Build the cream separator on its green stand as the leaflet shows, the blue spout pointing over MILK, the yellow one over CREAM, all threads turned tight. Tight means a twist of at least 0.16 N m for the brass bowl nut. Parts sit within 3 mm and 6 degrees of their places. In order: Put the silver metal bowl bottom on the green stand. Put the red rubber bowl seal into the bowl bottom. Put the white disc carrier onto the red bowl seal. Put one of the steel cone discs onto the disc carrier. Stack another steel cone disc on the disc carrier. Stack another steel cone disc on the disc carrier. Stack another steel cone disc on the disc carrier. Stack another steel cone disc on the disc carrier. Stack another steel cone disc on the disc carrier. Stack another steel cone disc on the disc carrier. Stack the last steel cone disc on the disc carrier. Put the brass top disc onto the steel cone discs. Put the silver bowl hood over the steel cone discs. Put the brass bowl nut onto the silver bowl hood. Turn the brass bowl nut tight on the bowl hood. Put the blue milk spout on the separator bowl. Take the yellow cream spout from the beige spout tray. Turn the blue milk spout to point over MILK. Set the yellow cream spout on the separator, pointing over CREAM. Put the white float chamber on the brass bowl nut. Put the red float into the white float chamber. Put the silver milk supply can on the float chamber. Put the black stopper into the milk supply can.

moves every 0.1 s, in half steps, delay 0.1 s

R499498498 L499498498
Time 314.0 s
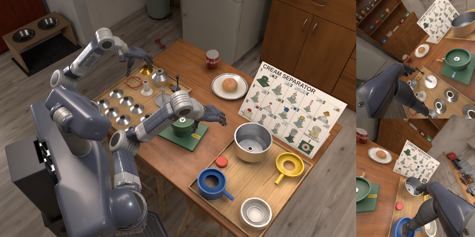C553 R523756432500600500588500547096t515488623i521606624m504606625r487607622l472604602e444756409 L450756511500600500412500453096t515512623i521394624m504394625r487393622l472396602e368754491

hold
R502496499502500500500
R506494499504500499500
R510490502508500500500e518504502
R511484505510498500500e522504503
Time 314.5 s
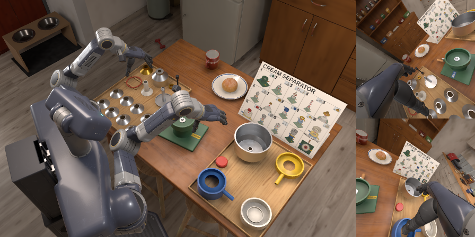C553 R524756433500600502588499547096t515488623i521606624m504606625r487607622l472604602e445755409 L450756511500600500412500453096t515512623i521394624m504394625r487393622l472396602e368754491

R515480508513498499500e530502503
R519476508516498500500e532502503
R523472507518498500500e540498503
R524466510519496498500e545498502
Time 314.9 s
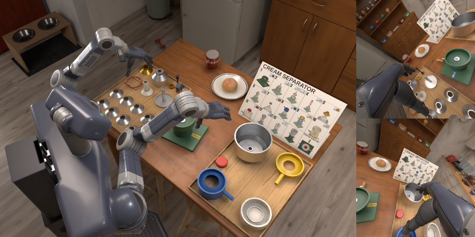C553 R528751435500599512587494548096t515488623i521606624m504606625r487607622l472604602e451756410 L450756511500600500412500453096t515512623i521394624m504394625r487393622l472396602e368754491

R526462510521496497500e545502500
R529458507523494497500e554504498
R530454505523492497500e561502496
R530452503523492497500e565500493
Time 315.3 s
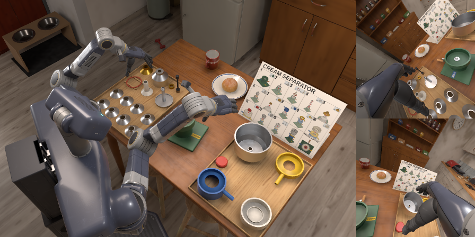C553 R534742438501596527585485550096t515488623i521606624m504606625r487607622l472604602e462756410 L450756511500600500412500453096t515512623i521394624m504394625r487393622l472396602e368754491

R529450501524490495500e566504489
R528446496524488495500e572506484
R525444489524488495500e572502480
R522446485522486495500e578502473
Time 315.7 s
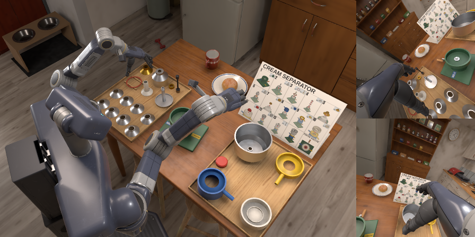C553 R540731439502590543580473553096t515488623i521606624m504606625r487607622l472604602e477756407 L450756511500600500412500453096t515512623i521394624m504394625r487393622l472396602e368754491

R519448482520484494500e580504467
R516452477516484493500e579504461
R513454470514482493500e581502453
R508460465512480494500e583502443
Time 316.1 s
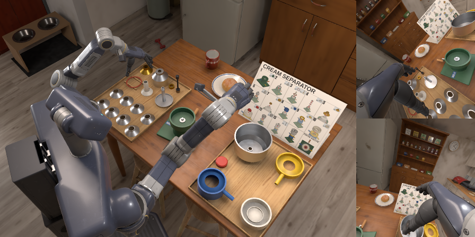C553 R544720436500584554572462558096t515488623i521606624m504606625r487607622l472604602e494757400 L450756511500600500412500453096t515512623i521394624m504394625r487393622l472396602e368754491

R506468458509480496500e578504438
R503474453507480497500e573502433
R500482447503480497500e571502424
R500486440500482498500e570502412
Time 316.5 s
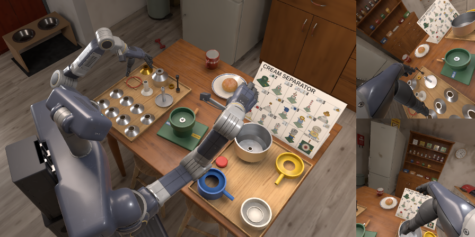C553 R545714427495581558562457566096t515488623i521606624m504606625r487607622l472604602e511757387 L450756511500600500412500453096t515512623i521394624m504394625r487393622l472396602e368754491

R497492432498484500500e563502406
R497496425496488499500e557500396
R497500423493492496500e551496387
R497502425491498494500e539496384
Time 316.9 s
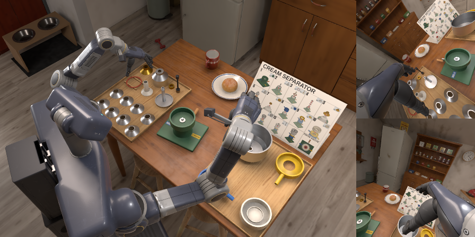C553 R545713413491583555554458573096t515488623i521606624m504606625r487607622l472604602e525757366 L450756511500600500412500453096t515512623i521394624m504394625r487393622l472396602e368754491

R498504430490504491500e529492386
R499508434486510489500e519492383
R501516441485514486500e510488387
R502522447483514486500e500486387
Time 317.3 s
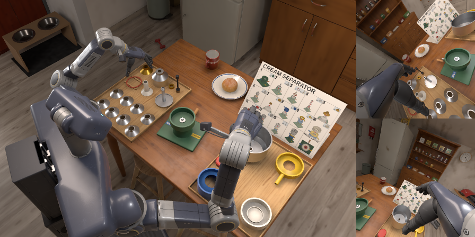C553 R545714398500588547555461574096t515488623i521606624m504606625r487607622l472604602e532755341 L450756511500600500412500453096t515512623i521394624m504394625r487393622l472396602e367754491

R501530451483514486500e490484391
R501540453480514489500e482482393
R500548455479514493500e476482402
R498552456480514497500e470482409
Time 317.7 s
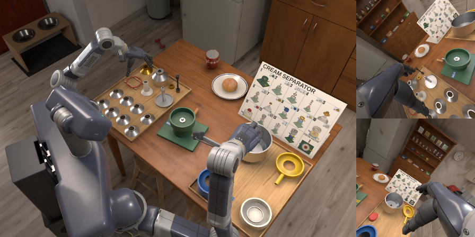C553 R546723387513594532559467573096t515488623i521606624m504606625r487607622l472604602e530752317 L450756511500600500412500453096t515512623i521394624m504394625r487393622l472396602e368754491

R498558456482512500500e463486411
R496560456483510504500e461488421
R494560455482510506500e461486431
R493558457484510507500e459484439
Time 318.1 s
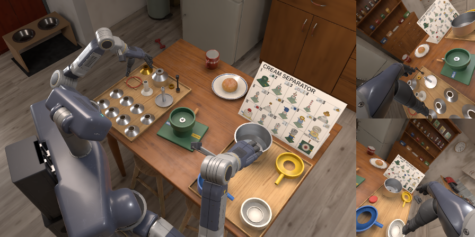C553 R546736377514597517566478572096t515488623i521606624m504606625r487607622l472604602e522748297 L450756511500600500412500453096t515512623i521394624m504394625r487393622l472396602e368754491

R491558459486510509500e461488446
R489552460489510510500e460490452
R488548464489508510500e464492459
R487542468491506510500e465490463
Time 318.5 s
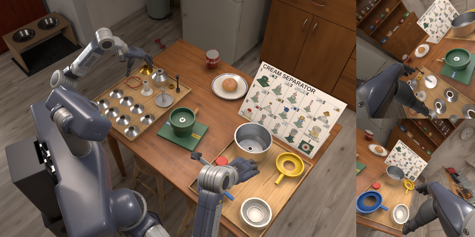C553 R544748368508599507573489568096t515488623i521606624m504606625r487607622l472604602e513746285 L450756511500600500412500453096t515512623i521394624m504394625r487393622l472396602e368754491

R488538471494506509500e469492472
R489532475494506507500e474494478 L499500498
R490524481496506507500e479490483
R493516486497504505500e486492489
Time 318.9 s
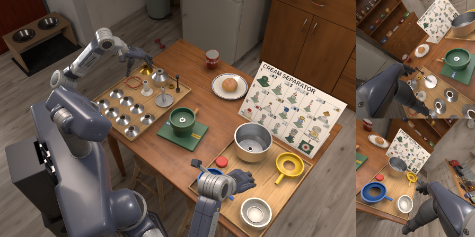C553 R541756363502600501576498565096t515488623i521606624m504606625r487607622l472604602e506744278 L450756510500600500412500453096t515512623i521394624m504394625r487393622l472396602e368755491

R494510490
R495504495500500502500
R499500498
hold
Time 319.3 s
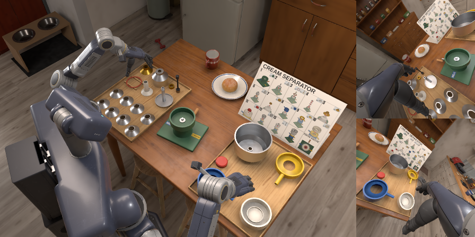C553 R541758361500600500577500564096t515488623i521606624m504606625r487607622l472604602e504744277 L450756510500600500412500453096t515512623i521394624m504394625r487393622l472396602e368754491

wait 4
R497498497
hold
hold
hold
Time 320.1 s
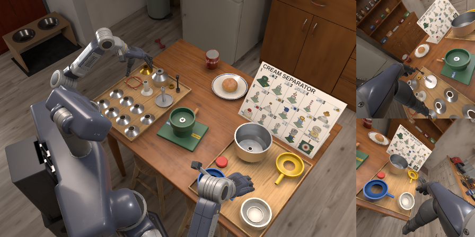C553 R540758361500600500577500564096t515488623i521606624m504606625r487607622l472604602e504744277 L450756510500600500412500453096t515512623i521394624m504394625r487393622l472396602e368754491

B500500505
B500499518
B501498534
B501498549
B501498559
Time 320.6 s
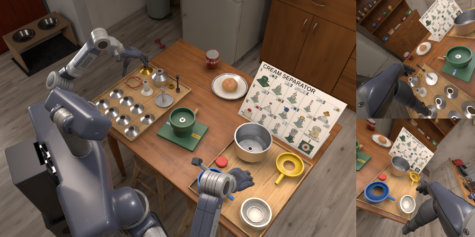C553 R541758367500600500573500568096t515488623i521606624m504606625r487607622l472604602e509744281 L443756512500600500414500448096t515512623i521394624m504394625r487393622l472396602e362754488

B501497565
B501497566
B501498562
B500498553
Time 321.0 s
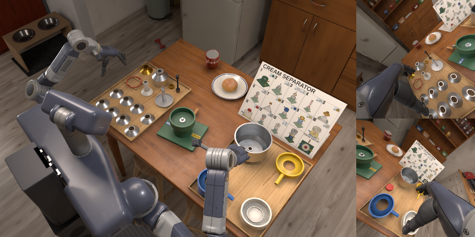C553 R541758391500600500559500581096t515488623i521606624m504606625r487607622l472604602e526744300 L417756514500600500426500433096t515512623i521394624m504394625r487393622l472396602e342754475

B500498540
B500499524
hold
hold
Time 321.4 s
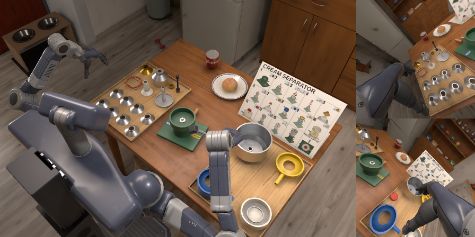C553 R538758406500600500549500587096t515488623i521606624m504606625r487607622l472604602e534743314 L399756512500600500435500424096t515512623i521394624m504394625r487393622l472396602e330754465

hold
hold
hold
Li499500500m500504500
Li498500500m500524497r500516501l500505502
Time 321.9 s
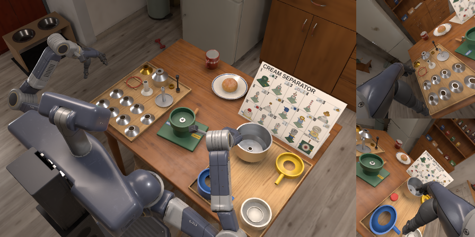C553 R538758406500600500549500587096t515488623i521606624m504606625r487607622l472604602e534744314 L399756512500600500435500424096t515512623i521394624m504394625r487393622l472396602e330754465

Li496500500m501551480r500544493l502529507
Li495500500m502555456r502562465l506558491
Lm502534456r503548448l507559463
Lm501512473r502520457l505533455
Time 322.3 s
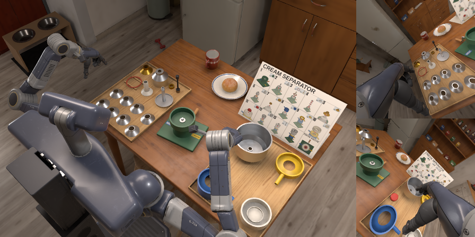C553 R538758406500600500549500587096t515488623i521606624m504606625r487607622l472604602e534744314 L399756512500600500435500424074t515512623i516395624m505451594r488450601l475442603e330754465

Lr501504481l501507467
Lm500501495r500500497l500500489
L500500498t500498501i500502501r500500495l500500495
L518504502500502500500t500490501i500511501
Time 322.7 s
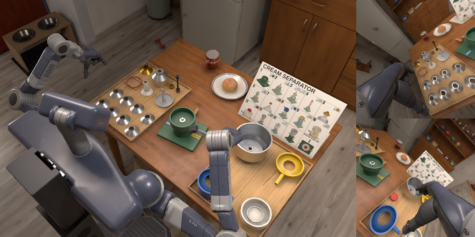C553 R538758406500600500549500587096t515488623i521606624m504606625r487607622l472604602e534744314 L399756512500600500435500424071t515512623i515396624m506456576r490460571l479462562e330754465

L539510507500506500500t500488501i500512501r500500496
L567520513500508500500t500487501i500512500
L588532518500512500500i500510500
L598540521500512500500t500496499i500511500e552504551
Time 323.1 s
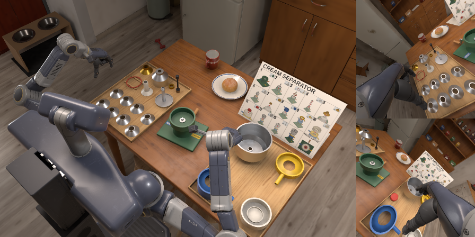C553 R538758406500600500549500587096t515488623i521606624m504606625r487607622l472604602e534744314 L410759515500600499431499427050t515498627i515411626m506456574r490460566l478461560e334754470

L598542521502512499500t500497498i500511500e551506545
L596544520502514499500t500492499i500511499e557510544
L596546520500514498500t500490500i500505500e564510544
L596548520500512498500t500489500i500505500
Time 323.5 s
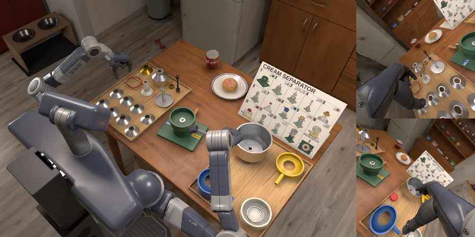C553 R538758406500600500549500587096t515488623i521606624m504606625r487607622l472604602e534744314 L432769520500600499424499435036t515492624i515425625m506456574r490460566l478461560e346756480

L596548520502512499500t500489500
L594552520502514499500t500494500i500508499l501499499
L594554520502514500500t500501500i500501500l501500500
L590558521502512500500t500497499i500504499e573512523
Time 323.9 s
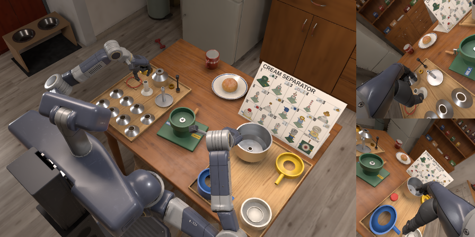C553 R538758406500600500549500587096t515488623i521606624m504606625r487607622l472604602e534744314 L453781524500600499418499443023t515481624i516430625m506456574r490460566l479461559e361759488

L586560520500512498500t501483497i502514497m500500498r500500498l500500498e566516515
L568560516500510498500t500498500i499500500m500500501r500499500l500499500e555522509
L547560511502508499500t500502501i499494501m500500501r500500501l500500501e538524503
L525542506502506499500r500500501l500500501e521522499
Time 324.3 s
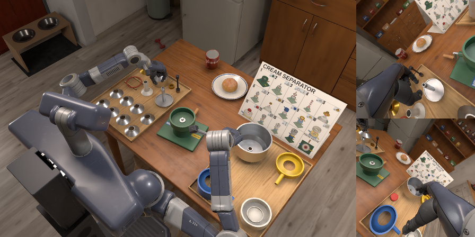C553 R538758406500600500549500587096t515488623i521606624m504606625r487607622l472604602e534744314 L470794528499600499414499450013t516474624i516435624m506456574r490459565l479461559e375763492

L508520502
L498506500500500498500
hold
hold
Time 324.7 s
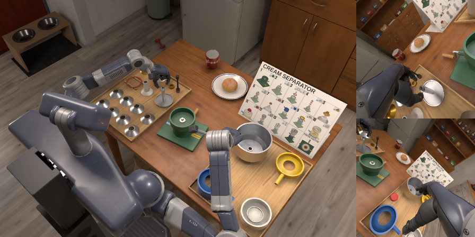C553 R538758406500600500549500587096t515488623i521606624m504606625r487607622l472604602e534744314 L472799529500600500413500452022t515479625i515428625m506456574r490460566l479461559e378766492

hold
L498500500
hold
L496498499
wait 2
L497514497
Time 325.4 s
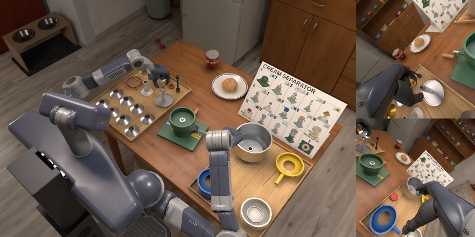C553 R538758406500600500549500587096t515488623i521606624m504606625r487607622l472604602e534744314 L472799529500600500413500451022t515479625i515428625m506456574r490460566l479461559e377766492

L497530497
L498536500
L498534500
L499532498
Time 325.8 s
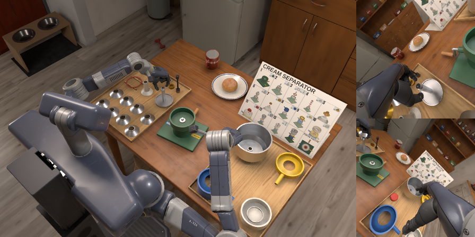C553 R538758406500600500549500587096t515488623i521606624m504606625r487607622l472604602e534744314 L472804529500600500413500452022t515479625i515428625m506456574r490460566l479461559e377769491

L498526500
L498516500
hold
hold
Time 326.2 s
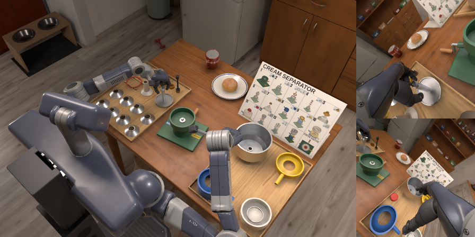C553 R538758406500600500549500587096t515488623i521606624m504606625r487607622l472604602e534744314 L472810529500600500413500451022t515479625i515428625m506456574r490460566l479461559e377772489

Lt500494500i500504500
Lt500486500i500512500
hold
Lt500495500i501509500
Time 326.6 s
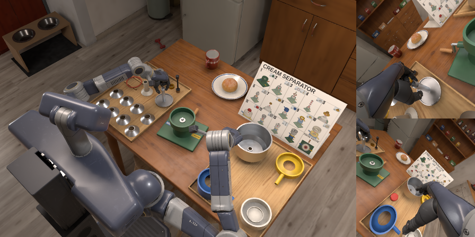C553 R538758406500600500549500587096t515488623i521606624m504606625r487607622l472604602e534744314 L472810529500600500413500451010t515471625i515435626m506456574r490460566l479461559e377772489

Lt500497498i501503498m500500499
Lt501491496i502509496m500500497r500500497l500500498
Lt502484494i502514494l501500497
Li502513496m500500497r500500497
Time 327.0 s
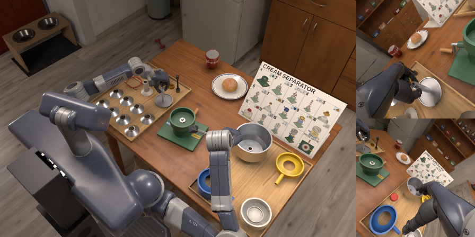C553 R538758406500600500549500587096t515488623i521606624m504606625r487607622l472604602e534744314 L472810529500600500413500451005t515467624i516438624m506456573r490460565l478461558e377772489

L499496498m500500497r500500497l501499497
L499494498i502513496m500500497r500500497
L498488500m500500497r500500497l500500498
L498474500m500500497r500500497l500500498e501480506
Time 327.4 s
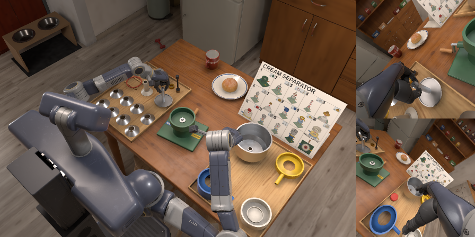C553 R538758406500600500549500587096t515488623i521606624m504606625r487607622l472604602e534744314 L472809529500600500413500451004t516466623i516438625m506456569r490460561l479460555e377772489

L499456498
L499436498m500500497r500499497l500499498
L500426498
L500430498m500500497l500499498
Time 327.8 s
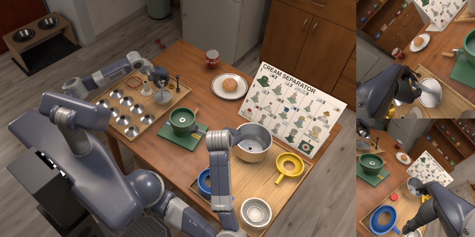C553 R538758406500600500549500587096t515488623i521606624m504606625r487607622l472604602e534744314 L472799529500600500413500451004t516466623i516438625m506456566r490459558l479460553e377767491

L499446498
L498468500m500499498r499499499l500499499e503480505
L498488500e500490502
Le500498500
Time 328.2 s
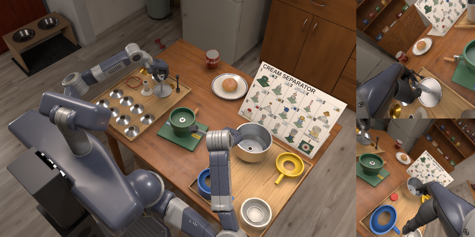C553 R538758406500600500549500587096t515488623i521606624m504606625r487607622l472604602e534744314 L472789529500600500413500452005t516466623i516438625m506455563r490459556l478458551e378761493

Lr500498499
L499494498
L502476490500498500500
L509454478500496498500
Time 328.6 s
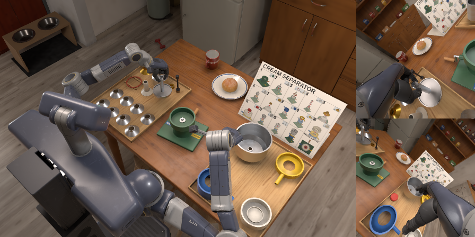C553 R538758406500600500549500587096t515488623i521606624m504606625r487607622l472604602e534743314 L472789529500600500413500451005t516466623i516438625m506455563r490457556l478458551e378761493

L521444454502494499500
L532442432502492500500e521460509
L539448419500492500500
L540458415500492498500
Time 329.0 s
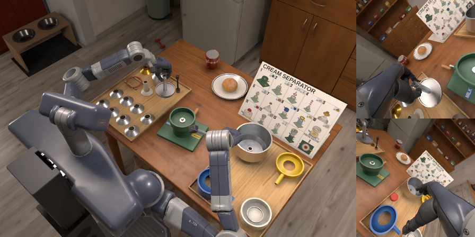C553 R538758406500600500549500587096t515488623i521606624m504606625r487607622l472604602e534744314 L477777518500600501415501447005t516466623i516438625m506455563r490457556l478458551e381755494

L543466413500492498500
L543472411500492500500e549468503
L544480410500492500500e557468501
L542486409500492498500e563472496
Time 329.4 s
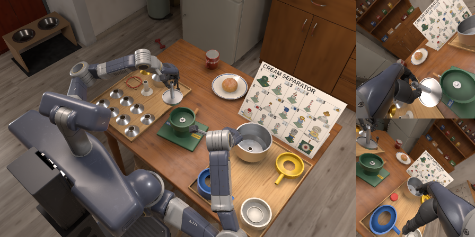C553 R538758406500600500549500587096t515488623i521606624m504606625r487607622l472604602e534744314 L487771499501600501419502442005t516466623i516438625m506455563r490457556l478458551e390748495

L541498413500492498500
L537510420500492498500
L525524444500494500500
L513536470500496500500
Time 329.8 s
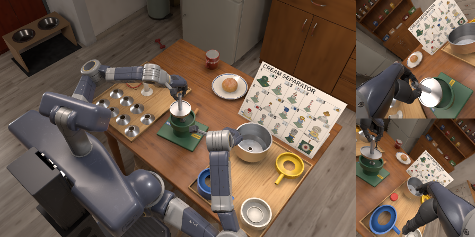C553 R538758406500600500549500587096t515488623i521606624m504606625r487607622l472604602e534744314 L496772481502600502422503437005t516466623i516438625m506455563r490457556l478458551e404744494

L503542488
L497540495e496516501
L496526499e498510500
L498510500e496506501
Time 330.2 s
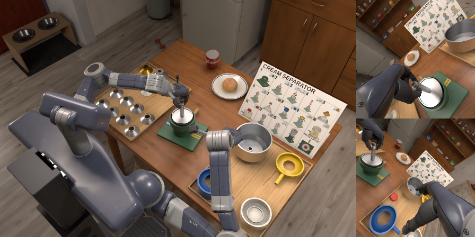C553 R538758406500600500549500587096t515488623i521606624m504606625r487607622l472604602e534744314 L497781478502600502423503436005t516466623i516438625m506455563r490457556l478458551e406748493

hold
hold
L496500499
hold
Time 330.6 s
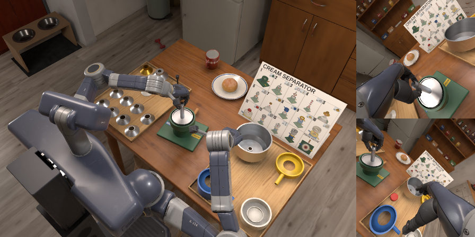C553 R538758406500600500549500587096t515488623i521606624m504606625r487607622l472604602e534743313 L498781478502600502423503436005t516466623i516438625m506455563r490457556l478458551e406749493

hold
hold
hold
hold
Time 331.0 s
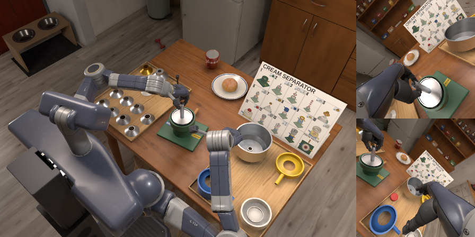C553 R538758406500600500549500587096t515488623i521606624m504606625r487607622l472604602e534743313 L497782478502600502423503436005t516466623i516438625m506455563r490457556l478458551e406749493

L498496500
hold
Lt503487496i502514495
hold
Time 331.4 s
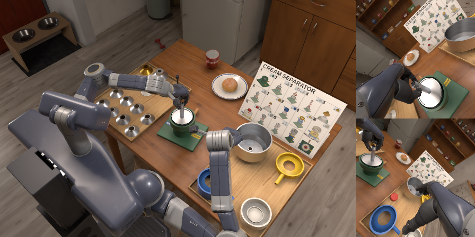C553 R538758406500600500549500587096t515488623i521606624m504606625r487607622l472604602e534743313 L498781478502600502423503436005t516466623i516438625m506455563r490457556l478458551e406749493

L496498499
hold
L498500501
L498504501500500498500
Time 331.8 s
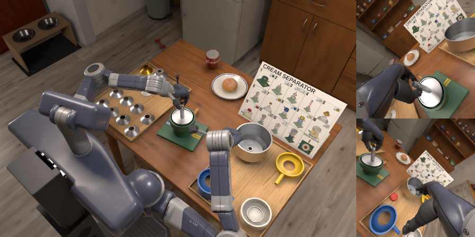C553 R538758406500600500549500587096t515488623i521606624m504606625r487607622l472604602e534743313 L497781478502600502423503436005t517467624i516439625m506455563r490457556l478458551e406749493

L498508501
L496508499
L498508500t500486496
L498508500
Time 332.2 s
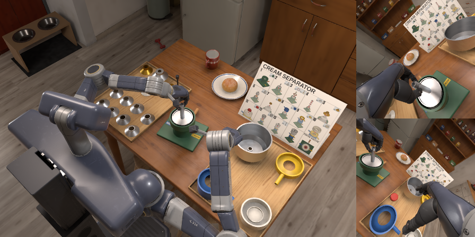C553 R538758406500600500549500587096t515488623i521606624m504606625r487607622l472604602e534743313 L497783479503600502423504436005t517467624i516439625m506455563r490457556l478458551e405750493

L498512500
L498498500
hold
hold
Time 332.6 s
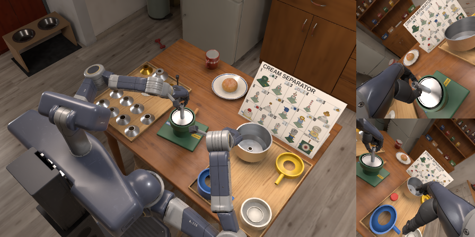C553 R538758406500600500549500587096t515488623i521606624m504606625r487607622l472604602e534743313 L498783479503600502423504436005t516467624i516439624m506455563r490457556l478458551e405750493

L496498499
hold
hold
L498498500500498500500
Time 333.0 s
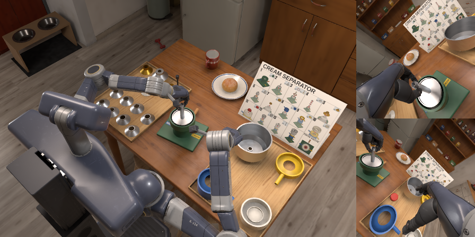C553 R538758406500600500549500587096t515488623i521606624m504606625r487607622l472604602e534743313 L497783479503600502423504436005t516467624i516439624m506455563r490457556l478458551e405750493

L498500500500492500500
L498500500500486500500
L496500499500484500500
L496500499500482500500
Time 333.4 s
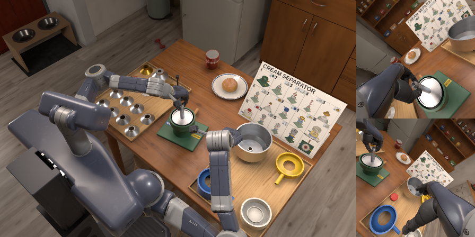C553 R538758406500600500549500587096t515488623i521606624m504606625r487607622l472604602e534743313 L497783479503600502428503431005t516467624i516439624m506455563r490457556l478458551e407750493

L498500500500482500500
L498500500500484500500
L498500500500490500500
hold
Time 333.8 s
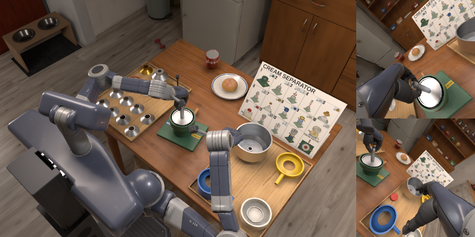C553 R538758406500600500549500587096t515488623i521606624m504606625r487607622l472604602e534743313 L497783479503600502437503423005t515467624i516439624m506455563r490457556l478458551e410750492

L498500500500498500500
hold
hold
Lt503486495
L496500501500506500500
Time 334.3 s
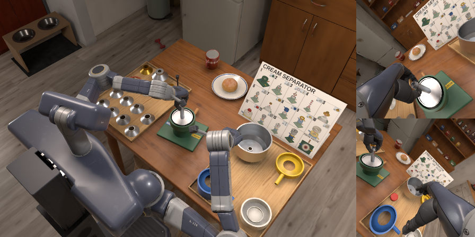C553 R538758406500600500549500587096t515488623i521606624m504606625r487607622l472604602e534743314 L498783479502600502438503422005t515467624i516439624m506455563r490457556l478458551e411749492

L496500501500514500500
L498498500500518500500
L498498500500518500500
L498500500500518500500
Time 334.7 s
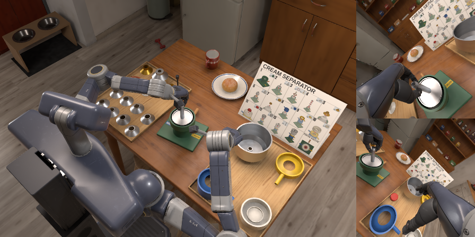C553 R538758406500600500549500587096t515488623i521606624m504606625r487607622l472604602e534743313 L497783479502600502431503427005t516467624i516439624m506455563r490457556l478458551e409750493

L496500499500518500500
L496500499500518498500
L498498500500518498500
L498498500500518500500
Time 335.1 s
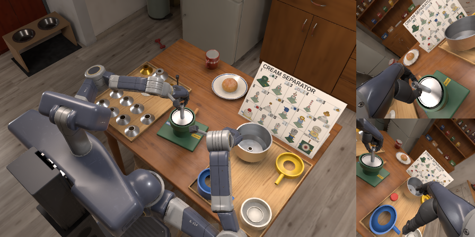C553 R538758406500600500549500587096t515488623i521606624m504606625r487607622l472604602e534743313 L497783479503600502422504437005t517467624i516439624m506455563r490457556l478458551e405752493

L498500500500518500500
L498500500500516500500
L498498500498516500500
L498498500498512500500
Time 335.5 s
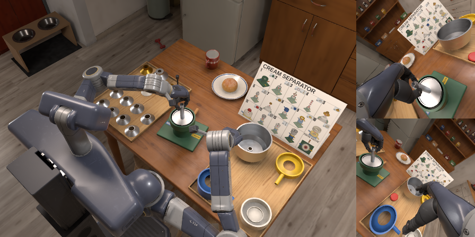C553 R538758406500600500549500587096t515488623i521606624m504606625r487607622l472604602e534743313 L498784479503600502414503448005t517467624i516439624m506455563r490457556l478458551e402753494

L496498499
hold
hold
hold
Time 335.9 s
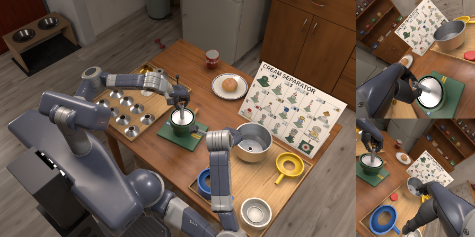C553 R538758406500600500549500587096t515488623i521606624m504606625r487607622l472604602e534743313 L497784479503600501412503453005t517467624i516439624m506455563r490457556l478458551e401754494

L498500500
L498502500
L498504500
L498504500
L498504500
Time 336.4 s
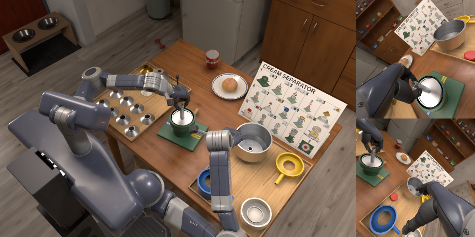C553 R538758406500600500549500587096t515488623i521606624m504606625r487607622l472604602e534743313 L498785479503600501412503453005t517467624i516439624m506455563r490457556l478458551e401755494

L496502499
L496502499
L498504500
L499504498
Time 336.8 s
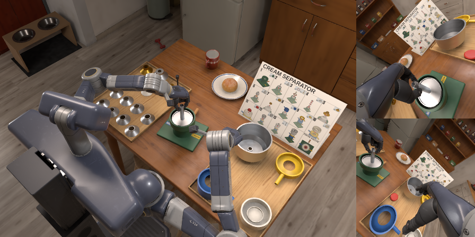C553 R538758406500600500549500587096t515488623i521606624m504606625r487607622l472604602e534743313 L497786479503600501412503453005t517467624i516439624m506455563r490457556l478458551e401755494

L499504498
L498504500
L496504499
L496504499
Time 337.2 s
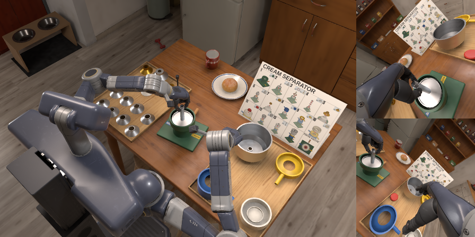C553 R538758406500600500549500587096t515488623i521606624m504606625r487607622l472604602e534743313 L498787479503600501412503453005t517467624i516439624m506455563r490457556l478458551e401756494

hold
L498502500
hold
L497500497
L497498497
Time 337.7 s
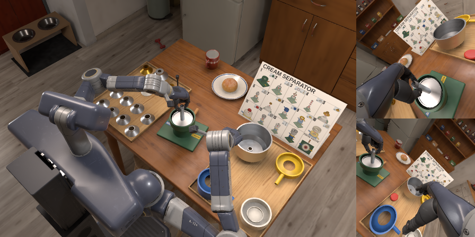C553 R538758406500600500549500587096t515488623i521606624m504606625r487607622l472604602e534743314 L498787479503600501412503453005t517467624i516439624m506455563r490457556l478458551e401756494

L496498501
hold
L498496501
L500496500
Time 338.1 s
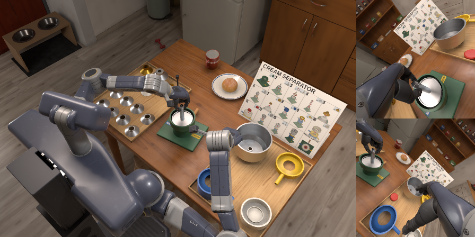C553 R538758406500600500549500587096t515488623i521606624m504606625r487607622l472604602e534743313 L497786479503600501412503453005t517467624i516439624m506455563r490457556l478458551e401756494

L500500500
L500502500
L498504500
hold
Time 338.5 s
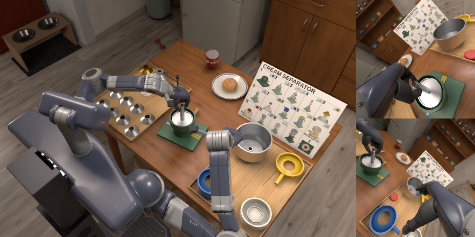C553 R538758406500600500549500587096t515488623i521606624m504606625r487607622l472604602e534743313 L498787479503600501412503453005t517467624i516439624m506455563r490457556l478458551e401756494

hold
hold
L498500500
L500500498
L500498498
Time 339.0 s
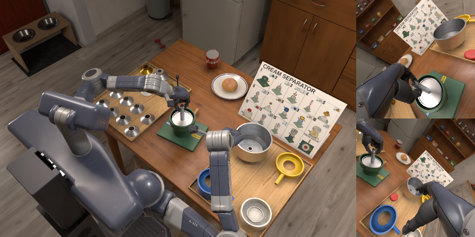C553 R538758406500600500549500587096t515488623i521606624m504606625r487607622l472604602e534743314 L498787479503600501412503453005t517467624i516439624m506455563r490457556l478458551e401756494

L497498495
hold
L495496497t500486496
hold
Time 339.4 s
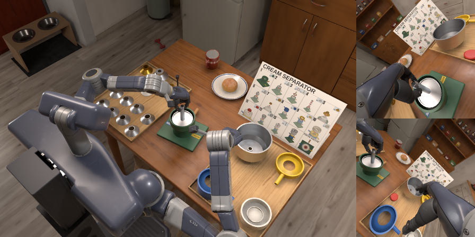C553 R538758406500600500549500587096t515488623i521606624m504606625r487607622l472604602e534743314 L498786479503600501412503453005t517467624i516439624m506455563r490457556l478458551e402756494

L496498499
L496500499
L496504499
hold
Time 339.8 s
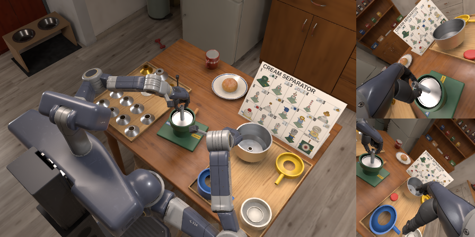C553 R538758406500600500549500587096t515488623i521606624m504606625r487607622l472604602e534743313 L497786478503600501412503453005t516467624i516439624m506455563r490457556l478458551e401756494

L498504500
L498504500
L496502499
L494500501
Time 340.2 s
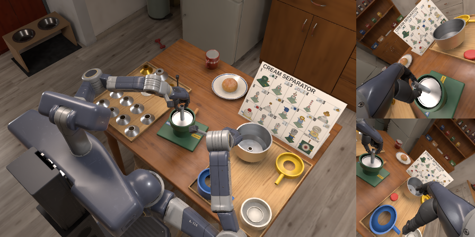C553 R538758406500600500549500587096t515488623i521606624m504606625r487607622l472604602e534743313 L498787478503600501412503453005t516467624i516439624m506455563r490457556l478458551e401757494

hold
L495498503
hold
L498498501
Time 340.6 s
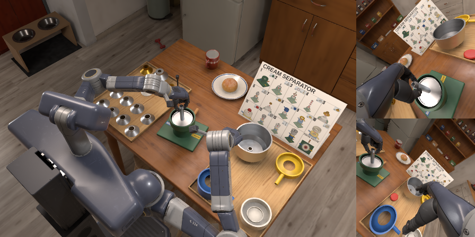C553 R538758406500600500549500587096t515488623i521606624m504606625r487607622l472604602e534743314 L497786479503600501412503453005t516467624i516439624m506455563r490457556l478458551e401757494

L500496502
hold
L498500501
L496502499
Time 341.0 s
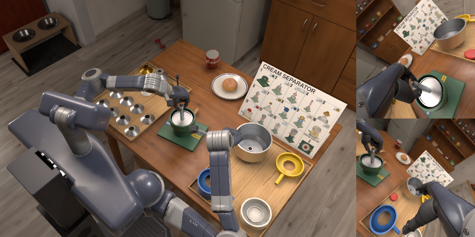C553 R538758406500600500549500587096t515488623i521606624m504606625r487607622l472604602e534743313 L497786479503600501412503453005t516467624i516439624m506455563r490457556l478458551e401756494

L496504499
hold
L498504500
L498504501t502485495i502513496
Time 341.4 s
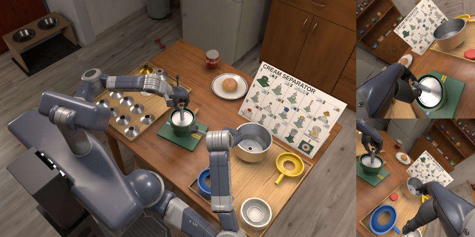C553 R538758405500600500549500587096t515488623i521606624m504606625r487607622l472604602e534743313 L497786479503600501412503453005t516467624i516439624m506455563r490457556l478458551e401757494

L499500504
L500500502
hold
L500498500
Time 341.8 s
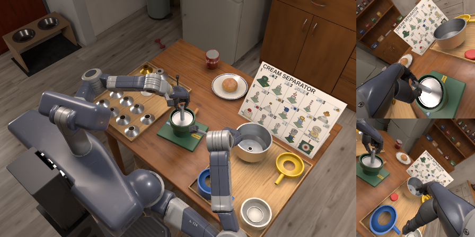C553 R538758406500600500549500587096t515488623i521606624m504606625r487607622l472604602e534743314 L498786479503600501412503453005t516466624i516438625m506455563r490457556l478458551e401757494

L500498498
L500496498
L500496498
L500498498
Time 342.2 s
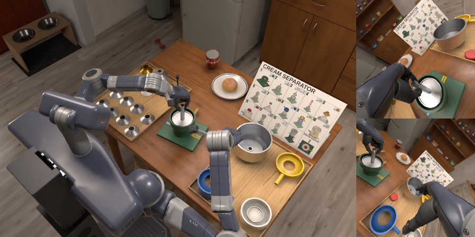C553 R538758406500600500549500587096t515488623i521606624m504606625r487607622l472604602e534743314 L498786479503600501412503453005t516466624i516438625m506455563r490457556l478458551e401757493

L499502498
L497504497
hold
L498504500
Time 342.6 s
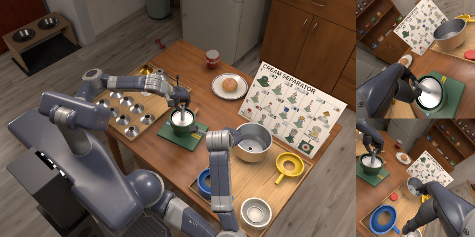C553 R538758406500600500549500587096t515488623i521606624m504606625r487607622l472604602e534743313 L498786479503600501412503453005t516466624i516438625m506455563r490457556l478458551e402757493

L500502502
L500500498
hold
L497500497
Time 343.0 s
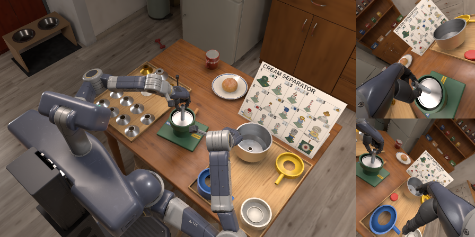C553 R538758406500600500549500587096t515488623i521606624m504606625r487607622l472604602e534743314 L498786479503600501412503453005t516466624i516438625m506455563r490457556l478458551e402757493

L495498495
hold
L499496498
L497496497
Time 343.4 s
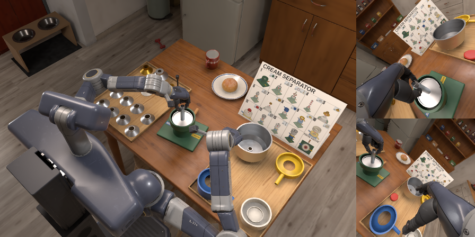C553 R538758406500600500549500587096t515488623i521606624m504606625r487607622l472604602e534743314 L498786478503600501412503453005t516466624i516438625m506455563r490457556l478458551e402757493

L497498497
L497502497
L496504499
L498504500
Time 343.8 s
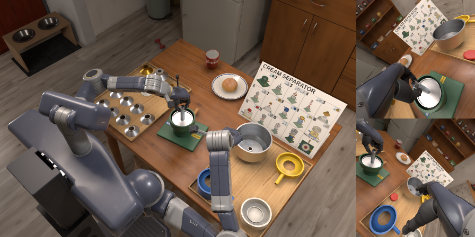C553 R538758406500600500549500587096t515488623i521606624m504606625r487607622l472604602e534743313 L498786478503600501412503453005t516466624i516438625m506455563r490457556l478458551e402757493

L498504500
L496504499500500500500
L494500499
hold
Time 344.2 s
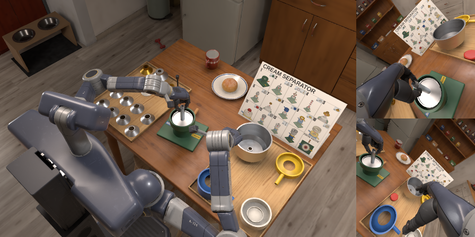C553 R538758406500600500549500587096t515488623i521606624m504606625r487607622l472604602e534743313 L498786478503600501412504453005t516466624i516438625m506455563r490457556l478458551e402757493

L497500497
L494498499
L494498499
L494498499
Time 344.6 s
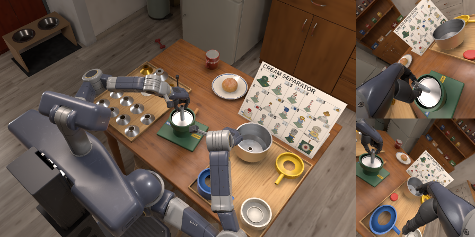C553 R538758406500600500549500587096t515488623i521606624m504606625r487607622l472604602e534743314 L497786478503600501412503453005t516466624i516438625m506455563r490457556l478458551e401757493

L494496501
L495498503
L498500501
L498502501
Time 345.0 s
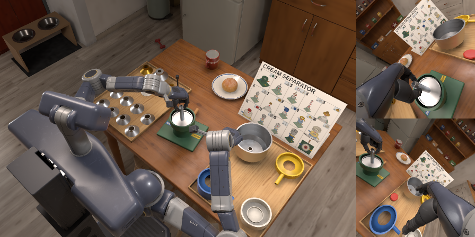C553 R538758406500600500549500587096t515488623i521606624m504606625r487607622l472604602e534743313 L497786478503600501412503453005t516466624i516438625m506455563r490457556l478458551e401757493

L498504500
hold
L497504497
L496502499
L496500501
hold
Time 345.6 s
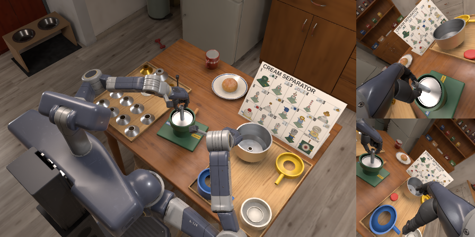C553 R538758406500600500549500587096t515488623i521606624m504606625r487607622l472604602e534743313 L497786478503600501412504453005t516466624i516438625m506455563r490457556l478458551e401757493

L494500501
L495498503
hold
L500496502
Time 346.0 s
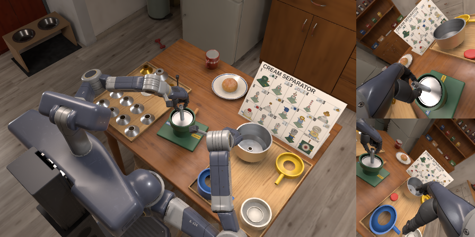C553 R538758406500600500549500587096t515488623i521606624m504606625r487607622l472604602e534743313 L497786479503600501412503453005t516466624i516438625m506455563r490457556l478458551e400757494

L500496502
L500498502
L498500500
L496504499
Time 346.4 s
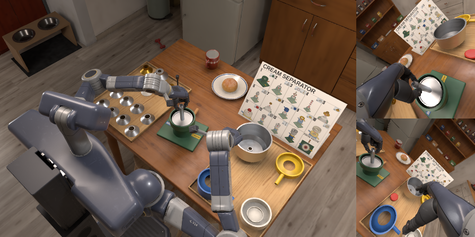C553 R538758406500600500549500587096t515488623i521606624m504606625r487607622l472604602e534743313 L497786480503600501412503453005t516466624i516438625m506455563r490457556l478458551e401757493

L496506499
hold
L498504500
L498500501
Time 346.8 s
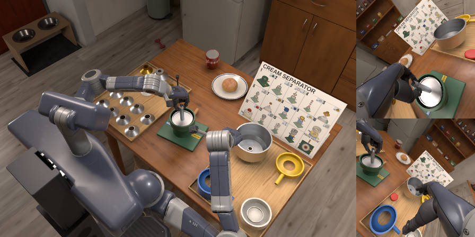C553 R538758405500600500549500587096t515488623i521606624m504606625r487607622l472604602e534743313 L497787479504600501412504453005t516466624i516438625m506455563r490457556l478458551e400758493

L499500504
L498500501
L500498500
hold
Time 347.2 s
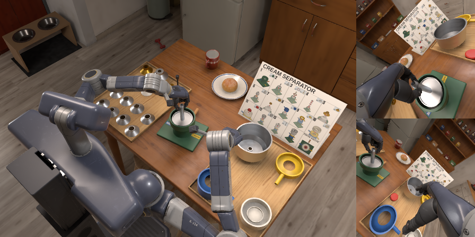C553 R538758406500600500549500587096t515488623i521606624m504606625r487607622l472604602e534743314 L497786480503600501412503453005t516466624i516438625m506455563r490457556l478458551e401758493

L500498498
L500496498
hold
L500500500
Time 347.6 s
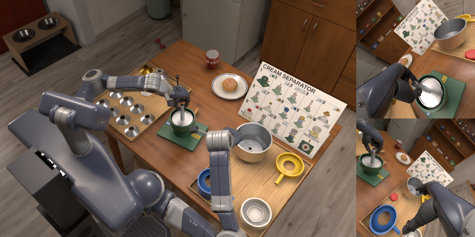C553 R538758406500600500549500587096t515488623i521606624m504606625r487607622l472604602e534743314 L498786480503600501412503453005t516466624i516438625m506455563r490457556l478458551e401757493

L499502498
L499504498
L498504500
L496504501
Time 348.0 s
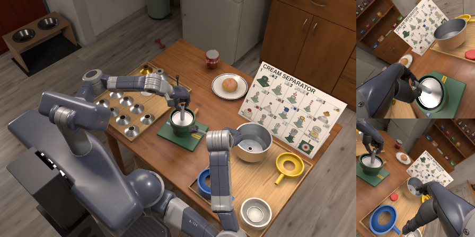C553 R538758406500600500549500587096t515488623i521606624m504606625r487607622l472604602e534743313 L498786480503600501412503453005t516466624i516438625m506455563r490457556l478458551e402758493

hold
L500500500
hold
L500500498
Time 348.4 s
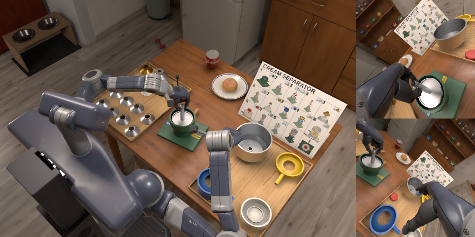C553 R538758406500600500549500587096t515488623i521606624m504606625r487607622l472604602e534743314 L498786480503600501412503453005t516466624i516438625m506455563r490457556l478458551e402758493

L500498498
L500498498
L499496498t502487496
L499496496
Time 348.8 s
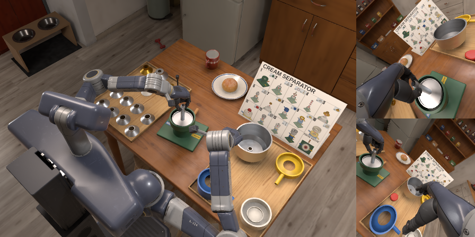C553 R538758406500600500549500587096t515488623i521606624m504606625r487607622l472604602e534743314 L499786479503600501412503453005t516466624i516438625m506455563r490457556l478458551e402758493

L499498496
L497500497
L496502499
L498504500
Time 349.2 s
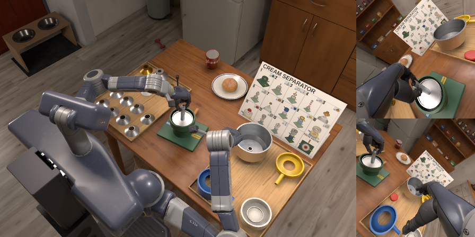C553 R538758406500600500549500587096t515488623i521606624m504606625r487607622l472604602e534743313 L499786479503600501412503453005t517466624i516438625m506455563r490457556l478458551e402758493

L498506500
L498504501
L498502500
L499500498
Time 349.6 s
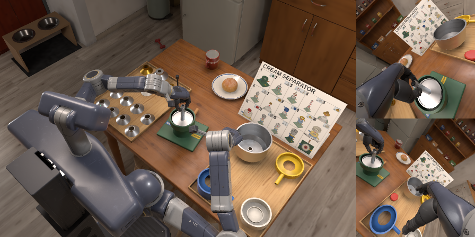C553 R538758406500600500549500587096t515488623i521606624m504606625r487607622l472604602e534743314 L498786479503600501412503453005t517466624i516438625m506455563r490457556l478458551e402758493

L499500496
L497500495
L497498495
L497498497
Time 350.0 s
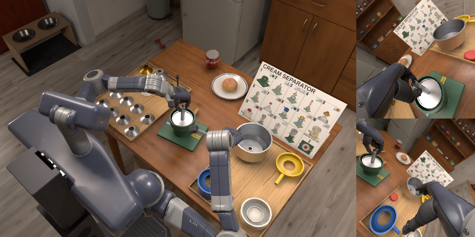C553 R538758406500600500549500587096t515488623i521606624m504606625r487607622l472604602e534743314 L498786478503600501412503453005t517466624i516438625m506455563r490457556l478458551e403758493

L497496497
L495496497
L497498497
L498500500
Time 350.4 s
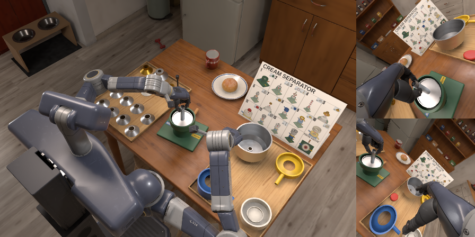C553 R538758406500600500549500587096t515488623i521606624m504606625r487607622l472604602e534743313 L498786478503600501412503453005t517466624i516438625m506455563r490457556l478458551e402758493

L498504500
hold
L496504499
L498504500
L496502499
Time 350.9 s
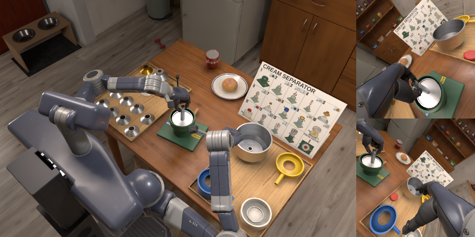C553 R538758406500600500549500587096t515488623i521606624m504606625r487607622l472604602e534743313 L498786478503600501412504453005t517466624i516438625m506455563r490457556l478458551e402758493

L495500497
hold
L497498497
L494498499
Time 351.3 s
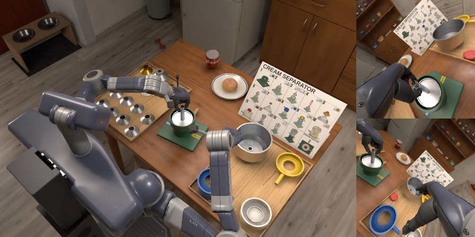C553 R538758406500600500549500587096t515488623i521606624m504606625r487607622l472604602e534743314 L498786478503600501412503453005t517466624i516438625m506455563r490457556l478458551e402758493

hold
L494496499
hold
L498500501
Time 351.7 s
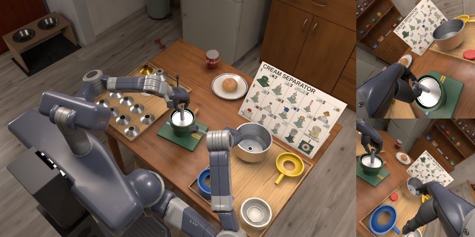C553 R538758406500600500549500587096t515488623i521606624m504606625r487607622l472604602e534743313 L497786478503600501412503453005t517466624i516438625m506455563r490457556l478458551e402758493

L498502501
L496504499
hold
L498504500
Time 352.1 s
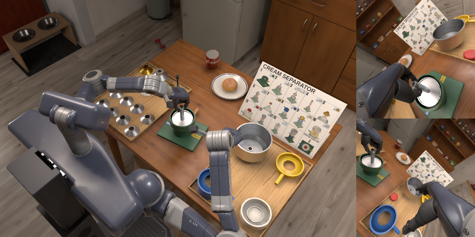C553 R538758406500600500549500587096t515488623i521606624m504606625r487607622l472604602e534743313 L497786478503600501412504453005t517466624i516438625m506455563r490457556l478458551e401758493

L498504500
L494500499
hold
L496500501
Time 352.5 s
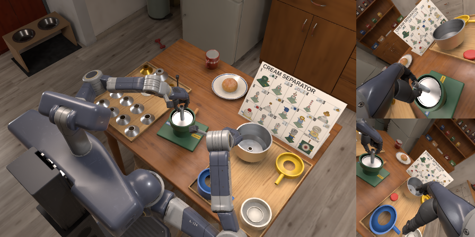C553 R538758406500600500549500587096t515488623i521606624m504606625r487607622l472604602e534743314 L497786478503600501412503453005t517466624i516438625m506455563r490457556l478458551e401759493

L495498503
hold
hold
L496496501t500486495i501514495
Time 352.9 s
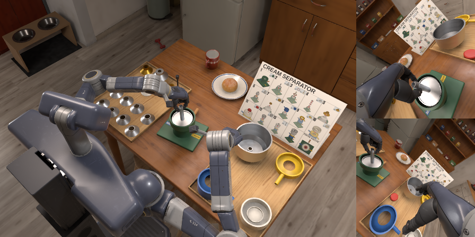C553 R538758406500600500549500587096t515488623i521606624m504606625r487607622l472604602e534743313 L497786479503600501412503453005t517467624i516438625m506455563r490457556l478458551e401759493

L496498501
L498500500
L498502500
L498504500
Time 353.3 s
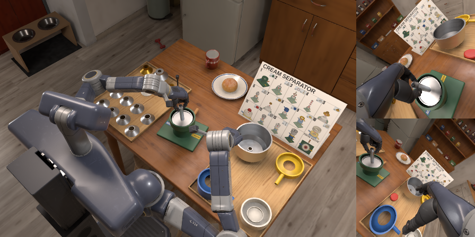C553 R538758406500600500549500587096t515488623i521606624m504606625r487607622l472604602e534743313 L497786479503600501412503453005t516467624i515439625m506455563r490457556l478458551e401759493

hold
hold
L496502499500496500500
L496500499500490500500
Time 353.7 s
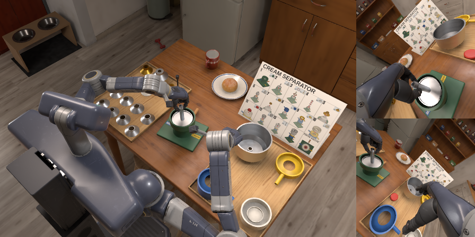C553 R538758406500600500549500587096t515488623i521606624m504606625r487607622l472604602e534743313 L497786479504600501412504453005t516466624i515439625m506455563r490457556l478458551e401759493

L498500500500484500500
L498500500500482502500
L496500499500482502500
L496498499502482500500
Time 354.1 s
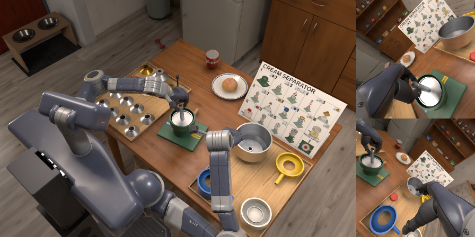C553 R538758406500600500549500587096t515488623i521606624m504606625r487607622l472604602e534743314 L497786479503600501418503443005t515467624i515439625m506455563r490457556l478458551e403758493

L496498499502482500500
L496500499500484500500t504486495
L496500499500482500500
L496500499500482500500
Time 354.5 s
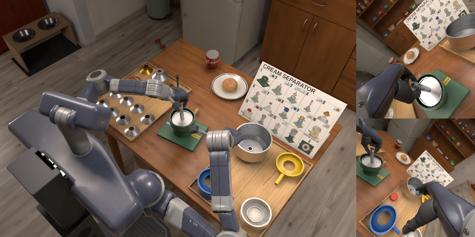C553 R538758406500600500549500587096t515488623i521606624m504606625r487607622l472604602e534743313 L497786479503600502426503433005t513467624i516439625m506455563r490457556l478458551e406758492

L498498500500482500500
L498498500500482500500
L498500500500484500500
L496498499500484500500t505486496
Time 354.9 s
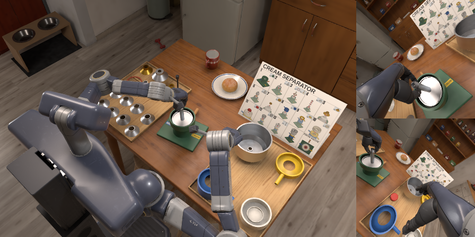C553 R538758406500600500549500587096t515488623i521606624m504606625r487607622l472604602e534743313 L497787479503600502436503424005t514467623i516439625m506455563r490457556l478458551e410757492

L496498499500482500500
L498500500500482500500
L498500500500482500500t504485495i502514495
L499498498500484498500t500491497
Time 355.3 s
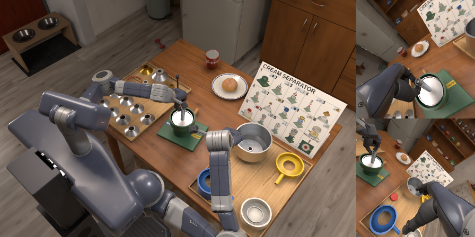C553 R538758406500600500549500587096t515488623i521606624m504606625r487607622l472604602e534743313 L496787479502600503446503416000t517459622i517446622m506455563r490457556l478458551e413757491

L501498496500484498500i501507498
L501500496500482500500
L501500496500486500500t499506503i499493503m500502509r500503508l501502506
Lt499505502i499494502m500502512r500503510l501503509
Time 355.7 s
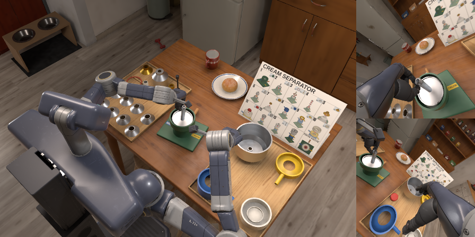C553 R538758406500600500549500587096t515488623i521606624m504606625r487607622l472604602e534743314 L496787479502600503458504409000t516458622i517446623m506455563r490457556l478458551e416757489

Lt500497500i500502500m500501508r500502507l501502506
L498500500500500500500t502487496i502513496m500499499r500499499l500500499
Lt502485495i503515495m500500497r500500497l501500497
Lt501495498i501505498m500501499r500500499l501500499
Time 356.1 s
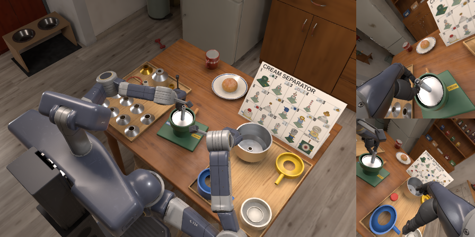C553 R538758406500600500549500587096t515488623i521606624m504606625r487607622l472604602e534743313 L496787479502600503459504409000t514457622i516446624m507456571r490459562l479461556e417757489

Lt500506501i499496501m500500502r500500502l500500502
Lt501516502i498487501r500500502l500500503
Lt501521502i498482501m500500502r500500502
Lt501519501i499485501m500500502r500500502l500500502
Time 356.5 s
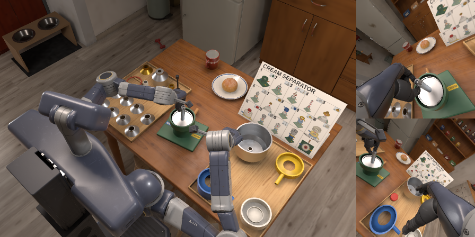C553 R538758406500600500549500587096t515488623i521606624m504606625r487607622l472604602e534743313 L496787479502600503459504409003t515466624i516438625m507457572r490459564l479461558e417757489

Lt500510500
Lt500503500i500498500r500500502
Lm500500501
L498488500
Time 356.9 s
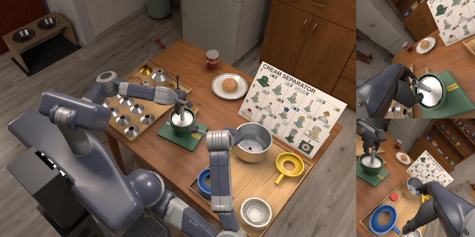C553 R538758406500600500549500587096t515488623i521606624m504606625r487607622l472604602e534743313 L496787479502600503459504409022t515479624i515427625m507457574r490459566l479461559e418757489

L498466500
L493456503500498500500t500495500i500507500
L488464509499496498500i500510500
L476480525497490495500t500495500i500505500
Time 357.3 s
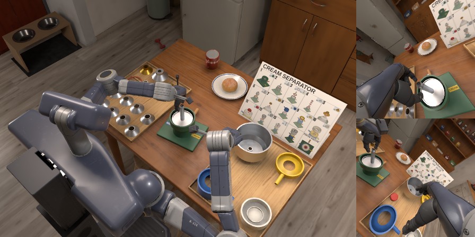C553 R538758406500600500549500587096t515488623i521606624m504606625r487607622l472604602e534743313 L496780479502600503460504408018t515477624i515431625m507457574r490459566l479461560e418754489

L458496550496482491500t500496500i500504500e453506516
L441506566495474486500t500496500i500502500
L433512575495470485500t500496500
L430514578496468483500t500496499i500504499r500500499
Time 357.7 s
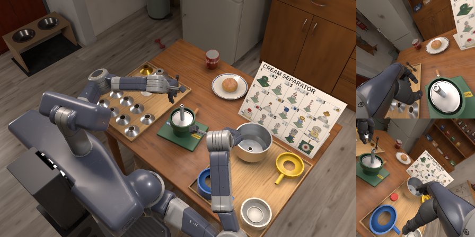C553 R538758406500600500549500587096t515488623i521606624m504606625r487607622l472604602e534743314 L487780490510600501475503403010t515472624i515436625m507457574r490459566l479461560e409756492

L432516579496468483500t500498500i500501500e417530505
L432518579498470483500t500496499i501505499m499500499
L431518576500470484500t501490497i502510497m500500497r500500497l500500497
L431520574500468482500t500501500i500499500m500499500r500500501l501500500
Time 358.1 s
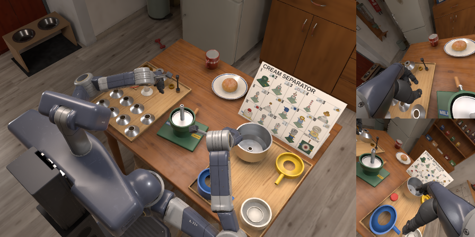C553 R538758406500600500549500587096t515488623i521606624m504606625r487607622l472604602e534743313 L473784508523597502498502400004t515468624i516440625m506457574r490459565l479461559e391763493

L433522575500468482500i499495501m500500501l500500501e436534483
L433524577502468482500t499506502r500500502e437528481
L433526575504468482500
L436530573504470484500
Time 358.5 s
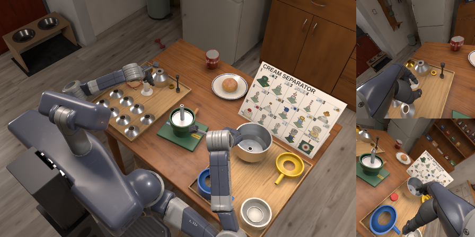C553 R538758406500600500549500587096t515488623i521606624m504606625r487607622l472604602e534743313 L459789525535593509523501403007t515469624i516438625m506457574r490459566l478461560e376771490

L436532571506470485500e461534474
L436534571506468483500e463532473
L437538569508468483500e472534471
L439546566510468484500e480536471
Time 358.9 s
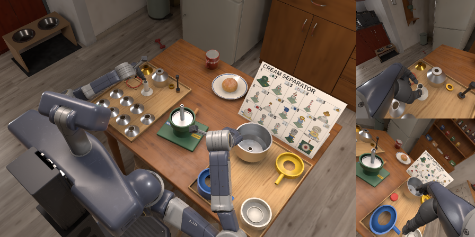C553 R538758406500600500549500587096t515488623i521606624m504606625r487607622l472604602e534743314 L446796542542588522545500411007t515469624i516438625m506457574r490459566l478461560e367779484

L445556561509468486500e486538470
L456564549509472486500e497540470
L472572531509478490500e502542472
L484574515506484493500e508538473
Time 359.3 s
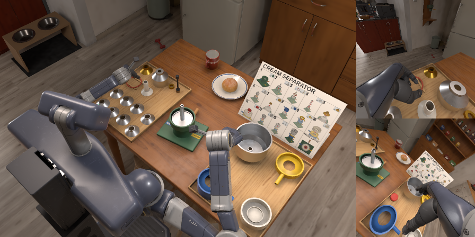C553 R538758406500600500549500587096t515488623i521606624m504606625r487607622l472604602e534743314 L435809555545581537563500422007t515469624i516438625m506457574r490459566l478461560e363787477

L493570504503492497500e507530477
L498556500e506522483
L499532498e504512491
L501512496e502504499
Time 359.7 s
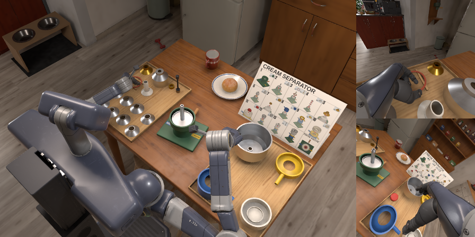C553 R538758406500600500549500587096t515488623i521606624m504606625r487607622l472604602e534743314 L434822556545580540567500426007t515469624i516438625m506457574r490459566l478461560e364794472

hold
hold
L498498500
hold
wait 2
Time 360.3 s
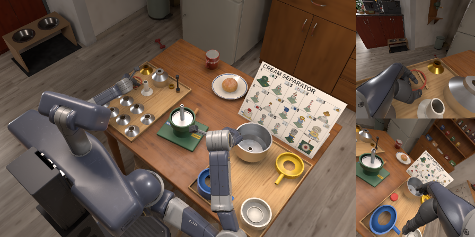C553 R538758406500600500549500587096t515488623i521606624m504606625r487607622l472604602e534743314 L434823556545580540567500426007t515469624i516438625m506457574r490459566l478461560e364794471

hold
hold
L500498498
hold
L500498498
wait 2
L500510498
L500522498
L500526498
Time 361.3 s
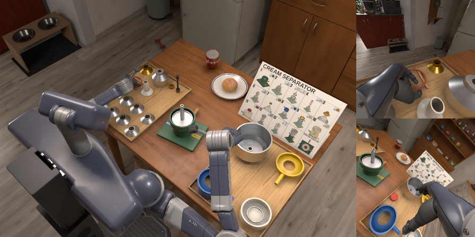C553 R538758406500600500549500587096t515488623i521606624m504606625r487607622l472604602e534743314 L434825556545580540567500426007t515469624i516438625m506457574r490459566l478461560e365795471

L500524498
hold
L499504498
hold
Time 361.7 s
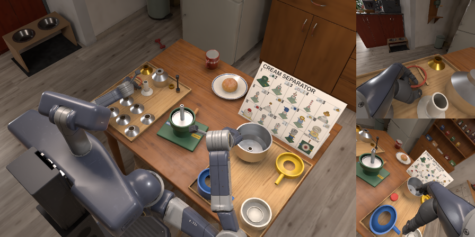C553 R538758406500600500549500587096t515488623i521606624m504606625r487607622l472604602e534743314 L434829556545580540567500426007t515469624i516438625m506457574r490459566l478461560e366797470

Lt500494500i500503500
hold
Li500504500
Lt499495500i500504501
Lt499495500
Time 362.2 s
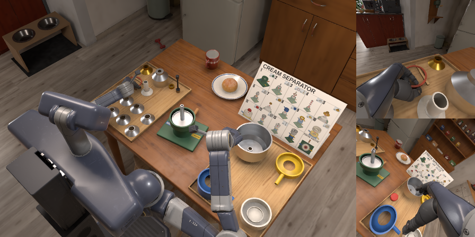C553 R538758406500600500549500587096t515488623i521606624m504606625r487607622l472604602e534743314 L434829556545580540567500426001t516464625i516441625m506457574r490459566l478461560e366797470

Lt499495500i501505500
Lt499496499i501506499
Lt499495498i501507498m500500499r500500499l501500499
L500498500i501506498m500500497r500500497l501500497
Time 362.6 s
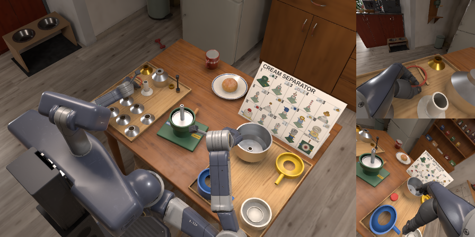C553 R538758406500600500549500587096t515488623i521606624m504606625r487607622l472604602e534743314 L434829556545580540567500426000t516461625i516444626m506457574r490459566l478461560e366797470

L500496500t500495498
L498484500i501504498m500500497r500500497
L499466498m500500497r500500497l500499498e495486511
L499446498e494478517
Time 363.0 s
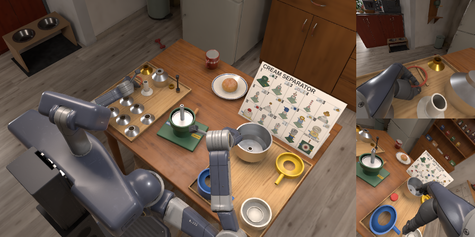C553 R538758406500600500549500587096t515488623i521606624m504606625r487607622l472604602e534743314 L434827556545580540567500426000t515461624i516444626m506457571r490460563l479461557e366796470

L498430500e497474522
L498428500e499474522
L500438498e499476520
L500458498
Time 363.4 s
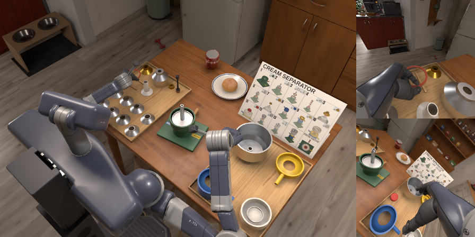C553 R538758406500600500549500587096t515488623i521606624m504606625r487607622l472604602e534743314 L434813556545580540567500426000t515461624i516444626m506457569r490460561l479460555e364791474

hold
L498494500
hold
hold
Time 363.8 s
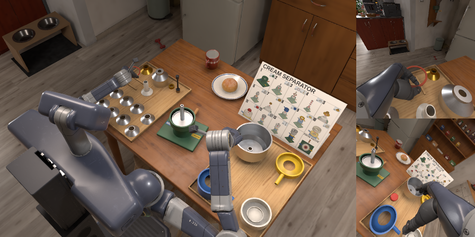C553 R538758406500600500549500587096t515488623i521606624m504606625r487607622l472604602e534743314 L434809556545580540567500426000t515461624i516444626m506457569r490460561l479460555e364789476

L508476485500508498500
L517452471499516498500
L530440451497522497500e491478512
L544438432495526497500
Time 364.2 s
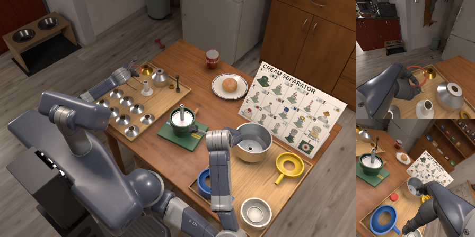C553 R538758406500600500549500587096t515488623i521606624m504606625r487607622l472604602e534743314 L437803551549579536561498421000t515461624i516444626m506457569r490460561l479460555e363788476

L551442422494530499500
L554446420492532498500e509480516
L554450420492530498500t501496499r500499499l500500499e512478519
L556454417492530498500e520480521
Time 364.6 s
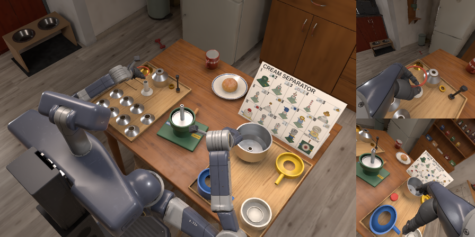C553 R538758406500600500549500587096t515488623i521606624m504606625r487607622l472604602e534743314 L449790534556580521542494410000t516461624i516444626m506457569r490460561l479460555e363784479

L557456415494530499500e526480522
L556456417494530499500e531480524
L556458417492530498500e535478525
L559462415492530498500e544476525
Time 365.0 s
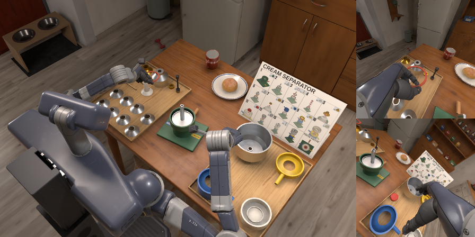C553 R538758406500600500549500587096t515488623i521606624m504606625r487607622l472604602e534743314 L461781515560580504521489403000t516461624i516444625m506457569r490459560l478460555e369780484

L559464415492530498500e548474523
L559466415492530500500e552474522
L559468413494530501500e559474520
L559470413494530501500e562474516
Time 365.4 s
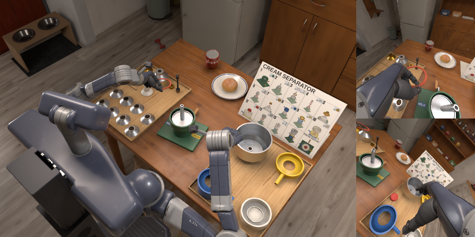C553 R538758406500600500549500587096t515488623i521606624m504606625r487607622l472604602e534743314 L475773496559580486499484401000t516461624i516444625m506457569r490459560l478460555e379774489

L559474413492530500500e565476511
L559478413492530500500e568480506
L554488420494528501500e564488500
L546502433496522499500e548496497
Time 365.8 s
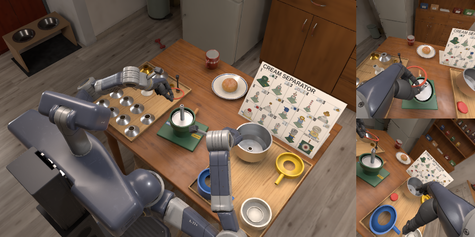C553 R538758406500600500549500587096t515488623i521606624m504606625r487607622l472604602e534743314 L488768476553579469477478405000t516461624i516444625m506457569r490459560l478460555e394768492

L528522457496514499500
L510540482498508500500
L499558496
L496568499
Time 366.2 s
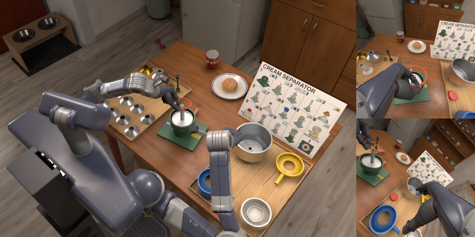C553 R538758406500600500549500587096t515488623i521606624m504606625r487607622l472604602e534743313 L493775468550578463468477408000t516461624i516444625m506457569r490459560l478460555e400770490

L498572500e471546483
L498570501e471542483
L498564500e475538482
L498554500
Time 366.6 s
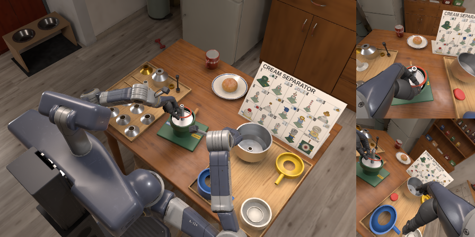C553 R538758406500600500549500587096t515488623i521606624m504606625r487607622l472604602e534743313 L493790469550578463468476408000t516461624i516444625m506457569r490459560l478460555e394780486

L498534500
L496514499500500500500
hold
L498500500
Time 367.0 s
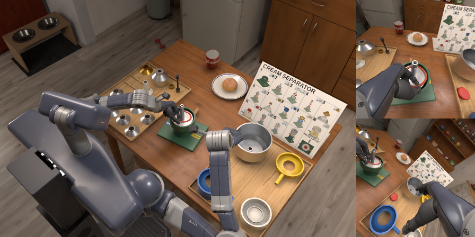C553 R538758406500600500549500587096t515488623i521606624m504606625r487607622l472604602e534743313 L493797469550578463468476408000t516461624i516444625m506457569r490459560l478460555e391785484

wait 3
L497502503
L497506505
L499510506
L499512504
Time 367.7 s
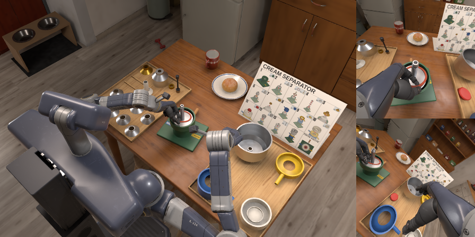C553 R538758406500600500549500587096t515488623i521606624m504606625r487607622l472604602e534743313 L493798469550578463468476408000t516461624i516444625m506457569r490459560l478460555e391786483

L499510504
L499506504
hold
Lt501496499i500503499
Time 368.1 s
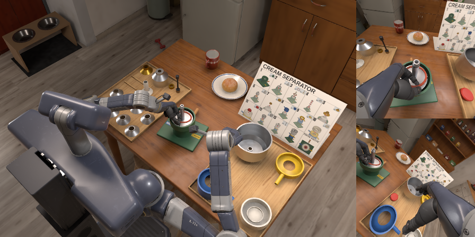C553 R538758406500600500549500587096t515488623i521606624m504606625r487607622l472604602e534743313 L494800470550578463468476408000t516461624i516444625m506457569r490459560l478460555e390787483

L498500500t500499500i500501500
Lt500501500i500499500
Lt500502500i500498500
L498498500t500504500i500497500
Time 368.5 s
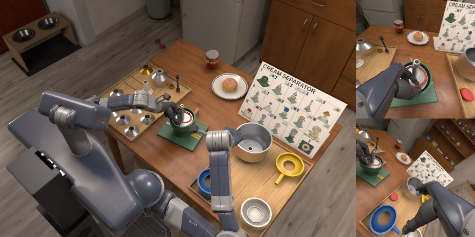C553 R538758406500600500549500587096t515488623i521606624m504606625r487607622l472604602e534743313 L494800470550578463468476408000t516462625i516443626m506457569r490459560l478460555e390787483

Lt500504500i500496500
Lt500504500m500500501r500500501l500500501
Lt499502500i499498500m500500502r500500502l500500502
hold
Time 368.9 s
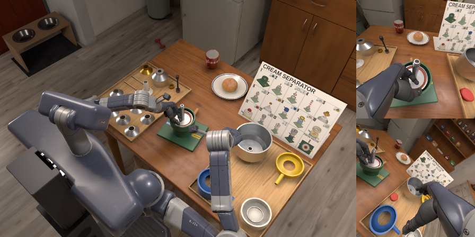C553 R538758406500600500549500587096t515488623i521606624m504606625r487607622l472604602e534743313 L494800470550578463468476408003t516466625i516440626m506457569r490459560l478460555e390787483

Li499499500m500500502r500500502
Ll500501501
L497498495m500500502r500500502l501501502
L496496493m500500502l500500501
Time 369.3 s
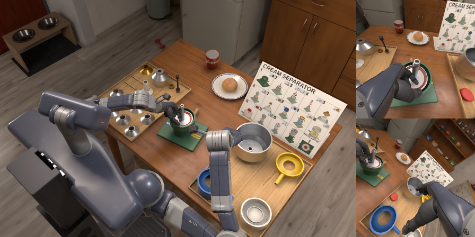C553 R538758406500600500549500587096t515488623i521606624m504606625r487607622l472604602e534743314 L494800470550578463468476408004t515467625i516440625m506457571r490459563l478460557e390787483

Lr500500502l500500502
Lm500500501
L498498500m500500501r500501501
Lr500501501l501500501
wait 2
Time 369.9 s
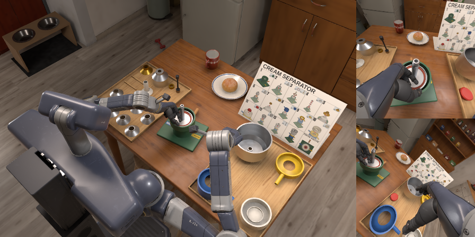C553 R538758406500600500549500587096t515488623i521606624m504606625r487607622l472604602e534743313 L493800469550578463468476408004t515467625i515439626m506457574r490460566l479461560e390787483

L495482495
L496462493e513476515
L497442493e521462523
L497428497t500504500i500497500
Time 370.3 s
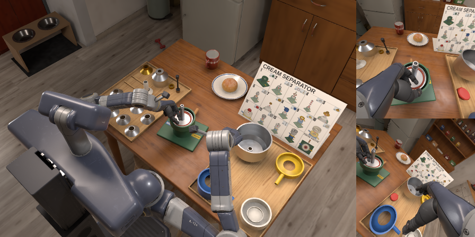C553 R538758406500600500549500587096t515488623i521606624m504606625r487607622l472604602e534743313 L493794469550578463468477408004t515467625i515439626m506457574r490460566l479461560e391785484

L496424499500502502500t500512500i500488500
L498428501501504502500t500513500i500487500
L490444518503508505500
L477464538506514508500e482466514
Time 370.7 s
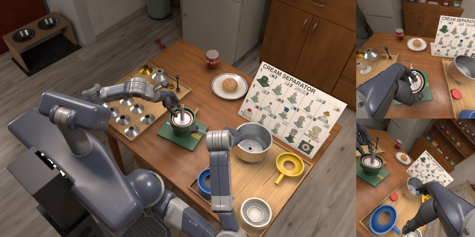C553 R538758406500600500549500587096t515488623i521606624m504606625r487607622l472604602e534743314 L493779469548579462466477409021t515478625i515428626m506457574r490460566l479461560e397775489

L465482562508520510500e460474511
L455494578509526512500
L452504583511528513500
L452510583514526511500
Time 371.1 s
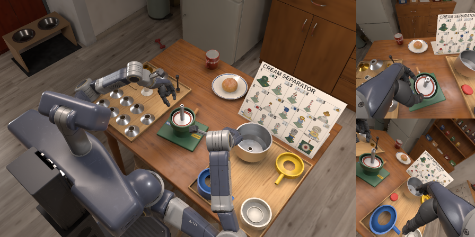C553 R538758406500600500549500587096t515488623i521606624m504606625r487607622l472604602e534743313 L484776483534585461454479414024t515481625i515426626m506457574r490460566l479461560e390770491

L455514580516526512500
L455518580516528512500e463490500
L453520579518528510500e461490499
L453524577519528508500
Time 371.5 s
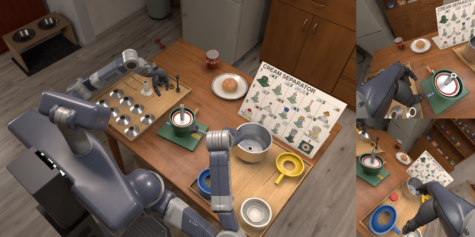C553 R538758406500600500549500587096t515488623i521606624m504606625r487607622l472604602e534743313 L474780502519592465439483423024t515481625i515426626m506457574r490460566l479461560e382769491

L453526577517528508500
L453528577517528506500
L454530575519528505500
L454530574519530505500e482500496
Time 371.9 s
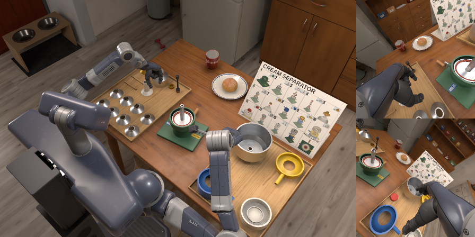C553 R538758406500600500549500587096t515488623i521606624m504606625r487607622l472604602e534743314 L464786519507596475424489436024t515481625i515426626m506457574r490460566l479461560e376769490

L454534574519530505500e484500496
L454536574520530503500e489506495
L457542570520530501500e493510494
L460546567520528501500
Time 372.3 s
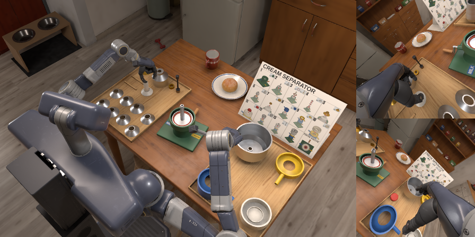C553 R538758406500600500549500587096t515488623i521606624m504606625r487607622l472604602e534743314 L454794536501599488412495453024t515481625i515426626m506457574r490460566l479461560e372770489

L465548552518526500500
L476546533515522499500
L488532518509512498500
L495518505504504499500
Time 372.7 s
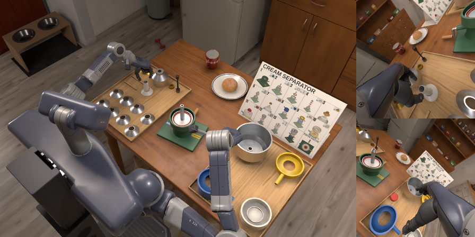C553 R538758406500600500549500587096t515488623i521606624m504606625r487607622l472604602e534743313 L448804547500600499405499469024t515481625i515426626m506457574r490460566l479461560e372773488

hold
hold
hold
L499514498
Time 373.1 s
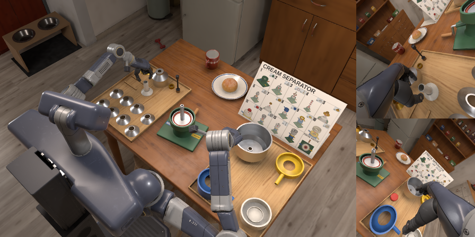C553 R538758406500600500549500587096t515488623i521606624m504606625r487607622l472604602e534743313 L448806547500600500405500470024t515481625i515426626m506457574r490460566l479461560e372775487

L499528498
L499532498
L499526498
L499516498
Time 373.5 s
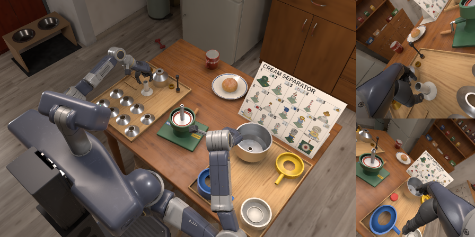C553 R538758406500600500549500587096t515488623i521606624m504606625r487607622l472604602e534743313 L447811547500600500405500470024t515481625i515426626m506457574r490460566l479461560e372777486

hold
hold
Lt500494500i500504500
Lt500486500i500512500
Li500512500
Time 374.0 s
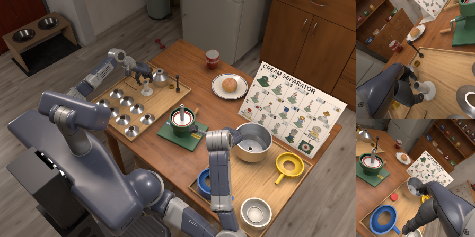C553 R538758406500600500549500587096t515488623i521606624m504606625r487607622l472604602e534743313 L447813547500600500405500470023t515480625i515426626m506457574r490460566l479461560e372778485

Lt500497499i500503499
Lt501493498i501506498m500500499r500500499l500500499
Lt501488496i501512496m500500497r500500497l500500497
Lt501485496i501514496
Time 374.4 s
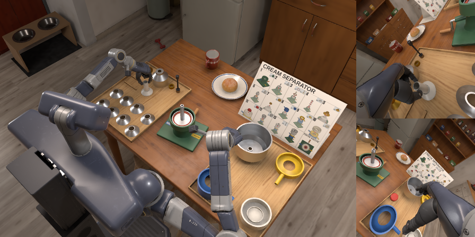C553 R538758406500600500549500587096t515488623i521606624m504606625r487607622l472604602e534743313 L447813547500600500405500470011t515472624i515433625m506457574r490460566l479461560e372778485

L500496498i502513496m500500497r500500497l501500497
L500490498i502514496m500500497r500500497l501500498
L499474498m500500497l501500498
L499456498m500500497r500500497l500500498e497474512
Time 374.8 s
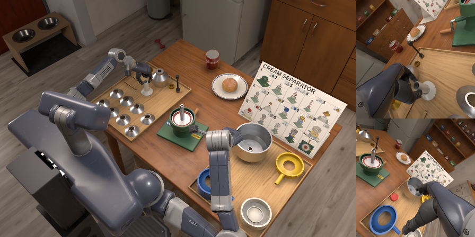C553 R538758406500600500549500587096t515488623i521606624m504606625r487607622l472604602e534743313 L448812547500600500405500470009t515470624i515435625m507457570r491460562l479461556e372778486

L499438498
L499426498m500500497r499500497l500500498
L499432498
L500446498m500500497r500499498l500499498
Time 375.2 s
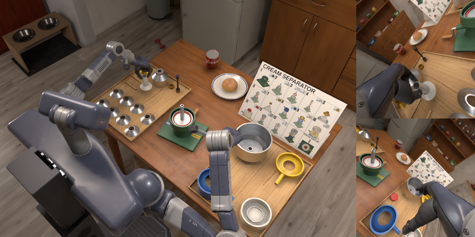C553 R538758406500600500549500587096t515488623i521606624m504606625r487607622l472604602e534743313 L447800547500600500405500470010t515470624i515435625m507456567r491460559l479460554e371772488

L500470498
hold
Lm500499499r499499499l500499499
hold
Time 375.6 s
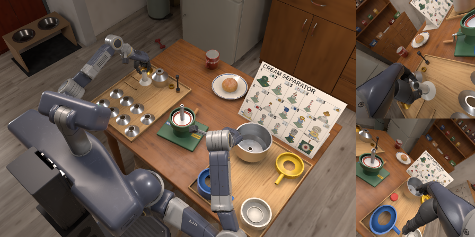C553 R538758406500600500549500587096t515488623i521606624m504606625r487607622l472604602e534743313 L448793547500600500405500470010t515470624i515435625m507456564r491459557l479460552e372768489

L499494498
L507474489m500499499r500498499
L516452475
L531440454e504472509
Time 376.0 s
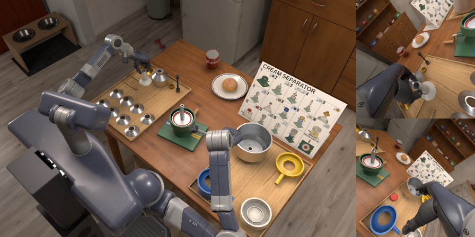C553 R538758406500600500549500587096t515488623i521606624m504606625r487607622l472604602e534743313 L448791546500600500405500470010t515470624i515435625m507455563r490458556l478459551e372767490

L544436436e508470510
L552438426e514474509
L555444422e524474512
L555450422e530476511
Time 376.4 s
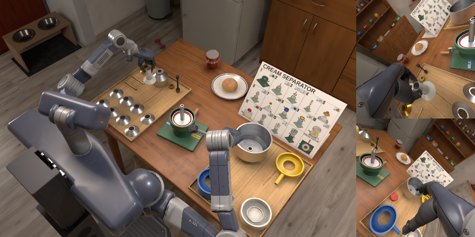C553 R538758406500600500549500587096t515488623i521606624m504606625r487607622l472604602e534743313 L457778534500600501405500470010t515470624i515435625m507455562r490457556l478459551e373762492

L557452421e532470512
L558454419
L556456417
L558458417
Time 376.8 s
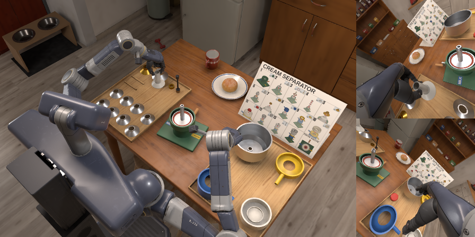C553 R538758406500600500549500587096t515488623i521606624m504606625r487607622l472604602e534743314 L470767517500600500405500470010t515470624i515435625m507455562r490457556l478459551e380756494

L558462417498500501500
L560466418e557464503
L561470416e560462500
L559476415e567470495
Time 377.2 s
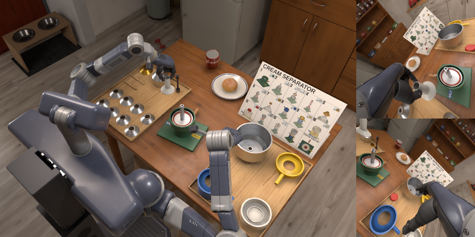C553 R538758406500600500549500587096t515488623i521606624m504606625r487607622l472604602e534743314 L483759499499600499405499470010t515470624i515435625m507455562r490457556l478459551e392748495

L556482419e566472491
L546498433
L534514450
L517530473
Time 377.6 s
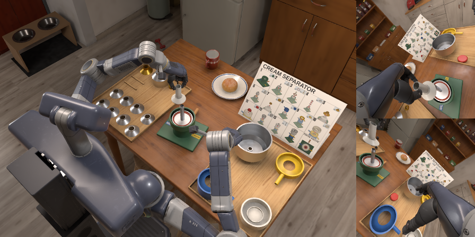C553 R538759405500600500549500587096t515488623i521606624m504606625r487607622l472604602e534744314 L495756482499600500405499470010t515470624i515435625m507455562r490457556l478459551e405743494

L502546492
L496554501
L496556501t500486496i502513497e487532501
L498556500e485532501
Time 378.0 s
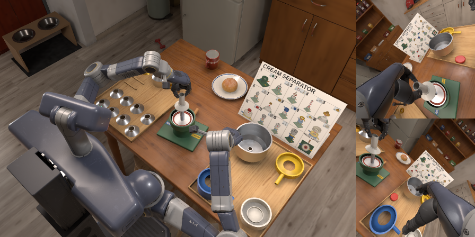C553 R538758406500600500549500587096t515488623i521606624m504606625r487607622l472604602e534744314 L498765478499600499405499470010t515470624i515435625m507455562r490457556l478459551e406748493

L498556500e488536499
L496558499e488534499
L496554499
L496550499
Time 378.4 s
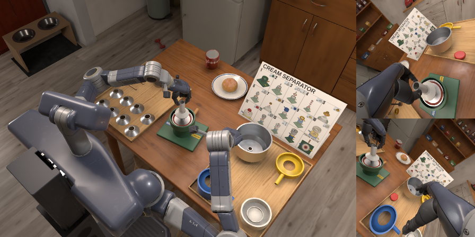C553 R538758406500600500549500587096t515488623i521606624m504606625r487607622l472604602e534743313 L498778478499600499405499470010t514470624i515435625m507455562r490457556l478459551e403755493

L498544500
L498530500
L498512500
L496502499
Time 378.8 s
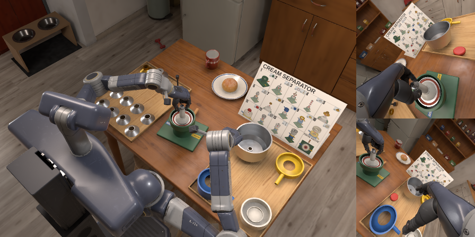C553 R538758406500600500549500587096t515488623i521606624m504606625r487607622l472604602e534743314 L498787478499600499405499470010t514470624i515435625m507455562r490457556l478459551e402761493

hold
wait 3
Lt502490497i502510497
Lt500496499i500503499
Lt500501500i500499500
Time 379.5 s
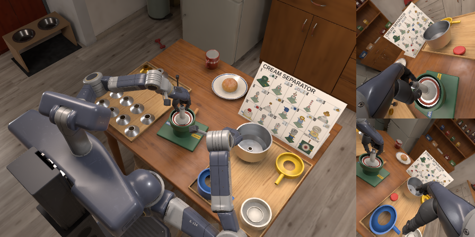C553 R538758406500600500549500587096t515488623i521606624m504606625r487607622l472604602e534743314 L498788478499600499405499470010t514470624i515435625m507455562r490457556l478459551e401761493

Lt500502500i500498500
Lt500503500i500497500
Lt500504500i500496500
Lt500508500i500493500m500501505r500502504l500500503
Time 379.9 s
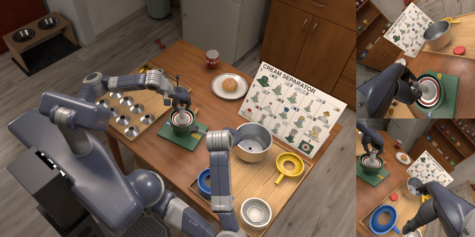C553 R538758406500600500549500587096t515488623i521606624m504606625r487607622l472604602e534743314 L498788478499600499405499470014t514472624i515432625m507455562r490457556l478459551e401761493

Lt501507500i500495500m500502507r500501504l500501503
Lm500501508r500502507l501502506
Lm499500506
L498494500m499500505r500500504l500500503
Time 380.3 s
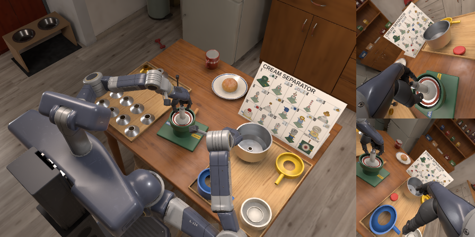C553 R538758406500600500549500587096t515488623i521606624m504606625r487607622l472604602e534743314 L498788478499600499405499470023t515480624i515426625m507457569r490459560l478460555e401761493

L498474500m500500503r500500502l500500502
L498452500t500502500i500498500m500500502r500500502l500500502
L494452501
L484466507497500497500t500502500r500500502e489486504
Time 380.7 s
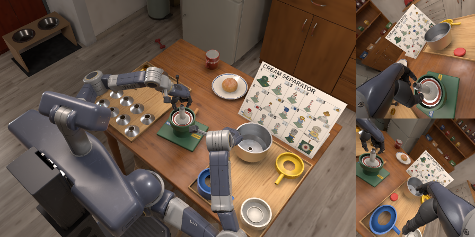C553 R538758406500600500549500587096t515488623i521606624m504606625r487607622l472604602e534743314 L498783479499600499405499470025t515481624i515425625m506457573r490459565l478461559e402759493

L459494517491500496500e456510504
L436520528487500495500e428538500
L422542537483500494500e412560490
L415554540481500494500e405570478
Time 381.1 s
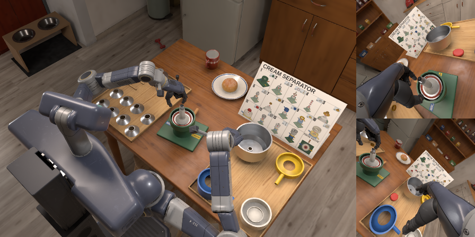C553 R538758406500600500549500587096t515488623i521606624m504606625r487607622l472604602e534743313 L490781482502600494405500470027t515482624i515424625m506456574r490459566l478461559e394761494

L413562539481500494500e405574466
L415566538479500493500e414572455
L419570539479500495500
L422572537481500495500
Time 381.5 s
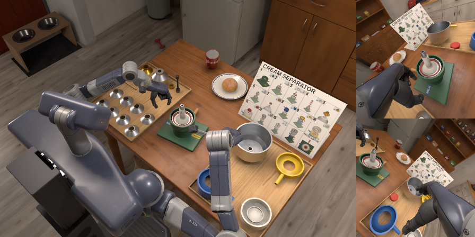C553 R538758406500600500549500587096t515488623i521606624m504606625r487607622l472604602e534743313 L472794490507598479405500470027t515482624i515424625m506456574r490459566l478461559e373777486

L424576534481502494500
L431580531481500494500
L447576525482500496500e477536460
L465564517486500497500e490522473
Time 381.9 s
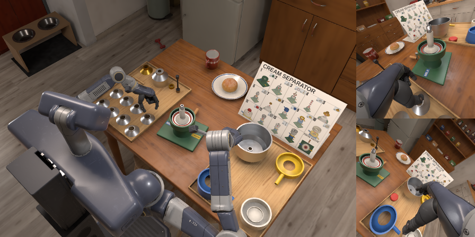C553 R538758406500600500549500587096t515488623i521606624m504606625r487607622l472604602e534743314 L456811497512593465405500470027t515482624i515424625m506456574r490459566l478461559e362790474

L484540509
L496520501498500500500
hold
L499500498
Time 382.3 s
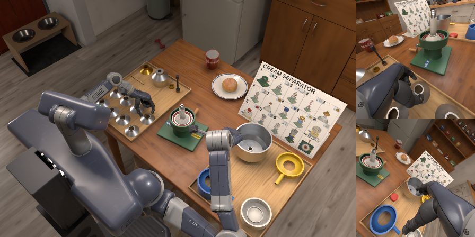C553 R538758406500600500549500587096t515488623i521606624m504606625r487607622l472604602e534743314 L452820500513590458405500470027t515482624i515424625m506456574r490459566l478461559e360794469

hold
hold
hold
L500510500
L500522500
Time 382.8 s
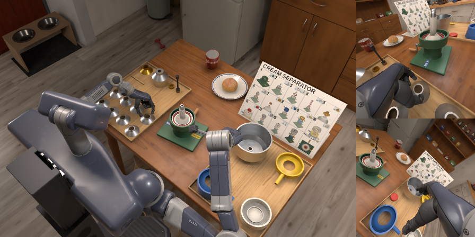C553 R538758406500600500549500587096t515488623i521606624m504606625r487607622l472604602e534743314 L452821499513590458405500470027t515482624i515424625m506456574r490459566l478461559e360794469

L498526500
L498522500
L498512500
hold
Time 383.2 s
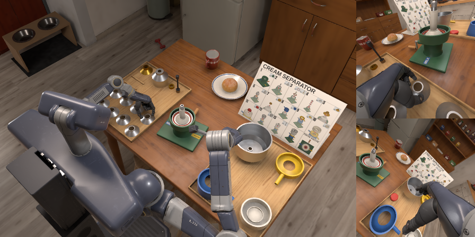C553 R538758406500600500549500587096t515488623i521606624m504606625r487607622l472604602e534743314 L452826500513590458405500470027t515482624i515424625m506456574r490459566l478461559e361796467

hold
Lt500495500i500504500
Lt500488500i500512500
Lt500495500i500504500m500500499r500500499
Li500501500m500500501
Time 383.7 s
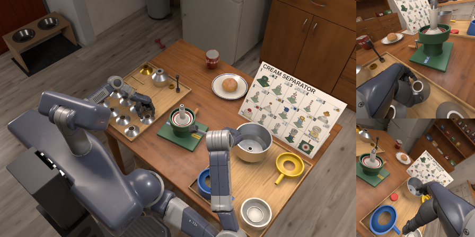C553 R538758406500600500549500587096t515488623i521606624m504606625r487607622l472604602e534743314 L452826500513590458405500470021t515478624i515428626m506456574r490459566l478461559e361796467

Lt501497499i501505499m501500500
Lt501493498i501509498m500500497r500500497l500500498
Lt501494499i501508499l501500497
L499496498t500496499i500505499m500500497r500500497
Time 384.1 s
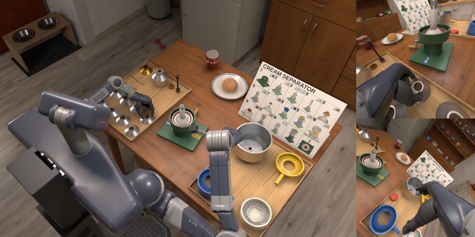C553 R538758406500600500549500587096t515488623i521606624m504606625r487607622l472604602e534743314 L452826500513590458405500470018t515476624i516430625m507456572r490459564l478461558e361796467

L498492500i500504499m500500497r500500497l501500498
L498476500r500499498l500499498
L499458498
L499438498e494472525
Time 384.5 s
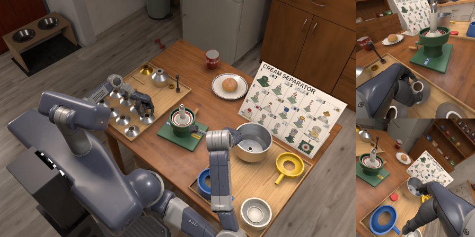C553 R538758406500600500549500587096t515488623i521606624m504606625r487607622l472604602e534743314 L452822500513590458405500470018t515476624i515431625m506456569r490459561l479460555e361795468

L500426500
L500432500
L499448498
L499470498
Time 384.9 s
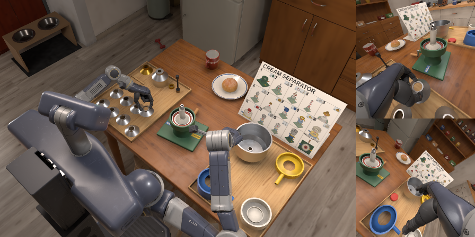C553 R538758406500600500549500587096t515488623i521606624m504606625r487607622l472604602e534743314 L452808500513590459405500470018t515476624i515431625m506456569r490459561l479460555e360790473

hold
hold
hold
hold
L503474497
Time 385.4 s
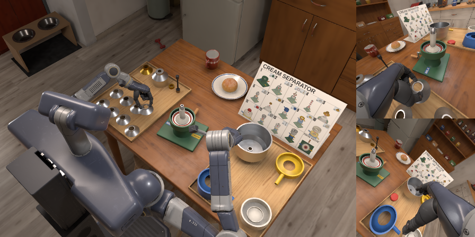C553 R538758406500600500549500587096t515488623i521606624m504606625r487607622l472604602e534743314 L452806500513590458405500470018t515476624i515431625m506456569r490459561l479460555e360788474

L510446494
L524424487e512458536
L539416480e523450542
L553416473500500498500e537450544
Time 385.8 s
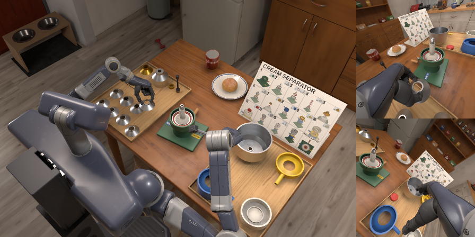C553 R538758406500600500549500587096t515488623i521606624m504606625r487607622l472604602e534743314 L456794498513590459405500470018t515476624i515431625m506456569r490459561l479460555e361783479

L563422469e546452541
L569430467e554452539
L576438464e562452535
L580446463
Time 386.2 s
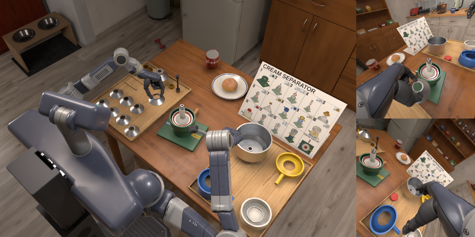C553 R538758406500600500549500587096t515488623i521606624m504606625r487607622l472604602e534743314 L470778491514590459405501470018t515476624i515431625m506456569r490459561l479460555e371772488

L583452462500498498500
L585462460
L583474462e571468510
L565494468e554480504
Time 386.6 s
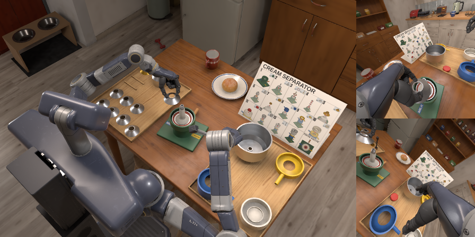C553 R538758406500600500549500587096t515488623i521606624m504606625r487607622l472604602e534743314 L489768483514590459405501469018t515476624i515431625m506456569r490459561l479460555e387763493

L544514477e531500499
L521536488
L505548495500500498500
L498554500
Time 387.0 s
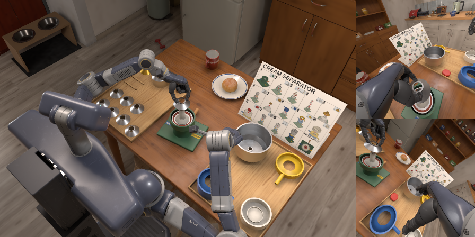C553 R538758406500600500549500587096t515488623i521606624m504606625r487607622l472604602e534743313 L498773479514590459405501469018t515476624i515431625m506456569r490459561l479460555e395761493

L496554501
L496554499
L498554500e488528491
L498554500e490526491
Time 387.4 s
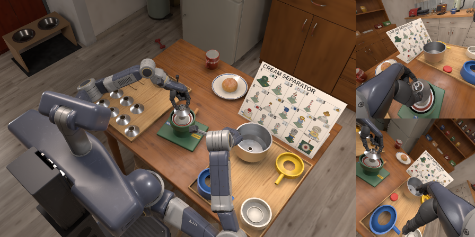C553 R538758406500600500549500587096t515488623i521606624m504606625r487607622l472604602e534743313 L498785479515590459405502469018t515476624i515431625m506456569r490459561l479460555e393770491

L498554500e490528489
L496550499
L498542500
L498528500
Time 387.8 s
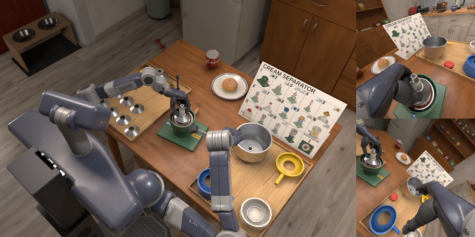C553 R538758406500600500549500587096t515488623i521606624m504606625r487607622l472604602e534743313 L498797479515590459405502469018t515476624i515431625m506456569r490459561l479460555e391775489

L498512500
hold
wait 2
Lt500498500i500502500
Lt500499500i500501500
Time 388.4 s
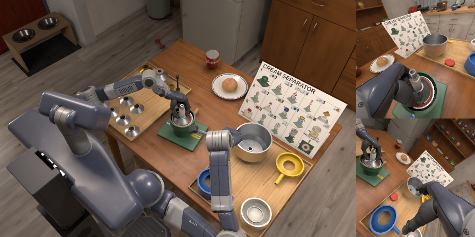C553 R538758406500600500549500587096t515488623i521606624m504606625r487607622l472604602e534743313 L498800479515590459405502469018t515476624i515431625m506456569r490459561l479460555e390778488

Lt500502500i500498500
Lt500503500i500497500
Lt500504500i500496500
Lt500504500i500496500m500500501r500500501l500500501
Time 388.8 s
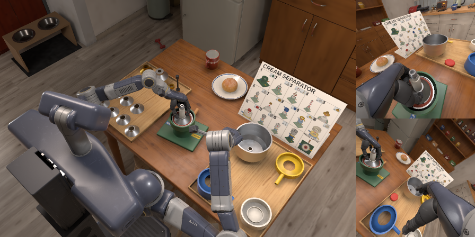C553 R538758406500600500549500587096t515488623i521606624m504606625r487607622l472604602e534743313 L498800479515590459405502469020t515478624i515429625m506456569r490459561l479460555e390778488

Li500497500m500500503r500500502l500501502
Lt500502500i500498500m500500504l500502503
Lm500500504r500500502
Lr500500502l500500502
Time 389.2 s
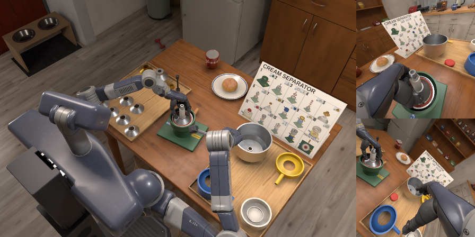C553 R538758406500600500549500587096t515488623i521606624m504606625r487607622l472604602e534743313 L498800479515590459405502469026t515482624i515425625m506457571r490459562l479461557e390778488

L499484498m500500502
L499456498r500500502
L498430500l501500501
L498412500r500501501e514448520
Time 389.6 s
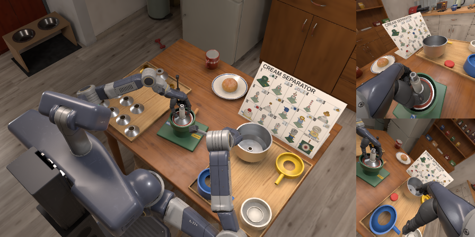C553 R538758406500600500549500587096t515488623i521606624m504606625r487607622l472604602e534743313 L498795479515590459405502469027t515482624i515424625m506457574r490459565l478461559e391776489

L492414498e508448518
L480434497500502500500e497464512
L455464500500504500500
L425490503500506500500
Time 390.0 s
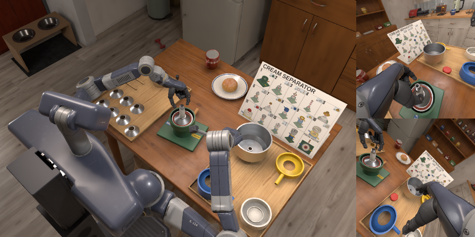C553 R538758406500600500549500587096t515488623i521606624m504606625r487607622l472604602e534743313 L496779479515590459405502470027t515482624i515424625m506457574r490460566l479461560e392766492

L405514503500508500500
L397528501498508500500
L397540501498508501500e417544466
L399546501500508502500e421542459
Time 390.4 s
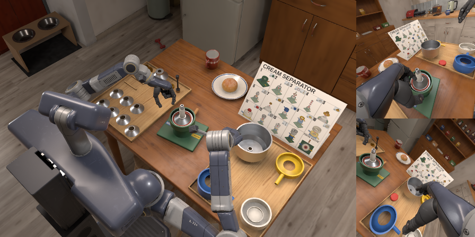C553 R538758406500600500549500587096t515488623i521606624m504606625r487607622l472604602e534743313 L478780480513590459403502474027t515482624i515424625m506457574r490460566l479461560e377773489

L401552502500510502500e423546451
L405558501500510502500e431548443
L409562501500508502500e439546436
L414566500500508502500e446544432
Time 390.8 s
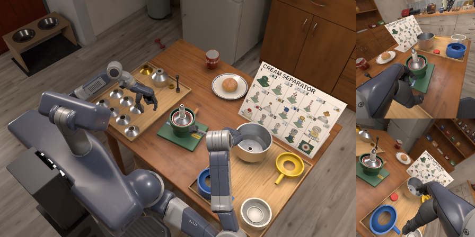C553 R538758406500600500549500587096t515488623i521606624m504606625r487607622l472604602e534743314 L456792480510590458402501480027t515482624i515424625m506457574r490460566l479461560e360783478

L418574499500508502500e458542433
L426582499500510502500e466542433
L442580501500508502500e479536442
L463574500501506502500e492526457
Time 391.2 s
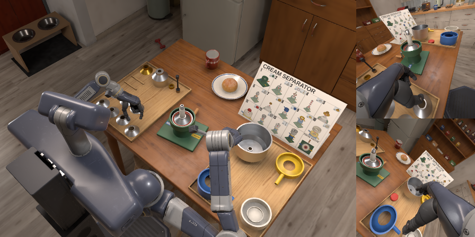C553 R538758406500600500549500587096t515488623i521606624m504606625r487607622l472604602e534743314 L438808480507590457401501486027t515482624i515424625m506457574r490460566l479461560e350793462

L482556500
L494530501500502500500
L498512500500502500500
hold
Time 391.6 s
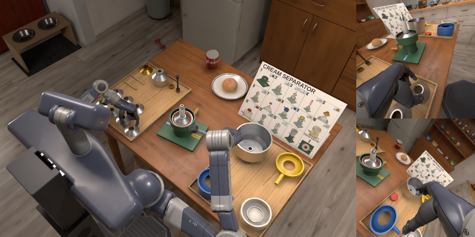C553 R538758406500600500549500587096t515488623i521606624m504606625r487607622l472604602e534743314 L433820481505590457401500489027t515482624i515424625m506457574r490460566l479461560e349798455

hold
hold
L498510500
L498520500
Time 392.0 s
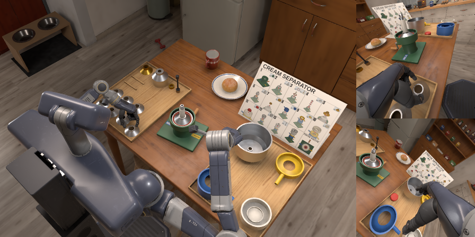C553 R538758406500600500549500587096t515488623i521606624m504606625r487607622l472604602e534743314 L433821481505590457401500490027t515482624i515424625m506457574r490460566l479461560e349798455

L498524500
L498522500
L498514500
hold
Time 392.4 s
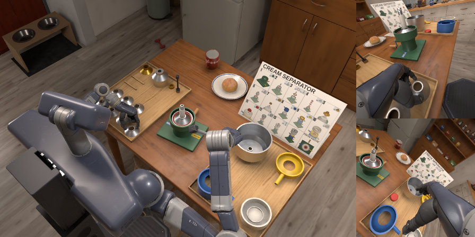C553 R538758406500600500549500587096t515488623i521606624m504606625r487607622l472604602e534743314 L433826481505590457401500490027t515482624i515424625m506457574r490460566l479461560e349800453

hold
Lt500496500i500504500
Lt500489500i500512500
Lt500496500i500504500m500500499l500500499
Li500502500m499500500l499500500
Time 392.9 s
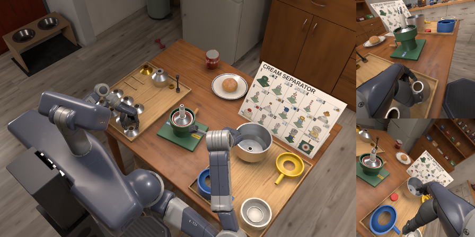C553 R538758406500600500549500587096t515488623i521606624m504606625r487607622l472604602e534743314 L433826481505590457401500490019t515477624i515429626m506457574r490460566l479461560e349800453

Lt500498500i500504499
Lt501494499i501508498m500500497r500500497l500500498
hold
L500496500t501493499i501508499l501499497
L500492500t500492499m500500497r500500497l501499497
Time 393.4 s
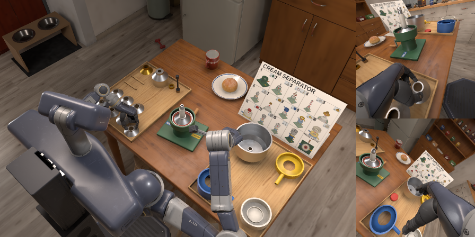C553 R538758406500600500549500587096t515488623i521606624m504606625r487607622l472604602e534743314 L433826481505590457401500490018t515477624i516431625m506456572r490460563l478461558e349800453

L499476498t500494499i500505499m500500497
L499458498t500496499i500503499m500500497r500500497l500500498
L498438500r499499499e491474529
L500428498e490468535
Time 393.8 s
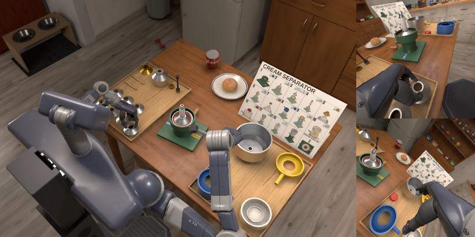C553 R538758406500600500549500587096t515488623i521606624m504606625r487607622l472604602e534743314 L433821481505590457401500489017t515476624i515431625m506456568r491460560l479460555e349798455

L499434498
L499448498
L499470498
hold
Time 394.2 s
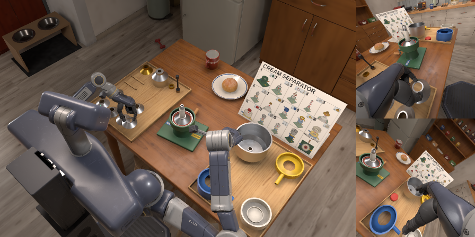C553 R538758406500600500549500587096t515488623i521606624m504606625r487607622l472604602e534743314 L433807481505590457401500489017t515476624i515431625m506457567r490459560l478460554e348793461

L500498498
hold
L500496500
L510474500
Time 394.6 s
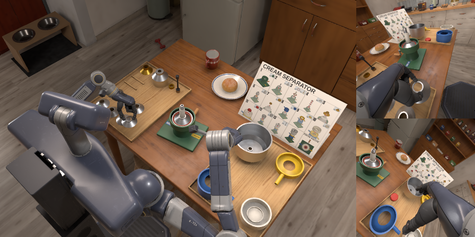C553 R538758406500600500549500587096t515488623i521606624m504606625r487607622l472604602e534743314 L433806481505590457401500490017t515476624i515431625m506457567r490459560l478460554e348792462

L525450500
L548434497
L569428495e539450571
L581430496500498498500e551446571
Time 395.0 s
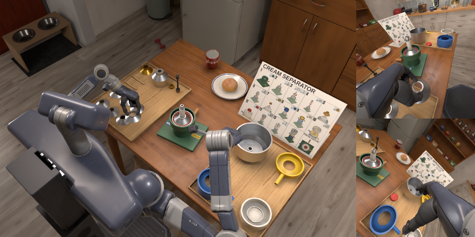C553 R538758406500600500549500587096t515488623i521606624m504606625r487607622l472604602e534743314 L441795481504590457401500490017t515476624i515431625m506457567r490459560l478460554e351787469

L587434498e563448566
L589440496i500505499e572448562
L591444497i500504499e576446555
L595446497t500495499i500505499
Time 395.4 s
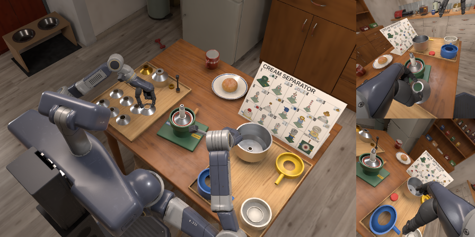C553 R538758406500600500549500587096t515488623i521606624m504606625r487607622l472604602e534743314 L461781480505590457401500489017t515476624i515431625m506457567r490459560l478460554e364775484

L595450496t500494499i501506499
L597456496m500499499r500499499l500499499
L599462496501498496500t500493499i501507499m500499498r500499498
L593476497t501492499i501508499m500499498l500499498e582466509
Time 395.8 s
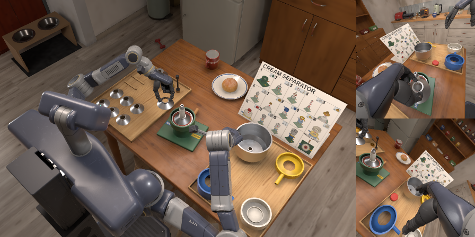C553 R538758406500600500549500587096t515488623i521606624m504606625r487607622l472604602e534743314 L482771480505590457401500489017t515476624i515431625m506456567r490459559l478459554e383764493

L579490498m500500498r500499498e567472503
L550514497m500500498
L523536499
L506548501t500493498i501506498
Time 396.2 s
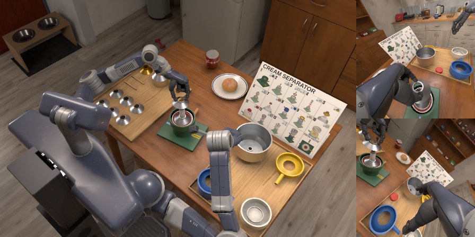C553 R538758406500600500549500587096t515488623i521606624m504606625r487607622l472604602e534743313 L498771479506590457401501489017t515476624i515432626m506456564r490458557l478459552e398759494

L498556501t500496499i500504499m500500501
L496558499m500500502r500501501l501500501
L496558499m500500503r500501502l501501502e490532491
L498556500e490528491
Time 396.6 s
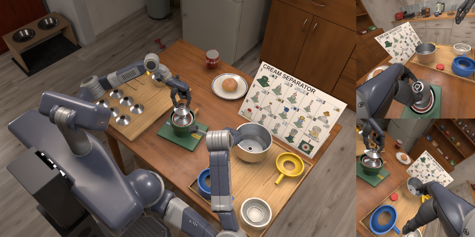C553 R538758406500600500549500587096t515488623i521606624m504606625r487607622l472604602e534743313 L498783479507590457401502488018t515476624i515431625m506456565r490458558l478459553e397766492

L498556500e492526492
L496554499
L496546499
L498528500
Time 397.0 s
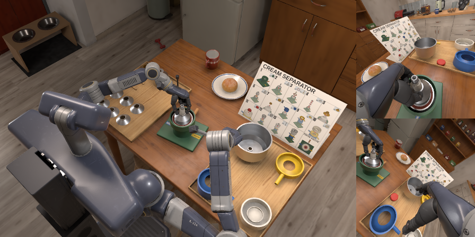C553 R538758406500600500549500587096t515488623i521606624m504606625r487607622l472604602e534743313 L498795479507590457401502488018t515476624i515431625m506456567r490459559l479460554e395772490

L498512500
hold
hold
hold
Lt500498500i501502500
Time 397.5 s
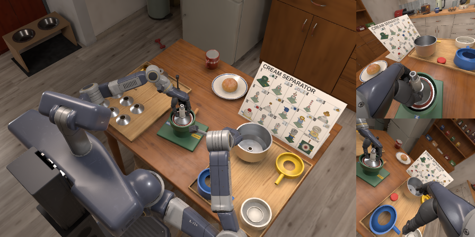C553 R538758406500600500549500587096t515488623i521606624m504606625r487607622l472604602e534743313 L498798479507590457401502488018t515476624i515431625m506456567r490459559l479460554e394775489

Lt501500500i500501500
Lt500502500i500499500
Lt500503500i500497500
Lt500504500i500496500
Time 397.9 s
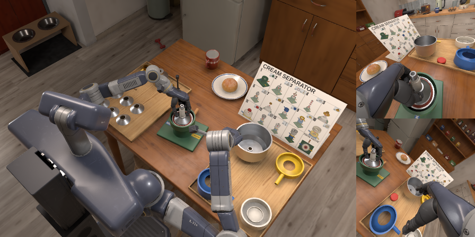C553 R538758406500600500549500587096t515488623i521606624m504606625r487607622l472604602e534743313 L498798479507590457401502488020t515478624i515430626m506456567r490459559l479460554e394775489

Lt500504500i500494500m500500502r500500502l500500501
Lm500501504l500500502
Lt500502500m500501505
Lm500500505r500500502l500500502
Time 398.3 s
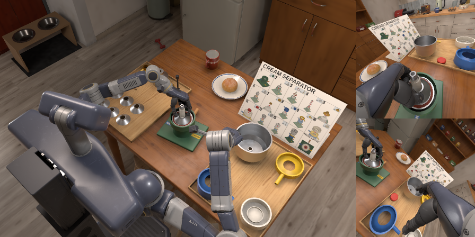C553 R538758406500600500549500587096t515488623i521606624m504606625r487607622l472604602e534743313 L498798479507590457401502488026t515482624i515424626m506456570r490459561l478460555e394775489

Lm500500503r500500502
L498484500m500500502r500500502l500500502
L498460500r500500502
L499434498r500500502
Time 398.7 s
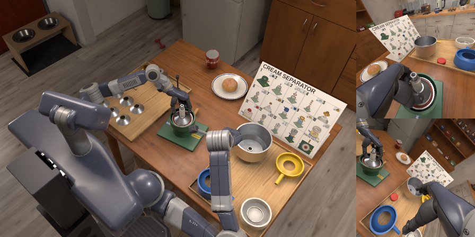C553 R538758406500600500549500587096t515488623i521606624m504606625r487607622l472604602e534743313 L498796479507590457401502488027t515482624i515424626m506457574r490459563l478460557e394774489

L499418498l500500501e513452515
L496424499r500501501
L491446504r500501501
L476472513l501501501
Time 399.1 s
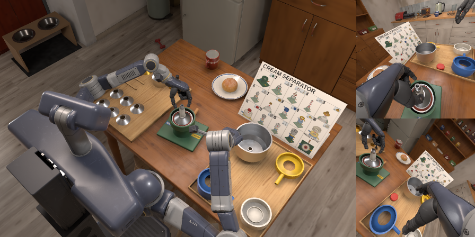C553 R538758406500600500549500587096t515488623i521606624m504606625r487607622l472604602e534743313 L498780479507590457401502488027t515482624i515424626m506457574r490459565l478460559e396766492

L457496527
L436516538
L422528545e440526492
L415538548500502502500e435524489
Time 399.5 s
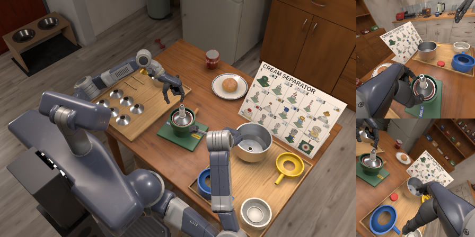C553 R538758406500600500549500587096t515488623i521606624m504606625r487607622l472604602e534743313 L487781486507590457401502488027t515482624i515424626m506457574r490460566l479461559e390767492

L417542548e440528484
L419544549e447528481
L419546549e449526480
L419548549e454524479
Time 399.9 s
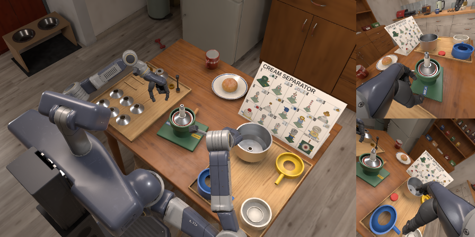C553 R538758406500600500549500587096t515488623i521606624m504606625r487607622l472604602e534743313 L470790497506590457401501489027t515482624i515424626m506457574r490460566l479461559e376773489

L421550547e462522479
L424552546e466518480
L424554544
L426558544501500502500
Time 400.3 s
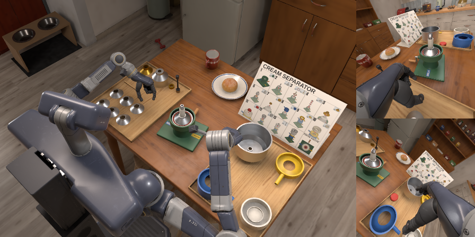C553 R538758406500600500549500587096t515488623i521606624m504606625r487607622l472604602e534743313 L453802508506590457401501489027t515482624i515424626m506457574r490460566l479461559e367778484

L428562543
L440562535
L457558525500502502500
L474544514
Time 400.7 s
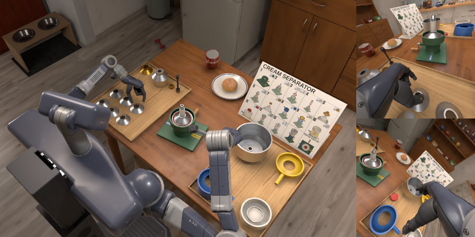C553 R538758406500600500549500587096t515488623i521606624m504606625r487607622l472604602e534743314 L439815516505590457401500489027t515482624i515424626m506457574r490460566l479461559e362783479

L489526504
L498510500
L500502498
hold
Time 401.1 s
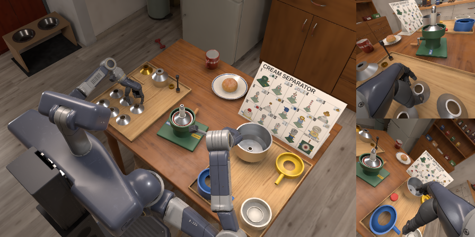C553 R538758406500600500549500587096t515488623i521606624m504606625r487607622l472604602e534743314 L436820518504590457401500490027t515482624i515424626m506457574r490460566l479461559e363784479

hold
hold
L500510500e498498500
L500520500
L500524498
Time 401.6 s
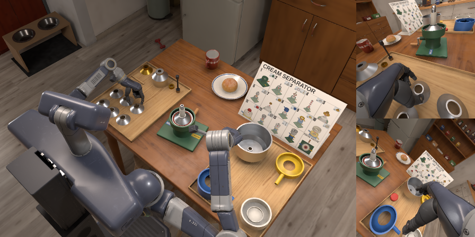C553 R538758406500600500549500587096t515488623i521606624m504606625r487607622l472604602e534743314 L437822518504590457401500490027t515482624i515424626m506457574r490460566l479461559e363784479

L500522498
L499514498
hold
hold
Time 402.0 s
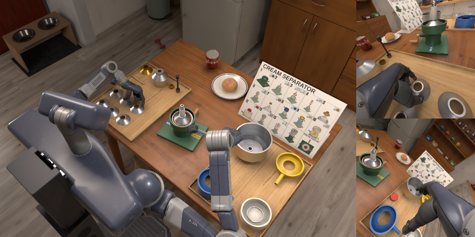C553 R538758406500600500549500587096t515488623i521606624m504606625r487607622l472604602e534743314 L437826518504590457401500490027t515482624i515424626m506457574r490460566l479461559e363786478

Lt500496500i500505500
Lt500488500i500512500
Lt500495499i500505499
Lt500499500i500503500
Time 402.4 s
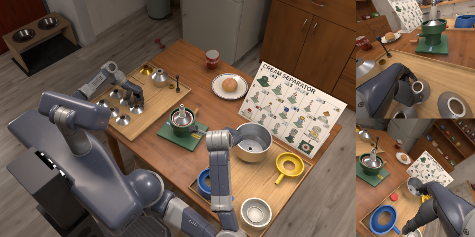C553 R538758406500600500549500587096t515488623i521606624m504606625r487607622l472604602e534743314 L437826518504590457401500490019t515477625i515430626m506457574r490460566l479461559e363786478

Lt500497499i501505499
Lt500493499i501509499m500500497r500500497l500500498
hold
L498496500t500492499m500500497r500500497l501500497
L498492500m500500497r500500497
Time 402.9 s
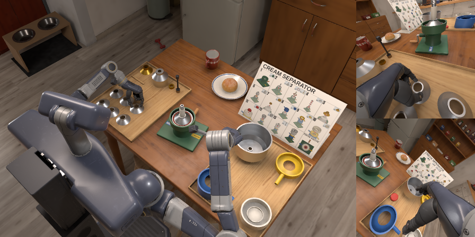C553 R538758406500600500549500587096t515488623i521606624m504606625r487607622l472604602e534743314 L437826518504590457401500490018t515477624i516432626m506457571r490460563l479461558e363786478

L500476498t501494499i500505499m500500497r500500497l501499498
L500456498t501496499i500504499m500500497l500499498
L499438498r500499499
L499426498e491468514
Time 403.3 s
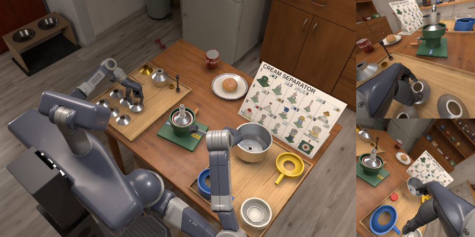C553 R538758406500600500549500587096t515488623i521606624m504606625r487607622l472604602e534743314 L437819518504590457401500490017t515476624i515432626m507456568r490460560l479460555e363784479

L500432498e492468515
L499446498e497476512
L500470498
hold
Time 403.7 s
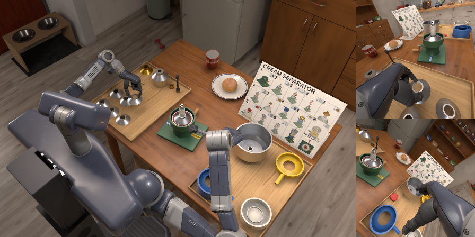C553 R538758406500600500549500587096t515488623i521606624m504606625r487607622l472604602e534743314 L437806518504590457401500489017t515476624i515432626m507457567r490459560l479460555e361778481

hold
hold
L508474492
L523446483
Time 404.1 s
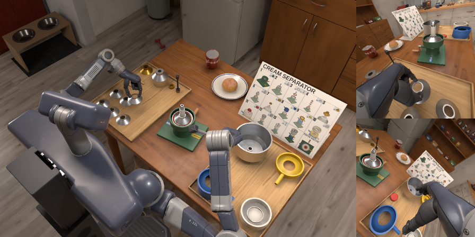C553 R538758406500600500549500587096t515488623i521606624m504606625r487607622l472604602e534743314 L437806517504590457401500489017t515476624i515432626m507457567r490459560l479460555e361778482

L546432470500500498500
L563430459e520474521
L575432452e526472522
L578436448e536474523
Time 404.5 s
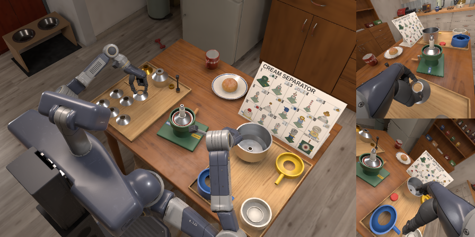C553 R538758406500600500549500587096t515488623i521606624m504606625r487607622l472604602e534743314 L448791511505590457401500489017t515476624i515432626m507457567r490459560l479460555e364774485

L580442447500498498500e542474522
L583446445e546470523
L584448446
L584452446500500498500
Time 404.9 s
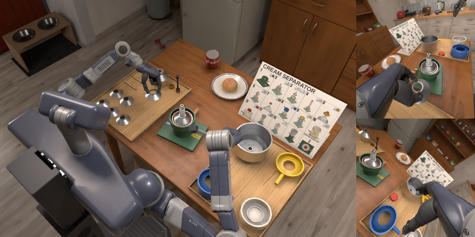C553 R538758406500600500549500587096t515488623i521606624m504606625r487607622l472604602e534743314 L466779499505590457401501489017t515476624i515432626m507457567r490459560l479460555e373767490

L585456444
L587462442e567466513
L587470442500498498500e566466509
L582480447
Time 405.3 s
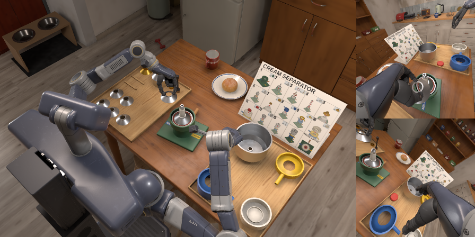C553 R538758406500600500549500587096t515488623i521606624m504606625r487607622l472604602e534743314 L486770487506590458401501489017t515476624i515432626m507457567r490459560l479460555e387760494

L560500461
L537520474500500498500t500495499i501506499
L515540487t500496499i501505499r500499499
L503552497i501504499
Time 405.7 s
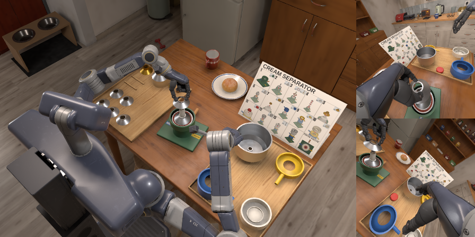C553 R538758406500600500549500587096t515488623i521606624m504606625r487607622l472604602e534743313 L498772479506590458401502489017t515476624i515432626m507457567r490459560l479460555e398758494

L498558501i500504499e489534493
L496558499r499500501e487532493
L496558499e490534491
L498558500e492530492
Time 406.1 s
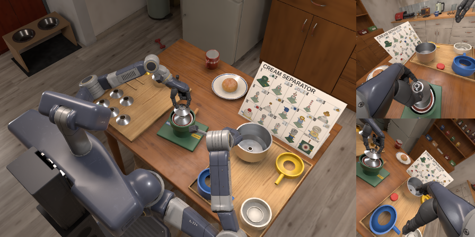C553 R538758406500600500549500587096t515488623i521606624m504606625r487607622l472604602e534743313 L498784479507590458401502488017t515477624i515432625m507457567r490458560l479460555e396765492

L498554500
L496548499
L496530499
L498512500
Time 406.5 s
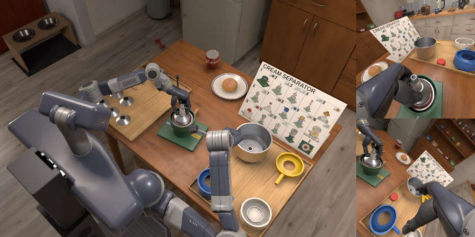C553 R538758406500600500549500587096t515488623i521606624m504606625r487607622l472604602e534743313 L498796479507590458401502489017t515477624i515432625m507457567r490458561l479460555e394772490

hold
hold
hold
Lt500498500i500502500
Lt500501500i500501500
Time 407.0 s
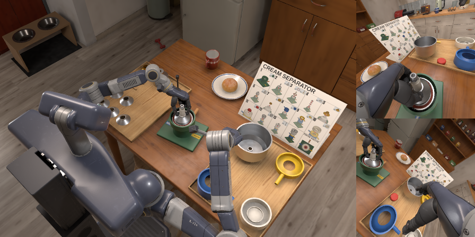C553 R538758406500600500549500587096t515488623i521606624m504606625r487607622l472604602e534743313 L498796479507590458401502488017t515477624i515432625m507457567r490458561l479460555e394773490

Lt500502500i500499500
Lt500503500i500497500
L498500500t500504500i500496500
Lt500504500i500493500m500500502r500500501l500500501
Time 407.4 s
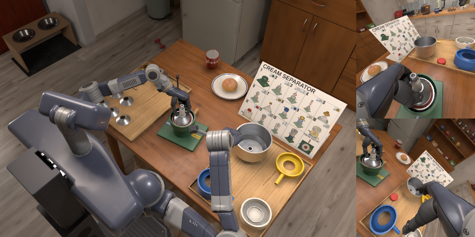C553 R538758406500600500549500587096t515488623i521606624m504606625r487607622l472604602e534743313 L498796479507590458401502488021t515479624i515430626m507457567r490458561l479460555e394773490

Lm500500504r500500502l500500502
Lm500500505
Lm500500504r500500502l500500502
Lm500500503r500500502
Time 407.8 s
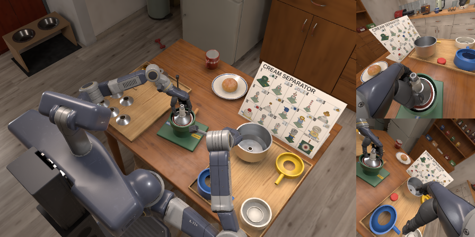C553 R538758406500600500549500587096t515488623i521606624m504606625r487607622l472604602e534743313 L498797479507590458401502488027t515482624i515424626m507457572r490459562l478460556e394773490

L498484500r500500502l500500502
L498458500r500500502
L497436497
L494420499r500501501l501501501e507454514
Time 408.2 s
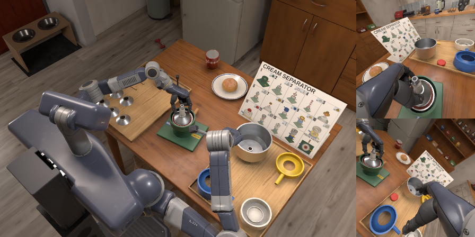C553 R538758406500600500549500587096t515488623i521606624m504606625r487607622l472604602e534743313 L498791479507590458401502488028t515483624i515423626m507457574r490459565l478460559e395771491

L481426502
L459446509500502500500r500501501
L435472516
L415496521500504500500
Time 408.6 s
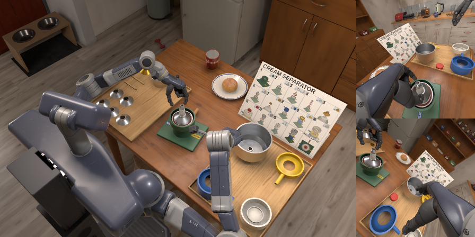C553 R538758406500600500549500587096t515488623i521606624m504606625r487607622l472604602e534743313 L492777481507591458401502489028t515483624i515423626m507457574r490460566l479461559e393764493

L402516522e425524489
L400526524498504501500e422528482
L402534522498504501500e428534475
L407542521500504502500e433536470
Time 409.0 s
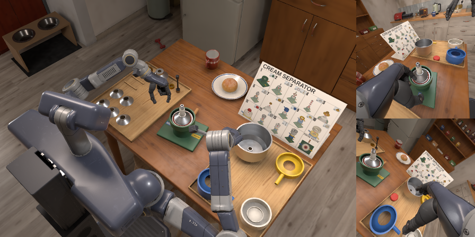C553 R538758406500600500549500587096t515488623i521606624m504606625r487607622l472604602e534743313 L472781486505590457400502491028t515483624i515423626m507457574r490460566l479461559e377769490

L409546522500504502500e436538465
L409548522500504502500e441534462
L411550522500504502500e446532461
L413552521500504502500e452530458
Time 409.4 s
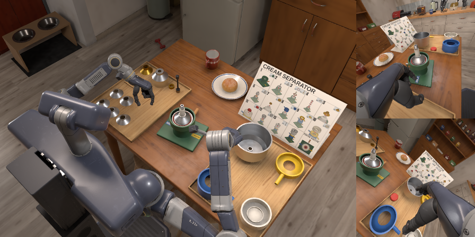C553 R538758406500600500549500587096t515488623i521606624m504606625r487607622l472604602e534743314 L452792491504590457400501494028t515483624i515423626m507457574r490460566l479461559e362777483

L415556519500504502500e459528457
L415558519500504502500e462526458
L417562520500504502500e468526460
L422566519500504502500e474522463
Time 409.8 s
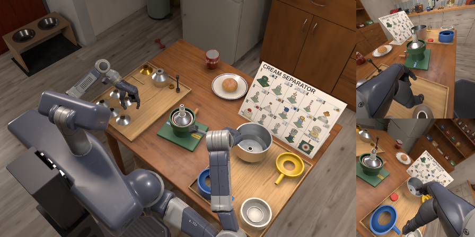C553 R538758406500600500549500587096t515488623i521606624m504606625r487607622l472604602e534743314 L433804495502590456400501497028t515483624i515423626m507457574r490460566l479461559e352784473

L435564516500504500500e481518469
L453560510502504500500
L472546506
L489526502
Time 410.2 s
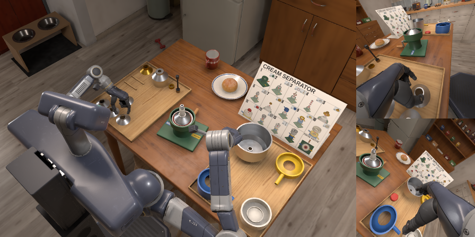C553 R538758406500600500549500587096t515488623i521606624m504606625r487607622l472604602e534743314 L420818499501590457400501499028t515483624i515423626m507457574r490460566l479461559e348789465

L498510500
hold
L500500498
hold
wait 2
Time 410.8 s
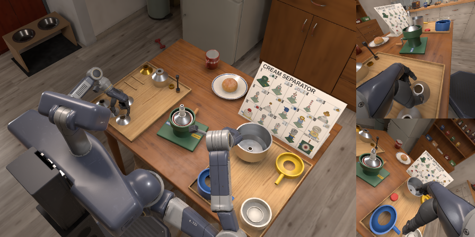C553 R538758406500600500549500587096t515488623i521606624m504606625r487607622l472604602e534743314 L420821499500590457400500499028t515483624i515423626m507457574r490460566l479461559e348790464

L500510500
L500522500
L500526498
L499522498
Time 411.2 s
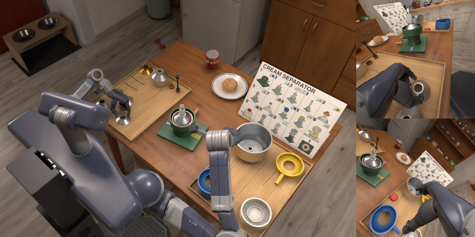C553 R538758406500600500549500587096t515488623i521606624m504606625r487607622l472604602e534743314 L420824499500590457400500499028t515483624i515423626m507457574r490460566l479461559e348791464

L498512500
hold
hold
Lt500496501i500505500
Lt500488501i500512500
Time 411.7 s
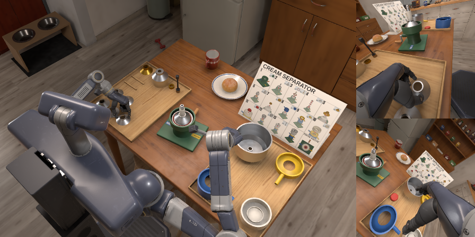C553 R538758406500600500549500587096t515488623i521606624m504606625r487607622l472604602e534743314 L420826499500590457400500499028t515483624i515423626m507457574r490460566l479461559e349792463

Lt500494500i500507500
Lt500494499i501507499m500500499r500500499l500500499
Lt500494498i501507498m500500497r500500497l501500497
L499496498t500491498i501509498
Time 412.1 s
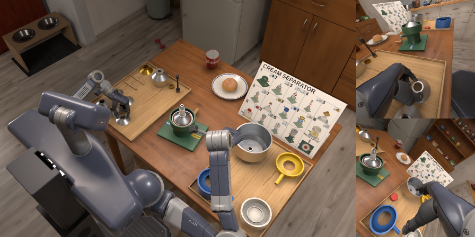C553 R538758406500600500549500587096t515488623i521606624m504606625r487607622l472604602e534743314 L420826499500590457400500499018t515477625i515431626m507457573r490460565l479461559e349792463

L499492498m500500497r500500497
L499476498t500495499i500505499m500500497r500500497l500500498
L500458500m500500497l500499498e492480515
L500438500t501495499r500499498e491472521
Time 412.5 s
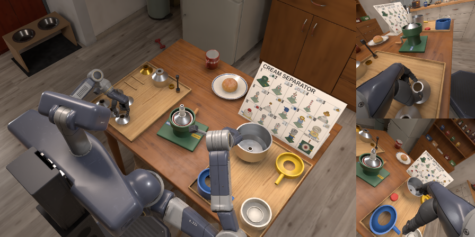C553 R538758406500600500549500587096t515488623i521606624m504606625r487607622l472604602e534743314 L420822499501590457400500499017t515476624i515431625m507457569r490460562l479461556e349791463

L500428498e493470521
L499432498
L499448498
L499470498
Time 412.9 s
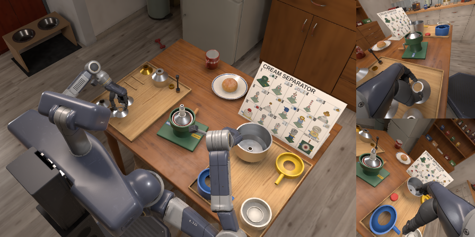C553 R538758406500600500549500587096t515488623i521606624m504606625r487607622l472604602e534743314 L420808499500590457400500499017t515476624i515431625m507457568r490459560l479460555e347785467

hold
hold
hold
L511476496
L527450492
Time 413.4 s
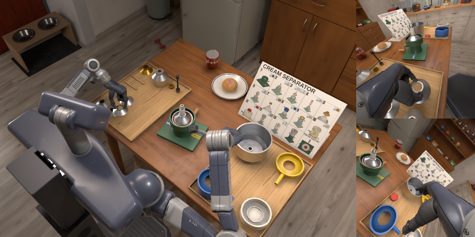C553 R538758406500600500549500587096t515488623i521606624m504606625r487607622l472604602e534743314 L420806499500590457400500499017t515476624i515431625m507457568r490459560l479460555e347784468

L551438485
L570436479e525468541
L581438478e534462547
L585442477
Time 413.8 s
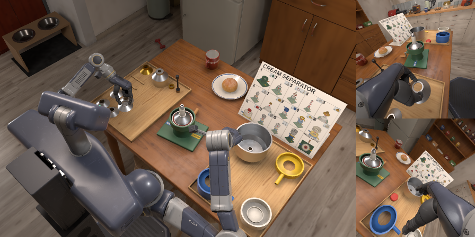C553 R538758406500600500549500587096t515488623i521606624m504606625r487607622l472604602e534743314 L431794496500590457400500499017t515476624i515431625m507457568r490459560l479460555e351779475

L588446475500498498500
L590450476
L592454474e562462541
L592458474500500498500e565458538
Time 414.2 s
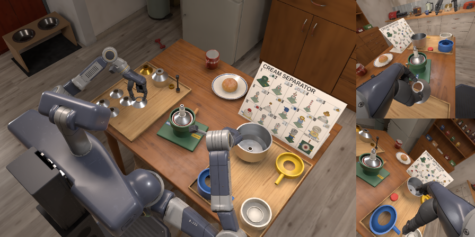C553 R538758406500600500549500587096t515488623i521606624m504606625r487607622l472604602e534743314 L450782491501590457400500499017t515476624i515431625m507457568r490459560l479460555e362772485

L594460475
L594460475t500493499i501506499
L596464475502498499500t500494499i501505499
L596470475i501506499m500499499e581466515
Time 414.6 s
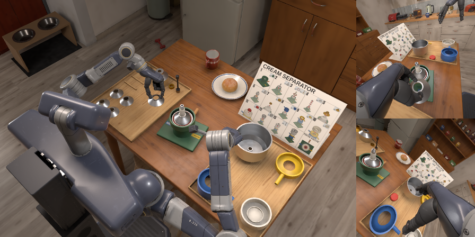C553 R538758406500600500549500587096t515488623i521606624m504606625r487607622l472604602e534743314 L471773486501590457400501499017t515476624i515431625m507457568r490459560l479460555e378763492

L595476473i501505499e582466509
L588486475500500498500t500494499i500506499r500499499e573472503
L566502480t500493499i500507499l500499499e558492497
L542520489t501492498i501508498m500500499r500499498e534504496
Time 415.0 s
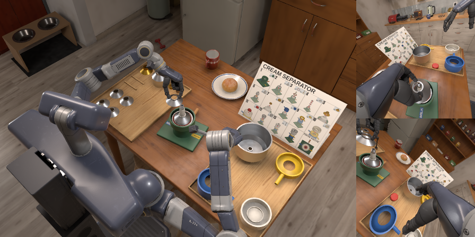C553 R538758406500600500549500587096t515488623i521606624m504606625r487607622l472604602e534743313 L492768481501591458400501499017t515476624i515431625m507456567r490459560l479460555e395756494

L518538494t500493499i501507499m500500498l500499498
L502550499t500495499i501505499m500500499l500500499
L496554499m500500501r500500501l501501500
L496554501t501495499l501501501
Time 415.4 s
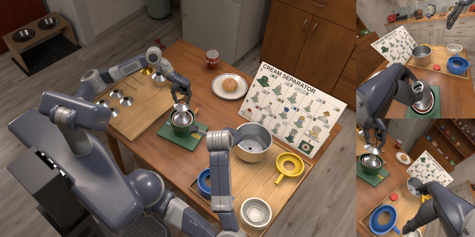C553 R538758406500600500549500587096t515488623i521606624m504606625r487607622l472604602e534743313 L498776479502591458400501499017t515476624i515431626m507456566r490458558l478459553e400759493

L498556500502500499500
L498556500
L498550500e491526494
L496544499e493520494
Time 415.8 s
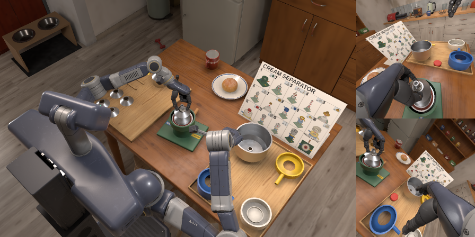C553 R538758406500600500549500587096t515488623i521606624m504606625r487607622l472604602e534743313 L498788479502591459400502499017t515476624i515431626m507456567r490458560l479460554e398767492

L496528499e497514495
L498512500e499506498
hold
hold
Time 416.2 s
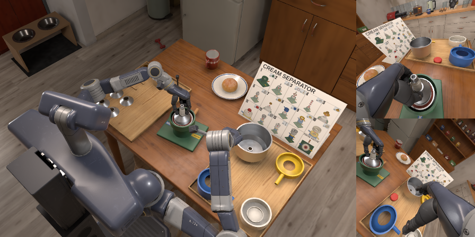C553 R538758406500600500549500587096t515488623i521606624m504606625r487607622l472604602e534743313 L498795479502591459400502499017t515476624i515431626m507456567r490458560l479460554e397770491

hold
Lt500498500i500503500
Lt499500500i500501500
Lt500502500i500499500
Lt500503500i500497500
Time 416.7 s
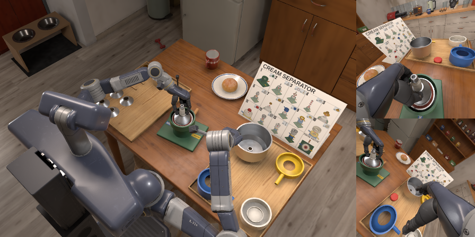C553 R538758406500600500549500587096t515488623i521606624m504606625r487607622l472604602e534743313 L498795479502591459400502499018t515477625i515431626m507456567r490458560l479460554e397770491

Lt500504500i500496500
Lt500505500i500493500m500500502r500501502l500500501
Lm500501504r500502503l500501503
Li500497500m500501505r500502503l500501504
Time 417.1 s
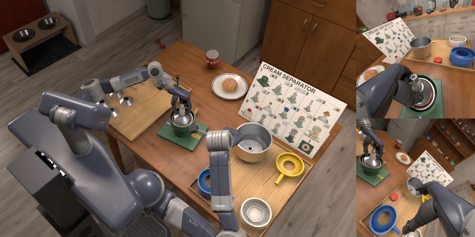C553 R538758406500600500549500587096t515488623i521606624m504606625r487607622l472604602e534743313 L498795479502591459400502499025t515481625i515426626m507456567r490458560l479460554e397770491

Lm499500505r500501503l500501504
Ll500500502
L498486500r500500502l500500502
L498460500m500500501r500500502
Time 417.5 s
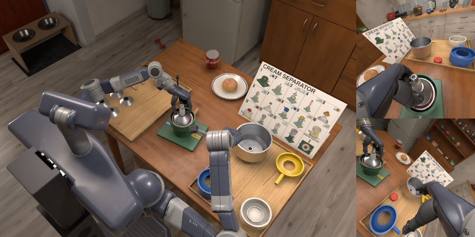C553 R538758406500600500549500587096t515488623i521606624m504606625r487607622l472604602e534743313 L498795479502591459400502499028t515483624i515423626m506456573r490460564l478461559e397770491

L496436499
L494422499
L484428509500498500500e500460510
L464446520e479468510
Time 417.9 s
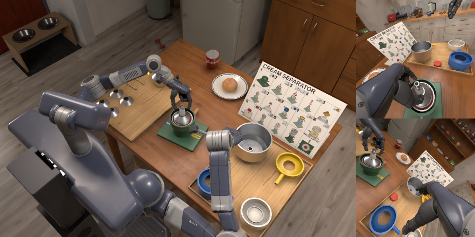C553 R538758406500600500549500587096t515488623i521606624m504606625r487607622l472604602e534743313 L498783480502591459400502499028t515483624i515423626m506456574r490460566l478461560e398764492

L442470536498498500500e460490505
L425492550498498500500e445510499
L415510556e437516496
L413522556500498502500e438520492
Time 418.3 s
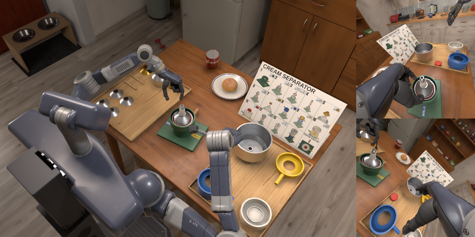C553 R538758406500600500549500587096t515488623i521606624m504606625r487607622l472604602e534743313 L487776487503591459400502497028t515483624i515423626m506456574r490460566l478461560e389761494

L414530554e441522488
L416536552498498501500e446524485
L418538553e451524482
L420540553500498500500e457524482
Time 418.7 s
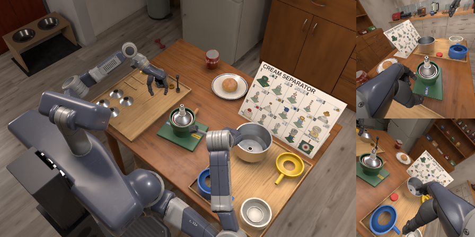C553 R538758406500600500549500587096t515488623i521606624m504606625r487607622l472604602e534743313 L468782499503591458400501495028t515483624i515423626m506456574r490460566l478461560e376766491

L420544553e461520483
L420546551500498502500e465516484
L421548549500496502500e471514485
L423550550e476514486
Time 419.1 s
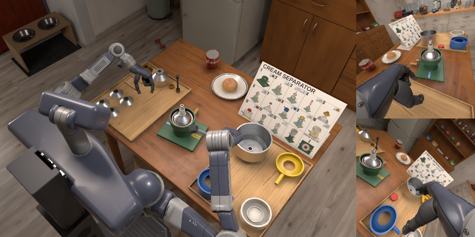C553 R538758406500600500549500587096t515488623i521606624m504606625r487607622l472604602e534743313 L451792511504590457400501493028t515483624i515423626m506456574r490460566l478461560e367771487

L425552550500498502500e482510488
L425554548500498502500e488508491
L428558547e491504494
L430562543500498500500
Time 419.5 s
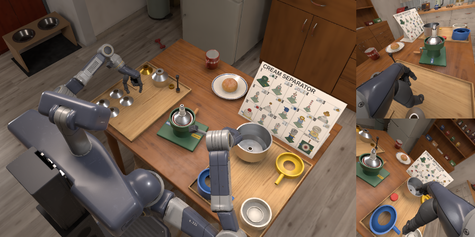C553 R538758406500600500549500587096t515488623i521606624m504606625r487607622l472604602e534743314 L434803522504590457400501491028t515483624i515423626m506456574r490460566l478461560e362773484

L442560538
L457556527501498502500
L474544514501498502500
L490526506
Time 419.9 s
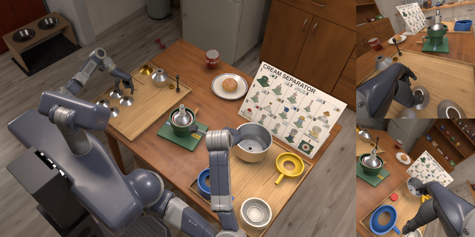C553 R538758406500600500549500587096t515488623i521606624m504606625r487607622l472604602e534743314 L422817531505590457401500490028t515483624i515423626m506456574r490460566l478461560e362775483

L500510500
L500502498
hold
hold
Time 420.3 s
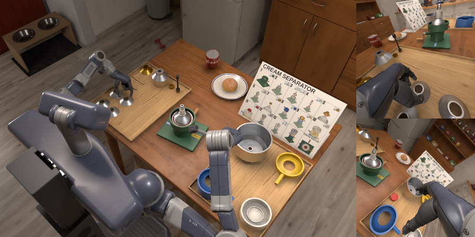C553 R538758406500600500549500587096t515488623i521606624m504606625r487607622l472604602e534743314 L421821532505590457401500489028t515483624i515423626m506456574r490460566l478461560e363776483

hold
L499510498
L499522498
L500524498
L500520498
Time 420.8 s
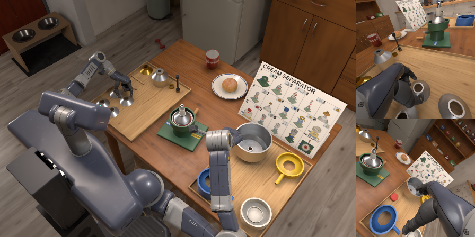C553 R538758406500600500549500587096t515488623i521606624m504606625r487607622l472604602e534743314 L420823532505590457401500489028t515483624i515423626m506456574r490460566l478461560e363777483

L499512498
hold
hold
L500498500t500495500i500506500
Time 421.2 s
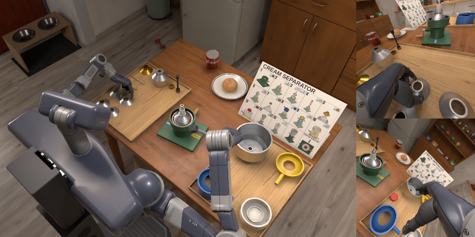C553 R538758406500600500549500587096t515488623i521606624m504606625r487607622l472604602e534743314 L420826531505590457401500489028t515483624i515423626m506456574r490460566l478461560e364778483

Lt500488500i500513500
Lt500495499i500506499m500500499r500499499l501500499
Lt501500500i500503499m500500501r500499500l501500500
Lt501497499i501506498m500500499l500500499
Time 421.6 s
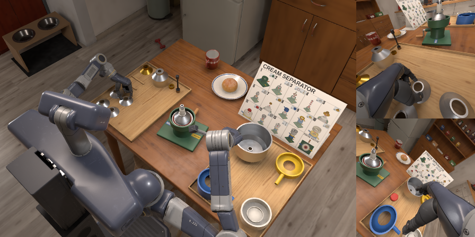C553 R538758406500600500549500587096t515488623i521606624m504606625r487607622l472604602e534743314 L421826532505590457401500489019t515477624i515430626m506456574r490460565l479461559e364778483

Lt501492499i501509499m500500497r500500497l500500498
L499498498
L499496498t500494499i500505499m500500497l501500497
L499492498t499495499i500504499m500500497r500500497
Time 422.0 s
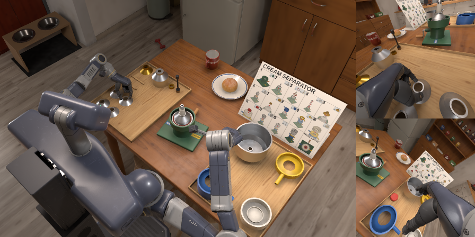C553 R538758406500600500549500587096t515488623i521606624m504606625r487607622l472604602e534743314 L421826532505590457401500489018t516477624i515432626m506456571r490460563l479461557e364778483

L499476498t499496499m500500497l500499498
L499456498r499499498e492480508
L500438498t500496499l500499499e489472510
L500428498e491472510
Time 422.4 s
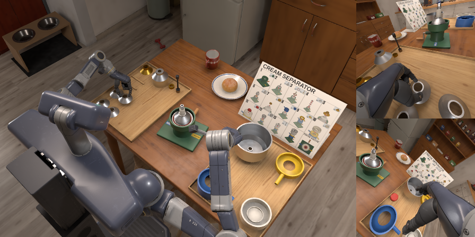C553 R538758406500600500549500587096t515488623i521606624m504606625r487607622l472604602e534743314 L420819532505590457401500489018t515477624i515432626m506456568r490459560l479460555e363776483

L500432498e494474509
L499446498
L499470498
hold
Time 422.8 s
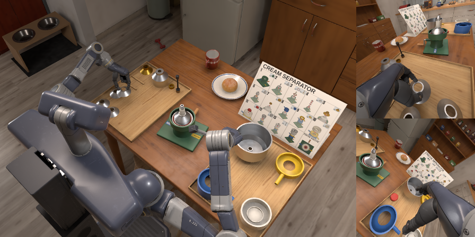C553 R538758406500600500549500587096t515488623i521606624m504606625r487607622l472604602e534743314 L420806532505590457401500489018t515477624i515432626m506456568r490459560l479460555e361771485

hold
hold
L500498498
hold
hold
L500498498
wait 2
L511476490
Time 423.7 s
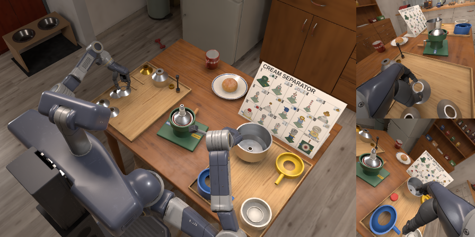C553 R538758406500600500549500587096t515488623i521606624m504606625r487607622l472604602e534743314 L421806532505590457401500489018t515477624i515432626m506456568r490459560l479460555e361770485

L523454481
L542442469
L561438457e505490505
L571442449e508488508
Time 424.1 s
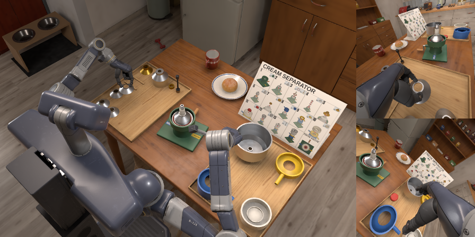C553 R538758406500600500549500587096t515488623i521606624m504606625r487607622l472604602e534743314 L428796527505590457401500489018t515477624i515432626m506456568r490459560l479460555e360769485

L574448447498500500500e514490509
L576452446e520492511
L578454446499500498500e526492512
L578458446e532492514
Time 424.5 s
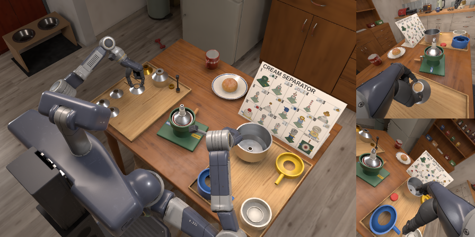C553 R538758406500600500549500587096t515488623i521606624m504606625r487607622l472604602e534743314 L445785516505590457401500489018t515477624i515432626m506456568r490459560l479460555e363767487

L579460444e535484516
L581462443t501496499
L581464443
L581466445
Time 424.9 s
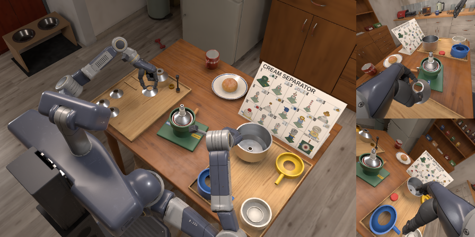C553 R538758406500600500549500587096t515488623i521606624m504606625r487607622l472604602e534743314 L462777504505590456401500489018t515477624i515432626m506456568r490459560l479460555e371764491

L581466445499498498500e550478514
L581470443e553476512
L582474441e559478510
L582480441500500498500e564480507
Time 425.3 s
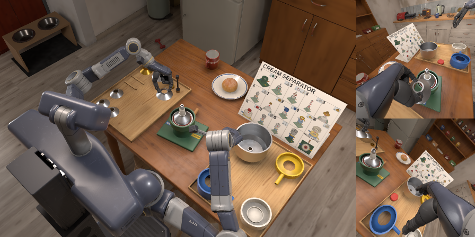C553 R538758406500600500549500587096t515488623i521606624m504606625r487607622l472604602e534743314 L481770491506589456401501489018t515477624i515432626m506456568r490459560l479460555e382759494

L579486444e565482503
L564500455e551490500
L544514469
L522532485
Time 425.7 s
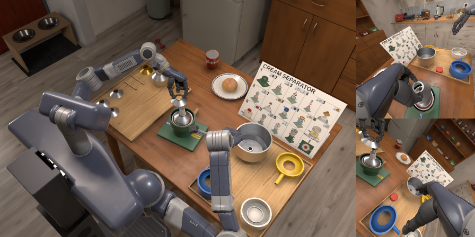C553 R538758406500600500549500587096t515488623i521606624m504606625r487607622l472604602e534743314 L496769481506590456401501489018t515477624i515432626m506456568r490459560l479460555e395755494

L505546495
L497552497
L496554499
L498554500
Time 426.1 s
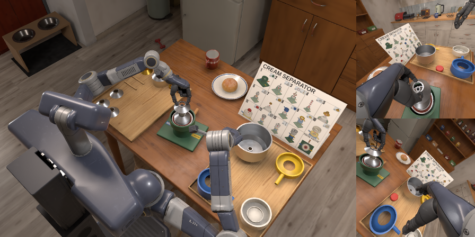C553 R538758406500600500549500587096t515488623i521606624m504606625r487607622l472604602e534743313 L498779479506589456401501489018t515477624i515432626m506456568r490459560l479460555e397760493

L498554500e491526494
L496552499
L496544499
L498528500
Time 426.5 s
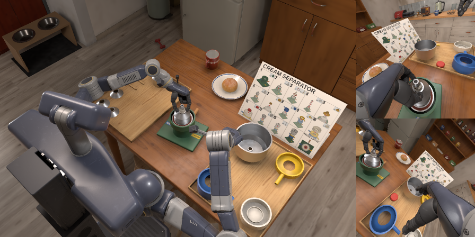C553 R538758406500600500549500587096t515488623i521606624m504606625r487607622l472604602e534743313 L498791479506589456401501489018t515477624i515432626m506456568r490459560l479460555e395767492

L498510500
L498502500
hold
hold
hold
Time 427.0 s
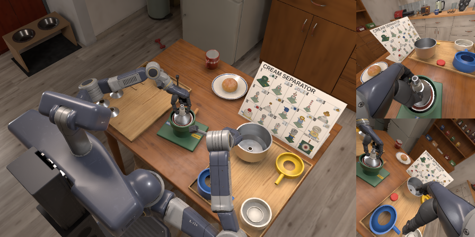C553 R538758406500600500549500587096t515488623i521606624m504606625r487607622l472604602e534743313 L498794480506590456401501489018t515477624i515432626m506456568r490459560l479460555e394769491

hold
hold
L496498499
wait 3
Lt500498500i500502500
Lt500501500i500501500
Lt500502500i500498500
Lt500503500i500497500
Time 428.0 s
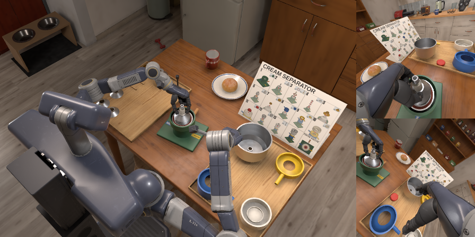C553 R538758406500600500549500587096t515488623i521606624m504606625r487607622l472604602e534743313 L498794480506590456401501489019t515478624i515432626m506456568r490459560l479460555e394769491

Lt500504500i500496500
Lt500504500i500493500m500500502r500500502l500500501
Lt500502500l500501502
Lm500500505r500500503l500501504
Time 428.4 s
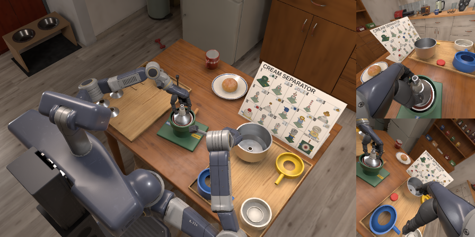C553 R538758406500600500549500587096t515488623i521606624m504606625r487607622l472604602e534743313 L498794480506589456401501489025t515482624i515427626m506456568r490459561l479460555e394769491

Ll501501503
Lm500500504r500500502
L498484500r500500502l501500501
L498458500l500500501
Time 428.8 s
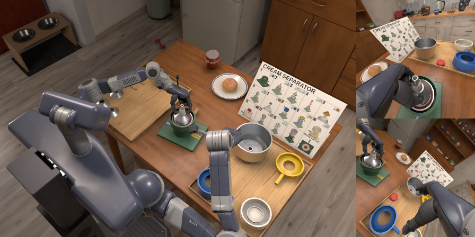C553 R538758406500600500549500587096t515488623i521606624m504606625r487607622l472604602e534743313 L498794480506590456401501489027t515482624i515423626m506456573r490459564l479461558e394769491

L496438499
L494432499r500501501e506462510
L481442504e494466509
L458464513500502500500e470482505
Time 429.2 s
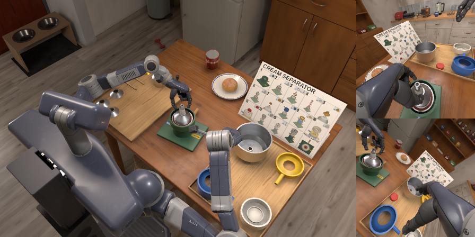C553 R538758406500600500549500587096t515488623i521606624m504606625r487607622l472604602e534743313 L498782480507590456401502489027t515482624i515423626m506457574r490459565l478461559e395763493

L431488523
L409506530500502500500
L400518532500504500500
L400524534e426526483
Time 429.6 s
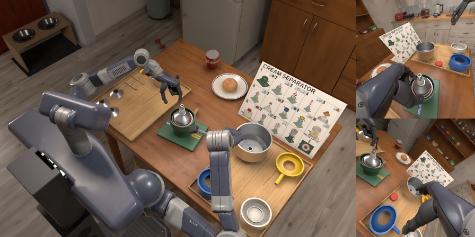C553 R538758406500600500549500587096t515488623i521606624m504606625r487607622l472604602e534743313 L484779484506590456401502489027t515482624i515423626m506457574r490460566l478461559e384764493

L400530534500504502500
L400534532500504502500
L403534531500504502500
L403536531e442522468
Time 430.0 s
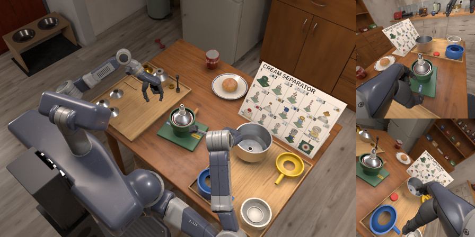C553 R538758406500600500549500587096t515488623i521606624m504606625r487607622l472604602e534743314 L463785492505590456400501492027t515482624i515423626m506457574r490460566l478461559e368771488

L403540531500504500500e444518466
L404542531
L404542531501504502500
L406544532501504502500
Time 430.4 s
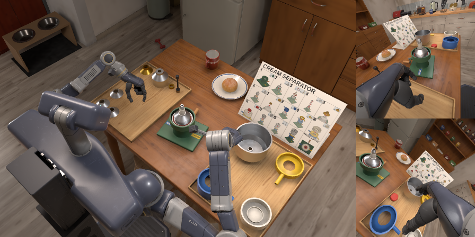C553 R538758406500600500549500587096t515488623i521606624m504606625r487607622l472604602e534743314 L442794499504590456400502494027t515482624i515423626m506457574r490460566l478461559e355776480

L407546530500504502500e468510472
L407548530500504502500e469504474
L409552530e477506476
L413556529502504500500e484508480
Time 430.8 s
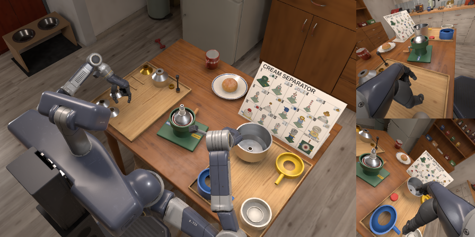C553 R538758406500600500549500587096t515488623i521606624m504606625r487607622l472604602e534743314 L421804506502590456400501497027t515482624i515423626m506457574r490460566l478461559e348779473

L427558524e489508485
L445556516501502502500
L467544511501502502500
L487526503
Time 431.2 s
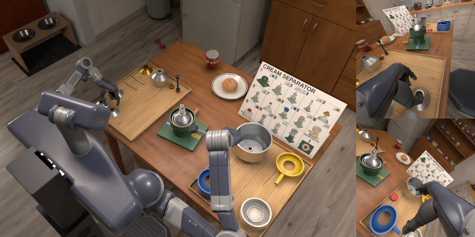C553 R538758406500600500549500587096t515488623i521606624m504606625r487607622l472604602e534743314 L405817511501590456400501499027t515482624i515423626m506457574r490460566l478461559e345781469

L498510500
hold
hold
hold
L499500498
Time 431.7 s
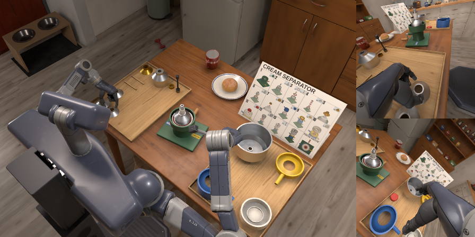C553 R538758406500600500549500587096t515488623i521606624m504606625r487607622l472604602e534743314 L403820512500590457400500499027t515482624i515423626m506457574r490460566l478461559e345782468

L499502498
L500510498
L502520499
L500524498
L500522500
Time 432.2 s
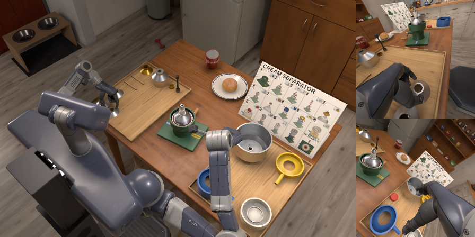C553 R538758406500600500549500587096t515488623i521606624m504606625r487607622l472604602e534743314 L403823512500590457400500499027t515482624i515423626m506457574r490460566l478461559e346783468

L498512500
L499504498
hold
hold
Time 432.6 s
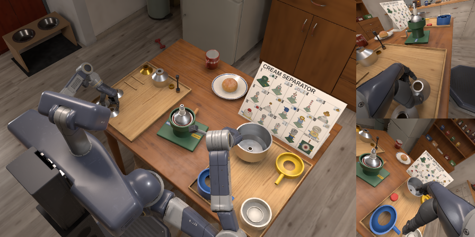C553 R538758406500600500549500587096t515488623i521606624m504606625r487607622l472604602e534743314 L403826512500590457400500499027t515482624i515423626m506457574r490460566l478461559e347785468

Lt500496501i500505500
Lt500489501i500513500
Lt500497500i500505499m500500499
Lt501492498i501508498m500500497r500500497l501500498
hold
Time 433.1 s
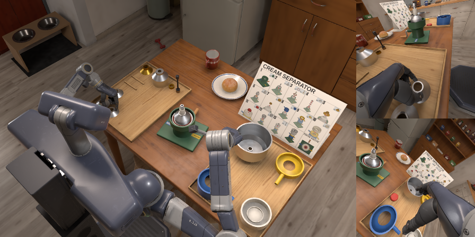C553 R538758406500600500549500587096t515488623i521606624m504606625r487607622l472604602e534743314 L403826512500590457400500499019t515477625i515430626m506457574r490460566l478461559e347785468

L500496500t500492499i500507499m500500497r500500497l501500497
L500490500t500495499i500505499m500500497r500500497l501500497
L499476498t500496500i500503500m500500497
L499458498m500500497r500499498l500499498e490482506
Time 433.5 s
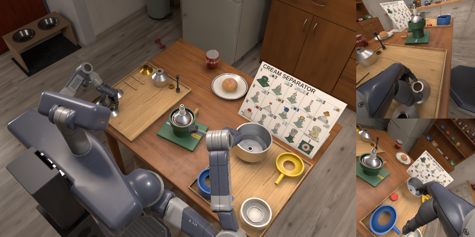C553 R538758406500600500549500587096t515488623i521606624m504606625r487607622l472604602e534743314 L404825512500590457400500499017t515476624i515431625m506456570r490460562l479461556e347784468

L499438498e488472509
L500426498t500497499i500504499e491470512
L500432498e493474513
L500448498
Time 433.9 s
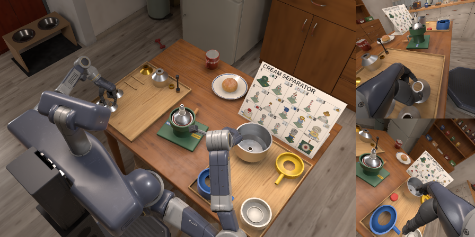C553 R538758406500600500549500587096t515488623i521606624m504606625r487607622l472604602e534743314 L403813512500590457400500499017t515476624i515430625m506456567r490459560l479460554e344779469

L499470498
hold
hold
hold
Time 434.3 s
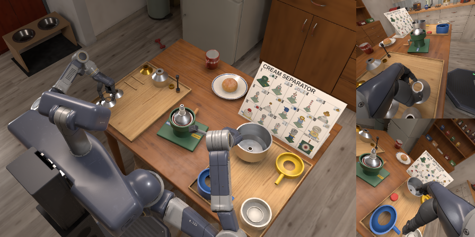C553 R538758406500600500549500587096t515488623i521606624m504606625r487607622l472604602e534743314 L403806512500590457400500499018t515476624i515431625m506456567r490459560l479460554e344777471

hold
hold
L500500498
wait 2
L500498498
hold
L503494497
L512476493
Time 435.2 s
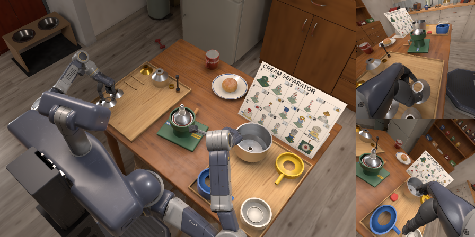C553 R538758406500600500549500587096t515488623i521606624m504606625r487607622l472604602e534743314 L404806512500590457400500499018t515476624i515431625m506456567r490459560l479460554e344777471

L527456488
L552444479
L574440474e519482525
L585444469e524480528
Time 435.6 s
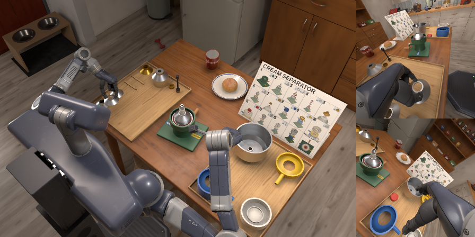C553 R538758406500600500549500587096t515488623i521606624m504606625r487607622l472604602e534743314 L410798510500590457400500499018t515476624i515431625m506456567r490459560l479460554e345775473

L588450467e528482529
L590454466e534484530
L590456466e539482534
L592458466499498498500e544482533
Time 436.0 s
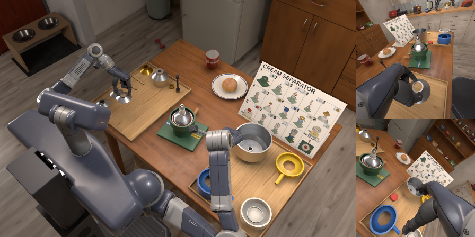C553 R538758406500600500549500587096t515488623i521606624m504606625r487607622l472604602e534743314 L429787503500590457400500499018t515476624i515431625m506456567r490459560l479460554e351771480

L592460466e552478535
L592462466500500498500e556476534
L592464466e560474532
L595468465e565474530
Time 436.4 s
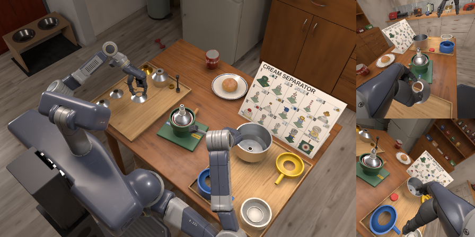C553 R538758406500600500549500587096t515488623i521606624m504606625r487607622l472604602e534743314 L450778496501590457400500499018t515476624i515431625m506456567r490459560l479460554e362766487

L595470465e570472527
L595470465e575474522
L596472465500498498500t499495499i501504499r500499500e578470518
L596478465t499496500e581474513
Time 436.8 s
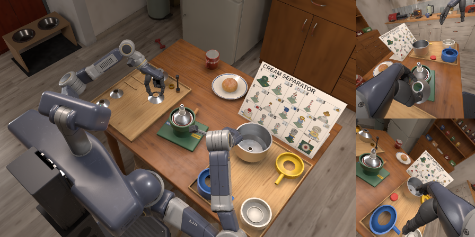C553 R538758406500600500549500587096t515488623i521606624m504606625r487607622l472604602e534743314 L471772489500590457400500499018t515476624i515431625m506456567r490459560l479460554e378759493

L594484466t500495499e581478506
L585492469t501494499i501505499r500500499e574484501
L570504473t501495499e560488498
L543524483t501495499
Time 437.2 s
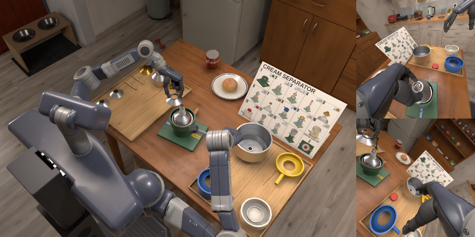C553 R538758406500600500549500587096t515488623i521606624m504606625r487607622l472604602e534743313 L492768481501590457400500499017t514476624i515431625m506456567r490459560l479460554e395754495

L516538493t500494499i500506499m500499499r500499499l500499499
L500548498t500495499i500505499m500499498
L498552501500500498500t500497500i500504500m500500499
L498556501m500500501l500500501
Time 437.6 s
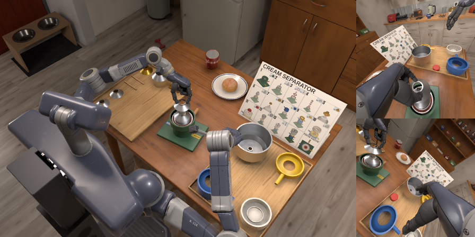C553 R538758406500600500549500587096t515488623i521606624m504606625r487607622l472604602e534743313 L498776479501590457400501499017t514476624i515431625m506456566r490458559l479459554e399757494

L496556499r500501501e491526496
L497552497t501496499
L498544500
L498528500
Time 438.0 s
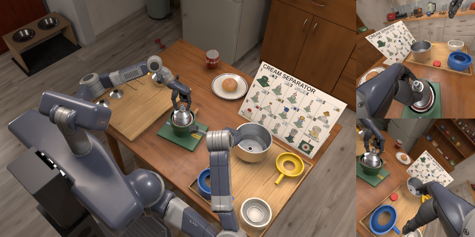C553 R538758406500600500549500587096t515488623i521606624m504606625r487607622l472604602e534743313 L498788479502590457400501499018t514476624i515431626m506456567r490459560l478459554e397764493

L498512500
hold
hold
hold
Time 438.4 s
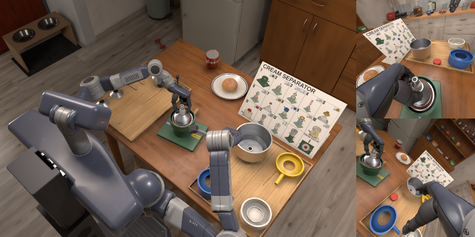C553 R538758406500600500549500587096t515488623i521606624m504606625r487607622l472604602e534743313 L498792479502590457400501499018t515476624i515431626m506456567r490459560l478459554e397766492

hold
hold
L496498499
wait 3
Lt500498500i500502500
Lt501500500i500501500
Lt500502500i500499500
Lt500503500i500497500
Lt500504500i500496500
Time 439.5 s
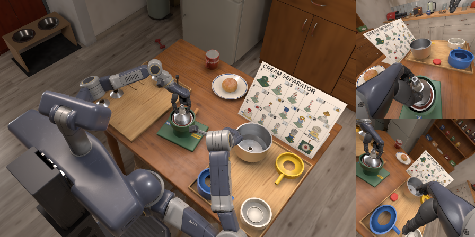C553 R538758406500600500549500587096t515488623i521606624m504606625r487607622l472604602e534743313 L498792479502590457400501499019t515477624i515430626m506456567r490459560l478459554e396766492

Lt500505500i500494500m500500502r500500502l500501501
Lm500501504r500501503l500501503
Lm500501505l501502503
Lm500500504r500501503l501501503
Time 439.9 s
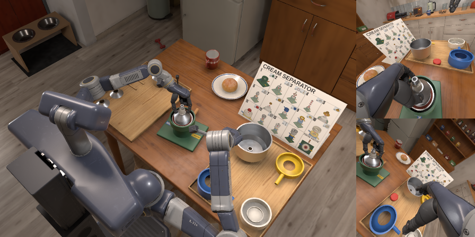C553 R538758406500600500549500587096t515488623i521606624m504606625r487607622l472604602e534743313 L498792479502590457400501499027t515482624i515424626m506456569r490459562l478460556e396766492

Lm500500503
L498482500r500500502l500500502
L498456500
L498440500r500500501
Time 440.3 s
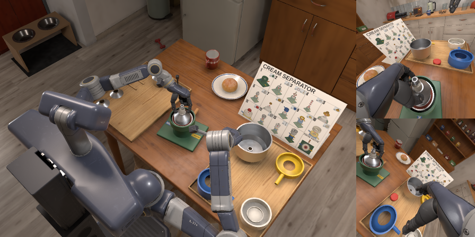C553 R538758406500600500549500587096t515488623i521606624m504606625r487607622l472604602e534743313 L498791479502590457400501499028t515483624i515423626m506457574r491460565l479461559e397766492

L496438499e506464508
L484452509500498500500
L462474524500494500500
L439494541500492500500
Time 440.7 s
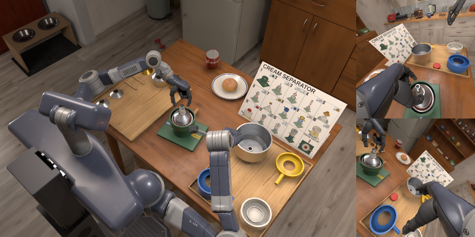C553 R538758406500600500549500587096t515488623i521606624m504606625r487607622l472604602e534743313 L497779480502590457400501498028t515483624i515423626m506457574r491460566l479461560e397759494

L419506555500490500500e427512497
L408512561498488500500e422518492
L405516562498488500500e425522487
L408522561500488500500e430520484
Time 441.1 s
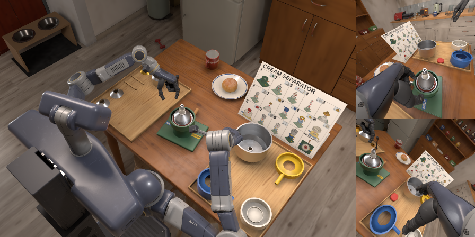C553 R538758406500600500549500587096t515488623i521606624m504606625r487607622l472604602e534743313 L481779491506590457401502490028t515483624i515423626m506457574r491460566l479461560e382762493

L410522561500488502500e437516481
L410524561500488502500e443518479
L410526561502488500500e448516478
L410530561500488502500e452516477
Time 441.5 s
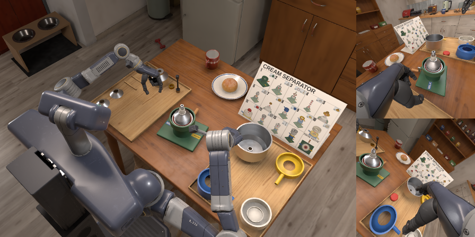C553 R538758406500600500549500587096t515488623i521606624m504606625r487607622l472604602e534743313 L462784505510590457402501481028t515483624i515423626m506457574r491460566l479461560e367766489

L410530561500488502500e458512478
L412532560500488500500e464512479
L413532558500488500500e470510481
L413534558500488502500e475506484
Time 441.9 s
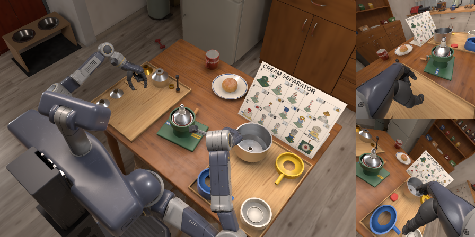C553 R538758406500600500549500587096t515488623i521606624m504606625r487607622l472604602e534743314 L442791519513590458404501471028t515483624i515423626m506457574r491460566l479461560e357770483

L415538558501488502500e480504487
L415542558501488502500e486506489
L417546557500488500500e492504492
L420552553500488500500
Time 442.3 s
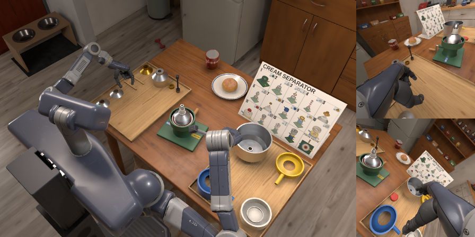C553 R538758406500600500549500587096t515488623i521606624m504606625r487607622l472604602e534743314 L423800532516590460407500463028t515483624i515423626m506457574r491460566l479461560e352771480

L424558552501488502500
L437562543501488502500
L457562527500490500500
L476550513502492500500
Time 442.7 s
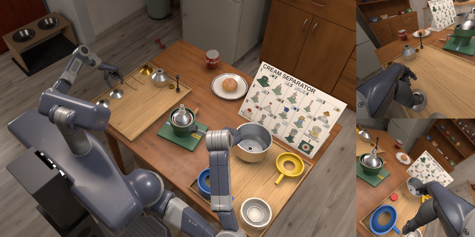C553 R538758406500600500549500587096t515488623i521606624m504606625r487607622l472604602e534743314 L408813543520590461411500454028t515483624i515423626m506457574r491460566l479461560e353773480

L491530504
L498510500
hold
hold
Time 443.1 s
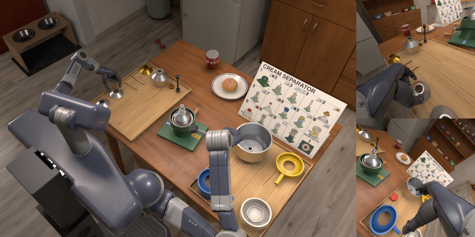C553 R538758406500600500549500587096t515488623i521606624m504606625r487607622l472604602e534743314 L404820545521590462413500451028t515483624i515423626m506457574r491460566l479461560e354775479

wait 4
L500498498
hold
hold
L501512496
L501522496
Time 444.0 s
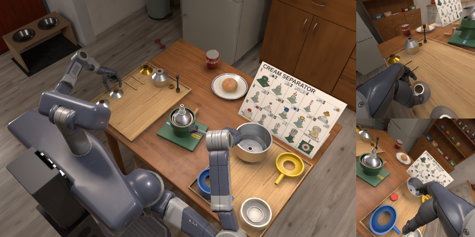C553 R538758406500600500549500587096t515488623i521606624m504606625r487607622l472604602e534743314 L405820545521590462413500451028t515483624i515423626m506457574r491460566l479461560e354775479

L500526498e505500503
L500520500e505498503
L500510498500500500500
hold
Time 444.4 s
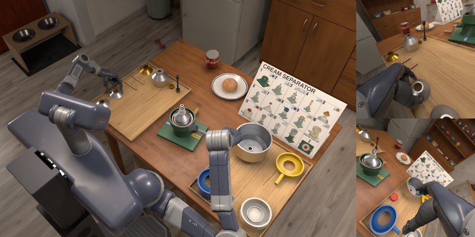C553 R538758406500600500549500587096t515488623i521606624m504606625r487607622l472604602e534743314 L405825545521590462413500451028t515483624i515423626m506457574r491460566l479461560e355776479

L499500498
Lt500492500i500510499
Lt500498500i500503499
Lt501494499i501507499m500500499r499499499l500500499
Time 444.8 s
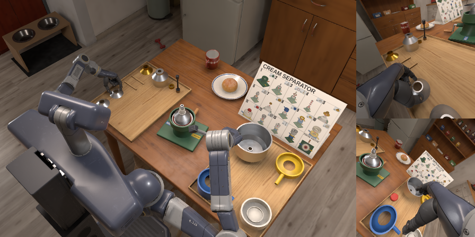C553 R538758406500600500549500587096t515488623i521606624m504606625r487607622l472604602e534743314 L405826545521590462413500451022t515479624i515428626m506457574r491460566l479461560e355776479

Lt500496500i500504500m500500501r500500501l501500500
Lt500497500i500503500r500500501
Lt500501500i500499500m500500501
Lt500496499i500504499m500500498r500500499l500500499
Lt501494499i501506499m500500497r500500497l500500497
L500496498m500500497
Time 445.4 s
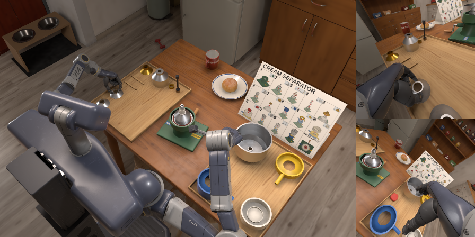C553 R538758406500600500549500587096t515488623i521606624m504606625r487607622l472604602e534743314 L405826545521590462413500451019t515477624i515430625m507457574r490460566l479461559e355776479

L500494498t501493499i501507499m500500497r500500497l501500497
L499482498t500493499m500500497r500500497l501500497
L499466498t500494499i500506499m500500497
L500446500t500497499i500503499m500500497r500500497l500499498
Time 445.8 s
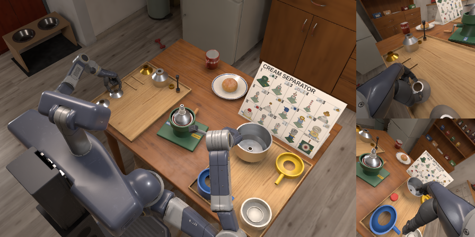C553 R538758406500600500549500587096t515488623i521606624m504606625r487607622l472604602e534743314 L405825545521590462413500451017t515476624i516431625m507457570r491460562l480461556e355776479

L500430498r499499499
L499428496
L499438498t500497500r499498500l500499501
L500458498
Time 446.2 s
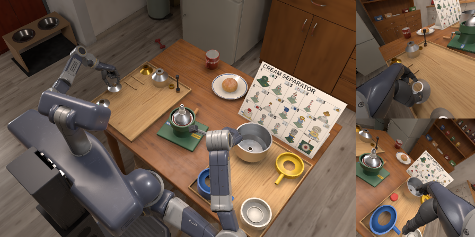C553 R538758406500600500549500587096t515488623i521606624m504606625r487607622l472604602e534743314 L405811545521590462413500451018t515476624i515431625m507457567r490460560l479460554e352772480

L500480498
hold
hold
L511478490e494490501
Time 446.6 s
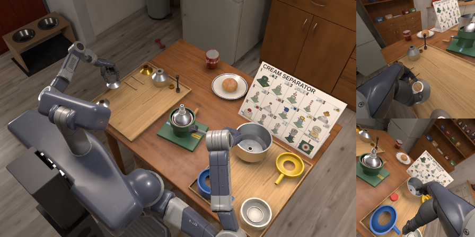C553 R538758406500600500549500587096t515488623i521606624m504606625r487607622l472604602e534743314 L405806545521590462413500451018t515477624i516431625m507457567r490458560l479459555e352770480

L527456480e488486497
L547444464e487492495
L565444449e489498493
L575448443e495500497
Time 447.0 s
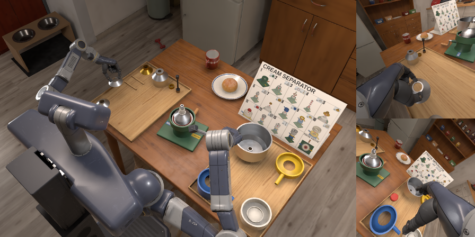C553 R538758406500600500549500587096t515488623i521606624m504606625r487607622l472604602e534743314 L411798541521590462413500451018t515477624i516431625m507457567r490458560l479459555e350768480

L577454444e500500500
L577458442t500495499i500505499e505496505
L579458442t500494499r500500499l500500499e510490511
L580460440t501493499i501506499m500499499e515490514
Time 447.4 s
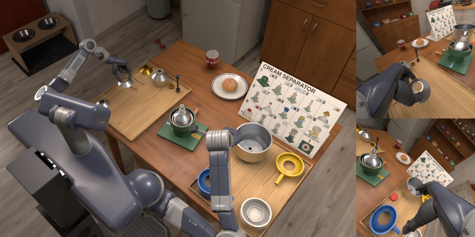C553 R538758406500600500549500587096t515488623i521606624m504606625r487607622l472604602e534743314 L427788529521590462413500451018t515477624i515431625m507457567r490458560l479459555e349767479

L580464439502500500500t501494499r500499498l500500498e521488517
L582466441t500497500i500504500r500500499l501500499e524484520
L582468441m500500501r500500501l501500500e529480523
L582468441l501500501e533480524
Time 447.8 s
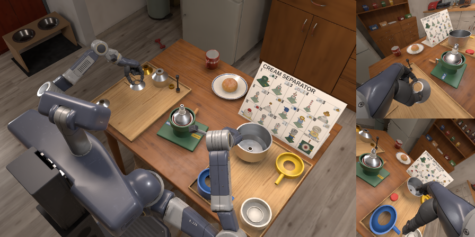C553 R538758406500600500549500587096t515488623i521606624m504606625r487607622l472604602e534743314 L445780517520591463413500451018t515476624i516431625m507456566r490458558l478459553e353764483

L582470439e541478526
L582470439e547474527
L582472439e551472526
L582474439e558468526
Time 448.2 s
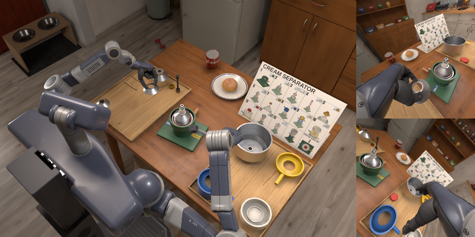C553 R538758406500600500549500587096t515488623i521606624m504606625r487607622l472604602e534743314 L464774504520591463413500451018t515477625i515431626m507456567r490458560l479459554e362759489

L582476439
L582480439502500500500
L584484439
L579492442e573474511
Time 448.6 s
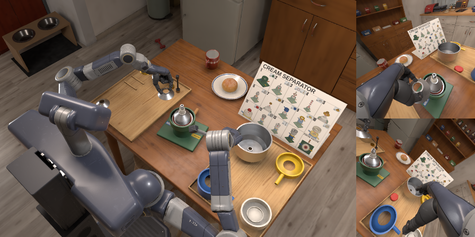C553 R538758406500600500549500587096t515488623i521606624m504606625r487607622l472604602e534743314 L482769490520591464413500451018t515477625i515431626m507456567r490458560l479459554e376752494

L570502448e562478506
L545516465
L521530480
L506542493
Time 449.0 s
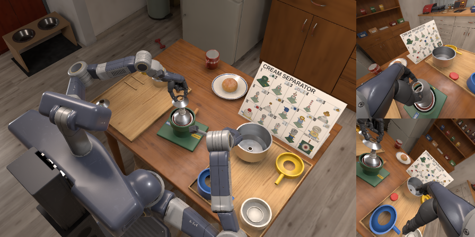C553 R538758406500600500549500587096t515488623i521606624m504606625r487607622l472604602e534744314 L497770480520591464413500452018t515477625i515431626m507456567r490458560l479459554e389748495

L499552498
L496556499
L498554500e493528496
L498550501e493524496
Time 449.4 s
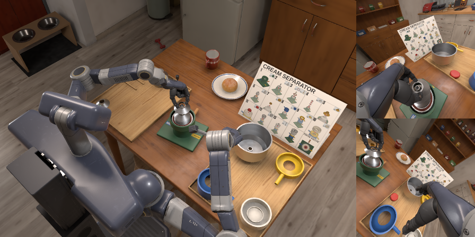C553 R538758406500600500549500587096t515488623i521606624m504606625r487607622l472604602e534743314 L498781479520591464413500451018t515477625i515431626m507456567r490458560l479459554e389755495

L498544500e493524496
L498528500
L498512500
hold
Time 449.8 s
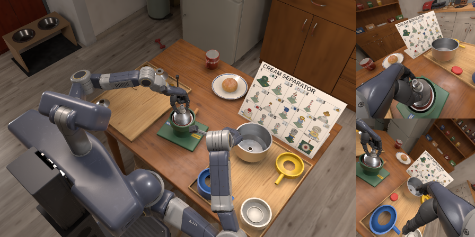C553 R538758406500600500549500587096t515488623i521606624m504606625r487607622l472604602e534743313 L498790479520591464413500451018t515477625i515431626m507456567r490458560l479459554e388759494

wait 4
L496500499
hold
hold
L498498500
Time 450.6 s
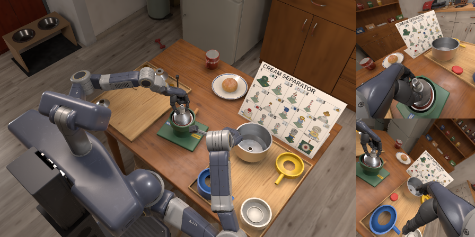C553 R538758406500600500549500587096t515488623i521606624m504606625r487607622l472604602e534743313 L498790479520591464413500451018t515477625i515431626m507456567r490458560l479459554e387760494

hold
Lt500497499i501503499m500500501
Lt500499500i500501500
Lt500501500i500499500m500500499
Lt500502500i500498500m500500499
Lt500504500i500497500
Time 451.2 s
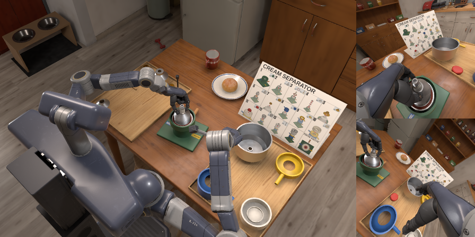C553 R538758406500600500549500587096t515488623i521606624m504606625r487607622l472604602e534743313 L498790479520591464413500451019t514477625i515430626m507456567r490458560l479459554e387760494

Lt500505500i500495500
Li500494500m500500504r500500502l500500502
Lm500501505r500502503l500500503
Lt501501500i500498500m500500506r500502504
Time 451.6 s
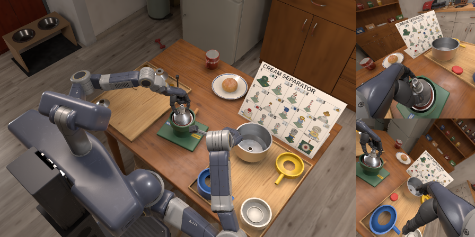C553 R538758406500600500549500587096t515488623i521606624m504606625r487607622l472604602e534743314 L498790479520591464413500451027t514482625i515425626m507456569r490458561l479459555e387760494

hold
L498494500r500500502l500500501
L498472500m500500501r500500502l500501501
L496450499
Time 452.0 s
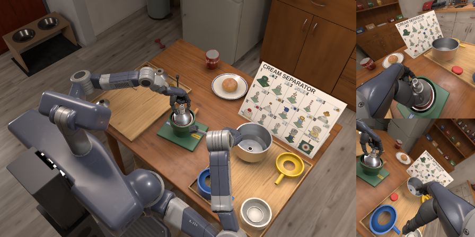C553 R538758406500600500549500587096t515488623i521606624m504606625r487607622l472604602e534743314 L498789479520591464413500451028t515483625i515423626m507456573r490460564l478459557e387759494

L496446499l500501501
L492454500500502500500r500499501e499472504
L473470510l501500501
L448486521500504500500l501500501
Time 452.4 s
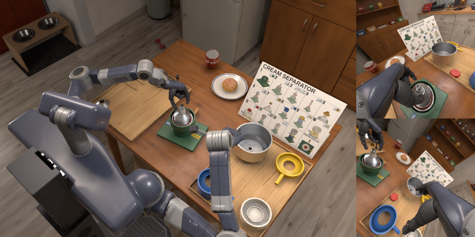C553 R538758406500600500549500587096t515488623i521606624m504606625r487607622l472604602e534743313 L497779480520591464412500452028t515483625i515423626m507456574r490460566l478461559e388754495

L423500531500506500500
L409508538498506500500e420528483
L402512541498508500500e417528477
L402516541500508500500e422532472
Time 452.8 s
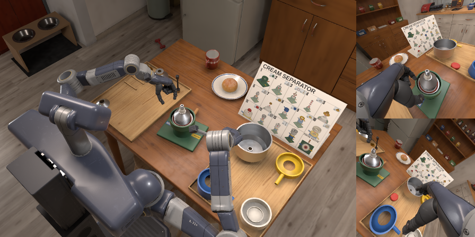C553 R538758406500600500549500587096t515488623i521606624m504606625r487607622l472604602e534743314 L480780487519591463411500455028t515483625i515423626m507456574r490460567l479460559e374757493

L405518539500508500500e430534467
L405520539500508500500e436530465
L405522539500506500500e441528462
L405524539498506501500e449526463
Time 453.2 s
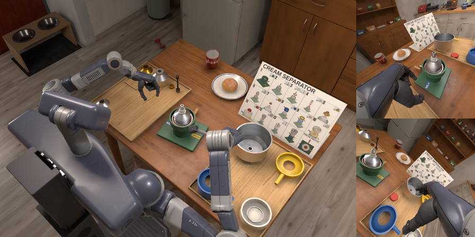C553 R538758406500600500549500587096t515488623i521606624m504606625r487607622l472604602e534743314 L459784496517591462408501460028t515483625i515423626m507456574r490460567l479460559e358764485

L407524540498508501500e457522465
L407526540500508500500e463518467
L407528538500508500500e466516468
L407528538500508502500e472514471
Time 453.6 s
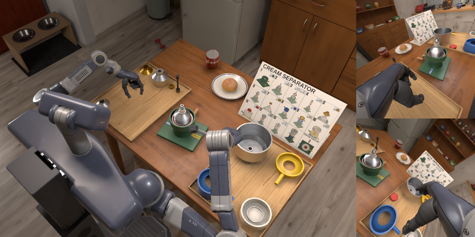C553 R538758406500600500549500587096t515488623i521606624m504606625r487607622l472604602e534743314 L438790505515591460406501465028t515483625i515423626m507456574r490460567l479460559e347770477

L407530540500508502500e479510477
L409532538500508500500e480506479
L409536538500506500500
L409538536500506502500
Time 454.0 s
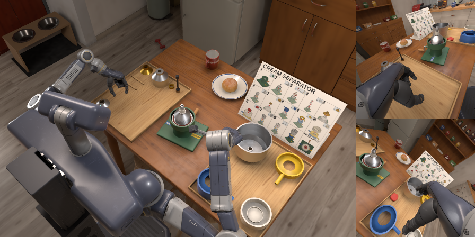C553 R538758406500600500549500587096t515488623i521606624m504606625r487607622l472604602e534743314 L418797514513590459404501470028t515483625i515423626m507456574r490460567l479460559e341772471

L411540537500508502500
L413544537500508500500e500496502
L418552534500508500500e503494507
L425558530500508502500e508496508
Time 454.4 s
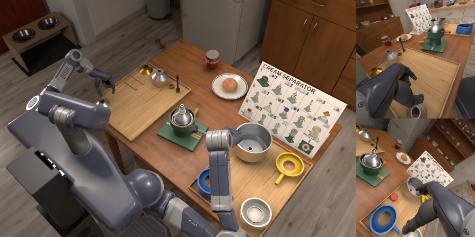C553 R538758406500600500549500587096t515488623i521606624m504606625r487607622l472604602e534743314 L399806522511590458403501475028t515483625i515423626m507456574r490460567l479460559e340773469

L446560522501506502500
L468556513502504500500
L485538505
L496518501
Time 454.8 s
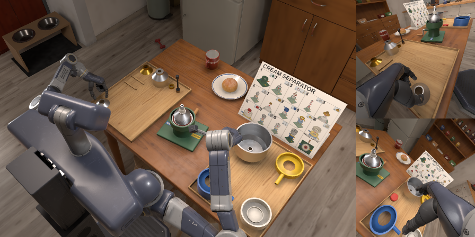C553 R538758406500600500549500587096t515488623i521606624m504606625r487607622l472604602e534743314 L388819527510590457402501479028t515483625i515423626m507456574r490460567l479460559e343774471

hold
hold
hold
hold
hold
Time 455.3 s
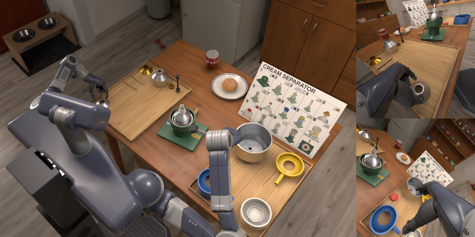C553 R538758406500600500549500587096t515488623i521606624m504606625r487607622l472604602e534743314 L388820527509590458402500479028t515483625i515423626m507456574r490460567l479460559e343775471

L501498496
hold
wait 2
L500510498
L500522498
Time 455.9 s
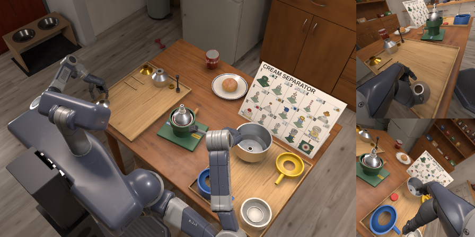C553 R538758406500600500549500587096t515488623i521606624m504606625r487607622l472604602e534743314 L388820527509590458402500479028t515483625i515423626m507456574r490460567l479460559e343775471

L500524498
L500522498
hold
L499504498
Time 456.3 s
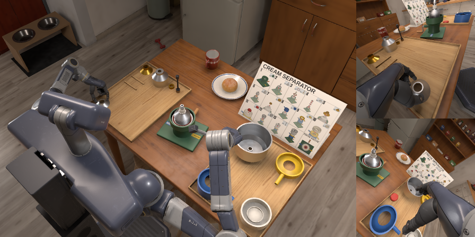C553 R538758406500600500549500587096t515488623i521606624m504606625r487607622l472604602e534743314 L389825527509590458402500479028t515483625i515423626m507456574r490460567l479460559e344777471

L499498498
Lt500491500i500509500
L500498498t500497500i500503500
Lt500492499i501507499m500500499r500500498l500500499
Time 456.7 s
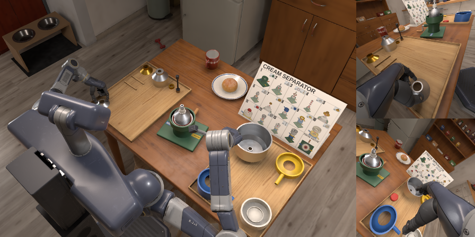C553 R538758406500600500549500587096t515488623i521606624m504606625r487607622l472604602e534743314 L388826526509590458402500479022t515479625i515428626m507456574r490460567l479460559e344778471

Lt500495500i500506500m499500501r500500499l500501500
Lt500496500i500505500
Lt500499500i500502500m500500501
Lt501494498i501506498m500500498r500500498l500499498
Lt501493498m500500497r500500497l501500497
L500498498t501490498i501509498m500500497l501499497
L500494498t500491498m500500497r500500497l501499498
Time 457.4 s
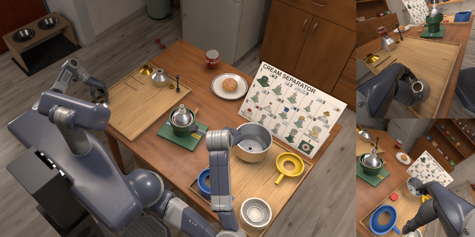C553 R538758406500600500549500587096t515488623i521606624m504606625r487607622l472604602e534743314 L389826526509590458402500479017t515476624i516431625m506456573r490460564l479461558e344778471

L499482498m500500497r500500497l500500498
L498466500m500500497l500500498e491480504
L499448498m500500497r500500497l500500498
L499432498
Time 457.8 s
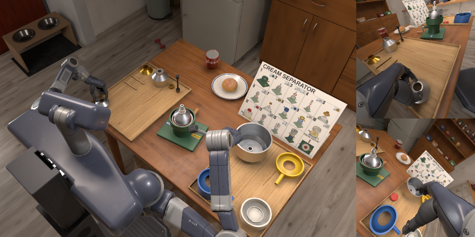C553 R538758406500600500549500587096t515488623i521606624m504606625r487607622l472604602e534743314 L389822527509590458402500479016t515475624i516431625m506456569r490460561l479460555e343776471

L500428498m500500497r500499498l500499498
L500438498
L500458498
L500480498498502500500m500499498r499499499l500499499
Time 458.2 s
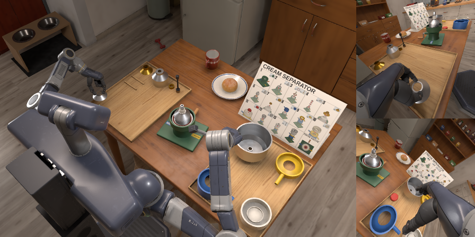C553 R538758406500600500549500587096t515488623i521606624m504606625r487607622l472604602e534743314 L389808527509590458402500479016t515475624i515431625m506456565r490459558l479459552e341771472

hold
L499500498500500500500
Lr500499499
hold
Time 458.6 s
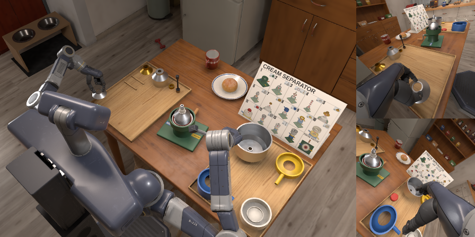C553 R538758406500600500549500587096t515488623i521606624m504606625r487607622l472604602e534743314 L389806526509590457402500480017t515475624i515431625m506455564r490458557l478458552e341770472

L500498498
L503494497
L514478493
L530458486e494486501
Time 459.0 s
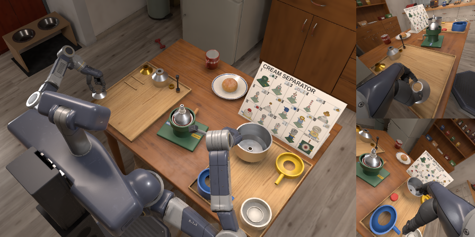C553 R538758406500600500549500587096t515488623i521606624m504606625r487607622l472604602e534743314 L389805526509590457402500480017t515475624i515431625m506455564r490458557l478458551e341770472

L553446473e494486501
L574444464e500494502
L585448460e505496505
L589454461e510496511
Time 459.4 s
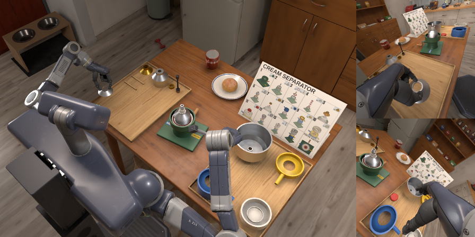C553 R538758406500600500549500587096t515488623i521606624m504606625r487607622l472604602e534743314 L402794520509590458402500480017t515475624i515431625m506455564r490458557l478458551e340768472

L590458459e515498514
L590460457500500498500e518494519
L592462458e522490521
L592464458e529486527
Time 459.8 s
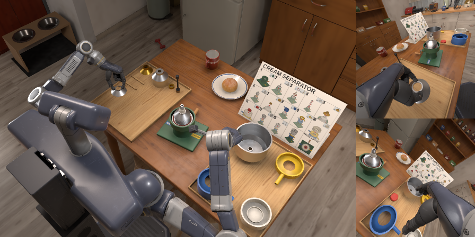C553 R538758406500600500549500587096t515488623i521606624m504606625r487607622l472604602e534743314 L422785512509590458402500480017t515475624i515431625m506455564r490458557l478458551e343766475

L592466458500498498500
L592468458
L592470458e544482533
L592470458e550474534
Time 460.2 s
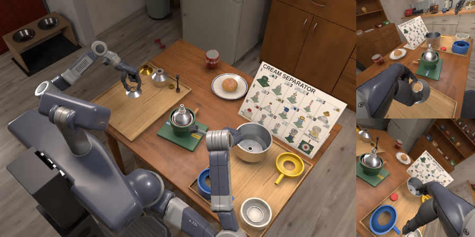C553 R538758406500600500549500587096t515488623i521606624m504606625r487607622l472604602e534743314 L443778503510590458402501479017t515475624i515431625m506455564r490458557l478458551e351763482

L594470456e554476533
L594474456e560476532
L594476456e565476530
L594476458e570472527
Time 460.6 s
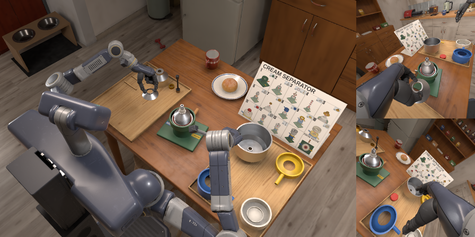C553 R538758406500600500549500587096t515488623i521606624m504606625r487607622l472604602e534743314 L464772494510590458402501479017t515475624i515431625m506455564r490458557l478458551e362757489

L594480458500500498500e571470523
L594484458
L592486458
L588494459500498498500
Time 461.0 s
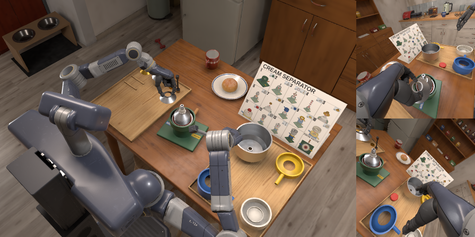C553 R538758406500600500549500587096t515488623i521606624m504606625r487607622l472604602e534743314 L485768485510590458402501479017t515475624i515431625m506455564r490458557l478458551e379751494

L565508468
L539522480e535502500
L516538491e511516498
L502550499e499528498
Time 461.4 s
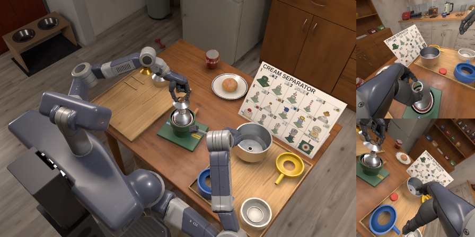C553 R538758406500600500549500587096t515488623i521606624m504606625r487607622l472604602e534743314 L498771479510590459402501479017t515475624i515431625m506455564r490458557l478458551e392750495

L498554500e495532497
L496554499502500499500e495530497
L496552499e493528496
L498544500
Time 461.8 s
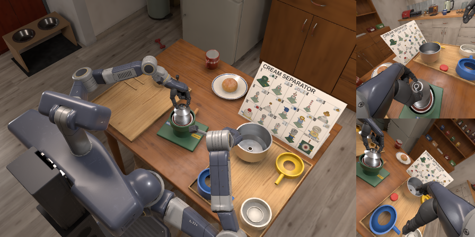C553 R538758406500600500549500587096t515488623i521606624m504606625r487607622l472604602e534743313 L498783479511591459402502479017t515475624i515431625m506455564r490458557l478458551e391756495

L498528500
L498512500
L498502500
hold
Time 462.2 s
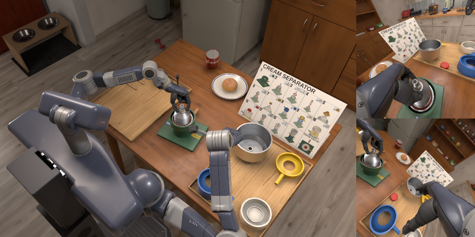C553 R538758406500600500549500587096t515488623i521606624m504606625r487607622l472604602e534743313 L498789479511591459402502479017t515475624i515431625m506455564r490458557l478458551e390760494

hold
hold
hold
L496498499
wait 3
L498500500t500496499i500505499
Lt501500500i500501500
Lt500501500i500498500
Lt500502500i500497500
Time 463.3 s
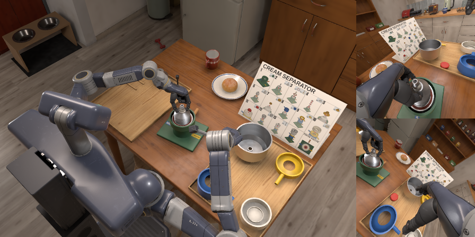C553 R538758406500600500549500587096t515488623i521606624m504606625r487607622l472604602e534743313 L498789479511591459402502479018t515476624i515431625m506455564r490458557l478458551e390760494

Lt499504500i500496500
Lt500505500i500495500m500501503r500501502l500501501
Lm500501506r500501504l500502504
Lt500503500m500501507l500501503
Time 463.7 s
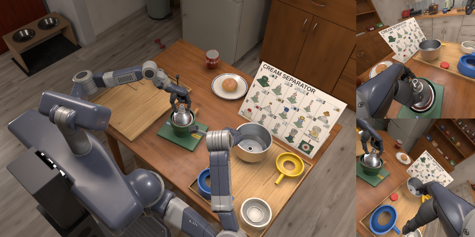C553 R538758406500600500549500587096t515488623i521606624m504606625r487607622l472604602e534743313 L498789479511591459402502479024t515480624i515426625m506456564r490458557l478459552e390760494

Lm500500506r500503504l501502504
Lm500500505r500502504l501502503
L496490499t500502500i500499500l501501503
L495476503500498500500r500500502
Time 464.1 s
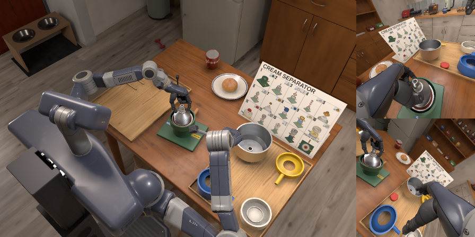C553 R538758406500600500549500587096t515488623i521606624m504606625r487607622l472604602e534743313 L498789479511591459402502479027t515482624i515424625m506457572r490461562l479461556e390760494

L487472520500490500500t500501500r500500502l500500501
L473480545500480500500r500499502l500500501
L461490569498470500500l500500501e453490499
L453498586498464500500l500499501e445488497
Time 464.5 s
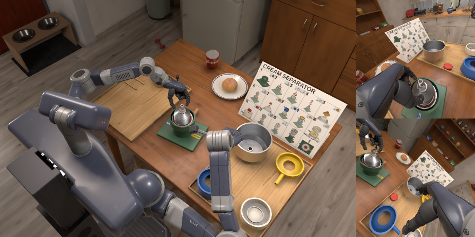C553 R538758406500600500549500587096t515488623i521606624m504606625r487607622l472604602e534743313 L495784484514591460404502471029t515484624i515423625m506457574r490461565l479462558e386758494

L450504591500462500500
L450506591500462500500
L450510591500462500500
L450512591500462500500e465496492
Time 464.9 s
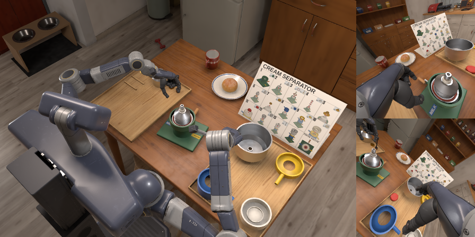C553 R538758406500600500549500587096t515488623i521606624m504606625r487607622l472604602e534743314 L486785504525590465416502446029t515484624i515423625m506457574r490460566l478461559e375756493

L451512589500462502500e469490493
L451512589500462502500e479492495
L452516590500462500500e479502493
L452518590502462500500e483500494
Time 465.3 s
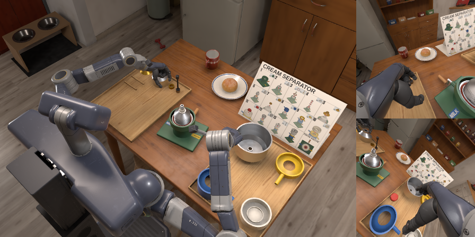C553 R538758406500600500549500587096t515488623i521606624m504606625r487607622l472604602e534743313 L475788524533590472435501424029t515484624i515423625m506457574r490460566l478461559e368756491

L453518588502462500500e492496498
L451518589500460500500
L451522589500460500500
L453524588500462500500
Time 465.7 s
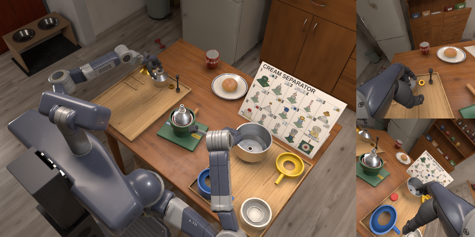C553 R538758406500600500549500587096t515488623i521606624m504606625r487607622l472604602e534743314 L465792545540590483460501408029t515484624i515423625m506457574r490460566l478461559e365756490

L455526586500462500500e515496506
L455526586502462500500
L456528584502462500500
L456534582500460500500
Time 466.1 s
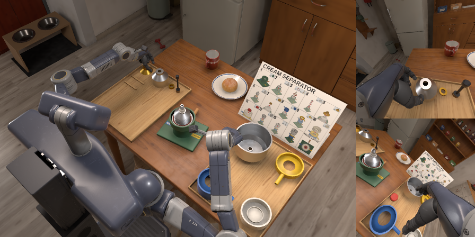C553 R538758406500600500549500587096t515488623i521606624m504606625r487607622l472604602e534743314 L455798565543590495488500401029t515484624i515423625m506457574r490460566l478461559e368756491

L459540581500460500500
L461548579502462500500e554508508
L467554564502464500500e557510509
L475558544502468500500e552516504
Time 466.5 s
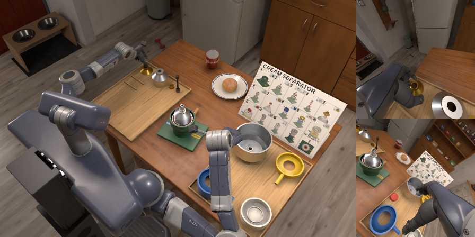C553 R538758406500600500549500587096t515488623i521606624m504606625r487607622l472604602e534743313 L446807583543590507517500401029t515484624i515423625m506457574r490460566l478461559e377758493

L488548524500478500500
L496528507500490500500
L500510500
L499502498
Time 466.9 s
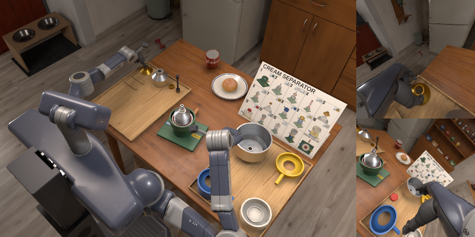C553 R538758406500600500549500587096t515488623i521606624m504606625r487607622l472604602e534743313 L443817590541590514533499405029t515484624i515423625m506457574r490460566l478461559e385761493

hold
hold
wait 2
L501500496
hold
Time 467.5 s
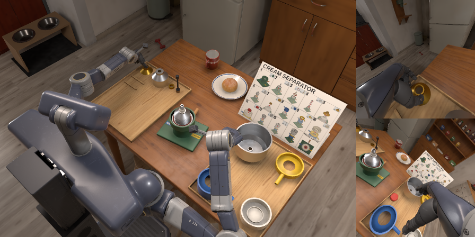C553 R538758406500600500549500587096t515488623i521606624m504606625r487607622l472604602e534743313 L443818590541590514533500405029t515484624i515423625m506457574r490460566l478461559e385761493

hold
hold
L501510496
L501524496
L501530496
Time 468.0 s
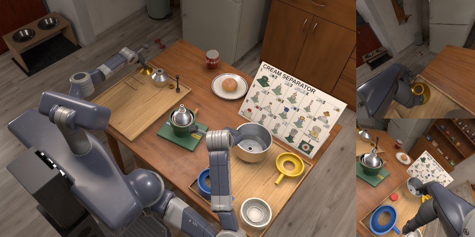C553 R538758406500600500549500587096t515488623i521606624m504606625r487607622l472604602e534743313 L443819590541590514533500405029t515484624i515423625m506457574r490460566l478461559e386762493

L500524498
L499514498
hold
hold
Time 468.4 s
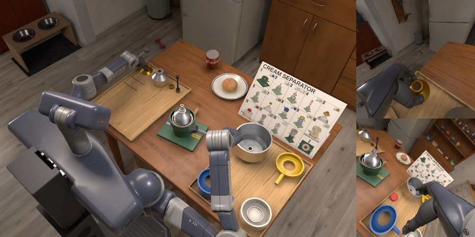C553 R538758406500600500549500587096t515488623i521606624m504606625r487607622l472604602e534743313 L443824590541590514533500405029t515484624i515423625m506457574r490460566l478461559e387765493

hold
Lt500492500i500508500
Lt500498500i500502500
Lt500493499i500506499m500500499r500500499l501500499
Lt500496500i500506500m500500501r500500501l501500500
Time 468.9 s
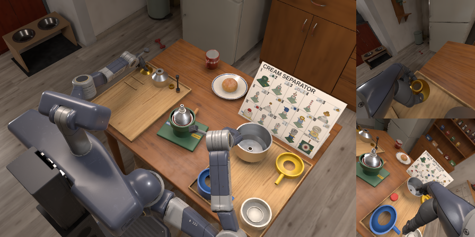C553 R538758406500600500549500587096t515488623i521606624m504606625r487607622l472604602e534743313 L443824590541590514533500405022t515479624i515427626m506457574r490460566l478461559e387765493

Lt500497500i500505500r500500501
Lt500498500i500501500m500500501
Lt500497499i500503499r500500499
Lt501491498i501509498m500500497r500500497l500500498
Lt501487497i502514496
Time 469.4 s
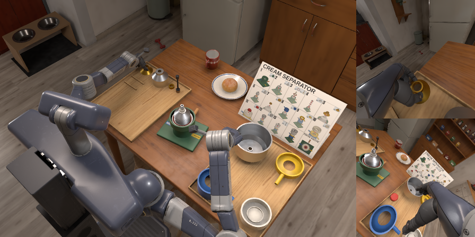C553 R538758406500600500549500587096t515488623i521606624m504606625r487607622l472604602e534743313 L443824590541590514533500405018t515477624i515430625m506457574r490460567l479461559e387765493

Li502513497m500500497r500500497l501500497
L499496498t501487498i502513497m500500497r500500497
L499494498t501487497i501512497m500500497r500500497l501500498
L499482498m500500497r500500497l500500498
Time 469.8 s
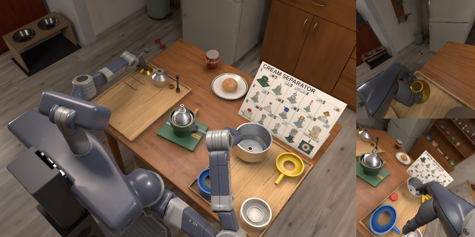C553 R538758406500600500549500587096t515488623i521606624m504606625r487607622l472604602e534743313 L443824590541590514533500405017t515476624i516432625m506457571r490460563l479461556e387765493

L499466498i501513497m500500497r500500497l500500498
L499446498
L499430498m500500497r500499497l500499498
L499428498e488462506
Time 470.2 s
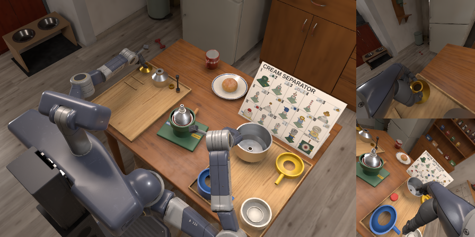C553 R538758406500600500549500587096t515488623i521606624m504606625r487607622l472604602e534743313 L443818590541590514533500405016t515475624i515432625m506456567r490460560l479461554e385762493

L499436498m500500497l500499498
L499456498
Lm500499498r500499499l500499499
L499496498
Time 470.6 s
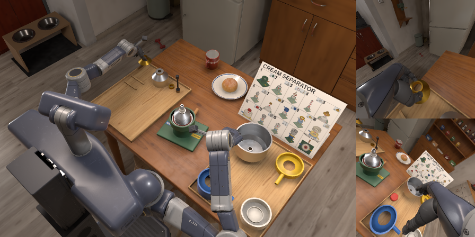C553 R538758406500600500549500587096t515488623i521606624m504606625r487607622l472604602e534743313 L443805590541590514533500406016t515475624i515432625m506456564r490459557l479459552e383755494

hold
Lm500499500r499499499
L502486490500502500500
L509466478500506500500
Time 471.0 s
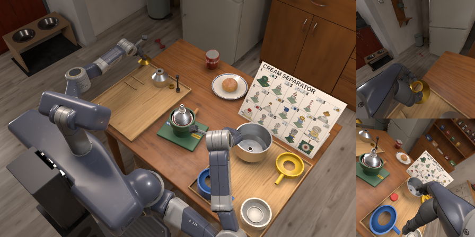C553 R538758406500600500549500587096t515488623i521606624m504606625r487607622l472604602e534743313 L443804590541590514532500405017t515475624i515432625m506455563r490458556l478459551e382755494

L520452457500512500500
L532446434500516500500e462476495
L538448416500518500500e460472495
L541452411500518500500
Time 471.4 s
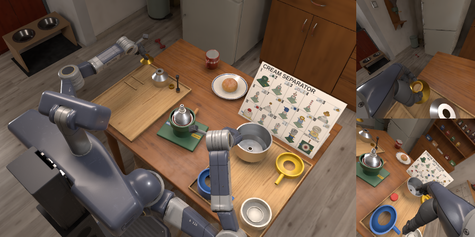C553 R538758406500600500549500587096t515488623i521606624m504606625r487607622l472604602e534743313 L449794579542590510524500403017t515475624i515432625m506455563r490458556l478459551e376751494

L542458409500520500500
L544460410500520500500e481480495
L544462408498520500500
L544464408498520500500
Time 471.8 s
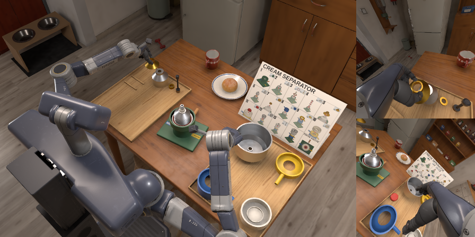C553 R538758406500600500549500587096t515488623i521606624m504606625r487607622l472604602e534743314 L458785559543590505510501400017t515475624i515432625m506455563r490458556l478459551e369747492

L544466408498520500500e502484500
L546468406498518500500e506480501
L546468406500518500500e510482502
L545470406500520500500e514484503
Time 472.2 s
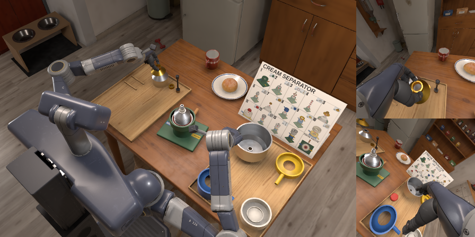C553 R538758406500600500549500587096t515488623i521606624m504606625r487607622l472604602e534743314 L468778539544590498496500400017t515475624i515432625m506455563r490458556l478459551e368743492

L545472406498520500500e518484504
L546474406498520500500e523486505
L546476406500520500500e534484506
L546476406500518500500e536482506
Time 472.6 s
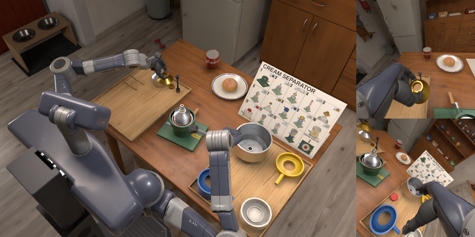C553 R538758406500600500549500587096t515488623i521606624m504606625r487607622l472604602e534743313 L479772518543590492481500402017t515475624i515432625m506455563r490458556l478459551e372739493

L545478406500518500500e540482505
L545480406498520500500e544484504
L545484406498520500500e551488504
L547486404500518500500e557488503
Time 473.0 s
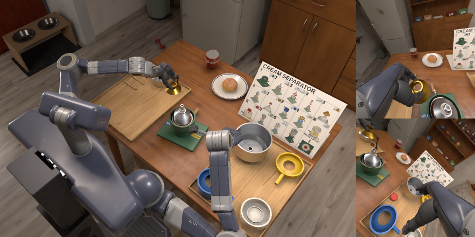C553 R538758406500600500549500587096t515488623i521606624m504606625r487607622l472604602e534743314 L489768497541590486467500406017t515475624i515432625m506455563r490458556l478459551e381735494

L541496413500516500500e555490501
L533508430500514500500e545500500
L521522456500510500500e531510501
L507538479498506500500e512522503
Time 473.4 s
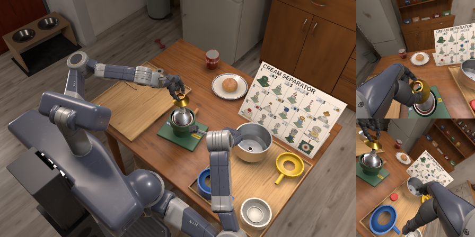C553 R538758406500600500549500587096t515488623i521606624m504606625r487607622l472604602e534743314 L497768480539590482457500410017t515475624i515432625m506455563r490458556l478459551e392733494

L499550496e499528504
L498554501e497528503
L498554500500500498500
L496550499
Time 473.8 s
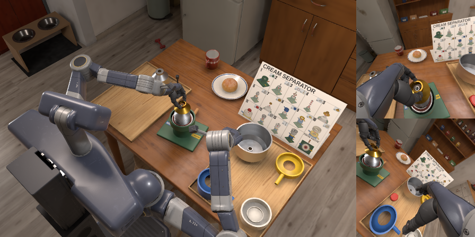C553 R538758406500600500549500587096t515488623i521606624m504606625r487607622l472604602e534743314 L498779479539590480455500411017t515475624i515432625m506455563r490458556l478459551e393738495

L496538499
L498520500
hold
L498500500
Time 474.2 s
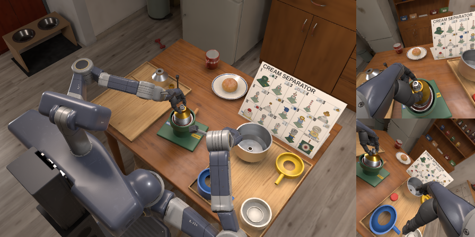C553 R538758406500600500549500587096t515488623i521606624m504606625r487607622l472604602e534743314 L498786479539590480455500411017t515475624i515432625m506455563r490458556l478459551e393743495

hold
hold
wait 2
L496498501
hold
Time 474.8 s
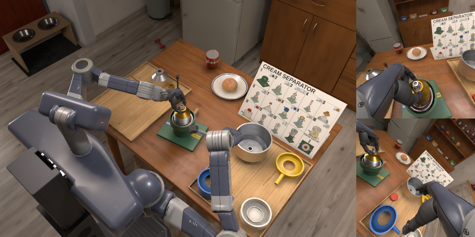C553 R538758406500600500549500587096t515488623i521606624m504606625r487607622l472604602e534743314 L498786479539590480455500411017t515475624i515432625m506455563r490458556l478459551e393744495

hold
hold
Lt501494499i501507499
Lt501500500i500501500
Lt500502500i500499500
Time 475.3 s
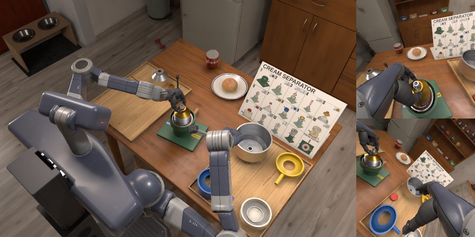C553 R538758406500600500549500587096t515488623i521606624m504606625r487607622l472604602e534743314 L498786479539590480455500411018t515476624i515431625m506455563r490458556l478459551e392744495

Lt500503500i500497500
Lt500503500i500496500
Lt500506500i500494500m500501503r500501502l500501502
Lt500505500i500495500m500501506r501503503l500501504
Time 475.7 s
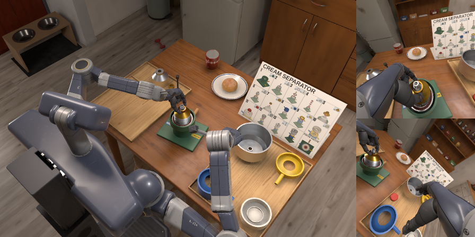C553 R538758406500600500549500587096t515488623i521606624m504606625r487607622l472604602e534743314 L498786479539590480455500411023t515479624i515427626m506455563r490458556l478459551e392744495

Lr500501506l500501503
Lm500500506l501501505
Lm500500505r500501503
L498488500m500501505r500500502l501501504
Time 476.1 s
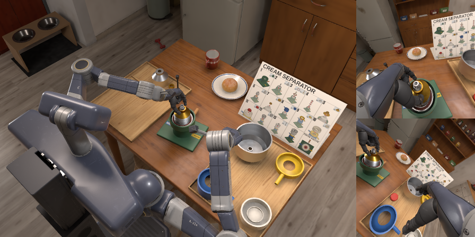C553 R538758406500600500549500587096t515488623i521606624m504606625r487607622l472604602e534743314 L498786479539590480455500411029t515483624i515423626m506456570r490460562l478460556e392744495

L498468500r500500502l500500502e502478499
L498454500r500500502e505470497
L497454497r500500502l500500501e500472498
L499466498e502484499
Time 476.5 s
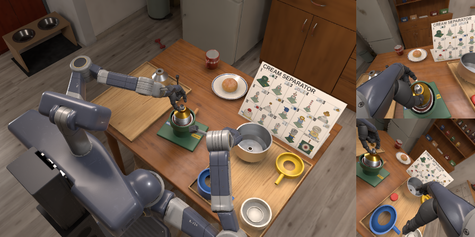C553 R538758406500600500549500587096t515488623i521606624m504606625r487607622l472604602e534743314 L498779479539590481455500411028t515483624i515423626m506457574r490460565l478461559e392740495

L498484500
hold
hold
Lt500501501i500498500m500500501
Lt500507501i501491501m499499511
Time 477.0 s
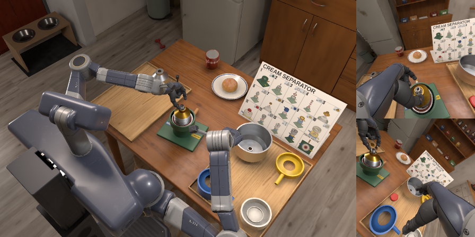C553 R538758406500600500549500587096t515488623i521606624m504606625r487607622l472604602e534743314 L498776479539590480455500411028t515483624i515423626m506457574r490460566l478461560e393738495

Lt500517502i504481501m498486534
Lt500524499i506479500m499456547
Lt500521497i506483498m501442537
Li505489497m502458517
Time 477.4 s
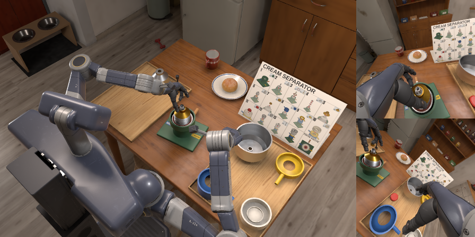C553 R538758406500600500549500587096t515488623i521606624m504606625r487607622l472604602e534743314 L498776479539590480455500411072t515503625i520402626m504432618r490460566l478461560e393738495

Lm501476502
Lm500490500
Li501499500
hold
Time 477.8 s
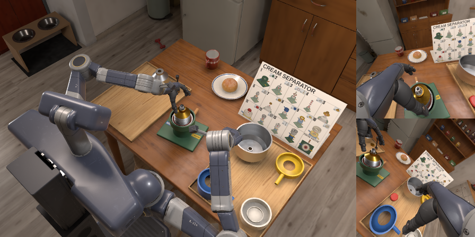C553 R538758406500600500549500587096t515488623i521606624m504606625r487607622l472604602e534743314 L498776479539590480455500411096t515512623i523394624m506395626r490460566l478461560e393738495

Lt500494502i500505502m500502500
L492494515501502502500t500483502i500516502m500510500
L486488536503506505500t500483501i500515501m500511499
L475492564504510507500i500510499m500511499
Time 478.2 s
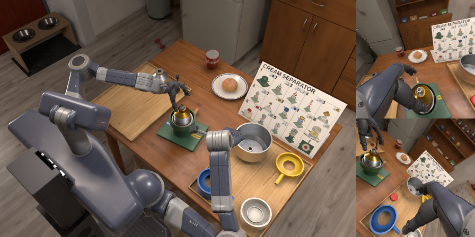C553 R538758406500600500549500587096t515488623i521606624m504606625r487607622l472604602e534743314 L497776481538591481454500411084t515501625i524405626m506401626r490460566l478461560e392737495

L467502587506514510500t500492500i500508499m500512500e453504499
L462510600507516512500t500495500i500504500m500511500e455504498
L462516602507516512500i500505500m500505500
L462520602507516512500i500501500m501500500
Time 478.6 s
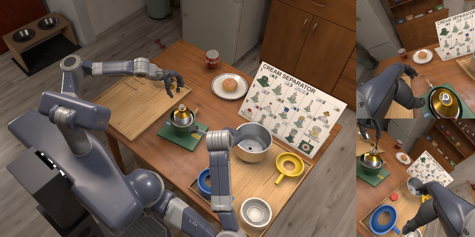C553 R538758406500600500549500587096t515488623i521606624m504606625r487607622l472604602e534743313 L490777500528594481445500416061t515491624i524414625m506415625r490460566l478461560e383738495

L462520602509516512500t500494500i500504500m500501500l500500499
L462522600512516511500t500499500i500501500m500501500l501500500e488516499
L462526600512516511500t500501500m500502500e494516499
L462528600512516511500e506518501
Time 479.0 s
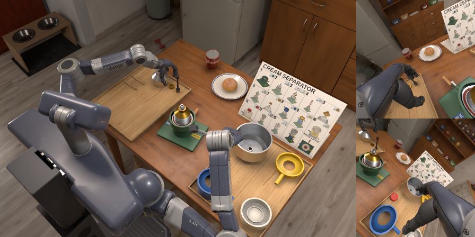C553 R538758406500600500549500587096t515488623i521606624m504606625r487607622l472604602e534743313 L482782523518597485435500424056t515487624i524417625m506415625r490460566l479461559e379742494

L463530598510516511500m500501500e514520503
L463532596512516511500
L463536596512516511500
L464538592512518509500
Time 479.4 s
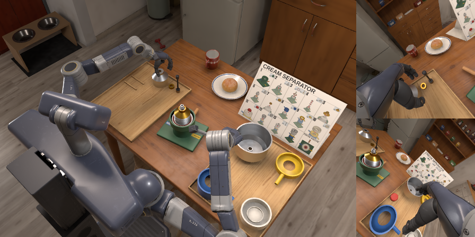C553 R538758406500600500549500587096t515488623i521606624m504606625r487607622l472604602e534743313 L474790545508599490426499432058t515490624i524417625m506416625r490460566l479461560e381747495

L465544590514516509500
L470550575513514507500
L480550553511512507500
L487536528507508504500
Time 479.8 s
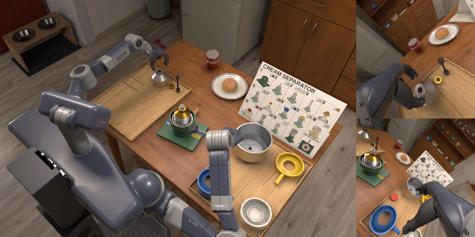C553 R538758406500600500549500587096t515488623i521606624m504606625r487607622l472604602e534743313 L467800564501600498419500441058t515490624i524417625m506416625r490460566l479461560e389752495

L496518509
L498506500
hold
hold
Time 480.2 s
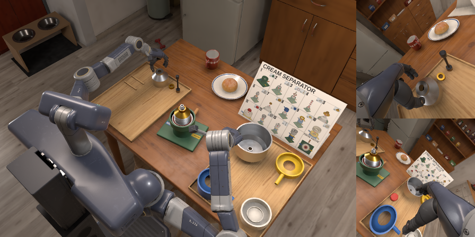C553 R538758406500600500549500587096t515488623i521606624m504606625r487607622l472604602e534743313 L466804566500600500418500443058t515490624i524417625m506416625r490460566l479461560e392755495

hold
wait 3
L499496496
hold
L499498498
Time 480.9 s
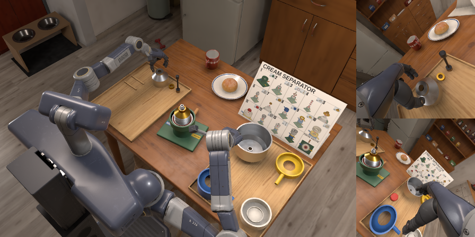C553 R538758406500600500549500587096t515488623i521606624m504606625r487607622l472604602e534743313 L466804566500600500418500443058t515490624i524417625m506416625r490460566l479461560e392755495

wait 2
L499508498e504496501
L499522498
L498526500
L499524498
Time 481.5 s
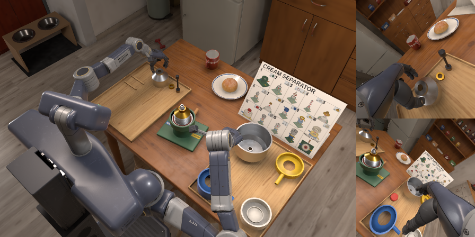C553 R538758406500600500549500587096t515488623i521606624m504606625r487607622l472604602e534743313 L466806566500600500418500443058t515490624i524417625m506416625r490460566l479461560e392755495

L499514498
L499504498
hold
Lt500497500i500503500m500502500
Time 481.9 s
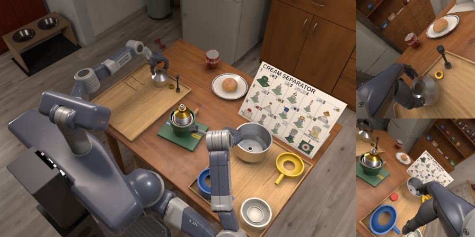C553 R538758406500600500549500587096t515488623i521606624m504606625r487607622l472604602e534743313 L466810566500600500418500443058t515490624i524417625m506416625r490460566l479461560e392757494

Lt500489500i500511500m500511500
Lt500488500i500512500m500512500
Lt500499500i500501500m500501500
Lt501494499i500502499m500501499r500500499l500500499
Lt501487497i499505499m500505498r500500497l500500497
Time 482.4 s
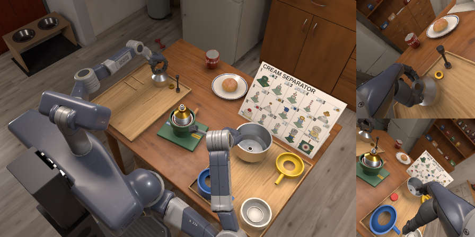C553 R538758406500600500549500587096t515488623i521606624m504606625r487607622l472604602e534743313 L466810566500600500418500443041t515482625i524426625m506425625r490460566l479461560e392757494

Lt502479495i499511498m500510497
Lt501482496m500509498r500500497l501500497
Li499511498m500510498r500500497l501500498
L499496498t501483496l501499498
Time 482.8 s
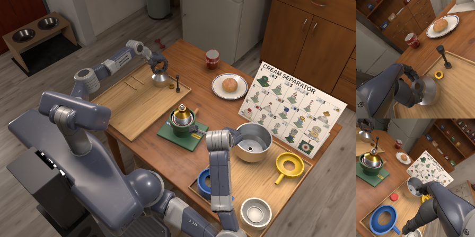C553 R538758406500600500549500587096t515488623i521606624m504606625r487607622l472604602e534743313 L466810566500600500418500443037t515478624i524426625m506425624r490460563l479461557e392757494

L499492498t501482496r500500497l500500498
L499476498l500500498
L499458498r500499497l500500498
L499440498
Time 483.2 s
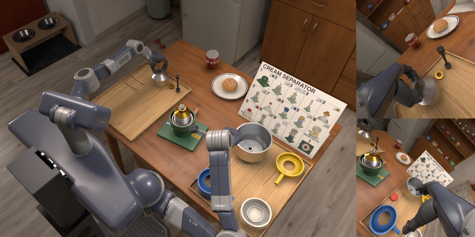C553 R538758406500600500549500587096t515488623i521606624m504606625r487607622l472604602e534743313 L466808566500600500418500443037t515479624i524427625m506426625r490460559l479460554e392756494

L499428498
L499428498r499499499l500499499
L499442498t501486497i499508499m500507499
L499466498t499513504i501494502m500496502r500501506l500501505
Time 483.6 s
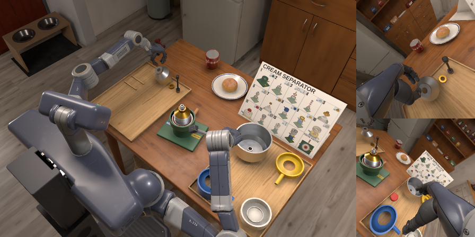C553 R538758406500600500549500587096t515488623i521606624m504606625r487607622l472604602e534743313 L466794566500600500418500443013t516463621i523436623m506434623r490459557l479460552e392750495

hold
hold
Lm500498501r500500502
L499502498502500499500t500504500i500497500m500497500r500500502l500500502
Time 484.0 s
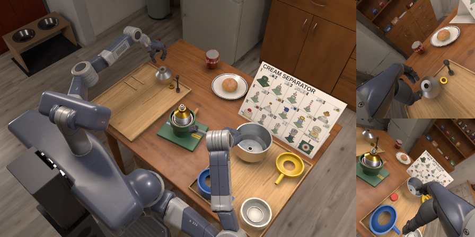C553 R538758406500600500549500587096t515488623i521606624m504606625r487607622l472604602e534743313 L466790566500600500418500443029t515475624i524430625m506431625r490460563l478461557e392748495

L504518501508500494500t500512500i500489500m500489500
L509538504513500489500t500513500i500487500m500487500r500500502
L513552505518500484500
L512552503518500484500
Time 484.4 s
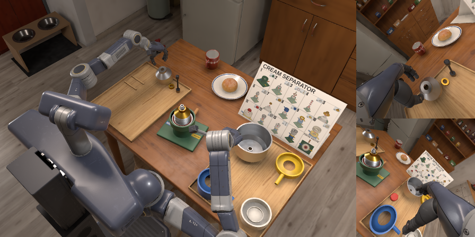C553 R538758406500600500549500587096t515488623i521606624m504606625r487607622l472604602e534743313 L468794567504600505418507443049t515485625i524421625m506421625r490460565l478461559e389752495

L506536499513500489500
L502518499
hold
L499500498
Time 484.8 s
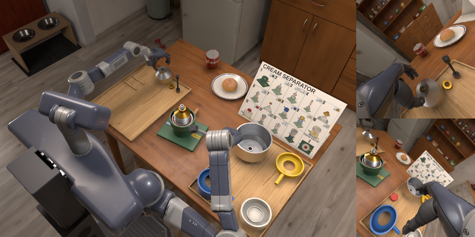C553 R538758406500600500549500587096t515488623i521606624m504606625r487607622l472604602e534743313 L470802568513598514419519445057t515489625i524417625m506417625r490460566l478461559e385760494

hold
hold
hold
L499510498
L499522498
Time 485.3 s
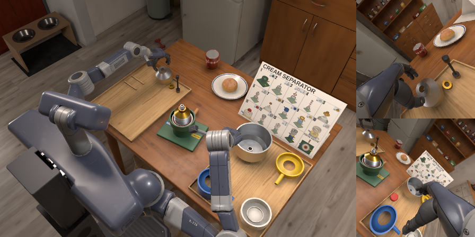C553 R538758406500600500549500587096t515488623i521606624m504606625r487607622l472604602e534743313 L470803567513598514419519445058t515489625i524417625m506417625r490460566l478461559e385760494

L499526498
L498522500
L499512498e504500501
hold
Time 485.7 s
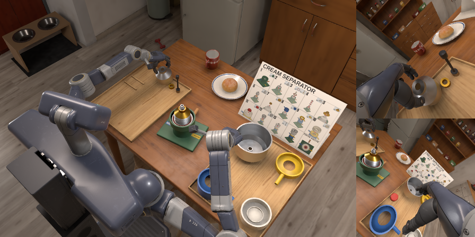C553 R538758406500600500549500587096t515488623i521606624m504606625r487607622l472604602e534743313 L470808568513598514419518444058t515489625i524417625m506417625r490460566l478461559e385763493

hold
hold
Lt500491500i500509500m500508500
Lt500488500i500512500m500512500
Lt500489500i500512500m500511500
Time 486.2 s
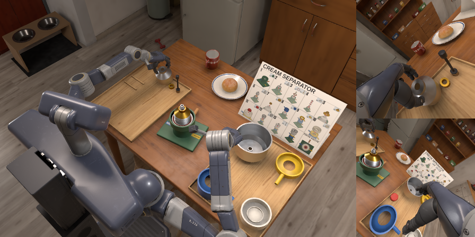C553 R538758406500600500549500587096t515488623i521606624m504606625r487607622l472604602e534743313 L470808567513598514419519445049t515485625i524421625m506421625r490460566l478461559e385762493

Lt501495499i499502500m500502500r500499500l501500500
Lt501488497i499503499m500503498r500499498l501500498
Lt502480495i499507498m500507497r500500497
Li499509498m500509497r500500497l501500497
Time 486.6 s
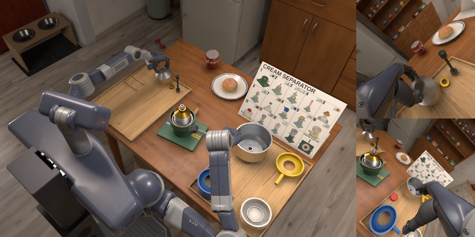C553 R538758406500600500549500587096t515488623i521606624m504606625r487607622l472604602e534743313 L470808567513598514419519445039t515479624i524425625m506425625r490460565l479461558e385762493

L498494500t501482496i499511498m500510497r500500497
L498482500r500500497l501500498
L500464498r500500497l500500498
L500446498500498500500m500510498r500500497l500500498
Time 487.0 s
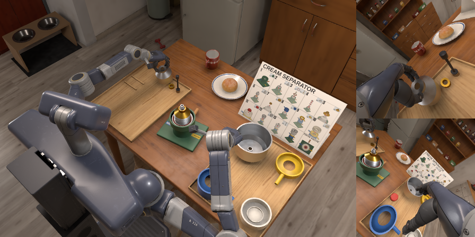C553 R538758406500600500549500587096t515488623i521606624m504606625r487607622l472604602e534743313 L470806568513598514419518445037t515478624i524427625m506426625r491460561l480461555e385762493

L499428498
L499426498r499499497l500499498
L499436498e505466505
L499458498e503474503
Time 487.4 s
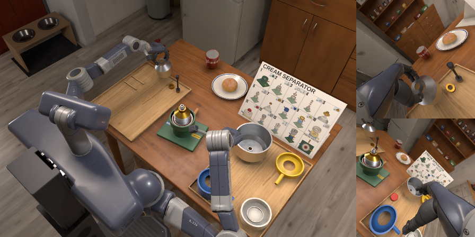C553 R538758406500600500549500587096t515488623i521606624m504606625r487607622l472604602e534743313 L470792567512598514419518444037t515479624i524427625m506426625r490460558l479460553e384756494

L499480498i498509498r500499499l500499499
hold
hold
L500470490500504500500r500499499l500499499
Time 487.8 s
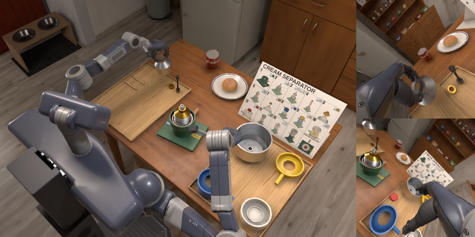C553 R538758406500600500549500587096t515488623i521606624m504606625r487607622l472604602e534743313 L470788567512598514419518444037t515479624i524427625m506426625r490459557l478459552e384752495

L505444479498506501500
L513428454497506503500
Re501502502 L523428429497508503500e492458500
L526434416497510503500e486458497
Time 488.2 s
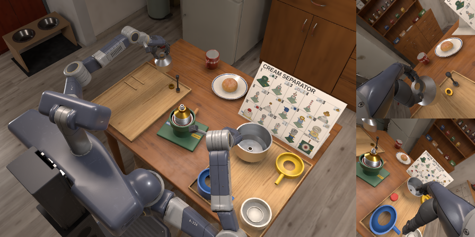C553 R538758406500600500549500587096t515488623i521606624m504606625r487607622l472604602e534743313 L472777560511599512417516447037t515479624i524427625m506426625r490458556l478458551e384748495

L528444408497510505500
L529452404497508505500
L531458402495508503500
L531462401495510503500e505468497
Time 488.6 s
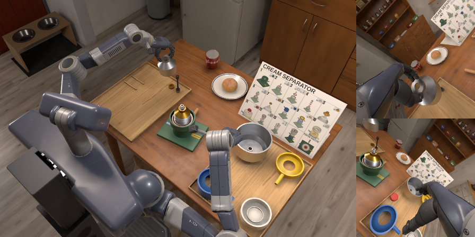C553 R538758406500600500549500587096t515488623i521606624m504606625r487607622l472604602e534744314 L478765540509599510413512452037t515479624i524427625m506426625r490458556l478458551e381739494

L532466399497510503500
L530470398497508505500
L530472398497510505500
L532474397497510503500
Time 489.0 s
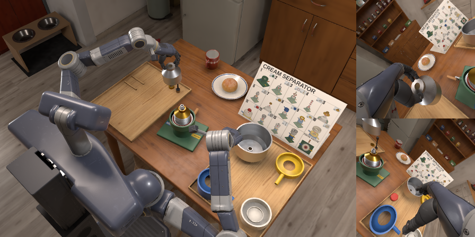C553 R538758406500600500549500587096t515488623i521606624m504606625r487607622l472604602e534743313 L485759518506600507410508458037t515479624i524427625m506426625r490458556l478458551e383733494

L532478397497510503500e541488499
L532480397497510505500t500481496r500499500e548492499
L530484396497508505500e546486496
L529490402497508503500e547478492
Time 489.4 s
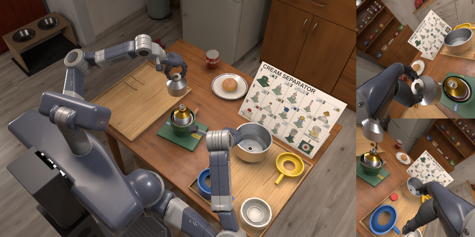C553 R538758406500600500549500587096t515488623i521606624m504606625r487607622l472604602e534743313 L493754496503600505406504465037t515479624i524427625m506426625r490458556l478458551e391729493

L527496412497508503500
L516508438497506503500
L508522465
L501538486
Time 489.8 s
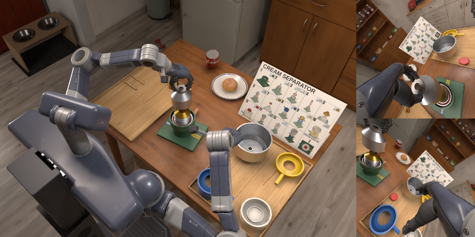C553 R538758405500600500549500587096t515488623i521606624m504606625r487607622l472604602e534743313 L498755479500600503405501469037t514479624i524427625m506426625r490457556l478458551e399726492

L499550498
L498556501e492524506
L496556499
L497556497
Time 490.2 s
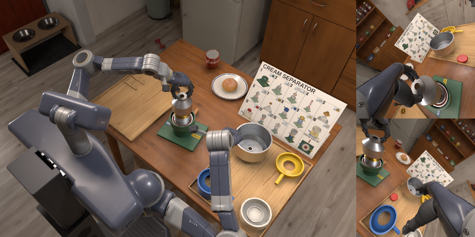C553 R538758406500600500549500587096t515488623i521606624m504606625r487607622l472604602e534743313 L498766479500600503405501469037t514479624i524427625m506426625r490457556l478458551e399730493

L498556500
L498552500
L496546499
L496528499e498512501
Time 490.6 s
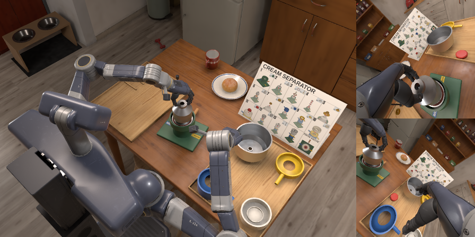C553 R538758406500600500549500587096t515488623i521606624m504606625r487607622l472604602e534743313 L498778478501600503405501469037t514479624i524427625m506426625r490457556l478458551e398737494

L498512500e500500500
Lt503481496m500510497
hold
hold
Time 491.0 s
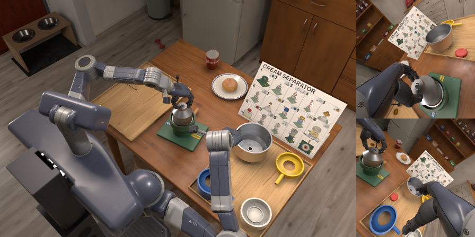C553 R538758406500600500549500587096t515488623i521606624m504606625r487607622l472604602e534743313 L498782478501600503405501469037t514479624i524427625m506426625r490457556l478458551e398739494

hold
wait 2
L496498499
L496498501
hold
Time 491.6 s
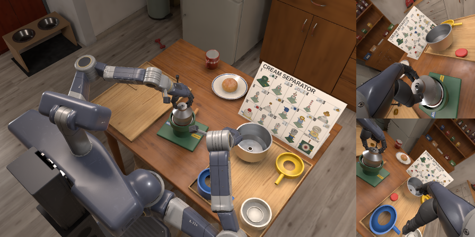C553 R538758406500600500549500587096t515488623i521606624m504606625r487607622l472604602e534743313 L498781478501600503405501469037t515479624i524427625m506426625r490457556l478458551e398738494

hold
hold
L498500500
L496504499500500502500
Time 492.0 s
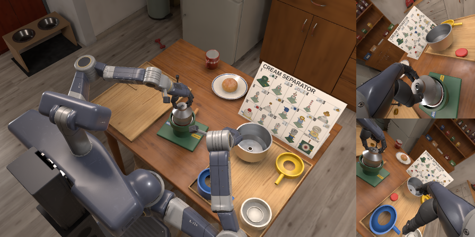C553 R538758406500600500549500587096t515488623i521606624m504606625r487607622l472604602e534743313 L498781479501600503405501469037t515479624i524427625m506426625r490457556l478458551e398739494

L496510499
L498514500
Lt500481496i499509499
hold
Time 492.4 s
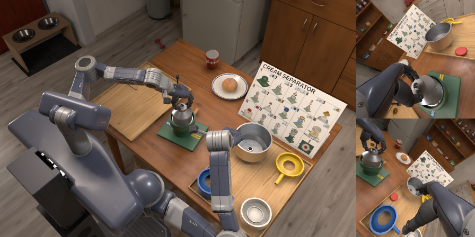C553 R538758406500600500549500587096t515488623i521606624m504606625r487607622l472604602e534743313 L498784479500600502405500469037t515479624i524427625m506426625r490457556l478458551e398740495

hold
L496500499t501490498i499504499m500505498
Lt501500500i500500499m500501500
Lt501502500i500498500m500499500
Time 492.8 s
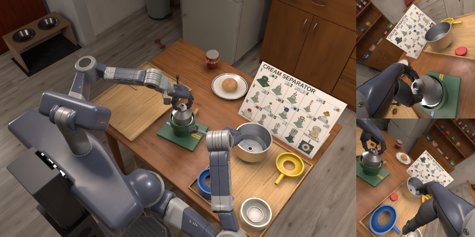C553 R538758406500600500549500587096t515488623i521606624m504606625r487607622l472604602e534743313 L498784479500600503405500469037t514479624i524427625m506426625r490457556l478458551e398740495

Lt500503500i500497500m500497500
L498498500t500503500i500496500m500496500
Lt500508500i500492500m500492500r500501502l500501501
Lt500508500i500494500r500503503l501503503
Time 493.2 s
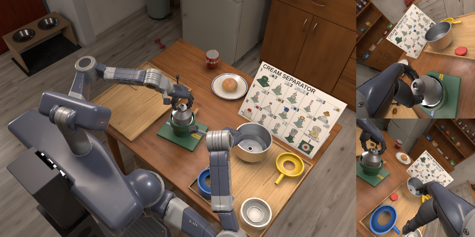C553 R538758406500600500549500587096t515488623i521606624m504606625r487607622l472604602e534743313 L498784479500600503405500469044t515482624i524423625m506423625r490457556l478458551e398740495

Lr500502506l500501504
Lr500501504l500501503
Lr500500503l500499504
L498492501t500494500i500505500m500505500r500500505l501501505
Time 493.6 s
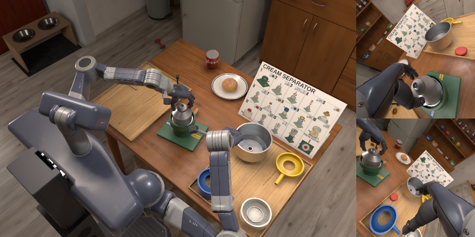C553 R538758406500600500549500587096t515488623i521606624m504606625r487607622l472604602e534743313 L498784479500600503405500469058t515490624i524417625m506417625r490460561l478460555e398740495

L497480505t500494500
L493476521500498500500i500505500m500505500
L487484546500496500500i499501500m500501500
L481494574500492500500t501492499i499504500m500504499r500500499l500500499e475504502
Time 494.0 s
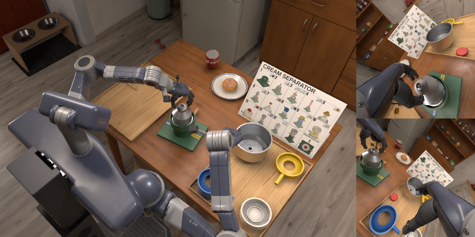C553 R538758406500600500549500587096t515488623i521606624m504606625r487607622l472604602e534743313 L497781481499600503405500469048t515485624i524422625m506421625r490460566l479461559e397739495

L479500592498490500500t500497500i500502500m500502500r499500500l501500500e473504502
L477502599498490500500t501490498i500506499m500506499r500500498l500500498
L474504601500490500500t500503500i500498500m500499500r500500501l500500501
L476508601500490500500
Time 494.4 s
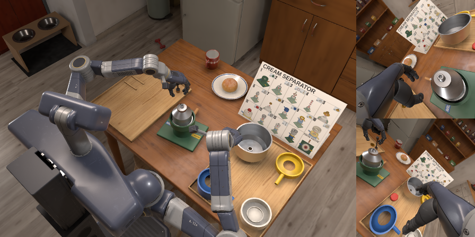C553 R538758406500600500549500587096t515488623i521606624m504606625r487607622l472604602e534743313 L493781500499600502407500463039t515479624i524426625m506425625r490460565l479461559e391740495

L476510601500490498500m500497501l500500501e494512501
L476514601500490498500e494514501
Re500496500 L474516601500488500500e504514501
L477522597500488500500e512514501
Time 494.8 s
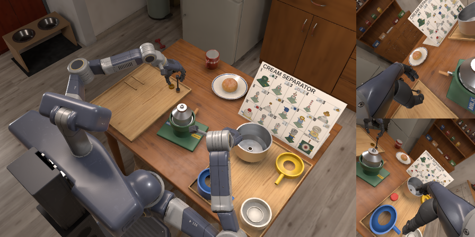C553 R538758406500600500549500587096t515488623i521606624m504606625r487607622l472604602e534743314 L489783522499600501410500456044t515482624i523423625m506423625r490460566l479461560e389744495

L478528595500490500500e520518501
L480532594500490498500
L479546590500490498500
L484558570500490498500
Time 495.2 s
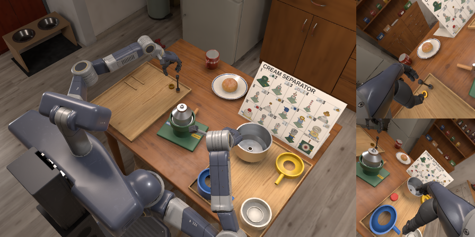C553 R538758406500600500549500587096t515488623i521606624m504606625r487607622l472604602e534743313 L484789544499600500414499449045t515483624i523423625m506423625r490460566l479461560e393747495

L487568546500490500500
L493580523
L496592507e512542493
L498592500502498499500e510538494
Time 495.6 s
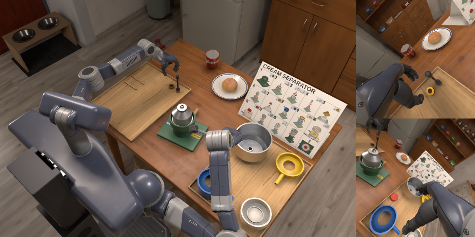C553 R538758406500600500549500587096t515488623i521606624m504606625r487607622l472604602e534743313 L482804555500600499418499443045t515483624i523423625m506423625r490460566l479461560e398755494

L499578498e508536492
L499556498
L499528498
L499510498
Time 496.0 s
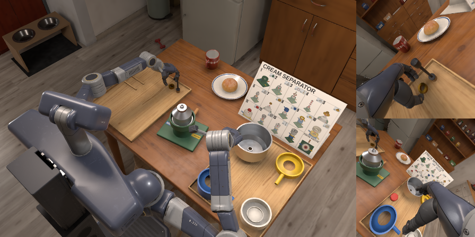C553 R538758406500600500549500587096t515488623i521606624m504606625r487607622l472604602e534743313 L481822555500600500418500443045t515483624i523423625m506423625r490460566l479461560e399763493

hold
hold
hold
L499510498
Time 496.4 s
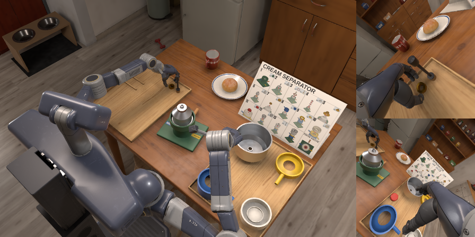C553 R538758406500600500549500587096t515488623i521606624m504606625r487607622l472604602e534743313 L482823555500600500418500443045t515483624i523423625m506423625r490460566l479461560e399764492

L499524498
L499528498
L499522498
L499512498
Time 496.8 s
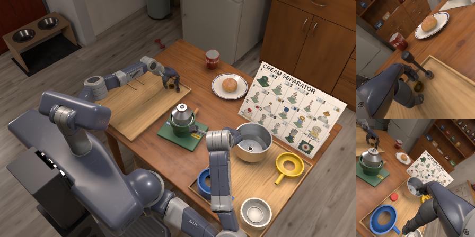C553 R538758406500600500549500587096t515488623i521606624m504606625r487607622l472604602e534743313 L482828555500600500418500443045t515483624i523423625m506423625r490460566l479461560e400766492

hold
hold
Lt500496500i500504500m500504500
Lt500495500i500511500m500511500
Lm500505500
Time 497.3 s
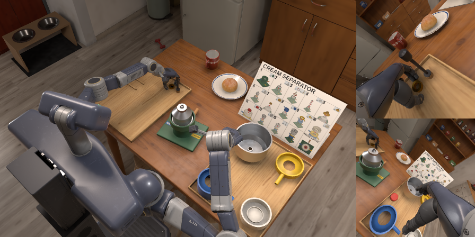C553 R538758406500600500549500587096t515488623i521606624m504606625r487607622l472604602e534743313 L482829555500600500418500443043t515482624i523424625m506424625r490460566l479461560e401767491

Lt500496500i500504500m500505500
Li500502500m500503500
Lt500497500
Lt499500500i501500500m500501499
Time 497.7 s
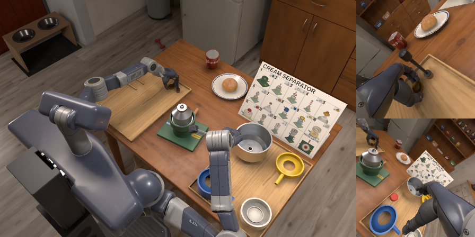C553 R538758406500600500549500587096t515488623i521606624m504606625r487607622l472604602e534743313 L482829555500600500418500443030t515477624i523433625m506432626r490460566l479461560e401767491

Lt500494499i500503499m500503498r500500499l500500499
Lt501487497i499506498m500506497r500500497l501500497
Lt501483496i499507498m500508497
Lr500500497
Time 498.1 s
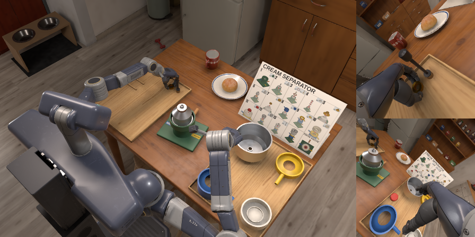C553 R538758406500600500549500587096t515488623i521606624m504606625r487607622l472604602e534743313 L482829555500600500418500443027t515475624i524434625m506433625r490460564l479461558e401767491

L499494498i499507499m500509498r500500497l501500497
L499488498
L498474500r500500497
L496458499i499507498r500500497l500500498
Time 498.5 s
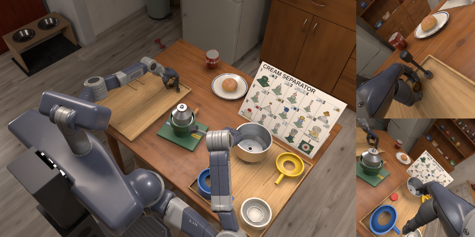C553 R538758406500600500549500587096t515488623i521606624m504606625r487607622l472604602e534743313 L482828555500600500418500443026t515475624i524434625m506433625r490460561l479461555e400767491

L496436499
L499426498
L499430498r500499498l500499498e498462510
L499446498
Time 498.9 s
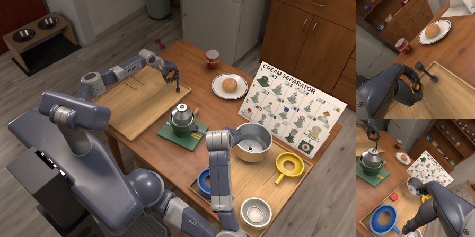C553 R538758406500600500549500587096t515488623i521606624m504606625r487607622l472604602e534743313 L482814555500600500418500443026t515475624i524435625m506433625r491460559l479461553e398761493

L498470500
L499490498r499499499l500499499
hold
hold
L499470498r500498499l500499500
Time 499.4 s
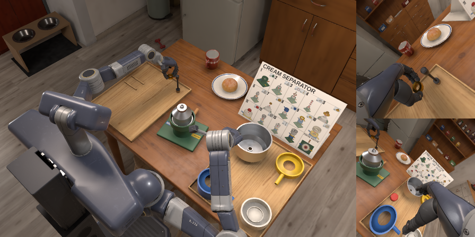C553 R538758406500600500549500587096t515488623i521606624m504606625r487607622l472604602e534743313 L482809555500600500418500443026t515475624i524435625m506433625r490459557l478459551e397757494

L499444498
L500438492500498500500
L503446480500494502500
L508448455500484502500e481462502
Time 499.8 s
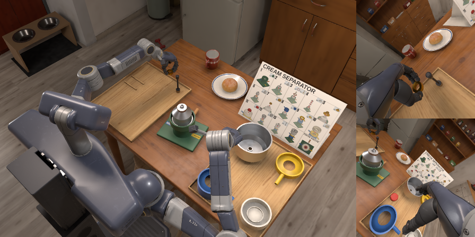C553 R538758406500600500549500587096t515488623i521606624m504606625r487607622l472604602e534743313 L482799554500600500419500442026t515475624i524435625m506433625r490457556l478458551e397753495

L512448429500476500500e476454505
L517448409500474500500
L519452402500472502500
L522454398500470502500
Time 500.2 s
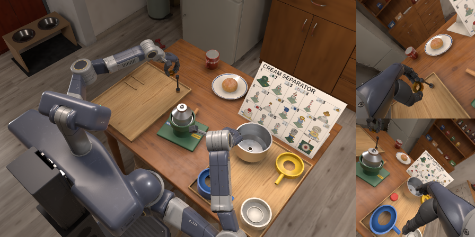C553 R538758406500600500549500587096t515488623i521606624m504606625r487607622l472604602e534743313 L485788538500600500430500429026t515475624i524435625m506433625r490457556l478458551e392744495

L522456398498470501500e528450494
L522458396498470500500
L522460396500470500500
L523464394500470502500
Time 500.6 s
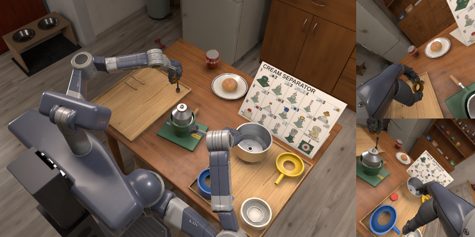C553 R538758406500600500549500587096t515488623i521606624m504606625r487607622l472604602e534743313 L490779516499600500448500415026t515475624i524435625m506433625r490457556l478458551e396734494

L523466392498470501500e566462480
L523470392498472501500e574462474
L523476394498472501500e579474471
L521490402498474501500e577488471
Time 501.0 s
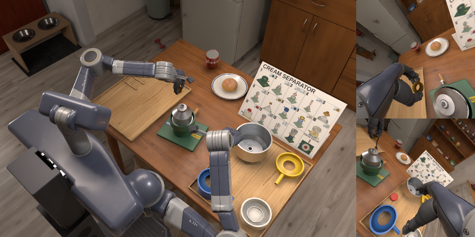C553 R538758406500600500549500587096t515488623i521606624m504606625r487607622l472604602e534743313 L495772493499600500468499405026t515475624i524435625m506433625r490457556l478458551e409726490

L517504420500478502500e566498472
L509522453500486502500e543508483
L503532480498492500500e520514494
L497524495
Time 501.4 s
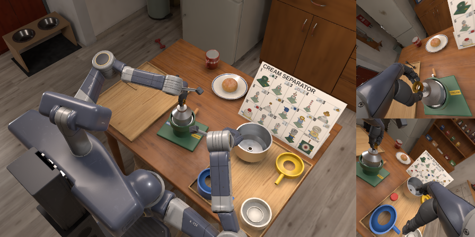C553 R538758405500600500549500587096t515488623i521606624m504606625r487607622l472604602e534743313 L498775479498600499481499402026t515475624i524435625m506433625r490457556l478458551e422725485

L496510499
hold
hold
hold
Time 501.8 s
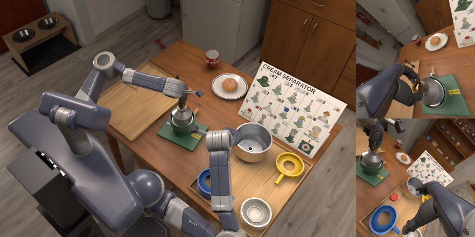C553 R538758406500600500549500587096t515488623i521606624m504606625r487607622l472604602e534743313 L498777479498600499482498402026t515475624i524435625m506433625r490457556l478458551e422726485

hold
Lt502485496m499508497
hold
hold
L498502500502500500500
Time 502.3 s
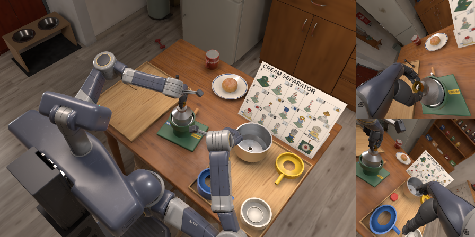C553 R538758406500600500549500587096t515488623i521606624m504606625r487607622l472604602e534743313 L498777479498600498482498402026t516475624i524435625m506433625r490457556l478458551e422726485

L498504500
L498508500502500500500
L496512499502502500500
L496510499500514500500
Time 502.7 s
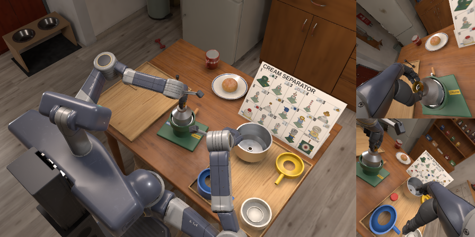C553 R538758406500600500549500587096t515488623i521606624m504606625r487607622l472604602e534743313 L499778479498600500482499402026t516475624i524435625m505433625r490457556l478458551e423727485

L498502500500528498500
L496500499500536498500
L497500497499536498500
L495500497499536498500e464502514
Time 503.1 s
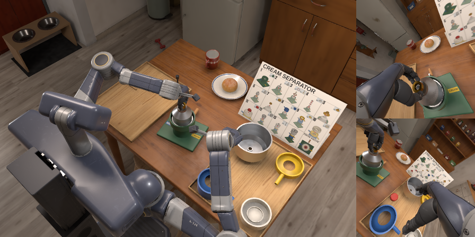C553 R538758406500600500549500587096t515488623i521606624m504606625r487607622l472604602e534743313 L498780479498600501465500406026t517475624i524434625m505433625r490457556l478458551e418728487

L495500497499534498500t499485497
L495500497499520498500
hold
hold
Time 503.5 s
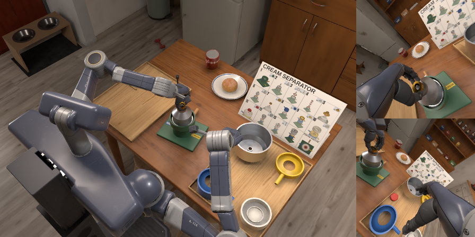C553 R538758406500600500549500587096t515488623i521606624m504606625r487607622l472604602e534743313 L498779478500600500445500416026t516475624i524434625m505433625r490457556l478458551e412729490

L498500500500512500500t499489497i499505498m501505498
L496500499500528500500t500496499i500502499m500502499
L496500499500554500500t501500500i500500501m500501500e453516516
L496502501500578500500t500499500i500501500m500501500
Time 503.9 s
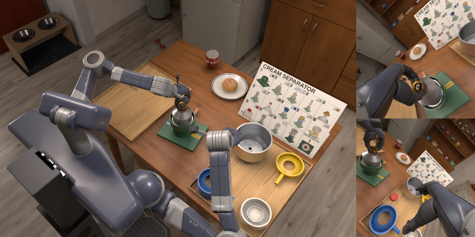C553 R538758406500600500549500587096t515488623i521606624m504606625r487607622l472604602e534743313 L498779478500600500437500422027t516475624i524434625m506433625r490457556l478458551e409730491

L496500501500588500500t498498500i500499500m501500500r500503510l501503509
L496500501498588500500t498493499i499502499m501502499r500503509l501503508e456548512
L496498501498588500500t499488497i499504499m500505498r500501504l501501503
L498498501500588498500t500490498r500500497
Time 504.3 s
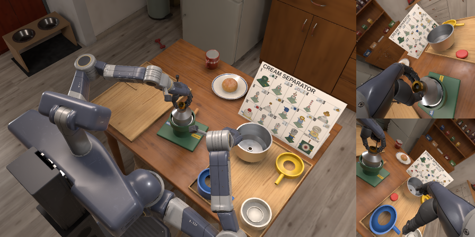C553 R538758406500600500549500587096t515488623i521606624m504606625r487607622l472604602e534743313 L498780478499600500404499473028t516475625i524432625m506432625r490460563l479461557e398738494

L498498501500590498500i499506499r500500497
L498498501500592500500r500500497l500500498e540536495
L498498500500594500500t500492498r500500497l500500498
L498498500500594498500i500504499l500500498
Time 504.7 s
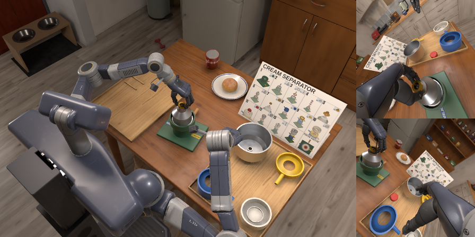C553 R538758406500600500549500587096t515488623i521606624m504606625r487607622l472604602e534743313 L498780479499600500408499539027t516474624i524432625m506432625r490460561l479460555e400748494

L498498500500594498500t500494499m501504499r500499498l500499498e579494479
L498498501500592498500t500495499i500503499m500503499
L498496500500568500500t500498500i500501500m500501500l501500500
L496498499500532500500t499500500i499500500m499500500r500501501l500501501
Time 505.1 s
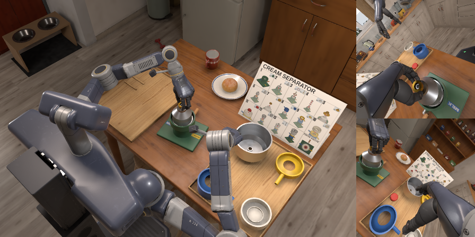C553 R538758406500600500549500587096t515488623i521606624m504606625r487607622l472604602e534743313 L498780479500600499455501589027t516475624i524432625m506432625r490459558l479459553e417748490

L496498499502476500500t500502500i499498500m500498500
L496500501502424500500t499503500i500497500m500497500e426512528
L494498501502398500500t500503500i500495500m500495500
L494498499500392498500m500497500
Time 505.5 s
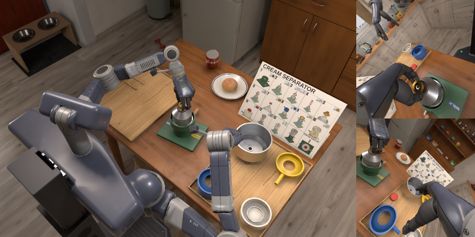C553 R538758406500600500549500587096t515488623i521606624m504606625r487607622l472604602e534743313 L498780479499600500444499583032t516477625i523430626m505430625r490460559l478460554e413749491

L499498496500398498500e427484514
L499500496499406498500r500500502l501500502
L499500498500410498500t499501500l501501502e469450503
L499500498500412500500m501500500r500499504l501501503
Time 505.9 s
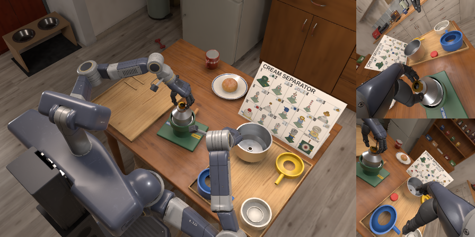C553 R538758406500600500549500587096t515488623i521606624m504606625r487607622l472604602e534743313 L498780479500600500402499521037t516479625i523427626m505427625r490460559l478460554e398745495

L499498498498412500500r500500504e519476496
L500498498498406500500r499499503l500500502e546504494
L500500498500398500500t500498500i500501500m500501500r500500503l500500503
L500498498502394500500t500494500i500506500m500505500r500500502
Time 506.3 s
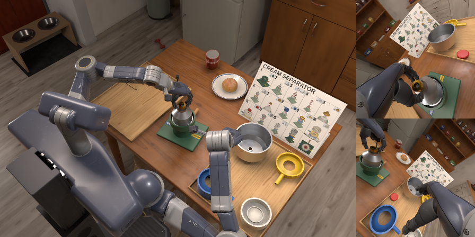C553 R538758406500600500549500587096t515488623i521606624m504606625r487607622l472604602e534743313 L498780478499600499411499455038t515480625i523427626m506427625r490460564l479461557e400739494

L500498498502392500500
L500498498500406500500t500497499i500502499m500502499e588482467
L499498498500434500500t500493498i500503499m500503499r500500499l500499499
Lt501487497i499505499m500506498r500500497l501500497
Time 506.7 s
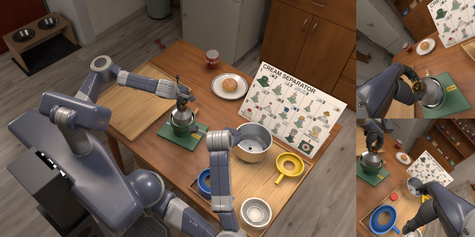C553 R538758406500600500549500587096t515488623i521606624m504606625r487607622l472604602e534743313 L498780478501600500466500406030t515476625i524431625m506430626r490460566l479461560e418735489

L494500499500502502500t501486497i499506499m500508498
L494500499500542502500t501486496i499506498m499509497r500500497l501500497
L496502499500582500500i499507498m499509497r500500497l500500497e427514530
L494502501500604500500t500488497
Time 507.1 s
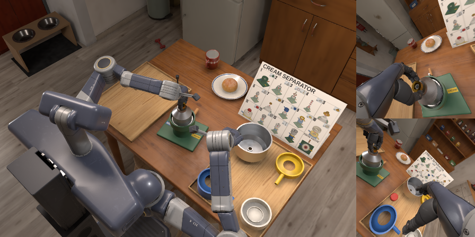C553 R538758406500600500549500587096t515488623i521606624m504606625r487607622l472604602e534743313 L498780478500600500466500406026t516473624i523432625m506431625r490460563l479461557e419735489

L494500501500608500500t500486497r500500497l500500498e407534528
L494500501500604500500r500500497l500499498e424528517
L496500501498598500500
L496500501498594500500r499499498l500499498e470546507
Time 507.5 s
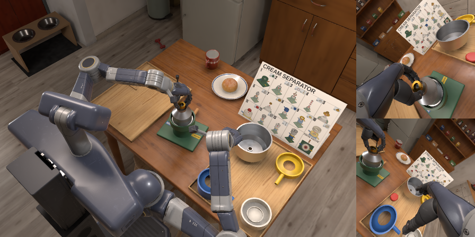C553 R538758406500600500549500587096t515488623i521606624m504606625r487607622l472604602e534743313 L498780478499600500410499457026t516473624i523432625m506431625r491460559l479461554e401740494

L498500501499594498500
L497500503499594498500t498488497i500506499m500507498l500499499
L498500501499596498500r500499499l500499499e541532493
L498500501500602500500t498489497l500499499
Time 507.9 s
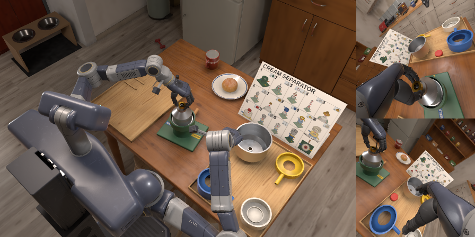C553 R538758406500600500549500587096t515488623i521606624m504606625r487607622l472604602e534743313 L498780478499600500403499525026t516473624i523432625m506431625r490459557l479460552e399749495

L500500502500608500500i499505499r500499499l500499499
L500502502498610500500t498491498m500506498e599478472
L500500500498586500500t499496499i500502499m500503499
L498498500500548500500t500499500i501500500m500499500l500501500
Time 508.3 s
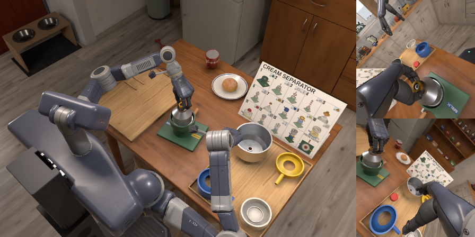C553 R538758406500600500549500587096t515488623i521606624m504606625r487607622l472604602e534743313 L497780479500600500450500586026t516473624i524433625m506431625r490458556l478458551e415749491

L498500500500492500500t500501500i500498500m500498500
L498500500500432500500t500502500i500497500m500497500e432512525
L494500499500400500500t500503500i500496500m500496500
L495498497500394500500t500503500i500497500m500497500
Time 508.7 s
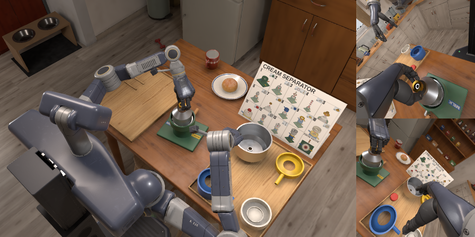C553 R538758406500600500549500587096t515488623i521606624m504606625r487607622l472604602e534743313 L498780479499600500447500585031t516475624i524430625m506429625r490458556l478459551e414749491

L497498497500398498500t500503500m500499500r500501501l501500501e425486515
L499498496500404498500t499502500r500501502l501502502
L499498496499410498500t499502500r500501506l501501505e464452504
L499498498499412498500r500500505l500501504
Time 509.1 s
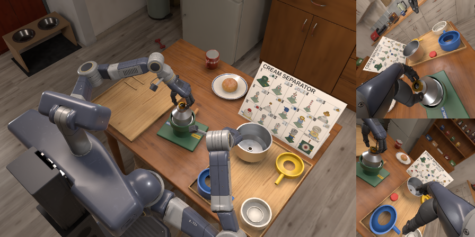C553 R538758406500600500549500587096t515488623i521606624m504606625r487607622l472604602e534743313 L497780479499600501403499525036t516479624i524427625m506427625r490459557l478460552e398746495

L499500498500412500500r500500503l500500503e513468497
L499500498500408500500i500499500m501500500r500500502l500500503e542504495
L500498498500400500500r500500502
L502498499500394500500t500495500i500504500m500505500r500501504l501500503
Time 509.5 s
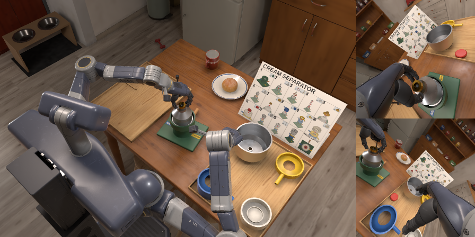C553 R538758406500600500549500587096t515488623i521606624m504606625r487607622l472604602e534743313 L497780478500600500409500459038t515480624i524427625m506427625r490459562l478461556e400740494

L500498498500390500500m500505500
L500498498500400500500t500495500m500505500r500500502e592480466
L499498498500428502500t500499499i500499500m500500499
L496498499500456502500t500494499i499501500m500503499r500500499l500500499
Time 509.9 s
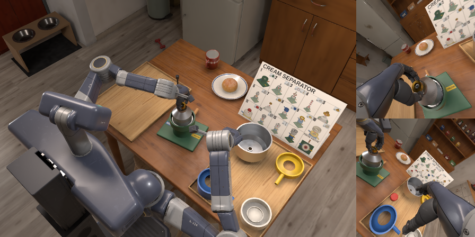C553 R538758406500600500549500587096t515488623i521606624m504606625r487607622l472604602e534743313 L498780478501600500463500407030t515476625i524431625m506430626r490460566l479461559e418735489

Lt501488497i499504499m500506498r500500497l500500497
Lt500491498i499504499m500505498
Lm500506499r500500497
Lt500491498i500504499r500500497l501499498
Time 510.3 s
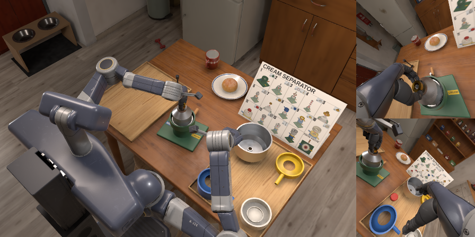C553 R538758406500600500549500587096t515488623i521606624m504606625r487607622l472604602e534743313 L498780478500600500482500402027t516473624i523431625m507430625r490460563l479461557e423735487

Ll501499498
Lm499506498r500500497l501499498
L496500499r500500497l500500498
hold
Li499503500r500499497l500500498
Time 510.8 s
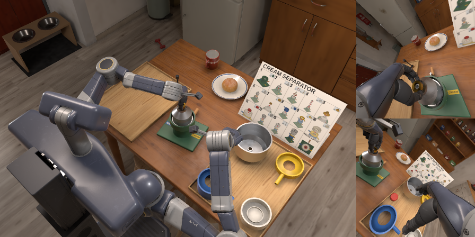C553 R538758406500600500549500587096t515488623i521606624m504606625r487607622l472604602e534743313 L498780478500600500482500402027t515473624i524432625m506431625r490460559l479460554e423735487

L496500499500498500500
hold
L496502501500502500500r499499499l500499499
L496502501500510500500t501489497i500504499m500506498
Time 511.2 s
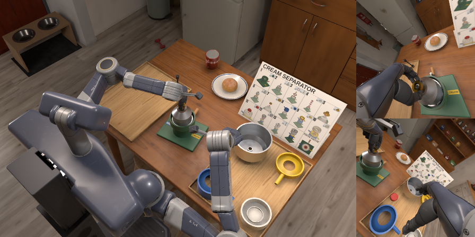C553 R538758406500600500549500587096t515488623i521606624m504606625r487607622l472604602e534743313 L498780478500600500482500402027t515473624i523432625m506431625r490459557l479460552e423735486

L496500499500524500500t501488497i500505499m500507498r499498499
L496500499500558500500t500486497i499506499m500508498l500499499e447502523
L496502501500590500500
L494500501498604500500e408530532
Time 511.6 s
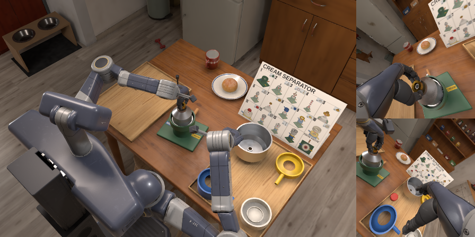C553 R538758406500600500549500587096t515488623i521606624m504606625r487607622l472604602e534743313 L498780478499600500452500412026t517473624i524432625m506431625r490457556l478458551e417735489

L494502501498608500500t498488497e412534525
L496502501499604498500e427530516
L496500501499596498500t498490497i500504499m500506498
L495500503500592498500t498491498
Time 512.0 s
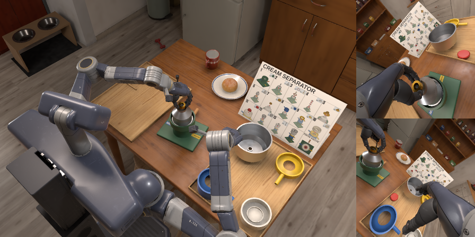C553 R538758406500600500549500587096t515488623i521606624m504606625r487607622l472604602e534743313 L498780478499600500404499470026t516473624i523432625m506431625r490457556l478458551e400741494

L497502503500592498500t498492498i500503499
L498500501498594500500e526538496
L498500501498600500500t498491497
L498500501500604500500t498488497i499505499m501507498
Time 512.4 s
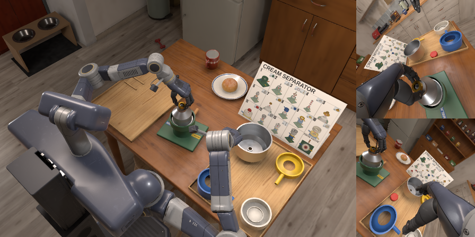C553 R538758406500600500549500587096t515488623i521606624m504606625r487607622l472604602e534743313 L497780479499600500408499539027t516473624i524432625m506431625r490457556l478458551e400750494

L500502502500608500500t498487497e589492478
L500500502498606500500t498490497i499504499m500506498e595468471
L498500500498574500500t500496499i500501499m500502499
L498500500500532500500t500501500i500499500m499500500
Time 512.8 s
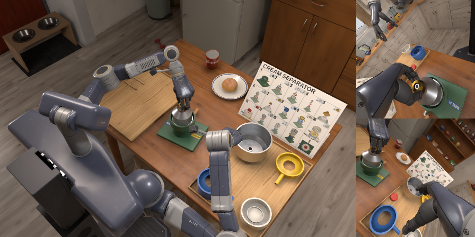C553 R538758406500600500549500587096t515488623i521606624m504606625r487607622l472604602e534743313 L498780479500600500460500592027t516473624i524432625m506431625r490457556l478458551e417749490

L498500500502472500500t500502500i500498500m500498500
L496500499502420500500t500503500i500497500m500497500e424516527
L494498499500396500500t500502500i500497500m500497500
L495498497498394500500e413494521
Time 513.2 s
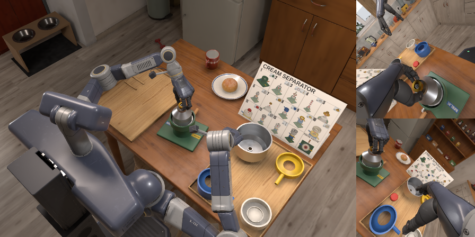C553 R538758406500600500549500587096t515488623i521606624m504606625r487607622l472604602e534743313 L498780479499600501434499575032t516476624i524429625m506428625r490457556l478458551e412749492

L497500497499400498500
L499498498500408498500t499502500r500502504l500502504
L501498496500410500500e475452502
L501498496500410500500t499502500i500499500r500501503l500501502
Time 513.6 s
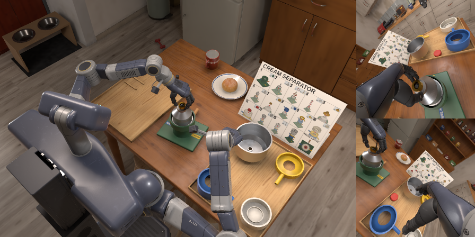C553 R538758406500600500549500587096t515488623i521606624m504606625r487607622l472604602e534743313 L497780479499600500401499512035t516478624i524428625m506427625r490458558l478459553e397746495

L499498498500412498500r500500502l501502503e521484497
L499498498500406500500r500500502l501502503e544508496
L500500498498398500500t500499500m501501500r500501506l501501505
L502498499500392500500t500496500i500504500m501504500
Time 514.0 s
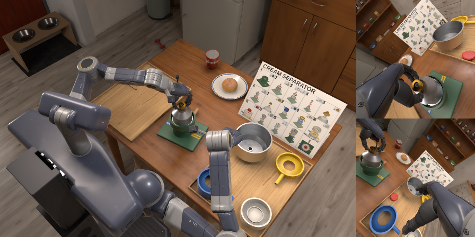C553 R538758406500600500549500587096t515488623i521606624m504606625r487607622l472604602e534743313 L497780478500600500416499446037t515479624i524427625m506427625r490459561l478462556e401740494

L500498498502390500500e600472468
L500498500502408500500t500496500m500504500
L498498500500438500500t500501500i500499500m500501500
Lt500495499i499501500m499503499r500500499
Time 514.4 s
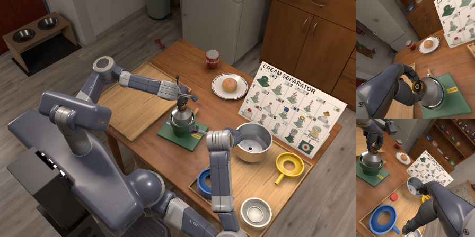C553 R538758405500600500549500587096t515488623i521606624m504606625r487607622l472604602e534743313 L498780478501600500472500404030t515476624i524431625m507430625r490460566l478461559e419736489

L494500499500506502500t501490498i499503499m499504498r500500497l501500497e498494500
L494500499500548502500t500494499i500502500m500503499e459498517
L496500499500586502500t500495499i500503500m500504499r500500497
L494500499500604500500t499494499m500505499r500500497l501499497e408524532
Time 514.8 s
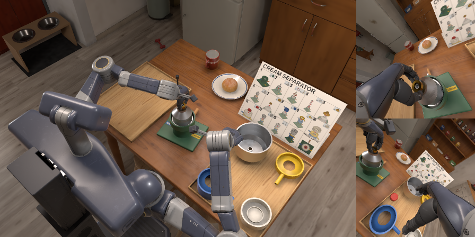C553 R538758406500600500549500587096t515488623i521606624m504606625r487607622l472604602e534743313 L498780478499600500456500410028t516474624i524430625m506430625r490460563l479461557e418735489

L494500501498606500500t499492498i499504499
L496500499498602500500t499490498i499505499m500506499r500500497e424530517
L496500499499598498500t499489497i499506498m500507498r500499497l500500498
L496498499499594498500t499488497i499507499l500500498
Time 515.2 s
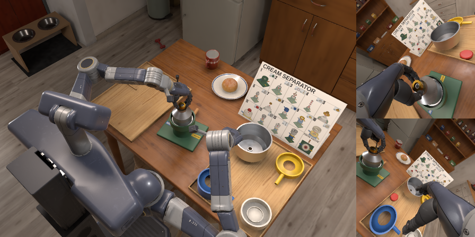C553 R538758406500600500549500587096t515488623i521606624m504606625r487607622l472604602e534743313 L498780478499600500406499467027t516473624i523431625m506431625r490460560l479460554e401741494

L498498501499592498500r500499498e500542500
L498498501500594500500r500499498l500499499
L498500500500598500500l500499499
L498500500500602500500
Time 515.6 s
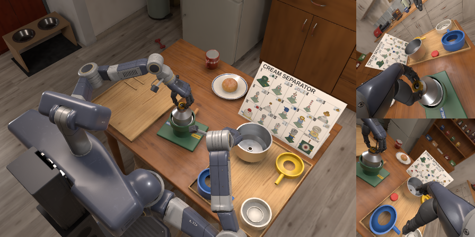C553 R538758406500600500549500587096t515488623i521606624m504606625r487607622l472604602e534743313 L497780479499600500407499535026t515473624i523431625m506431625r490459557l479460552e399749495

L498500501500606498500r500499499l500499499e585498481
L498500501500610498500t499490497i500505498m501506498e595472473
L498498500500584500500t500495499i500502499m500503499
L498498500500542500500t500501500i500499500m500499500r500501500l500501501
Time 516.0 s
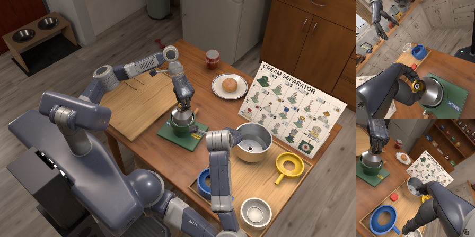C553 R538758406500600500549500587096t515488623i521606624m504606625r487607622l472604602e534743313 L498780479500600500458500591027t515473624i524432625m506432625r490458556l478459551e416750490

L496498499502484500500t500501500i499498500m500498500
L494498499502428500500t500502500i500497500m500497500e424510527
L494500501500398500500t500502500i500496500m500496500
L494500499500392498500m500498500
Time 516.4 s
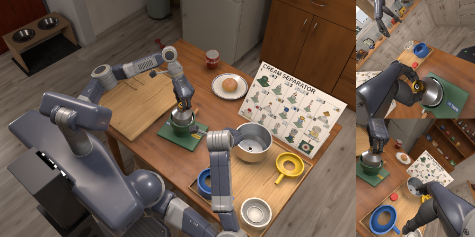C553 R538758406500600500548500587096t515488623i521606624m504606625r487607622l472604602e534743313 L497780479499600500438499578032t515476624i523429625m506429625r490459556l478460552e414749491

L499498498500398498500m500499500e427488514
L501498496500406498500t500501500r500500502l501500501
L500498498500410498500t500502500e464450504
L499500498500410498500r500501506l500500503
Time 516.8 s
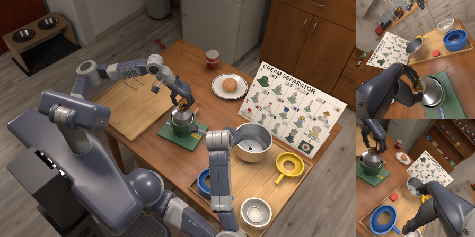C553 R538758406500600500549500587096t515488623i521606624m504606625r487607622l472604602e534743313 L498780479499600500401499515035t515477624i523427625m506427625r490459557l478460552e398746495

L499498498500412500500r500501504l500501503e515474497
L499498498498408500500t500501500l501502503e546508494
L500500498499400498500r500500502l501501504
L500498498500394498500t500496500i500504500m501504500r500500504l501500504
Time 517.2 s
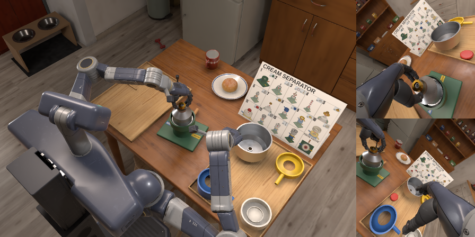C553 R538758406500600500549500587096t515488623i521606624m504606625r487607622l472604602e534743313 L497781478500600499414499449037t515479624i523427625m506427625r490460562l479461556e400740494

L500498498502390500500
L500498498501404502500i500504500m500505500e592478466
L499498498500430502500t500499500i501500500m500501500
L496500499500458502500t500494499i500502500m500503499r500500499l500500499
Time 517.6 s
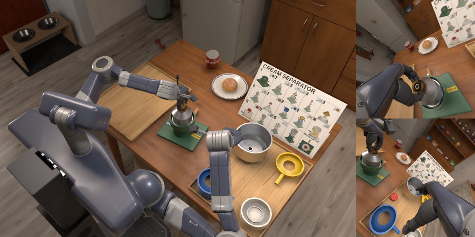C553 R538758406500600500549500587096t515488623i521606624m504606625r487607622l472604602e534743313 L498780478500600500470500405030t515476624i524431625m506430626r490460566l479461559e418736489

Lt501488498i499505499m500506498r500500497l500500497
Lt501491498i499504499m500505498
L496498499500500500500t501491498i499505499m500507498r500500497l501500497
Lr500500497l501499498
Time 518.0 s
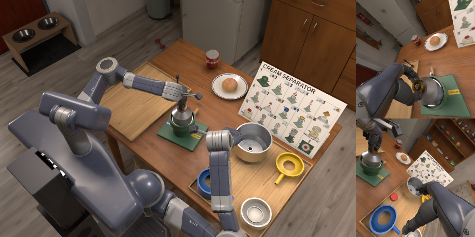C553 R538758406500600500549500587096t515488623i521606624m504606625r487607622l472604602e534743313 L498780478500600500482500402027t515473624i524432625m507430625r490460563l479461557e423735487

L498498500500506500500l501499498
L496500499500516500500r500500497l500500498
L496500499500542500500
L496500499500580500500t499491498r500499497l500500498e427510530
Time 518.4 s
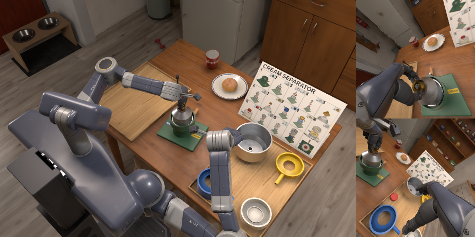C553 R538758406500600500549500587096t515488623i521606624m504606625r487607622l472604602e534743313 L498780478500600500473500404027t516474624i523432625m507431625r491460560l479460554e422736487

L494500499498602500500
L494500499498606500500t499490498l500499498e407530528
L496500499499604498500t499487497i500506499m499508498r499499499e420526518
L496500499499598498500t499486496i500507498r499499499
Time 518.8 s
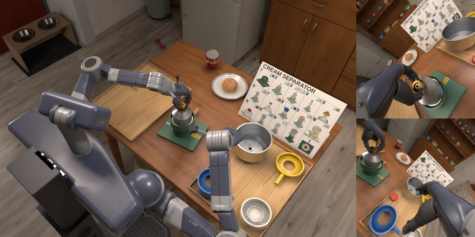C553 R538758406500600500549500587096t515488623i521606624m504606625r487607622l472604602e534743313 L498780478499600500415499447027t516473624i523432625m507431625r491459557l479460552e405739493

L496500499500594498500l500499499
L496500501500594500500r500499499e494546501
L498500501498592500500t500488497i499506499
L498500501498596500500
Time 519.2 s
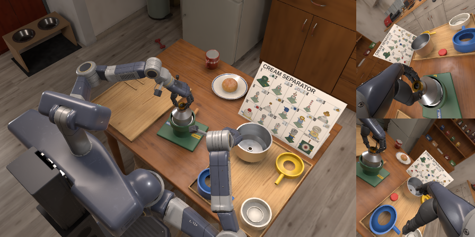C553 R538758406500600500549500587096t515488623i521606624m504606625r487607622l472604602e534743313 L497780479499600500401499515026t515473624i524432625m506431625r490458556l478459551e397748495

L498500501500602500500e562518488
L498500501500606500500
L498500501500610498500e594474475
L498498500500590498500t500494499i499503500m500504499
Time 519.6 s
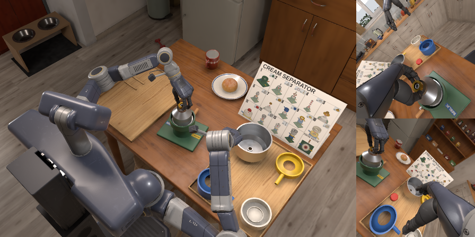C553 R538758406500600500549500587096t515488623i521606624m504606625r487607622l472604602e534743313 L497781479499600499439500579026t515473624i524432625m506431625r490458556l478458551e410752492

L498498500500552498500t500499500i500499500m500500501
L496498499502496500500t500501500i500498500m500498500
L496500499502436500500t499502500i500497500m500497500e441514523
L496500499502402500500t500503500i500496500m500496500
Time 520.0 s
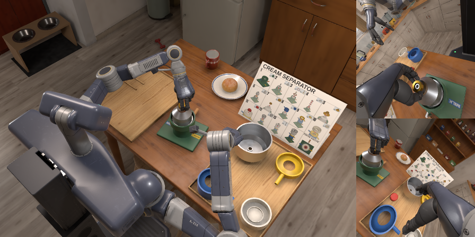C553 R538758406500600500549500587096t515488623i521606624m504606625r487607622l472604602e534743313 L498780479500600500457500590030t515475624i524431625m505430626r490458556l478458551e419749489

L494500499500394500500m500497500e410502524
L497498497500396498500t500502500r500501501l500501501
L499498498500404498500t500502500r500503503l501503503e438466510
L501498496499410498500r500501506l500502505
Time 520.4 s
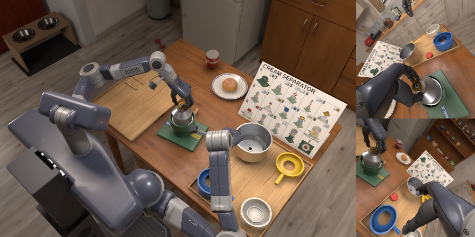C553 R538758406500600500549500587096t515488623i521606624m504606625r487607622l472604602e534743313 L497781479499600501406499534036t515478624i524427625m505427626r490459557l478459551e401749494

L499498498499412498500t500502500m501500500r500501505
L499500498500412498500l500500502e513472497
L499500498500408500500r500500502l501500502e540500495
L500498498500400500500r500500502
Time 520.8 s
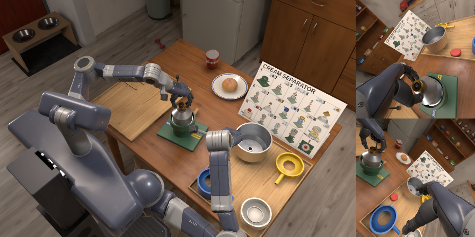C553 R538758406500600500549500587096t515488623i521606624m504606625r487607622l472604602e534743313 L497781478500600500405500469038t515479624i524427625m506426626r490460562l478461556e397740495

L500498498500394500500t500495500i500505500m500506499r500500504l500500503
L500498498500392500500l500500503
L500498498500400500500i500505500l500500502
L499498498501424502500t500499500i499501500m500501500
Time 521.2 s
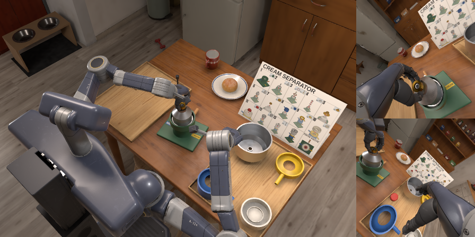C553 R538758406500600500549500587096t515488623i521606624m504606625r487607622l472604602e534743314 L498781478501600499454500411030t515476624i524431626m506431625r490460566l479461559e412737491

L496500499501458502500t501493499i499502499m500503499r500499498l500500498
L496500499500494502500t501488497i499505498m500506498r500500497l501500497
L494500499500530500500t501487496i499506498m499507497e473494512
L494500499500570500500t501486496i499508498m499509497r500500497l501499497
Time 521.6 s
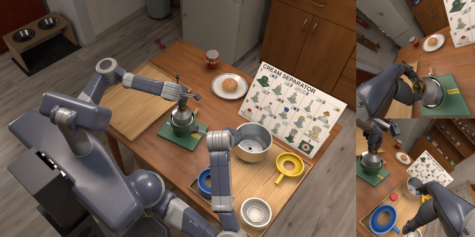C553 R538758406500600500549500587096t515488623i521606624m504606625r487607622l472604602e534743313 L498781478500600500474500403027t516474624i523432625m507431625r490460564l479461557e422736487

L494500499500598502500t500487497r500500497
L494500501498608500500t499487497r500500497l500500498e409534528
L494498501498606500500r500500497l500500498e417526520
L494498501500600500500e440526511
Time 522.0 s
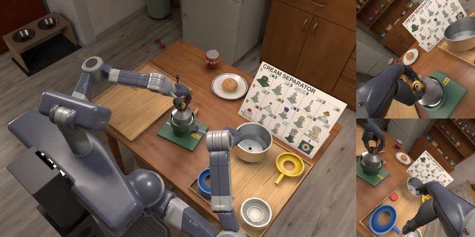C553 R538758406500600500549500587096t515488623i521606624m504606625r487607622l472604602e534743313 L498781478499600500417499444026t517473624i523433625m506432625r490460561l479460555e406740493

L496500501500596498500t498487497r500499497l500499498
L496500501499594498500
L498498501498592500500
L497500503498596500500i500507499r499499498l500499499e534534494
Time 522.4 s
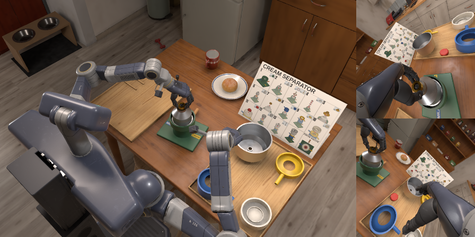C553 R538758406500600500549500587096t515488623i521606624m504606625r487607622l472604602e534743313 L497781478499600500401499511026t516474624i523433625m506432625r491459558l479460552e397747495

L497500503498602500500
L498500501500606500500
L498500501498608500500t498488497i499506499m500507499r500498499l500499499e592480476
L498498500498596500500t499493498i499503499m500504499r500499500
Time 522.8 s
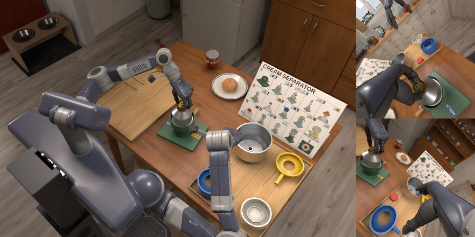C553 R538758406500600500549500587096t515488623i521606624m504606625r487607622l472604602e534743313 L497781479500600501436499577026t516474624i524433625m506432625r490458556l478459551e409752493

L498498500500560500500t500499500i500501500m500501500r500501500l500500501
L498498500500510500500t500501500i500499500m500499499l500501501
L496500499500450500500t500502500i500497500m500497500r500501500e450508519
L494500499500408500500t500503500i500496500m500496500
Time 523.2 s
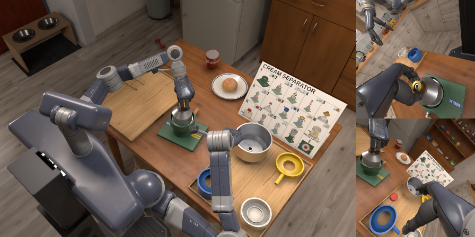C553 R538758406500600500549500587096t515488623i521606624m504606625r487607622l472604602e534743313 L498781479500600500459500591029t516475624i524432626m506430625r490459556l478459552e420749489

L494498499500394500500t500503500m500497500e406506525
L497498497500396500500i500498500m500499500
L499498496499402498500e440472511
L501500496499408498500
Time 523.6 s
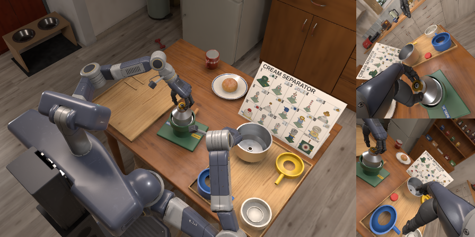C553 R538758406500600500549500587096t515488623i521606624m504606625r487607622l472604602e534743313 L497781479499600500407499538036t516478624i524428626m506427625r490459556l478459552e402749494

L499498498500412498500t500501500r500500503l501501502
L499498498500412500500i500499500r500501504l501501504e504466499
L499498498500410500500t499501500m500499500r500499505e531498497
L501500496500402500500r500500505
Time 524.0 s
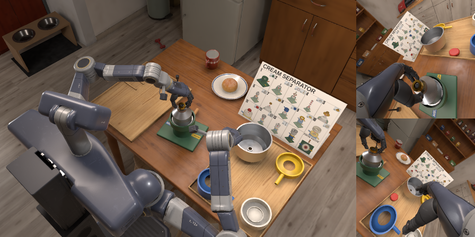C553 R538758406500600500549500587096t515488623i521606624m504606625r487607622l472604602e534743313 L497781479499600500404499472037t516479624i524427625m506427625r490460560l478460554e397741495

L500500498500396500500t499495500i500505500m501505500r500500506l500501505
L500498498500392500500t500495500m501505500r500501504
L500498498500396500500t500495500i500505500m500505500
L499498498502418500500i500501499m500500499l501500500
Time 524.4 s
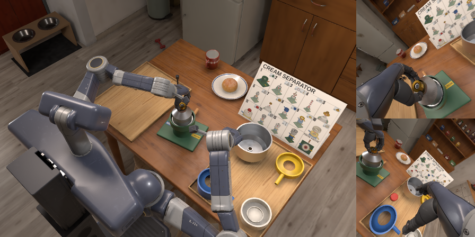C553 R538758406500600500549500587096t515488623i521606624m504606625r487607622l472604602e534743313 L498781478501600499451500413030t515475624i524431626m507430626r490460566l478461560e411738492

L496498499501448502500t501493498i499503499m500503498r500500498l501500498e551492477
L496500499500474502500t502486496i499505498m500506497r500500497
Lt501489497i499505499m500506498r500500497l501500497
Lt501492498m499506499r500500497
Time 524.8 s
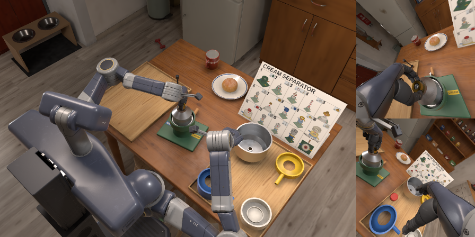C553 R538758406500600500549500587096t515488623i521606624m504606625r487607622l472604602e534743313 L498781478500600500482500402027t515473624i524432625m507430624r490460564l479461558e423736487

Lr500500497l501500497
L496498499500502500500r500500497
L496500499500512500500m500505499r500500497l500500498
L496500499500530500500t500491498r500499497l500500498
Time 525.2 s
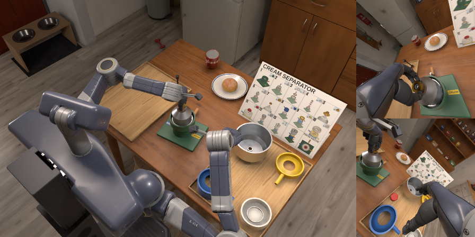C553 R538758406500600500549500587096t515488623i521606624m504606625r487607622l472604602e534743313 L498781478500600500481500402027t515474624i524432625m506431625r490460560l479461555e423736487

L496500499498564500500e438506527
L494500501498596500500t499490498r500499498l500499498
L494500501500606500500t499489497i499505499m500506498e404530531
L494500501500606500500t499486497i499507499m500507498r499499498e419530520
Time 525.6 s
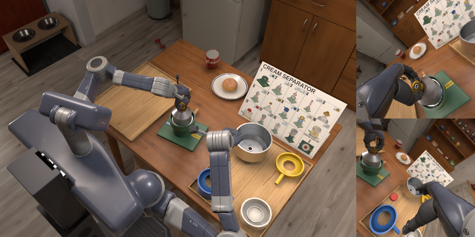C553 R538758406500600500549500587096t515488623i521606624m504606625r487607622l472604602e534743313 L498781478500600500433500426027t516473624i524432625m506431625r490459558l479460552e411738492

L496500499500602500500l500499499e433528513
L496500501499596498500r499499499
L495500503498592500500r500498499l500499499
L497500503498592500500t498489497i499505498m500506498
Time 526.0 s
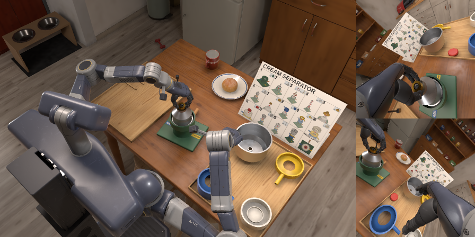C553 R538758406500600500549500587096t515488623i521606624m504606625r487607622l472604602e534743313 L497781478499600500400500491026t516473624i524433625m506431625r490458556l478459551e398744495

L498500501498594500500t498491498i499504499m501505499e530534495
L498500501498600500500t498492498
L498500501500604500500
L498500500500608500500t498491497e589484478
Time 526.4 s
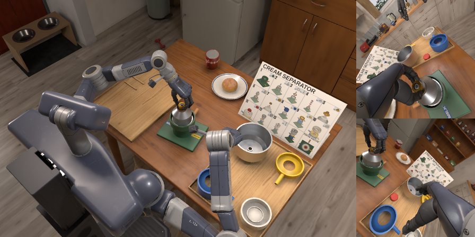C553 R538758406500600500549500587096t515488623i521606624m504606625r487607622l472604602e534743313 L497781479499600500419500559027t515473624i523432625m506431625r490457556l478459551e403752494

L500500500500602500500t499494498i500503499m500504499
L500498500499568498500t500498500i500501500m500501500
L498498500500522500500t500501500i500499500m500499500
L496500501502460500500t500502500i500497500m500497500e463504516
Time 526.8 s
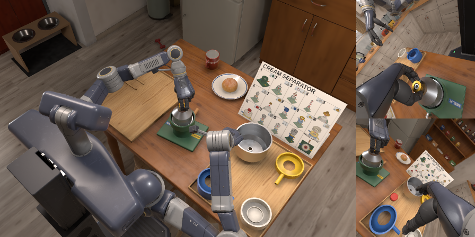C553 R538758406500600500549500587096t515488623i521606624m504606625r487607622l472604602e534743313 L498781479500600499467501594028t515475624i524432625m507430625r490457556l478459551e420749489

L496500499502412500500t500503500i500496500m500496500
L494500499500394500500t500503500i500496500m500496500e401506528
L497498497500394498500t500503500m500499500
L499498496500400498500r500501502l500501501
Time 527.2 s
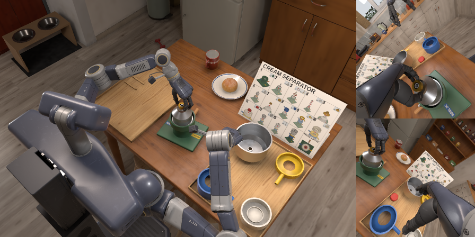C553 R538758406500600500549500587096t515488623i521606624m504606625r487607622l472604602e534743313 L497781479499600500418499557036t515478624i524428625m507426626r490457556l478459551e407750493

L499498496499408498500r500502506l500502505e457464507
L499498498500412498500t500501500r500502504l500501504
L499498498500412498500r500502507l501501506e504474499
L499498498500410498500e531514497
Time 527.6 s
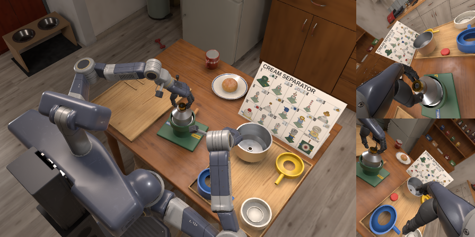C553 R538758406500600500549500587096t515488623i521606624m504606625r487607622l472604602e534743313 L497781479499600501400499492037t515479624i524427625m507427625r490459560l478460555e396743495

L500500498498402500500r500500504l501501504e561530494
L500500498498392500500t500497500i500504500m500505500r500500502
L500498498500388500500t500496500i500505500
L500498498502394500500t500496500i500505500m500505500r500500501e600472466
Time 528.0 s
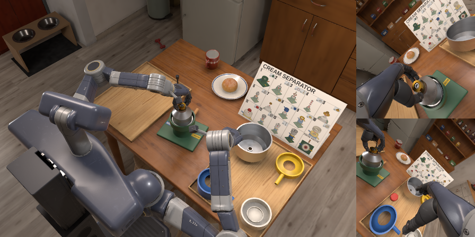C553 R538758406500600500549500587096t515488623i521606624m504606625r487607622l472604602e534743313 L498781478500600499433500426034t515478624i524429625m507429626r490460565l479461559e407745493

L499498498501418502500t500501500i499500500m500501500
L497498497501448502500t500497500i500501500m500503499e553478475
L496500499500482502500t501491498i499504499m499506498r500500497l500500498e514472491
L496500499500518500500t501489498l501500497
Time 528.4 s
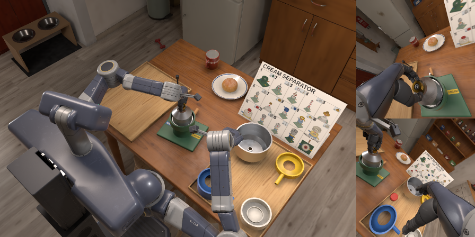C553 R538758406500600500549500587096t515488623i521606624m504606625r487607622l472604602e534743313 L498781478500600500479500402030t515476624i523431625m507431626r490460566l479461559e422740488

L494500499500560500500t501492498i500503499r500500497
L494500499498592501500i500503499m500505498r500500497l501499497
L494500501498606501500t499492498i500504499r500500497
L494500501500606500500t498490498i499505499m501507498l500500498
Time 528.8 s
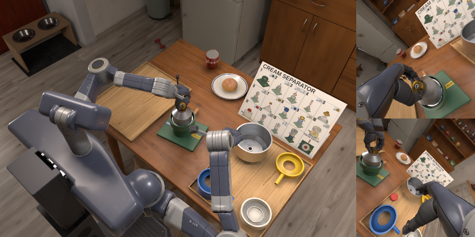C553 R538758406500600500549500587096t515488623i521606624m504606625r487607622l472604602e534743313 L498781478499600500435499424027t517474624i524432625m506432625r490460562l479461556e412740492

L496498499500602498500t498489497i499506499r500500497l500500498e438538512
L496498499499596498500t498487497i499508499m500509498l500500498
L496498501499594498500m500509497r500499497l500499498
L496500501498594500500i499507498l500499498
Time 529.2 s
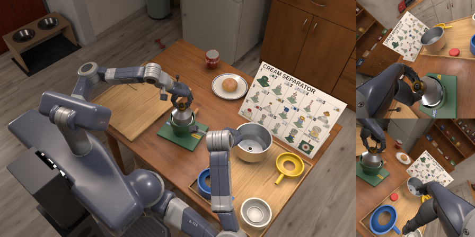C553 R538758406500600500549500587096t515488623i521606624m504606625r487607622l472604602e534743313 L498781478499600500401499489026t516474624i524432625m506432626r490460559l479460553e399748495

L498500501498594500500t499488497m500508497
L498500501500598500500t498490498i499505499m500506498r499499499l500499499e547512490
L498498501500604500500t498491498i499504499
L498500501500608500500t498490498r499499499l500499499e585480479
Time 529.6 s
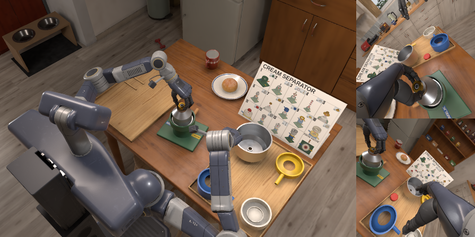C553 R538758406500600500549500587096t515488623i521606624m504606625r487607622l472604602e534743313 L497781479499600500418499558027t516474624i524433625m506432625r490459557l478459551e404755493

L498500501500604498500t499493498m500505498
L498498500500570498500t500497500i500501500m500502500
L498498500t500501500i500499500m500499500r500500501l500501501
L496498501502466500500t500502500i500498500m500498500e470502514
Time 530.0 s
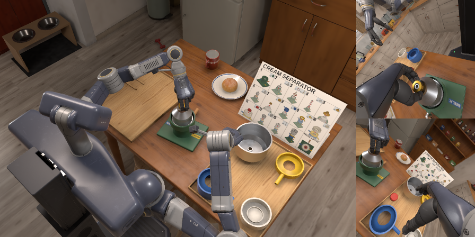C553 R538758406500600500549500587096t515488623i521606624m504606625r487607622l472604602e534743313 L498781479500600500466500594028t516475624i524432625m506432626r490458556l478458551e420751488

L496500501502416500500t500503500i500496500m500496500
L494500499500396500500t500503500m500496500e407516528
L497498497499392498500i500497500
L499498498499398498500i500499500e429486514
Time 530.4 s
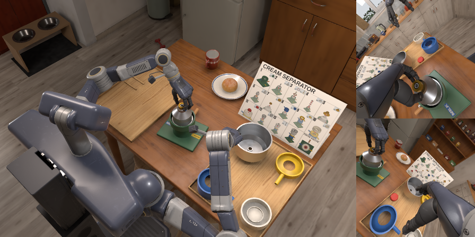C553 R538758406500600500549500587096t515488623i521606624m504606625r487607622l472604602e534743313 L497781479499600501420499559035t515478624i524428625m506427626r490458557l478459552e408753493

L499498496500404498500i500499500r500501501l501500501
L499498496500408498500r500500503
Re501500502 L499500496500408498500r500501504l501501505e506498499
L499500498500406500500t500501500e541536493
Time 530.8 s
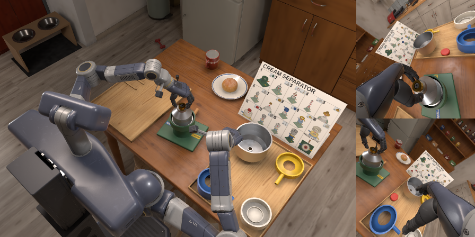C553 R538758406500600500549500587096t515488623i521606624m504606625r487607622l472604602e534743313 L497781479500600501400500492037t515479624i524427625m506427626r490459559l478459553e397747495

L500498498498398500500r501502504l500501503e564526488
L500498498500392500500t500495500i500505500m500505500r500500505l500501504
L500498498502390500500t500495500
L500498498502394500500t500495500i500505500m500505500e591470470
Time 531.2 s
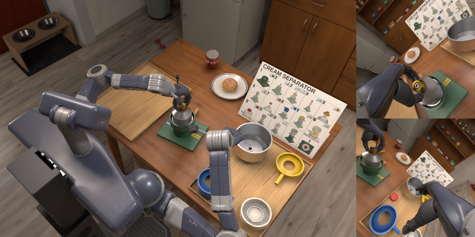C553 R538758406500600500549500587096t515488623i521606624m504606625r487607622l472604602e534743313 L498781478500600500434500425033t515477624i524429625m506429626r490460565l478461558e409750493

Re500498500 L499500498500418500500i500501499m500501499e570460471
L498500500500448502500t501492498i499503499m500504498r500500498l501499498e544458479
L496498499500476502500t501487496i499505498m500507497r500500497
Lt501487497i499506499l501499497
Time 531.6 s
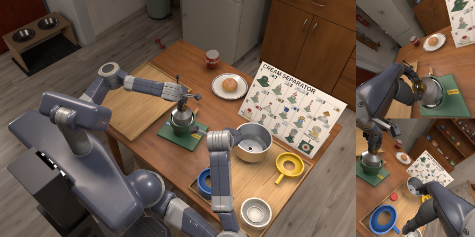C553 R538758406500600500549500587096t515488623i521606624m504606625r487607622l472604602e534743313 L498781478500600500481500402028t515474624i524432625m506430625r490460565l479461559e423743487

L496498499t501487497i499508499m500509498r500500497l501500497
Li499507499r500500497
Ll500500498
Lm500507498r500500497l500500498
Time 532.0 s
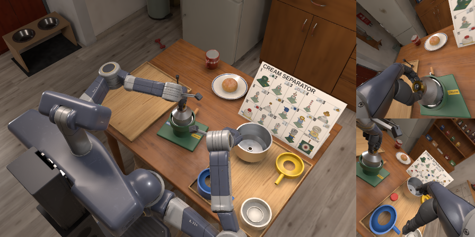C553 R538758406500600500549500587096t515488623i521606624m504606625r487607622l472604602e534743313 L498781478500600500482500402027t515474624i523433625m506431625r490460561l479461555e424742487

L496498499500506500500t501489497i500505499m500506498l500500498
L496498499500516500500t500490498i500504499r500499497l500499498
L496500499500546500500t500491498m500505498l500499498e461500518
L496500499498582500500t499492498r500499498
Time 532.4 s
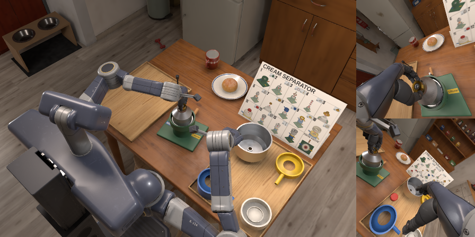C553 R538758406500600500549500587096t515488623i521606624m504606625r487607622l472604602e534743313 L498781478500600500472500404027t516474624i524433625m506431625r490459558l479460553e423742488

L494500501498602500500i499503499r500499498l500499498e404520533
L494500501500608500500
L494500499500604500500t499490497i499504499r500499499l500499499e427528516
L496498499499598498500t500487497i499506499m500507498r499498499e447524508
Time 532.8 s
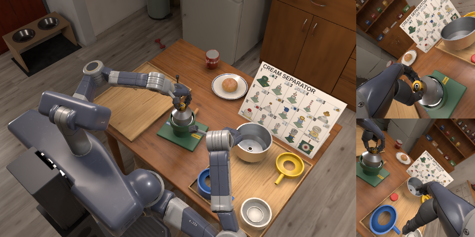C553 R538758406500600500549500587096t515488623i521606624m504606625r487607622l472604602e534743313 L498781478499600500414499449027t516474624i524432625m506431625r490458556l478459551e405745494

L496498501499594498500t500486497
L496498501498592500500
L498500501498592500500t499488497
L498500501500596500500t499490497i499505499m500506498e543520492
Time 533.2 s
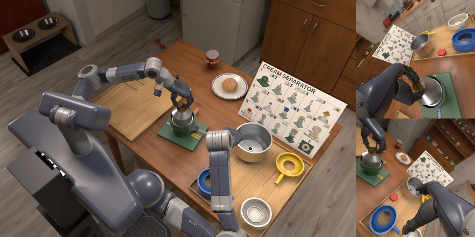C553 R538758406500600500549500587096t515488623i521606624m504606625r487607622l472604602e534743313 L497781479499600500401499516026t516473624i524432625m506431625r489457555l478458551e398752494

L498500501500602500500t499492498i500504499m500505498
L498500501500606500500t499494498i500503499e582486482
L498500501500610498500m500505499e594468475
L498498500500586498500t499497500i499502500m500502500
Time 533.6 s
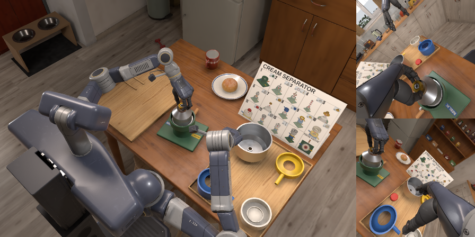C553 R538758406500600500549500587096t515488623i521606624m504606625r487607622l472604602e534743313 L498781479499600500441500581027t516474624i524432625m506431625r489457555l478458551e411754492

L498498500500548500500t500499500i499500500m500500501
L496498501502490500500t500501500i500498500m500498500
L496500501502432500500t500502500i500497500m500497500e431516525
L494500501500400500500t500503500i500496500m500496499
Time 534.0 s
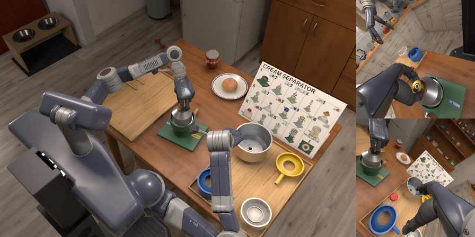C553 R538758406500600500549500587096t515488623i521606624m504606625r487607622l472604602e534743313 L498781479500600500455499589030t516476624i524431625m506430626r489457555l478458551e420750489

L494498499500394498500i500497500
L499498496500396498500m500499500e427494516
L501498496500402498500
L499498496500406498500t500501500r500501502l500501501
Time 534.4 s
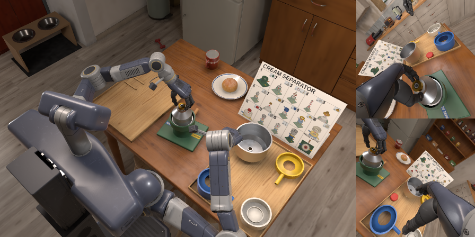C553 R538758406500600500549500587096t515488623i521606624m504606625r487607622l472604602e534743313 L497781479499600500405499532036t516478624i524427625m506426625r489457555l478458551e401752494

Re502500500 L499500496499408498500r500502506l501502505e493480503
L499500498499408498500t499501500r500502504l501502504e526514496
L500498498500402500500r500502507l501501506e556530490
L500498498500394500500t499498500i500501500m500502500r500501506l501501505
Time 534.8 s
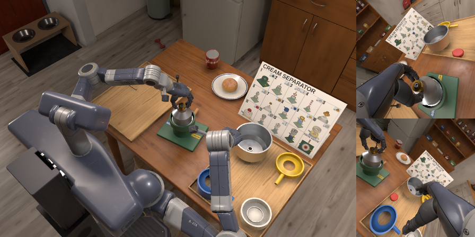C553 R538758406500600500549500587096t515488623i521606624m504606625r487607622l472604602e534743313 L497781478500600500407500464037t515479624i524427625m506427626r490459560l478460555e399749495

L500498498500390500500t500495500i500505500m500506500
L500498498500390500500l500500502e595472471
L500498498500408502500t500499500i500501500m500501500e583464470
L498500500501436502500t500496499i500500499m500502499e557454474
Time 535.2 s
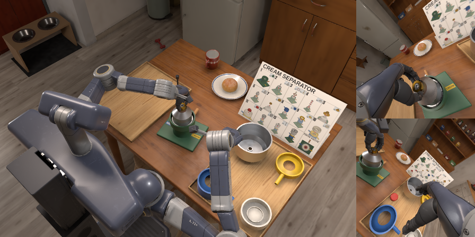C553 R538758406500600500549500587096t515488623i521606624m504606625r487607622l472604602e534743313 L498781478501600500460500408030t515476625i524431625m506430626r490460566l479461559e416748490

Lt501490498i499503499m500505498r500500497l501500497e521456488
L494498499500506502500t501485496i499506499m500508497
L494498501498548501500t501488497e457494519
L494500499498586500500t500491498r500500497l501500497
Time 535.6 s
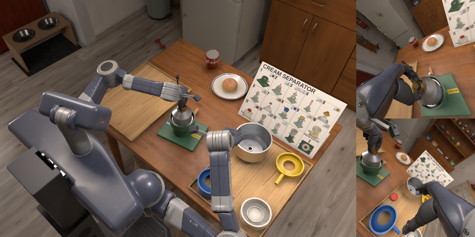C553 R538758406500600500549500587096t515488623i521606624m504606625r487607622l472604602e534743313 L498781478500600500471500404027t516473624i523431625m507430625r490460563l479461557e422740488

L494498499500604500500t499490498
L494498501500608500500t499488497i500506499m499508498r500500497
L496498501500606498500t499486496i500507498m499509497r500499497l500500498
L496498501499600498500l500500498
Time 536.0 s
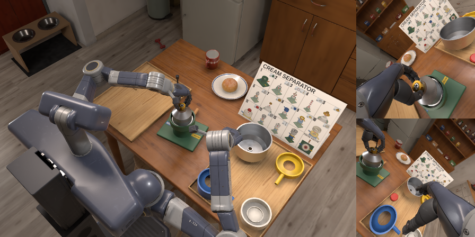C553 R538758406500600500549500587096t515488623i521606624m504606625r487607622l472604602e534743313 L498781478499600500413499450026t516473624i524432625m506431625r490460560l479461554e405745494

L496498501499598498500t499487497i499506499r500499497l500499498
L496498501499598498500e499530498
L498498501500598500500
L498498501500600500500t498488497m500508498r500499499l500499499
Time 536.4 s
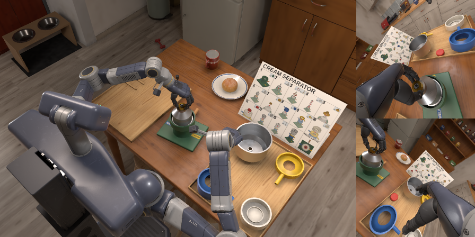C553 R538758406500600500549500587096t515488623i521606624m504606625r487607622l472604602e534743313 L497781479499600500402499521026t516473624i524432625m506431625r490459557l479460552e399754494

L498498501498604500500t498491498i499504499m501506499
L498498501498608500500t497493498m501505499r500499499l500499499e583480480
L500498502499606498500t498495499i500502500m500504499
L500498500499576498500t500498500i500501500m500502500
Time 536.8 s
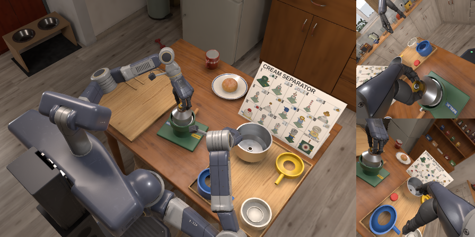C553 R538758406500600500549500587096t515488623i521606624m504606625r487607622l472604602e534743313 L497781479499600500446500584027t515473624i523432625m506430626r490458557l478459551e412754491

L499498498500534500500t501500500i500499500m499500500l500501501
L496498499502472500500t500501500i500498500m500498500r500500501e471500512
L496498501502420500500t500502500i500497500m500496500
L494500499500396500500t500503500i500496500m500495500
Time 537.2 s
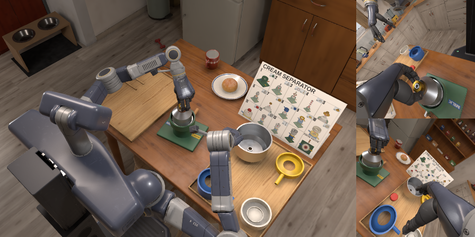C553 R538758406500600500549500587096t515488623i521606624m504606625r487607622l472604602e534743313 L498781479500600500450500587031t516475625i524430625m506429626r490458557l478460552e419751489

L497500497500392500500i500497500m500497500e413508521
L499498498500398498500t500503500r500501501
L499498496500404498500t499502500m500501500r500502504l501501504
L499498496499408498500m500501499r500501504l501501503
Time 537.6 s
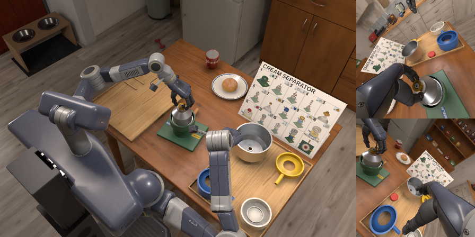C553 R538758406500600500549500587096t515488623i521606624m504606625r487607622l472604602e534743313 L497781479499600501404499527037t516478625i524427625m506426626r490459558l478460552e401753494

L499500496499408498500e502490500
L499498498500406500500r500500502l500500502e532520495
L500498498500402500500r500500502
L500498498500396500500t499496500i500504500m500503500r500501505l500500504
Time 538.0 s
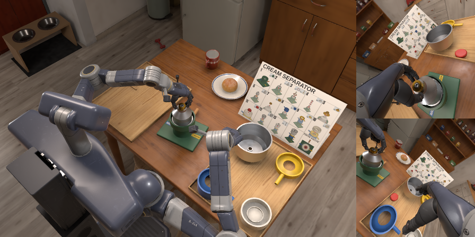C553 R538758406500600500549500587096t515488623i521606624m504606625r487607622l472604602e534743313 L498781478500600500409500459037t516479625i524427625m506427625r490459562l478461556e401751494

L500498498500392500500t499495500i500505500m500505500
L500498498500394502500i500505500
Re501502502 L499500498500414502500t500497499i500501500m500501500e577466471
L496500499501442502500t501492498i500503499m500502499r500499498l501500499e551452477
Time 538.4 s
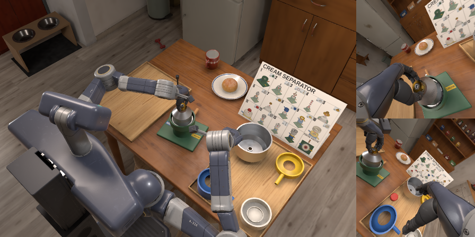C553 R538758406500600500549500587096t515488623i521606624m504606625r487607622l472604602e534743313 L498781478501600499463500407030t514475625i524431626m506430625r490460566l478461559e418748490

L496500501501470502500t502487497i499505499m500505498r500500497l501500497
Lt501490498
L496498499500498500500t501490498i499506499m500506499r500500497l501500497
Lr500500497
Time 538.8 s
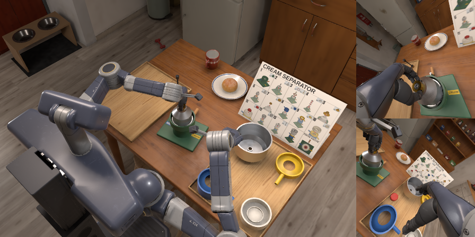C553 R538758405500600500549500587096t515488623i521606624m504606625r487607622l472604602e534743313 L498781478500600500482500402027t515473624i524432625m506430625r490460564l479461557e424742487

Lr500500497l500500498
Lt501489498m500505498r500500497l500500498
Lt502482495i499508498m500508497r500500497l500500498
L496500499500502500500t502480494i499510497m500510496l500499498
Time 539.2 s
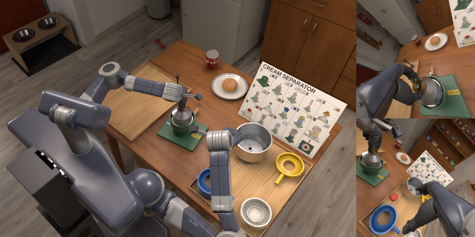C553 R538758406500600500549500587096t515488623i521606624m504606625r487607622l472604602e534743313 L498781478500600500482500402027t515473624i524432625m506431625r491460560l479461554e424742487

L496500499500518500500t502479493i499511497m500511496r499499498
L496500499498538500500t502479494l500499499
L496500501498548500500l500499499
L494500501500550500500t501478493i498512497m499512496r500499499l500499499e455506518
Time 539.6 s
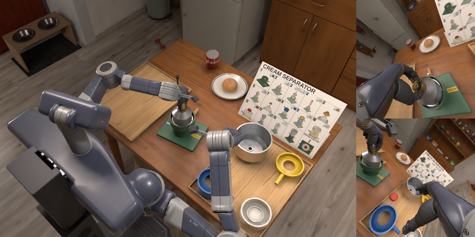C553 R538758406500600500549500587096t515488623i521606624m504606625r487607622l472604602e534743313 L498781478500600500464500407026t516473624i524432625m506431625r490460558l479459552e421742489

L496500499500550500500t501475492i498513497m499513496l500499499
L496500499500550500500t502472490i498514496m499514495r500499499
L496500501500550500500t502471489i497514495m500515494r500499499e454514514
L496500501500550498500
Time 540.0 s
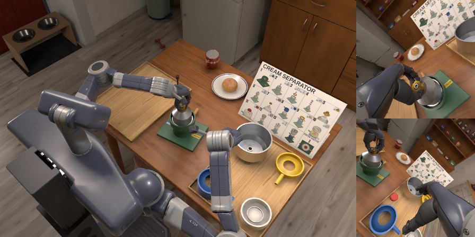C553 R538758406500600500549500587096t515488623i521606624m504606625r487607622l472604602e534743313 L498781478499600500432500427025t516472624i525433625m505431625r490459557l478458551e411744492

L496500501499548498500r500498499
L496500501498548500500e466518506
L496500501500550500500
L496500501500548500500
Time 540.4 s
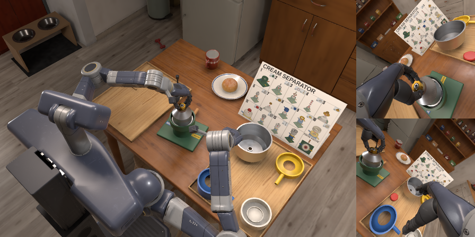C553 R538758406500600500549500587096t515488623i521606624m504606625r487607622l472604602e534743313 L498781478500600500410500456025t517472624i524433625m505431625r490457556l478458551e403748494

L498500501500530500500t500472490
hold
hold
Lt499477492i499512497m501512496
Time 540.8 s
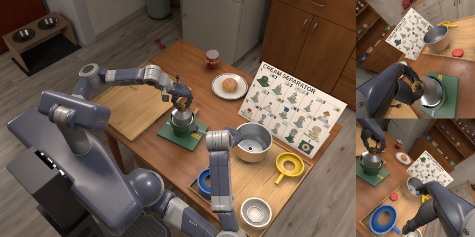C553 R538758406500600500549500587096t515488623i521606624m504606625r487607622l472604602e534743313 L498781478500600500404500473025t516472624i524433625m505432625r490457556l478458551e400750494

Lt500491498i500504499m500505499
Lt500501500i500499500m500499500
Lt500502500i499498500m499498500
Lt500503500i499497500m500497500
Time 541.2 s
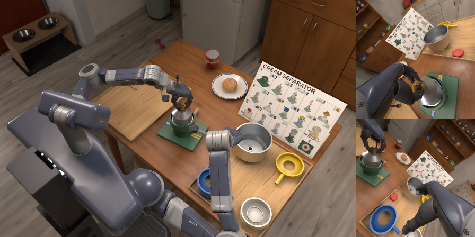C553 R538758406500600500549500587096t515488623i521606624m504606625r487607622l472604602e534743313 L498781478500600500404500473028t516474625i524432625m505430625r490457556l478458551e400750494

Lt500503500i499496500m500496500
Lt499507500i500493500m501495500r500501502l500500502
Li500496500m501498500r500502506l500501503
Lt499504500i500499500r500502504l501503504
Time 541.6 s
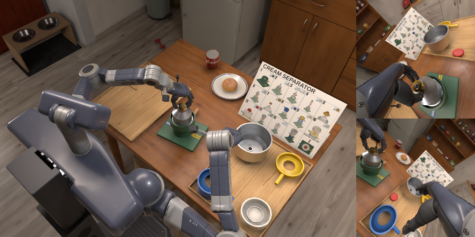C553 R538758406500600500549500587096t515488623i521606624m504606625r487607622l472604602e534743313 L498781479500600500404500473038t516479625i524426625m506425625r490457557l478458552e400750494

Lt499501500r500503504l501502505
Lr500502504l500500503
Ll500500503
hold
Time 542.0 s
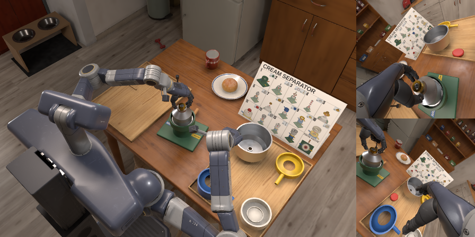C553 R538758406500600500549500587096t515488623i521606624m504606625r487607622l472604602e534743313 L498781478500600500404500473040t515481625i523426625m506426625r490461563l478460557e400750494

Lr500500502
Lr500499501l500500501
Lt500496500i500503500m500503500r500499502l500500501
Lt500488500i500511500m500512500
Lt500491500i500509500m500509500
Lt501493499i500503500m500503499r500500499
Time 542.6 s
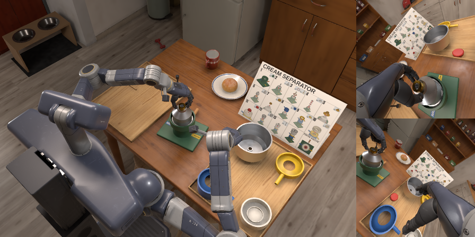C553 R538758406500600500549500587096t515488623i521606624m504606625r487607622l472604602e534743313 L498781478500600500404500473033t515477625i524430625m506430625r490460566l478461559e400750494

Lt502483495i499505498m500505497r500500497l501500498
Lt503473490i498510496m500510494
L496498499500504500500t502473490i498513496m500513495r500500497l501499497
L496498499500518500500t502472490i498516495m499516494r500500497e494502501
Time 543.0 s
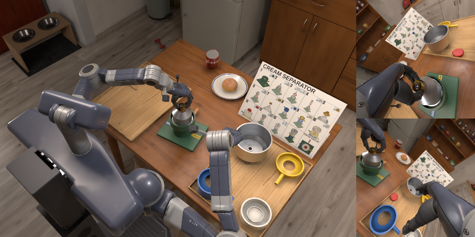C553 R538758406500600500549500587096t515488623i521606624m504606625r487607622l472604602e534743313 L498781478500600500404500473027t516473624i524431625m506431625r490460564l479461558e400750494

L498498500500534500500r500500497l500500498
L498498500498542500500i498516496r500500497l500500498
L496498499499544498500i498515496m500514495r500500497l500500498
L496498499500544498500
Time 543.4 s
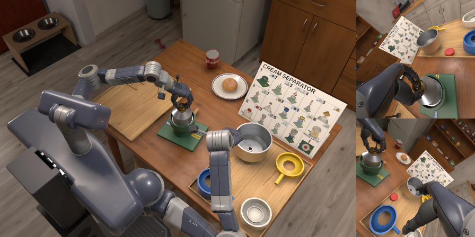C553 R538758406500600500549500587096t515488623i521606624m504606625r487607622l472604602e534743313 L498782478499600500400499494025t516473624i524432625m505432625r490460561l479460555e399752494

L498498500500542500500m501514495r500499497l500499498e509508498
L498498500500528500500
hold
Lt501472490r499499499l500499498
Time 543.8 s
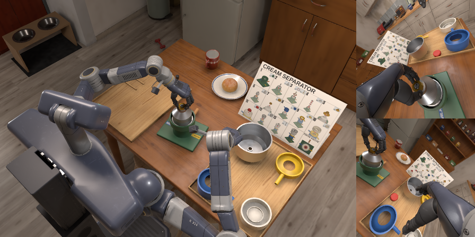C553 R538758406500600500549500587096t515488623i521606624m504606625r487607622l472604602e534743313 L498782479500600500403500522025t516473624i524432625m506432625r491459557l479459553e399755494

Lt500477493i498512497m500511496l500499499
Lt500491498i499505499m500504499r500499500l501500500
Lt500501500i500499500m500499500r501501501l500501501
Lt500502500i500498500m500498500
Lt500503500i500497500m500497500
Lt500503500i500496500m500496500
Lt500506500i500495500m500495500r499500503l500500502
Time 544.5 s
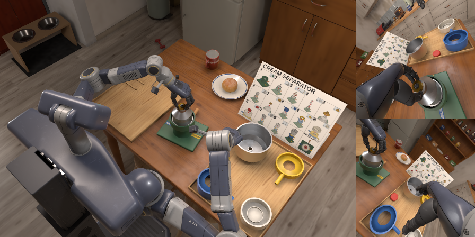C553 R538758406500600500549500587096t515488623i521606624m504606625r487607622l472604602e534743313 L498781478500600500403500523031t516476624i524430625m506430625r491460558l478459552e399755494

Li500497500m501497500r499501504l500500503
Lt499503500i500499500l500501503
Lr500500505l501502503
Ll501502503
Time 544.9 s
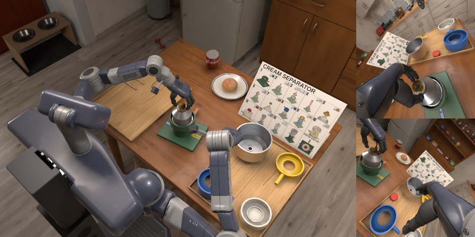C553 R538758406500600500549500587096t515488623i521606624m504606625r487607622l472604602e534743313 L498781479500600500403500523040t516481624i524425625m506425625r490460561l478460555e400755494

Lr500499503l501501504
Lr500500502l500500502
Lr500500501
Lr500500501l500500501
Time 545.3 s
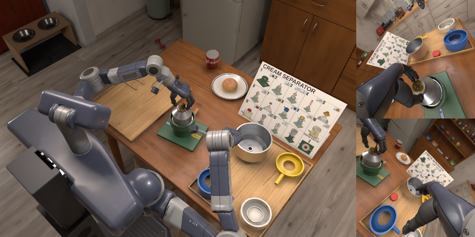C553 R538758406500600500549500587096t515488623i521606624m504606625r487607622l472604602e534743313 L498781479500600500403500523041t515481624i524426625m507425625r490460566l478461559e399755494

Lt500496500i500504500m500504500
Lt500488500i500512500m500512500
Lt500494499i500503499m500503499l500499500
Lt501485496i499507498m499507497r500500497l501499498
Lt502476492i498510497m499510495
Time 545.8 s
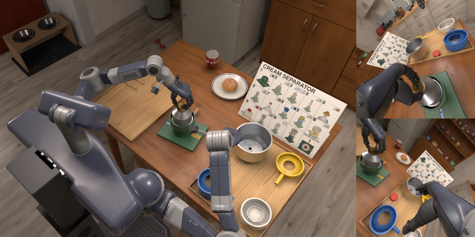C553 R538758406500600500549500587096t515488623i521606624m504606625r487607622l472604602e534743313 L498781479500600500403500523029t515475625i524432626m507431626r490460566l478461560e400755494

Lt503474491i498513497m499513495r500500497l501500497
L498498500500502500500t503474491i498514496m500514495r500500497
L498498500500516500500i498515496m500515495r500500497l500500498
L498498500500534500500t502474491r500500497l500500498
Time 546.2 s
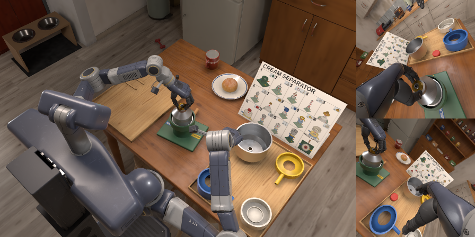C553 R538758406500600500549500587096t515488623i521606624m504606625r487607622l472604602e534743313 L498782479500600500403500523025t515472623i524432625m506431625r490460563l479461557e400755494

L498498500500542500500m500514495r500500497l500500498
L496498499500544500500
L496498499500544500500i498513496m500513495r500499497l500499498
L496498499500542500500e530492495
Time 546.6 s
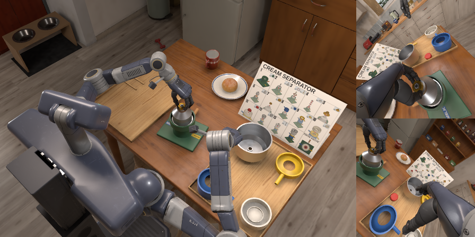C553 R538758406500600500549500587096t515488623i521606624m504606625r487607622l472604602e534743313 L498782479500600500413500550025t516473624i524433625m506432625r490460559l479461554e404756493

L498498500500528500500
Lt500473490r499499499l500499498
L496498499
Lt500478493i499511497m500510497r500499499
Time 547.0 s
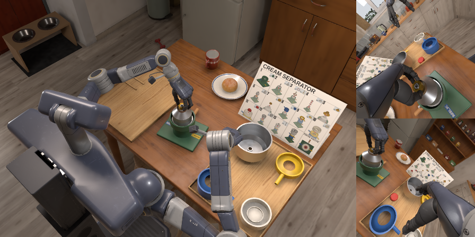C553 R538758406500600500549500587096t515488623i521606624m504606625r487607622l472604602e534743313 L498782479500600500426500567025t516473624i523433625m506432625r490459557l478459552e408755492

Lt500492498i500504499m500504499l500500501
Lt501501500i500499500m500499500r501501501
Lt501502500i500498500m500498500r500501501
Lt501503500i499497500m500497500
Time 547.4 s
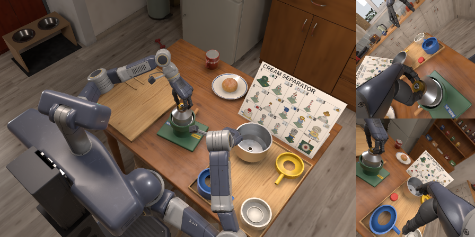C553 R538758406500600500549500587096t515488623i521606624m504606625r487607622l472604602e534743313 L498781479500600500425500567027t516474624i524432625m506431625r490459557l478459552e408755492

Lt500504500i499496500m500497500
Lt500505500i500495500m500495500r500500503l501502503
Lt499504500i500497500m500497500r500500504l500501503
Li501499500
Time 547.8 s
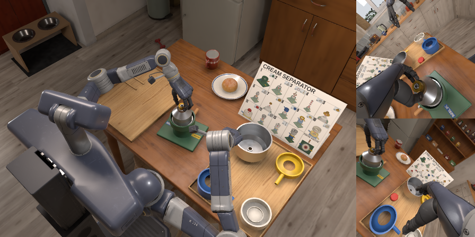C553 R538758406500600500549500587096t515488623i521606624m504606625r487607622l472604602e534743313 L497781479500600500425500567036t516478624i523427625m506427625r490459558l478459553e408755492

Lm501500500r500500502l500500502
Lr500500502
Ll501500502
Lr500500502
Lt500497500i500503500m500503500r500500503l501501503
Lt500489500i500511500m500512500
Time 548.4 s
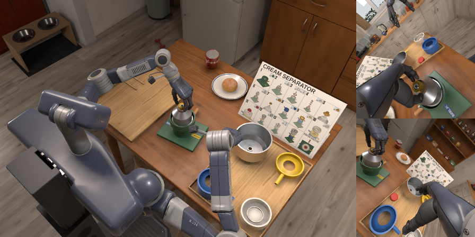C553 R538758406500600500549500587096t515488623i521606624m504606625r487607622l472604602e534743313 L497781479500600500425500567040t515480624i524426625m507425625r490459563l479460557e408755492

Li500511500
Lt500496499i499501499m500502499
Lt501486496i499503498m499504497r500500498l500500498
Lt502475492i498508497m499509495r500500497
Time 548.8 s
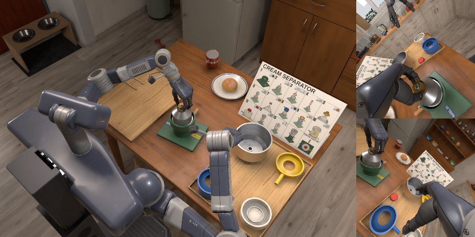C553 R538758406500600500549500587096t515488623i521606624m504606625r487607622l472604602e534743313 L498781479500600500425500567028t515476625i524433626m507432626r490459566l479461560e408755492

L498498500500502498500t502475491i498512497m499513495l501500497
L498498500500518498500t502481494i499511497m500512496r500500497l501499497
L498498500500534500500t501483495m500511496r500500497
L498498500500544500500i499510498l500500498
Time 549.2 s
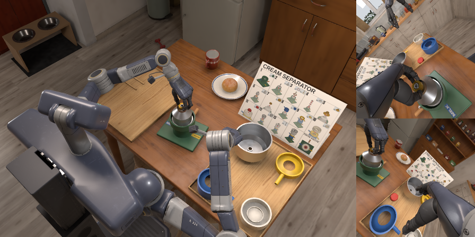C553 R538758406500600500549500587096t515488623i521606624m504606625r487607622l472604602e534743313 L497782479500600500429500571025t516472623i524432625m506431625r491460562l479461557e409755492

L498498500500544500500m500510497r499500497l500500498
L498496500500528500500
Lt499483495r500499497l500499498
L496498499t499481494i498510497m500510496r500499498l500499498
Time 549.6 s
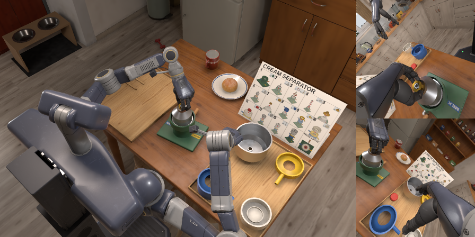C553 R538758406500600500549500587096t515488623i521606624m504606625r487607622l472604602e534743313 L498782479500600500451500587026t517473624i524433625m506432625r490460559l479460554e417754490

Lt499478493i498512497m500512496r500499498
Lt499475491i498513496m500513495r500499499l500499499
Lt499474491i498514496m500514495l500499499
Lr500499499
Lr499499499
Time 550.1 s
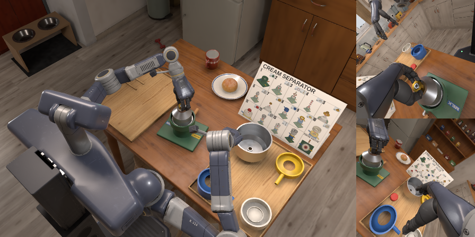C553 R538758406500600500549500587096t515488623i521606624m504606625r487607622l472604602e534743313 L498782479500600500452500588025t517473624i523433625m506432625r490458557l478459551e417754490

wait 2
Lt499485496i499507498m500508497
Lt500499500i500501500m500501500
Lt500501500i500499500m500499500
Lt500502500i500497500m500497500
Lt500503500i500496500m500496500
Lt499506500i500495500m500495500r500500502l500500501
Lr500501504l501502503
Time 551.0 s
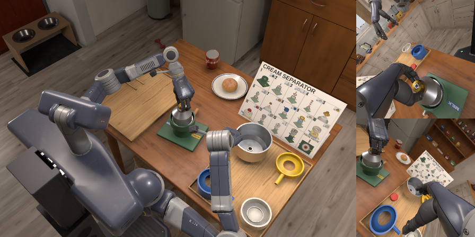C553 R538758406500600500549500587096t515488623i521606624m504606625r487607622l472604602e534743313 L498781479500600500452500588033t517476624i524429625m506428626r490458556l478459551e417753489

Lm500499500l501502505
Lt499501500r500502506l500501503
Lr500500504l500500502
Lr500499503l500500502
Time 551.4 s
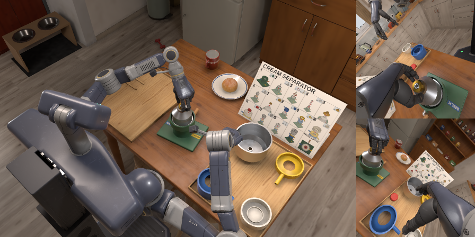C553 R538758406500600500549500587096t515488623i521606624m504606625r487607622l472604602e534743313 L498781479500600500452500588040t516481624i524426625m506426626r490459562l478460556e417753489

Lr500500502
Lr500500502
Ll500500502
Lm501500500r500500501
Lr500501501
Ll501500501
L498500500500480500500t500499500i500501500m500501500e480498508
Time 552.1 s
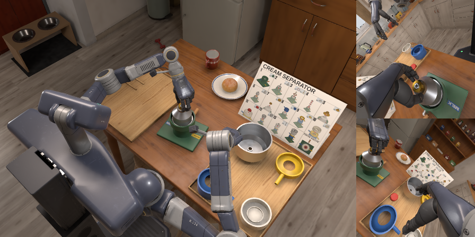C553 R538758406500600500549500587096t515488623i521606624m504606625r487607622l472604602e534743313 L498781479500600500452500588040t515481624i524426625m506426626r490459565l478460559e417753489

L496500499502436500500
L494498499502404500500
L495496497499396498500
L499498496499400498500e444488512
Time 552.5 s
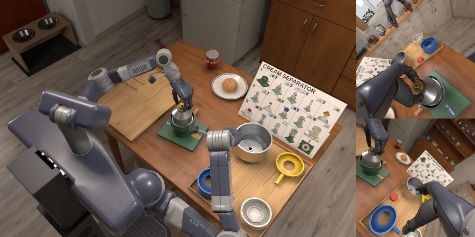C553 R538758406500600500549500587096t515488623i521606624m504606625r487607622l472604602e534743313 L497782479499600501421499561038t515480624i524427625m506427626r490460566l479461559e407755493

L499500496500404500500
L499498496500410500500e494504501
L500498498499438498500
L500498500499474498500e511514496
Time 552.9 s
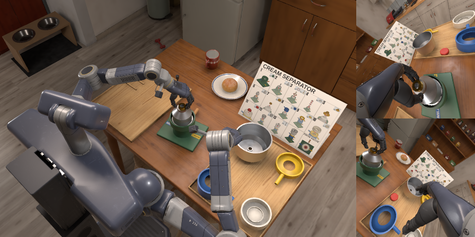C553 R538758406500600500549500587096t515488623i521606624m504606625r487607622l472604602e534743313 L497781478499600500400499494038t515480624i524427625m506427626r490460566l479461559e399754494

hold
Lt500498500i500503500m500503500
Lt500490500i500511500m500511500
Lt500495499i500503499m500503499
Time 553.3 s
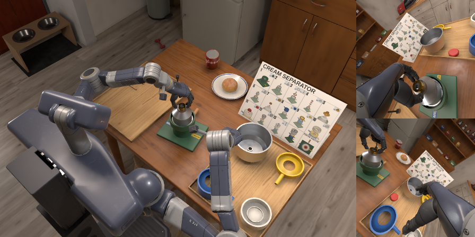C553 R538758406500600500549500587096t515488623i521606624m504606625r487607622l472604602e534743313 L498781479500600500402500482037t515479624i524427625m506427626r490460566l479461559e400755494

Lt501486497i499506498m500506497r500500498l500500498
Lt502477493i498509497m499509495r500500497
Lt502474491i498513497m499513495l501500497
Lt502474491i498515496m499514495r500500497
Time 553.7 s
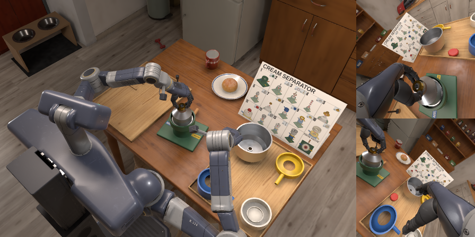C553 R538758406500600500549500587096t515488623i521606624m504606625r487607622l472604602e534743313 L498781479500600500402500482027t515473624i524431625m506431625r490460564l478460558e400755494

L498498500500516500500m500515495r500500497l501499498
L498498500500538500500l500500498
L496498499500548500500t502474491m500514495r500500497l500500498
L496498499500550500500
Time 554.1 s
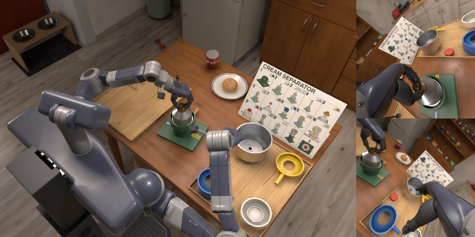C553 R538758406500600500549500587096t515488623i521606624m504606625r487607622l472604602e534743313 L498781479500600500400500496025t517473624i523432625m506433625r490460561l479460555e400757494

L496498499500550500500t500474491m500513495r500499497l500499498
L496498499500550498500
L496498499500550498500t497474491r500499498l500499498e521498497
L497498497500548500500
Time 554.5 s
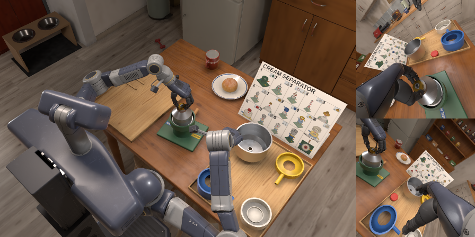C553 R538758406500600500549500587096t515488623i521606624m504606625r487607622l472604602e534743313 L498781479500600500405500532025t519472624i523432625m505433625r490459558l478459553e402759493

L497498497500534500500
Lt495474491i499515496r500499499l500499499
hold
Lt494474491m501511496r500499499
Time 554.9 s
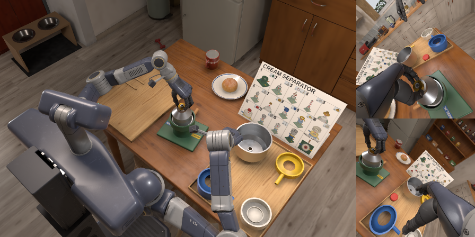C553 R538758406500600500549500587096t515488623i521606624m504606625r487607622l472604602e534743313 L498781479500600500415500553025t520472624i523432625m505434625r490459557l478459552e406759492

hold
Lt493474490r499499499
hold
hold
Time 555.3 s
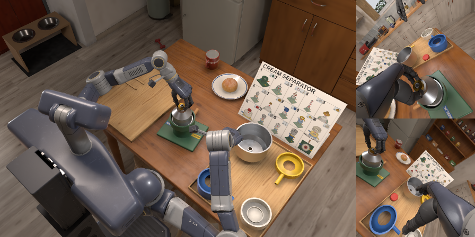C553 R538758406500600500549500587096t515488623i521606624m504606625r487607622l472604602e534743313 L498781479500600500415501553025t519472624i524432625m505433625r490458556l478458551e405759492

Lt495484495i499509497m501507497
Lt500497500i500502500m500501500
Lt501501500i500499500m500499500
Lt501502500i500497500m500497500
Lt500503500i500496500m500497500
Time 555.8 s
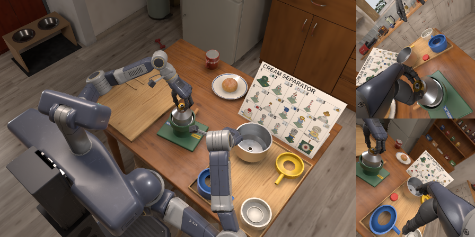C553 R538758406500600500549500587096t515488623i521606624m504606625r487607622l472604602e534743313 L498781479500600500416501554028t519474624i524430625m505432625r489457556l478458551e406759492

Lt499506500i500494500m500495500r500501502l500501501
Lt498506500i500497500m501495500l500500503
Lt497504500m501497500r501502506l500501504
Lr500501504l501502506
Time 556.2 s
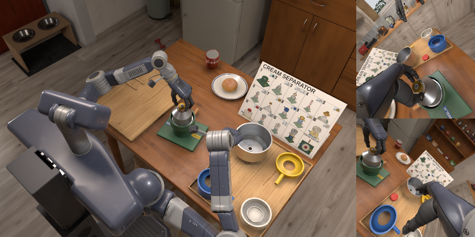C553 R538758406500600500549500587096t515488623i521606624m504606625r487607622l472604602e534743313 L497781478500600500416500554039t518480624i524425625m505426625r490459558l478458553e406759492

hold
Lt499500500r500500502l501500502
Lr500500502l500500502
Lr500500502
Lr500500502
Lr500500502
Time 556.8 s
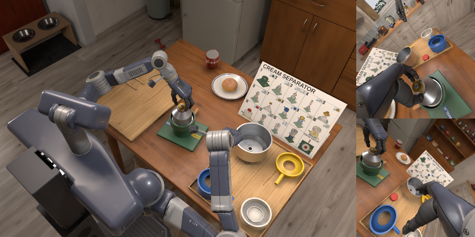C553 R538758406500600500549500587096t515488623i521606624m504606625r487607622l472604602e534743313 L497781479500600500416500554040t515481624i524425625m506426625r490460564l478460559e406759492

Lt500493500i500507500m500507500r500500502l501501501
Lt500488500i500512500m500512500r500500502
Lt500497500i500504500m500503500
Lt500492498i499502499m500503498r500500499l500500499
Lt501481494i498506498m500507496r500500497l501500497
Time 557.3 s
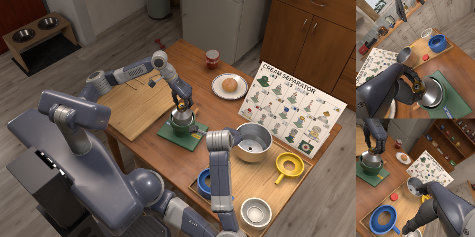C553 R538758406500600500549500587096t515488623i521606624m504606625r487607622l472604602e534743313 L498781479500600500416500554029t515476625i524432626m506431626r490460566l479461560e406759492

Lt503472490i498512496m500513494
L498498500500508500500t502475491r500500497l501499497
L498498500500526500500t502474491i498514496m499516495r500500497l501500497
L498498500500542500500
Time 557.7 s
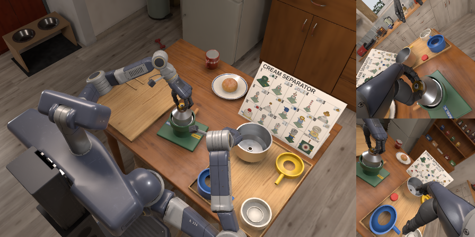C553 R538758406500600500549500587096t515488623i521606624m504606625r487607622l472604602e534743313 L497782479500600500418500558025t516472624i524432625m506431625r490460562l479461557e406759492

L498498500500548500500m500515495r500500497l500500498
L498498500500540500500t498474490m501513495l500500498
L498498500500522500500
L496498499t494474490r500499498l500499498
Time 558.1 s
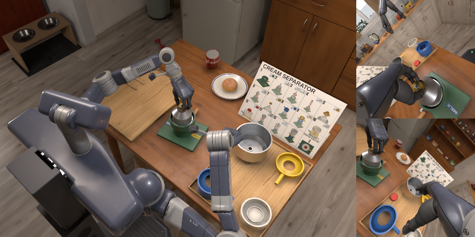C553 R538758406500600500549500587096t515488623i521606624m504606625r487607622l472604602e534743313 L498782479500600500439500579024t521472624i523433625m505433625r490460559l479461554e413757490

hold
Lt492474490r500499498
hold
Lt491474490i499513496r499499499l500499499
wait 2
Lt495485495i499508498m500508497
Lt499497500i500501500m500502500
Lt500501500i500498500m500499500
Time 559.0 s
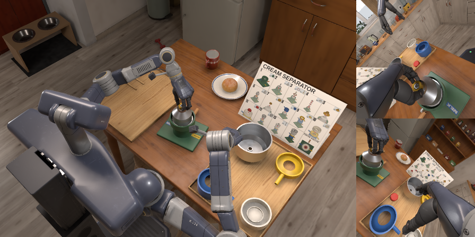C553 R538758406500600500549500587096t515488623i521606624m504606625r487607622l472604602e534743313 L497781479500600500440500580024t520472624i524433625m505432625r490458557l478459551e414757490

Lt500502500i500497500m500498500
Lt499503500i499496500m500497500
Lt498507500i500495500m500495500r500501502l500501501
Lt496507500m501495500r501502503l500501504
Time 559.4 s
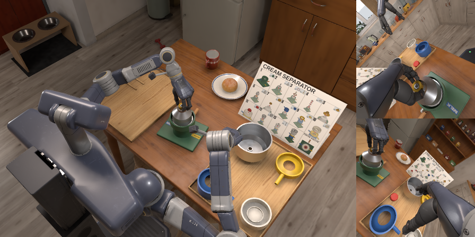C553 R538758406500600500549500587096t515488623i521606624m504606625r487607622l472604602e534743313 L497781479500600500440500580030t521474624i524430625m505429625r490458557l478459551e414757490

Lt496505500m501497500r500501506l500501503
Lt496502500r500500504l501501506
Lr500500503l501501504
Lr500500502l501501504
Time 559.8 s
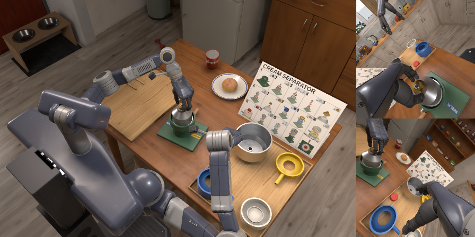C553 R538758406500600500549500587096t515488623i521606624m504606625r487607622l472604602e534743313 L497781479500600500440500580040t517481624i524426625m506425625r490460562l478460555e414757490

Lr500500502
Lr500500502
Lr500500502
hold
Lt499502500i500497500m500498500
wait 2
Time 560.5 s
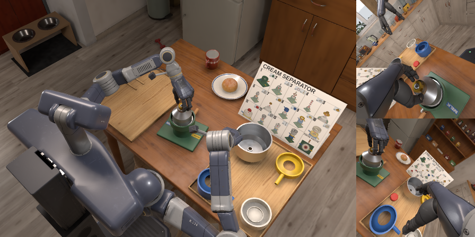C553 R538758406500600500549500587096t515488623i521606624m504606625r487607622l472604602e534743313 L497781479500600500440500580041t515481624i524425625m506425625r490460566l479461559e414757490

Lt500501500
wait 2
Ri500501500
Rt500495498i500507497m500503498r500501499
Rt499487494i500515492m500511494r500507496l500503498
Rt498481488i500521486m500519488r500514492l499509493
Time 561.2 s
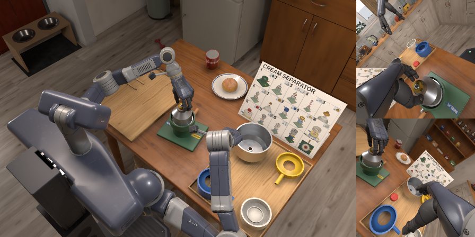C553 R538758406500600500549500587096t515486622i521608623m504608624r487607621l472604602e534743313 L497781479500600500440500580045t515483624i524423625m506423625r490460566l479461559e414757490

Rt500481486i500519485m500519486r500516490l498517486
Rt500488489r500516488l498518483
Rt501494494m500507494l498513487
Rt501498497r500507494
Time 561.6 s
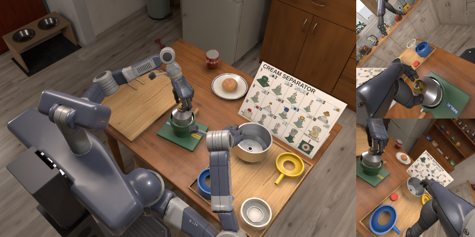C553 R538758406500600500549500587096t514465608i521629608m504628610r487626609l470621588e534743313 L497781479500600500440500580045t515483624i524423625m506423625r490460566l479461559e414757490

Rr500503497l499503497
R496506499500496500500 L498492500
R491528496500484500500 L496476501
R487548493500474500500 L488464506500494500500
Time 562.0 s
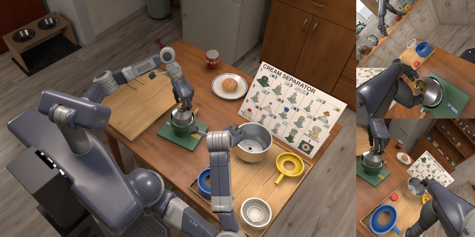C553 R538760406500600500546500589096t516464606i521630607m504630608r487631605l470624585e534743313 L497780479500600500440500580045t515483624i524423625m506423625r490460566l479461559e414756490

R485562492500466498500 L472462516500482500500
R485568492500464498500 L454464528500472500500
R483570494500464500500 L440466539500468500500
R483570492500462500500 L434468546500464500500
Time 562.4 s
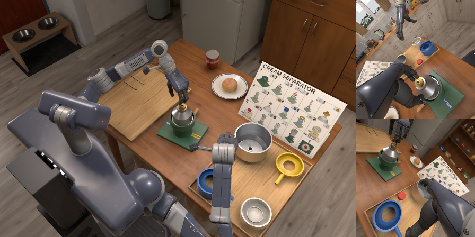C553 R535774404500600500522500597096t516464606i521630607m504630608r487631604l470624585e531758310 L491772483500600500429500570045t515483624i524423625m506423625r490460566l479461559e409754492

R485570492500462500500e479560493 L431472548500464500500e427498514
R485568492500464500500e481552495 L432474546500464500500e426496509
R487568493500464498500e480550497 L432476546500464500500e430496502
R487570493500462498500e477546501 L432474546500464500500
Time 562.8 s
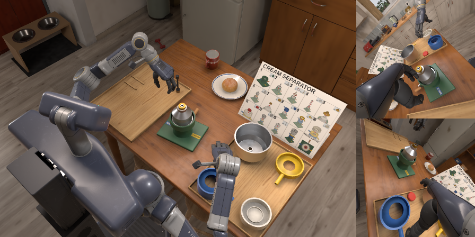C553 R532789403500600500494500600096t516464606i521630607m504630608r487631604l470624585e526771309 L476766494500600500412500548045t515483624i524423625m506423625r490460566l479461559e393754495

R487570493500462500500e479542503 L429478547500464500500
R487568493500464500500e483536504 L429478547500464500500
R489566493500466500500e486530507 L431480548500464502500
R491554494500472500500e490522508 L432482546500464502500
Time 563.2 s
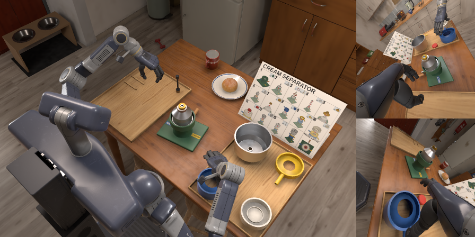C553 R530805401500600500467500594096t516464606i521630607m504630608r487631604l470624585e521781309 L461762505501600500402501522045t515483624i524423625m506423625r490460566l479461559e377753494

R495532497 L432482546500462500500
R499514498 L429482547500462500500
R498504500500500498500 L429482547500464500500
L429484547502464500500
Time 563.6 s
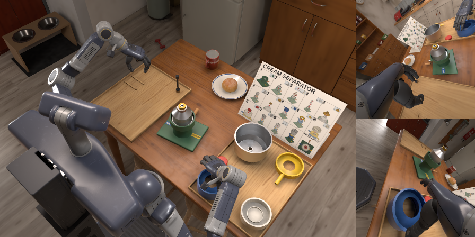C553 R529812401500600500458500591096t516464606i521630607m504630608r487631604l470624585e519784310 L446758515500600499400500494045t515483624i524423625m506423625r490460566l479461559e365752491

L432486546502464500500e453486481
R500498498 L432488546500464502500
L429490547500464502500
L429494547500464500500
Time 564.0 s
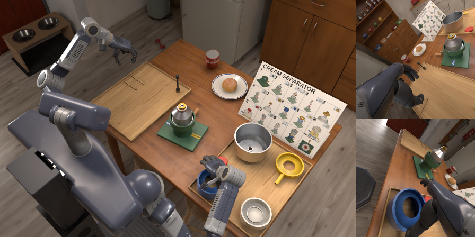C553 R529812401500600500458500591096t516464606i521630607m504630608r487631604l470624585e519784310 L431755526500600499406500467045t515483624i524423625m506423625r490460566l479461559e356750487

L429498547500464500500
L437506543502466500500e468496480
L454516530502472500500e475502484
L471518518500482500500
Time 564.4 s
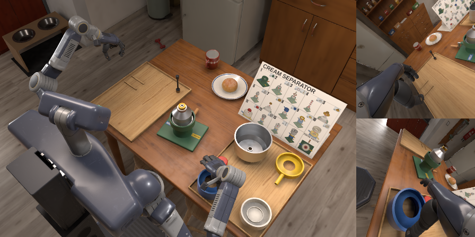C553 R529811401500600500458500591096t516464606i521630607m504630608r487631604l470624585e519784310 L417756536500600500418500443045t515483624i524423625m506423625r490460566l479461559e348750483

L488510507500492500500
hold
hold
L499498496
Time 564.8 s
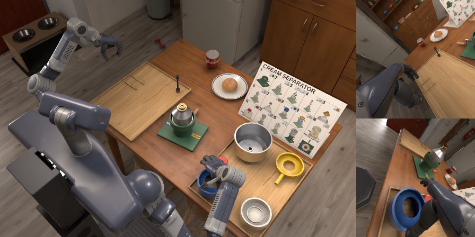C553 R529811401500600500458500591096t516464606i521630607m504630608r487631604l470624585e519784310 L415758538500600500421500439045t515483624i524423625m506423625r490460566l479461559e347751481

R499504498
R499518498
R500528498
R500530500
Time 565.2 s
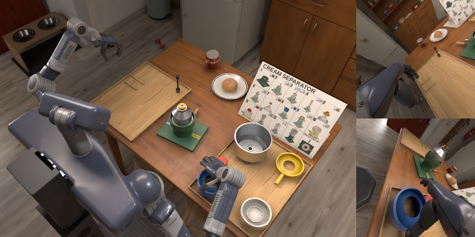C553 R529814401500600500458500591096t516464606i521630607m504630608r487631604l470624585e518785310 L415758538500600500421500439045t515483624i524423625m506423625r490460566l479461559e346751481

R498524500
R499512498
hold
hold
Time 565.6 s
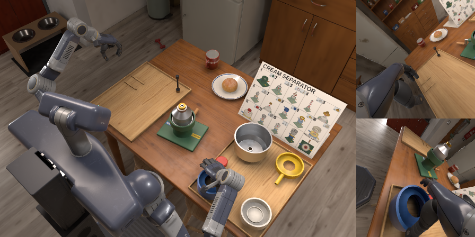C553 R529818401500600500458500591096t516464606i521630607m504630608r487631604l470624585e516788310 L415758538500600500421500439045t515483624i524423625m506423625r490460566l479461559e346751481

Rt500502503i500497503m500497503r500498502l501497504
Rt500509508i500489509m500489509r500489509l502490510
Rt500512510i500487510m500487510r500488510l502489511
Rt500511508i500487509m500487509r500488509l501488510
Ri500487508m500487508r500488508l500495504
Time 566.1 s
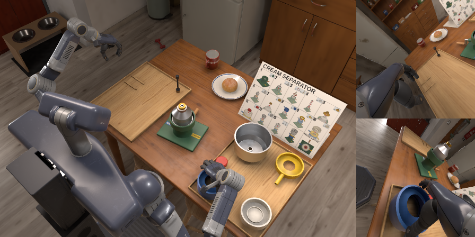C553 R529818401500600500458500591096t515471613i521621615m504622616r487622612l472614595e516788310 L415758538500600500421500439045t515483624i524423625m506423625r490460566l479461559e346751481

Rt500500501i500498500m500500499r500495503l500499500
Rt500499498i500499499m500503497l500502498
R500500498t500504501i500495501m500500499r500498501l500499501
R500494498t500507503i500494504m500496502r500496502l500497503
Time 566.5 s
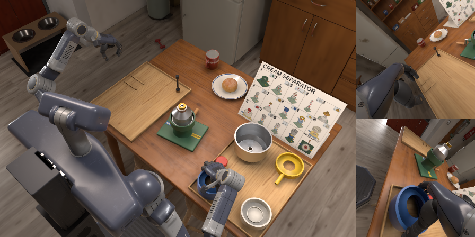C553 R529818401500600500458500591096t515473615i521615618m504616619r487613618l472610598e516788310 L415758538500600500421500439045t515483624i524423625m506423625r490460566l479461559e346751481

R499478498t500508504i500494504
R499462498t500508503i500492503m500495502r500497502l500497502e516478500
R498442500t500509503i499489504m500494502r500496502l500497502e526466502
R499428498t499510504i499488505m500493503l500497502e532462505
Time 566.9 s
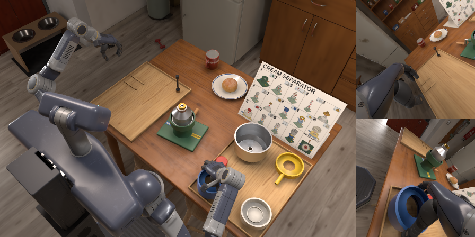C553 R529814401500600500458500591096t516478617i522614619m504613621r487610620l472607601e518786310 L415758538500600500421500439045t515483624i524423625m506423625r490460566l479461559e346751481

R499430498t498510504i499487505r500497501e529466507
R500444500t497511504e523470507
R500466498t498513504
R499488498
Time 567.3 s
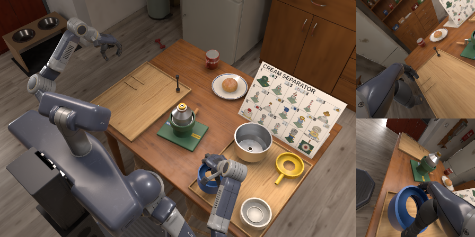C553 R529800401501600500458500591096t516479618i521614620m504613622r487609621l472604603e523778311 L415758538500600500421500439045t515483624i524423625m506423625r490460566l479461559e346751481

R499498498t498515504i499485505m501492502r501497501
hold
R500498500
R497478503500498500500t497513503i499483505r501495501
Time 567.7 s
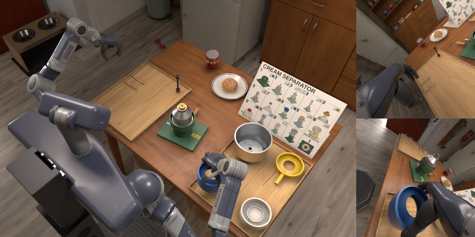C553 R529798401500600500458500591096t516480619i521615620m504613622r487609621l472604603e524777311 L415758538500600500421500439045t515483624i524423625m506423625r490460566l479461559e346751481

R493454511
R487436530500498500500
R478426550e553446547
R470428565500496500500e555440562
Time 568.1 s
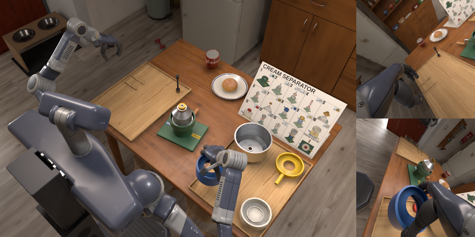C553 R527788406500600500457500590096t516480619i521614620m504613622r487609620l472604603e529772315 L415758538500600500421500439045t515483624i524423625m506423625r490460566l479461559e346751481

R466436574e551442573
R465442578502498500500e543446582
R464448582502498499500t496512503i499483506m501491502e535450588
R462452584502496499500e526452590
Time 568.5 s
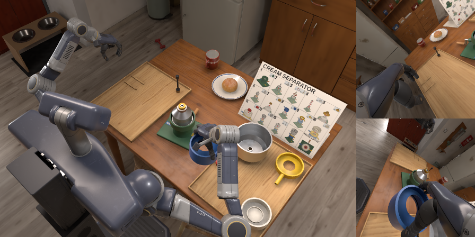C553 R520774423500600500455500589096t516480619i521614620m504613622r487609620l472604603e540759330 L415758538500600500421500439045t515483624i524423625m506423625r490460566l479461559e346751481

R462456586e518450590
R463462588502498500500 L499500498
R461466589502496500500
R461468589502496499500
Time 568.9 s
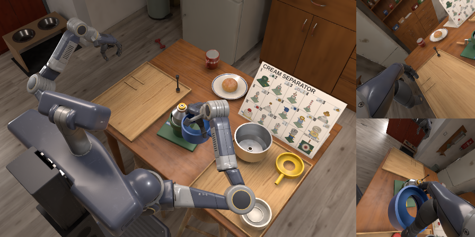C553 R512765443501600501453500588096t516480619i522614620m504613622r487609620l472604603e544749351 L415758538500600500421500439045t515483624i524423625m506423625r490460566l479461559e346751481

R461470589e487464591
R460476591502498499500e479466590
R460482591t497511503r501495502e470472592
R464492586502498499500e469486581
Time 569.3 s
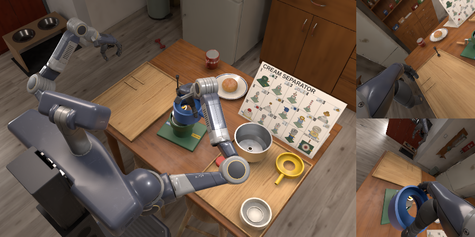C553 R503760463501600501451500587096t516480619i522614620m504613622r487609620l472604603e542741372 L415758538500600500421500439045t515483624i524423625m506423625r490460566l479461559e346751481

R468502577502496499500e467492572
R478520550r501493502e480508543
R491536522e492520519
R499552504502500500500e502526500
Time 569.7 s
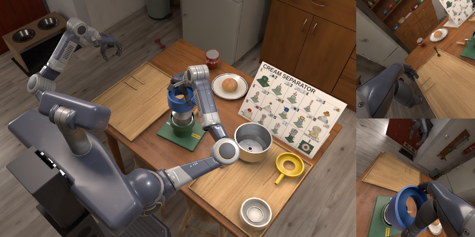C553 R497762478502600502449499586096t516479619i522614620m504613622r488608621l472604603e535739387 L414758538500600500421500439045t515483624i524423625m506423625r490460566l479461559e346751481

R500564498
R501564496t497511502m500492501
R501568496
R500562498
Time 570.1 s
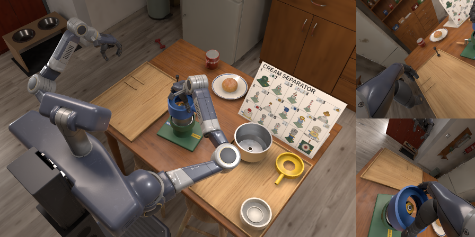C553 R497776478502600502449499586096t516479619i521614620m504613622r488608621l472604603e536746386 L415758538500600500421500439045t515483624i524423625m506423625r490460566l479461559e346752481

R499552498e501526494
R501534496
R501516496
hold
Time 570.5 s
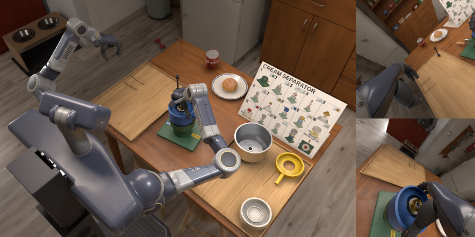C553 R497786479502600502449499586096t516479618i521614620m504612622r488608621l472604603e537752385 L415758538500600500421500439045t515483624i524423625m506423625r490460566l479461559e346751481

hold
hold
R501500496502502500500
R503504497502506500500r501492502
R503512497
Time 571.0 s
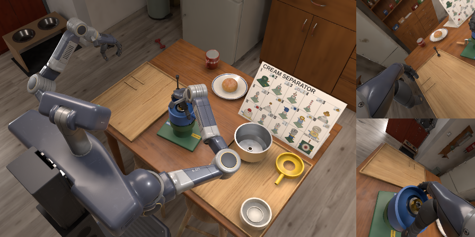C553 R497786479502600503450498587096t516479618i521614620m504612622r488608621l472604603e537752385 L415758538500600500421500439045t515483624i524423625m506423625r490460566l479461559e346751481

R501516496
R501510496
hold
hold
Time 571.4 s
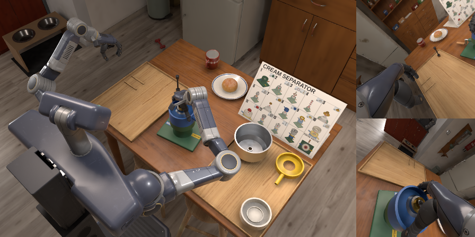C553 R498789478502600503451498587096t516479618i521614620m504612622r487608621l472604603e537754384 L415758538500600500421500439045t515483624i524423625m506423625r490460566l479461559e346751481

hold
R500500498t502508503i499488504m500494501r501494502
Rt499503501i500496502m500498501r500498501
Rt499499499i500501499m500501499r500501500
Rt496499499i500502499m500502499r500503498l500502499
Rt500497498i500503498m500503497r500503498l500504497
Rt502496498i500504497m500504497r500504497
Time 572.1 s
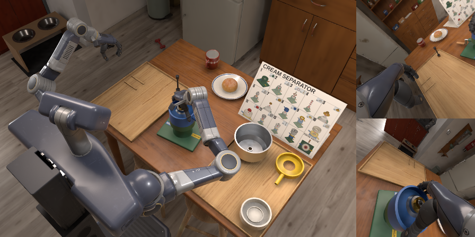C553 R498789479502600503451498587096t516477617i522616619m504614621r487610621l472604602e537754384 L415758538500600500421500439045t515483624i524423625m506423625r490460566l479461559e346751481

Rt502490493i500512490m500511491r500515489l499514488
Rt498488489i499512489m500514489r500518486l498518484
Rt498492491i499510491
Rm500506495r500508493
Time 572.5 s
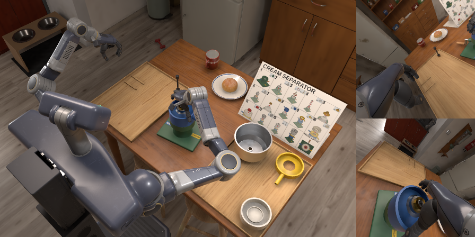C553 R498789479502600503451498587096t517467611i522626611m504624613r487623611l472615594e537754384 L415758538500600500421500439045t515483624i524423625m506423625r490460566l479461559e346751481

Ri500501499
Rl499504495
R499496496
R501484496500502500500l499503496
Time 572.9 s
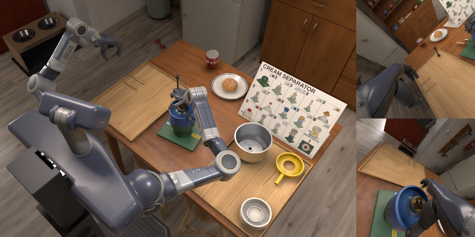C553 R498789479502600503451498587096t515464606i521630607m504630608r487631604l470622587e537754384 L415758538500600500421500439045t515483624i524423625m506423625r490460566l479461559e346751481

R510470494500506500500
R533468483500514500500
R558474472500524500500e517484461
R578480465500532502500e522482448
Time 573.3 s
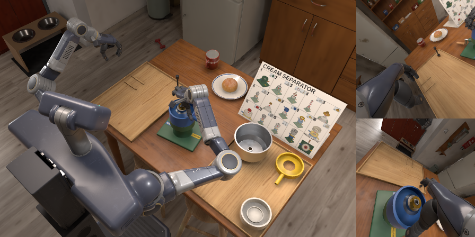C553 R501784477502600503456498590096t515464606i521630607m504630608r487631604l470623586e538752382 L414758538500600500421500439045t515483624i524423625m506423625r490460566l479461559e346751481

R589484461500536500500e520484441
R592488458500538500500e517490442
R592488460500538500500e513488444
R592496458498538501500e510498447
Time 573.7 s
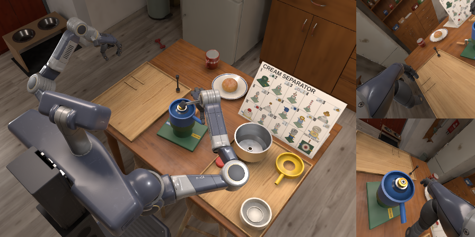C553 R519781470502600503481498598096t515464606i521630607m504630608r487631604l470623586e542748369 L415758538500600500421500439045t515483624i524423625m506423625r490460566l479461559e346751481

R593494460500538500500e509490453
R594500458500538500500
R594498458500538500500
R594502458500538500500
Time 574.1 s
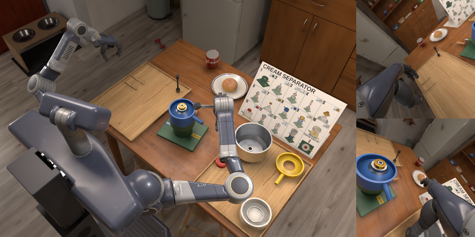C553 R539780461502600502510498599096t515464606i521630607m504630608r487631604l470623585e544747358 L415758538500600500421500439045t515483624i524423625m506423625r490460566l479461559e346752481

R592506460498538500500e501492467
R592508460498538500500e502490476
R592508460500538500500e501496478
R592512460500538500500e500502482
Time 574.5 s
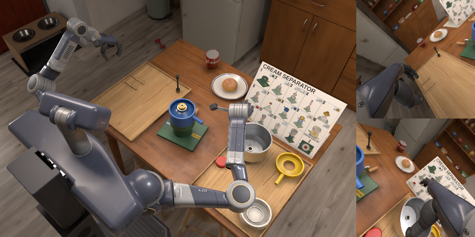C553 R560781452502600500538499592096t515464606i521630607m504630608r487631604l470624585e545746351 L415758538500600500421500439045t515483624i524423625m506423625r490460566l479461559e346751481

R590514459500538500500e500500490
R590518459500538500500e501500494
R590522459500538500500e500506502
R589526461500538500500e499510504
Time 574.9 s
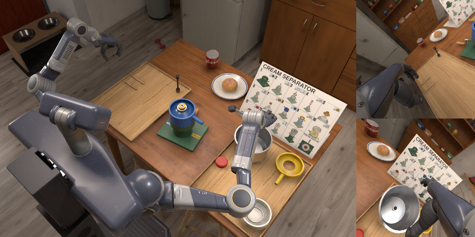C553 R580785444501600500563499577096t515464606i521630607m504630608r487631604l470624585e544746347 L415758538500600500421500439045t515483624i524423625m506423625r490460566l479461559e346751481

R587530463500538500500e500510510
R584536464500538500500e499508514
R580544463500538498500e500512518
R576552464500538498500e500520527
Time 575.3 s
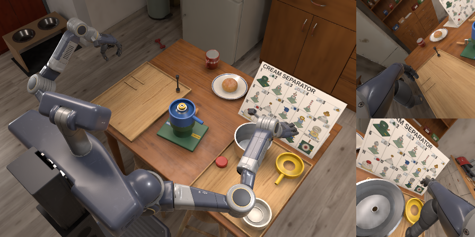C553 R599792435500600500583500556096t515464606i521630607m504630608r487631604l470624585e544748349 L415758538500600500421500439045t515483624i524423625m506423625r490460566l479461559e346751481

R569562469500538500500e498522534
R559572475500538500500
R548580480500536498500
R530578486500532498500
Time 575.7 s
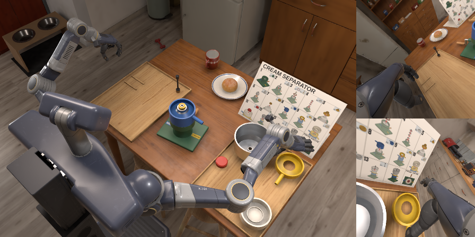C553 R615805429499600500595501530096t515464606i521630607m504630608r487631604l470624585e544753356 L415758538500600500421500439045t515483624i524423625m506423625r490460566l479461559e346752481

R514570493500528498500
R503546497500516500500
R499520498
R499504498
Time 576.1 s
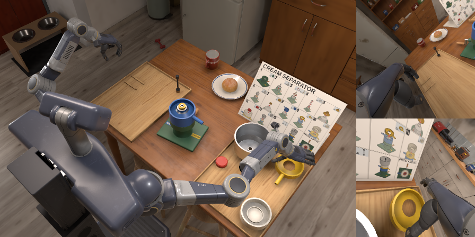C553 R620820427499600500599501511096t515464606i521630607m504630608r487631604l470624585e543759363 L415758538500600500421500439045t515483624i524423625m506423625r490460566l479461559e346751481

R498500500500500498500
hold
hold
hold
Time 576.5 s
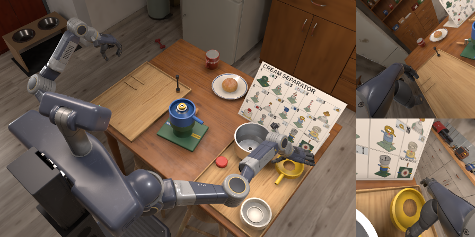C553 R620820427500600500599500511096t515464606i521630607m504630608r487631604l470624585e543760363 L415758538500600500421500439045t515483624i524423625m506423625r490460566l479461559e346752481

R499512498
R497526497
R497530497
R499526498
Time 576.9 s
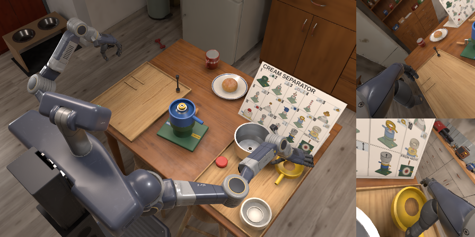C553 R619824427500600500599500511096t515464606i521630607m504630608r487631604l470624585e542761363 L415758538500600500421500439045t515483624i524423625m506423625r490460566l479461559e346752481

R499514498
R499504498
hold
hold
Rt500503504i500496504m500496504r500496504l501496505
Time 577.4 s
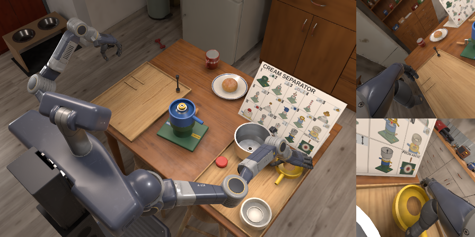C553 R620827427500600500599500511096t515464606i521630607m504630608r487631604l470624584e542763364 L415758538500600500421500439045t515483624i524423625m506423625r490460566l479461559e346752481

Rt500511510i500488510m500488510r500488510l502489511
Rt500511510i500488510m500488510l502489511
Rt500509507i500487509m500487509r500488509l501489509
Rt500501502i500487508m500488508r500488508
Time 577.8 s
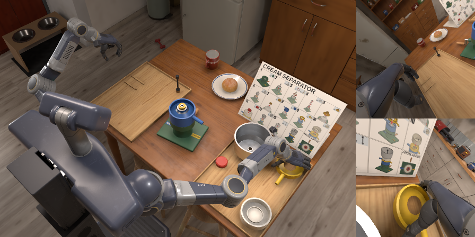C553 R620827427500600500599500511096t515473615i521619616m504619618r487620613l472614595e542763364 L415758538500600500421500439045t515483624i524423625m506423625r490460566l479461559e346752481

Rt500499498i500497501m500500499r500495503l500499501
Rt500506502i500497500m500502497
Rt500515506i500497500m500501497
hold
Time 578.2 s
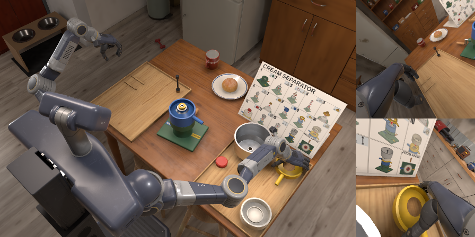C553 R620827427500600500599500511096t515475616i521614619m504616619r487613618l472611597e542763364 L415758538500600500421500439045t515483624i524423625m506423625r490460566l479461559e346752481

R499496498t501515506i499490505m500492504r500495503l500495504
R499490498t501514505i499487506m500492504l500494504e501488502
R498474500t500514505i499486506m500491504r500494504
R500456500t499517505i499486505r500496502l500497502
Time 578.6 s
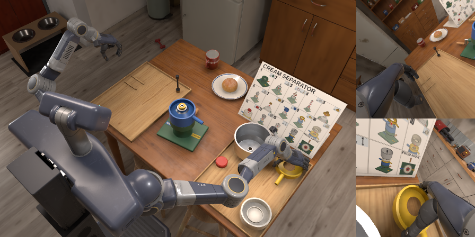C553 R619826427500600500599500510096t516479618i521614620m504613621r487610620l472606601e542762364 L415758538500600500421500439045t515483624i524423625m506423625r490460566l479461559e346751481

R499438498
R499426498i500488504r501497501
R499430498
R499446498
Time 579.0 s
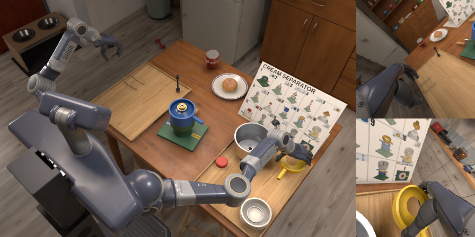C553 R620812427500600500599500510096t517480619i521615619m503613622r487610621l472604602e543756362 L415758538500600500421500439045t515483624i524423625m506423625r490460566l479461559e346751481

R499470498t497515504i499485506m501492502r501494502
hold
Rt496514503
hold
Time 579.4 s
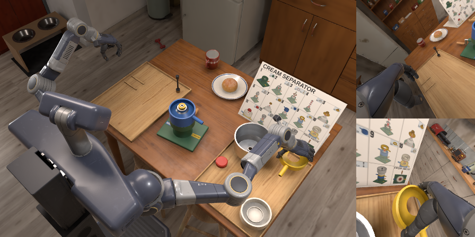C553 R619807427500600500599500511096t517480619i521616620m504614622r487610621l472604602e544753361 L415758538500600500421500439045t515483624i524423625m506423625r490460566l479461559e346751481

R499494498500498500500
R494472501500490500500
R485446505500480500500e503474480
R467428511500470500500t495513503m501491502r501493502e504468472
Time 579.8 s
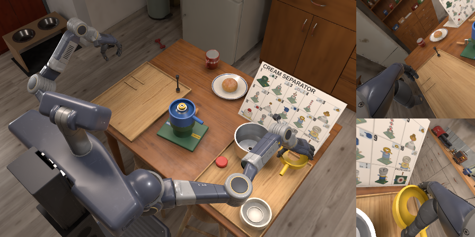C553 R619803427500600500599500516096t517481619i521616619m504614622r487610621l472604602e544752360 L415758538500600500421500439045t515483624i524423625m506423625r490460566l479461559e346751481

R449424517500464500500e504470466
R435432524500462500500e501476467
R428444526500462500500e500482473
R423448531500464500500
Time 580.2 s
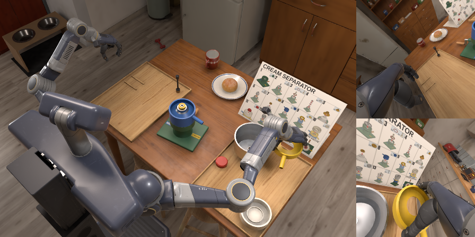C553 R607788432501600500591499542096t515481619i521616619m504614622r487610621l472604602e545746352 L415758538500600500421500439045t515483624i524423625m506423625r490460566l479461559e346752481

R419456532500464502500
R414462533500462502500t496513503i499485505r501492502
R415464531500462500500e499486496
R415468531500464500500
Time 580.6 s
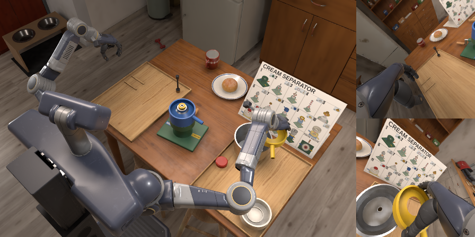C553 R589779439501600500576499565096t515481619i521615620m504614622r487610621l472604602e544744349 L415758538500600500421500439045t515483624i524423625m506423625r490460566l479461559e346751481

R414470533500464500500
R411472537500462500500
R412476535500462502500e500494516
R412480535500462502500e500494518
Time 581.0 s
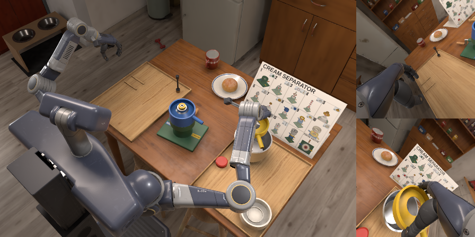C553 R570773447502600500554499584096t515481619i521615619m504614622r487610621l472604602e544742349 L415758538500600500421500439045t515483624i524423625m506423625r490460566l479461559e346752481

R410480534500462500500e500496527
R410482534500464500500t496512503r501491502e499502529
R410484534502464500500e499502533
R410488534500462500500e498502536
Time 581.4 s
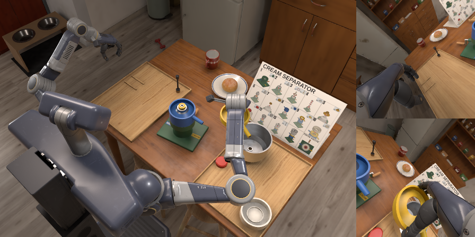C553 R551769455502600500529499596096t515480619i521615620m504614622r487609621l472604602e544741354 L415758538500600500421500439045t515483624i524423625m506423625r490460566l479461559e346751481

R412488535500462500500e496500544
R410488534500464500500e495504550
R410490534502464500500e492504552
R410494534502462500500e489504555
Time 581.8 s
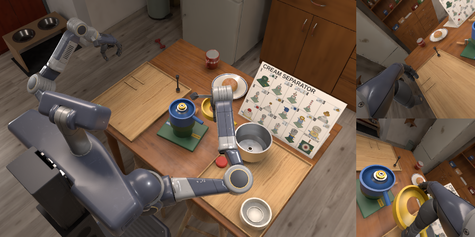C553 R531767464502600501501499600096t515480619i521615620m504614622r487609621l472604602e544741363 L415758538500600500421500439045t515483624i524423625m506423625r490460566l479461559e346751481

R412498535500462500500e486506558
R410500534500464500500e483502558
R410504533502464500500e480504561
R417508532502464500500t496511503i499487505e478510561
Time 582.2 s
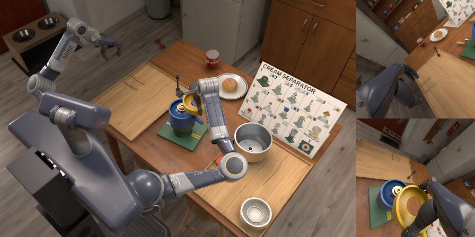C553 R511767472502600501473500596096t515480619i521615620m504613622r487609621l472604602e541741375 L415759538500600500421500439045t515483624i524423625m506423625r490460566l479461559e346752481

R423516529502468500500e477512556
R449532517500476500500
R476538507500486500500
R492542500
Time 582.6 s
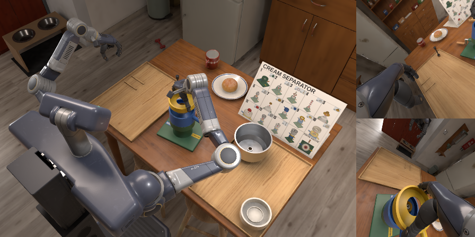C553 R498772478502600502453500588096t515479619i521615620m504613622r487609621l472604602e536744386 L414758538500600500421500439045t515483624i524423625m506423625r490460566l479461559e346752481

R499542498
R501528496502500500500
R500512498
R500504498
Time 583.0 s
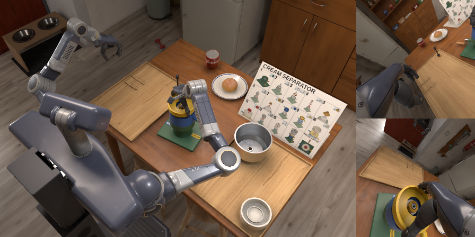C553 R497780478502600502452499587096t515479619i521615620m504613622r487609621l472604602e537750385 L415758538500600500421500439045t515483624i524423625m506423625r490460566l479461559e346752481

hold
hold
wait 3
R501496496
Rt497511502m500493501
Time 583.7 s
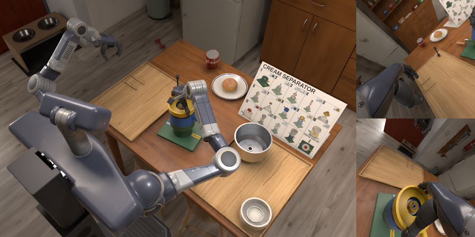C553 R497780478502600502452499588096t515479619i521615620m504613622r487609621l472604602e537750385 L415758538500600500421500439045t515483624i524423625m506423625r490460566l479461559e346752481

R501498496
hold
hold
R501500496500516502500
R502504499499530504500
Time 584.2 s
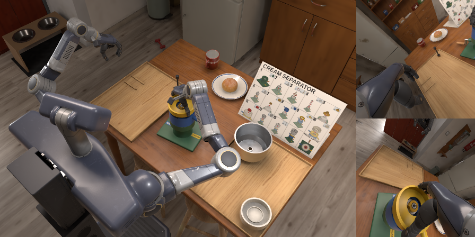C553 R497780478502600502452499588096t516480619i521615620m504613622r487609621l472604602e537750385 L415758538500600500421500439045t515483624i524423625m506423625r490460566l479461559e346752481

R500510498500522502500
R499516498
R501512496
hold
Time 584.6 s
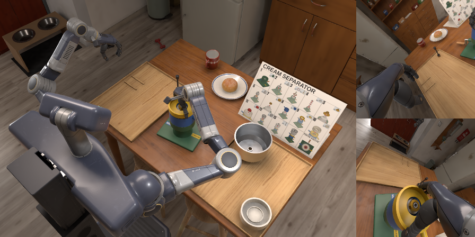C553 R497782478500600501465499594096t516480619i521615620m504613622r487609621l472604602e537750384 L415758538500600500421500439045t515483624i524423625m506423625r490460566l479461559e346752481

hold
R499498498
hold
Lt500506501i500492500m500496500r500500502
Lt499524500i500474497m500483499r499498516l500501505
Lt499539493i498460490m499467494r497476541l499493529
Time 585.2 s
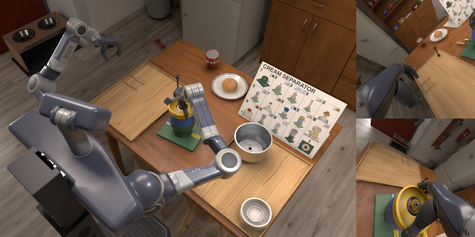C553 R497783478501600501465499594096t516480619i521615620m504613622r487609621l472604602e537751384 L415758538500600500421500439047t515484624i524421625m506422625r490460566l479461559e346752481

Lt500544483i497462486m498455485r494435545l494460545
Lt500531483i497472485r497415522l488422525
Li499485490r500434498l491424497
Lt501505495m500492494r503473492l494453479
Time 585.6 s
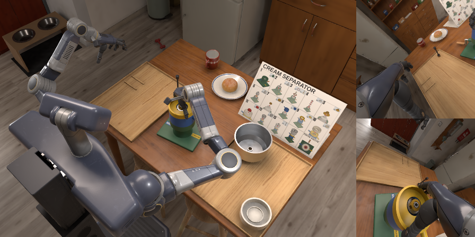C553 R497783478501600501465499594096t516480619i521615620m504613622r487609621l472604602e537751384 L415758538500600500421500439096t515531613i521377612m504378614r485403617l474424606e346752481

Rt497510503i499488504m501492502 Lt501502497r502489494l501484486
R501496496 L503498495500498500500l501494493
R501478496 L521496482500492500500r500496497l501498497
R500456498 L542494469500486500500l500499498
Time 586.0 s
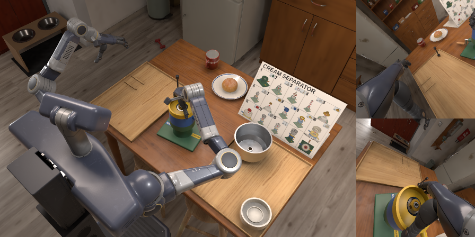C553 R497783478501600501465499594096t515479619i521614620m504613622r487609621l472604602e537751384 L415758538500600500421500438096t515536606i521370607m504370608r488370606l469376585e346752481

R499446498e496468509 L565494451502480500500l500499500
R501444494e497466505 L582498441502476500500
R508452483500502500500e501472496 L589502435500474500500
R515462471500504500500e509482478 L589504435500472500500
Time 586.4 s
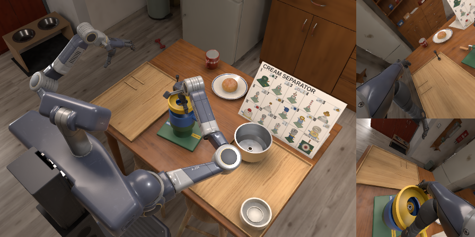C553 R497772478501600501465499594096t516480619i521614620m504613622r487609621l472604602e537745385 L428758529500600500431500428096t515536606i521370607m504370608r488369604l469375583e350749484

R529468445500506500500e518490457 L589504435500472500500
R542472424500506500500e526498432 L590508433500472500500
R551476411500508502500e528504416 L590510433500472500500
R553478406500508502500e523506411 L589510435500472500500
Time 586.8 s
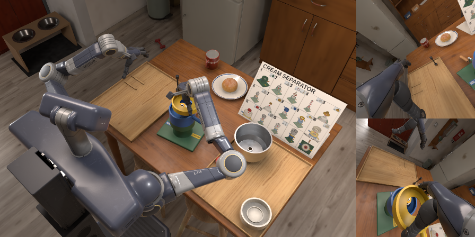C553 R503765467501600502468499595096t516480619i521614620m504613622r487609621l472604602e541742375 L447759515500600500447500415096t515537606i521370607m504370608r488369604l469375583e363742490

R553482406498508500500e517508411 L589514436499470498500
R550486407498508500500e510510414 L587516436499470498500e613468510
R550488407498508500500e504512413 L586518438500472500500e612452497
R551490405498508501500e498516411 L586522438500472500500e616460488
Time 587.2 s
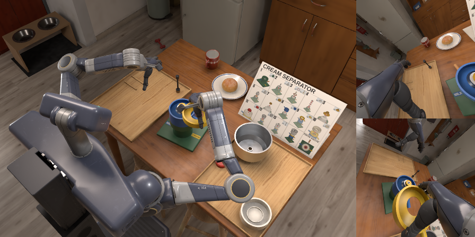C553 R515761447501600502475499597096t516480619i521614620m504613622r487609621l472604602e544744355 L467763501500600500467500405096t515537606i521370607m504370608r488369604l469375583e385734494

R553492406498506501500e493520414 L584526437500472500500e621482481
R553494406498506500500e487522417 L584532437500472500500e617486472
R550498407498508500500e482524420 L582540441500472498500e611488462
R550500407498508500500e477526423 L572548447500474498500e602502460
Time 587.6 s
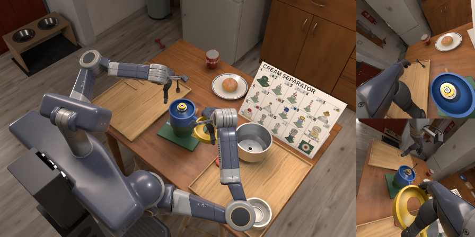C553 R527760427500600501480499598096t516480619i521614620m504613622r487609621l472604602e543748336 L486769488499600500488500401096t515537606i521370607m504370608r488369604l469375583e411728490

R549508411498508500500e474528428 L552556461500478500500e576508466
R544516418500508502500e470532435 L530556476500482500500e549506474
R531522439500506500500 L511538490500490498500
R517524463498504500500 L500518498
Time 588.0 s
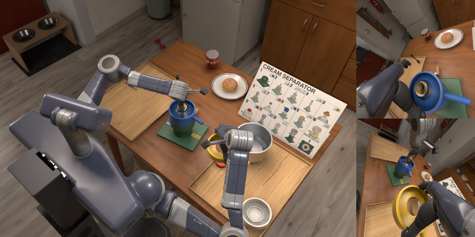C553 R538762407500600501486499599096t516480619i521614620m504613622r487609621l472604602e537755319 L499780479499600500506500400096t515537606i521370607m504370608r488369604l469375583e428728482

R506518485 L496506501
R501506496
hold
hold
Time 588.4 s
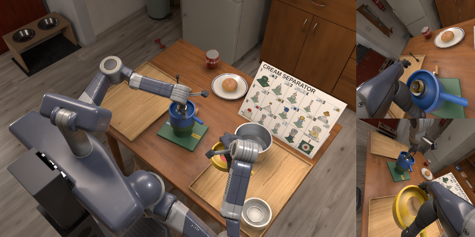C553 R540766402500600500488500599096t516480619i521614620m504613622r487609621l472604602e534759315 L499783479500600500507500400096t515537606i521370607m504370608r488369604l469375583e428729482

hold
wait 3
R496498501t498511503i498490504
R493498503
hold
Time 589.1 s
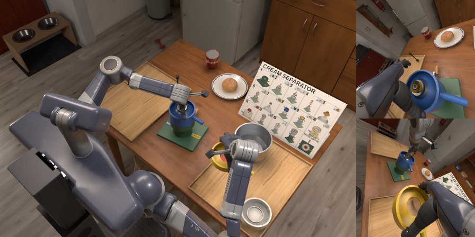C553 R540766402500600500488500599096t516480619i521615620m504613622r487609621l472604602e534758315 L499783479500600500507500400096t515537606i521370607m504370608r488369604l469375583e428729482

hold
hold
Rt496511503i499489504 L498514500
L499528498
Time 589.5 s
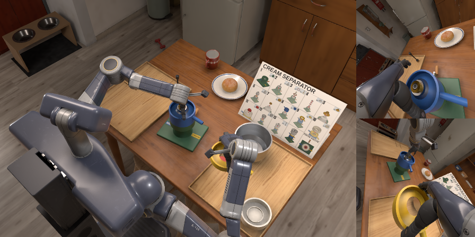C553 R540766403500600500488500599096t517480619i521615619m504613622r487609621l472604602e534758315 L499783479500600500507500400096t515537606i521370607m504370608r488369604l469375583e428729482

L499532498
L498528500
L498516500
hold
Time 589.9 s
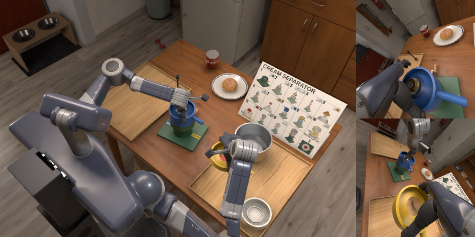C553 R540766403500600500488500599096t516480619i521615620m504613622r487609621l472604602e534758315 L499789478500600500507500400096t515537606i521370607m504370608r488369604l469375583e429733482

Rt495512503
Lt500496504i500504504m500504504r500504504l501503504
Lt500489509i500512510m500512510r500512510l503509510
Lt500488509i500513510
Lt500490507i500514510m500512509r500512509l502510510
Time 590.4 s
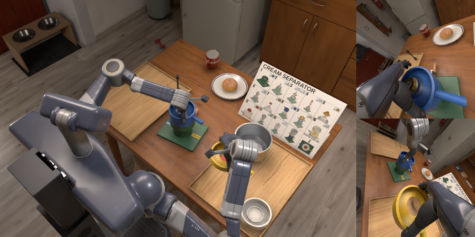C553 R540766403500600500488500599096t516480619i521615620m504613622r487609621l472604602e534758315 L499790478500600500507500400096t515533610i521374611m504374612r488374609l470378588e429733482

Lt500496504i500512508m500512508r500512508l500511509
Lt500502499i500502500m500499499r500505503l500504504
Lt500502498i500503500
L497500497t500498500i499505501m500500499r500500499l500500499
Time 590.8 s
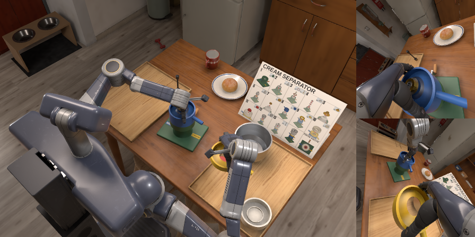C553 R540766403500600500488500599096t516480619i521615620m504613622r487609621l472604602e534758315 L499789479500600501507501400096t515526615i521384620m504386621r488388619l472391599e429733482

L496494499t500492504i500508504m500506503r500505503l500504503
L496488499t500492504i500508504r500505503
L496486499t500492504i500508504m500505502
L498488500t500491503i499510504m500505502l500502501
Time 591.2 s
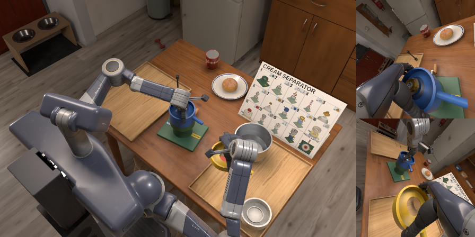C553 R540766403500600500488500599096t516480619i521615620m504613622r487609621l472604602e534758315 L499789479500600500507500400096t515523617i521387620m504387621r488390620l472394601e429733482

L498492500t499490504i499512505m500506503r500503501
Lt498489504i499513505m500506502l500502501
Lt498488504i499514505m500507502
hold
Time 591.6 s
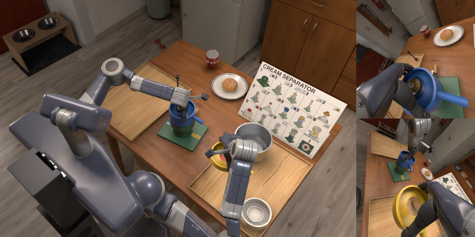C553 R540766403500600500488500599096t516480619i521615620m504613622r487609621l472604602e534758315 L499787478500600500507500400096t516522618i521386620m504387622r487391621l472396602e429732482

Lt498486504i499515505r501503501
hold
Lt497485504i499517506m501508502r501504501
Rt495512503i500490504 L496498499500502500500
L496496499500514500500
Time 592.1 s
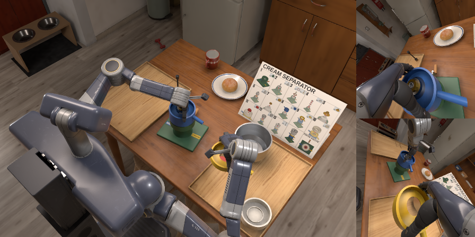C553 R540766403500600500488500599096t516480619i521615620m504613622r487609621l472604602e534758315 L499787479500600500507500400096t516521619i521386620m504387622r488391621l472397603e429732482

L498496500500530498500e474490513
L496496499499536498500
L496496499499538498500
L496496499499538498500
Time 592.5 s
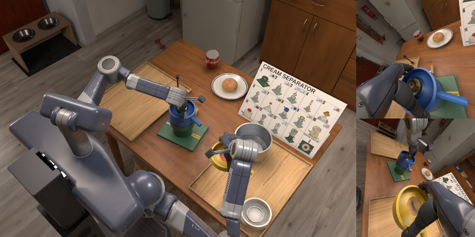C553 R540766403500600500488500599096t515480619i521615620m504613622r487609621l472604602e534758315 L499787478500600500489500401096t516521619i521386620m504387623r488391621l472397603e424731485

L496496499499538498500t496486503i499518505m501508501r501505501
L498496500499538498500e464498514
Rt497512503m500493501 L496496499499538498500
L496496499499538498500
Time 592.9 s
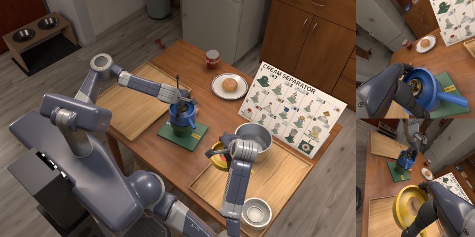C553 R540766403500600500488500599096t515480619i521615620m504613622r487609621l472604602e534758315 L499786478502600499460499408096t515521619i521387620m504387622r488391620l472397603e416731488

L496496499498536500500
L496496499500536500500
L498498500500538498500e467508511
L496498499499538498500
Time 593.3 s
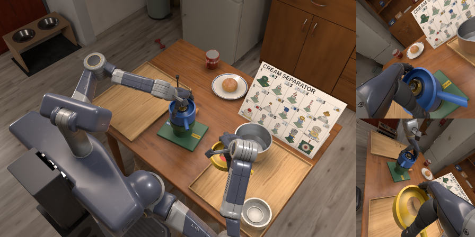C553 R540766403500600500488500599096t515480619i521615619m504614622r487609621l472604602e534758315 L499786478501600498436499423096t515521619i521387620m504387622r488391620l472397603e409733491

L496498499498536500500
L496498499500536500500t497488503
L497498497500538500500
L496500499500538500500e478516505
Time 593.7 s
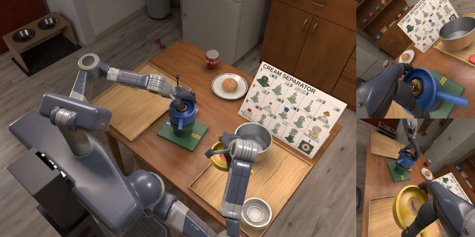C553 R540766403500600500488500599096t515480619i521615619m504614622r487609621l472604602e534758315 L499786478501600497417499444096t515521619i521387620m504387622r488391620l472397603e402736493

Rt498511503i499489504 L496500499500538500500
L496498499500536500500
L496498499500536498500
L496498499500538498500
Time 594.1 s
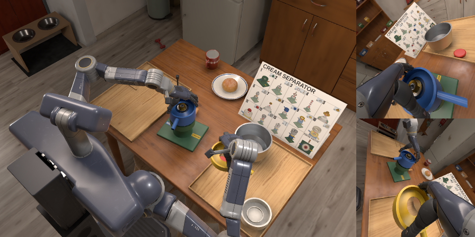C553 R540766403500600500488500599096t516480619i521615620m504613622r487609621l472604602e534758315 L499786478500600497405499470096t515521619i521387620m504387622r488391620l472397603e398740494

L496498499498538500500e498522501
L496498499500538500500
L496498499500538500500t496489503i499518506r501506502
L496498499500538500500
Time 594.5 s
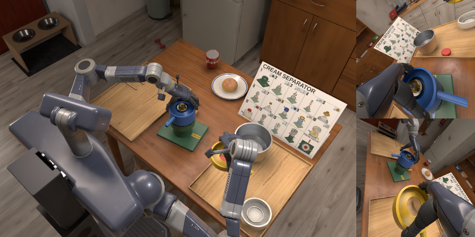C553 R540766403500600500488500599096t516480619i521615619m504613622r487609621l472604602e534758315 L498786478499600497400499498096t515521619i521387620m504387622r488391620l472397603e396745495

L496500499500538500500
L496500499500538500500
L496498499500538500500e517508498
R498498500 L496498499500536500500
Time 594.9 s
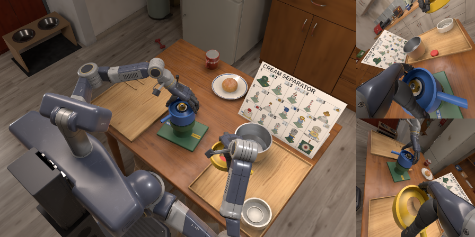C553 R540766403500600500488500599096t516480619i521615619m504613622r487609621l472604602e534758315 L498786478498600497404499527096t515522618i522387621m505388622r488391621l472397603e399750495

L498498500500536500500t498488503i498517505r501506502
L498498500500538500500
L496500499500538500500t502483504i499514504m499509503r499504501l500501501
L494504501502538500500t502486504i501511504m499507503l500504503
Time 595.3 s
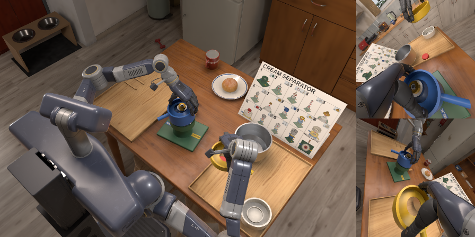C553 R540766403500600500488500599096t516480619i521615619m504613622r487609621l472604602e534758315 L498785477498600497415500553096t513513621i520396624m505394623r489396622l472397603e404752494

L491504502502538500500t502505500i502495499m499496500r499494498l500497498
L491500502500536500500i502492498
L493502504501524502500t500511498i502493497
Le513492497
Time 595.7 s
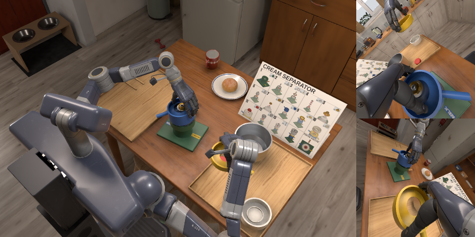C553 R540766403500600500488500599096t516480619i521615619m504613622r487609621l472604602e534758315 L498785477498600498433500574096t515510623i521393624m504394625r487393621l472395602e410753492

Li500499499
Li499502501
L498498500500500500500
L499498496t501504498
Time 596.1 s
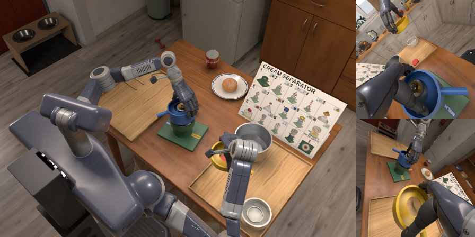C553 R540766403500600500488500599096t516480619i521615619m504613622r487609621l472604602e534758315 L498786478497600499436499577096t515512623i522390622m504392624r487391621l472394601e411752492

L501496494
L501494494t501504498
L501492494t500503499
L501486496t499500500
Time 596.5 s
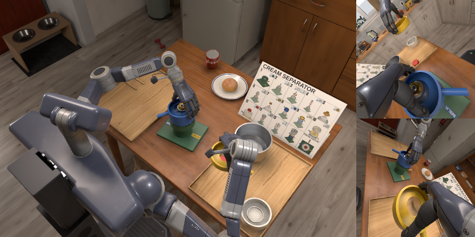C553 R540766403500600500488500599096t516480619i521615619m504613622r487609621l472604602e534758315 L498785477496600499436499577096t516515621i521392623m504392624r487391621l472394601e412752492

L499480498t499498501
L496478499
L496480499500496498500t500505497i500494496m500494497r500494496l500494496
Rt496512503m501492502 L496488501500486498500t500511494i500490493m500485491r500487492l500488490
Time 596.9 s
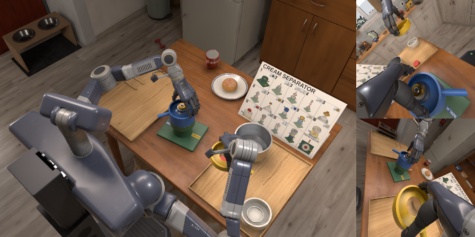C553 R540766403500600500488500599096t516480619i521615619m504613622r487609621l472604602e534758315 L499782476496600499436499577096t515515622i521392623m504392624r487391621l472394601e413750492

L493496504500476498500t502518488i500481486m500483487r500479485l498485487
L493500504501472496500t501516488i500486490
L493498504501472496500t499510491i500488490m500491492e472498508
L493498504503472497500t499504495i500495495r500497497l499496495
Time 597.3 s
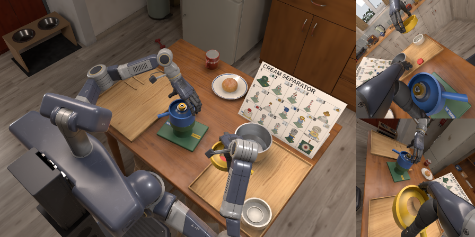C553 R540766403500600500488500599096t516480619i521615619m504613622r487609621l472604602e534758315 L498780477498600499425499566096t516532612i521375612m504375612r487372607l471380590e408750493

L495500503502476499500t499502498i500497497l499496495
L496500501500486498500
hold
hold
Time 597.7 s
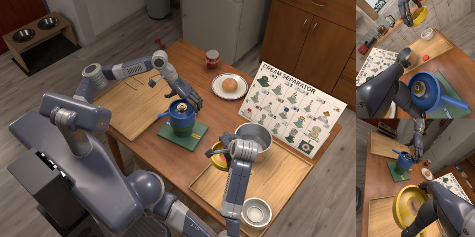C553 R540766403500600500488500599096t516480619i521615619m504613622r487609621l472604602e534758315 L498780478500600500415500553096t515536607i521370607m504370608r487369604l470376585e403750494

hold
hold
L498522500
L498542500e498520500
L498548500e498520500
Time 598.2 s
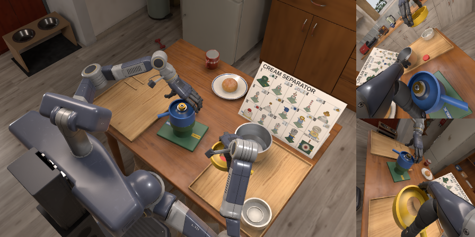C553 R540766403500600500488500599096t516480619i521615619m504613622r487609621l472604602e534758315 L498782478500600500415500553096t515537607i521370607m504370608r487369604l470376584e403751494

L496540499
L496522499500500500500
L498506500
hold
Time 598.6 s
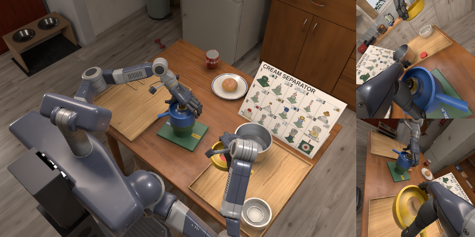C553 R540766403500600500488500599096t516480619i521615619m504613622r487609621l472604602e534758315 L497790478500600500415500553096t515537607i521370607m504370608r487369604l470376584e401755494

hold
Lt500496503i500504504m500504504r500505504l501504505
Lt500489509i500512510m500512510r500513510l502511511
Lt500488509i500512510r500512510l502511511
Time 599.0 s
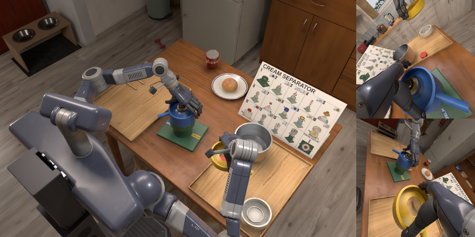C553 R540766403500600500488500599096t516480619i521615619m504613622r487609621l472604602e534758315 L498791478500600500415500553096t515535608i521372609m504372610r487371607l470378587e402755494

Lt500490507i500513509m500512509r500512509l501511509
Lt500503499i500513508m500512508r500512508l501506505
Lt500503497i500501500m500499499r500504502l500501501
L496502499500502500500t500499499i500501499
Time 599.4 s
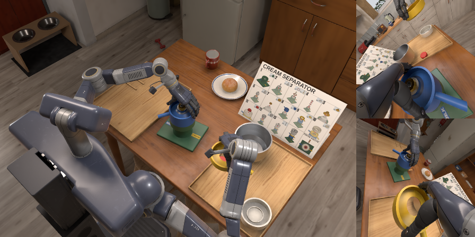C553 R540766403500600500488500599096t516480619i521615619m504613622r487609621l472604602e534758315 L498790478500600500415500553096t515530613i521385620m504387622r487388619l472390598e402755494

L496502501500514500500t500497500i500499498m500495495
L496500501500528500500t500493504i500504502m500503501r500503502l500504503
L498500500500534500500t499494504
L498500500500534500500
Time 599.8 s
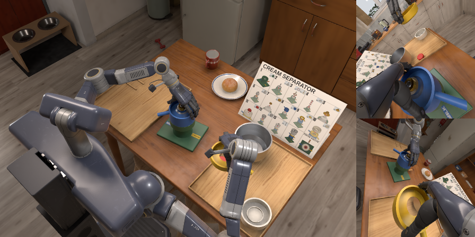C553 R540766403500600500488500599096t516480619i521615619m504613622r487609621l472604602e534758315 L497790478500600500423500564096t516527614i521385618m504384619r487388618l472391599e404756493

L498500500500534500500t499498501i500505503
L496500499500534500500t500497502i500507504m500503502r500502501l500501501e530492493
L496500499500534500500t499496502i500509504m500504502l500502501
L498500501502534500500t499494502i500511504m500504502r500503502
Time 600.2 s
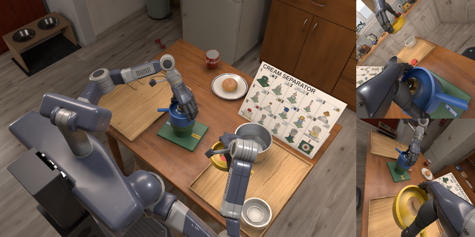C553 R540766403500600500488500599096t516480619i521615619m504613622r487609621l472604602e534758315 L497790478500600499442501581096t516524616i521385619m504386621r487390620l472393601e410756492

L498502501502534500500t498494502m500504502r500502501l500501501
L496502501502534500500i500512505m500505502r500504501
L496500501501534502500t497495502i500513505r501505501
L496500501501530502500
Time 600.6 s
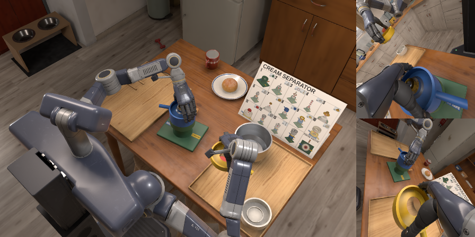C553 R540766403500600500488500599096t516480619i521615619m504613622r487609621l472604602e534758315 L497790478501600499465501594096t516521618i521385619m504387622r487391621l472395602e417754490

L498502500502518500500
hold
L496502501502502500500
hold
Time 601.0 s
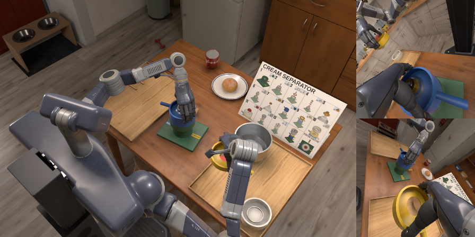C553 R540766403500600500488500599096t516480619i521615619m504613622r487609621l472604602e534758315 L497790478500600499476501597096t516522617i521386620m504387622r487391621l472395602e422753488

hold
L498502500502502500500
L498502500502506500500
hold
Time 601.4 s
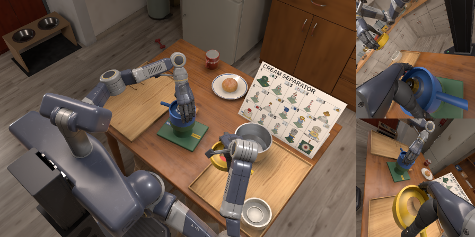C553 R540766403500600500488500599096t516480619i521615619m504613622r487609621l472604602e534758315 L497790478500600499478501597096t516522617i521386620m504387622r487391621l472395602e423753487

Lt501496502i500510504r500503501
Lt498498500i500503501m500501500r500501500
Lt499501500i500499500m500499500r500499500l500499499
Lt500502499i500498499m500498499r500497499l500498498
Lt499504498i500498498m500497498r500497498l500496497
L496500501502500500500t499504497i500497497m500496496r500496497l500495497
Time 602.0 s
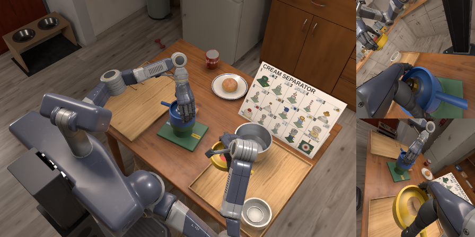C553 R540766403500600500488500599096t516480619i521615619m504613622r487609621l472604602e534758315 L497790478500600499479501598096t516524617i521383619m504386621r487390620l472395601e423753487

Lt500509492i500490491m500487490r501487490l499486488
Lt498510489i500487488m500489491r500483487l498484484
Lt500507493i500490491m500489491
Lt499502497i500495496r500492493
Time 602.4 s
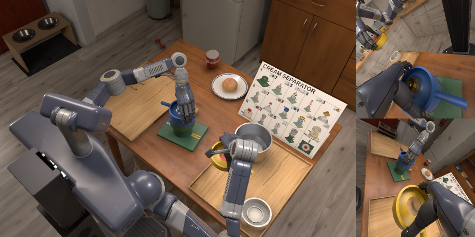C553 R540766403500600500488500599096t516480619i521615619m504613622r487609621l472604602e534758315 L497791478500600500479500598096t516534609i521375611m503375613r488378611l471382592e423753487

L498500500i500499500l499497496
Ll499497496
hold
hold
L494476501500494500500e491482504
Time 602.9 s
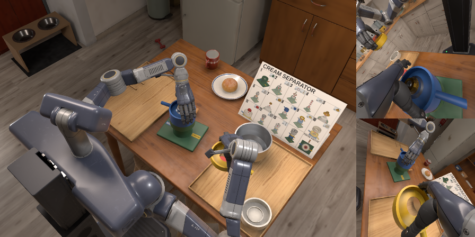C553 R540766403500600500488500599096t516480619i521615619m504613622r487609621l472604602e534758315 L497791478500600500479500598096t515536606i521370607m503370608r488370604l470377586e423753487

L486454505500486500500
L472446516500476498500
L459450525500468498500
L451458534500462500500
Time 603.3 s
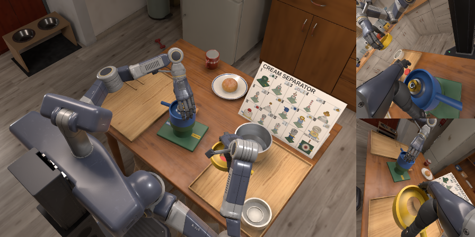C553 R540766403500600500488500599096t516480619i521615619m504613622r487609621l472604602e534758315 L495783480500600500469500595096t515536606i521370607m503370608r488370604l470377585e418749490

R495496503 L446464537498462500500
R488488516 L444466536500462500500e424492517
R477478536500498500500 L444468536500462500500e427490514
R462478559500496498500 L444472538500462500500e428492508
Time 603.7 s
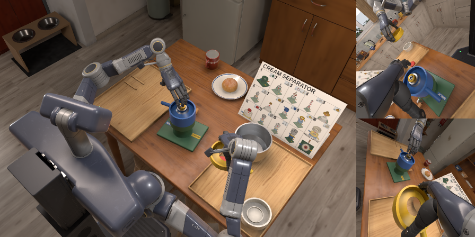C553 R539765404500600500488500599096t516480619i521615619m504613622r487609621l472604602e535757316 L484775488500600500443500583096t515536606i521370607m503370608r488370604l470377585e402748494

R451484579500494498500 L444474538500462500500e431494505
R446490592500494498500 L444474538500464500500e433492499
R445492594500494500500 L442476538500464500500e437492498
R444494592502494500500 L442478538500462500500e438490494
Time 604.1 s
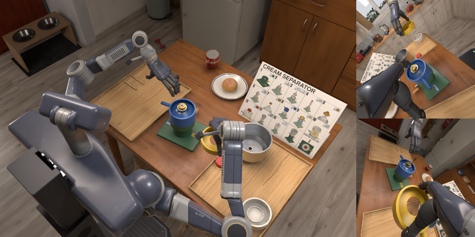C553 R530761420501600500484500599096t516480619i521615619m504613622r487609621l472604602e541750330 L472769496500600501422500563096t515536606i521370607m503370608r488370604l470377585e386746495

R444498590502494499500 L444476538500462500500e437486489
R444502590502494499500 L442478538498462500500
R446502592502496499500 L442478538500464500500
R446506592502496500500e495482593 L443480540500464500500
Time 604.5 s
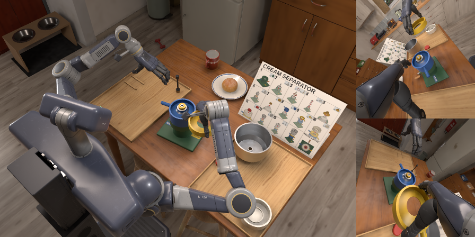C553 R518761441501600500479500598096t516480619i521615619m504613622r487609621l472604602e544744349 L460764505500600500408500538096t515536606i521370607m503370608r488370604l470377585e372744493

R446510592502494500500e486480593 L444480538500462500500
R446514590502494499500e481488592 L442482538500462500500e449488480
R447516588502494499500e477496591 L442482538500462500500e456486479
R450524583e473502582 L442482538502464500500e459484480
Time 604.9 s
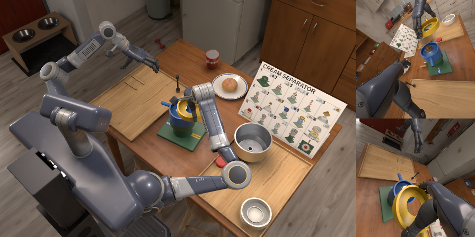C553 R507763462501600500475500597096t516480619i521615619m504613622r487609621l472604602e542740370 L447760514500600500401500510096t515536606i521370607m503370608r488370604l470377585e360742489

R457534572502496499500e473512570 L442486538502464500500e464486479
R473542547502496499500e482520543 L444486538500462500500e462488477
R489546520e494526517 L444486536500462500500e468488478
R499548504e502528500 L444488536500462502500e472488479
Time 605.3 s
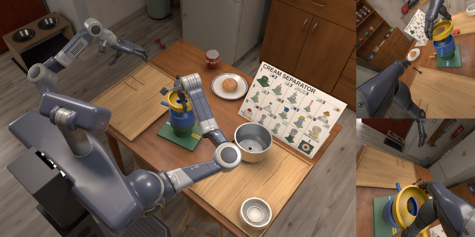C553 R497770478502600501472500596096t516480619i521615619m504613622r487609621l472604602e537742385 L435757524501600500402501482096t515536606i521370607m503370608r488370604l470377585e350739484

R500544498e503528497 L444490536500462502500e474488480
R501530496e503518497 L441494540502462500500e474492480
R501514496 L442502538502464500500e476494480
L454512530500468500500e478498480
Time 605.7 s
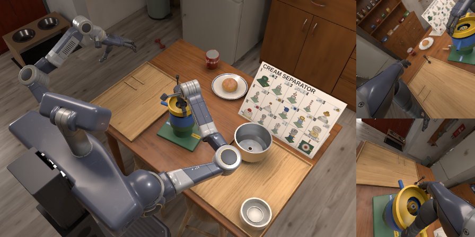C553 R497779479502600501472499596096t516480619i521615619m504613622r487609621l472604602e537747385 L422755533500600500411500454096t515536606i521370607m503370608r488370604l470377585e344737479

L469518519500474500500
L484512509502486500500
hold
hold
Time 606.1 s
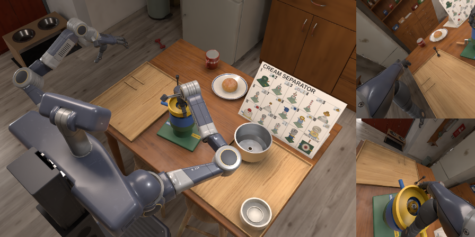C553 R497780479502600501472499596096t516480619i521615619m504613622r487609621l472604602e537747384 L415758538500600500421500438096t515536606i521370607m503370608r488370604l470377585e340737475

hold
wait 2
R501498496 L503496495
R501498494 L506496493
hold
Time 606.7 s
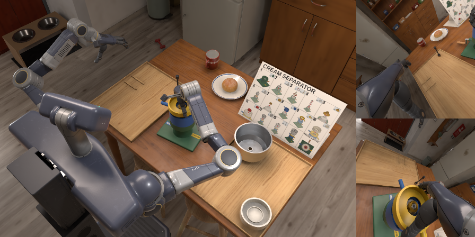C553 R497780478502600501472499596096t516480619i521615619m504613622r487609621l472604602e537747384 L415758538500600500421500438096t515536606i521370607m503370608r488370604l470377585e340737475

hold
L499498498
hold
R500500498
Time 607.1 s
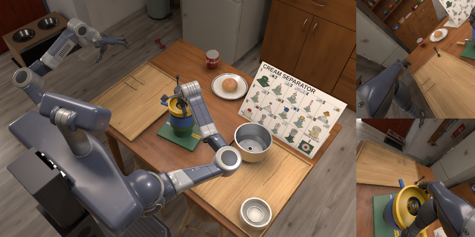C553 R497780478502600501472499596096t516480619i521615619m504613622r487609621l472604602e537747384 L415758537500600500421500439096t515536606i521370607m503370608r488370604l470377585e340737475

R502502499
R502506499
R502510499
R501512496
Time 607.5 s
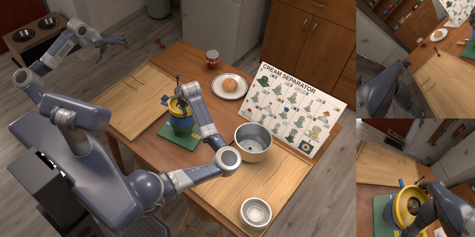C553 R498781478502600501472499596096t516480619i521615619m504613622r487609621l472604602e537748384 L415758538500600500421500439096t515536606i521370607m503370608r488370604l470377585e340737475

R501510496
R499506496
hold
R500500498
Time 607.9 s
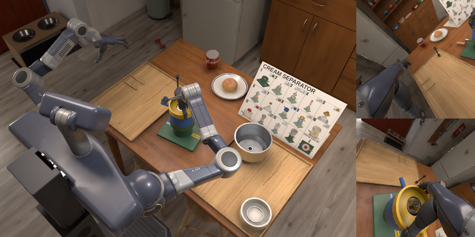C553 R498783478502600501472499596096t516480619i521615619m504613622r487609621l472604602e537749384 L415758538500600500421500439096t515536606i521370607m503370608r488370604l470377585e340737475

hold
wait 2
Rt503507502i499493503m501495501r500495502
Rt499502501i500498501m500499501r500499500
Rt499499499i500501499m500501499r500501499l500501499
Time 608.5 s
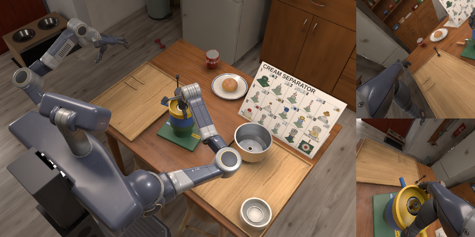C553 R498783478502600501472499596096t518480619i521616619m504614622r487609621l472604602e537749384 L415758537500600500421500439096t515536606i521370607m503370608r488370604l470377585e340737475

Rt497497498i500502498m500502498r500502498l500503498
Rt499497498i500503498m500503497r500503498l500504497
Rt499496497i500505496m500505496r500505497l500507495
Rt500490493i500511491m500511491r501515489l498516485
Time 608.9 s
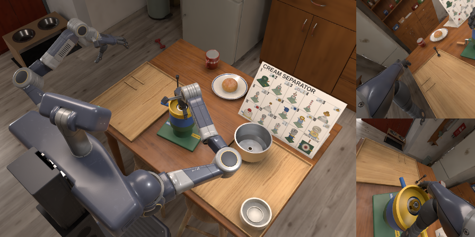C553 R498783478502600501472499596096t516476617i521619617m504617619r487612618l472607600e537749384 L415758538500600500421500439096t515536606i521370607m503370608r488370604l470377585e340737475

Rt497488490i500511490m500511491r500518486
Rt500491492m500510492r500514489
Rt500496495l499505494
hold
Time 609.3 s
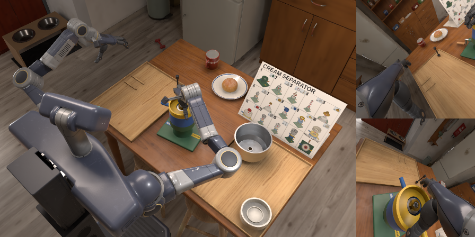C553 R498783478502600501472499596096t514464607i521630607m504629609r487630605l470623586e537749384 L415758538500600500421500439096t515536606i521370607m503370608r488370604l470377585e340737475

hold
R501492496
R502472492500498500500
R508454485
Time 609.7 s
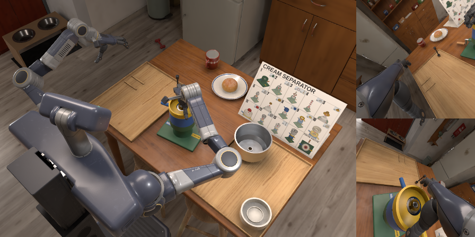C553 R498782478502600501472499596096t515464606i521630607m504631608r487631605l469625583e537749384 L415758538500600500421500439096t515536606i521370607m503370608r488370604l470377585e340737475

R523450464500496500500e513478472 Le503498503
R540460442500494500500e522488448
R553476422500494502500e525504430 Le503498503
R557490413500492502500e525516418
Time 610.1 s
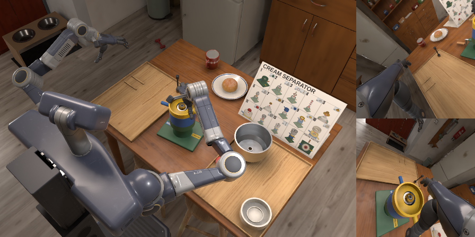C553 R504772469502600502469499595096t515464606i521630607m504631608r487631605l469625583e540745378 L415758538500600500421500439096t515536606i521370607m503370608r488370604l470377585e340736475

R560500409498492501500e520524414
R560504411500492500500e512530414 L500496498500500500500
R560512411500492500500e506536413
R560516411498494500500e500532414
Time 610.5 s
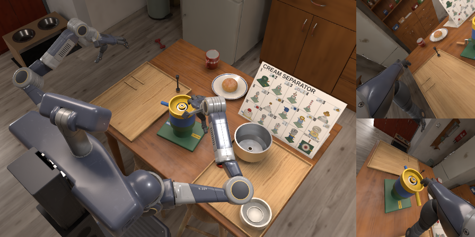C553 R517773450501600502463499593096t515464606i521630607m504631608r487631605l469625583e544750358 L415758538500600500421500439096t515536606i521370607m503370608r488370604l470377585e340737475

R560520411498494501500e494534419
R559520413498492501500e489532424
R557524413498492500500e484530427
R557524413498492500500
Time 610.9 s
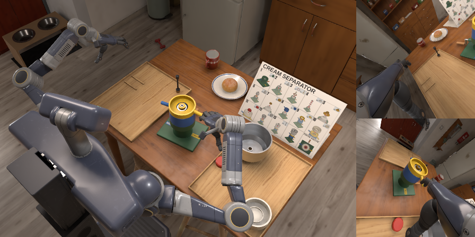C553 R530778431501600501458499591096t515464606i521630607m504631608r487631605l469625583e543758340 L415758537500600500421500439096t515536606i521370607m503370608r488370604l470377585e340737475

R557528413498492500500
R557530413498494500500
R557532415500494502500e475520449
R558532417500492502500
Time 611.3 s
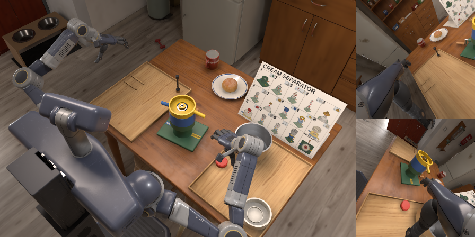C553 R542784412501600501454499589096t515464606i521630607m504631608r487631605l469625583e538765326 L415758537500600500421500439096t515536606i521370607m503370608r488370604l470377585e340736475

R556536417498492500500
R554538416498494500500
R554540418498494500500e479510468
R554542418498492500500e484502474
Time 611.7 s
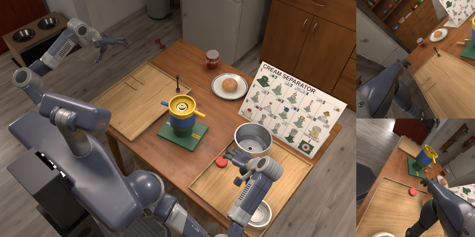C553 R555792394500600501449499586096t515464606i521630607m504631608r487631605l469625583e532770316 L415758537500600500421500439096t515536606i521370607m503370608r488370604l470377585e340736475

R554546420498492500500
R553552424500494500500
R550558427498494500500
R542562436498492500500
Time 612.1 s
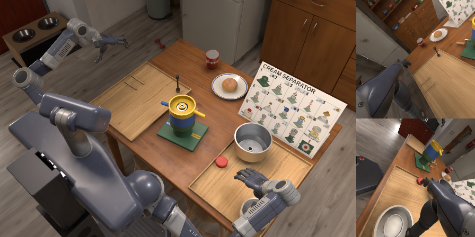C553 R567803377499600501444499583096t515464606i521630607m504631608r487631605l469625583e528772312 L415758537500600500421500439096t515536606i521370607m503370608r488370604l470377585e340737475

R529562453e496506499
R517554471499496498500
R507532487
R501514496
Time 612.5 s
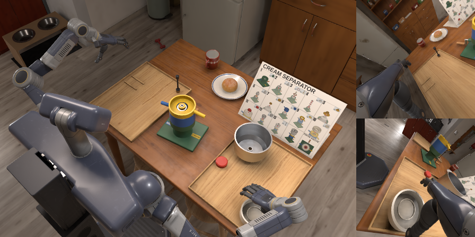C553 R572816368500600500441500581096t515464606i521630607m504631608r487631605l469625583e527774312 L415758537500600500421500439096t515536606i521370607m503370608r488370604l470377585e340736475

R498504500
hold
hold
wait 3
R500498502
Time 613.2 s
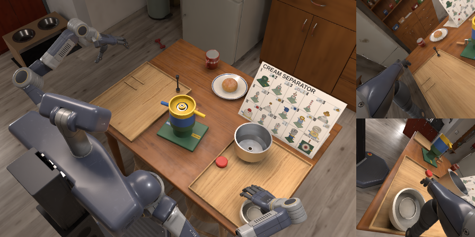C553 R572817368500600500441500581096t515464606i521630607m504631608r487631605l469625583e527775312 L415758537500600500421500439096t515536606i521370607m503370608r488370604l470377585e340736475

hold
hold
hold
R498514500
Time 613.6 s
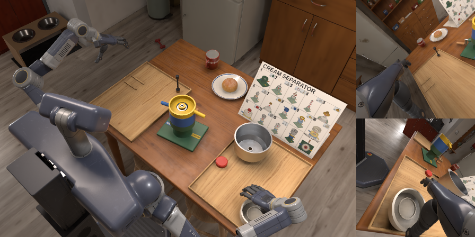C553 R573817369500600500441500581096t515464606i521630607m504631608r487631605l469625583e527775312 L415758537500600500421500439096t515536606i521370607m503370608r488370604l470377585e340736475

R498528500
R498532500
R498528500
R498516500
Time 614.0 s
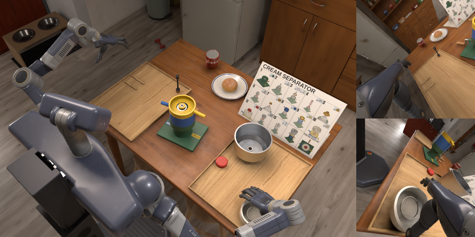C553 R572822369500600500441500581096t515464606i521630607m504631608r487631605l469625583e526777313 L415758537500600500421500439096t515536606i521370607m503370608r488370604l470377585e340736475

hold
hold
Rt500504504i500495504m500495504r500495504l501497504
Rt500511509i500487510m500487510r500488510l503491511
Rt500512510i500488510r500488510
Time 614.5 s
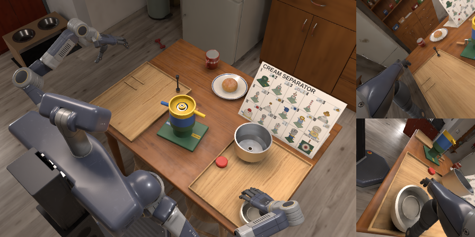C553 R572824369500600500441500581096t515466608i521628609m504628611r487628607l470623585e526778313 L415758537500600500421500439096t515536606i521370607m503370608r488370604l470377585e340736475

Rt500510507i500489509m500488509r500488509l502492508
Rt500500502i500489508m500488508r500488508l500490508
Rt500496496i500499500m500500499r500496502l500496504
Rt500500498i499498499
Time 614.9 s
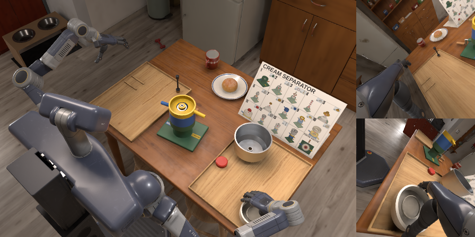C553 R572823369500600500441500581096t515473615i521617619m504613622r487613619l472611597e526778313 L415758537500600500421500439096t515536606i521370607m503370608r488370604l470377585e340736475

R500498498t500503500m500502497r500501499l500501500
R499492498t500508504i500495502m500496502r500496503l500495504
R499476498
R499458498t500505502i500495503
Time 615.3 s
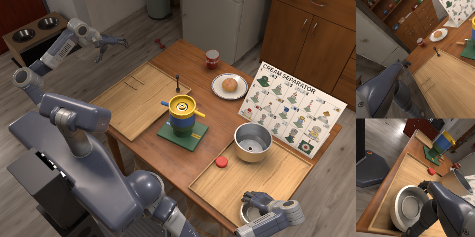C553 R572822369500600500441500581096t515476616i521614619m504614620r487611619l472608600e526778313 L415758537500600500421500439096t515536606i521370607m503370608r488370604l470377585e340736475

R498438500t500505502i500496502m500497501r500498501e512470494
R498426500t500505503i500495503m500497502e514462493
R499432498t500506503i500495502m500497502l500501499
R500454498t500497500i500500501m500499502r500500499
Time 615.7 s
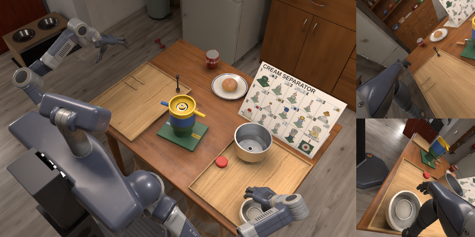C553 R572809369500600500441500581096t515482619i521608622m504610622r487609621l472605602e528773311 L415758537500600500421500439096t515536606i521370607m503370608r488370604l470377585e340736475

R498480500t500501502i500501501m500499502
Rt500502502
Rt500508503i500497501m500498501
Rt500501500i500501499m500502499r500503499l500504498
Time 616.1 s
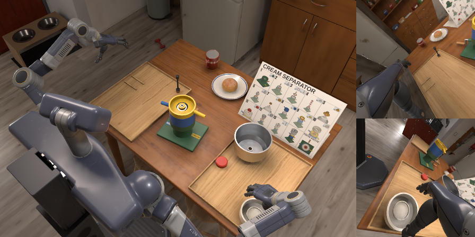C553 R572805369500600500441500581096t515484621i521609623m504609624r487609620l473603603e528770311 L415758537500600500421500439096t515536606i521370607m503370608r488370604l470377585e340737475

R499512498t500491495i500513492m500511493r500510494l499513490
R499530498t502482491i500518488m500518487r500518487l498516487
R500546498t501480486i500519486l497516484
R500550498t498487489m500511491l498510490
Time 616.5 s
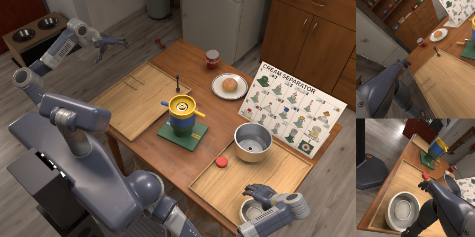C553 R572809369500600500441500581096t516474616i521621615m504621615r487622612l471617592e528772311 L415758537500600500421500439096t515536606i521370607m503370608r488370604l470377585e340737475

R499540498t498494493m500507495r500506495l499506493
R499522498t499498497l500502498
R498508500l500501499
hold
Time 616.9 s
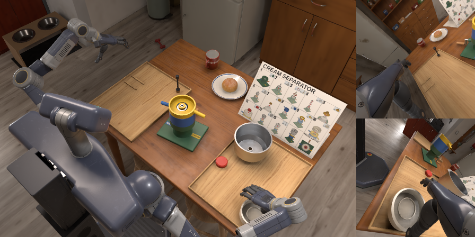C553 R572817368500600500441500581096t515464607i521630607m504630609r487630605l469625584e527776312 L415758537500600500421500439096t515536606i521370607m503370608r488370604l470377585e340737475

hold
R497512495
R497526493e495506497
R497532493
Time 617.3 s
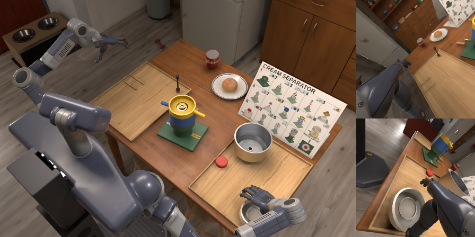C553 R572819368500600500441500581096t515464606i521630607m504631609r487630605l469625583e526777312 L415758537500600500421500439096t515536606i521370607m503370608r488370604l470377585e340737475

R499528498
R498516500
hold
R499500498
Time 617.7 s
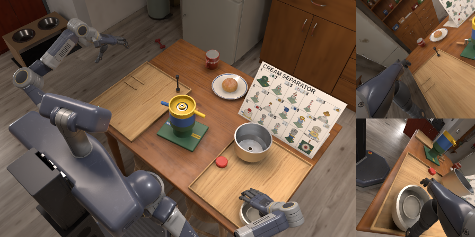C553 R572824368500600500441500581096t515464606i521630607m504631609r487630605l469625583e525778312 L415758537500600500421500439096t515536606i521370607m503370608r488370604l470377585e340737475

Rt500504504i500494505m500495504r500496504l501496505
Rt500511509i500486510m500487510r500489510l503490511
Rt500512509i500486510m500487510r500489509l502490511
Rt500510507i500487509m500487509r500488509l501489510
Rt500503503i500491506m500488507r500487508l500489508
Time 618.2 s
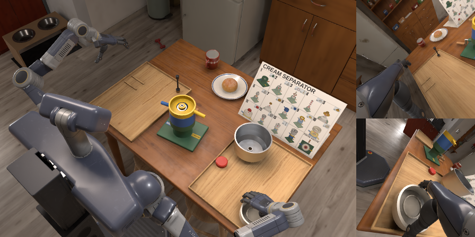C553 R572824368500600500441500581096t515473614i521618617m504618618r487620614l472616594e525779312 L415758537500600500421500439096t515536606i521370607m503370608r488370604l470377585e340737475

Rt501500500i500498500m500500499r500496503l500497502
Rt500499498m500503497
R501500496t500502500i500495502m500498500r501500500l500501500
R500492498t500507503i500493503m500495502r500495502l500496503
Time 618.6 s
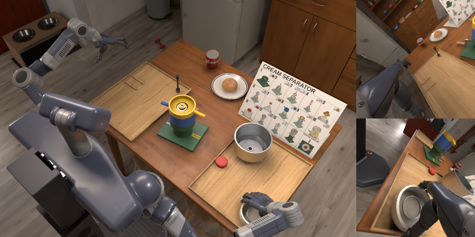C553 R572824368500600500441500581096t516475615i521616617m504617619r487614618l472610598e525779312 L415758537500600500421500439096t515536606i521370607m503370608r488370604l470377585e340737475

R500474498t500506504i500492504
R500456498t500509504i499492504m500495502r500496502l500496503
R499438498t500509503i499493503m500495502r500497502
R499428498t500509503i499493503m500495502r500497501l500498502e512466494
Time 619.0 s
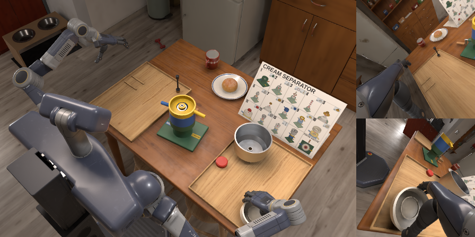C553 R572817368500600500441500581096t515483619i521609622m504611622r487608621l471606601e526777312 L415758537500600500421500439096t515536606i521370607m503370608r488370604l470377585e340737475

R498432500t500508502i500493502m500495502r500501500l500499500e512464494
R498454500t500508503i500494503m500495502r500502499l500501499
R498480500t500495500i501504500m500502501
R498494500502498500500t500495500m500503500
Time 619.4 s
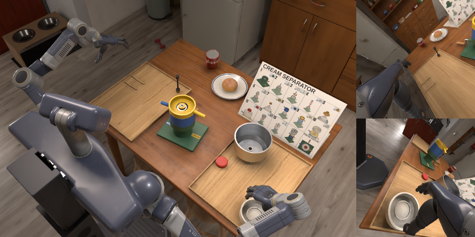C553 R572805368500600500441501581096t515492622i521602625m504605624r487609621l471605601e528770311 L415758537500600500421500439096t515536606i521370607m503370608r488370604l470377585e340737475

R498500500
Rt500498500
R499504498t500493496i500507495m500507496r500506496l500506496
R498520500t500487493i500514490m500512492r500511493l500513490
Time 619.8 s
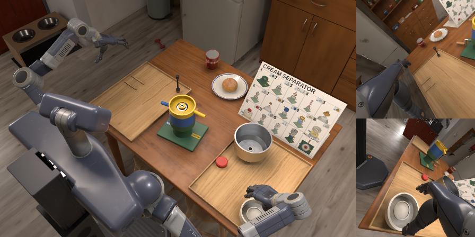C553 R572805368500600500440500580096t515486622i521608623m504608624r487609620l471606601e528770311 L415758537500600500421500439096t515536606i521370607m503370608r488370604l470377585e340737475

R498538500t501481488i500520485m500520486r500520486l499516486
R500550500t499484488i500516488
R500548500t499491492i500510492m500510492r500510492
R498532500t499496496r500504496l499504495
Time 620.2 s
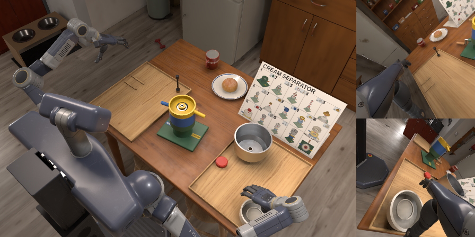C553 R572814368500600500440500580096t515466610i521628609m504628610r487629607l470622588e527774311 L415758537500600500421500439096t515536606i521370607m503370608r488370604l470377585e340737475

R499514498t500498498l499503496
R499504498
hold
hold
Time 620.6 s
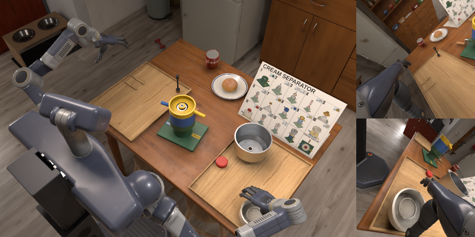C553 R572817368500600500440500580096t515463607i521630607m504630608r487631604l470623586e526776312 L415758537500600500421500439096t515536606i521370607m503370608r488370604l470377585e340736475

R499512498
R499524494500502500500e496506499
R499530494e496506499
R499528498
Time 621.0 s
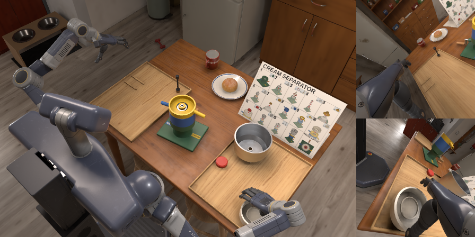C553 R572821367500600500441500581096t515463606i521630607m504630608r487631604l470623586e526777312 L415758537500600500421500439096t515536606i521370607m503370608r488370604l470377585e340736475

R498518500
hold
hold
Rt500504504i500495504m500496504r500496504l501495505
Rt500512509i500488510m500488510r500488510l502489511
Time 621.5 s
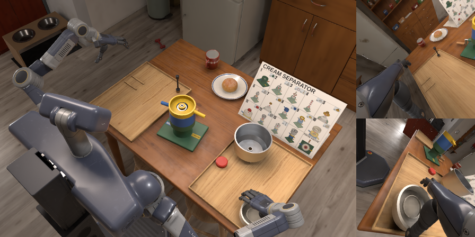C553 R572824367500600500441500581096t515463606i521630607m504630608r487631604l470623585e525779312 L415758537500600500421500439096t515536606i521370607m503370608r488370604l470377585e340736475

Rt500512509i500488510m500488510r500488510l502488511
Rt500510507i500488509m500487509r500487509l501489509
Rt500503503i500487508m500488507r500487508
Rt500499500i499497501m500500499r500496503l499503498
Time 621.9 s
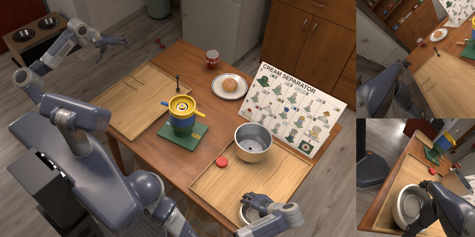C553 R572824367500600500441500581096t515474615i521619617m504618619r487618615l473608600e525779312 L415758537500600500421500439096t515536606i521370607m503370608r488370604l470377585e340736475

Rt500500498
R501500496498500500500t500503501i499495502m500498500r501500500l500502499
R501492496t500508503i500492504m500494503r500495502l500496503
R500474498t500509504l500496503
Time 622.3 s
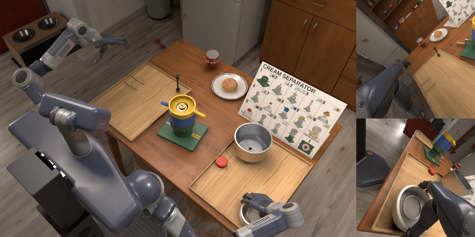C553 R572824367500600500441500581096t515475615i521616618m504616619r487614618l472610598e525778312 L415758537500600500421500439096t515536606i521370607m503370608r488370604l470377585e340736475

R500456498t500510504i500491504m500494503r500495502l500496503
R499438498t500511504i500490504m500493502r500499500l500497502
R498428500t499512504i499489504m500493502r500499500e512464493
R498432500t498513504r500498501
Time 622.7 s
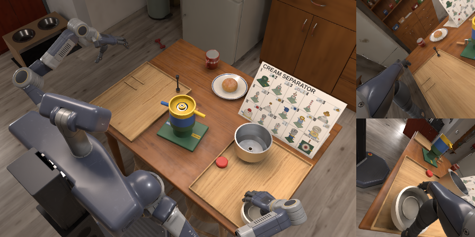C553 R572815367500600500441500581096t516479618i521613620m504613622r487609620l472605602e526775311 L415758537500600500421500439096t515536606i521370607m503370608r488370604l470377585e340736475

R498446500t498513504i499488505m501492502r501498501
R498470500t498514504i500487505r501497501
Ri500485505m501491502r501496501
Rt498516504i499484505
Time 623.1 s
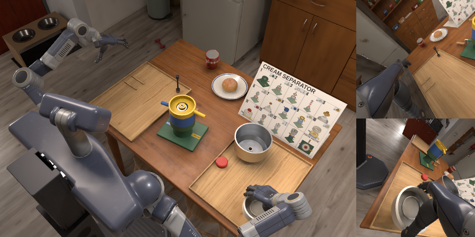C553 R572804367500600500441500581096t516480619i521614620m504613622r488610620l472604602e528770310 L415758537500600500421500439096t515536606i521370607m503370608r488370604l470377585e340737475

hold
hold
hold
R489476512e504486499
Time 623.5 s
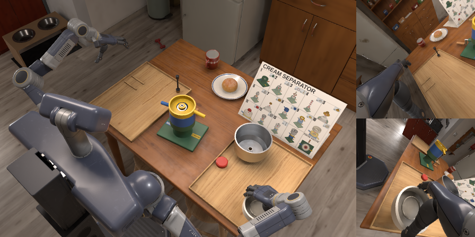C553 R572804367500600500441500581096t516480619i522613620m504613622r488610620l472604602e528770310 L415758537500600500421500439096t515536606i521370607m503370608r488370604l470377585e340737475

R479454528e508464494
R466442550t497516504e509466498
R452442565e516478512
R445446576e518486521
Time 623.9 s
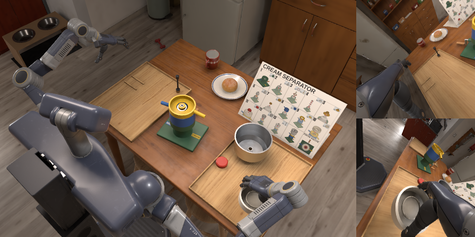C553 R567794375500600500441500581096t516480619i522613620m504613622r488610620l472604603e529765310 L415758537500600500421500439096t515536606i521370607m503370608r488370604l470377585e340736475

R445448579500500500500e521482525
R445452579e523482532
R443456579e524480536
R442458581e525478541
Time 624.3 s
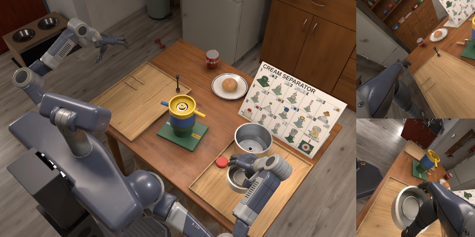C553 R555784393500600499441501581096t515480619i522613620m504613622r488610620l472604603e533761315 L415758537500600500421500439096t515536606i521370607m503370608r488370604l470377585e340736475

R442458581500500500500t497515504r501495502e527476550
R442460581e527472553
R442462583e525472559
R442464583e523474567
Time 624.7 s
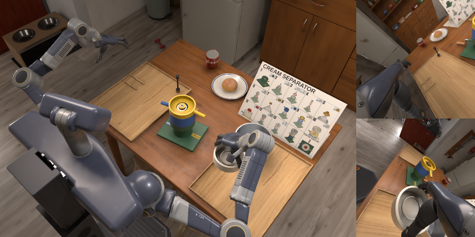C553 R542775411500600498441502581096t515480619i522613620m504613622r488609621l472604603e539755325 L415758537500600500421500439096t515536606i521370607m503370608r488370604l470377585e340736475

R442466583t498515504r501494502e520480572
R442466583500500500500
R442468583
R442470583
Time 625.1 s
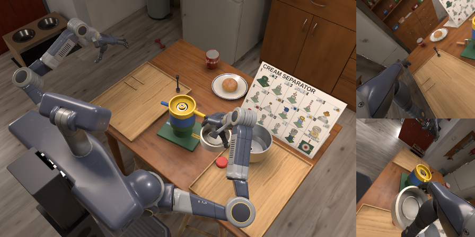C553 R530768430500600498441502580096t515479619i522613621m504613622r488609621l472604603e544749341 L415758537500600500421500439096t515536606i521370607m503370608r488370604l470377585e340736475

R440472582e500470586
R439474584e494464587
R439476584500500500500e487466589
R439480584e481472590
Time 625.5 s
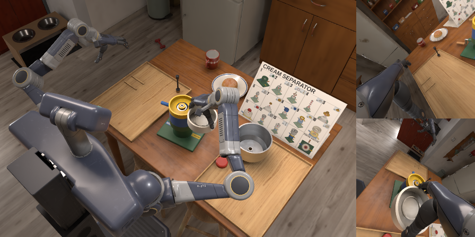C553 R517762449500600497441502580096t515479619i522613621m504613622r488609621l472604603e544743359 L415758537500600500421500439096t515536606i521370607m503370608r488370604l470377585e340737475

R441484585e475476589
R441490585e469480587
R442500583t499515503i498486504r501493502e464486584
R451516569e468500566
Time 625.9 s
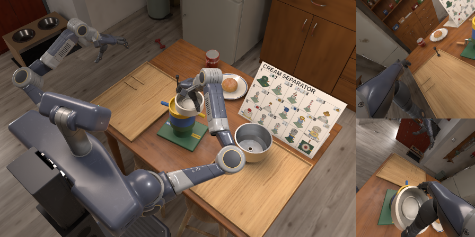C553 R504759469500600497441503580096t515479619i522613621m504613622r488609621l472604603e539737379 L415758537500600500421500439096t515536606i521370607m503370608r488370604l470377585e340736475

R464530549e477510546
R482540525
R494542507t496514503i499485505
R500528498
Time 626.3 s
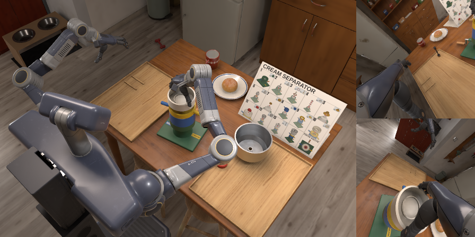C553 R497767479500600497441503580096t517480619i521613620m504613622r488609621l472604603e534738390 L415758538500600500421500439096t515536606i521370607m503370608r488370604l470377585e340736475

R501512496500500500500
Rt495513503i499484505r501492502
hold
hold
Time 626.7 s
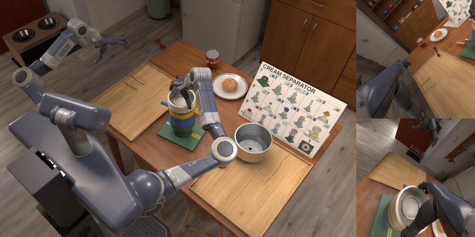C553 R497770479500600497441503580096t517480619i521613620m504613622r488609621l472604603e534740390 L415758537500600500421500439096t515536606i521370607m503370608r488370604l470377585e340736475

hold
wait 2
R501498494t495513503
hold
hold
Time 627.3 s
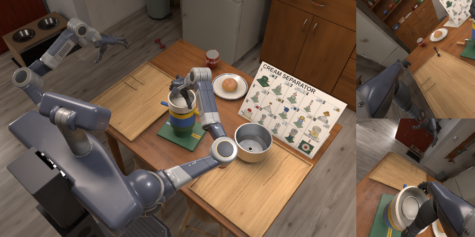C553 R497769478500600497441503580096t515480619i521613620m504613622r488609621l472604603e534740389 L415758538500600500421500439096t515536606i521370607m503370608r488370604l470377585e340736475

hold
R499502496503500497500
R499504494506500493500
R499510494503500495500
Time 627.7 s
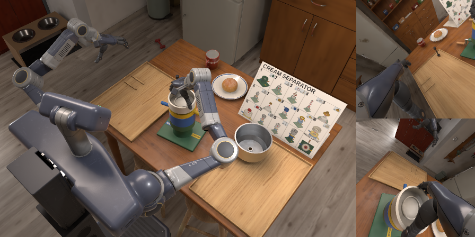C553 R497770478502600498441503580096t515480619i521613620m504613622r488609621l472604603e534740389 L415758538500600500421500439096t515536606i521370607m503370608r488370604l470377585e340736475

R499514496
R499510498
hold
hold
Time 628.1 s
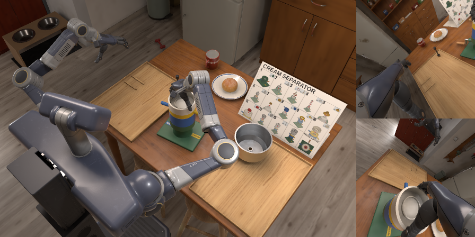C553 R497772478504600499441503581096t515479619i521613620m504613622r488609621l472604603e535742388 L415758537500600500421500439096t515536606i521370607m503370608r488370604l470377585e340736475

Rt499511503i499488504m500494501r501494502
Rt499503501i500496501m500498500r500498501
Rt500499500i500501500m500501500r500501500
Rt500498499i500502499m500502499r500502499l500502499
R501500496t500497498i500503498m500503498r500503498l500504497
Rt500496497i500503497m500504497r500503497
Rt501491493i500511491m500510492r500513490l499514488
Rt497488489i500514489m500511491r500517487l498518484
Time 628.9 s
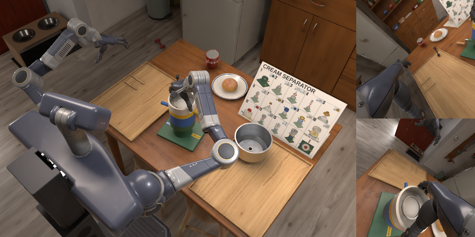C553 R497772478504600499441503580096t515474616i521617617m504617620r487613618l472605601e535742388 L415758537500600500421500439096t515536606i521370607m503370608r488370604l470377585e340736475

Rt499491492m500510491
Rt500496495m500507493r500508493
Rt501499498m500504496l499504495
Rr500502498l499504496
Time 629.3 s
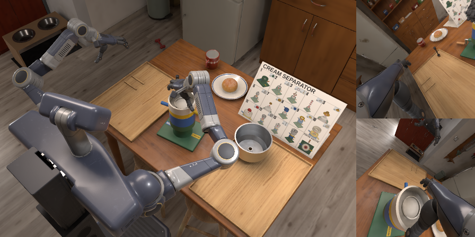C553 R497772478504600499441503580096t515464607i522630607m504629609r487630606l470622587e535742388 L415758537500600500421500439096t515536606i521370607m503370608r488370604l470377585e340736475

R500496498
R500482498
R499466498e495476503
R499462496
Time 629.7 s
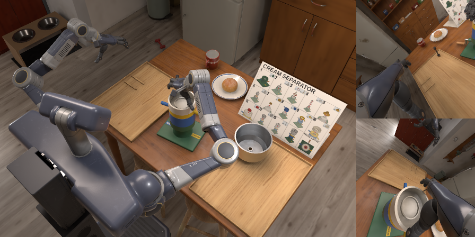C553 R497770478503600499441503581096t515464606i522630607m504630608r487631604l469625583e535741388 L415758538500600500421500439096t515536606i521370607m503370608r488370604l470377585e340736475

R501466496
R500480498
hold
R501498496
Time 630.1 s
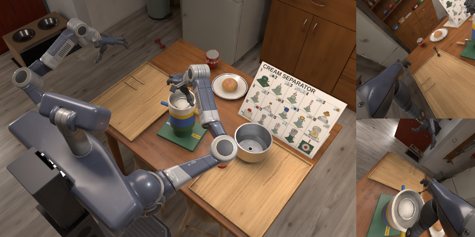C553 R497764478504600499441503580096t515464606i522630607m504630608r487631604l469625583e534737389 L415758537500600500421500439096t515536606i521370607m503370608r488370604l470377585e340736475

hold
Ri499499500
Rt500502502i498496503m500492504r500498501
Rt501508508i497490509m500461507r499481508l500494507
Rt501515513i495485512m501428491r500434503l504459522
Rt499521514i496480513m502427467r502418477l508424507
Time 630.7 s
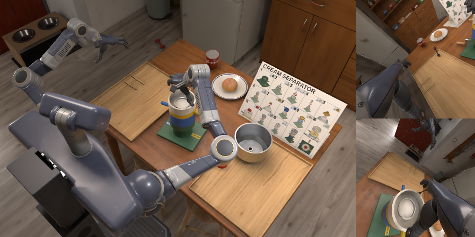C553 R497764478504600499441503580096t515466609i520626610m504618613r487626607l469624585e534737389 L415758537500600500421500439096t515536606i521370607m503370608r488370604l470377585e340736475

Rt501516510i497484509m502454460r503435454l509424472
Rt501510505l505457458
Rt500504501m501496491l502488471
Rm500499498r501499495
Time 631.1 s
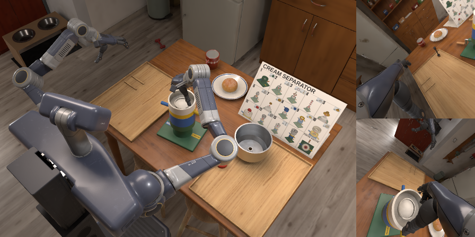C553 R497764478504600499441503581074t516487623i515607623m506545576r489541572l478539572e534737389 L415758537500600500421500439096t515536606i521370607m503370608r488370604l470377585e340736475

R501496496500502500500t499505501i500497501r501500498l501500495
R506476491500510500500t500513502i500489502
R514456483500518500500t500515502i500488501
R533456465502524500500i500490500
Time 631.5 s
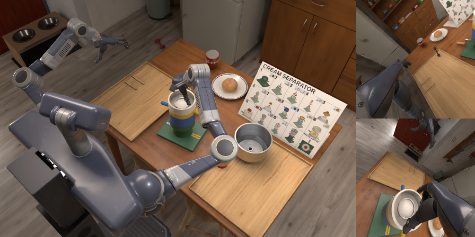C553 R498762478504600499443503582065t515492624i515600625m506544575r490540567l479539560e534735388 L415758538500600500421500439096t515536606i521370607m503370608r488370604l470377585e340736475

R550470446502530500500e525478436
R565494433500534500500e532492417
R573516427500536502500t500501498i500497500e531506411
R572536428500536502500t500497500i500495500r500500499e526514405
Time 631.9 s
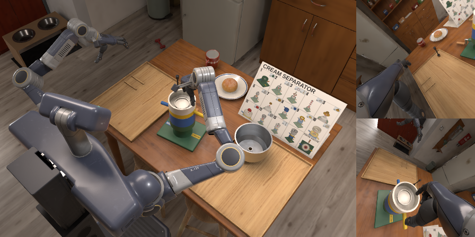C553 R508756467503600499463503593047t515504625i515590626m506544575r490540566l479539560e539731375 L415758537500600500421500439096t515536606i521370607m503370608r488370604l470377585e340736475

R567548431500538502500t500506501i500487500m500500497r500500498l500500498e519518408
R562556434500538500500t500501500i500499500m501500500r499500500l500500499e514526415
R560562436502536500500t500510499i500494500m500500499r500500499l500500499e507526417
R557570439502536500500t500500499i500506500m500500501r500500501l500500501
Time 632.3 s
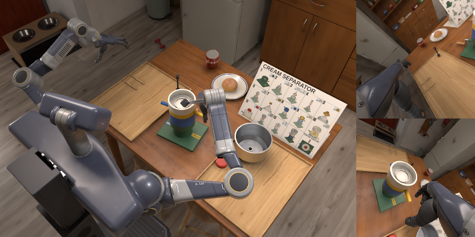C553 R523766453502600498490502600040t515507626i515581626m506544573r490540565l479539559e544735355 L415758537500600500421500439096t515536606i521370607m503370608r488370604l470377585e340736475

R554574445500538500500m500500501
R548580452500538500500
R543586455500538500500e493526449
R536590459500536500500t500499500e493528459 Le503500503
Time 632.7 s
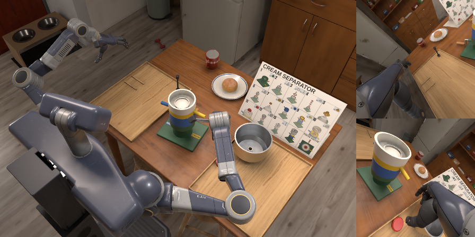C553 R535783441501600499519501598042t515507625i515586626m506544574r490540566l479539559e543742339 L415758537500600500421500439096t515536606i521370607m503370608r488370604l470377585e340737475

R531594464502536500500e497536470
R525598473502538500500
R519600480500538500500
R511588488500532500500
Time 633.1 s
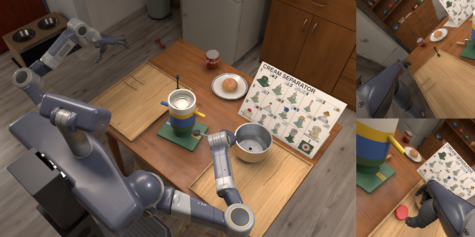C553 R542804433500600500546500589044t515506625i515587626m506544574r490540566l479539559e542750332 L415758537500600500421500439096t515536606i521370607m503370608r488370604l470377585e340737475

R504572493500526498500
R501544496500514498500
R501520496
R501506496
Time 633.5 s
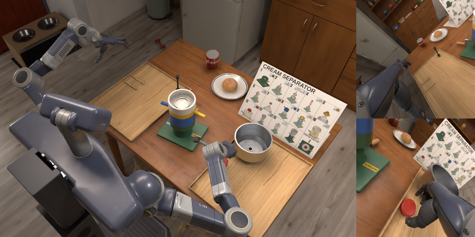C553 R543819432500600500561500579044t515506625i515587626m506544574r490540566l479539559e541761333 L415758537500600500421500439096t515536606i521370607m503370608r488370604l470377585e340737475

hold
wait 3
R498498500
Re501496506
R500500500
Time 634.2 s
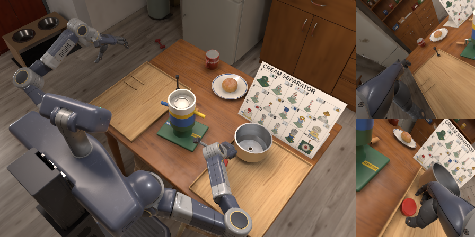C553 R543820432500600500561500579044t515506625i515587626m506544574r490540566l479539559e541761333 L415758537500600500421500439096t515536606i521370607m503370608r488370604l470377585e340737475

hold
hold
hold
R500510498
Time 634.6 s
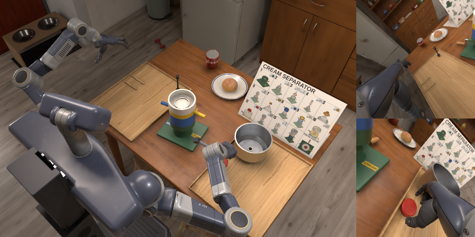C553 R543821432500600500561500579044t515506625i515587626m506544574r490540566l479539559e541761333 L415758537500600500421500439096t515536606i521370607m503370608r488370604l470377585e340737475

R501524496
R501530496
R501526496500502500500e498512501
R500516498e500506500
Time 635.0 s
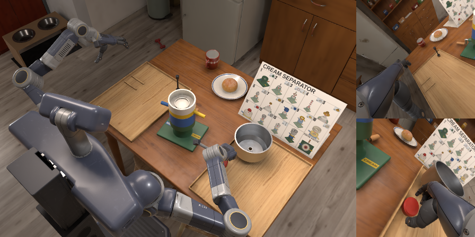C553 R544825432500600500561500579044t515506625i515587626m506544574r490540566l479539559e540764333 L415758537500600500421500439096t515536606i521370607m503370608r488370604l470377585e340736475

Re501500502
hold
R499498498
Rt500503500i500497500
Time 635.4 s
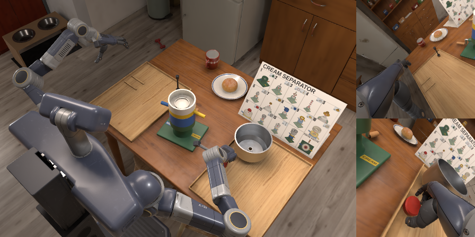C553 R544827432500600500562500579044t515506625i515587626m506544574r490540566l479539559e540764333 L415758537500600500421500439096t515536606i521370607m503370608r488370604l470377585e340737475

Rt500510500i500490500
Rt500504500i500497500m500500499
Rt500501500i500499500m499500500
Rt500499500i500498500
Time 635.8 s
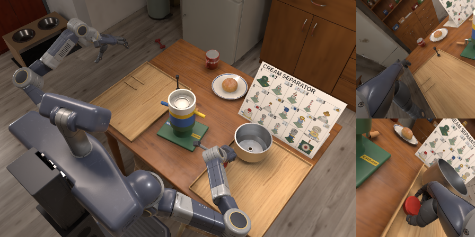C553 R544827432500600500562500579035t515512625i515581626m506544574r490540566l479539559e540764333 L415758537500600500421500439096t515536606i521370607m503370608r488370604l470377585e340736475

Rt500505499i500493499m500500499r500500499l500500499
Rt500510499i500489499m501500497r500500497l501500497
Rt500501500i500499500m501500500r499500500l501500500
Rt500504500i501495500
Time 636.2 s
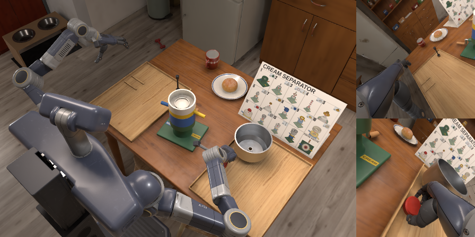C553 R544827432500600500562500579033t515513624i515579625m506544573r490540565l479539558e540764333 L415758537500600500421500439096t515536606i521370607m503370608r488370604l470377585e340737475

Rt500509500i501491499m500500498r500501498l500500499
Rt501512499i501488498r500500497
R499496498
R499490498t501513498i501488498m500500497r500500497l501501498
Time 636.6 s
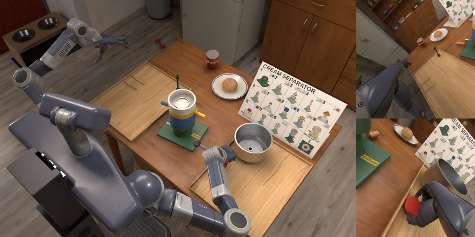C553 R544827432500600500562500579033t515513625i515578625m507544571r490540563l479539557e540764333 L415758537500600500421500439096t515536606i521370607m503370608r488370604l470377585e340737475

R500474498m500500497l501501498
R500458498m500500497r500500497l501501498
R500440498m500500497r500501497l500500498
R499428498e507458497
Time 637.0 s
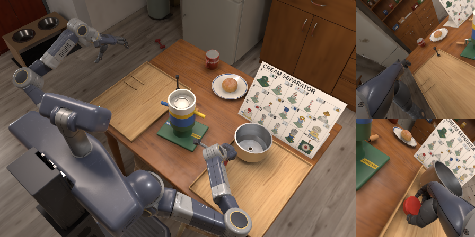C553 R544822432500600500562500578033t515513624i515578625m507544568r490540560l479540555e541762333 L415758537500600500421500439096t515536606i521370607m503370608r488370604l470377585e340736475

R499432498m500500497r500501497l500500498e506456499
R500448500e505466503
R500472500
R499490498t500512499m500501498r500501499l500501499
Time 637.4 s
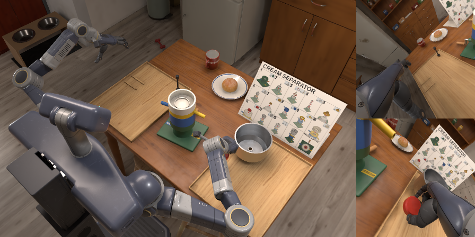C553 R544808432500600500562500578033t515513624i515578625m507544564r490541557l479540552e542753333 L415758537500600500421500438096t515536606i521370607m503370608r488370604l470377585e340737475

hold
hold
Rt501513499r499501499l500501499
hold
R500484500500498500500e500486500
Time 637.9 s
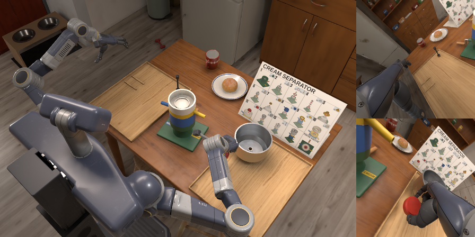C553 R543807432500600500562500579033t515513624i515578625m507545563r490542556l478542551e542753333 L415758537500600500421500439096t515536606i521370607m503370608r488370604l470377585e340737475

R500460500e501472502
R493434504500492500500e503462505
R482418514500484500500e504458511 Le503502503
R471408528500480500500e506456526
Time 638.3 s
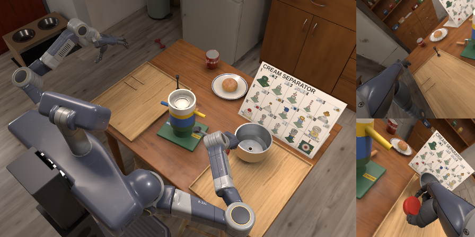C553 R543799432500600500560500580033t515513624i515578625m507545563r490543556l478542551e542747333 L415758537500600500421500439096t515536606i521370607m503370608r488370604l470377585e340736475

R460412538500476500500e506456536
R455418545500476500500e505458548
R449424550500478500500e505468559
R445428553500478500500e502464564
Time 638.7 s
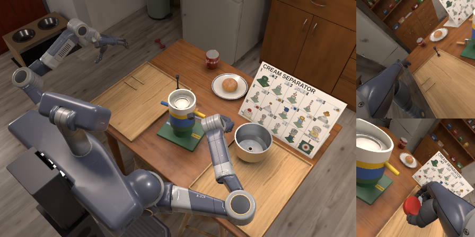C553 R535780440500600500545500589033t515513624i515578625m507545563r490543556l478542551e543738341 L415758537500600500421500438096t515536606i521370607m503370608r488370604l470377585e340736475

R442436556500476500500e498470569
R441438558502476500500e497496582
R439442560502478500500e494504587
R438450562500478500500e486488585
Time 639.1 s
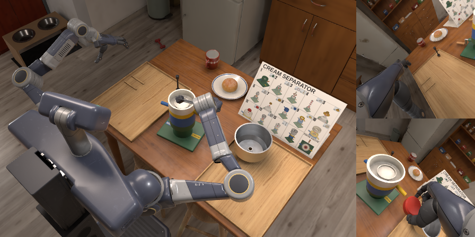C553 R523766453500600500529500596033t515513624i515578625m507545563r490543556l478542551e543732356 L415758537500600500421500439096t515536606i521370607m503370608r488370604l470377585e340736475

R436454565500476500500e479478583
R431464566500476500500e473480582
R431476566502478500500e469488581
R439494558502480500500e472498569
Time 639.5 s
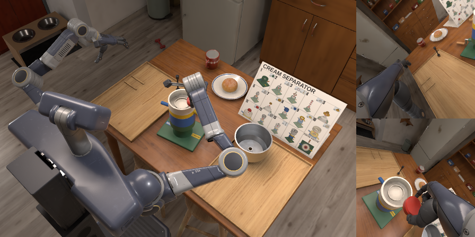C553 R509756468500600499511501599033t515513624i515578625m507545563r490543556l478542551e539729375 L415758537500600500421500439096t515536606i521370607m503370608r488370604l470377585e340736475

R455516545502484500500
R471538526502488500500
R488552509502492500500
R496552499
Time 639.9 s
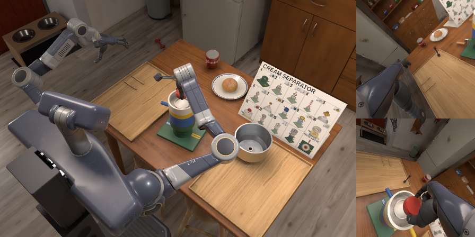C553 R498759479500600500499500600033t515513624i515578625m507545563r490543556l478542551e534731386 L415758538500600500421500439096t515536606i521370607m503370608r488370604l470377585e340736475

R501548496500498500500
R501538496e505516495
R500520498
hold
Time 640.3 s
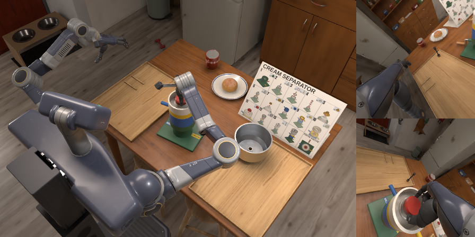C553 R498770479500600499496501600033t515513624i515578625m507545563r490543556l478542551e536736386 L415758537500600500421500439096t515536606i521370607m503370608r488370604l470377585e339736475

R499500496502500500500
hold
hold
hold
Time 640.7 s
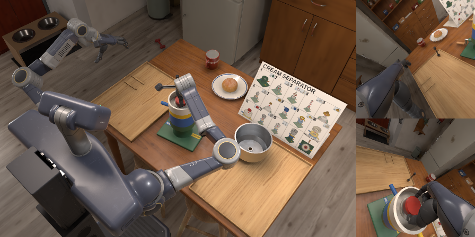C553 R498771479500600500496500600033t515513624i515578625m507545563r490543556l478542551e536737385 L415758537500600500421500439096t515536606i521370607m503370608r488370604l470377585e339736475

R500498498
hold
R503500497
R505502497
R503508497
R501512496
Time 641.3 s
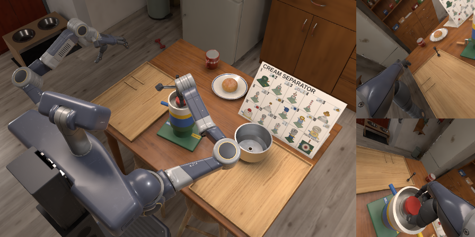C553 R498771479500600500496500600033t515513624i515578625m507545563r490543556l478542551e536737385 L415758537500600500421500439096t515536606i521370607m503370608r488370604l470377585e339736475

R501512496
R500510498
R500506498
hold
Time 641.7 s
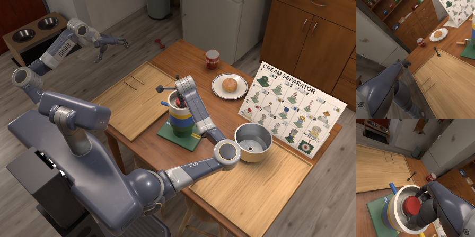C553 R498774479500600500496500600033t515513624i515578625m507545563r490543556l478542551e536739385 L415758537500600500421500439096t515536606i521370607m503370608r488370604l470377585e339736475

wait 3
R501500496
hold
hold
Rt501510499i501491499
Rt500503500i500497500
Rt500499500i500501500
Rt500498500i500502500
Rt500497500i500503500
Rt500496500i500504500
Rt500495500i500507500m500499505r500500503l501498503
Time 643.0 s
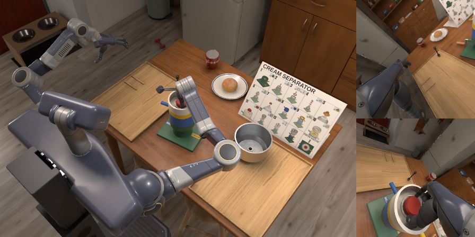C553 R498774479500600500496500600037t515510624i515581625m507545563r490543556l478542551e536739385 L415758537500600500421500439096t515536606i521370607m503370608r488370604l470377585e339736475

Rm500499506r500499503l501497504
R499498496t500498500m500501507r500498507l500499504
Rm500500506r500500504l500499502
R501494496m500500505r500499503l500500502
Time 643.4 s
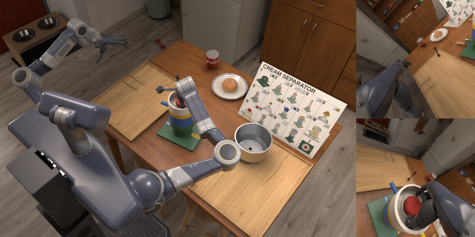C553 R498774479500600500496500600045t515506624i515587625m507544569r490541561l478540555e536739385 L415758537500600500421500439096t515536606i521370607m503370608r488370604l470377585e339736475

R501478496m500499504r500500502
R500462498r500500502l501500502
R499458498r500500502
R499464496r500500502l501500502
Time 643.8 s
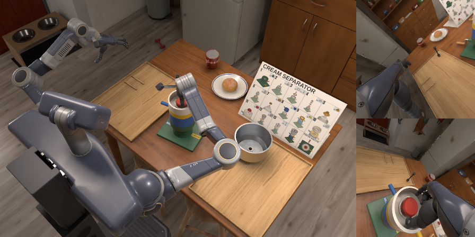C553 R498769479500600500497500600044t515506624i515587625m507543574r490541564l478540557e536737385 L415758537500600500421500439096t515536606i521370607m503370608r488370604l470377585e339736475

R501478496498500500500
Rr500500501l500500502
R500498498r500499501
hold
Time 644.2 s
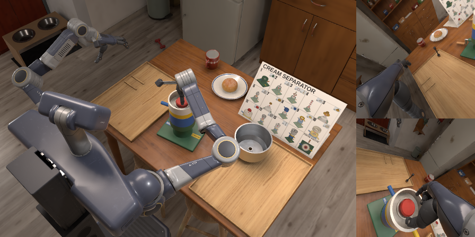C553 R499765479500600499496501600044t515506624i515587625m507543574r490541566l478540559e535735386 L415758538500600500421500439096t515536606i521370607m503370608r488370604l470377585e339736475

hold
Rt500498500i501503500m499500504r500500501
Rt500493501i502509501m499503521r500498512l501498505
Rt500487500i504513500m498525542r498513541l501500527
Rt500485499i505512500m498549544r496544553l497524546
Rt500489498i504509498m499557528r497567539l492560538
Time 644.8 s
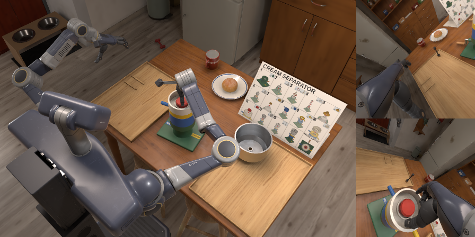C553 R498765479500600499496501600058t515499625i517596626m505547597r490538582l480536568e535735386 L415758537500600500421500439096t515536606i521370607m503370608r488370604l470377585e339736475

Rm500534511r500548516l490562516
Rm500519500r501526501l496538498
Rr501510499l501512495
R501496494t500504501i500499500m500498499r500499499l502492503
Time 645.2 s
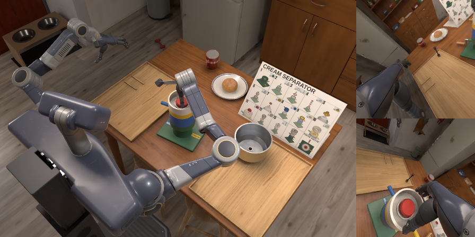C553 R498765479500600499496501600096t515488623i521601626m504601626r488600623l470599605e535735386 L415758537500600500421500439096t515536606i521370607m503370608r488370604l470377585e339736475

R513484489502500500500t500511501i500491500m500488500r500491499l501489504e505492487
R527472480504498499500t500514501m500487500r500490499l500488503e513492470
R552476463506498499500t500513500i500494499m500488500r500489499l499489500e522502452
R576488448508498502500t500512500i500493499m500488500r500488500e530520431
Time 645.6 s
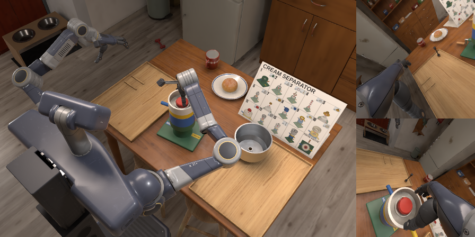C553 R501762477501600501496499600080t515498624i521593626m504594625r488596622l473585610e537733383 L415758538500600500421500439096t515536606i521370607m503370608r488370604l470377585e339736475

R588500440508498502500t500513500i500490499m500488500r500488500e530532423
R590508439508496502500t500512500i500490500m500488500r500488500l500500499e525536418
R586516440508496502500t500509500i500489500m500495500r500495500
R586520440508498500500t500503500i500495500m500496500r500495500
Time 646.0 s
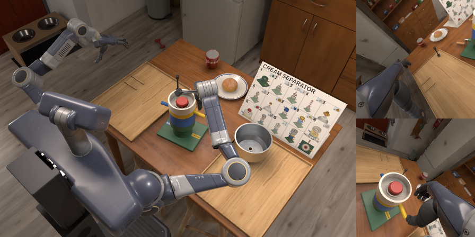C553 R519761466500600507494493600053t515513624i521583625m504580625r488581621l472578609e543739366 L415758537500600500421500439096t515536606i521370607m503370608r488370604l470377585e340736475

R585522442508498500500t500502500i500495500r500497500
R587526442506498501500t500503500i500499500m500497500e501546434
R587530442506496501500t500501500i500498500m500499500e496546439
R585534444506496499500t500504500i500498500m500499500e492544445
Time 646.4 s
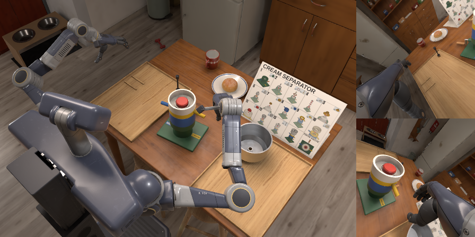C553 R538766453499599513492487599043t515518624i521576625m504575625r488576621l473578609e544750350 L415758537500600500421500439096t515536606i521370607m503370608r488370604l470377585e340736475

R581538445508498500500t500499500i500499500m500501500
R581542445508498500500t500499500
R581546445506498501500
R578550446506496501500e487536476
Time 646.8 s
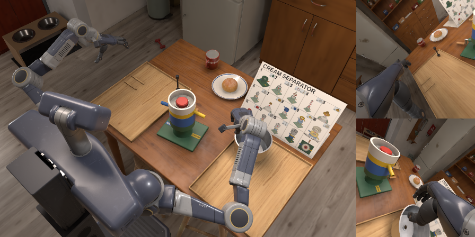C553 R556775442498598519490481598041t515519624i521575625m504575625r488576621l473578609e542761339 L415758537500600500421500439096t515536606i521370607m503370608r488370604l470377585e340736475

R571558451508496500500e486536480
R564566455508498500500e485540486
R547566468506498501500
R527558482504498501500
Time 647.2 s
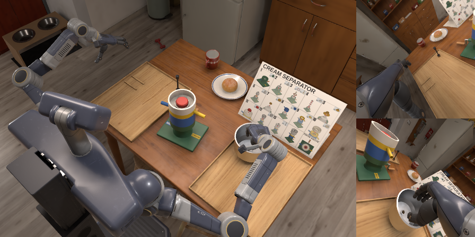C553 R572788431497597524488476596042t515518624i521575625m504576625r488576621l473578609e539770334 L415758537500600500421500439096t515536606i521370607m503370608r488370604l470377585e340736475

R510538492
R501518496
R499506498
hold
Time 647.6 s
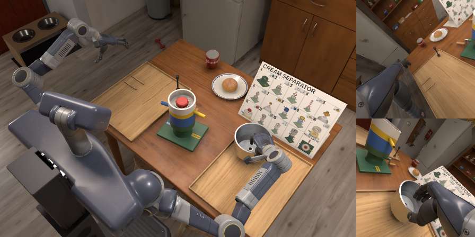C553 R576797429496597526487474596042t515518624i521575625m504576625r488576621l473578609e537775335 L415758537500600500421500439096t515536606i521370607m503370608r488370604l470377585e340736475

hold
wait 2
R498498500
R496496499
hold
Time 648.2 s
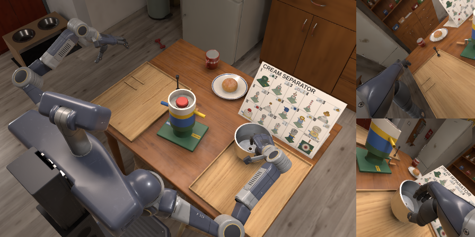C553 R576797429496597526487474596042t515518624i521575625m504576625r488576621l473578609e537775335 L415758537500600500421500439096t515536606i521370607m503370608r488370604l470377585e340736475

hold
hold
R498520500
R498540500
R499550498e490522500
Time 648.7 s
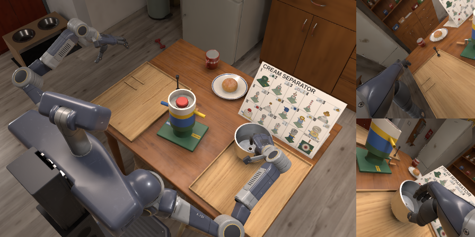C553 R575798429496597526487474596042t515518624i521575625m504576625r488576621l473578609e536776335 L415758537500600500421500439096t515536606i521370607m503370608r488370604l470377585e340736475

R499548498e490520500
R499546498e489520502
R499542498e491518504
R499540498e491518504
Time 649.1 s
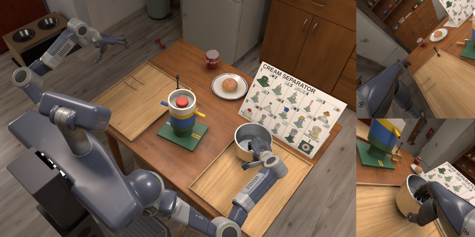C553 R575809429496597526487474596042t515518624i521575625m504576625r488576621l473578609e534781335 L415758537500600500421500439096t515536606i521370607m503370608r488370604l470377585e340736475

R499534498e493516504
R500520498e495508503
R500506498
hold
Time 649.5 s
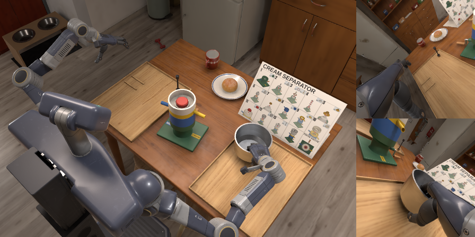C553 R575816429496597526487474596042t515518624i521575625m504576625r488576621l473578609e532784335 L415758537500600500421500439096t515536606i521370607m503370608r488370604l470377585e340736475

hold
R498498500t500505500i500495500m500495500r500495500l500495500
hold
Rt500505500i500495500m500495500r500495500l500495500
Rt500504500i500495500m500495500r500495500l500495500
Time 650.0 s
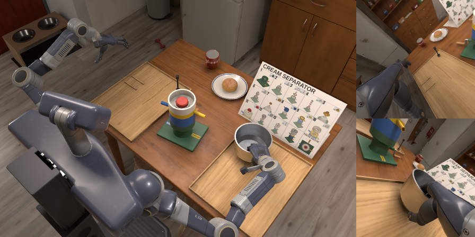C553 R575816429496597526487474596035t515521624i521571625m504572625r488572621l473575609e532784335 L415758537500600500421500439096t515536606i521370607m503370608r488370604l470377585e340736475

Rt500504500i500495500m500495500r500495500l500495500
Rt500504500i500495500m500495500r500495500l500495500
Rt500505500i500495500m500495500r500495500l500495500
Rt500505500i501495500m500495500r500495500l500495500
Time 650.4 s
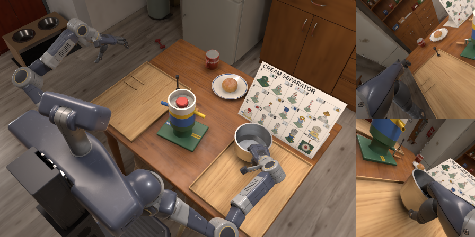C553 R575816429496597526487474596025t515526625i520565625m504566625r488567621l472569609e532784335 L415758537500600500421500439096t515536606i521370607m503370608r488370604l470377585e340736475

Rt500505500i501494500m500495500r500495500l500495500
Rt500505500i500494500m500495500r500495500l500495500
Rt500505500i500494500m500495500r500495500l500495500
Rt500505500i500494500m500495500r500495500l500495500
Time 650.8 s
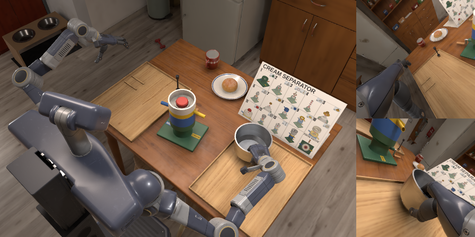C553 R575816429496597526487474596013t515532625i521559626m504560625r488560622l472563609e532784335 L415758537500600500421500439096t515536606i521370607m503370608r488370604l470377585e340736475

Rt500505500i500494500m500495500r500495500l500495500
Rt500505500i500499499m500495500r500495500l500495500
Rt500502500i500499499m500497500r500494500l500494500
Rt501515494i499490496m500497498r500494500l501494500
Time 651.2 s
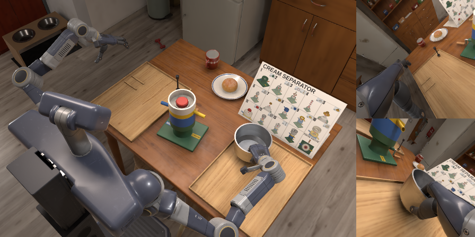C553 R575816429496597526487474596003t515536625i521554626m504554626r488554622l472556609e532784335 L415758537500600500421500439096t515536606i521370607m503370608r488370604l470377585e340736475

Rt503527487i498482493m500495496l501498499
Rt503531484i498479491m500494496l501498499
R500496498t502526488i499482492m500497498r501496498
R499492498i501481492m501496498r501495498l500499500
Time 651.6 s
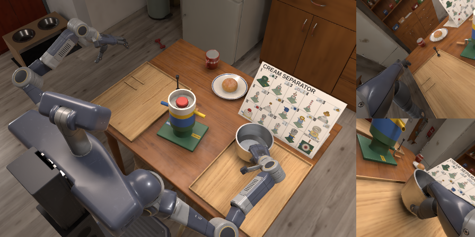C553 R575817429496597525487474596000t517540623i518553626m504550623r487549622l473553609e532784335 L415758537500600500421500439096t515536606i521370607m503370608r488370604l470377585e340736475

R498482500t499525489i498482492m501497499l499499500
R498466500t496526488m500499500r500497498
R499446498
R499428496502500499500i503482492m500497499r500498499l500499500
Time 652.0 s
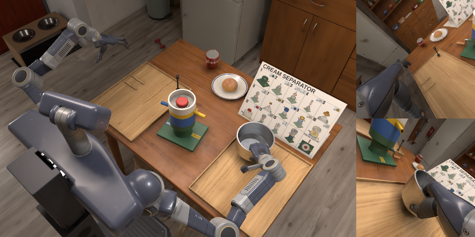C553 R575813429496597525487474596000t518541624i517553625m504550623r488547621l473552609e533782335 L415758537500600500421500439096t515536606i521370607m503370608r488370604l470377585e340736475

R499424498t499527486i503479490m500496498e517464496
R499436498t500531483i502477489m501495497r501497499l501499500
R498458500t500534481i500476488m501494497r501496498l500498499
R500480500r501495498
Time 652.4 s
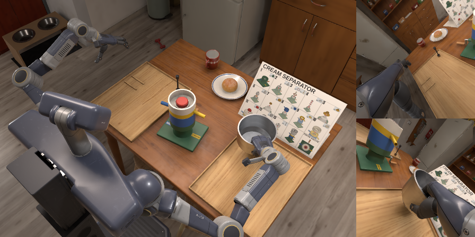C553 R575799429497597526487474596000t518541623i520553626m504550623r487548621l473552609e536776334 L415758537500600500421500439096t515536606i521370607m503370608r488370604l470377585e340736475

Rt498534481
Rl500499500
hold
R496482499t496534480
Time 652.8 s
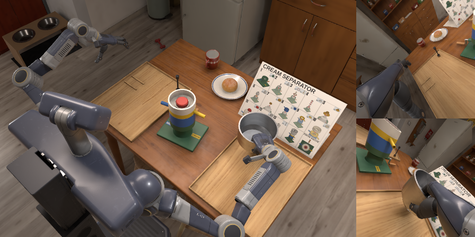C553 R575796429497597526487474596000t519541624i521553626m505549623r487547621l473551609e537775334 L415758537500600500421500439096t515536606i521370607m503370608r488370604l470377585e340736475

R492456500
R481428504
R467410511e516454500
R451406517t495533481l500498499
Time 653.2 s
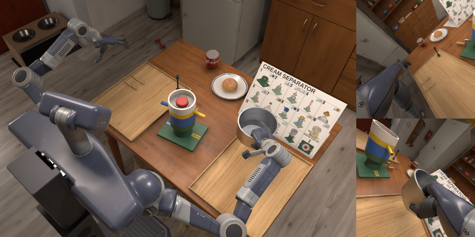C553 R573786430497597526487474596000t519541623i521553626m505549623r487547621l473551609e538771334 L415758537500600500421500439096t515536606i521370607m503370608r488370604l470377585e339736475

R438410520500500500500
R429416524
R422424527e512456511
R417430528500500500500t494533481l501499500e511452513
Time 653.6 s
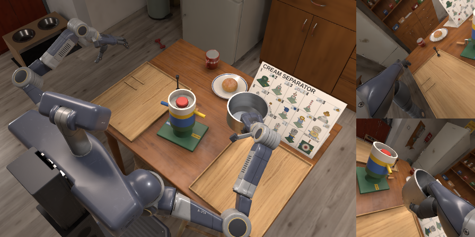C553 R559767435497597525487475596000t519541623i521553626m505549623r487547621l473550609e541762335 L415758537500600500421500439096t515536606i521370607m503370608r488370604l470377585e340736475

R415436530e510456519
R411440531e509456523
R408446532t493533481r501495498
R406452532500500500500
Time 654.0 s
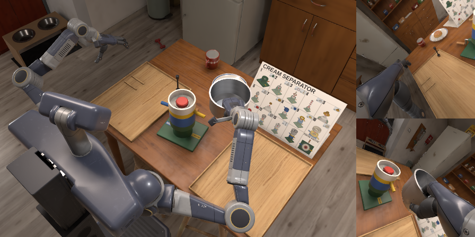C553 R540754442497597524487476596000t519541623i521553626m505549623r487547621l474551609e543751338 L415758537500600500421500439096t515536606i521370607m503370608r488370604l470377585e340736475

R404454533
R402460535e502448546
R400466534t492533481i498477488e497442547
R400476534500498500500
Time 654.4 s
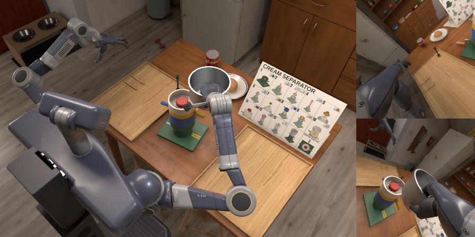C553 R519745450497597524487476596000t519541623i521553626m505549623r487546622l474551609e544740347 L415758537500600500421500439096t515536606i521370607m503370608r488370604l470377585e340736475

R398488534e494472568
R406504532500500500500e493492572
R424524525
R451538515
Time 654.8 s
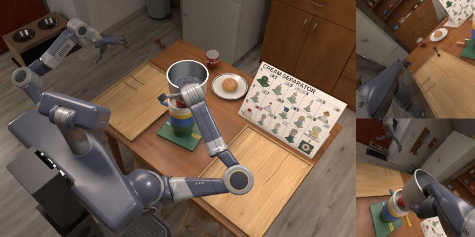C553 R498744458497597522487478597000t518541623i520553626m505549623r487546622l474551609e543733360 L415758538500600500421500439096t515536606i521370607m503370608r488370604l470377585e340736475

R476546505
R494538499
R501520496
R501506496t491533481r502495497l500499499
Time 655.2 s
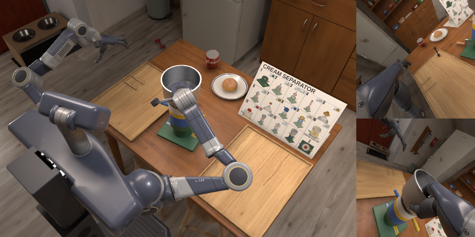C553 R493753460497597522487477596000t518541623i520553626m505549623r487546622l474551609e543736364 L415758537500600500421500439096t515536606i521370607m503370608r488370604l470377585e340736475

hold
hold
hold
hold
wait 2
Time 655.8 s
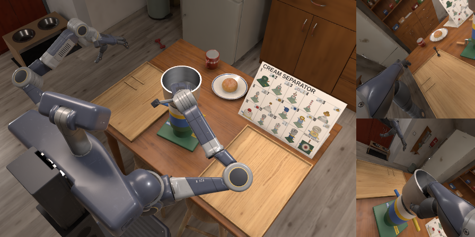C553 R493753460497597523487477596000t518541623i520553626m505549623r488546621l473550608e543737364 L415758537500600500421500439096t515536606i521370607m503370608r488370604l470377585e340736475

R501496494
hold
R501498496
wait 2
R499500498
R498502500
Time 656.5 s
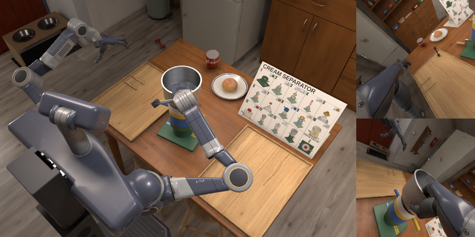C553 R494753460497597523487477596000t518541623i520553626m505549623r488546621l473551608e543737364 L415758537500600500421500439096t515536606i521370607m503370608r488370604l470377585e340736475

R499506498502500500500
R499508498
R501510496
R499510496
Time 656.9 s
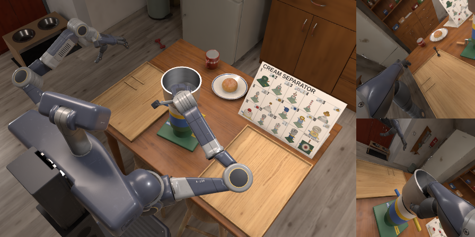C553 R493755460497597523487477596000t518541623i520553626m505549623r488546621l473550608e543738364 L415758537500600500421500439096t515536606i521370607m503370608r488370604l470377585e340736475

hold
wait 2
R502498499
R505500497500500500500t497525488i499482492m500496498
R503500497t497509497i500494498m500499499r500498499l500499500
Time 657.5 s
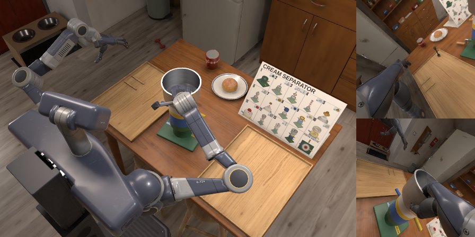C553 R493756460497597523487477596000t518541623i520553626m505549623r488546621l473550608e543739364 L415758537500600500421500439096t515536606i521370607m503370608r488370604l470377585e340736475

Rt500499500i500501500m500501500r500501500l500501500
Rt499498500i499502500m500502500r500502500l499502500
Rt499497499i499503499m500503500r500504500l499503500
Rt499496499i499504499m500504500r500505500l499505500
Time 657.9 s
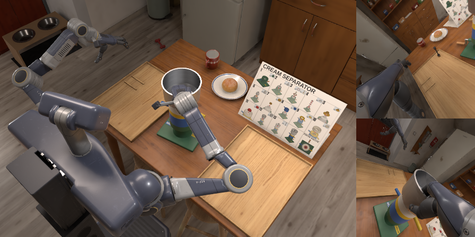C553 R494756460497597523487477596000t520538624i521555626m505550623r488548621l474551608e543739364 L415758537500600500421500439096t515536606i521370607m503370608r488370604l470377585e340736475

Rt497487500i500513499m500514501r500515501l499515501
Rt497481501i501520500m500520502r500524501l499521501
Rt497485501i501516500m499516501r500520500l500519501
Rm499512501
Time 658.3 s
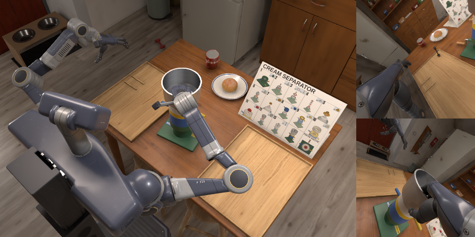C553 R494757460497597523487477596023t517527624i520567625m505563624r488563622l472566610e543739363 L415758537500600500421500439096t515536606i521370607m503370608r488370604l470377585e340736475

Rr500505499l500505499
hold
hold
Rl500501500
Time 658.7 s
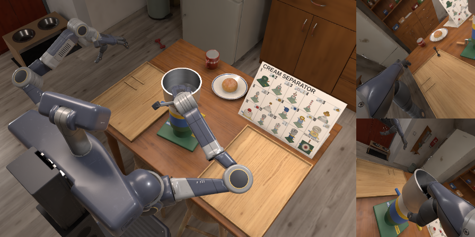C553 R494757460497597523487477596041t515519624i521576625m504575625r488575621l472577609e543739363 L415758537500600500421500439096t515536606i521370607m503370608r488370604l470377585e340736475

R500494498e501492496
R500472498
R499446496
R499428496
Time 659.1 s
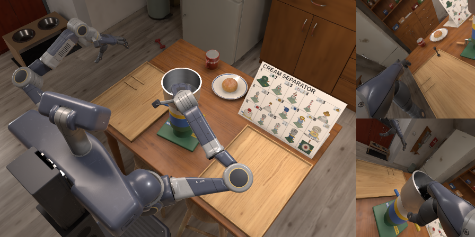C553 R494753460497597523487477596042t515519624i521576625m504575625r488576621l472578609e543737363 L415758537500600500421500439096t515536606i521370607m503370608r488370604l470377585e340736475

R501424496e491460510
R504438493500502500500
R510458482498506500500e497490505
R530478460496512499500e505512487
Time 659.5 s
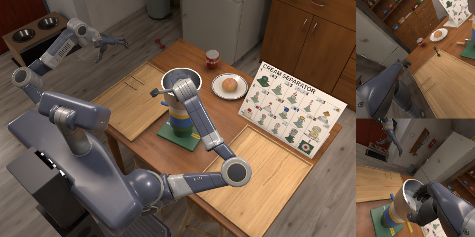C553 R494738459497597523488477597042t515519624i521576625m504575625r488576621l472578609e541729365 L415758538500600500421500439096t515536606i521370607m503370608r488370604l470377585e340736475

R549494440494520501500e509524471
R563504424492524500500e513534454
R567512417490524500500e510526439
R567518415490526500500e506518423
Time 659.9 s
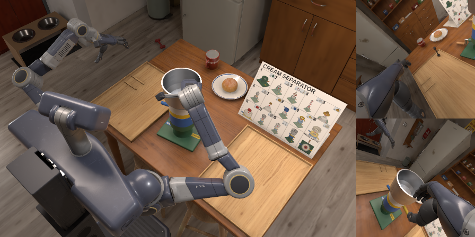C553 R505737446500598518503482598042t515519624i521576625m504575625r488576621l472578609e543734359 L415758537500600500421500439096t515536606i521370607m503370608r488370604l470377585e340736475

R567520417490526500500e501514418
R566524419489526502500e494510412
R566528419489526502500e489514415
R566532419489526502500e485522423
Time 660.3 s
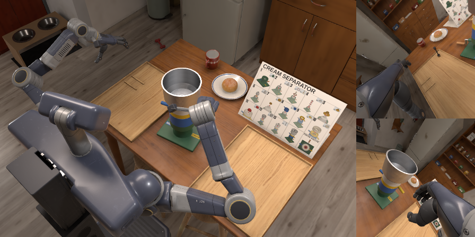C553 R520743428502599511522489597042t515519624i521576625m504575625r488576621l472578609e543737341 L415758537500600500421500439096t515536606i521370607m503370608r488370604l470377585e340736475

R564534420491526502500e482530428
R561542424491526504500e479532433
R557546431491524504500e478532437
R540546450491520502500
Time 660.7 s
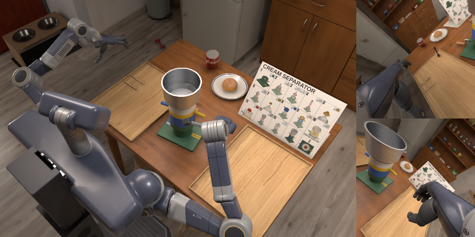C553 R534751411501600504541496591042t515519624i521576625m504575625r488576621l472578609e539744324 L415758537500600500421500439096t515536606i521370607m503370608r488370604l470377585e340736475

R521540470494514501500
R509524488
R501508496500502500500
hold
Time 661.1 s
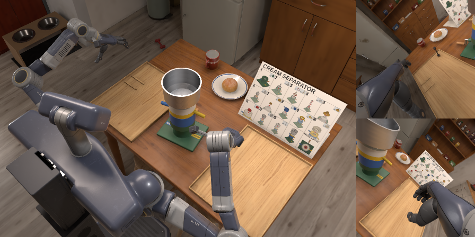C553 R539758405500600500549500587042t515519624i521576625m504575625r488576621l472578609e536749317 L415758537500600500421500439096t515536606i521370607m503370608r488370604l470377585e340736475

hold
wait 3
R500500500
hold
hold
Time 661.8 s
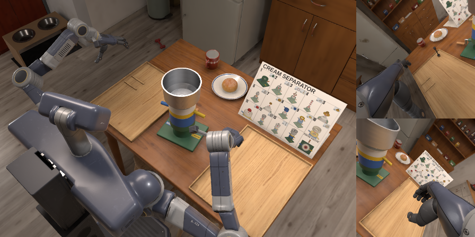C553 R538758406500600500549500587042t515519624i521576625m504575625r488576621l472578609e536750317 L415758537500600500421500439096t515536606i521370607m503370608r488370604l470377585e340736475

hold
R499496498 L499496498
R499484498e501484502 L499484498e501486502
R499470498e500468500 L499470498e501470502
R499458498e500458500 L500458498e501458502
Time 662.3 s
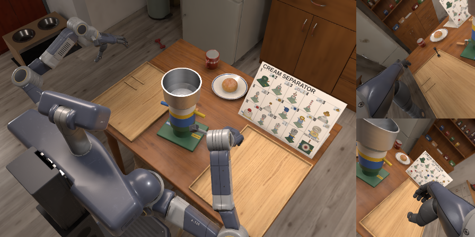C553 R538756406500600500549500587042t515519624i521576625m504575625r488576621l472578609e536748317 L415756537500600500421500439096t515536606i521370607m503370608r488370604l470377585e340735475

R499450498e501452502 L499450498e503454503
R499444498e503448505 L499442498e503450503
R499448498e503452505 L499448498e503452503
R500452498e501454502 L500452498e501454502
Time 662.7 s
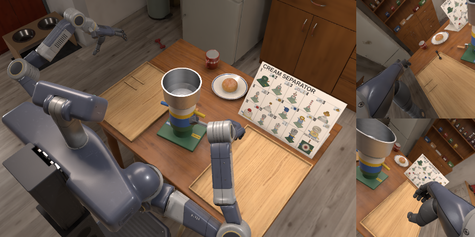C553 R538745406500600500549500587042t515519624i521576625m504575625r488576621l472578609e536738318 L415745537500600500421500438096t515536606i521370607m503370608r488370604l470377585e340725475

R500456498e500454502 L500456498e502456500
R499462498e500462500 L499462498e502462500
R499468498e501470502 L499468498e500470500
R499468498e501468502 L499466498e501468502
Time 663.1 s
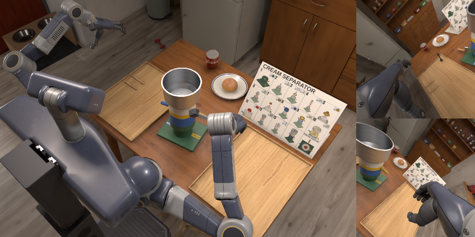C553 R538736406500600500549500587042t515519624i521576625m504575625r488576621l472578609e536728318 L415736537500600500421500439096t515536606i521370607m503370608r488370604l470377585e340715475

R499464498e500464502 L499464498e501464502
R499466498e500464500 L499466498e498462500
R499476498e499472498 L499476498e498470500
hold
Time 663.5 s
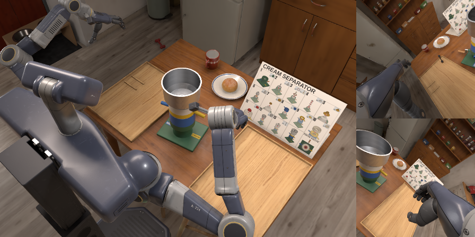C553 R538729406500600500549500587042t515519624i521576625m504575625r488576621l472578609e536721318 L415729537500600500421500439096t515536606i521370607m503370608r488370604l470377585e340708475

hold
R500500498
hold
hold
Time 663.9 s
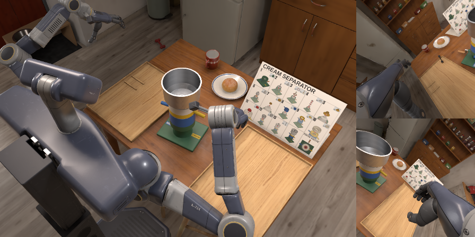C553 R538729406500600500549500587042t515519624i521576625m504575625r488576621l472578609e536720317 L415729537500600500421500439096t515536606i521370607m503370608r488370604l470377585e340706475

hold
Lt500498503i500504504m501502502r500502502
Lt504491509i501511510m501508507r499522509l500508508
Lt501484513i502519514m502516513r500568501l504545520
Lt500481512i502518512m502518513r502582474l508576501
Lt501485508m502516510r503562456l508572467
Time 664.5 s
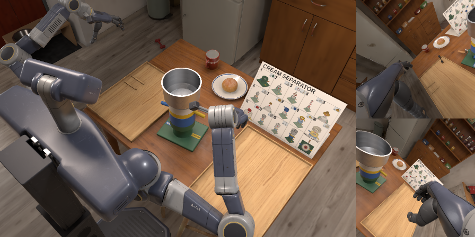C553 R538728406500600500549500587042t515519624i521576625m504575625r488576621l472578609e536720317 L415728537500600500421500439096t517528614i522380616m505377615r487398614l471390598e340706475

Li501507504l504538455
Lt501496502i500504502l501508473
Lt498498501m500502501l500500491
L502498499t497489502i500506502m500506501r500500495l501500497
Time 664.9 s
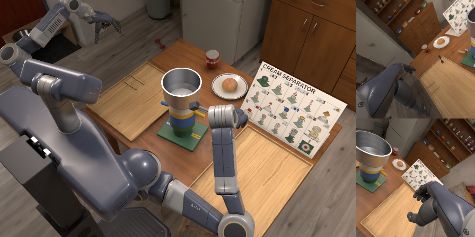C553 R538728406500600500549500587042t515519624i521576625m504575625r488576621l472578609e536720317 L415728537500600500421500439096t518513623i524393624m507393625r490460571l478461563e340706475

L516500500500502500500t498483501i500512501m500513500
L534506502t499487501m500512500
L556524505500504500500t500490500i500510500m500512500
L574542507500506500500t500488500i500510500m500512500
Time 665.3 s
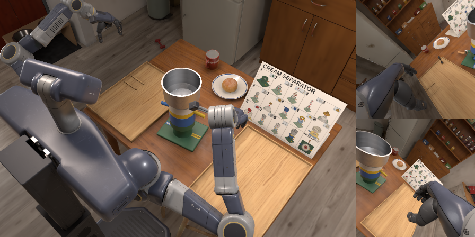C553 R538728406500600500549500587042t515519624i521576625m504575625r488576621l472578609e536720317 L419729538500600500421500439078t515498624i524405626m506404625r490460566l479461560e342706477

L582554509500508500500t500488500i500511500m500512500e549514536
L582558509500508500500t500489500i500510500m500512500
L583560507502508499500t500490500i500510500m500512500
L581560506502506499500t500501500i500503500m500501500
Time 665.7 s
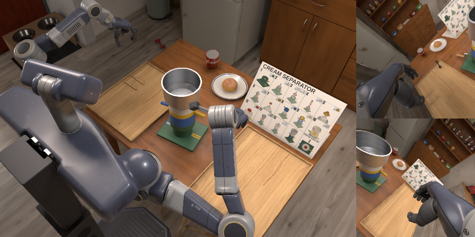C553 R538729406500600500549500587042t515519624i521576625m504575625r488576621l472578609e536720317 L436740540499600499417499444053t515486625i524417626m506418625r490460566l479461560e352710485

L578562508500506500500t500496499i500503499m500503499r500500499l500500499
L580564508500508500500t500498500i500505500m500504500r501500500e564526527
L580564508502508499500t500495499i500504499m500504499e563526521
L578564508502508499500t501488498i500507499m500507499r500500498l500500498e566530517
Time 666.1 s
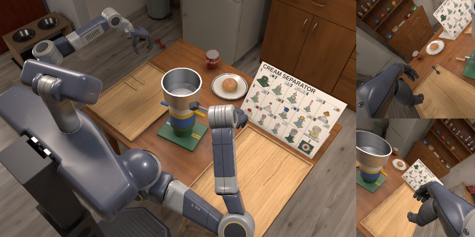C553 R538728406500600500549500587042t515519624i521576625m504575625r488576621l472578609e536720317 L454754542499600499414499448042t515481624i524423625m506425625r490460566l479461559e365716491

L576566507500508498500t500498500i500501500m500501500r499500500l500500501e571532514
L574568509500506500500t500492499i500504500m500504500r499500498l500500499
L572570509502506500500t499505501i500499501m500498501r500500501l500500501
L572572507502508499500
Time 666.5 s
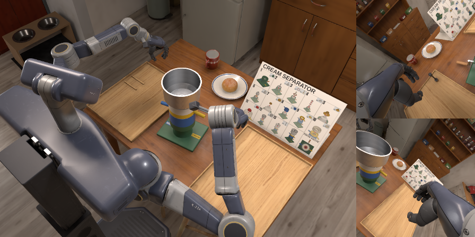C553 R538728406500600500549500587042t515519624i521576625m504575625r488576621l472578609e536720317 L472769544500600499412499453031t515474624i524428625m506429625r490460565l479461559e381722494

L570572508502508499500t500506501
L562572508500506498500
L546566505500506498500
L530556503
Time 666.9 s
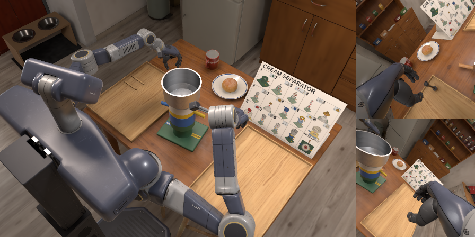C553 R538729406500600500549500587042t515519624i521576625m504575625r488576621l472578609e536720317 L487786546500600499409499459036t515478624i524428626m506428625r490460566l478461559e399731493

L512534501
L500516500
hold
hold
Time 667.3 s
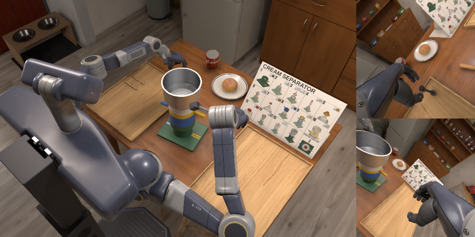C553 R539729405500600500549500587042t515519624i521576625m504575625r488576621l472578609e536720317 L491794547500600500408500460036t515479624i524428626m506428625r490460566l478461559e405735491

L499498498
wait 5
L496498499
hold
L496498499
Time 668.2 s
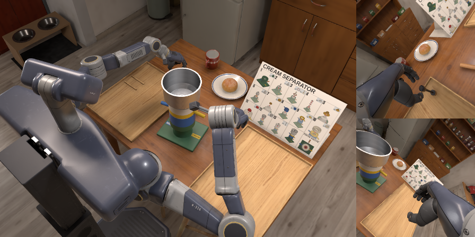C553 R538728405500600500549500587042t515519624i521576625m504575625r488576621l472578609e536720317 L491794547500600500408500460036t515479624i524428626m506428625r490460566l478461559e405735491

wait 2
L496502499
L497516497500502500500
L499530498e514506495
L499536498e516510493
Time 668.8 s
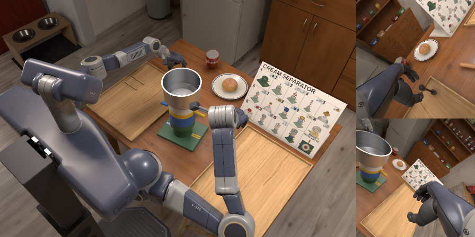C553 R538728405500600500549500587042t515519624i521576625m504575625r488576621l472578609e536720317 L491796547500600500408500460036t515479624i524428626m506428625r490460566l478461559e405736491

L498530500
L497518497
hold
hold
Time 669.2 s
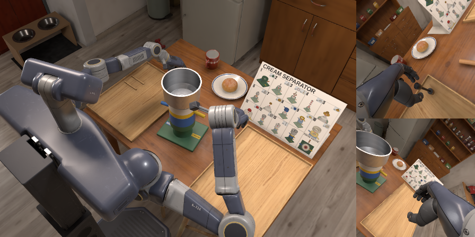C553 R539729406500600500549500587042t515519624i521576625m504575625r488576621l472578609e536720317 L491803547500600500408500461036t515479624i524428626m506428625r490460566l478461559e407738490

L498498500
L498498500t500495500i500505500m500504500
Lt500487500i500513500m500512500
Li500513500m500512500
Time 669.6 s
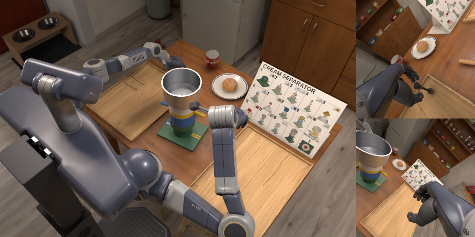C553 R538728405500600500549500587042t515519624i521576625m504575625r488576621l472578609e536720317 L491803547500600500408500461034t515478624i524428626m506428625r490460566l478461559e407738490

Lt500498499i500502499m500501499
Lt501493498i499504498m500503498r500500499l501500499
Lt501487496i499507498m500506498r500500497l501500497
Lt501483495i499510498m499509498
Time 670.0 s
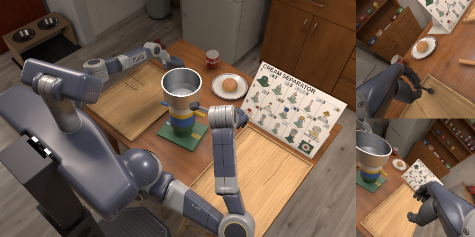C553 R538728405500600500549500587042t515519624i521576625m504575625r488576621l472578609e536720317 L491803547500600500408500461016t515468624i523438625m506436624r490460566l479461559e407738490

L499496498t501488496i499507498m499506498r500500497
L499490498t501487496i499507498r500500497l501500498
L497478497l501499498
L496466499r500500497l500500498
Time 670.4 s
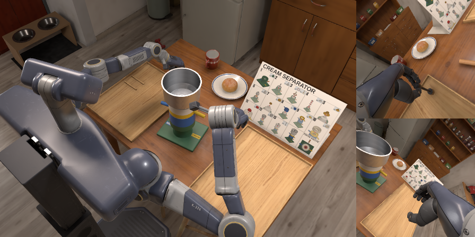C553 R539728405500600500549500587042t515519624i521576625m504575625r488576621l472578609e536720317 L491802547500600500408500461011t515466624i524440625m506439624r490460562l479461556e407738490

L496450499r500500497l500500498
L499434498
L499428498t502486495i498508497m500506498r500499498l500499498
L497432497t502485495i498509497
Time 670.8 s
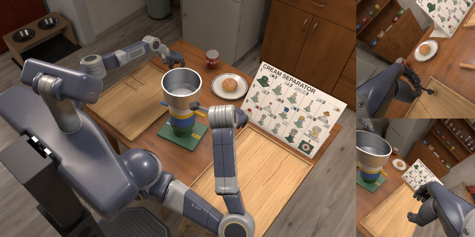C553 R538728406500600500549500587042t515519624i521576625m504575625r488576621l472578609e536720317 L491792547500600500408500461011t515466624i524440625m506439624r490460559l479460553e405734492

L497458497m500507498
Lm500507497r499499499l500499499e505486503
hold
hold
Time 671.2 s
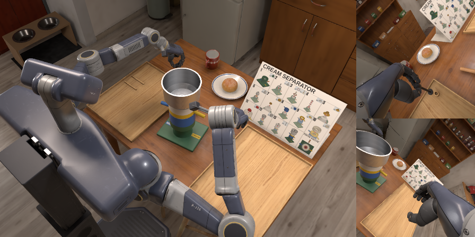C553 R538729405500600500549500587042t515519624i521576625m504575625r488576621l472578609e536720317 L491783547500600500408500461011t515466624i523440625m506440625r490459557l479459552e403729493

L499472498r500498499
L499442496
L498416489
L497402485
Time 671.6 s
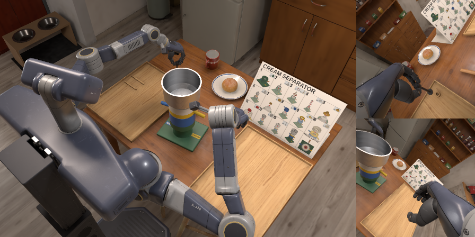C553 R538728406500600500549500587042t515519624i521576625m504575625r488576621l472578609e536720317 L491777547500600500408500461011t515466624i523440625m506440625r490458556l478459551e403726493

L499394479e493446503
L500396473500500498500e493442503
L501398467
L501400459
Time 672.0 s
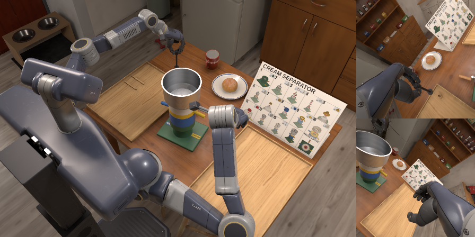C553 R538728405500600500549500587042t515519624i521576625m504575625r488576621l472578609e536720317 L491755543501600500408501461011t515466624i523440625m506440625r490457556l478459551e400715495

L503402451
L504406448e496448491
L503410441
L503414435500500500500
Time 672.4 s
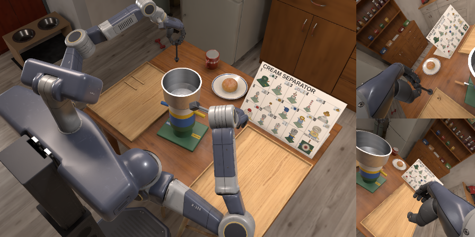C553 R538729406500600500549500587042t515519624i521576625m504575625r488576621l472578609e536720317 L492734533501600500408501461011t515466624i523440625m506440625r490457556l478459551e398704494

L504420429500500498500
L505426425e508478494
L507432417e517494496
L508438414e526494494
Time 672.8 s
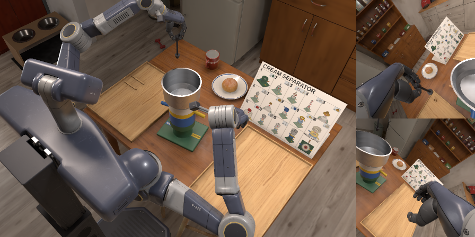C553 R538728405500600500549500587042t515519624i521576625m504575625r488576621l472578609e536720317 L494716518502600501408502460011t515466624i523440625m506440625r490457556l478459551e398695492

L507446409500500500500e528496494
L508456403e536502494
L507470399e530498493
L507486399
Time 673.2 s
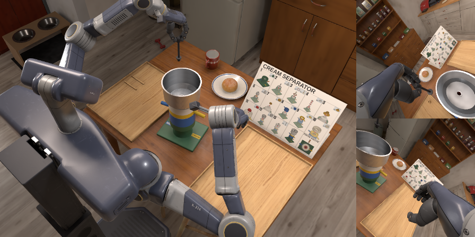C553 R539728405500600500549500587042t515519624i521576625m504575625r488576621l472578609e536720317 L496704499503600501408503460011t515466624i523440625m506440625r490457556l478459551e403695491

L505510415500500498500
L504532437
L500552465
L497564485e493532511
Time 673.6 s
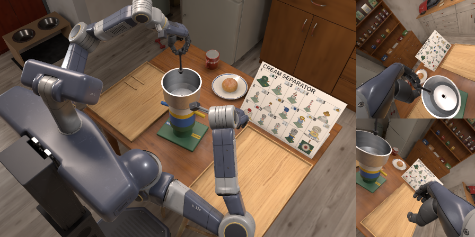C553 R539728405500600500549500587042t515519624i521576625m504575625r488576621l472578609e536720317 L498706480503600502408504460011t515466624i523440625m506440625r490457556l478459551e407695490

L497570497e487534511
L496570499
L496568499
L496566499
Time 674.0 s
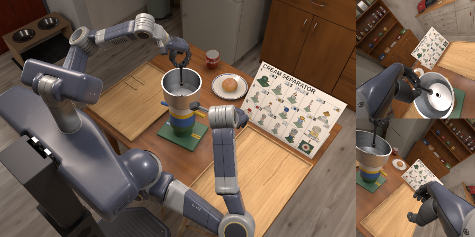C553 R539729406500600500549500587042t515519624i521576625m504575625r488576621l472578609e536720317 L498721478503600502408504460011t515466624i523440625m506440625r490457556l478459551e404703493

L498560500
L498550500e491524504
L496532499
L496512499
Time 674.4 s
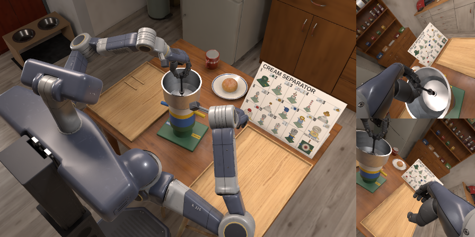C553 R539729405500600500549500587042t515519624i521576625m504575625r488576621l472578609e536720317 L498734478503600501408503460011t515466624i523440625m506440625r490457556l478459551e402710494

hold
L498500500
hold
hold
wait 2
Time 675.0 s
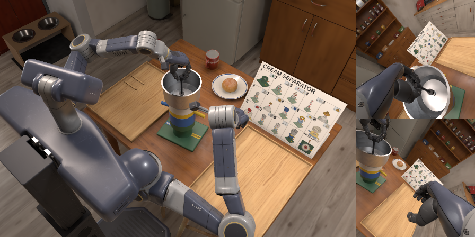C553 R539729405500600500549500587042t515519624i521576625m504575625r488576621l472578609e536720317 L498736478503600501408504460011t515466624i523440625m506440625r490457556l478459551e402711494

L498500500
L498504500498500501500
L498508500
L498510500
L497510497
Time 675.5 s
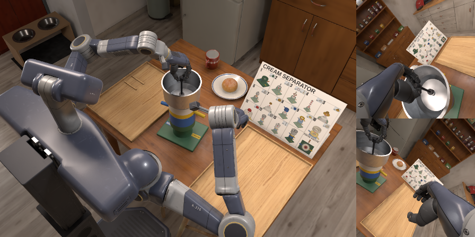C553 R539729405500600500549500587042t515519624i521576625m504575625r488576621l472578609e536720317 L498738478502600500408502460011t515466624i523440625m506440625r490457556l478459551e402712494

L497510497
L498510500
L498510500i498510496
L496508499
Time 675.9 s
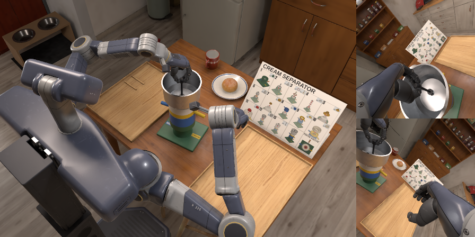C553 R539728405500600500549500587042t515519624i521576625m504575625r488576621l472578609e536720317 L498740478503600500408502460011t515466624i523440625m506440625r490457556l478459551e402713494

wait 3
L498500500
hold
L498502501
L498502501
hold
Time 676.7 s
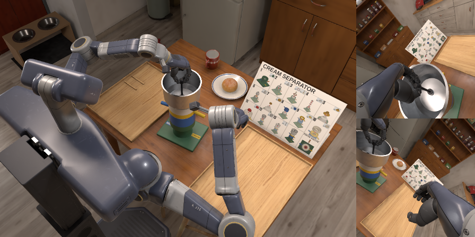C553 R539728405500600500549500587042t515519624i521576625m504575625r488576621l472578609e536720317 L498741478503600500408503460011t515466624i523440625m506440624r490457556l478459551e402714494

hold
Lt501493498i499505499m500503499
Lt500500501i500501500m500501500
Lt500501500i500498500m500498500
Lt500502500i500497500m500497500
Lt500503499i500496500m500496500
Lt500508500i500492500m500492500r500501502l500501501
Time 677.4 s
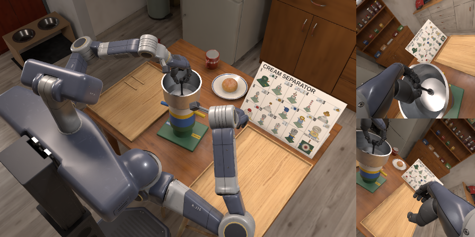C553 R539729405500600500549500587042t515519624i521576625m504575625r488576621l472578609e536720317 L498741479502600500408502460016t515469624i523438625m506437625r490457556l478459551e402714494

Lt500509500i500491500m500491500r500501504l500501504
Ll500501503
Lt500504500r500501506l501501506
Lr500501505l501501504
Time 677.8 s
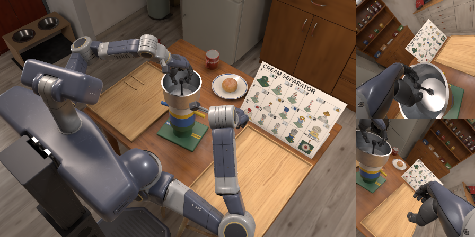C553 R539728405500600500549500587042t515519624i521576625m504575625r488576621l472578609e536720317 L498741479502600500408502460034t515477624i523429625m506428625r490458560l478460554e402714494

L498486500r500501505l501501504
L498464500r500500502l500500502
L489454504r500500502
L473460510
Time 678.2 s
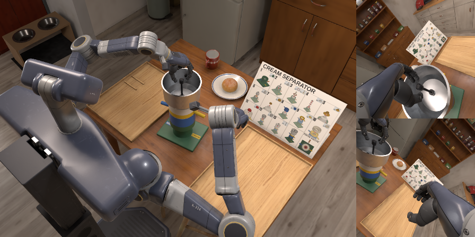C553 R539729405500600500549500587042t515519624i521576625m504575625r488576621l472578609e536720317 L498736479503600500408503460035t515478624i523428625m506428625r490459565l479461559e402712494

L449474523500496500500e458490505
L424488536500494500500e431504506
L408500544500494500500e411516504
L403510547500496500500e404526498
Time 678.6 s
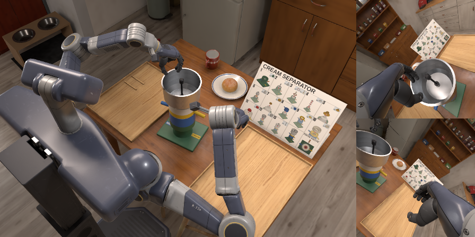C553 R539729405500600500549500587042t515519624i521576625m504575625r488576621l472578609e536720317 L486732485503600501409503458035t515478624i523428625m506428625r490459566l479461559e393711495

L405516548500496502500e405532492
L405520548500494502500e413534484
L407522546500494502500e415536478
L407524546500494502500e414538472
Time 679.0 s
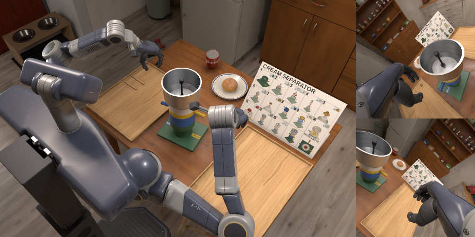C553 R538728406500600500549500587042t515519624i521576625m504575625r488576621l472578609e536720317 L465736496502600501411502454035t515478624i523428625m506428625r490459566l479461559e372717493

L405526546500494502500e422540465
L408526544500494502500e427540462
L408530544500496500500e430540455
L410532545500494500500
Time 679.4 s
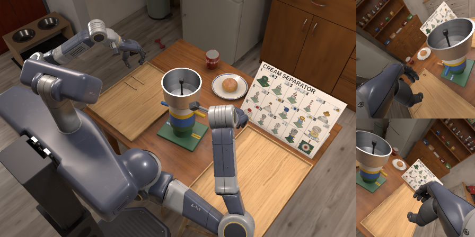C553 R538729406500600500549500587042t515519624i521576625m504575625r488576621l472578609e536720317 L445742506502600501413502450035t515478624i523428625m506428625r490459566l479461559e354726486

L410532545500494502500
L410536543500494502500
L410536543500494502500e458532453
L410538543500494502500e463526455
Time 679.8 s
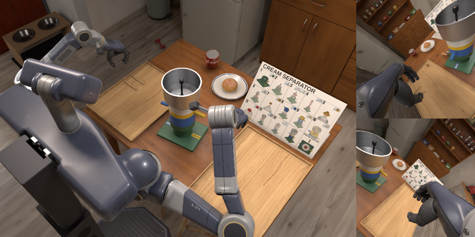C553 R538728406500600500549500587042t515519624i521576625m504575625r488576621l472578609e536720317 L425749516502600500416501447035t515478624i523428625m506428625r490459566l479461559e342736475

L412540543500494502500e471528456
L414542544e477528460
L414548542502494500500e482526463
L417550540502494500500e485524466
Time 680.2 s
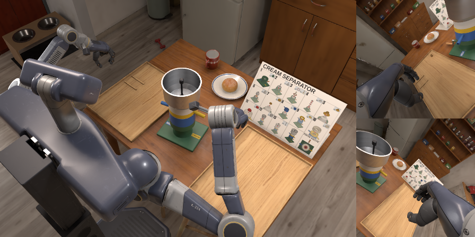C553 R538729406500600500549500587042t515519624i521576625m504575625r488576621l472578609e536720317 L406759526501600500417501444035t515478624i523428625m506428625r490459566l479461559e335742465

L422554537500494502500
L428562535500494502500
L445562526
L466554515500496500500
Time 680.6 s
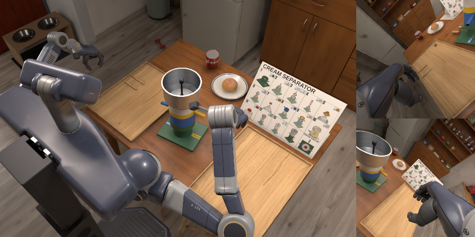C553 R538728406500600500549500587042t515519624i521576625m504575625r488576621l472578609e536720317 L390772534500600500420500440035t515478624i523428625m506428625r490459566l479461559e333748458

L482536506
L494514501
hold
hold
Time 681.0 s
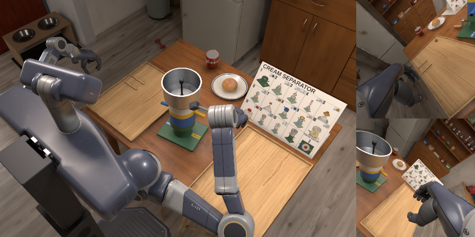C553 R538728406500600500549500587042t515519624i521576625m504575625r488576621l472578609e536720317 L386779536500600500421500439035t515478624i523428625m506428625r490459566l479461559e334752456

hold
hold
L501496496
hold
hold
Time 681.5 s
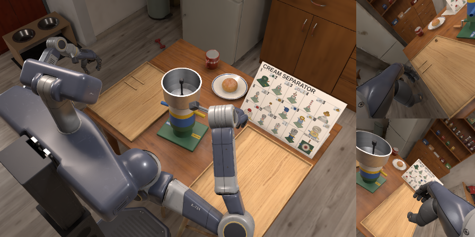C553 R538728406500600500549500587042t515519624i521576625m504575625r488576621l472578609e536720317 L387778535500600500421500439035t515478624i523428625m506428625r490459566l479461559e334752456

hold
hold
hold
hold
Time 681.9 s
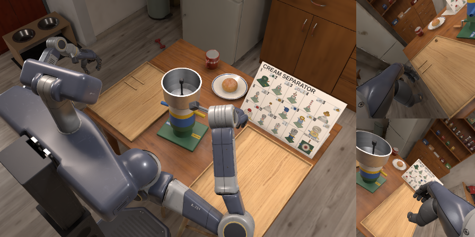C553 R538728406500600500549500587042t515519624i521576625m504575625r488576621l472578609e536720317 L387778535500600500421500439035t515478624i523428625m506428625r490459566l479461559e334752456

hold
hold
hold
hold
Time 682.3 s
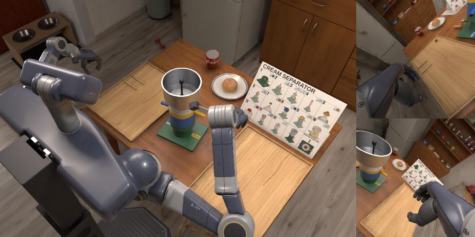C553 R538728406500600500549500587042t515519624i521576625m504575625r488576621l472578609e536720317 L387778535500600500421500439035t515478624i523428625m506428625r490459566l479461559e334752456

done
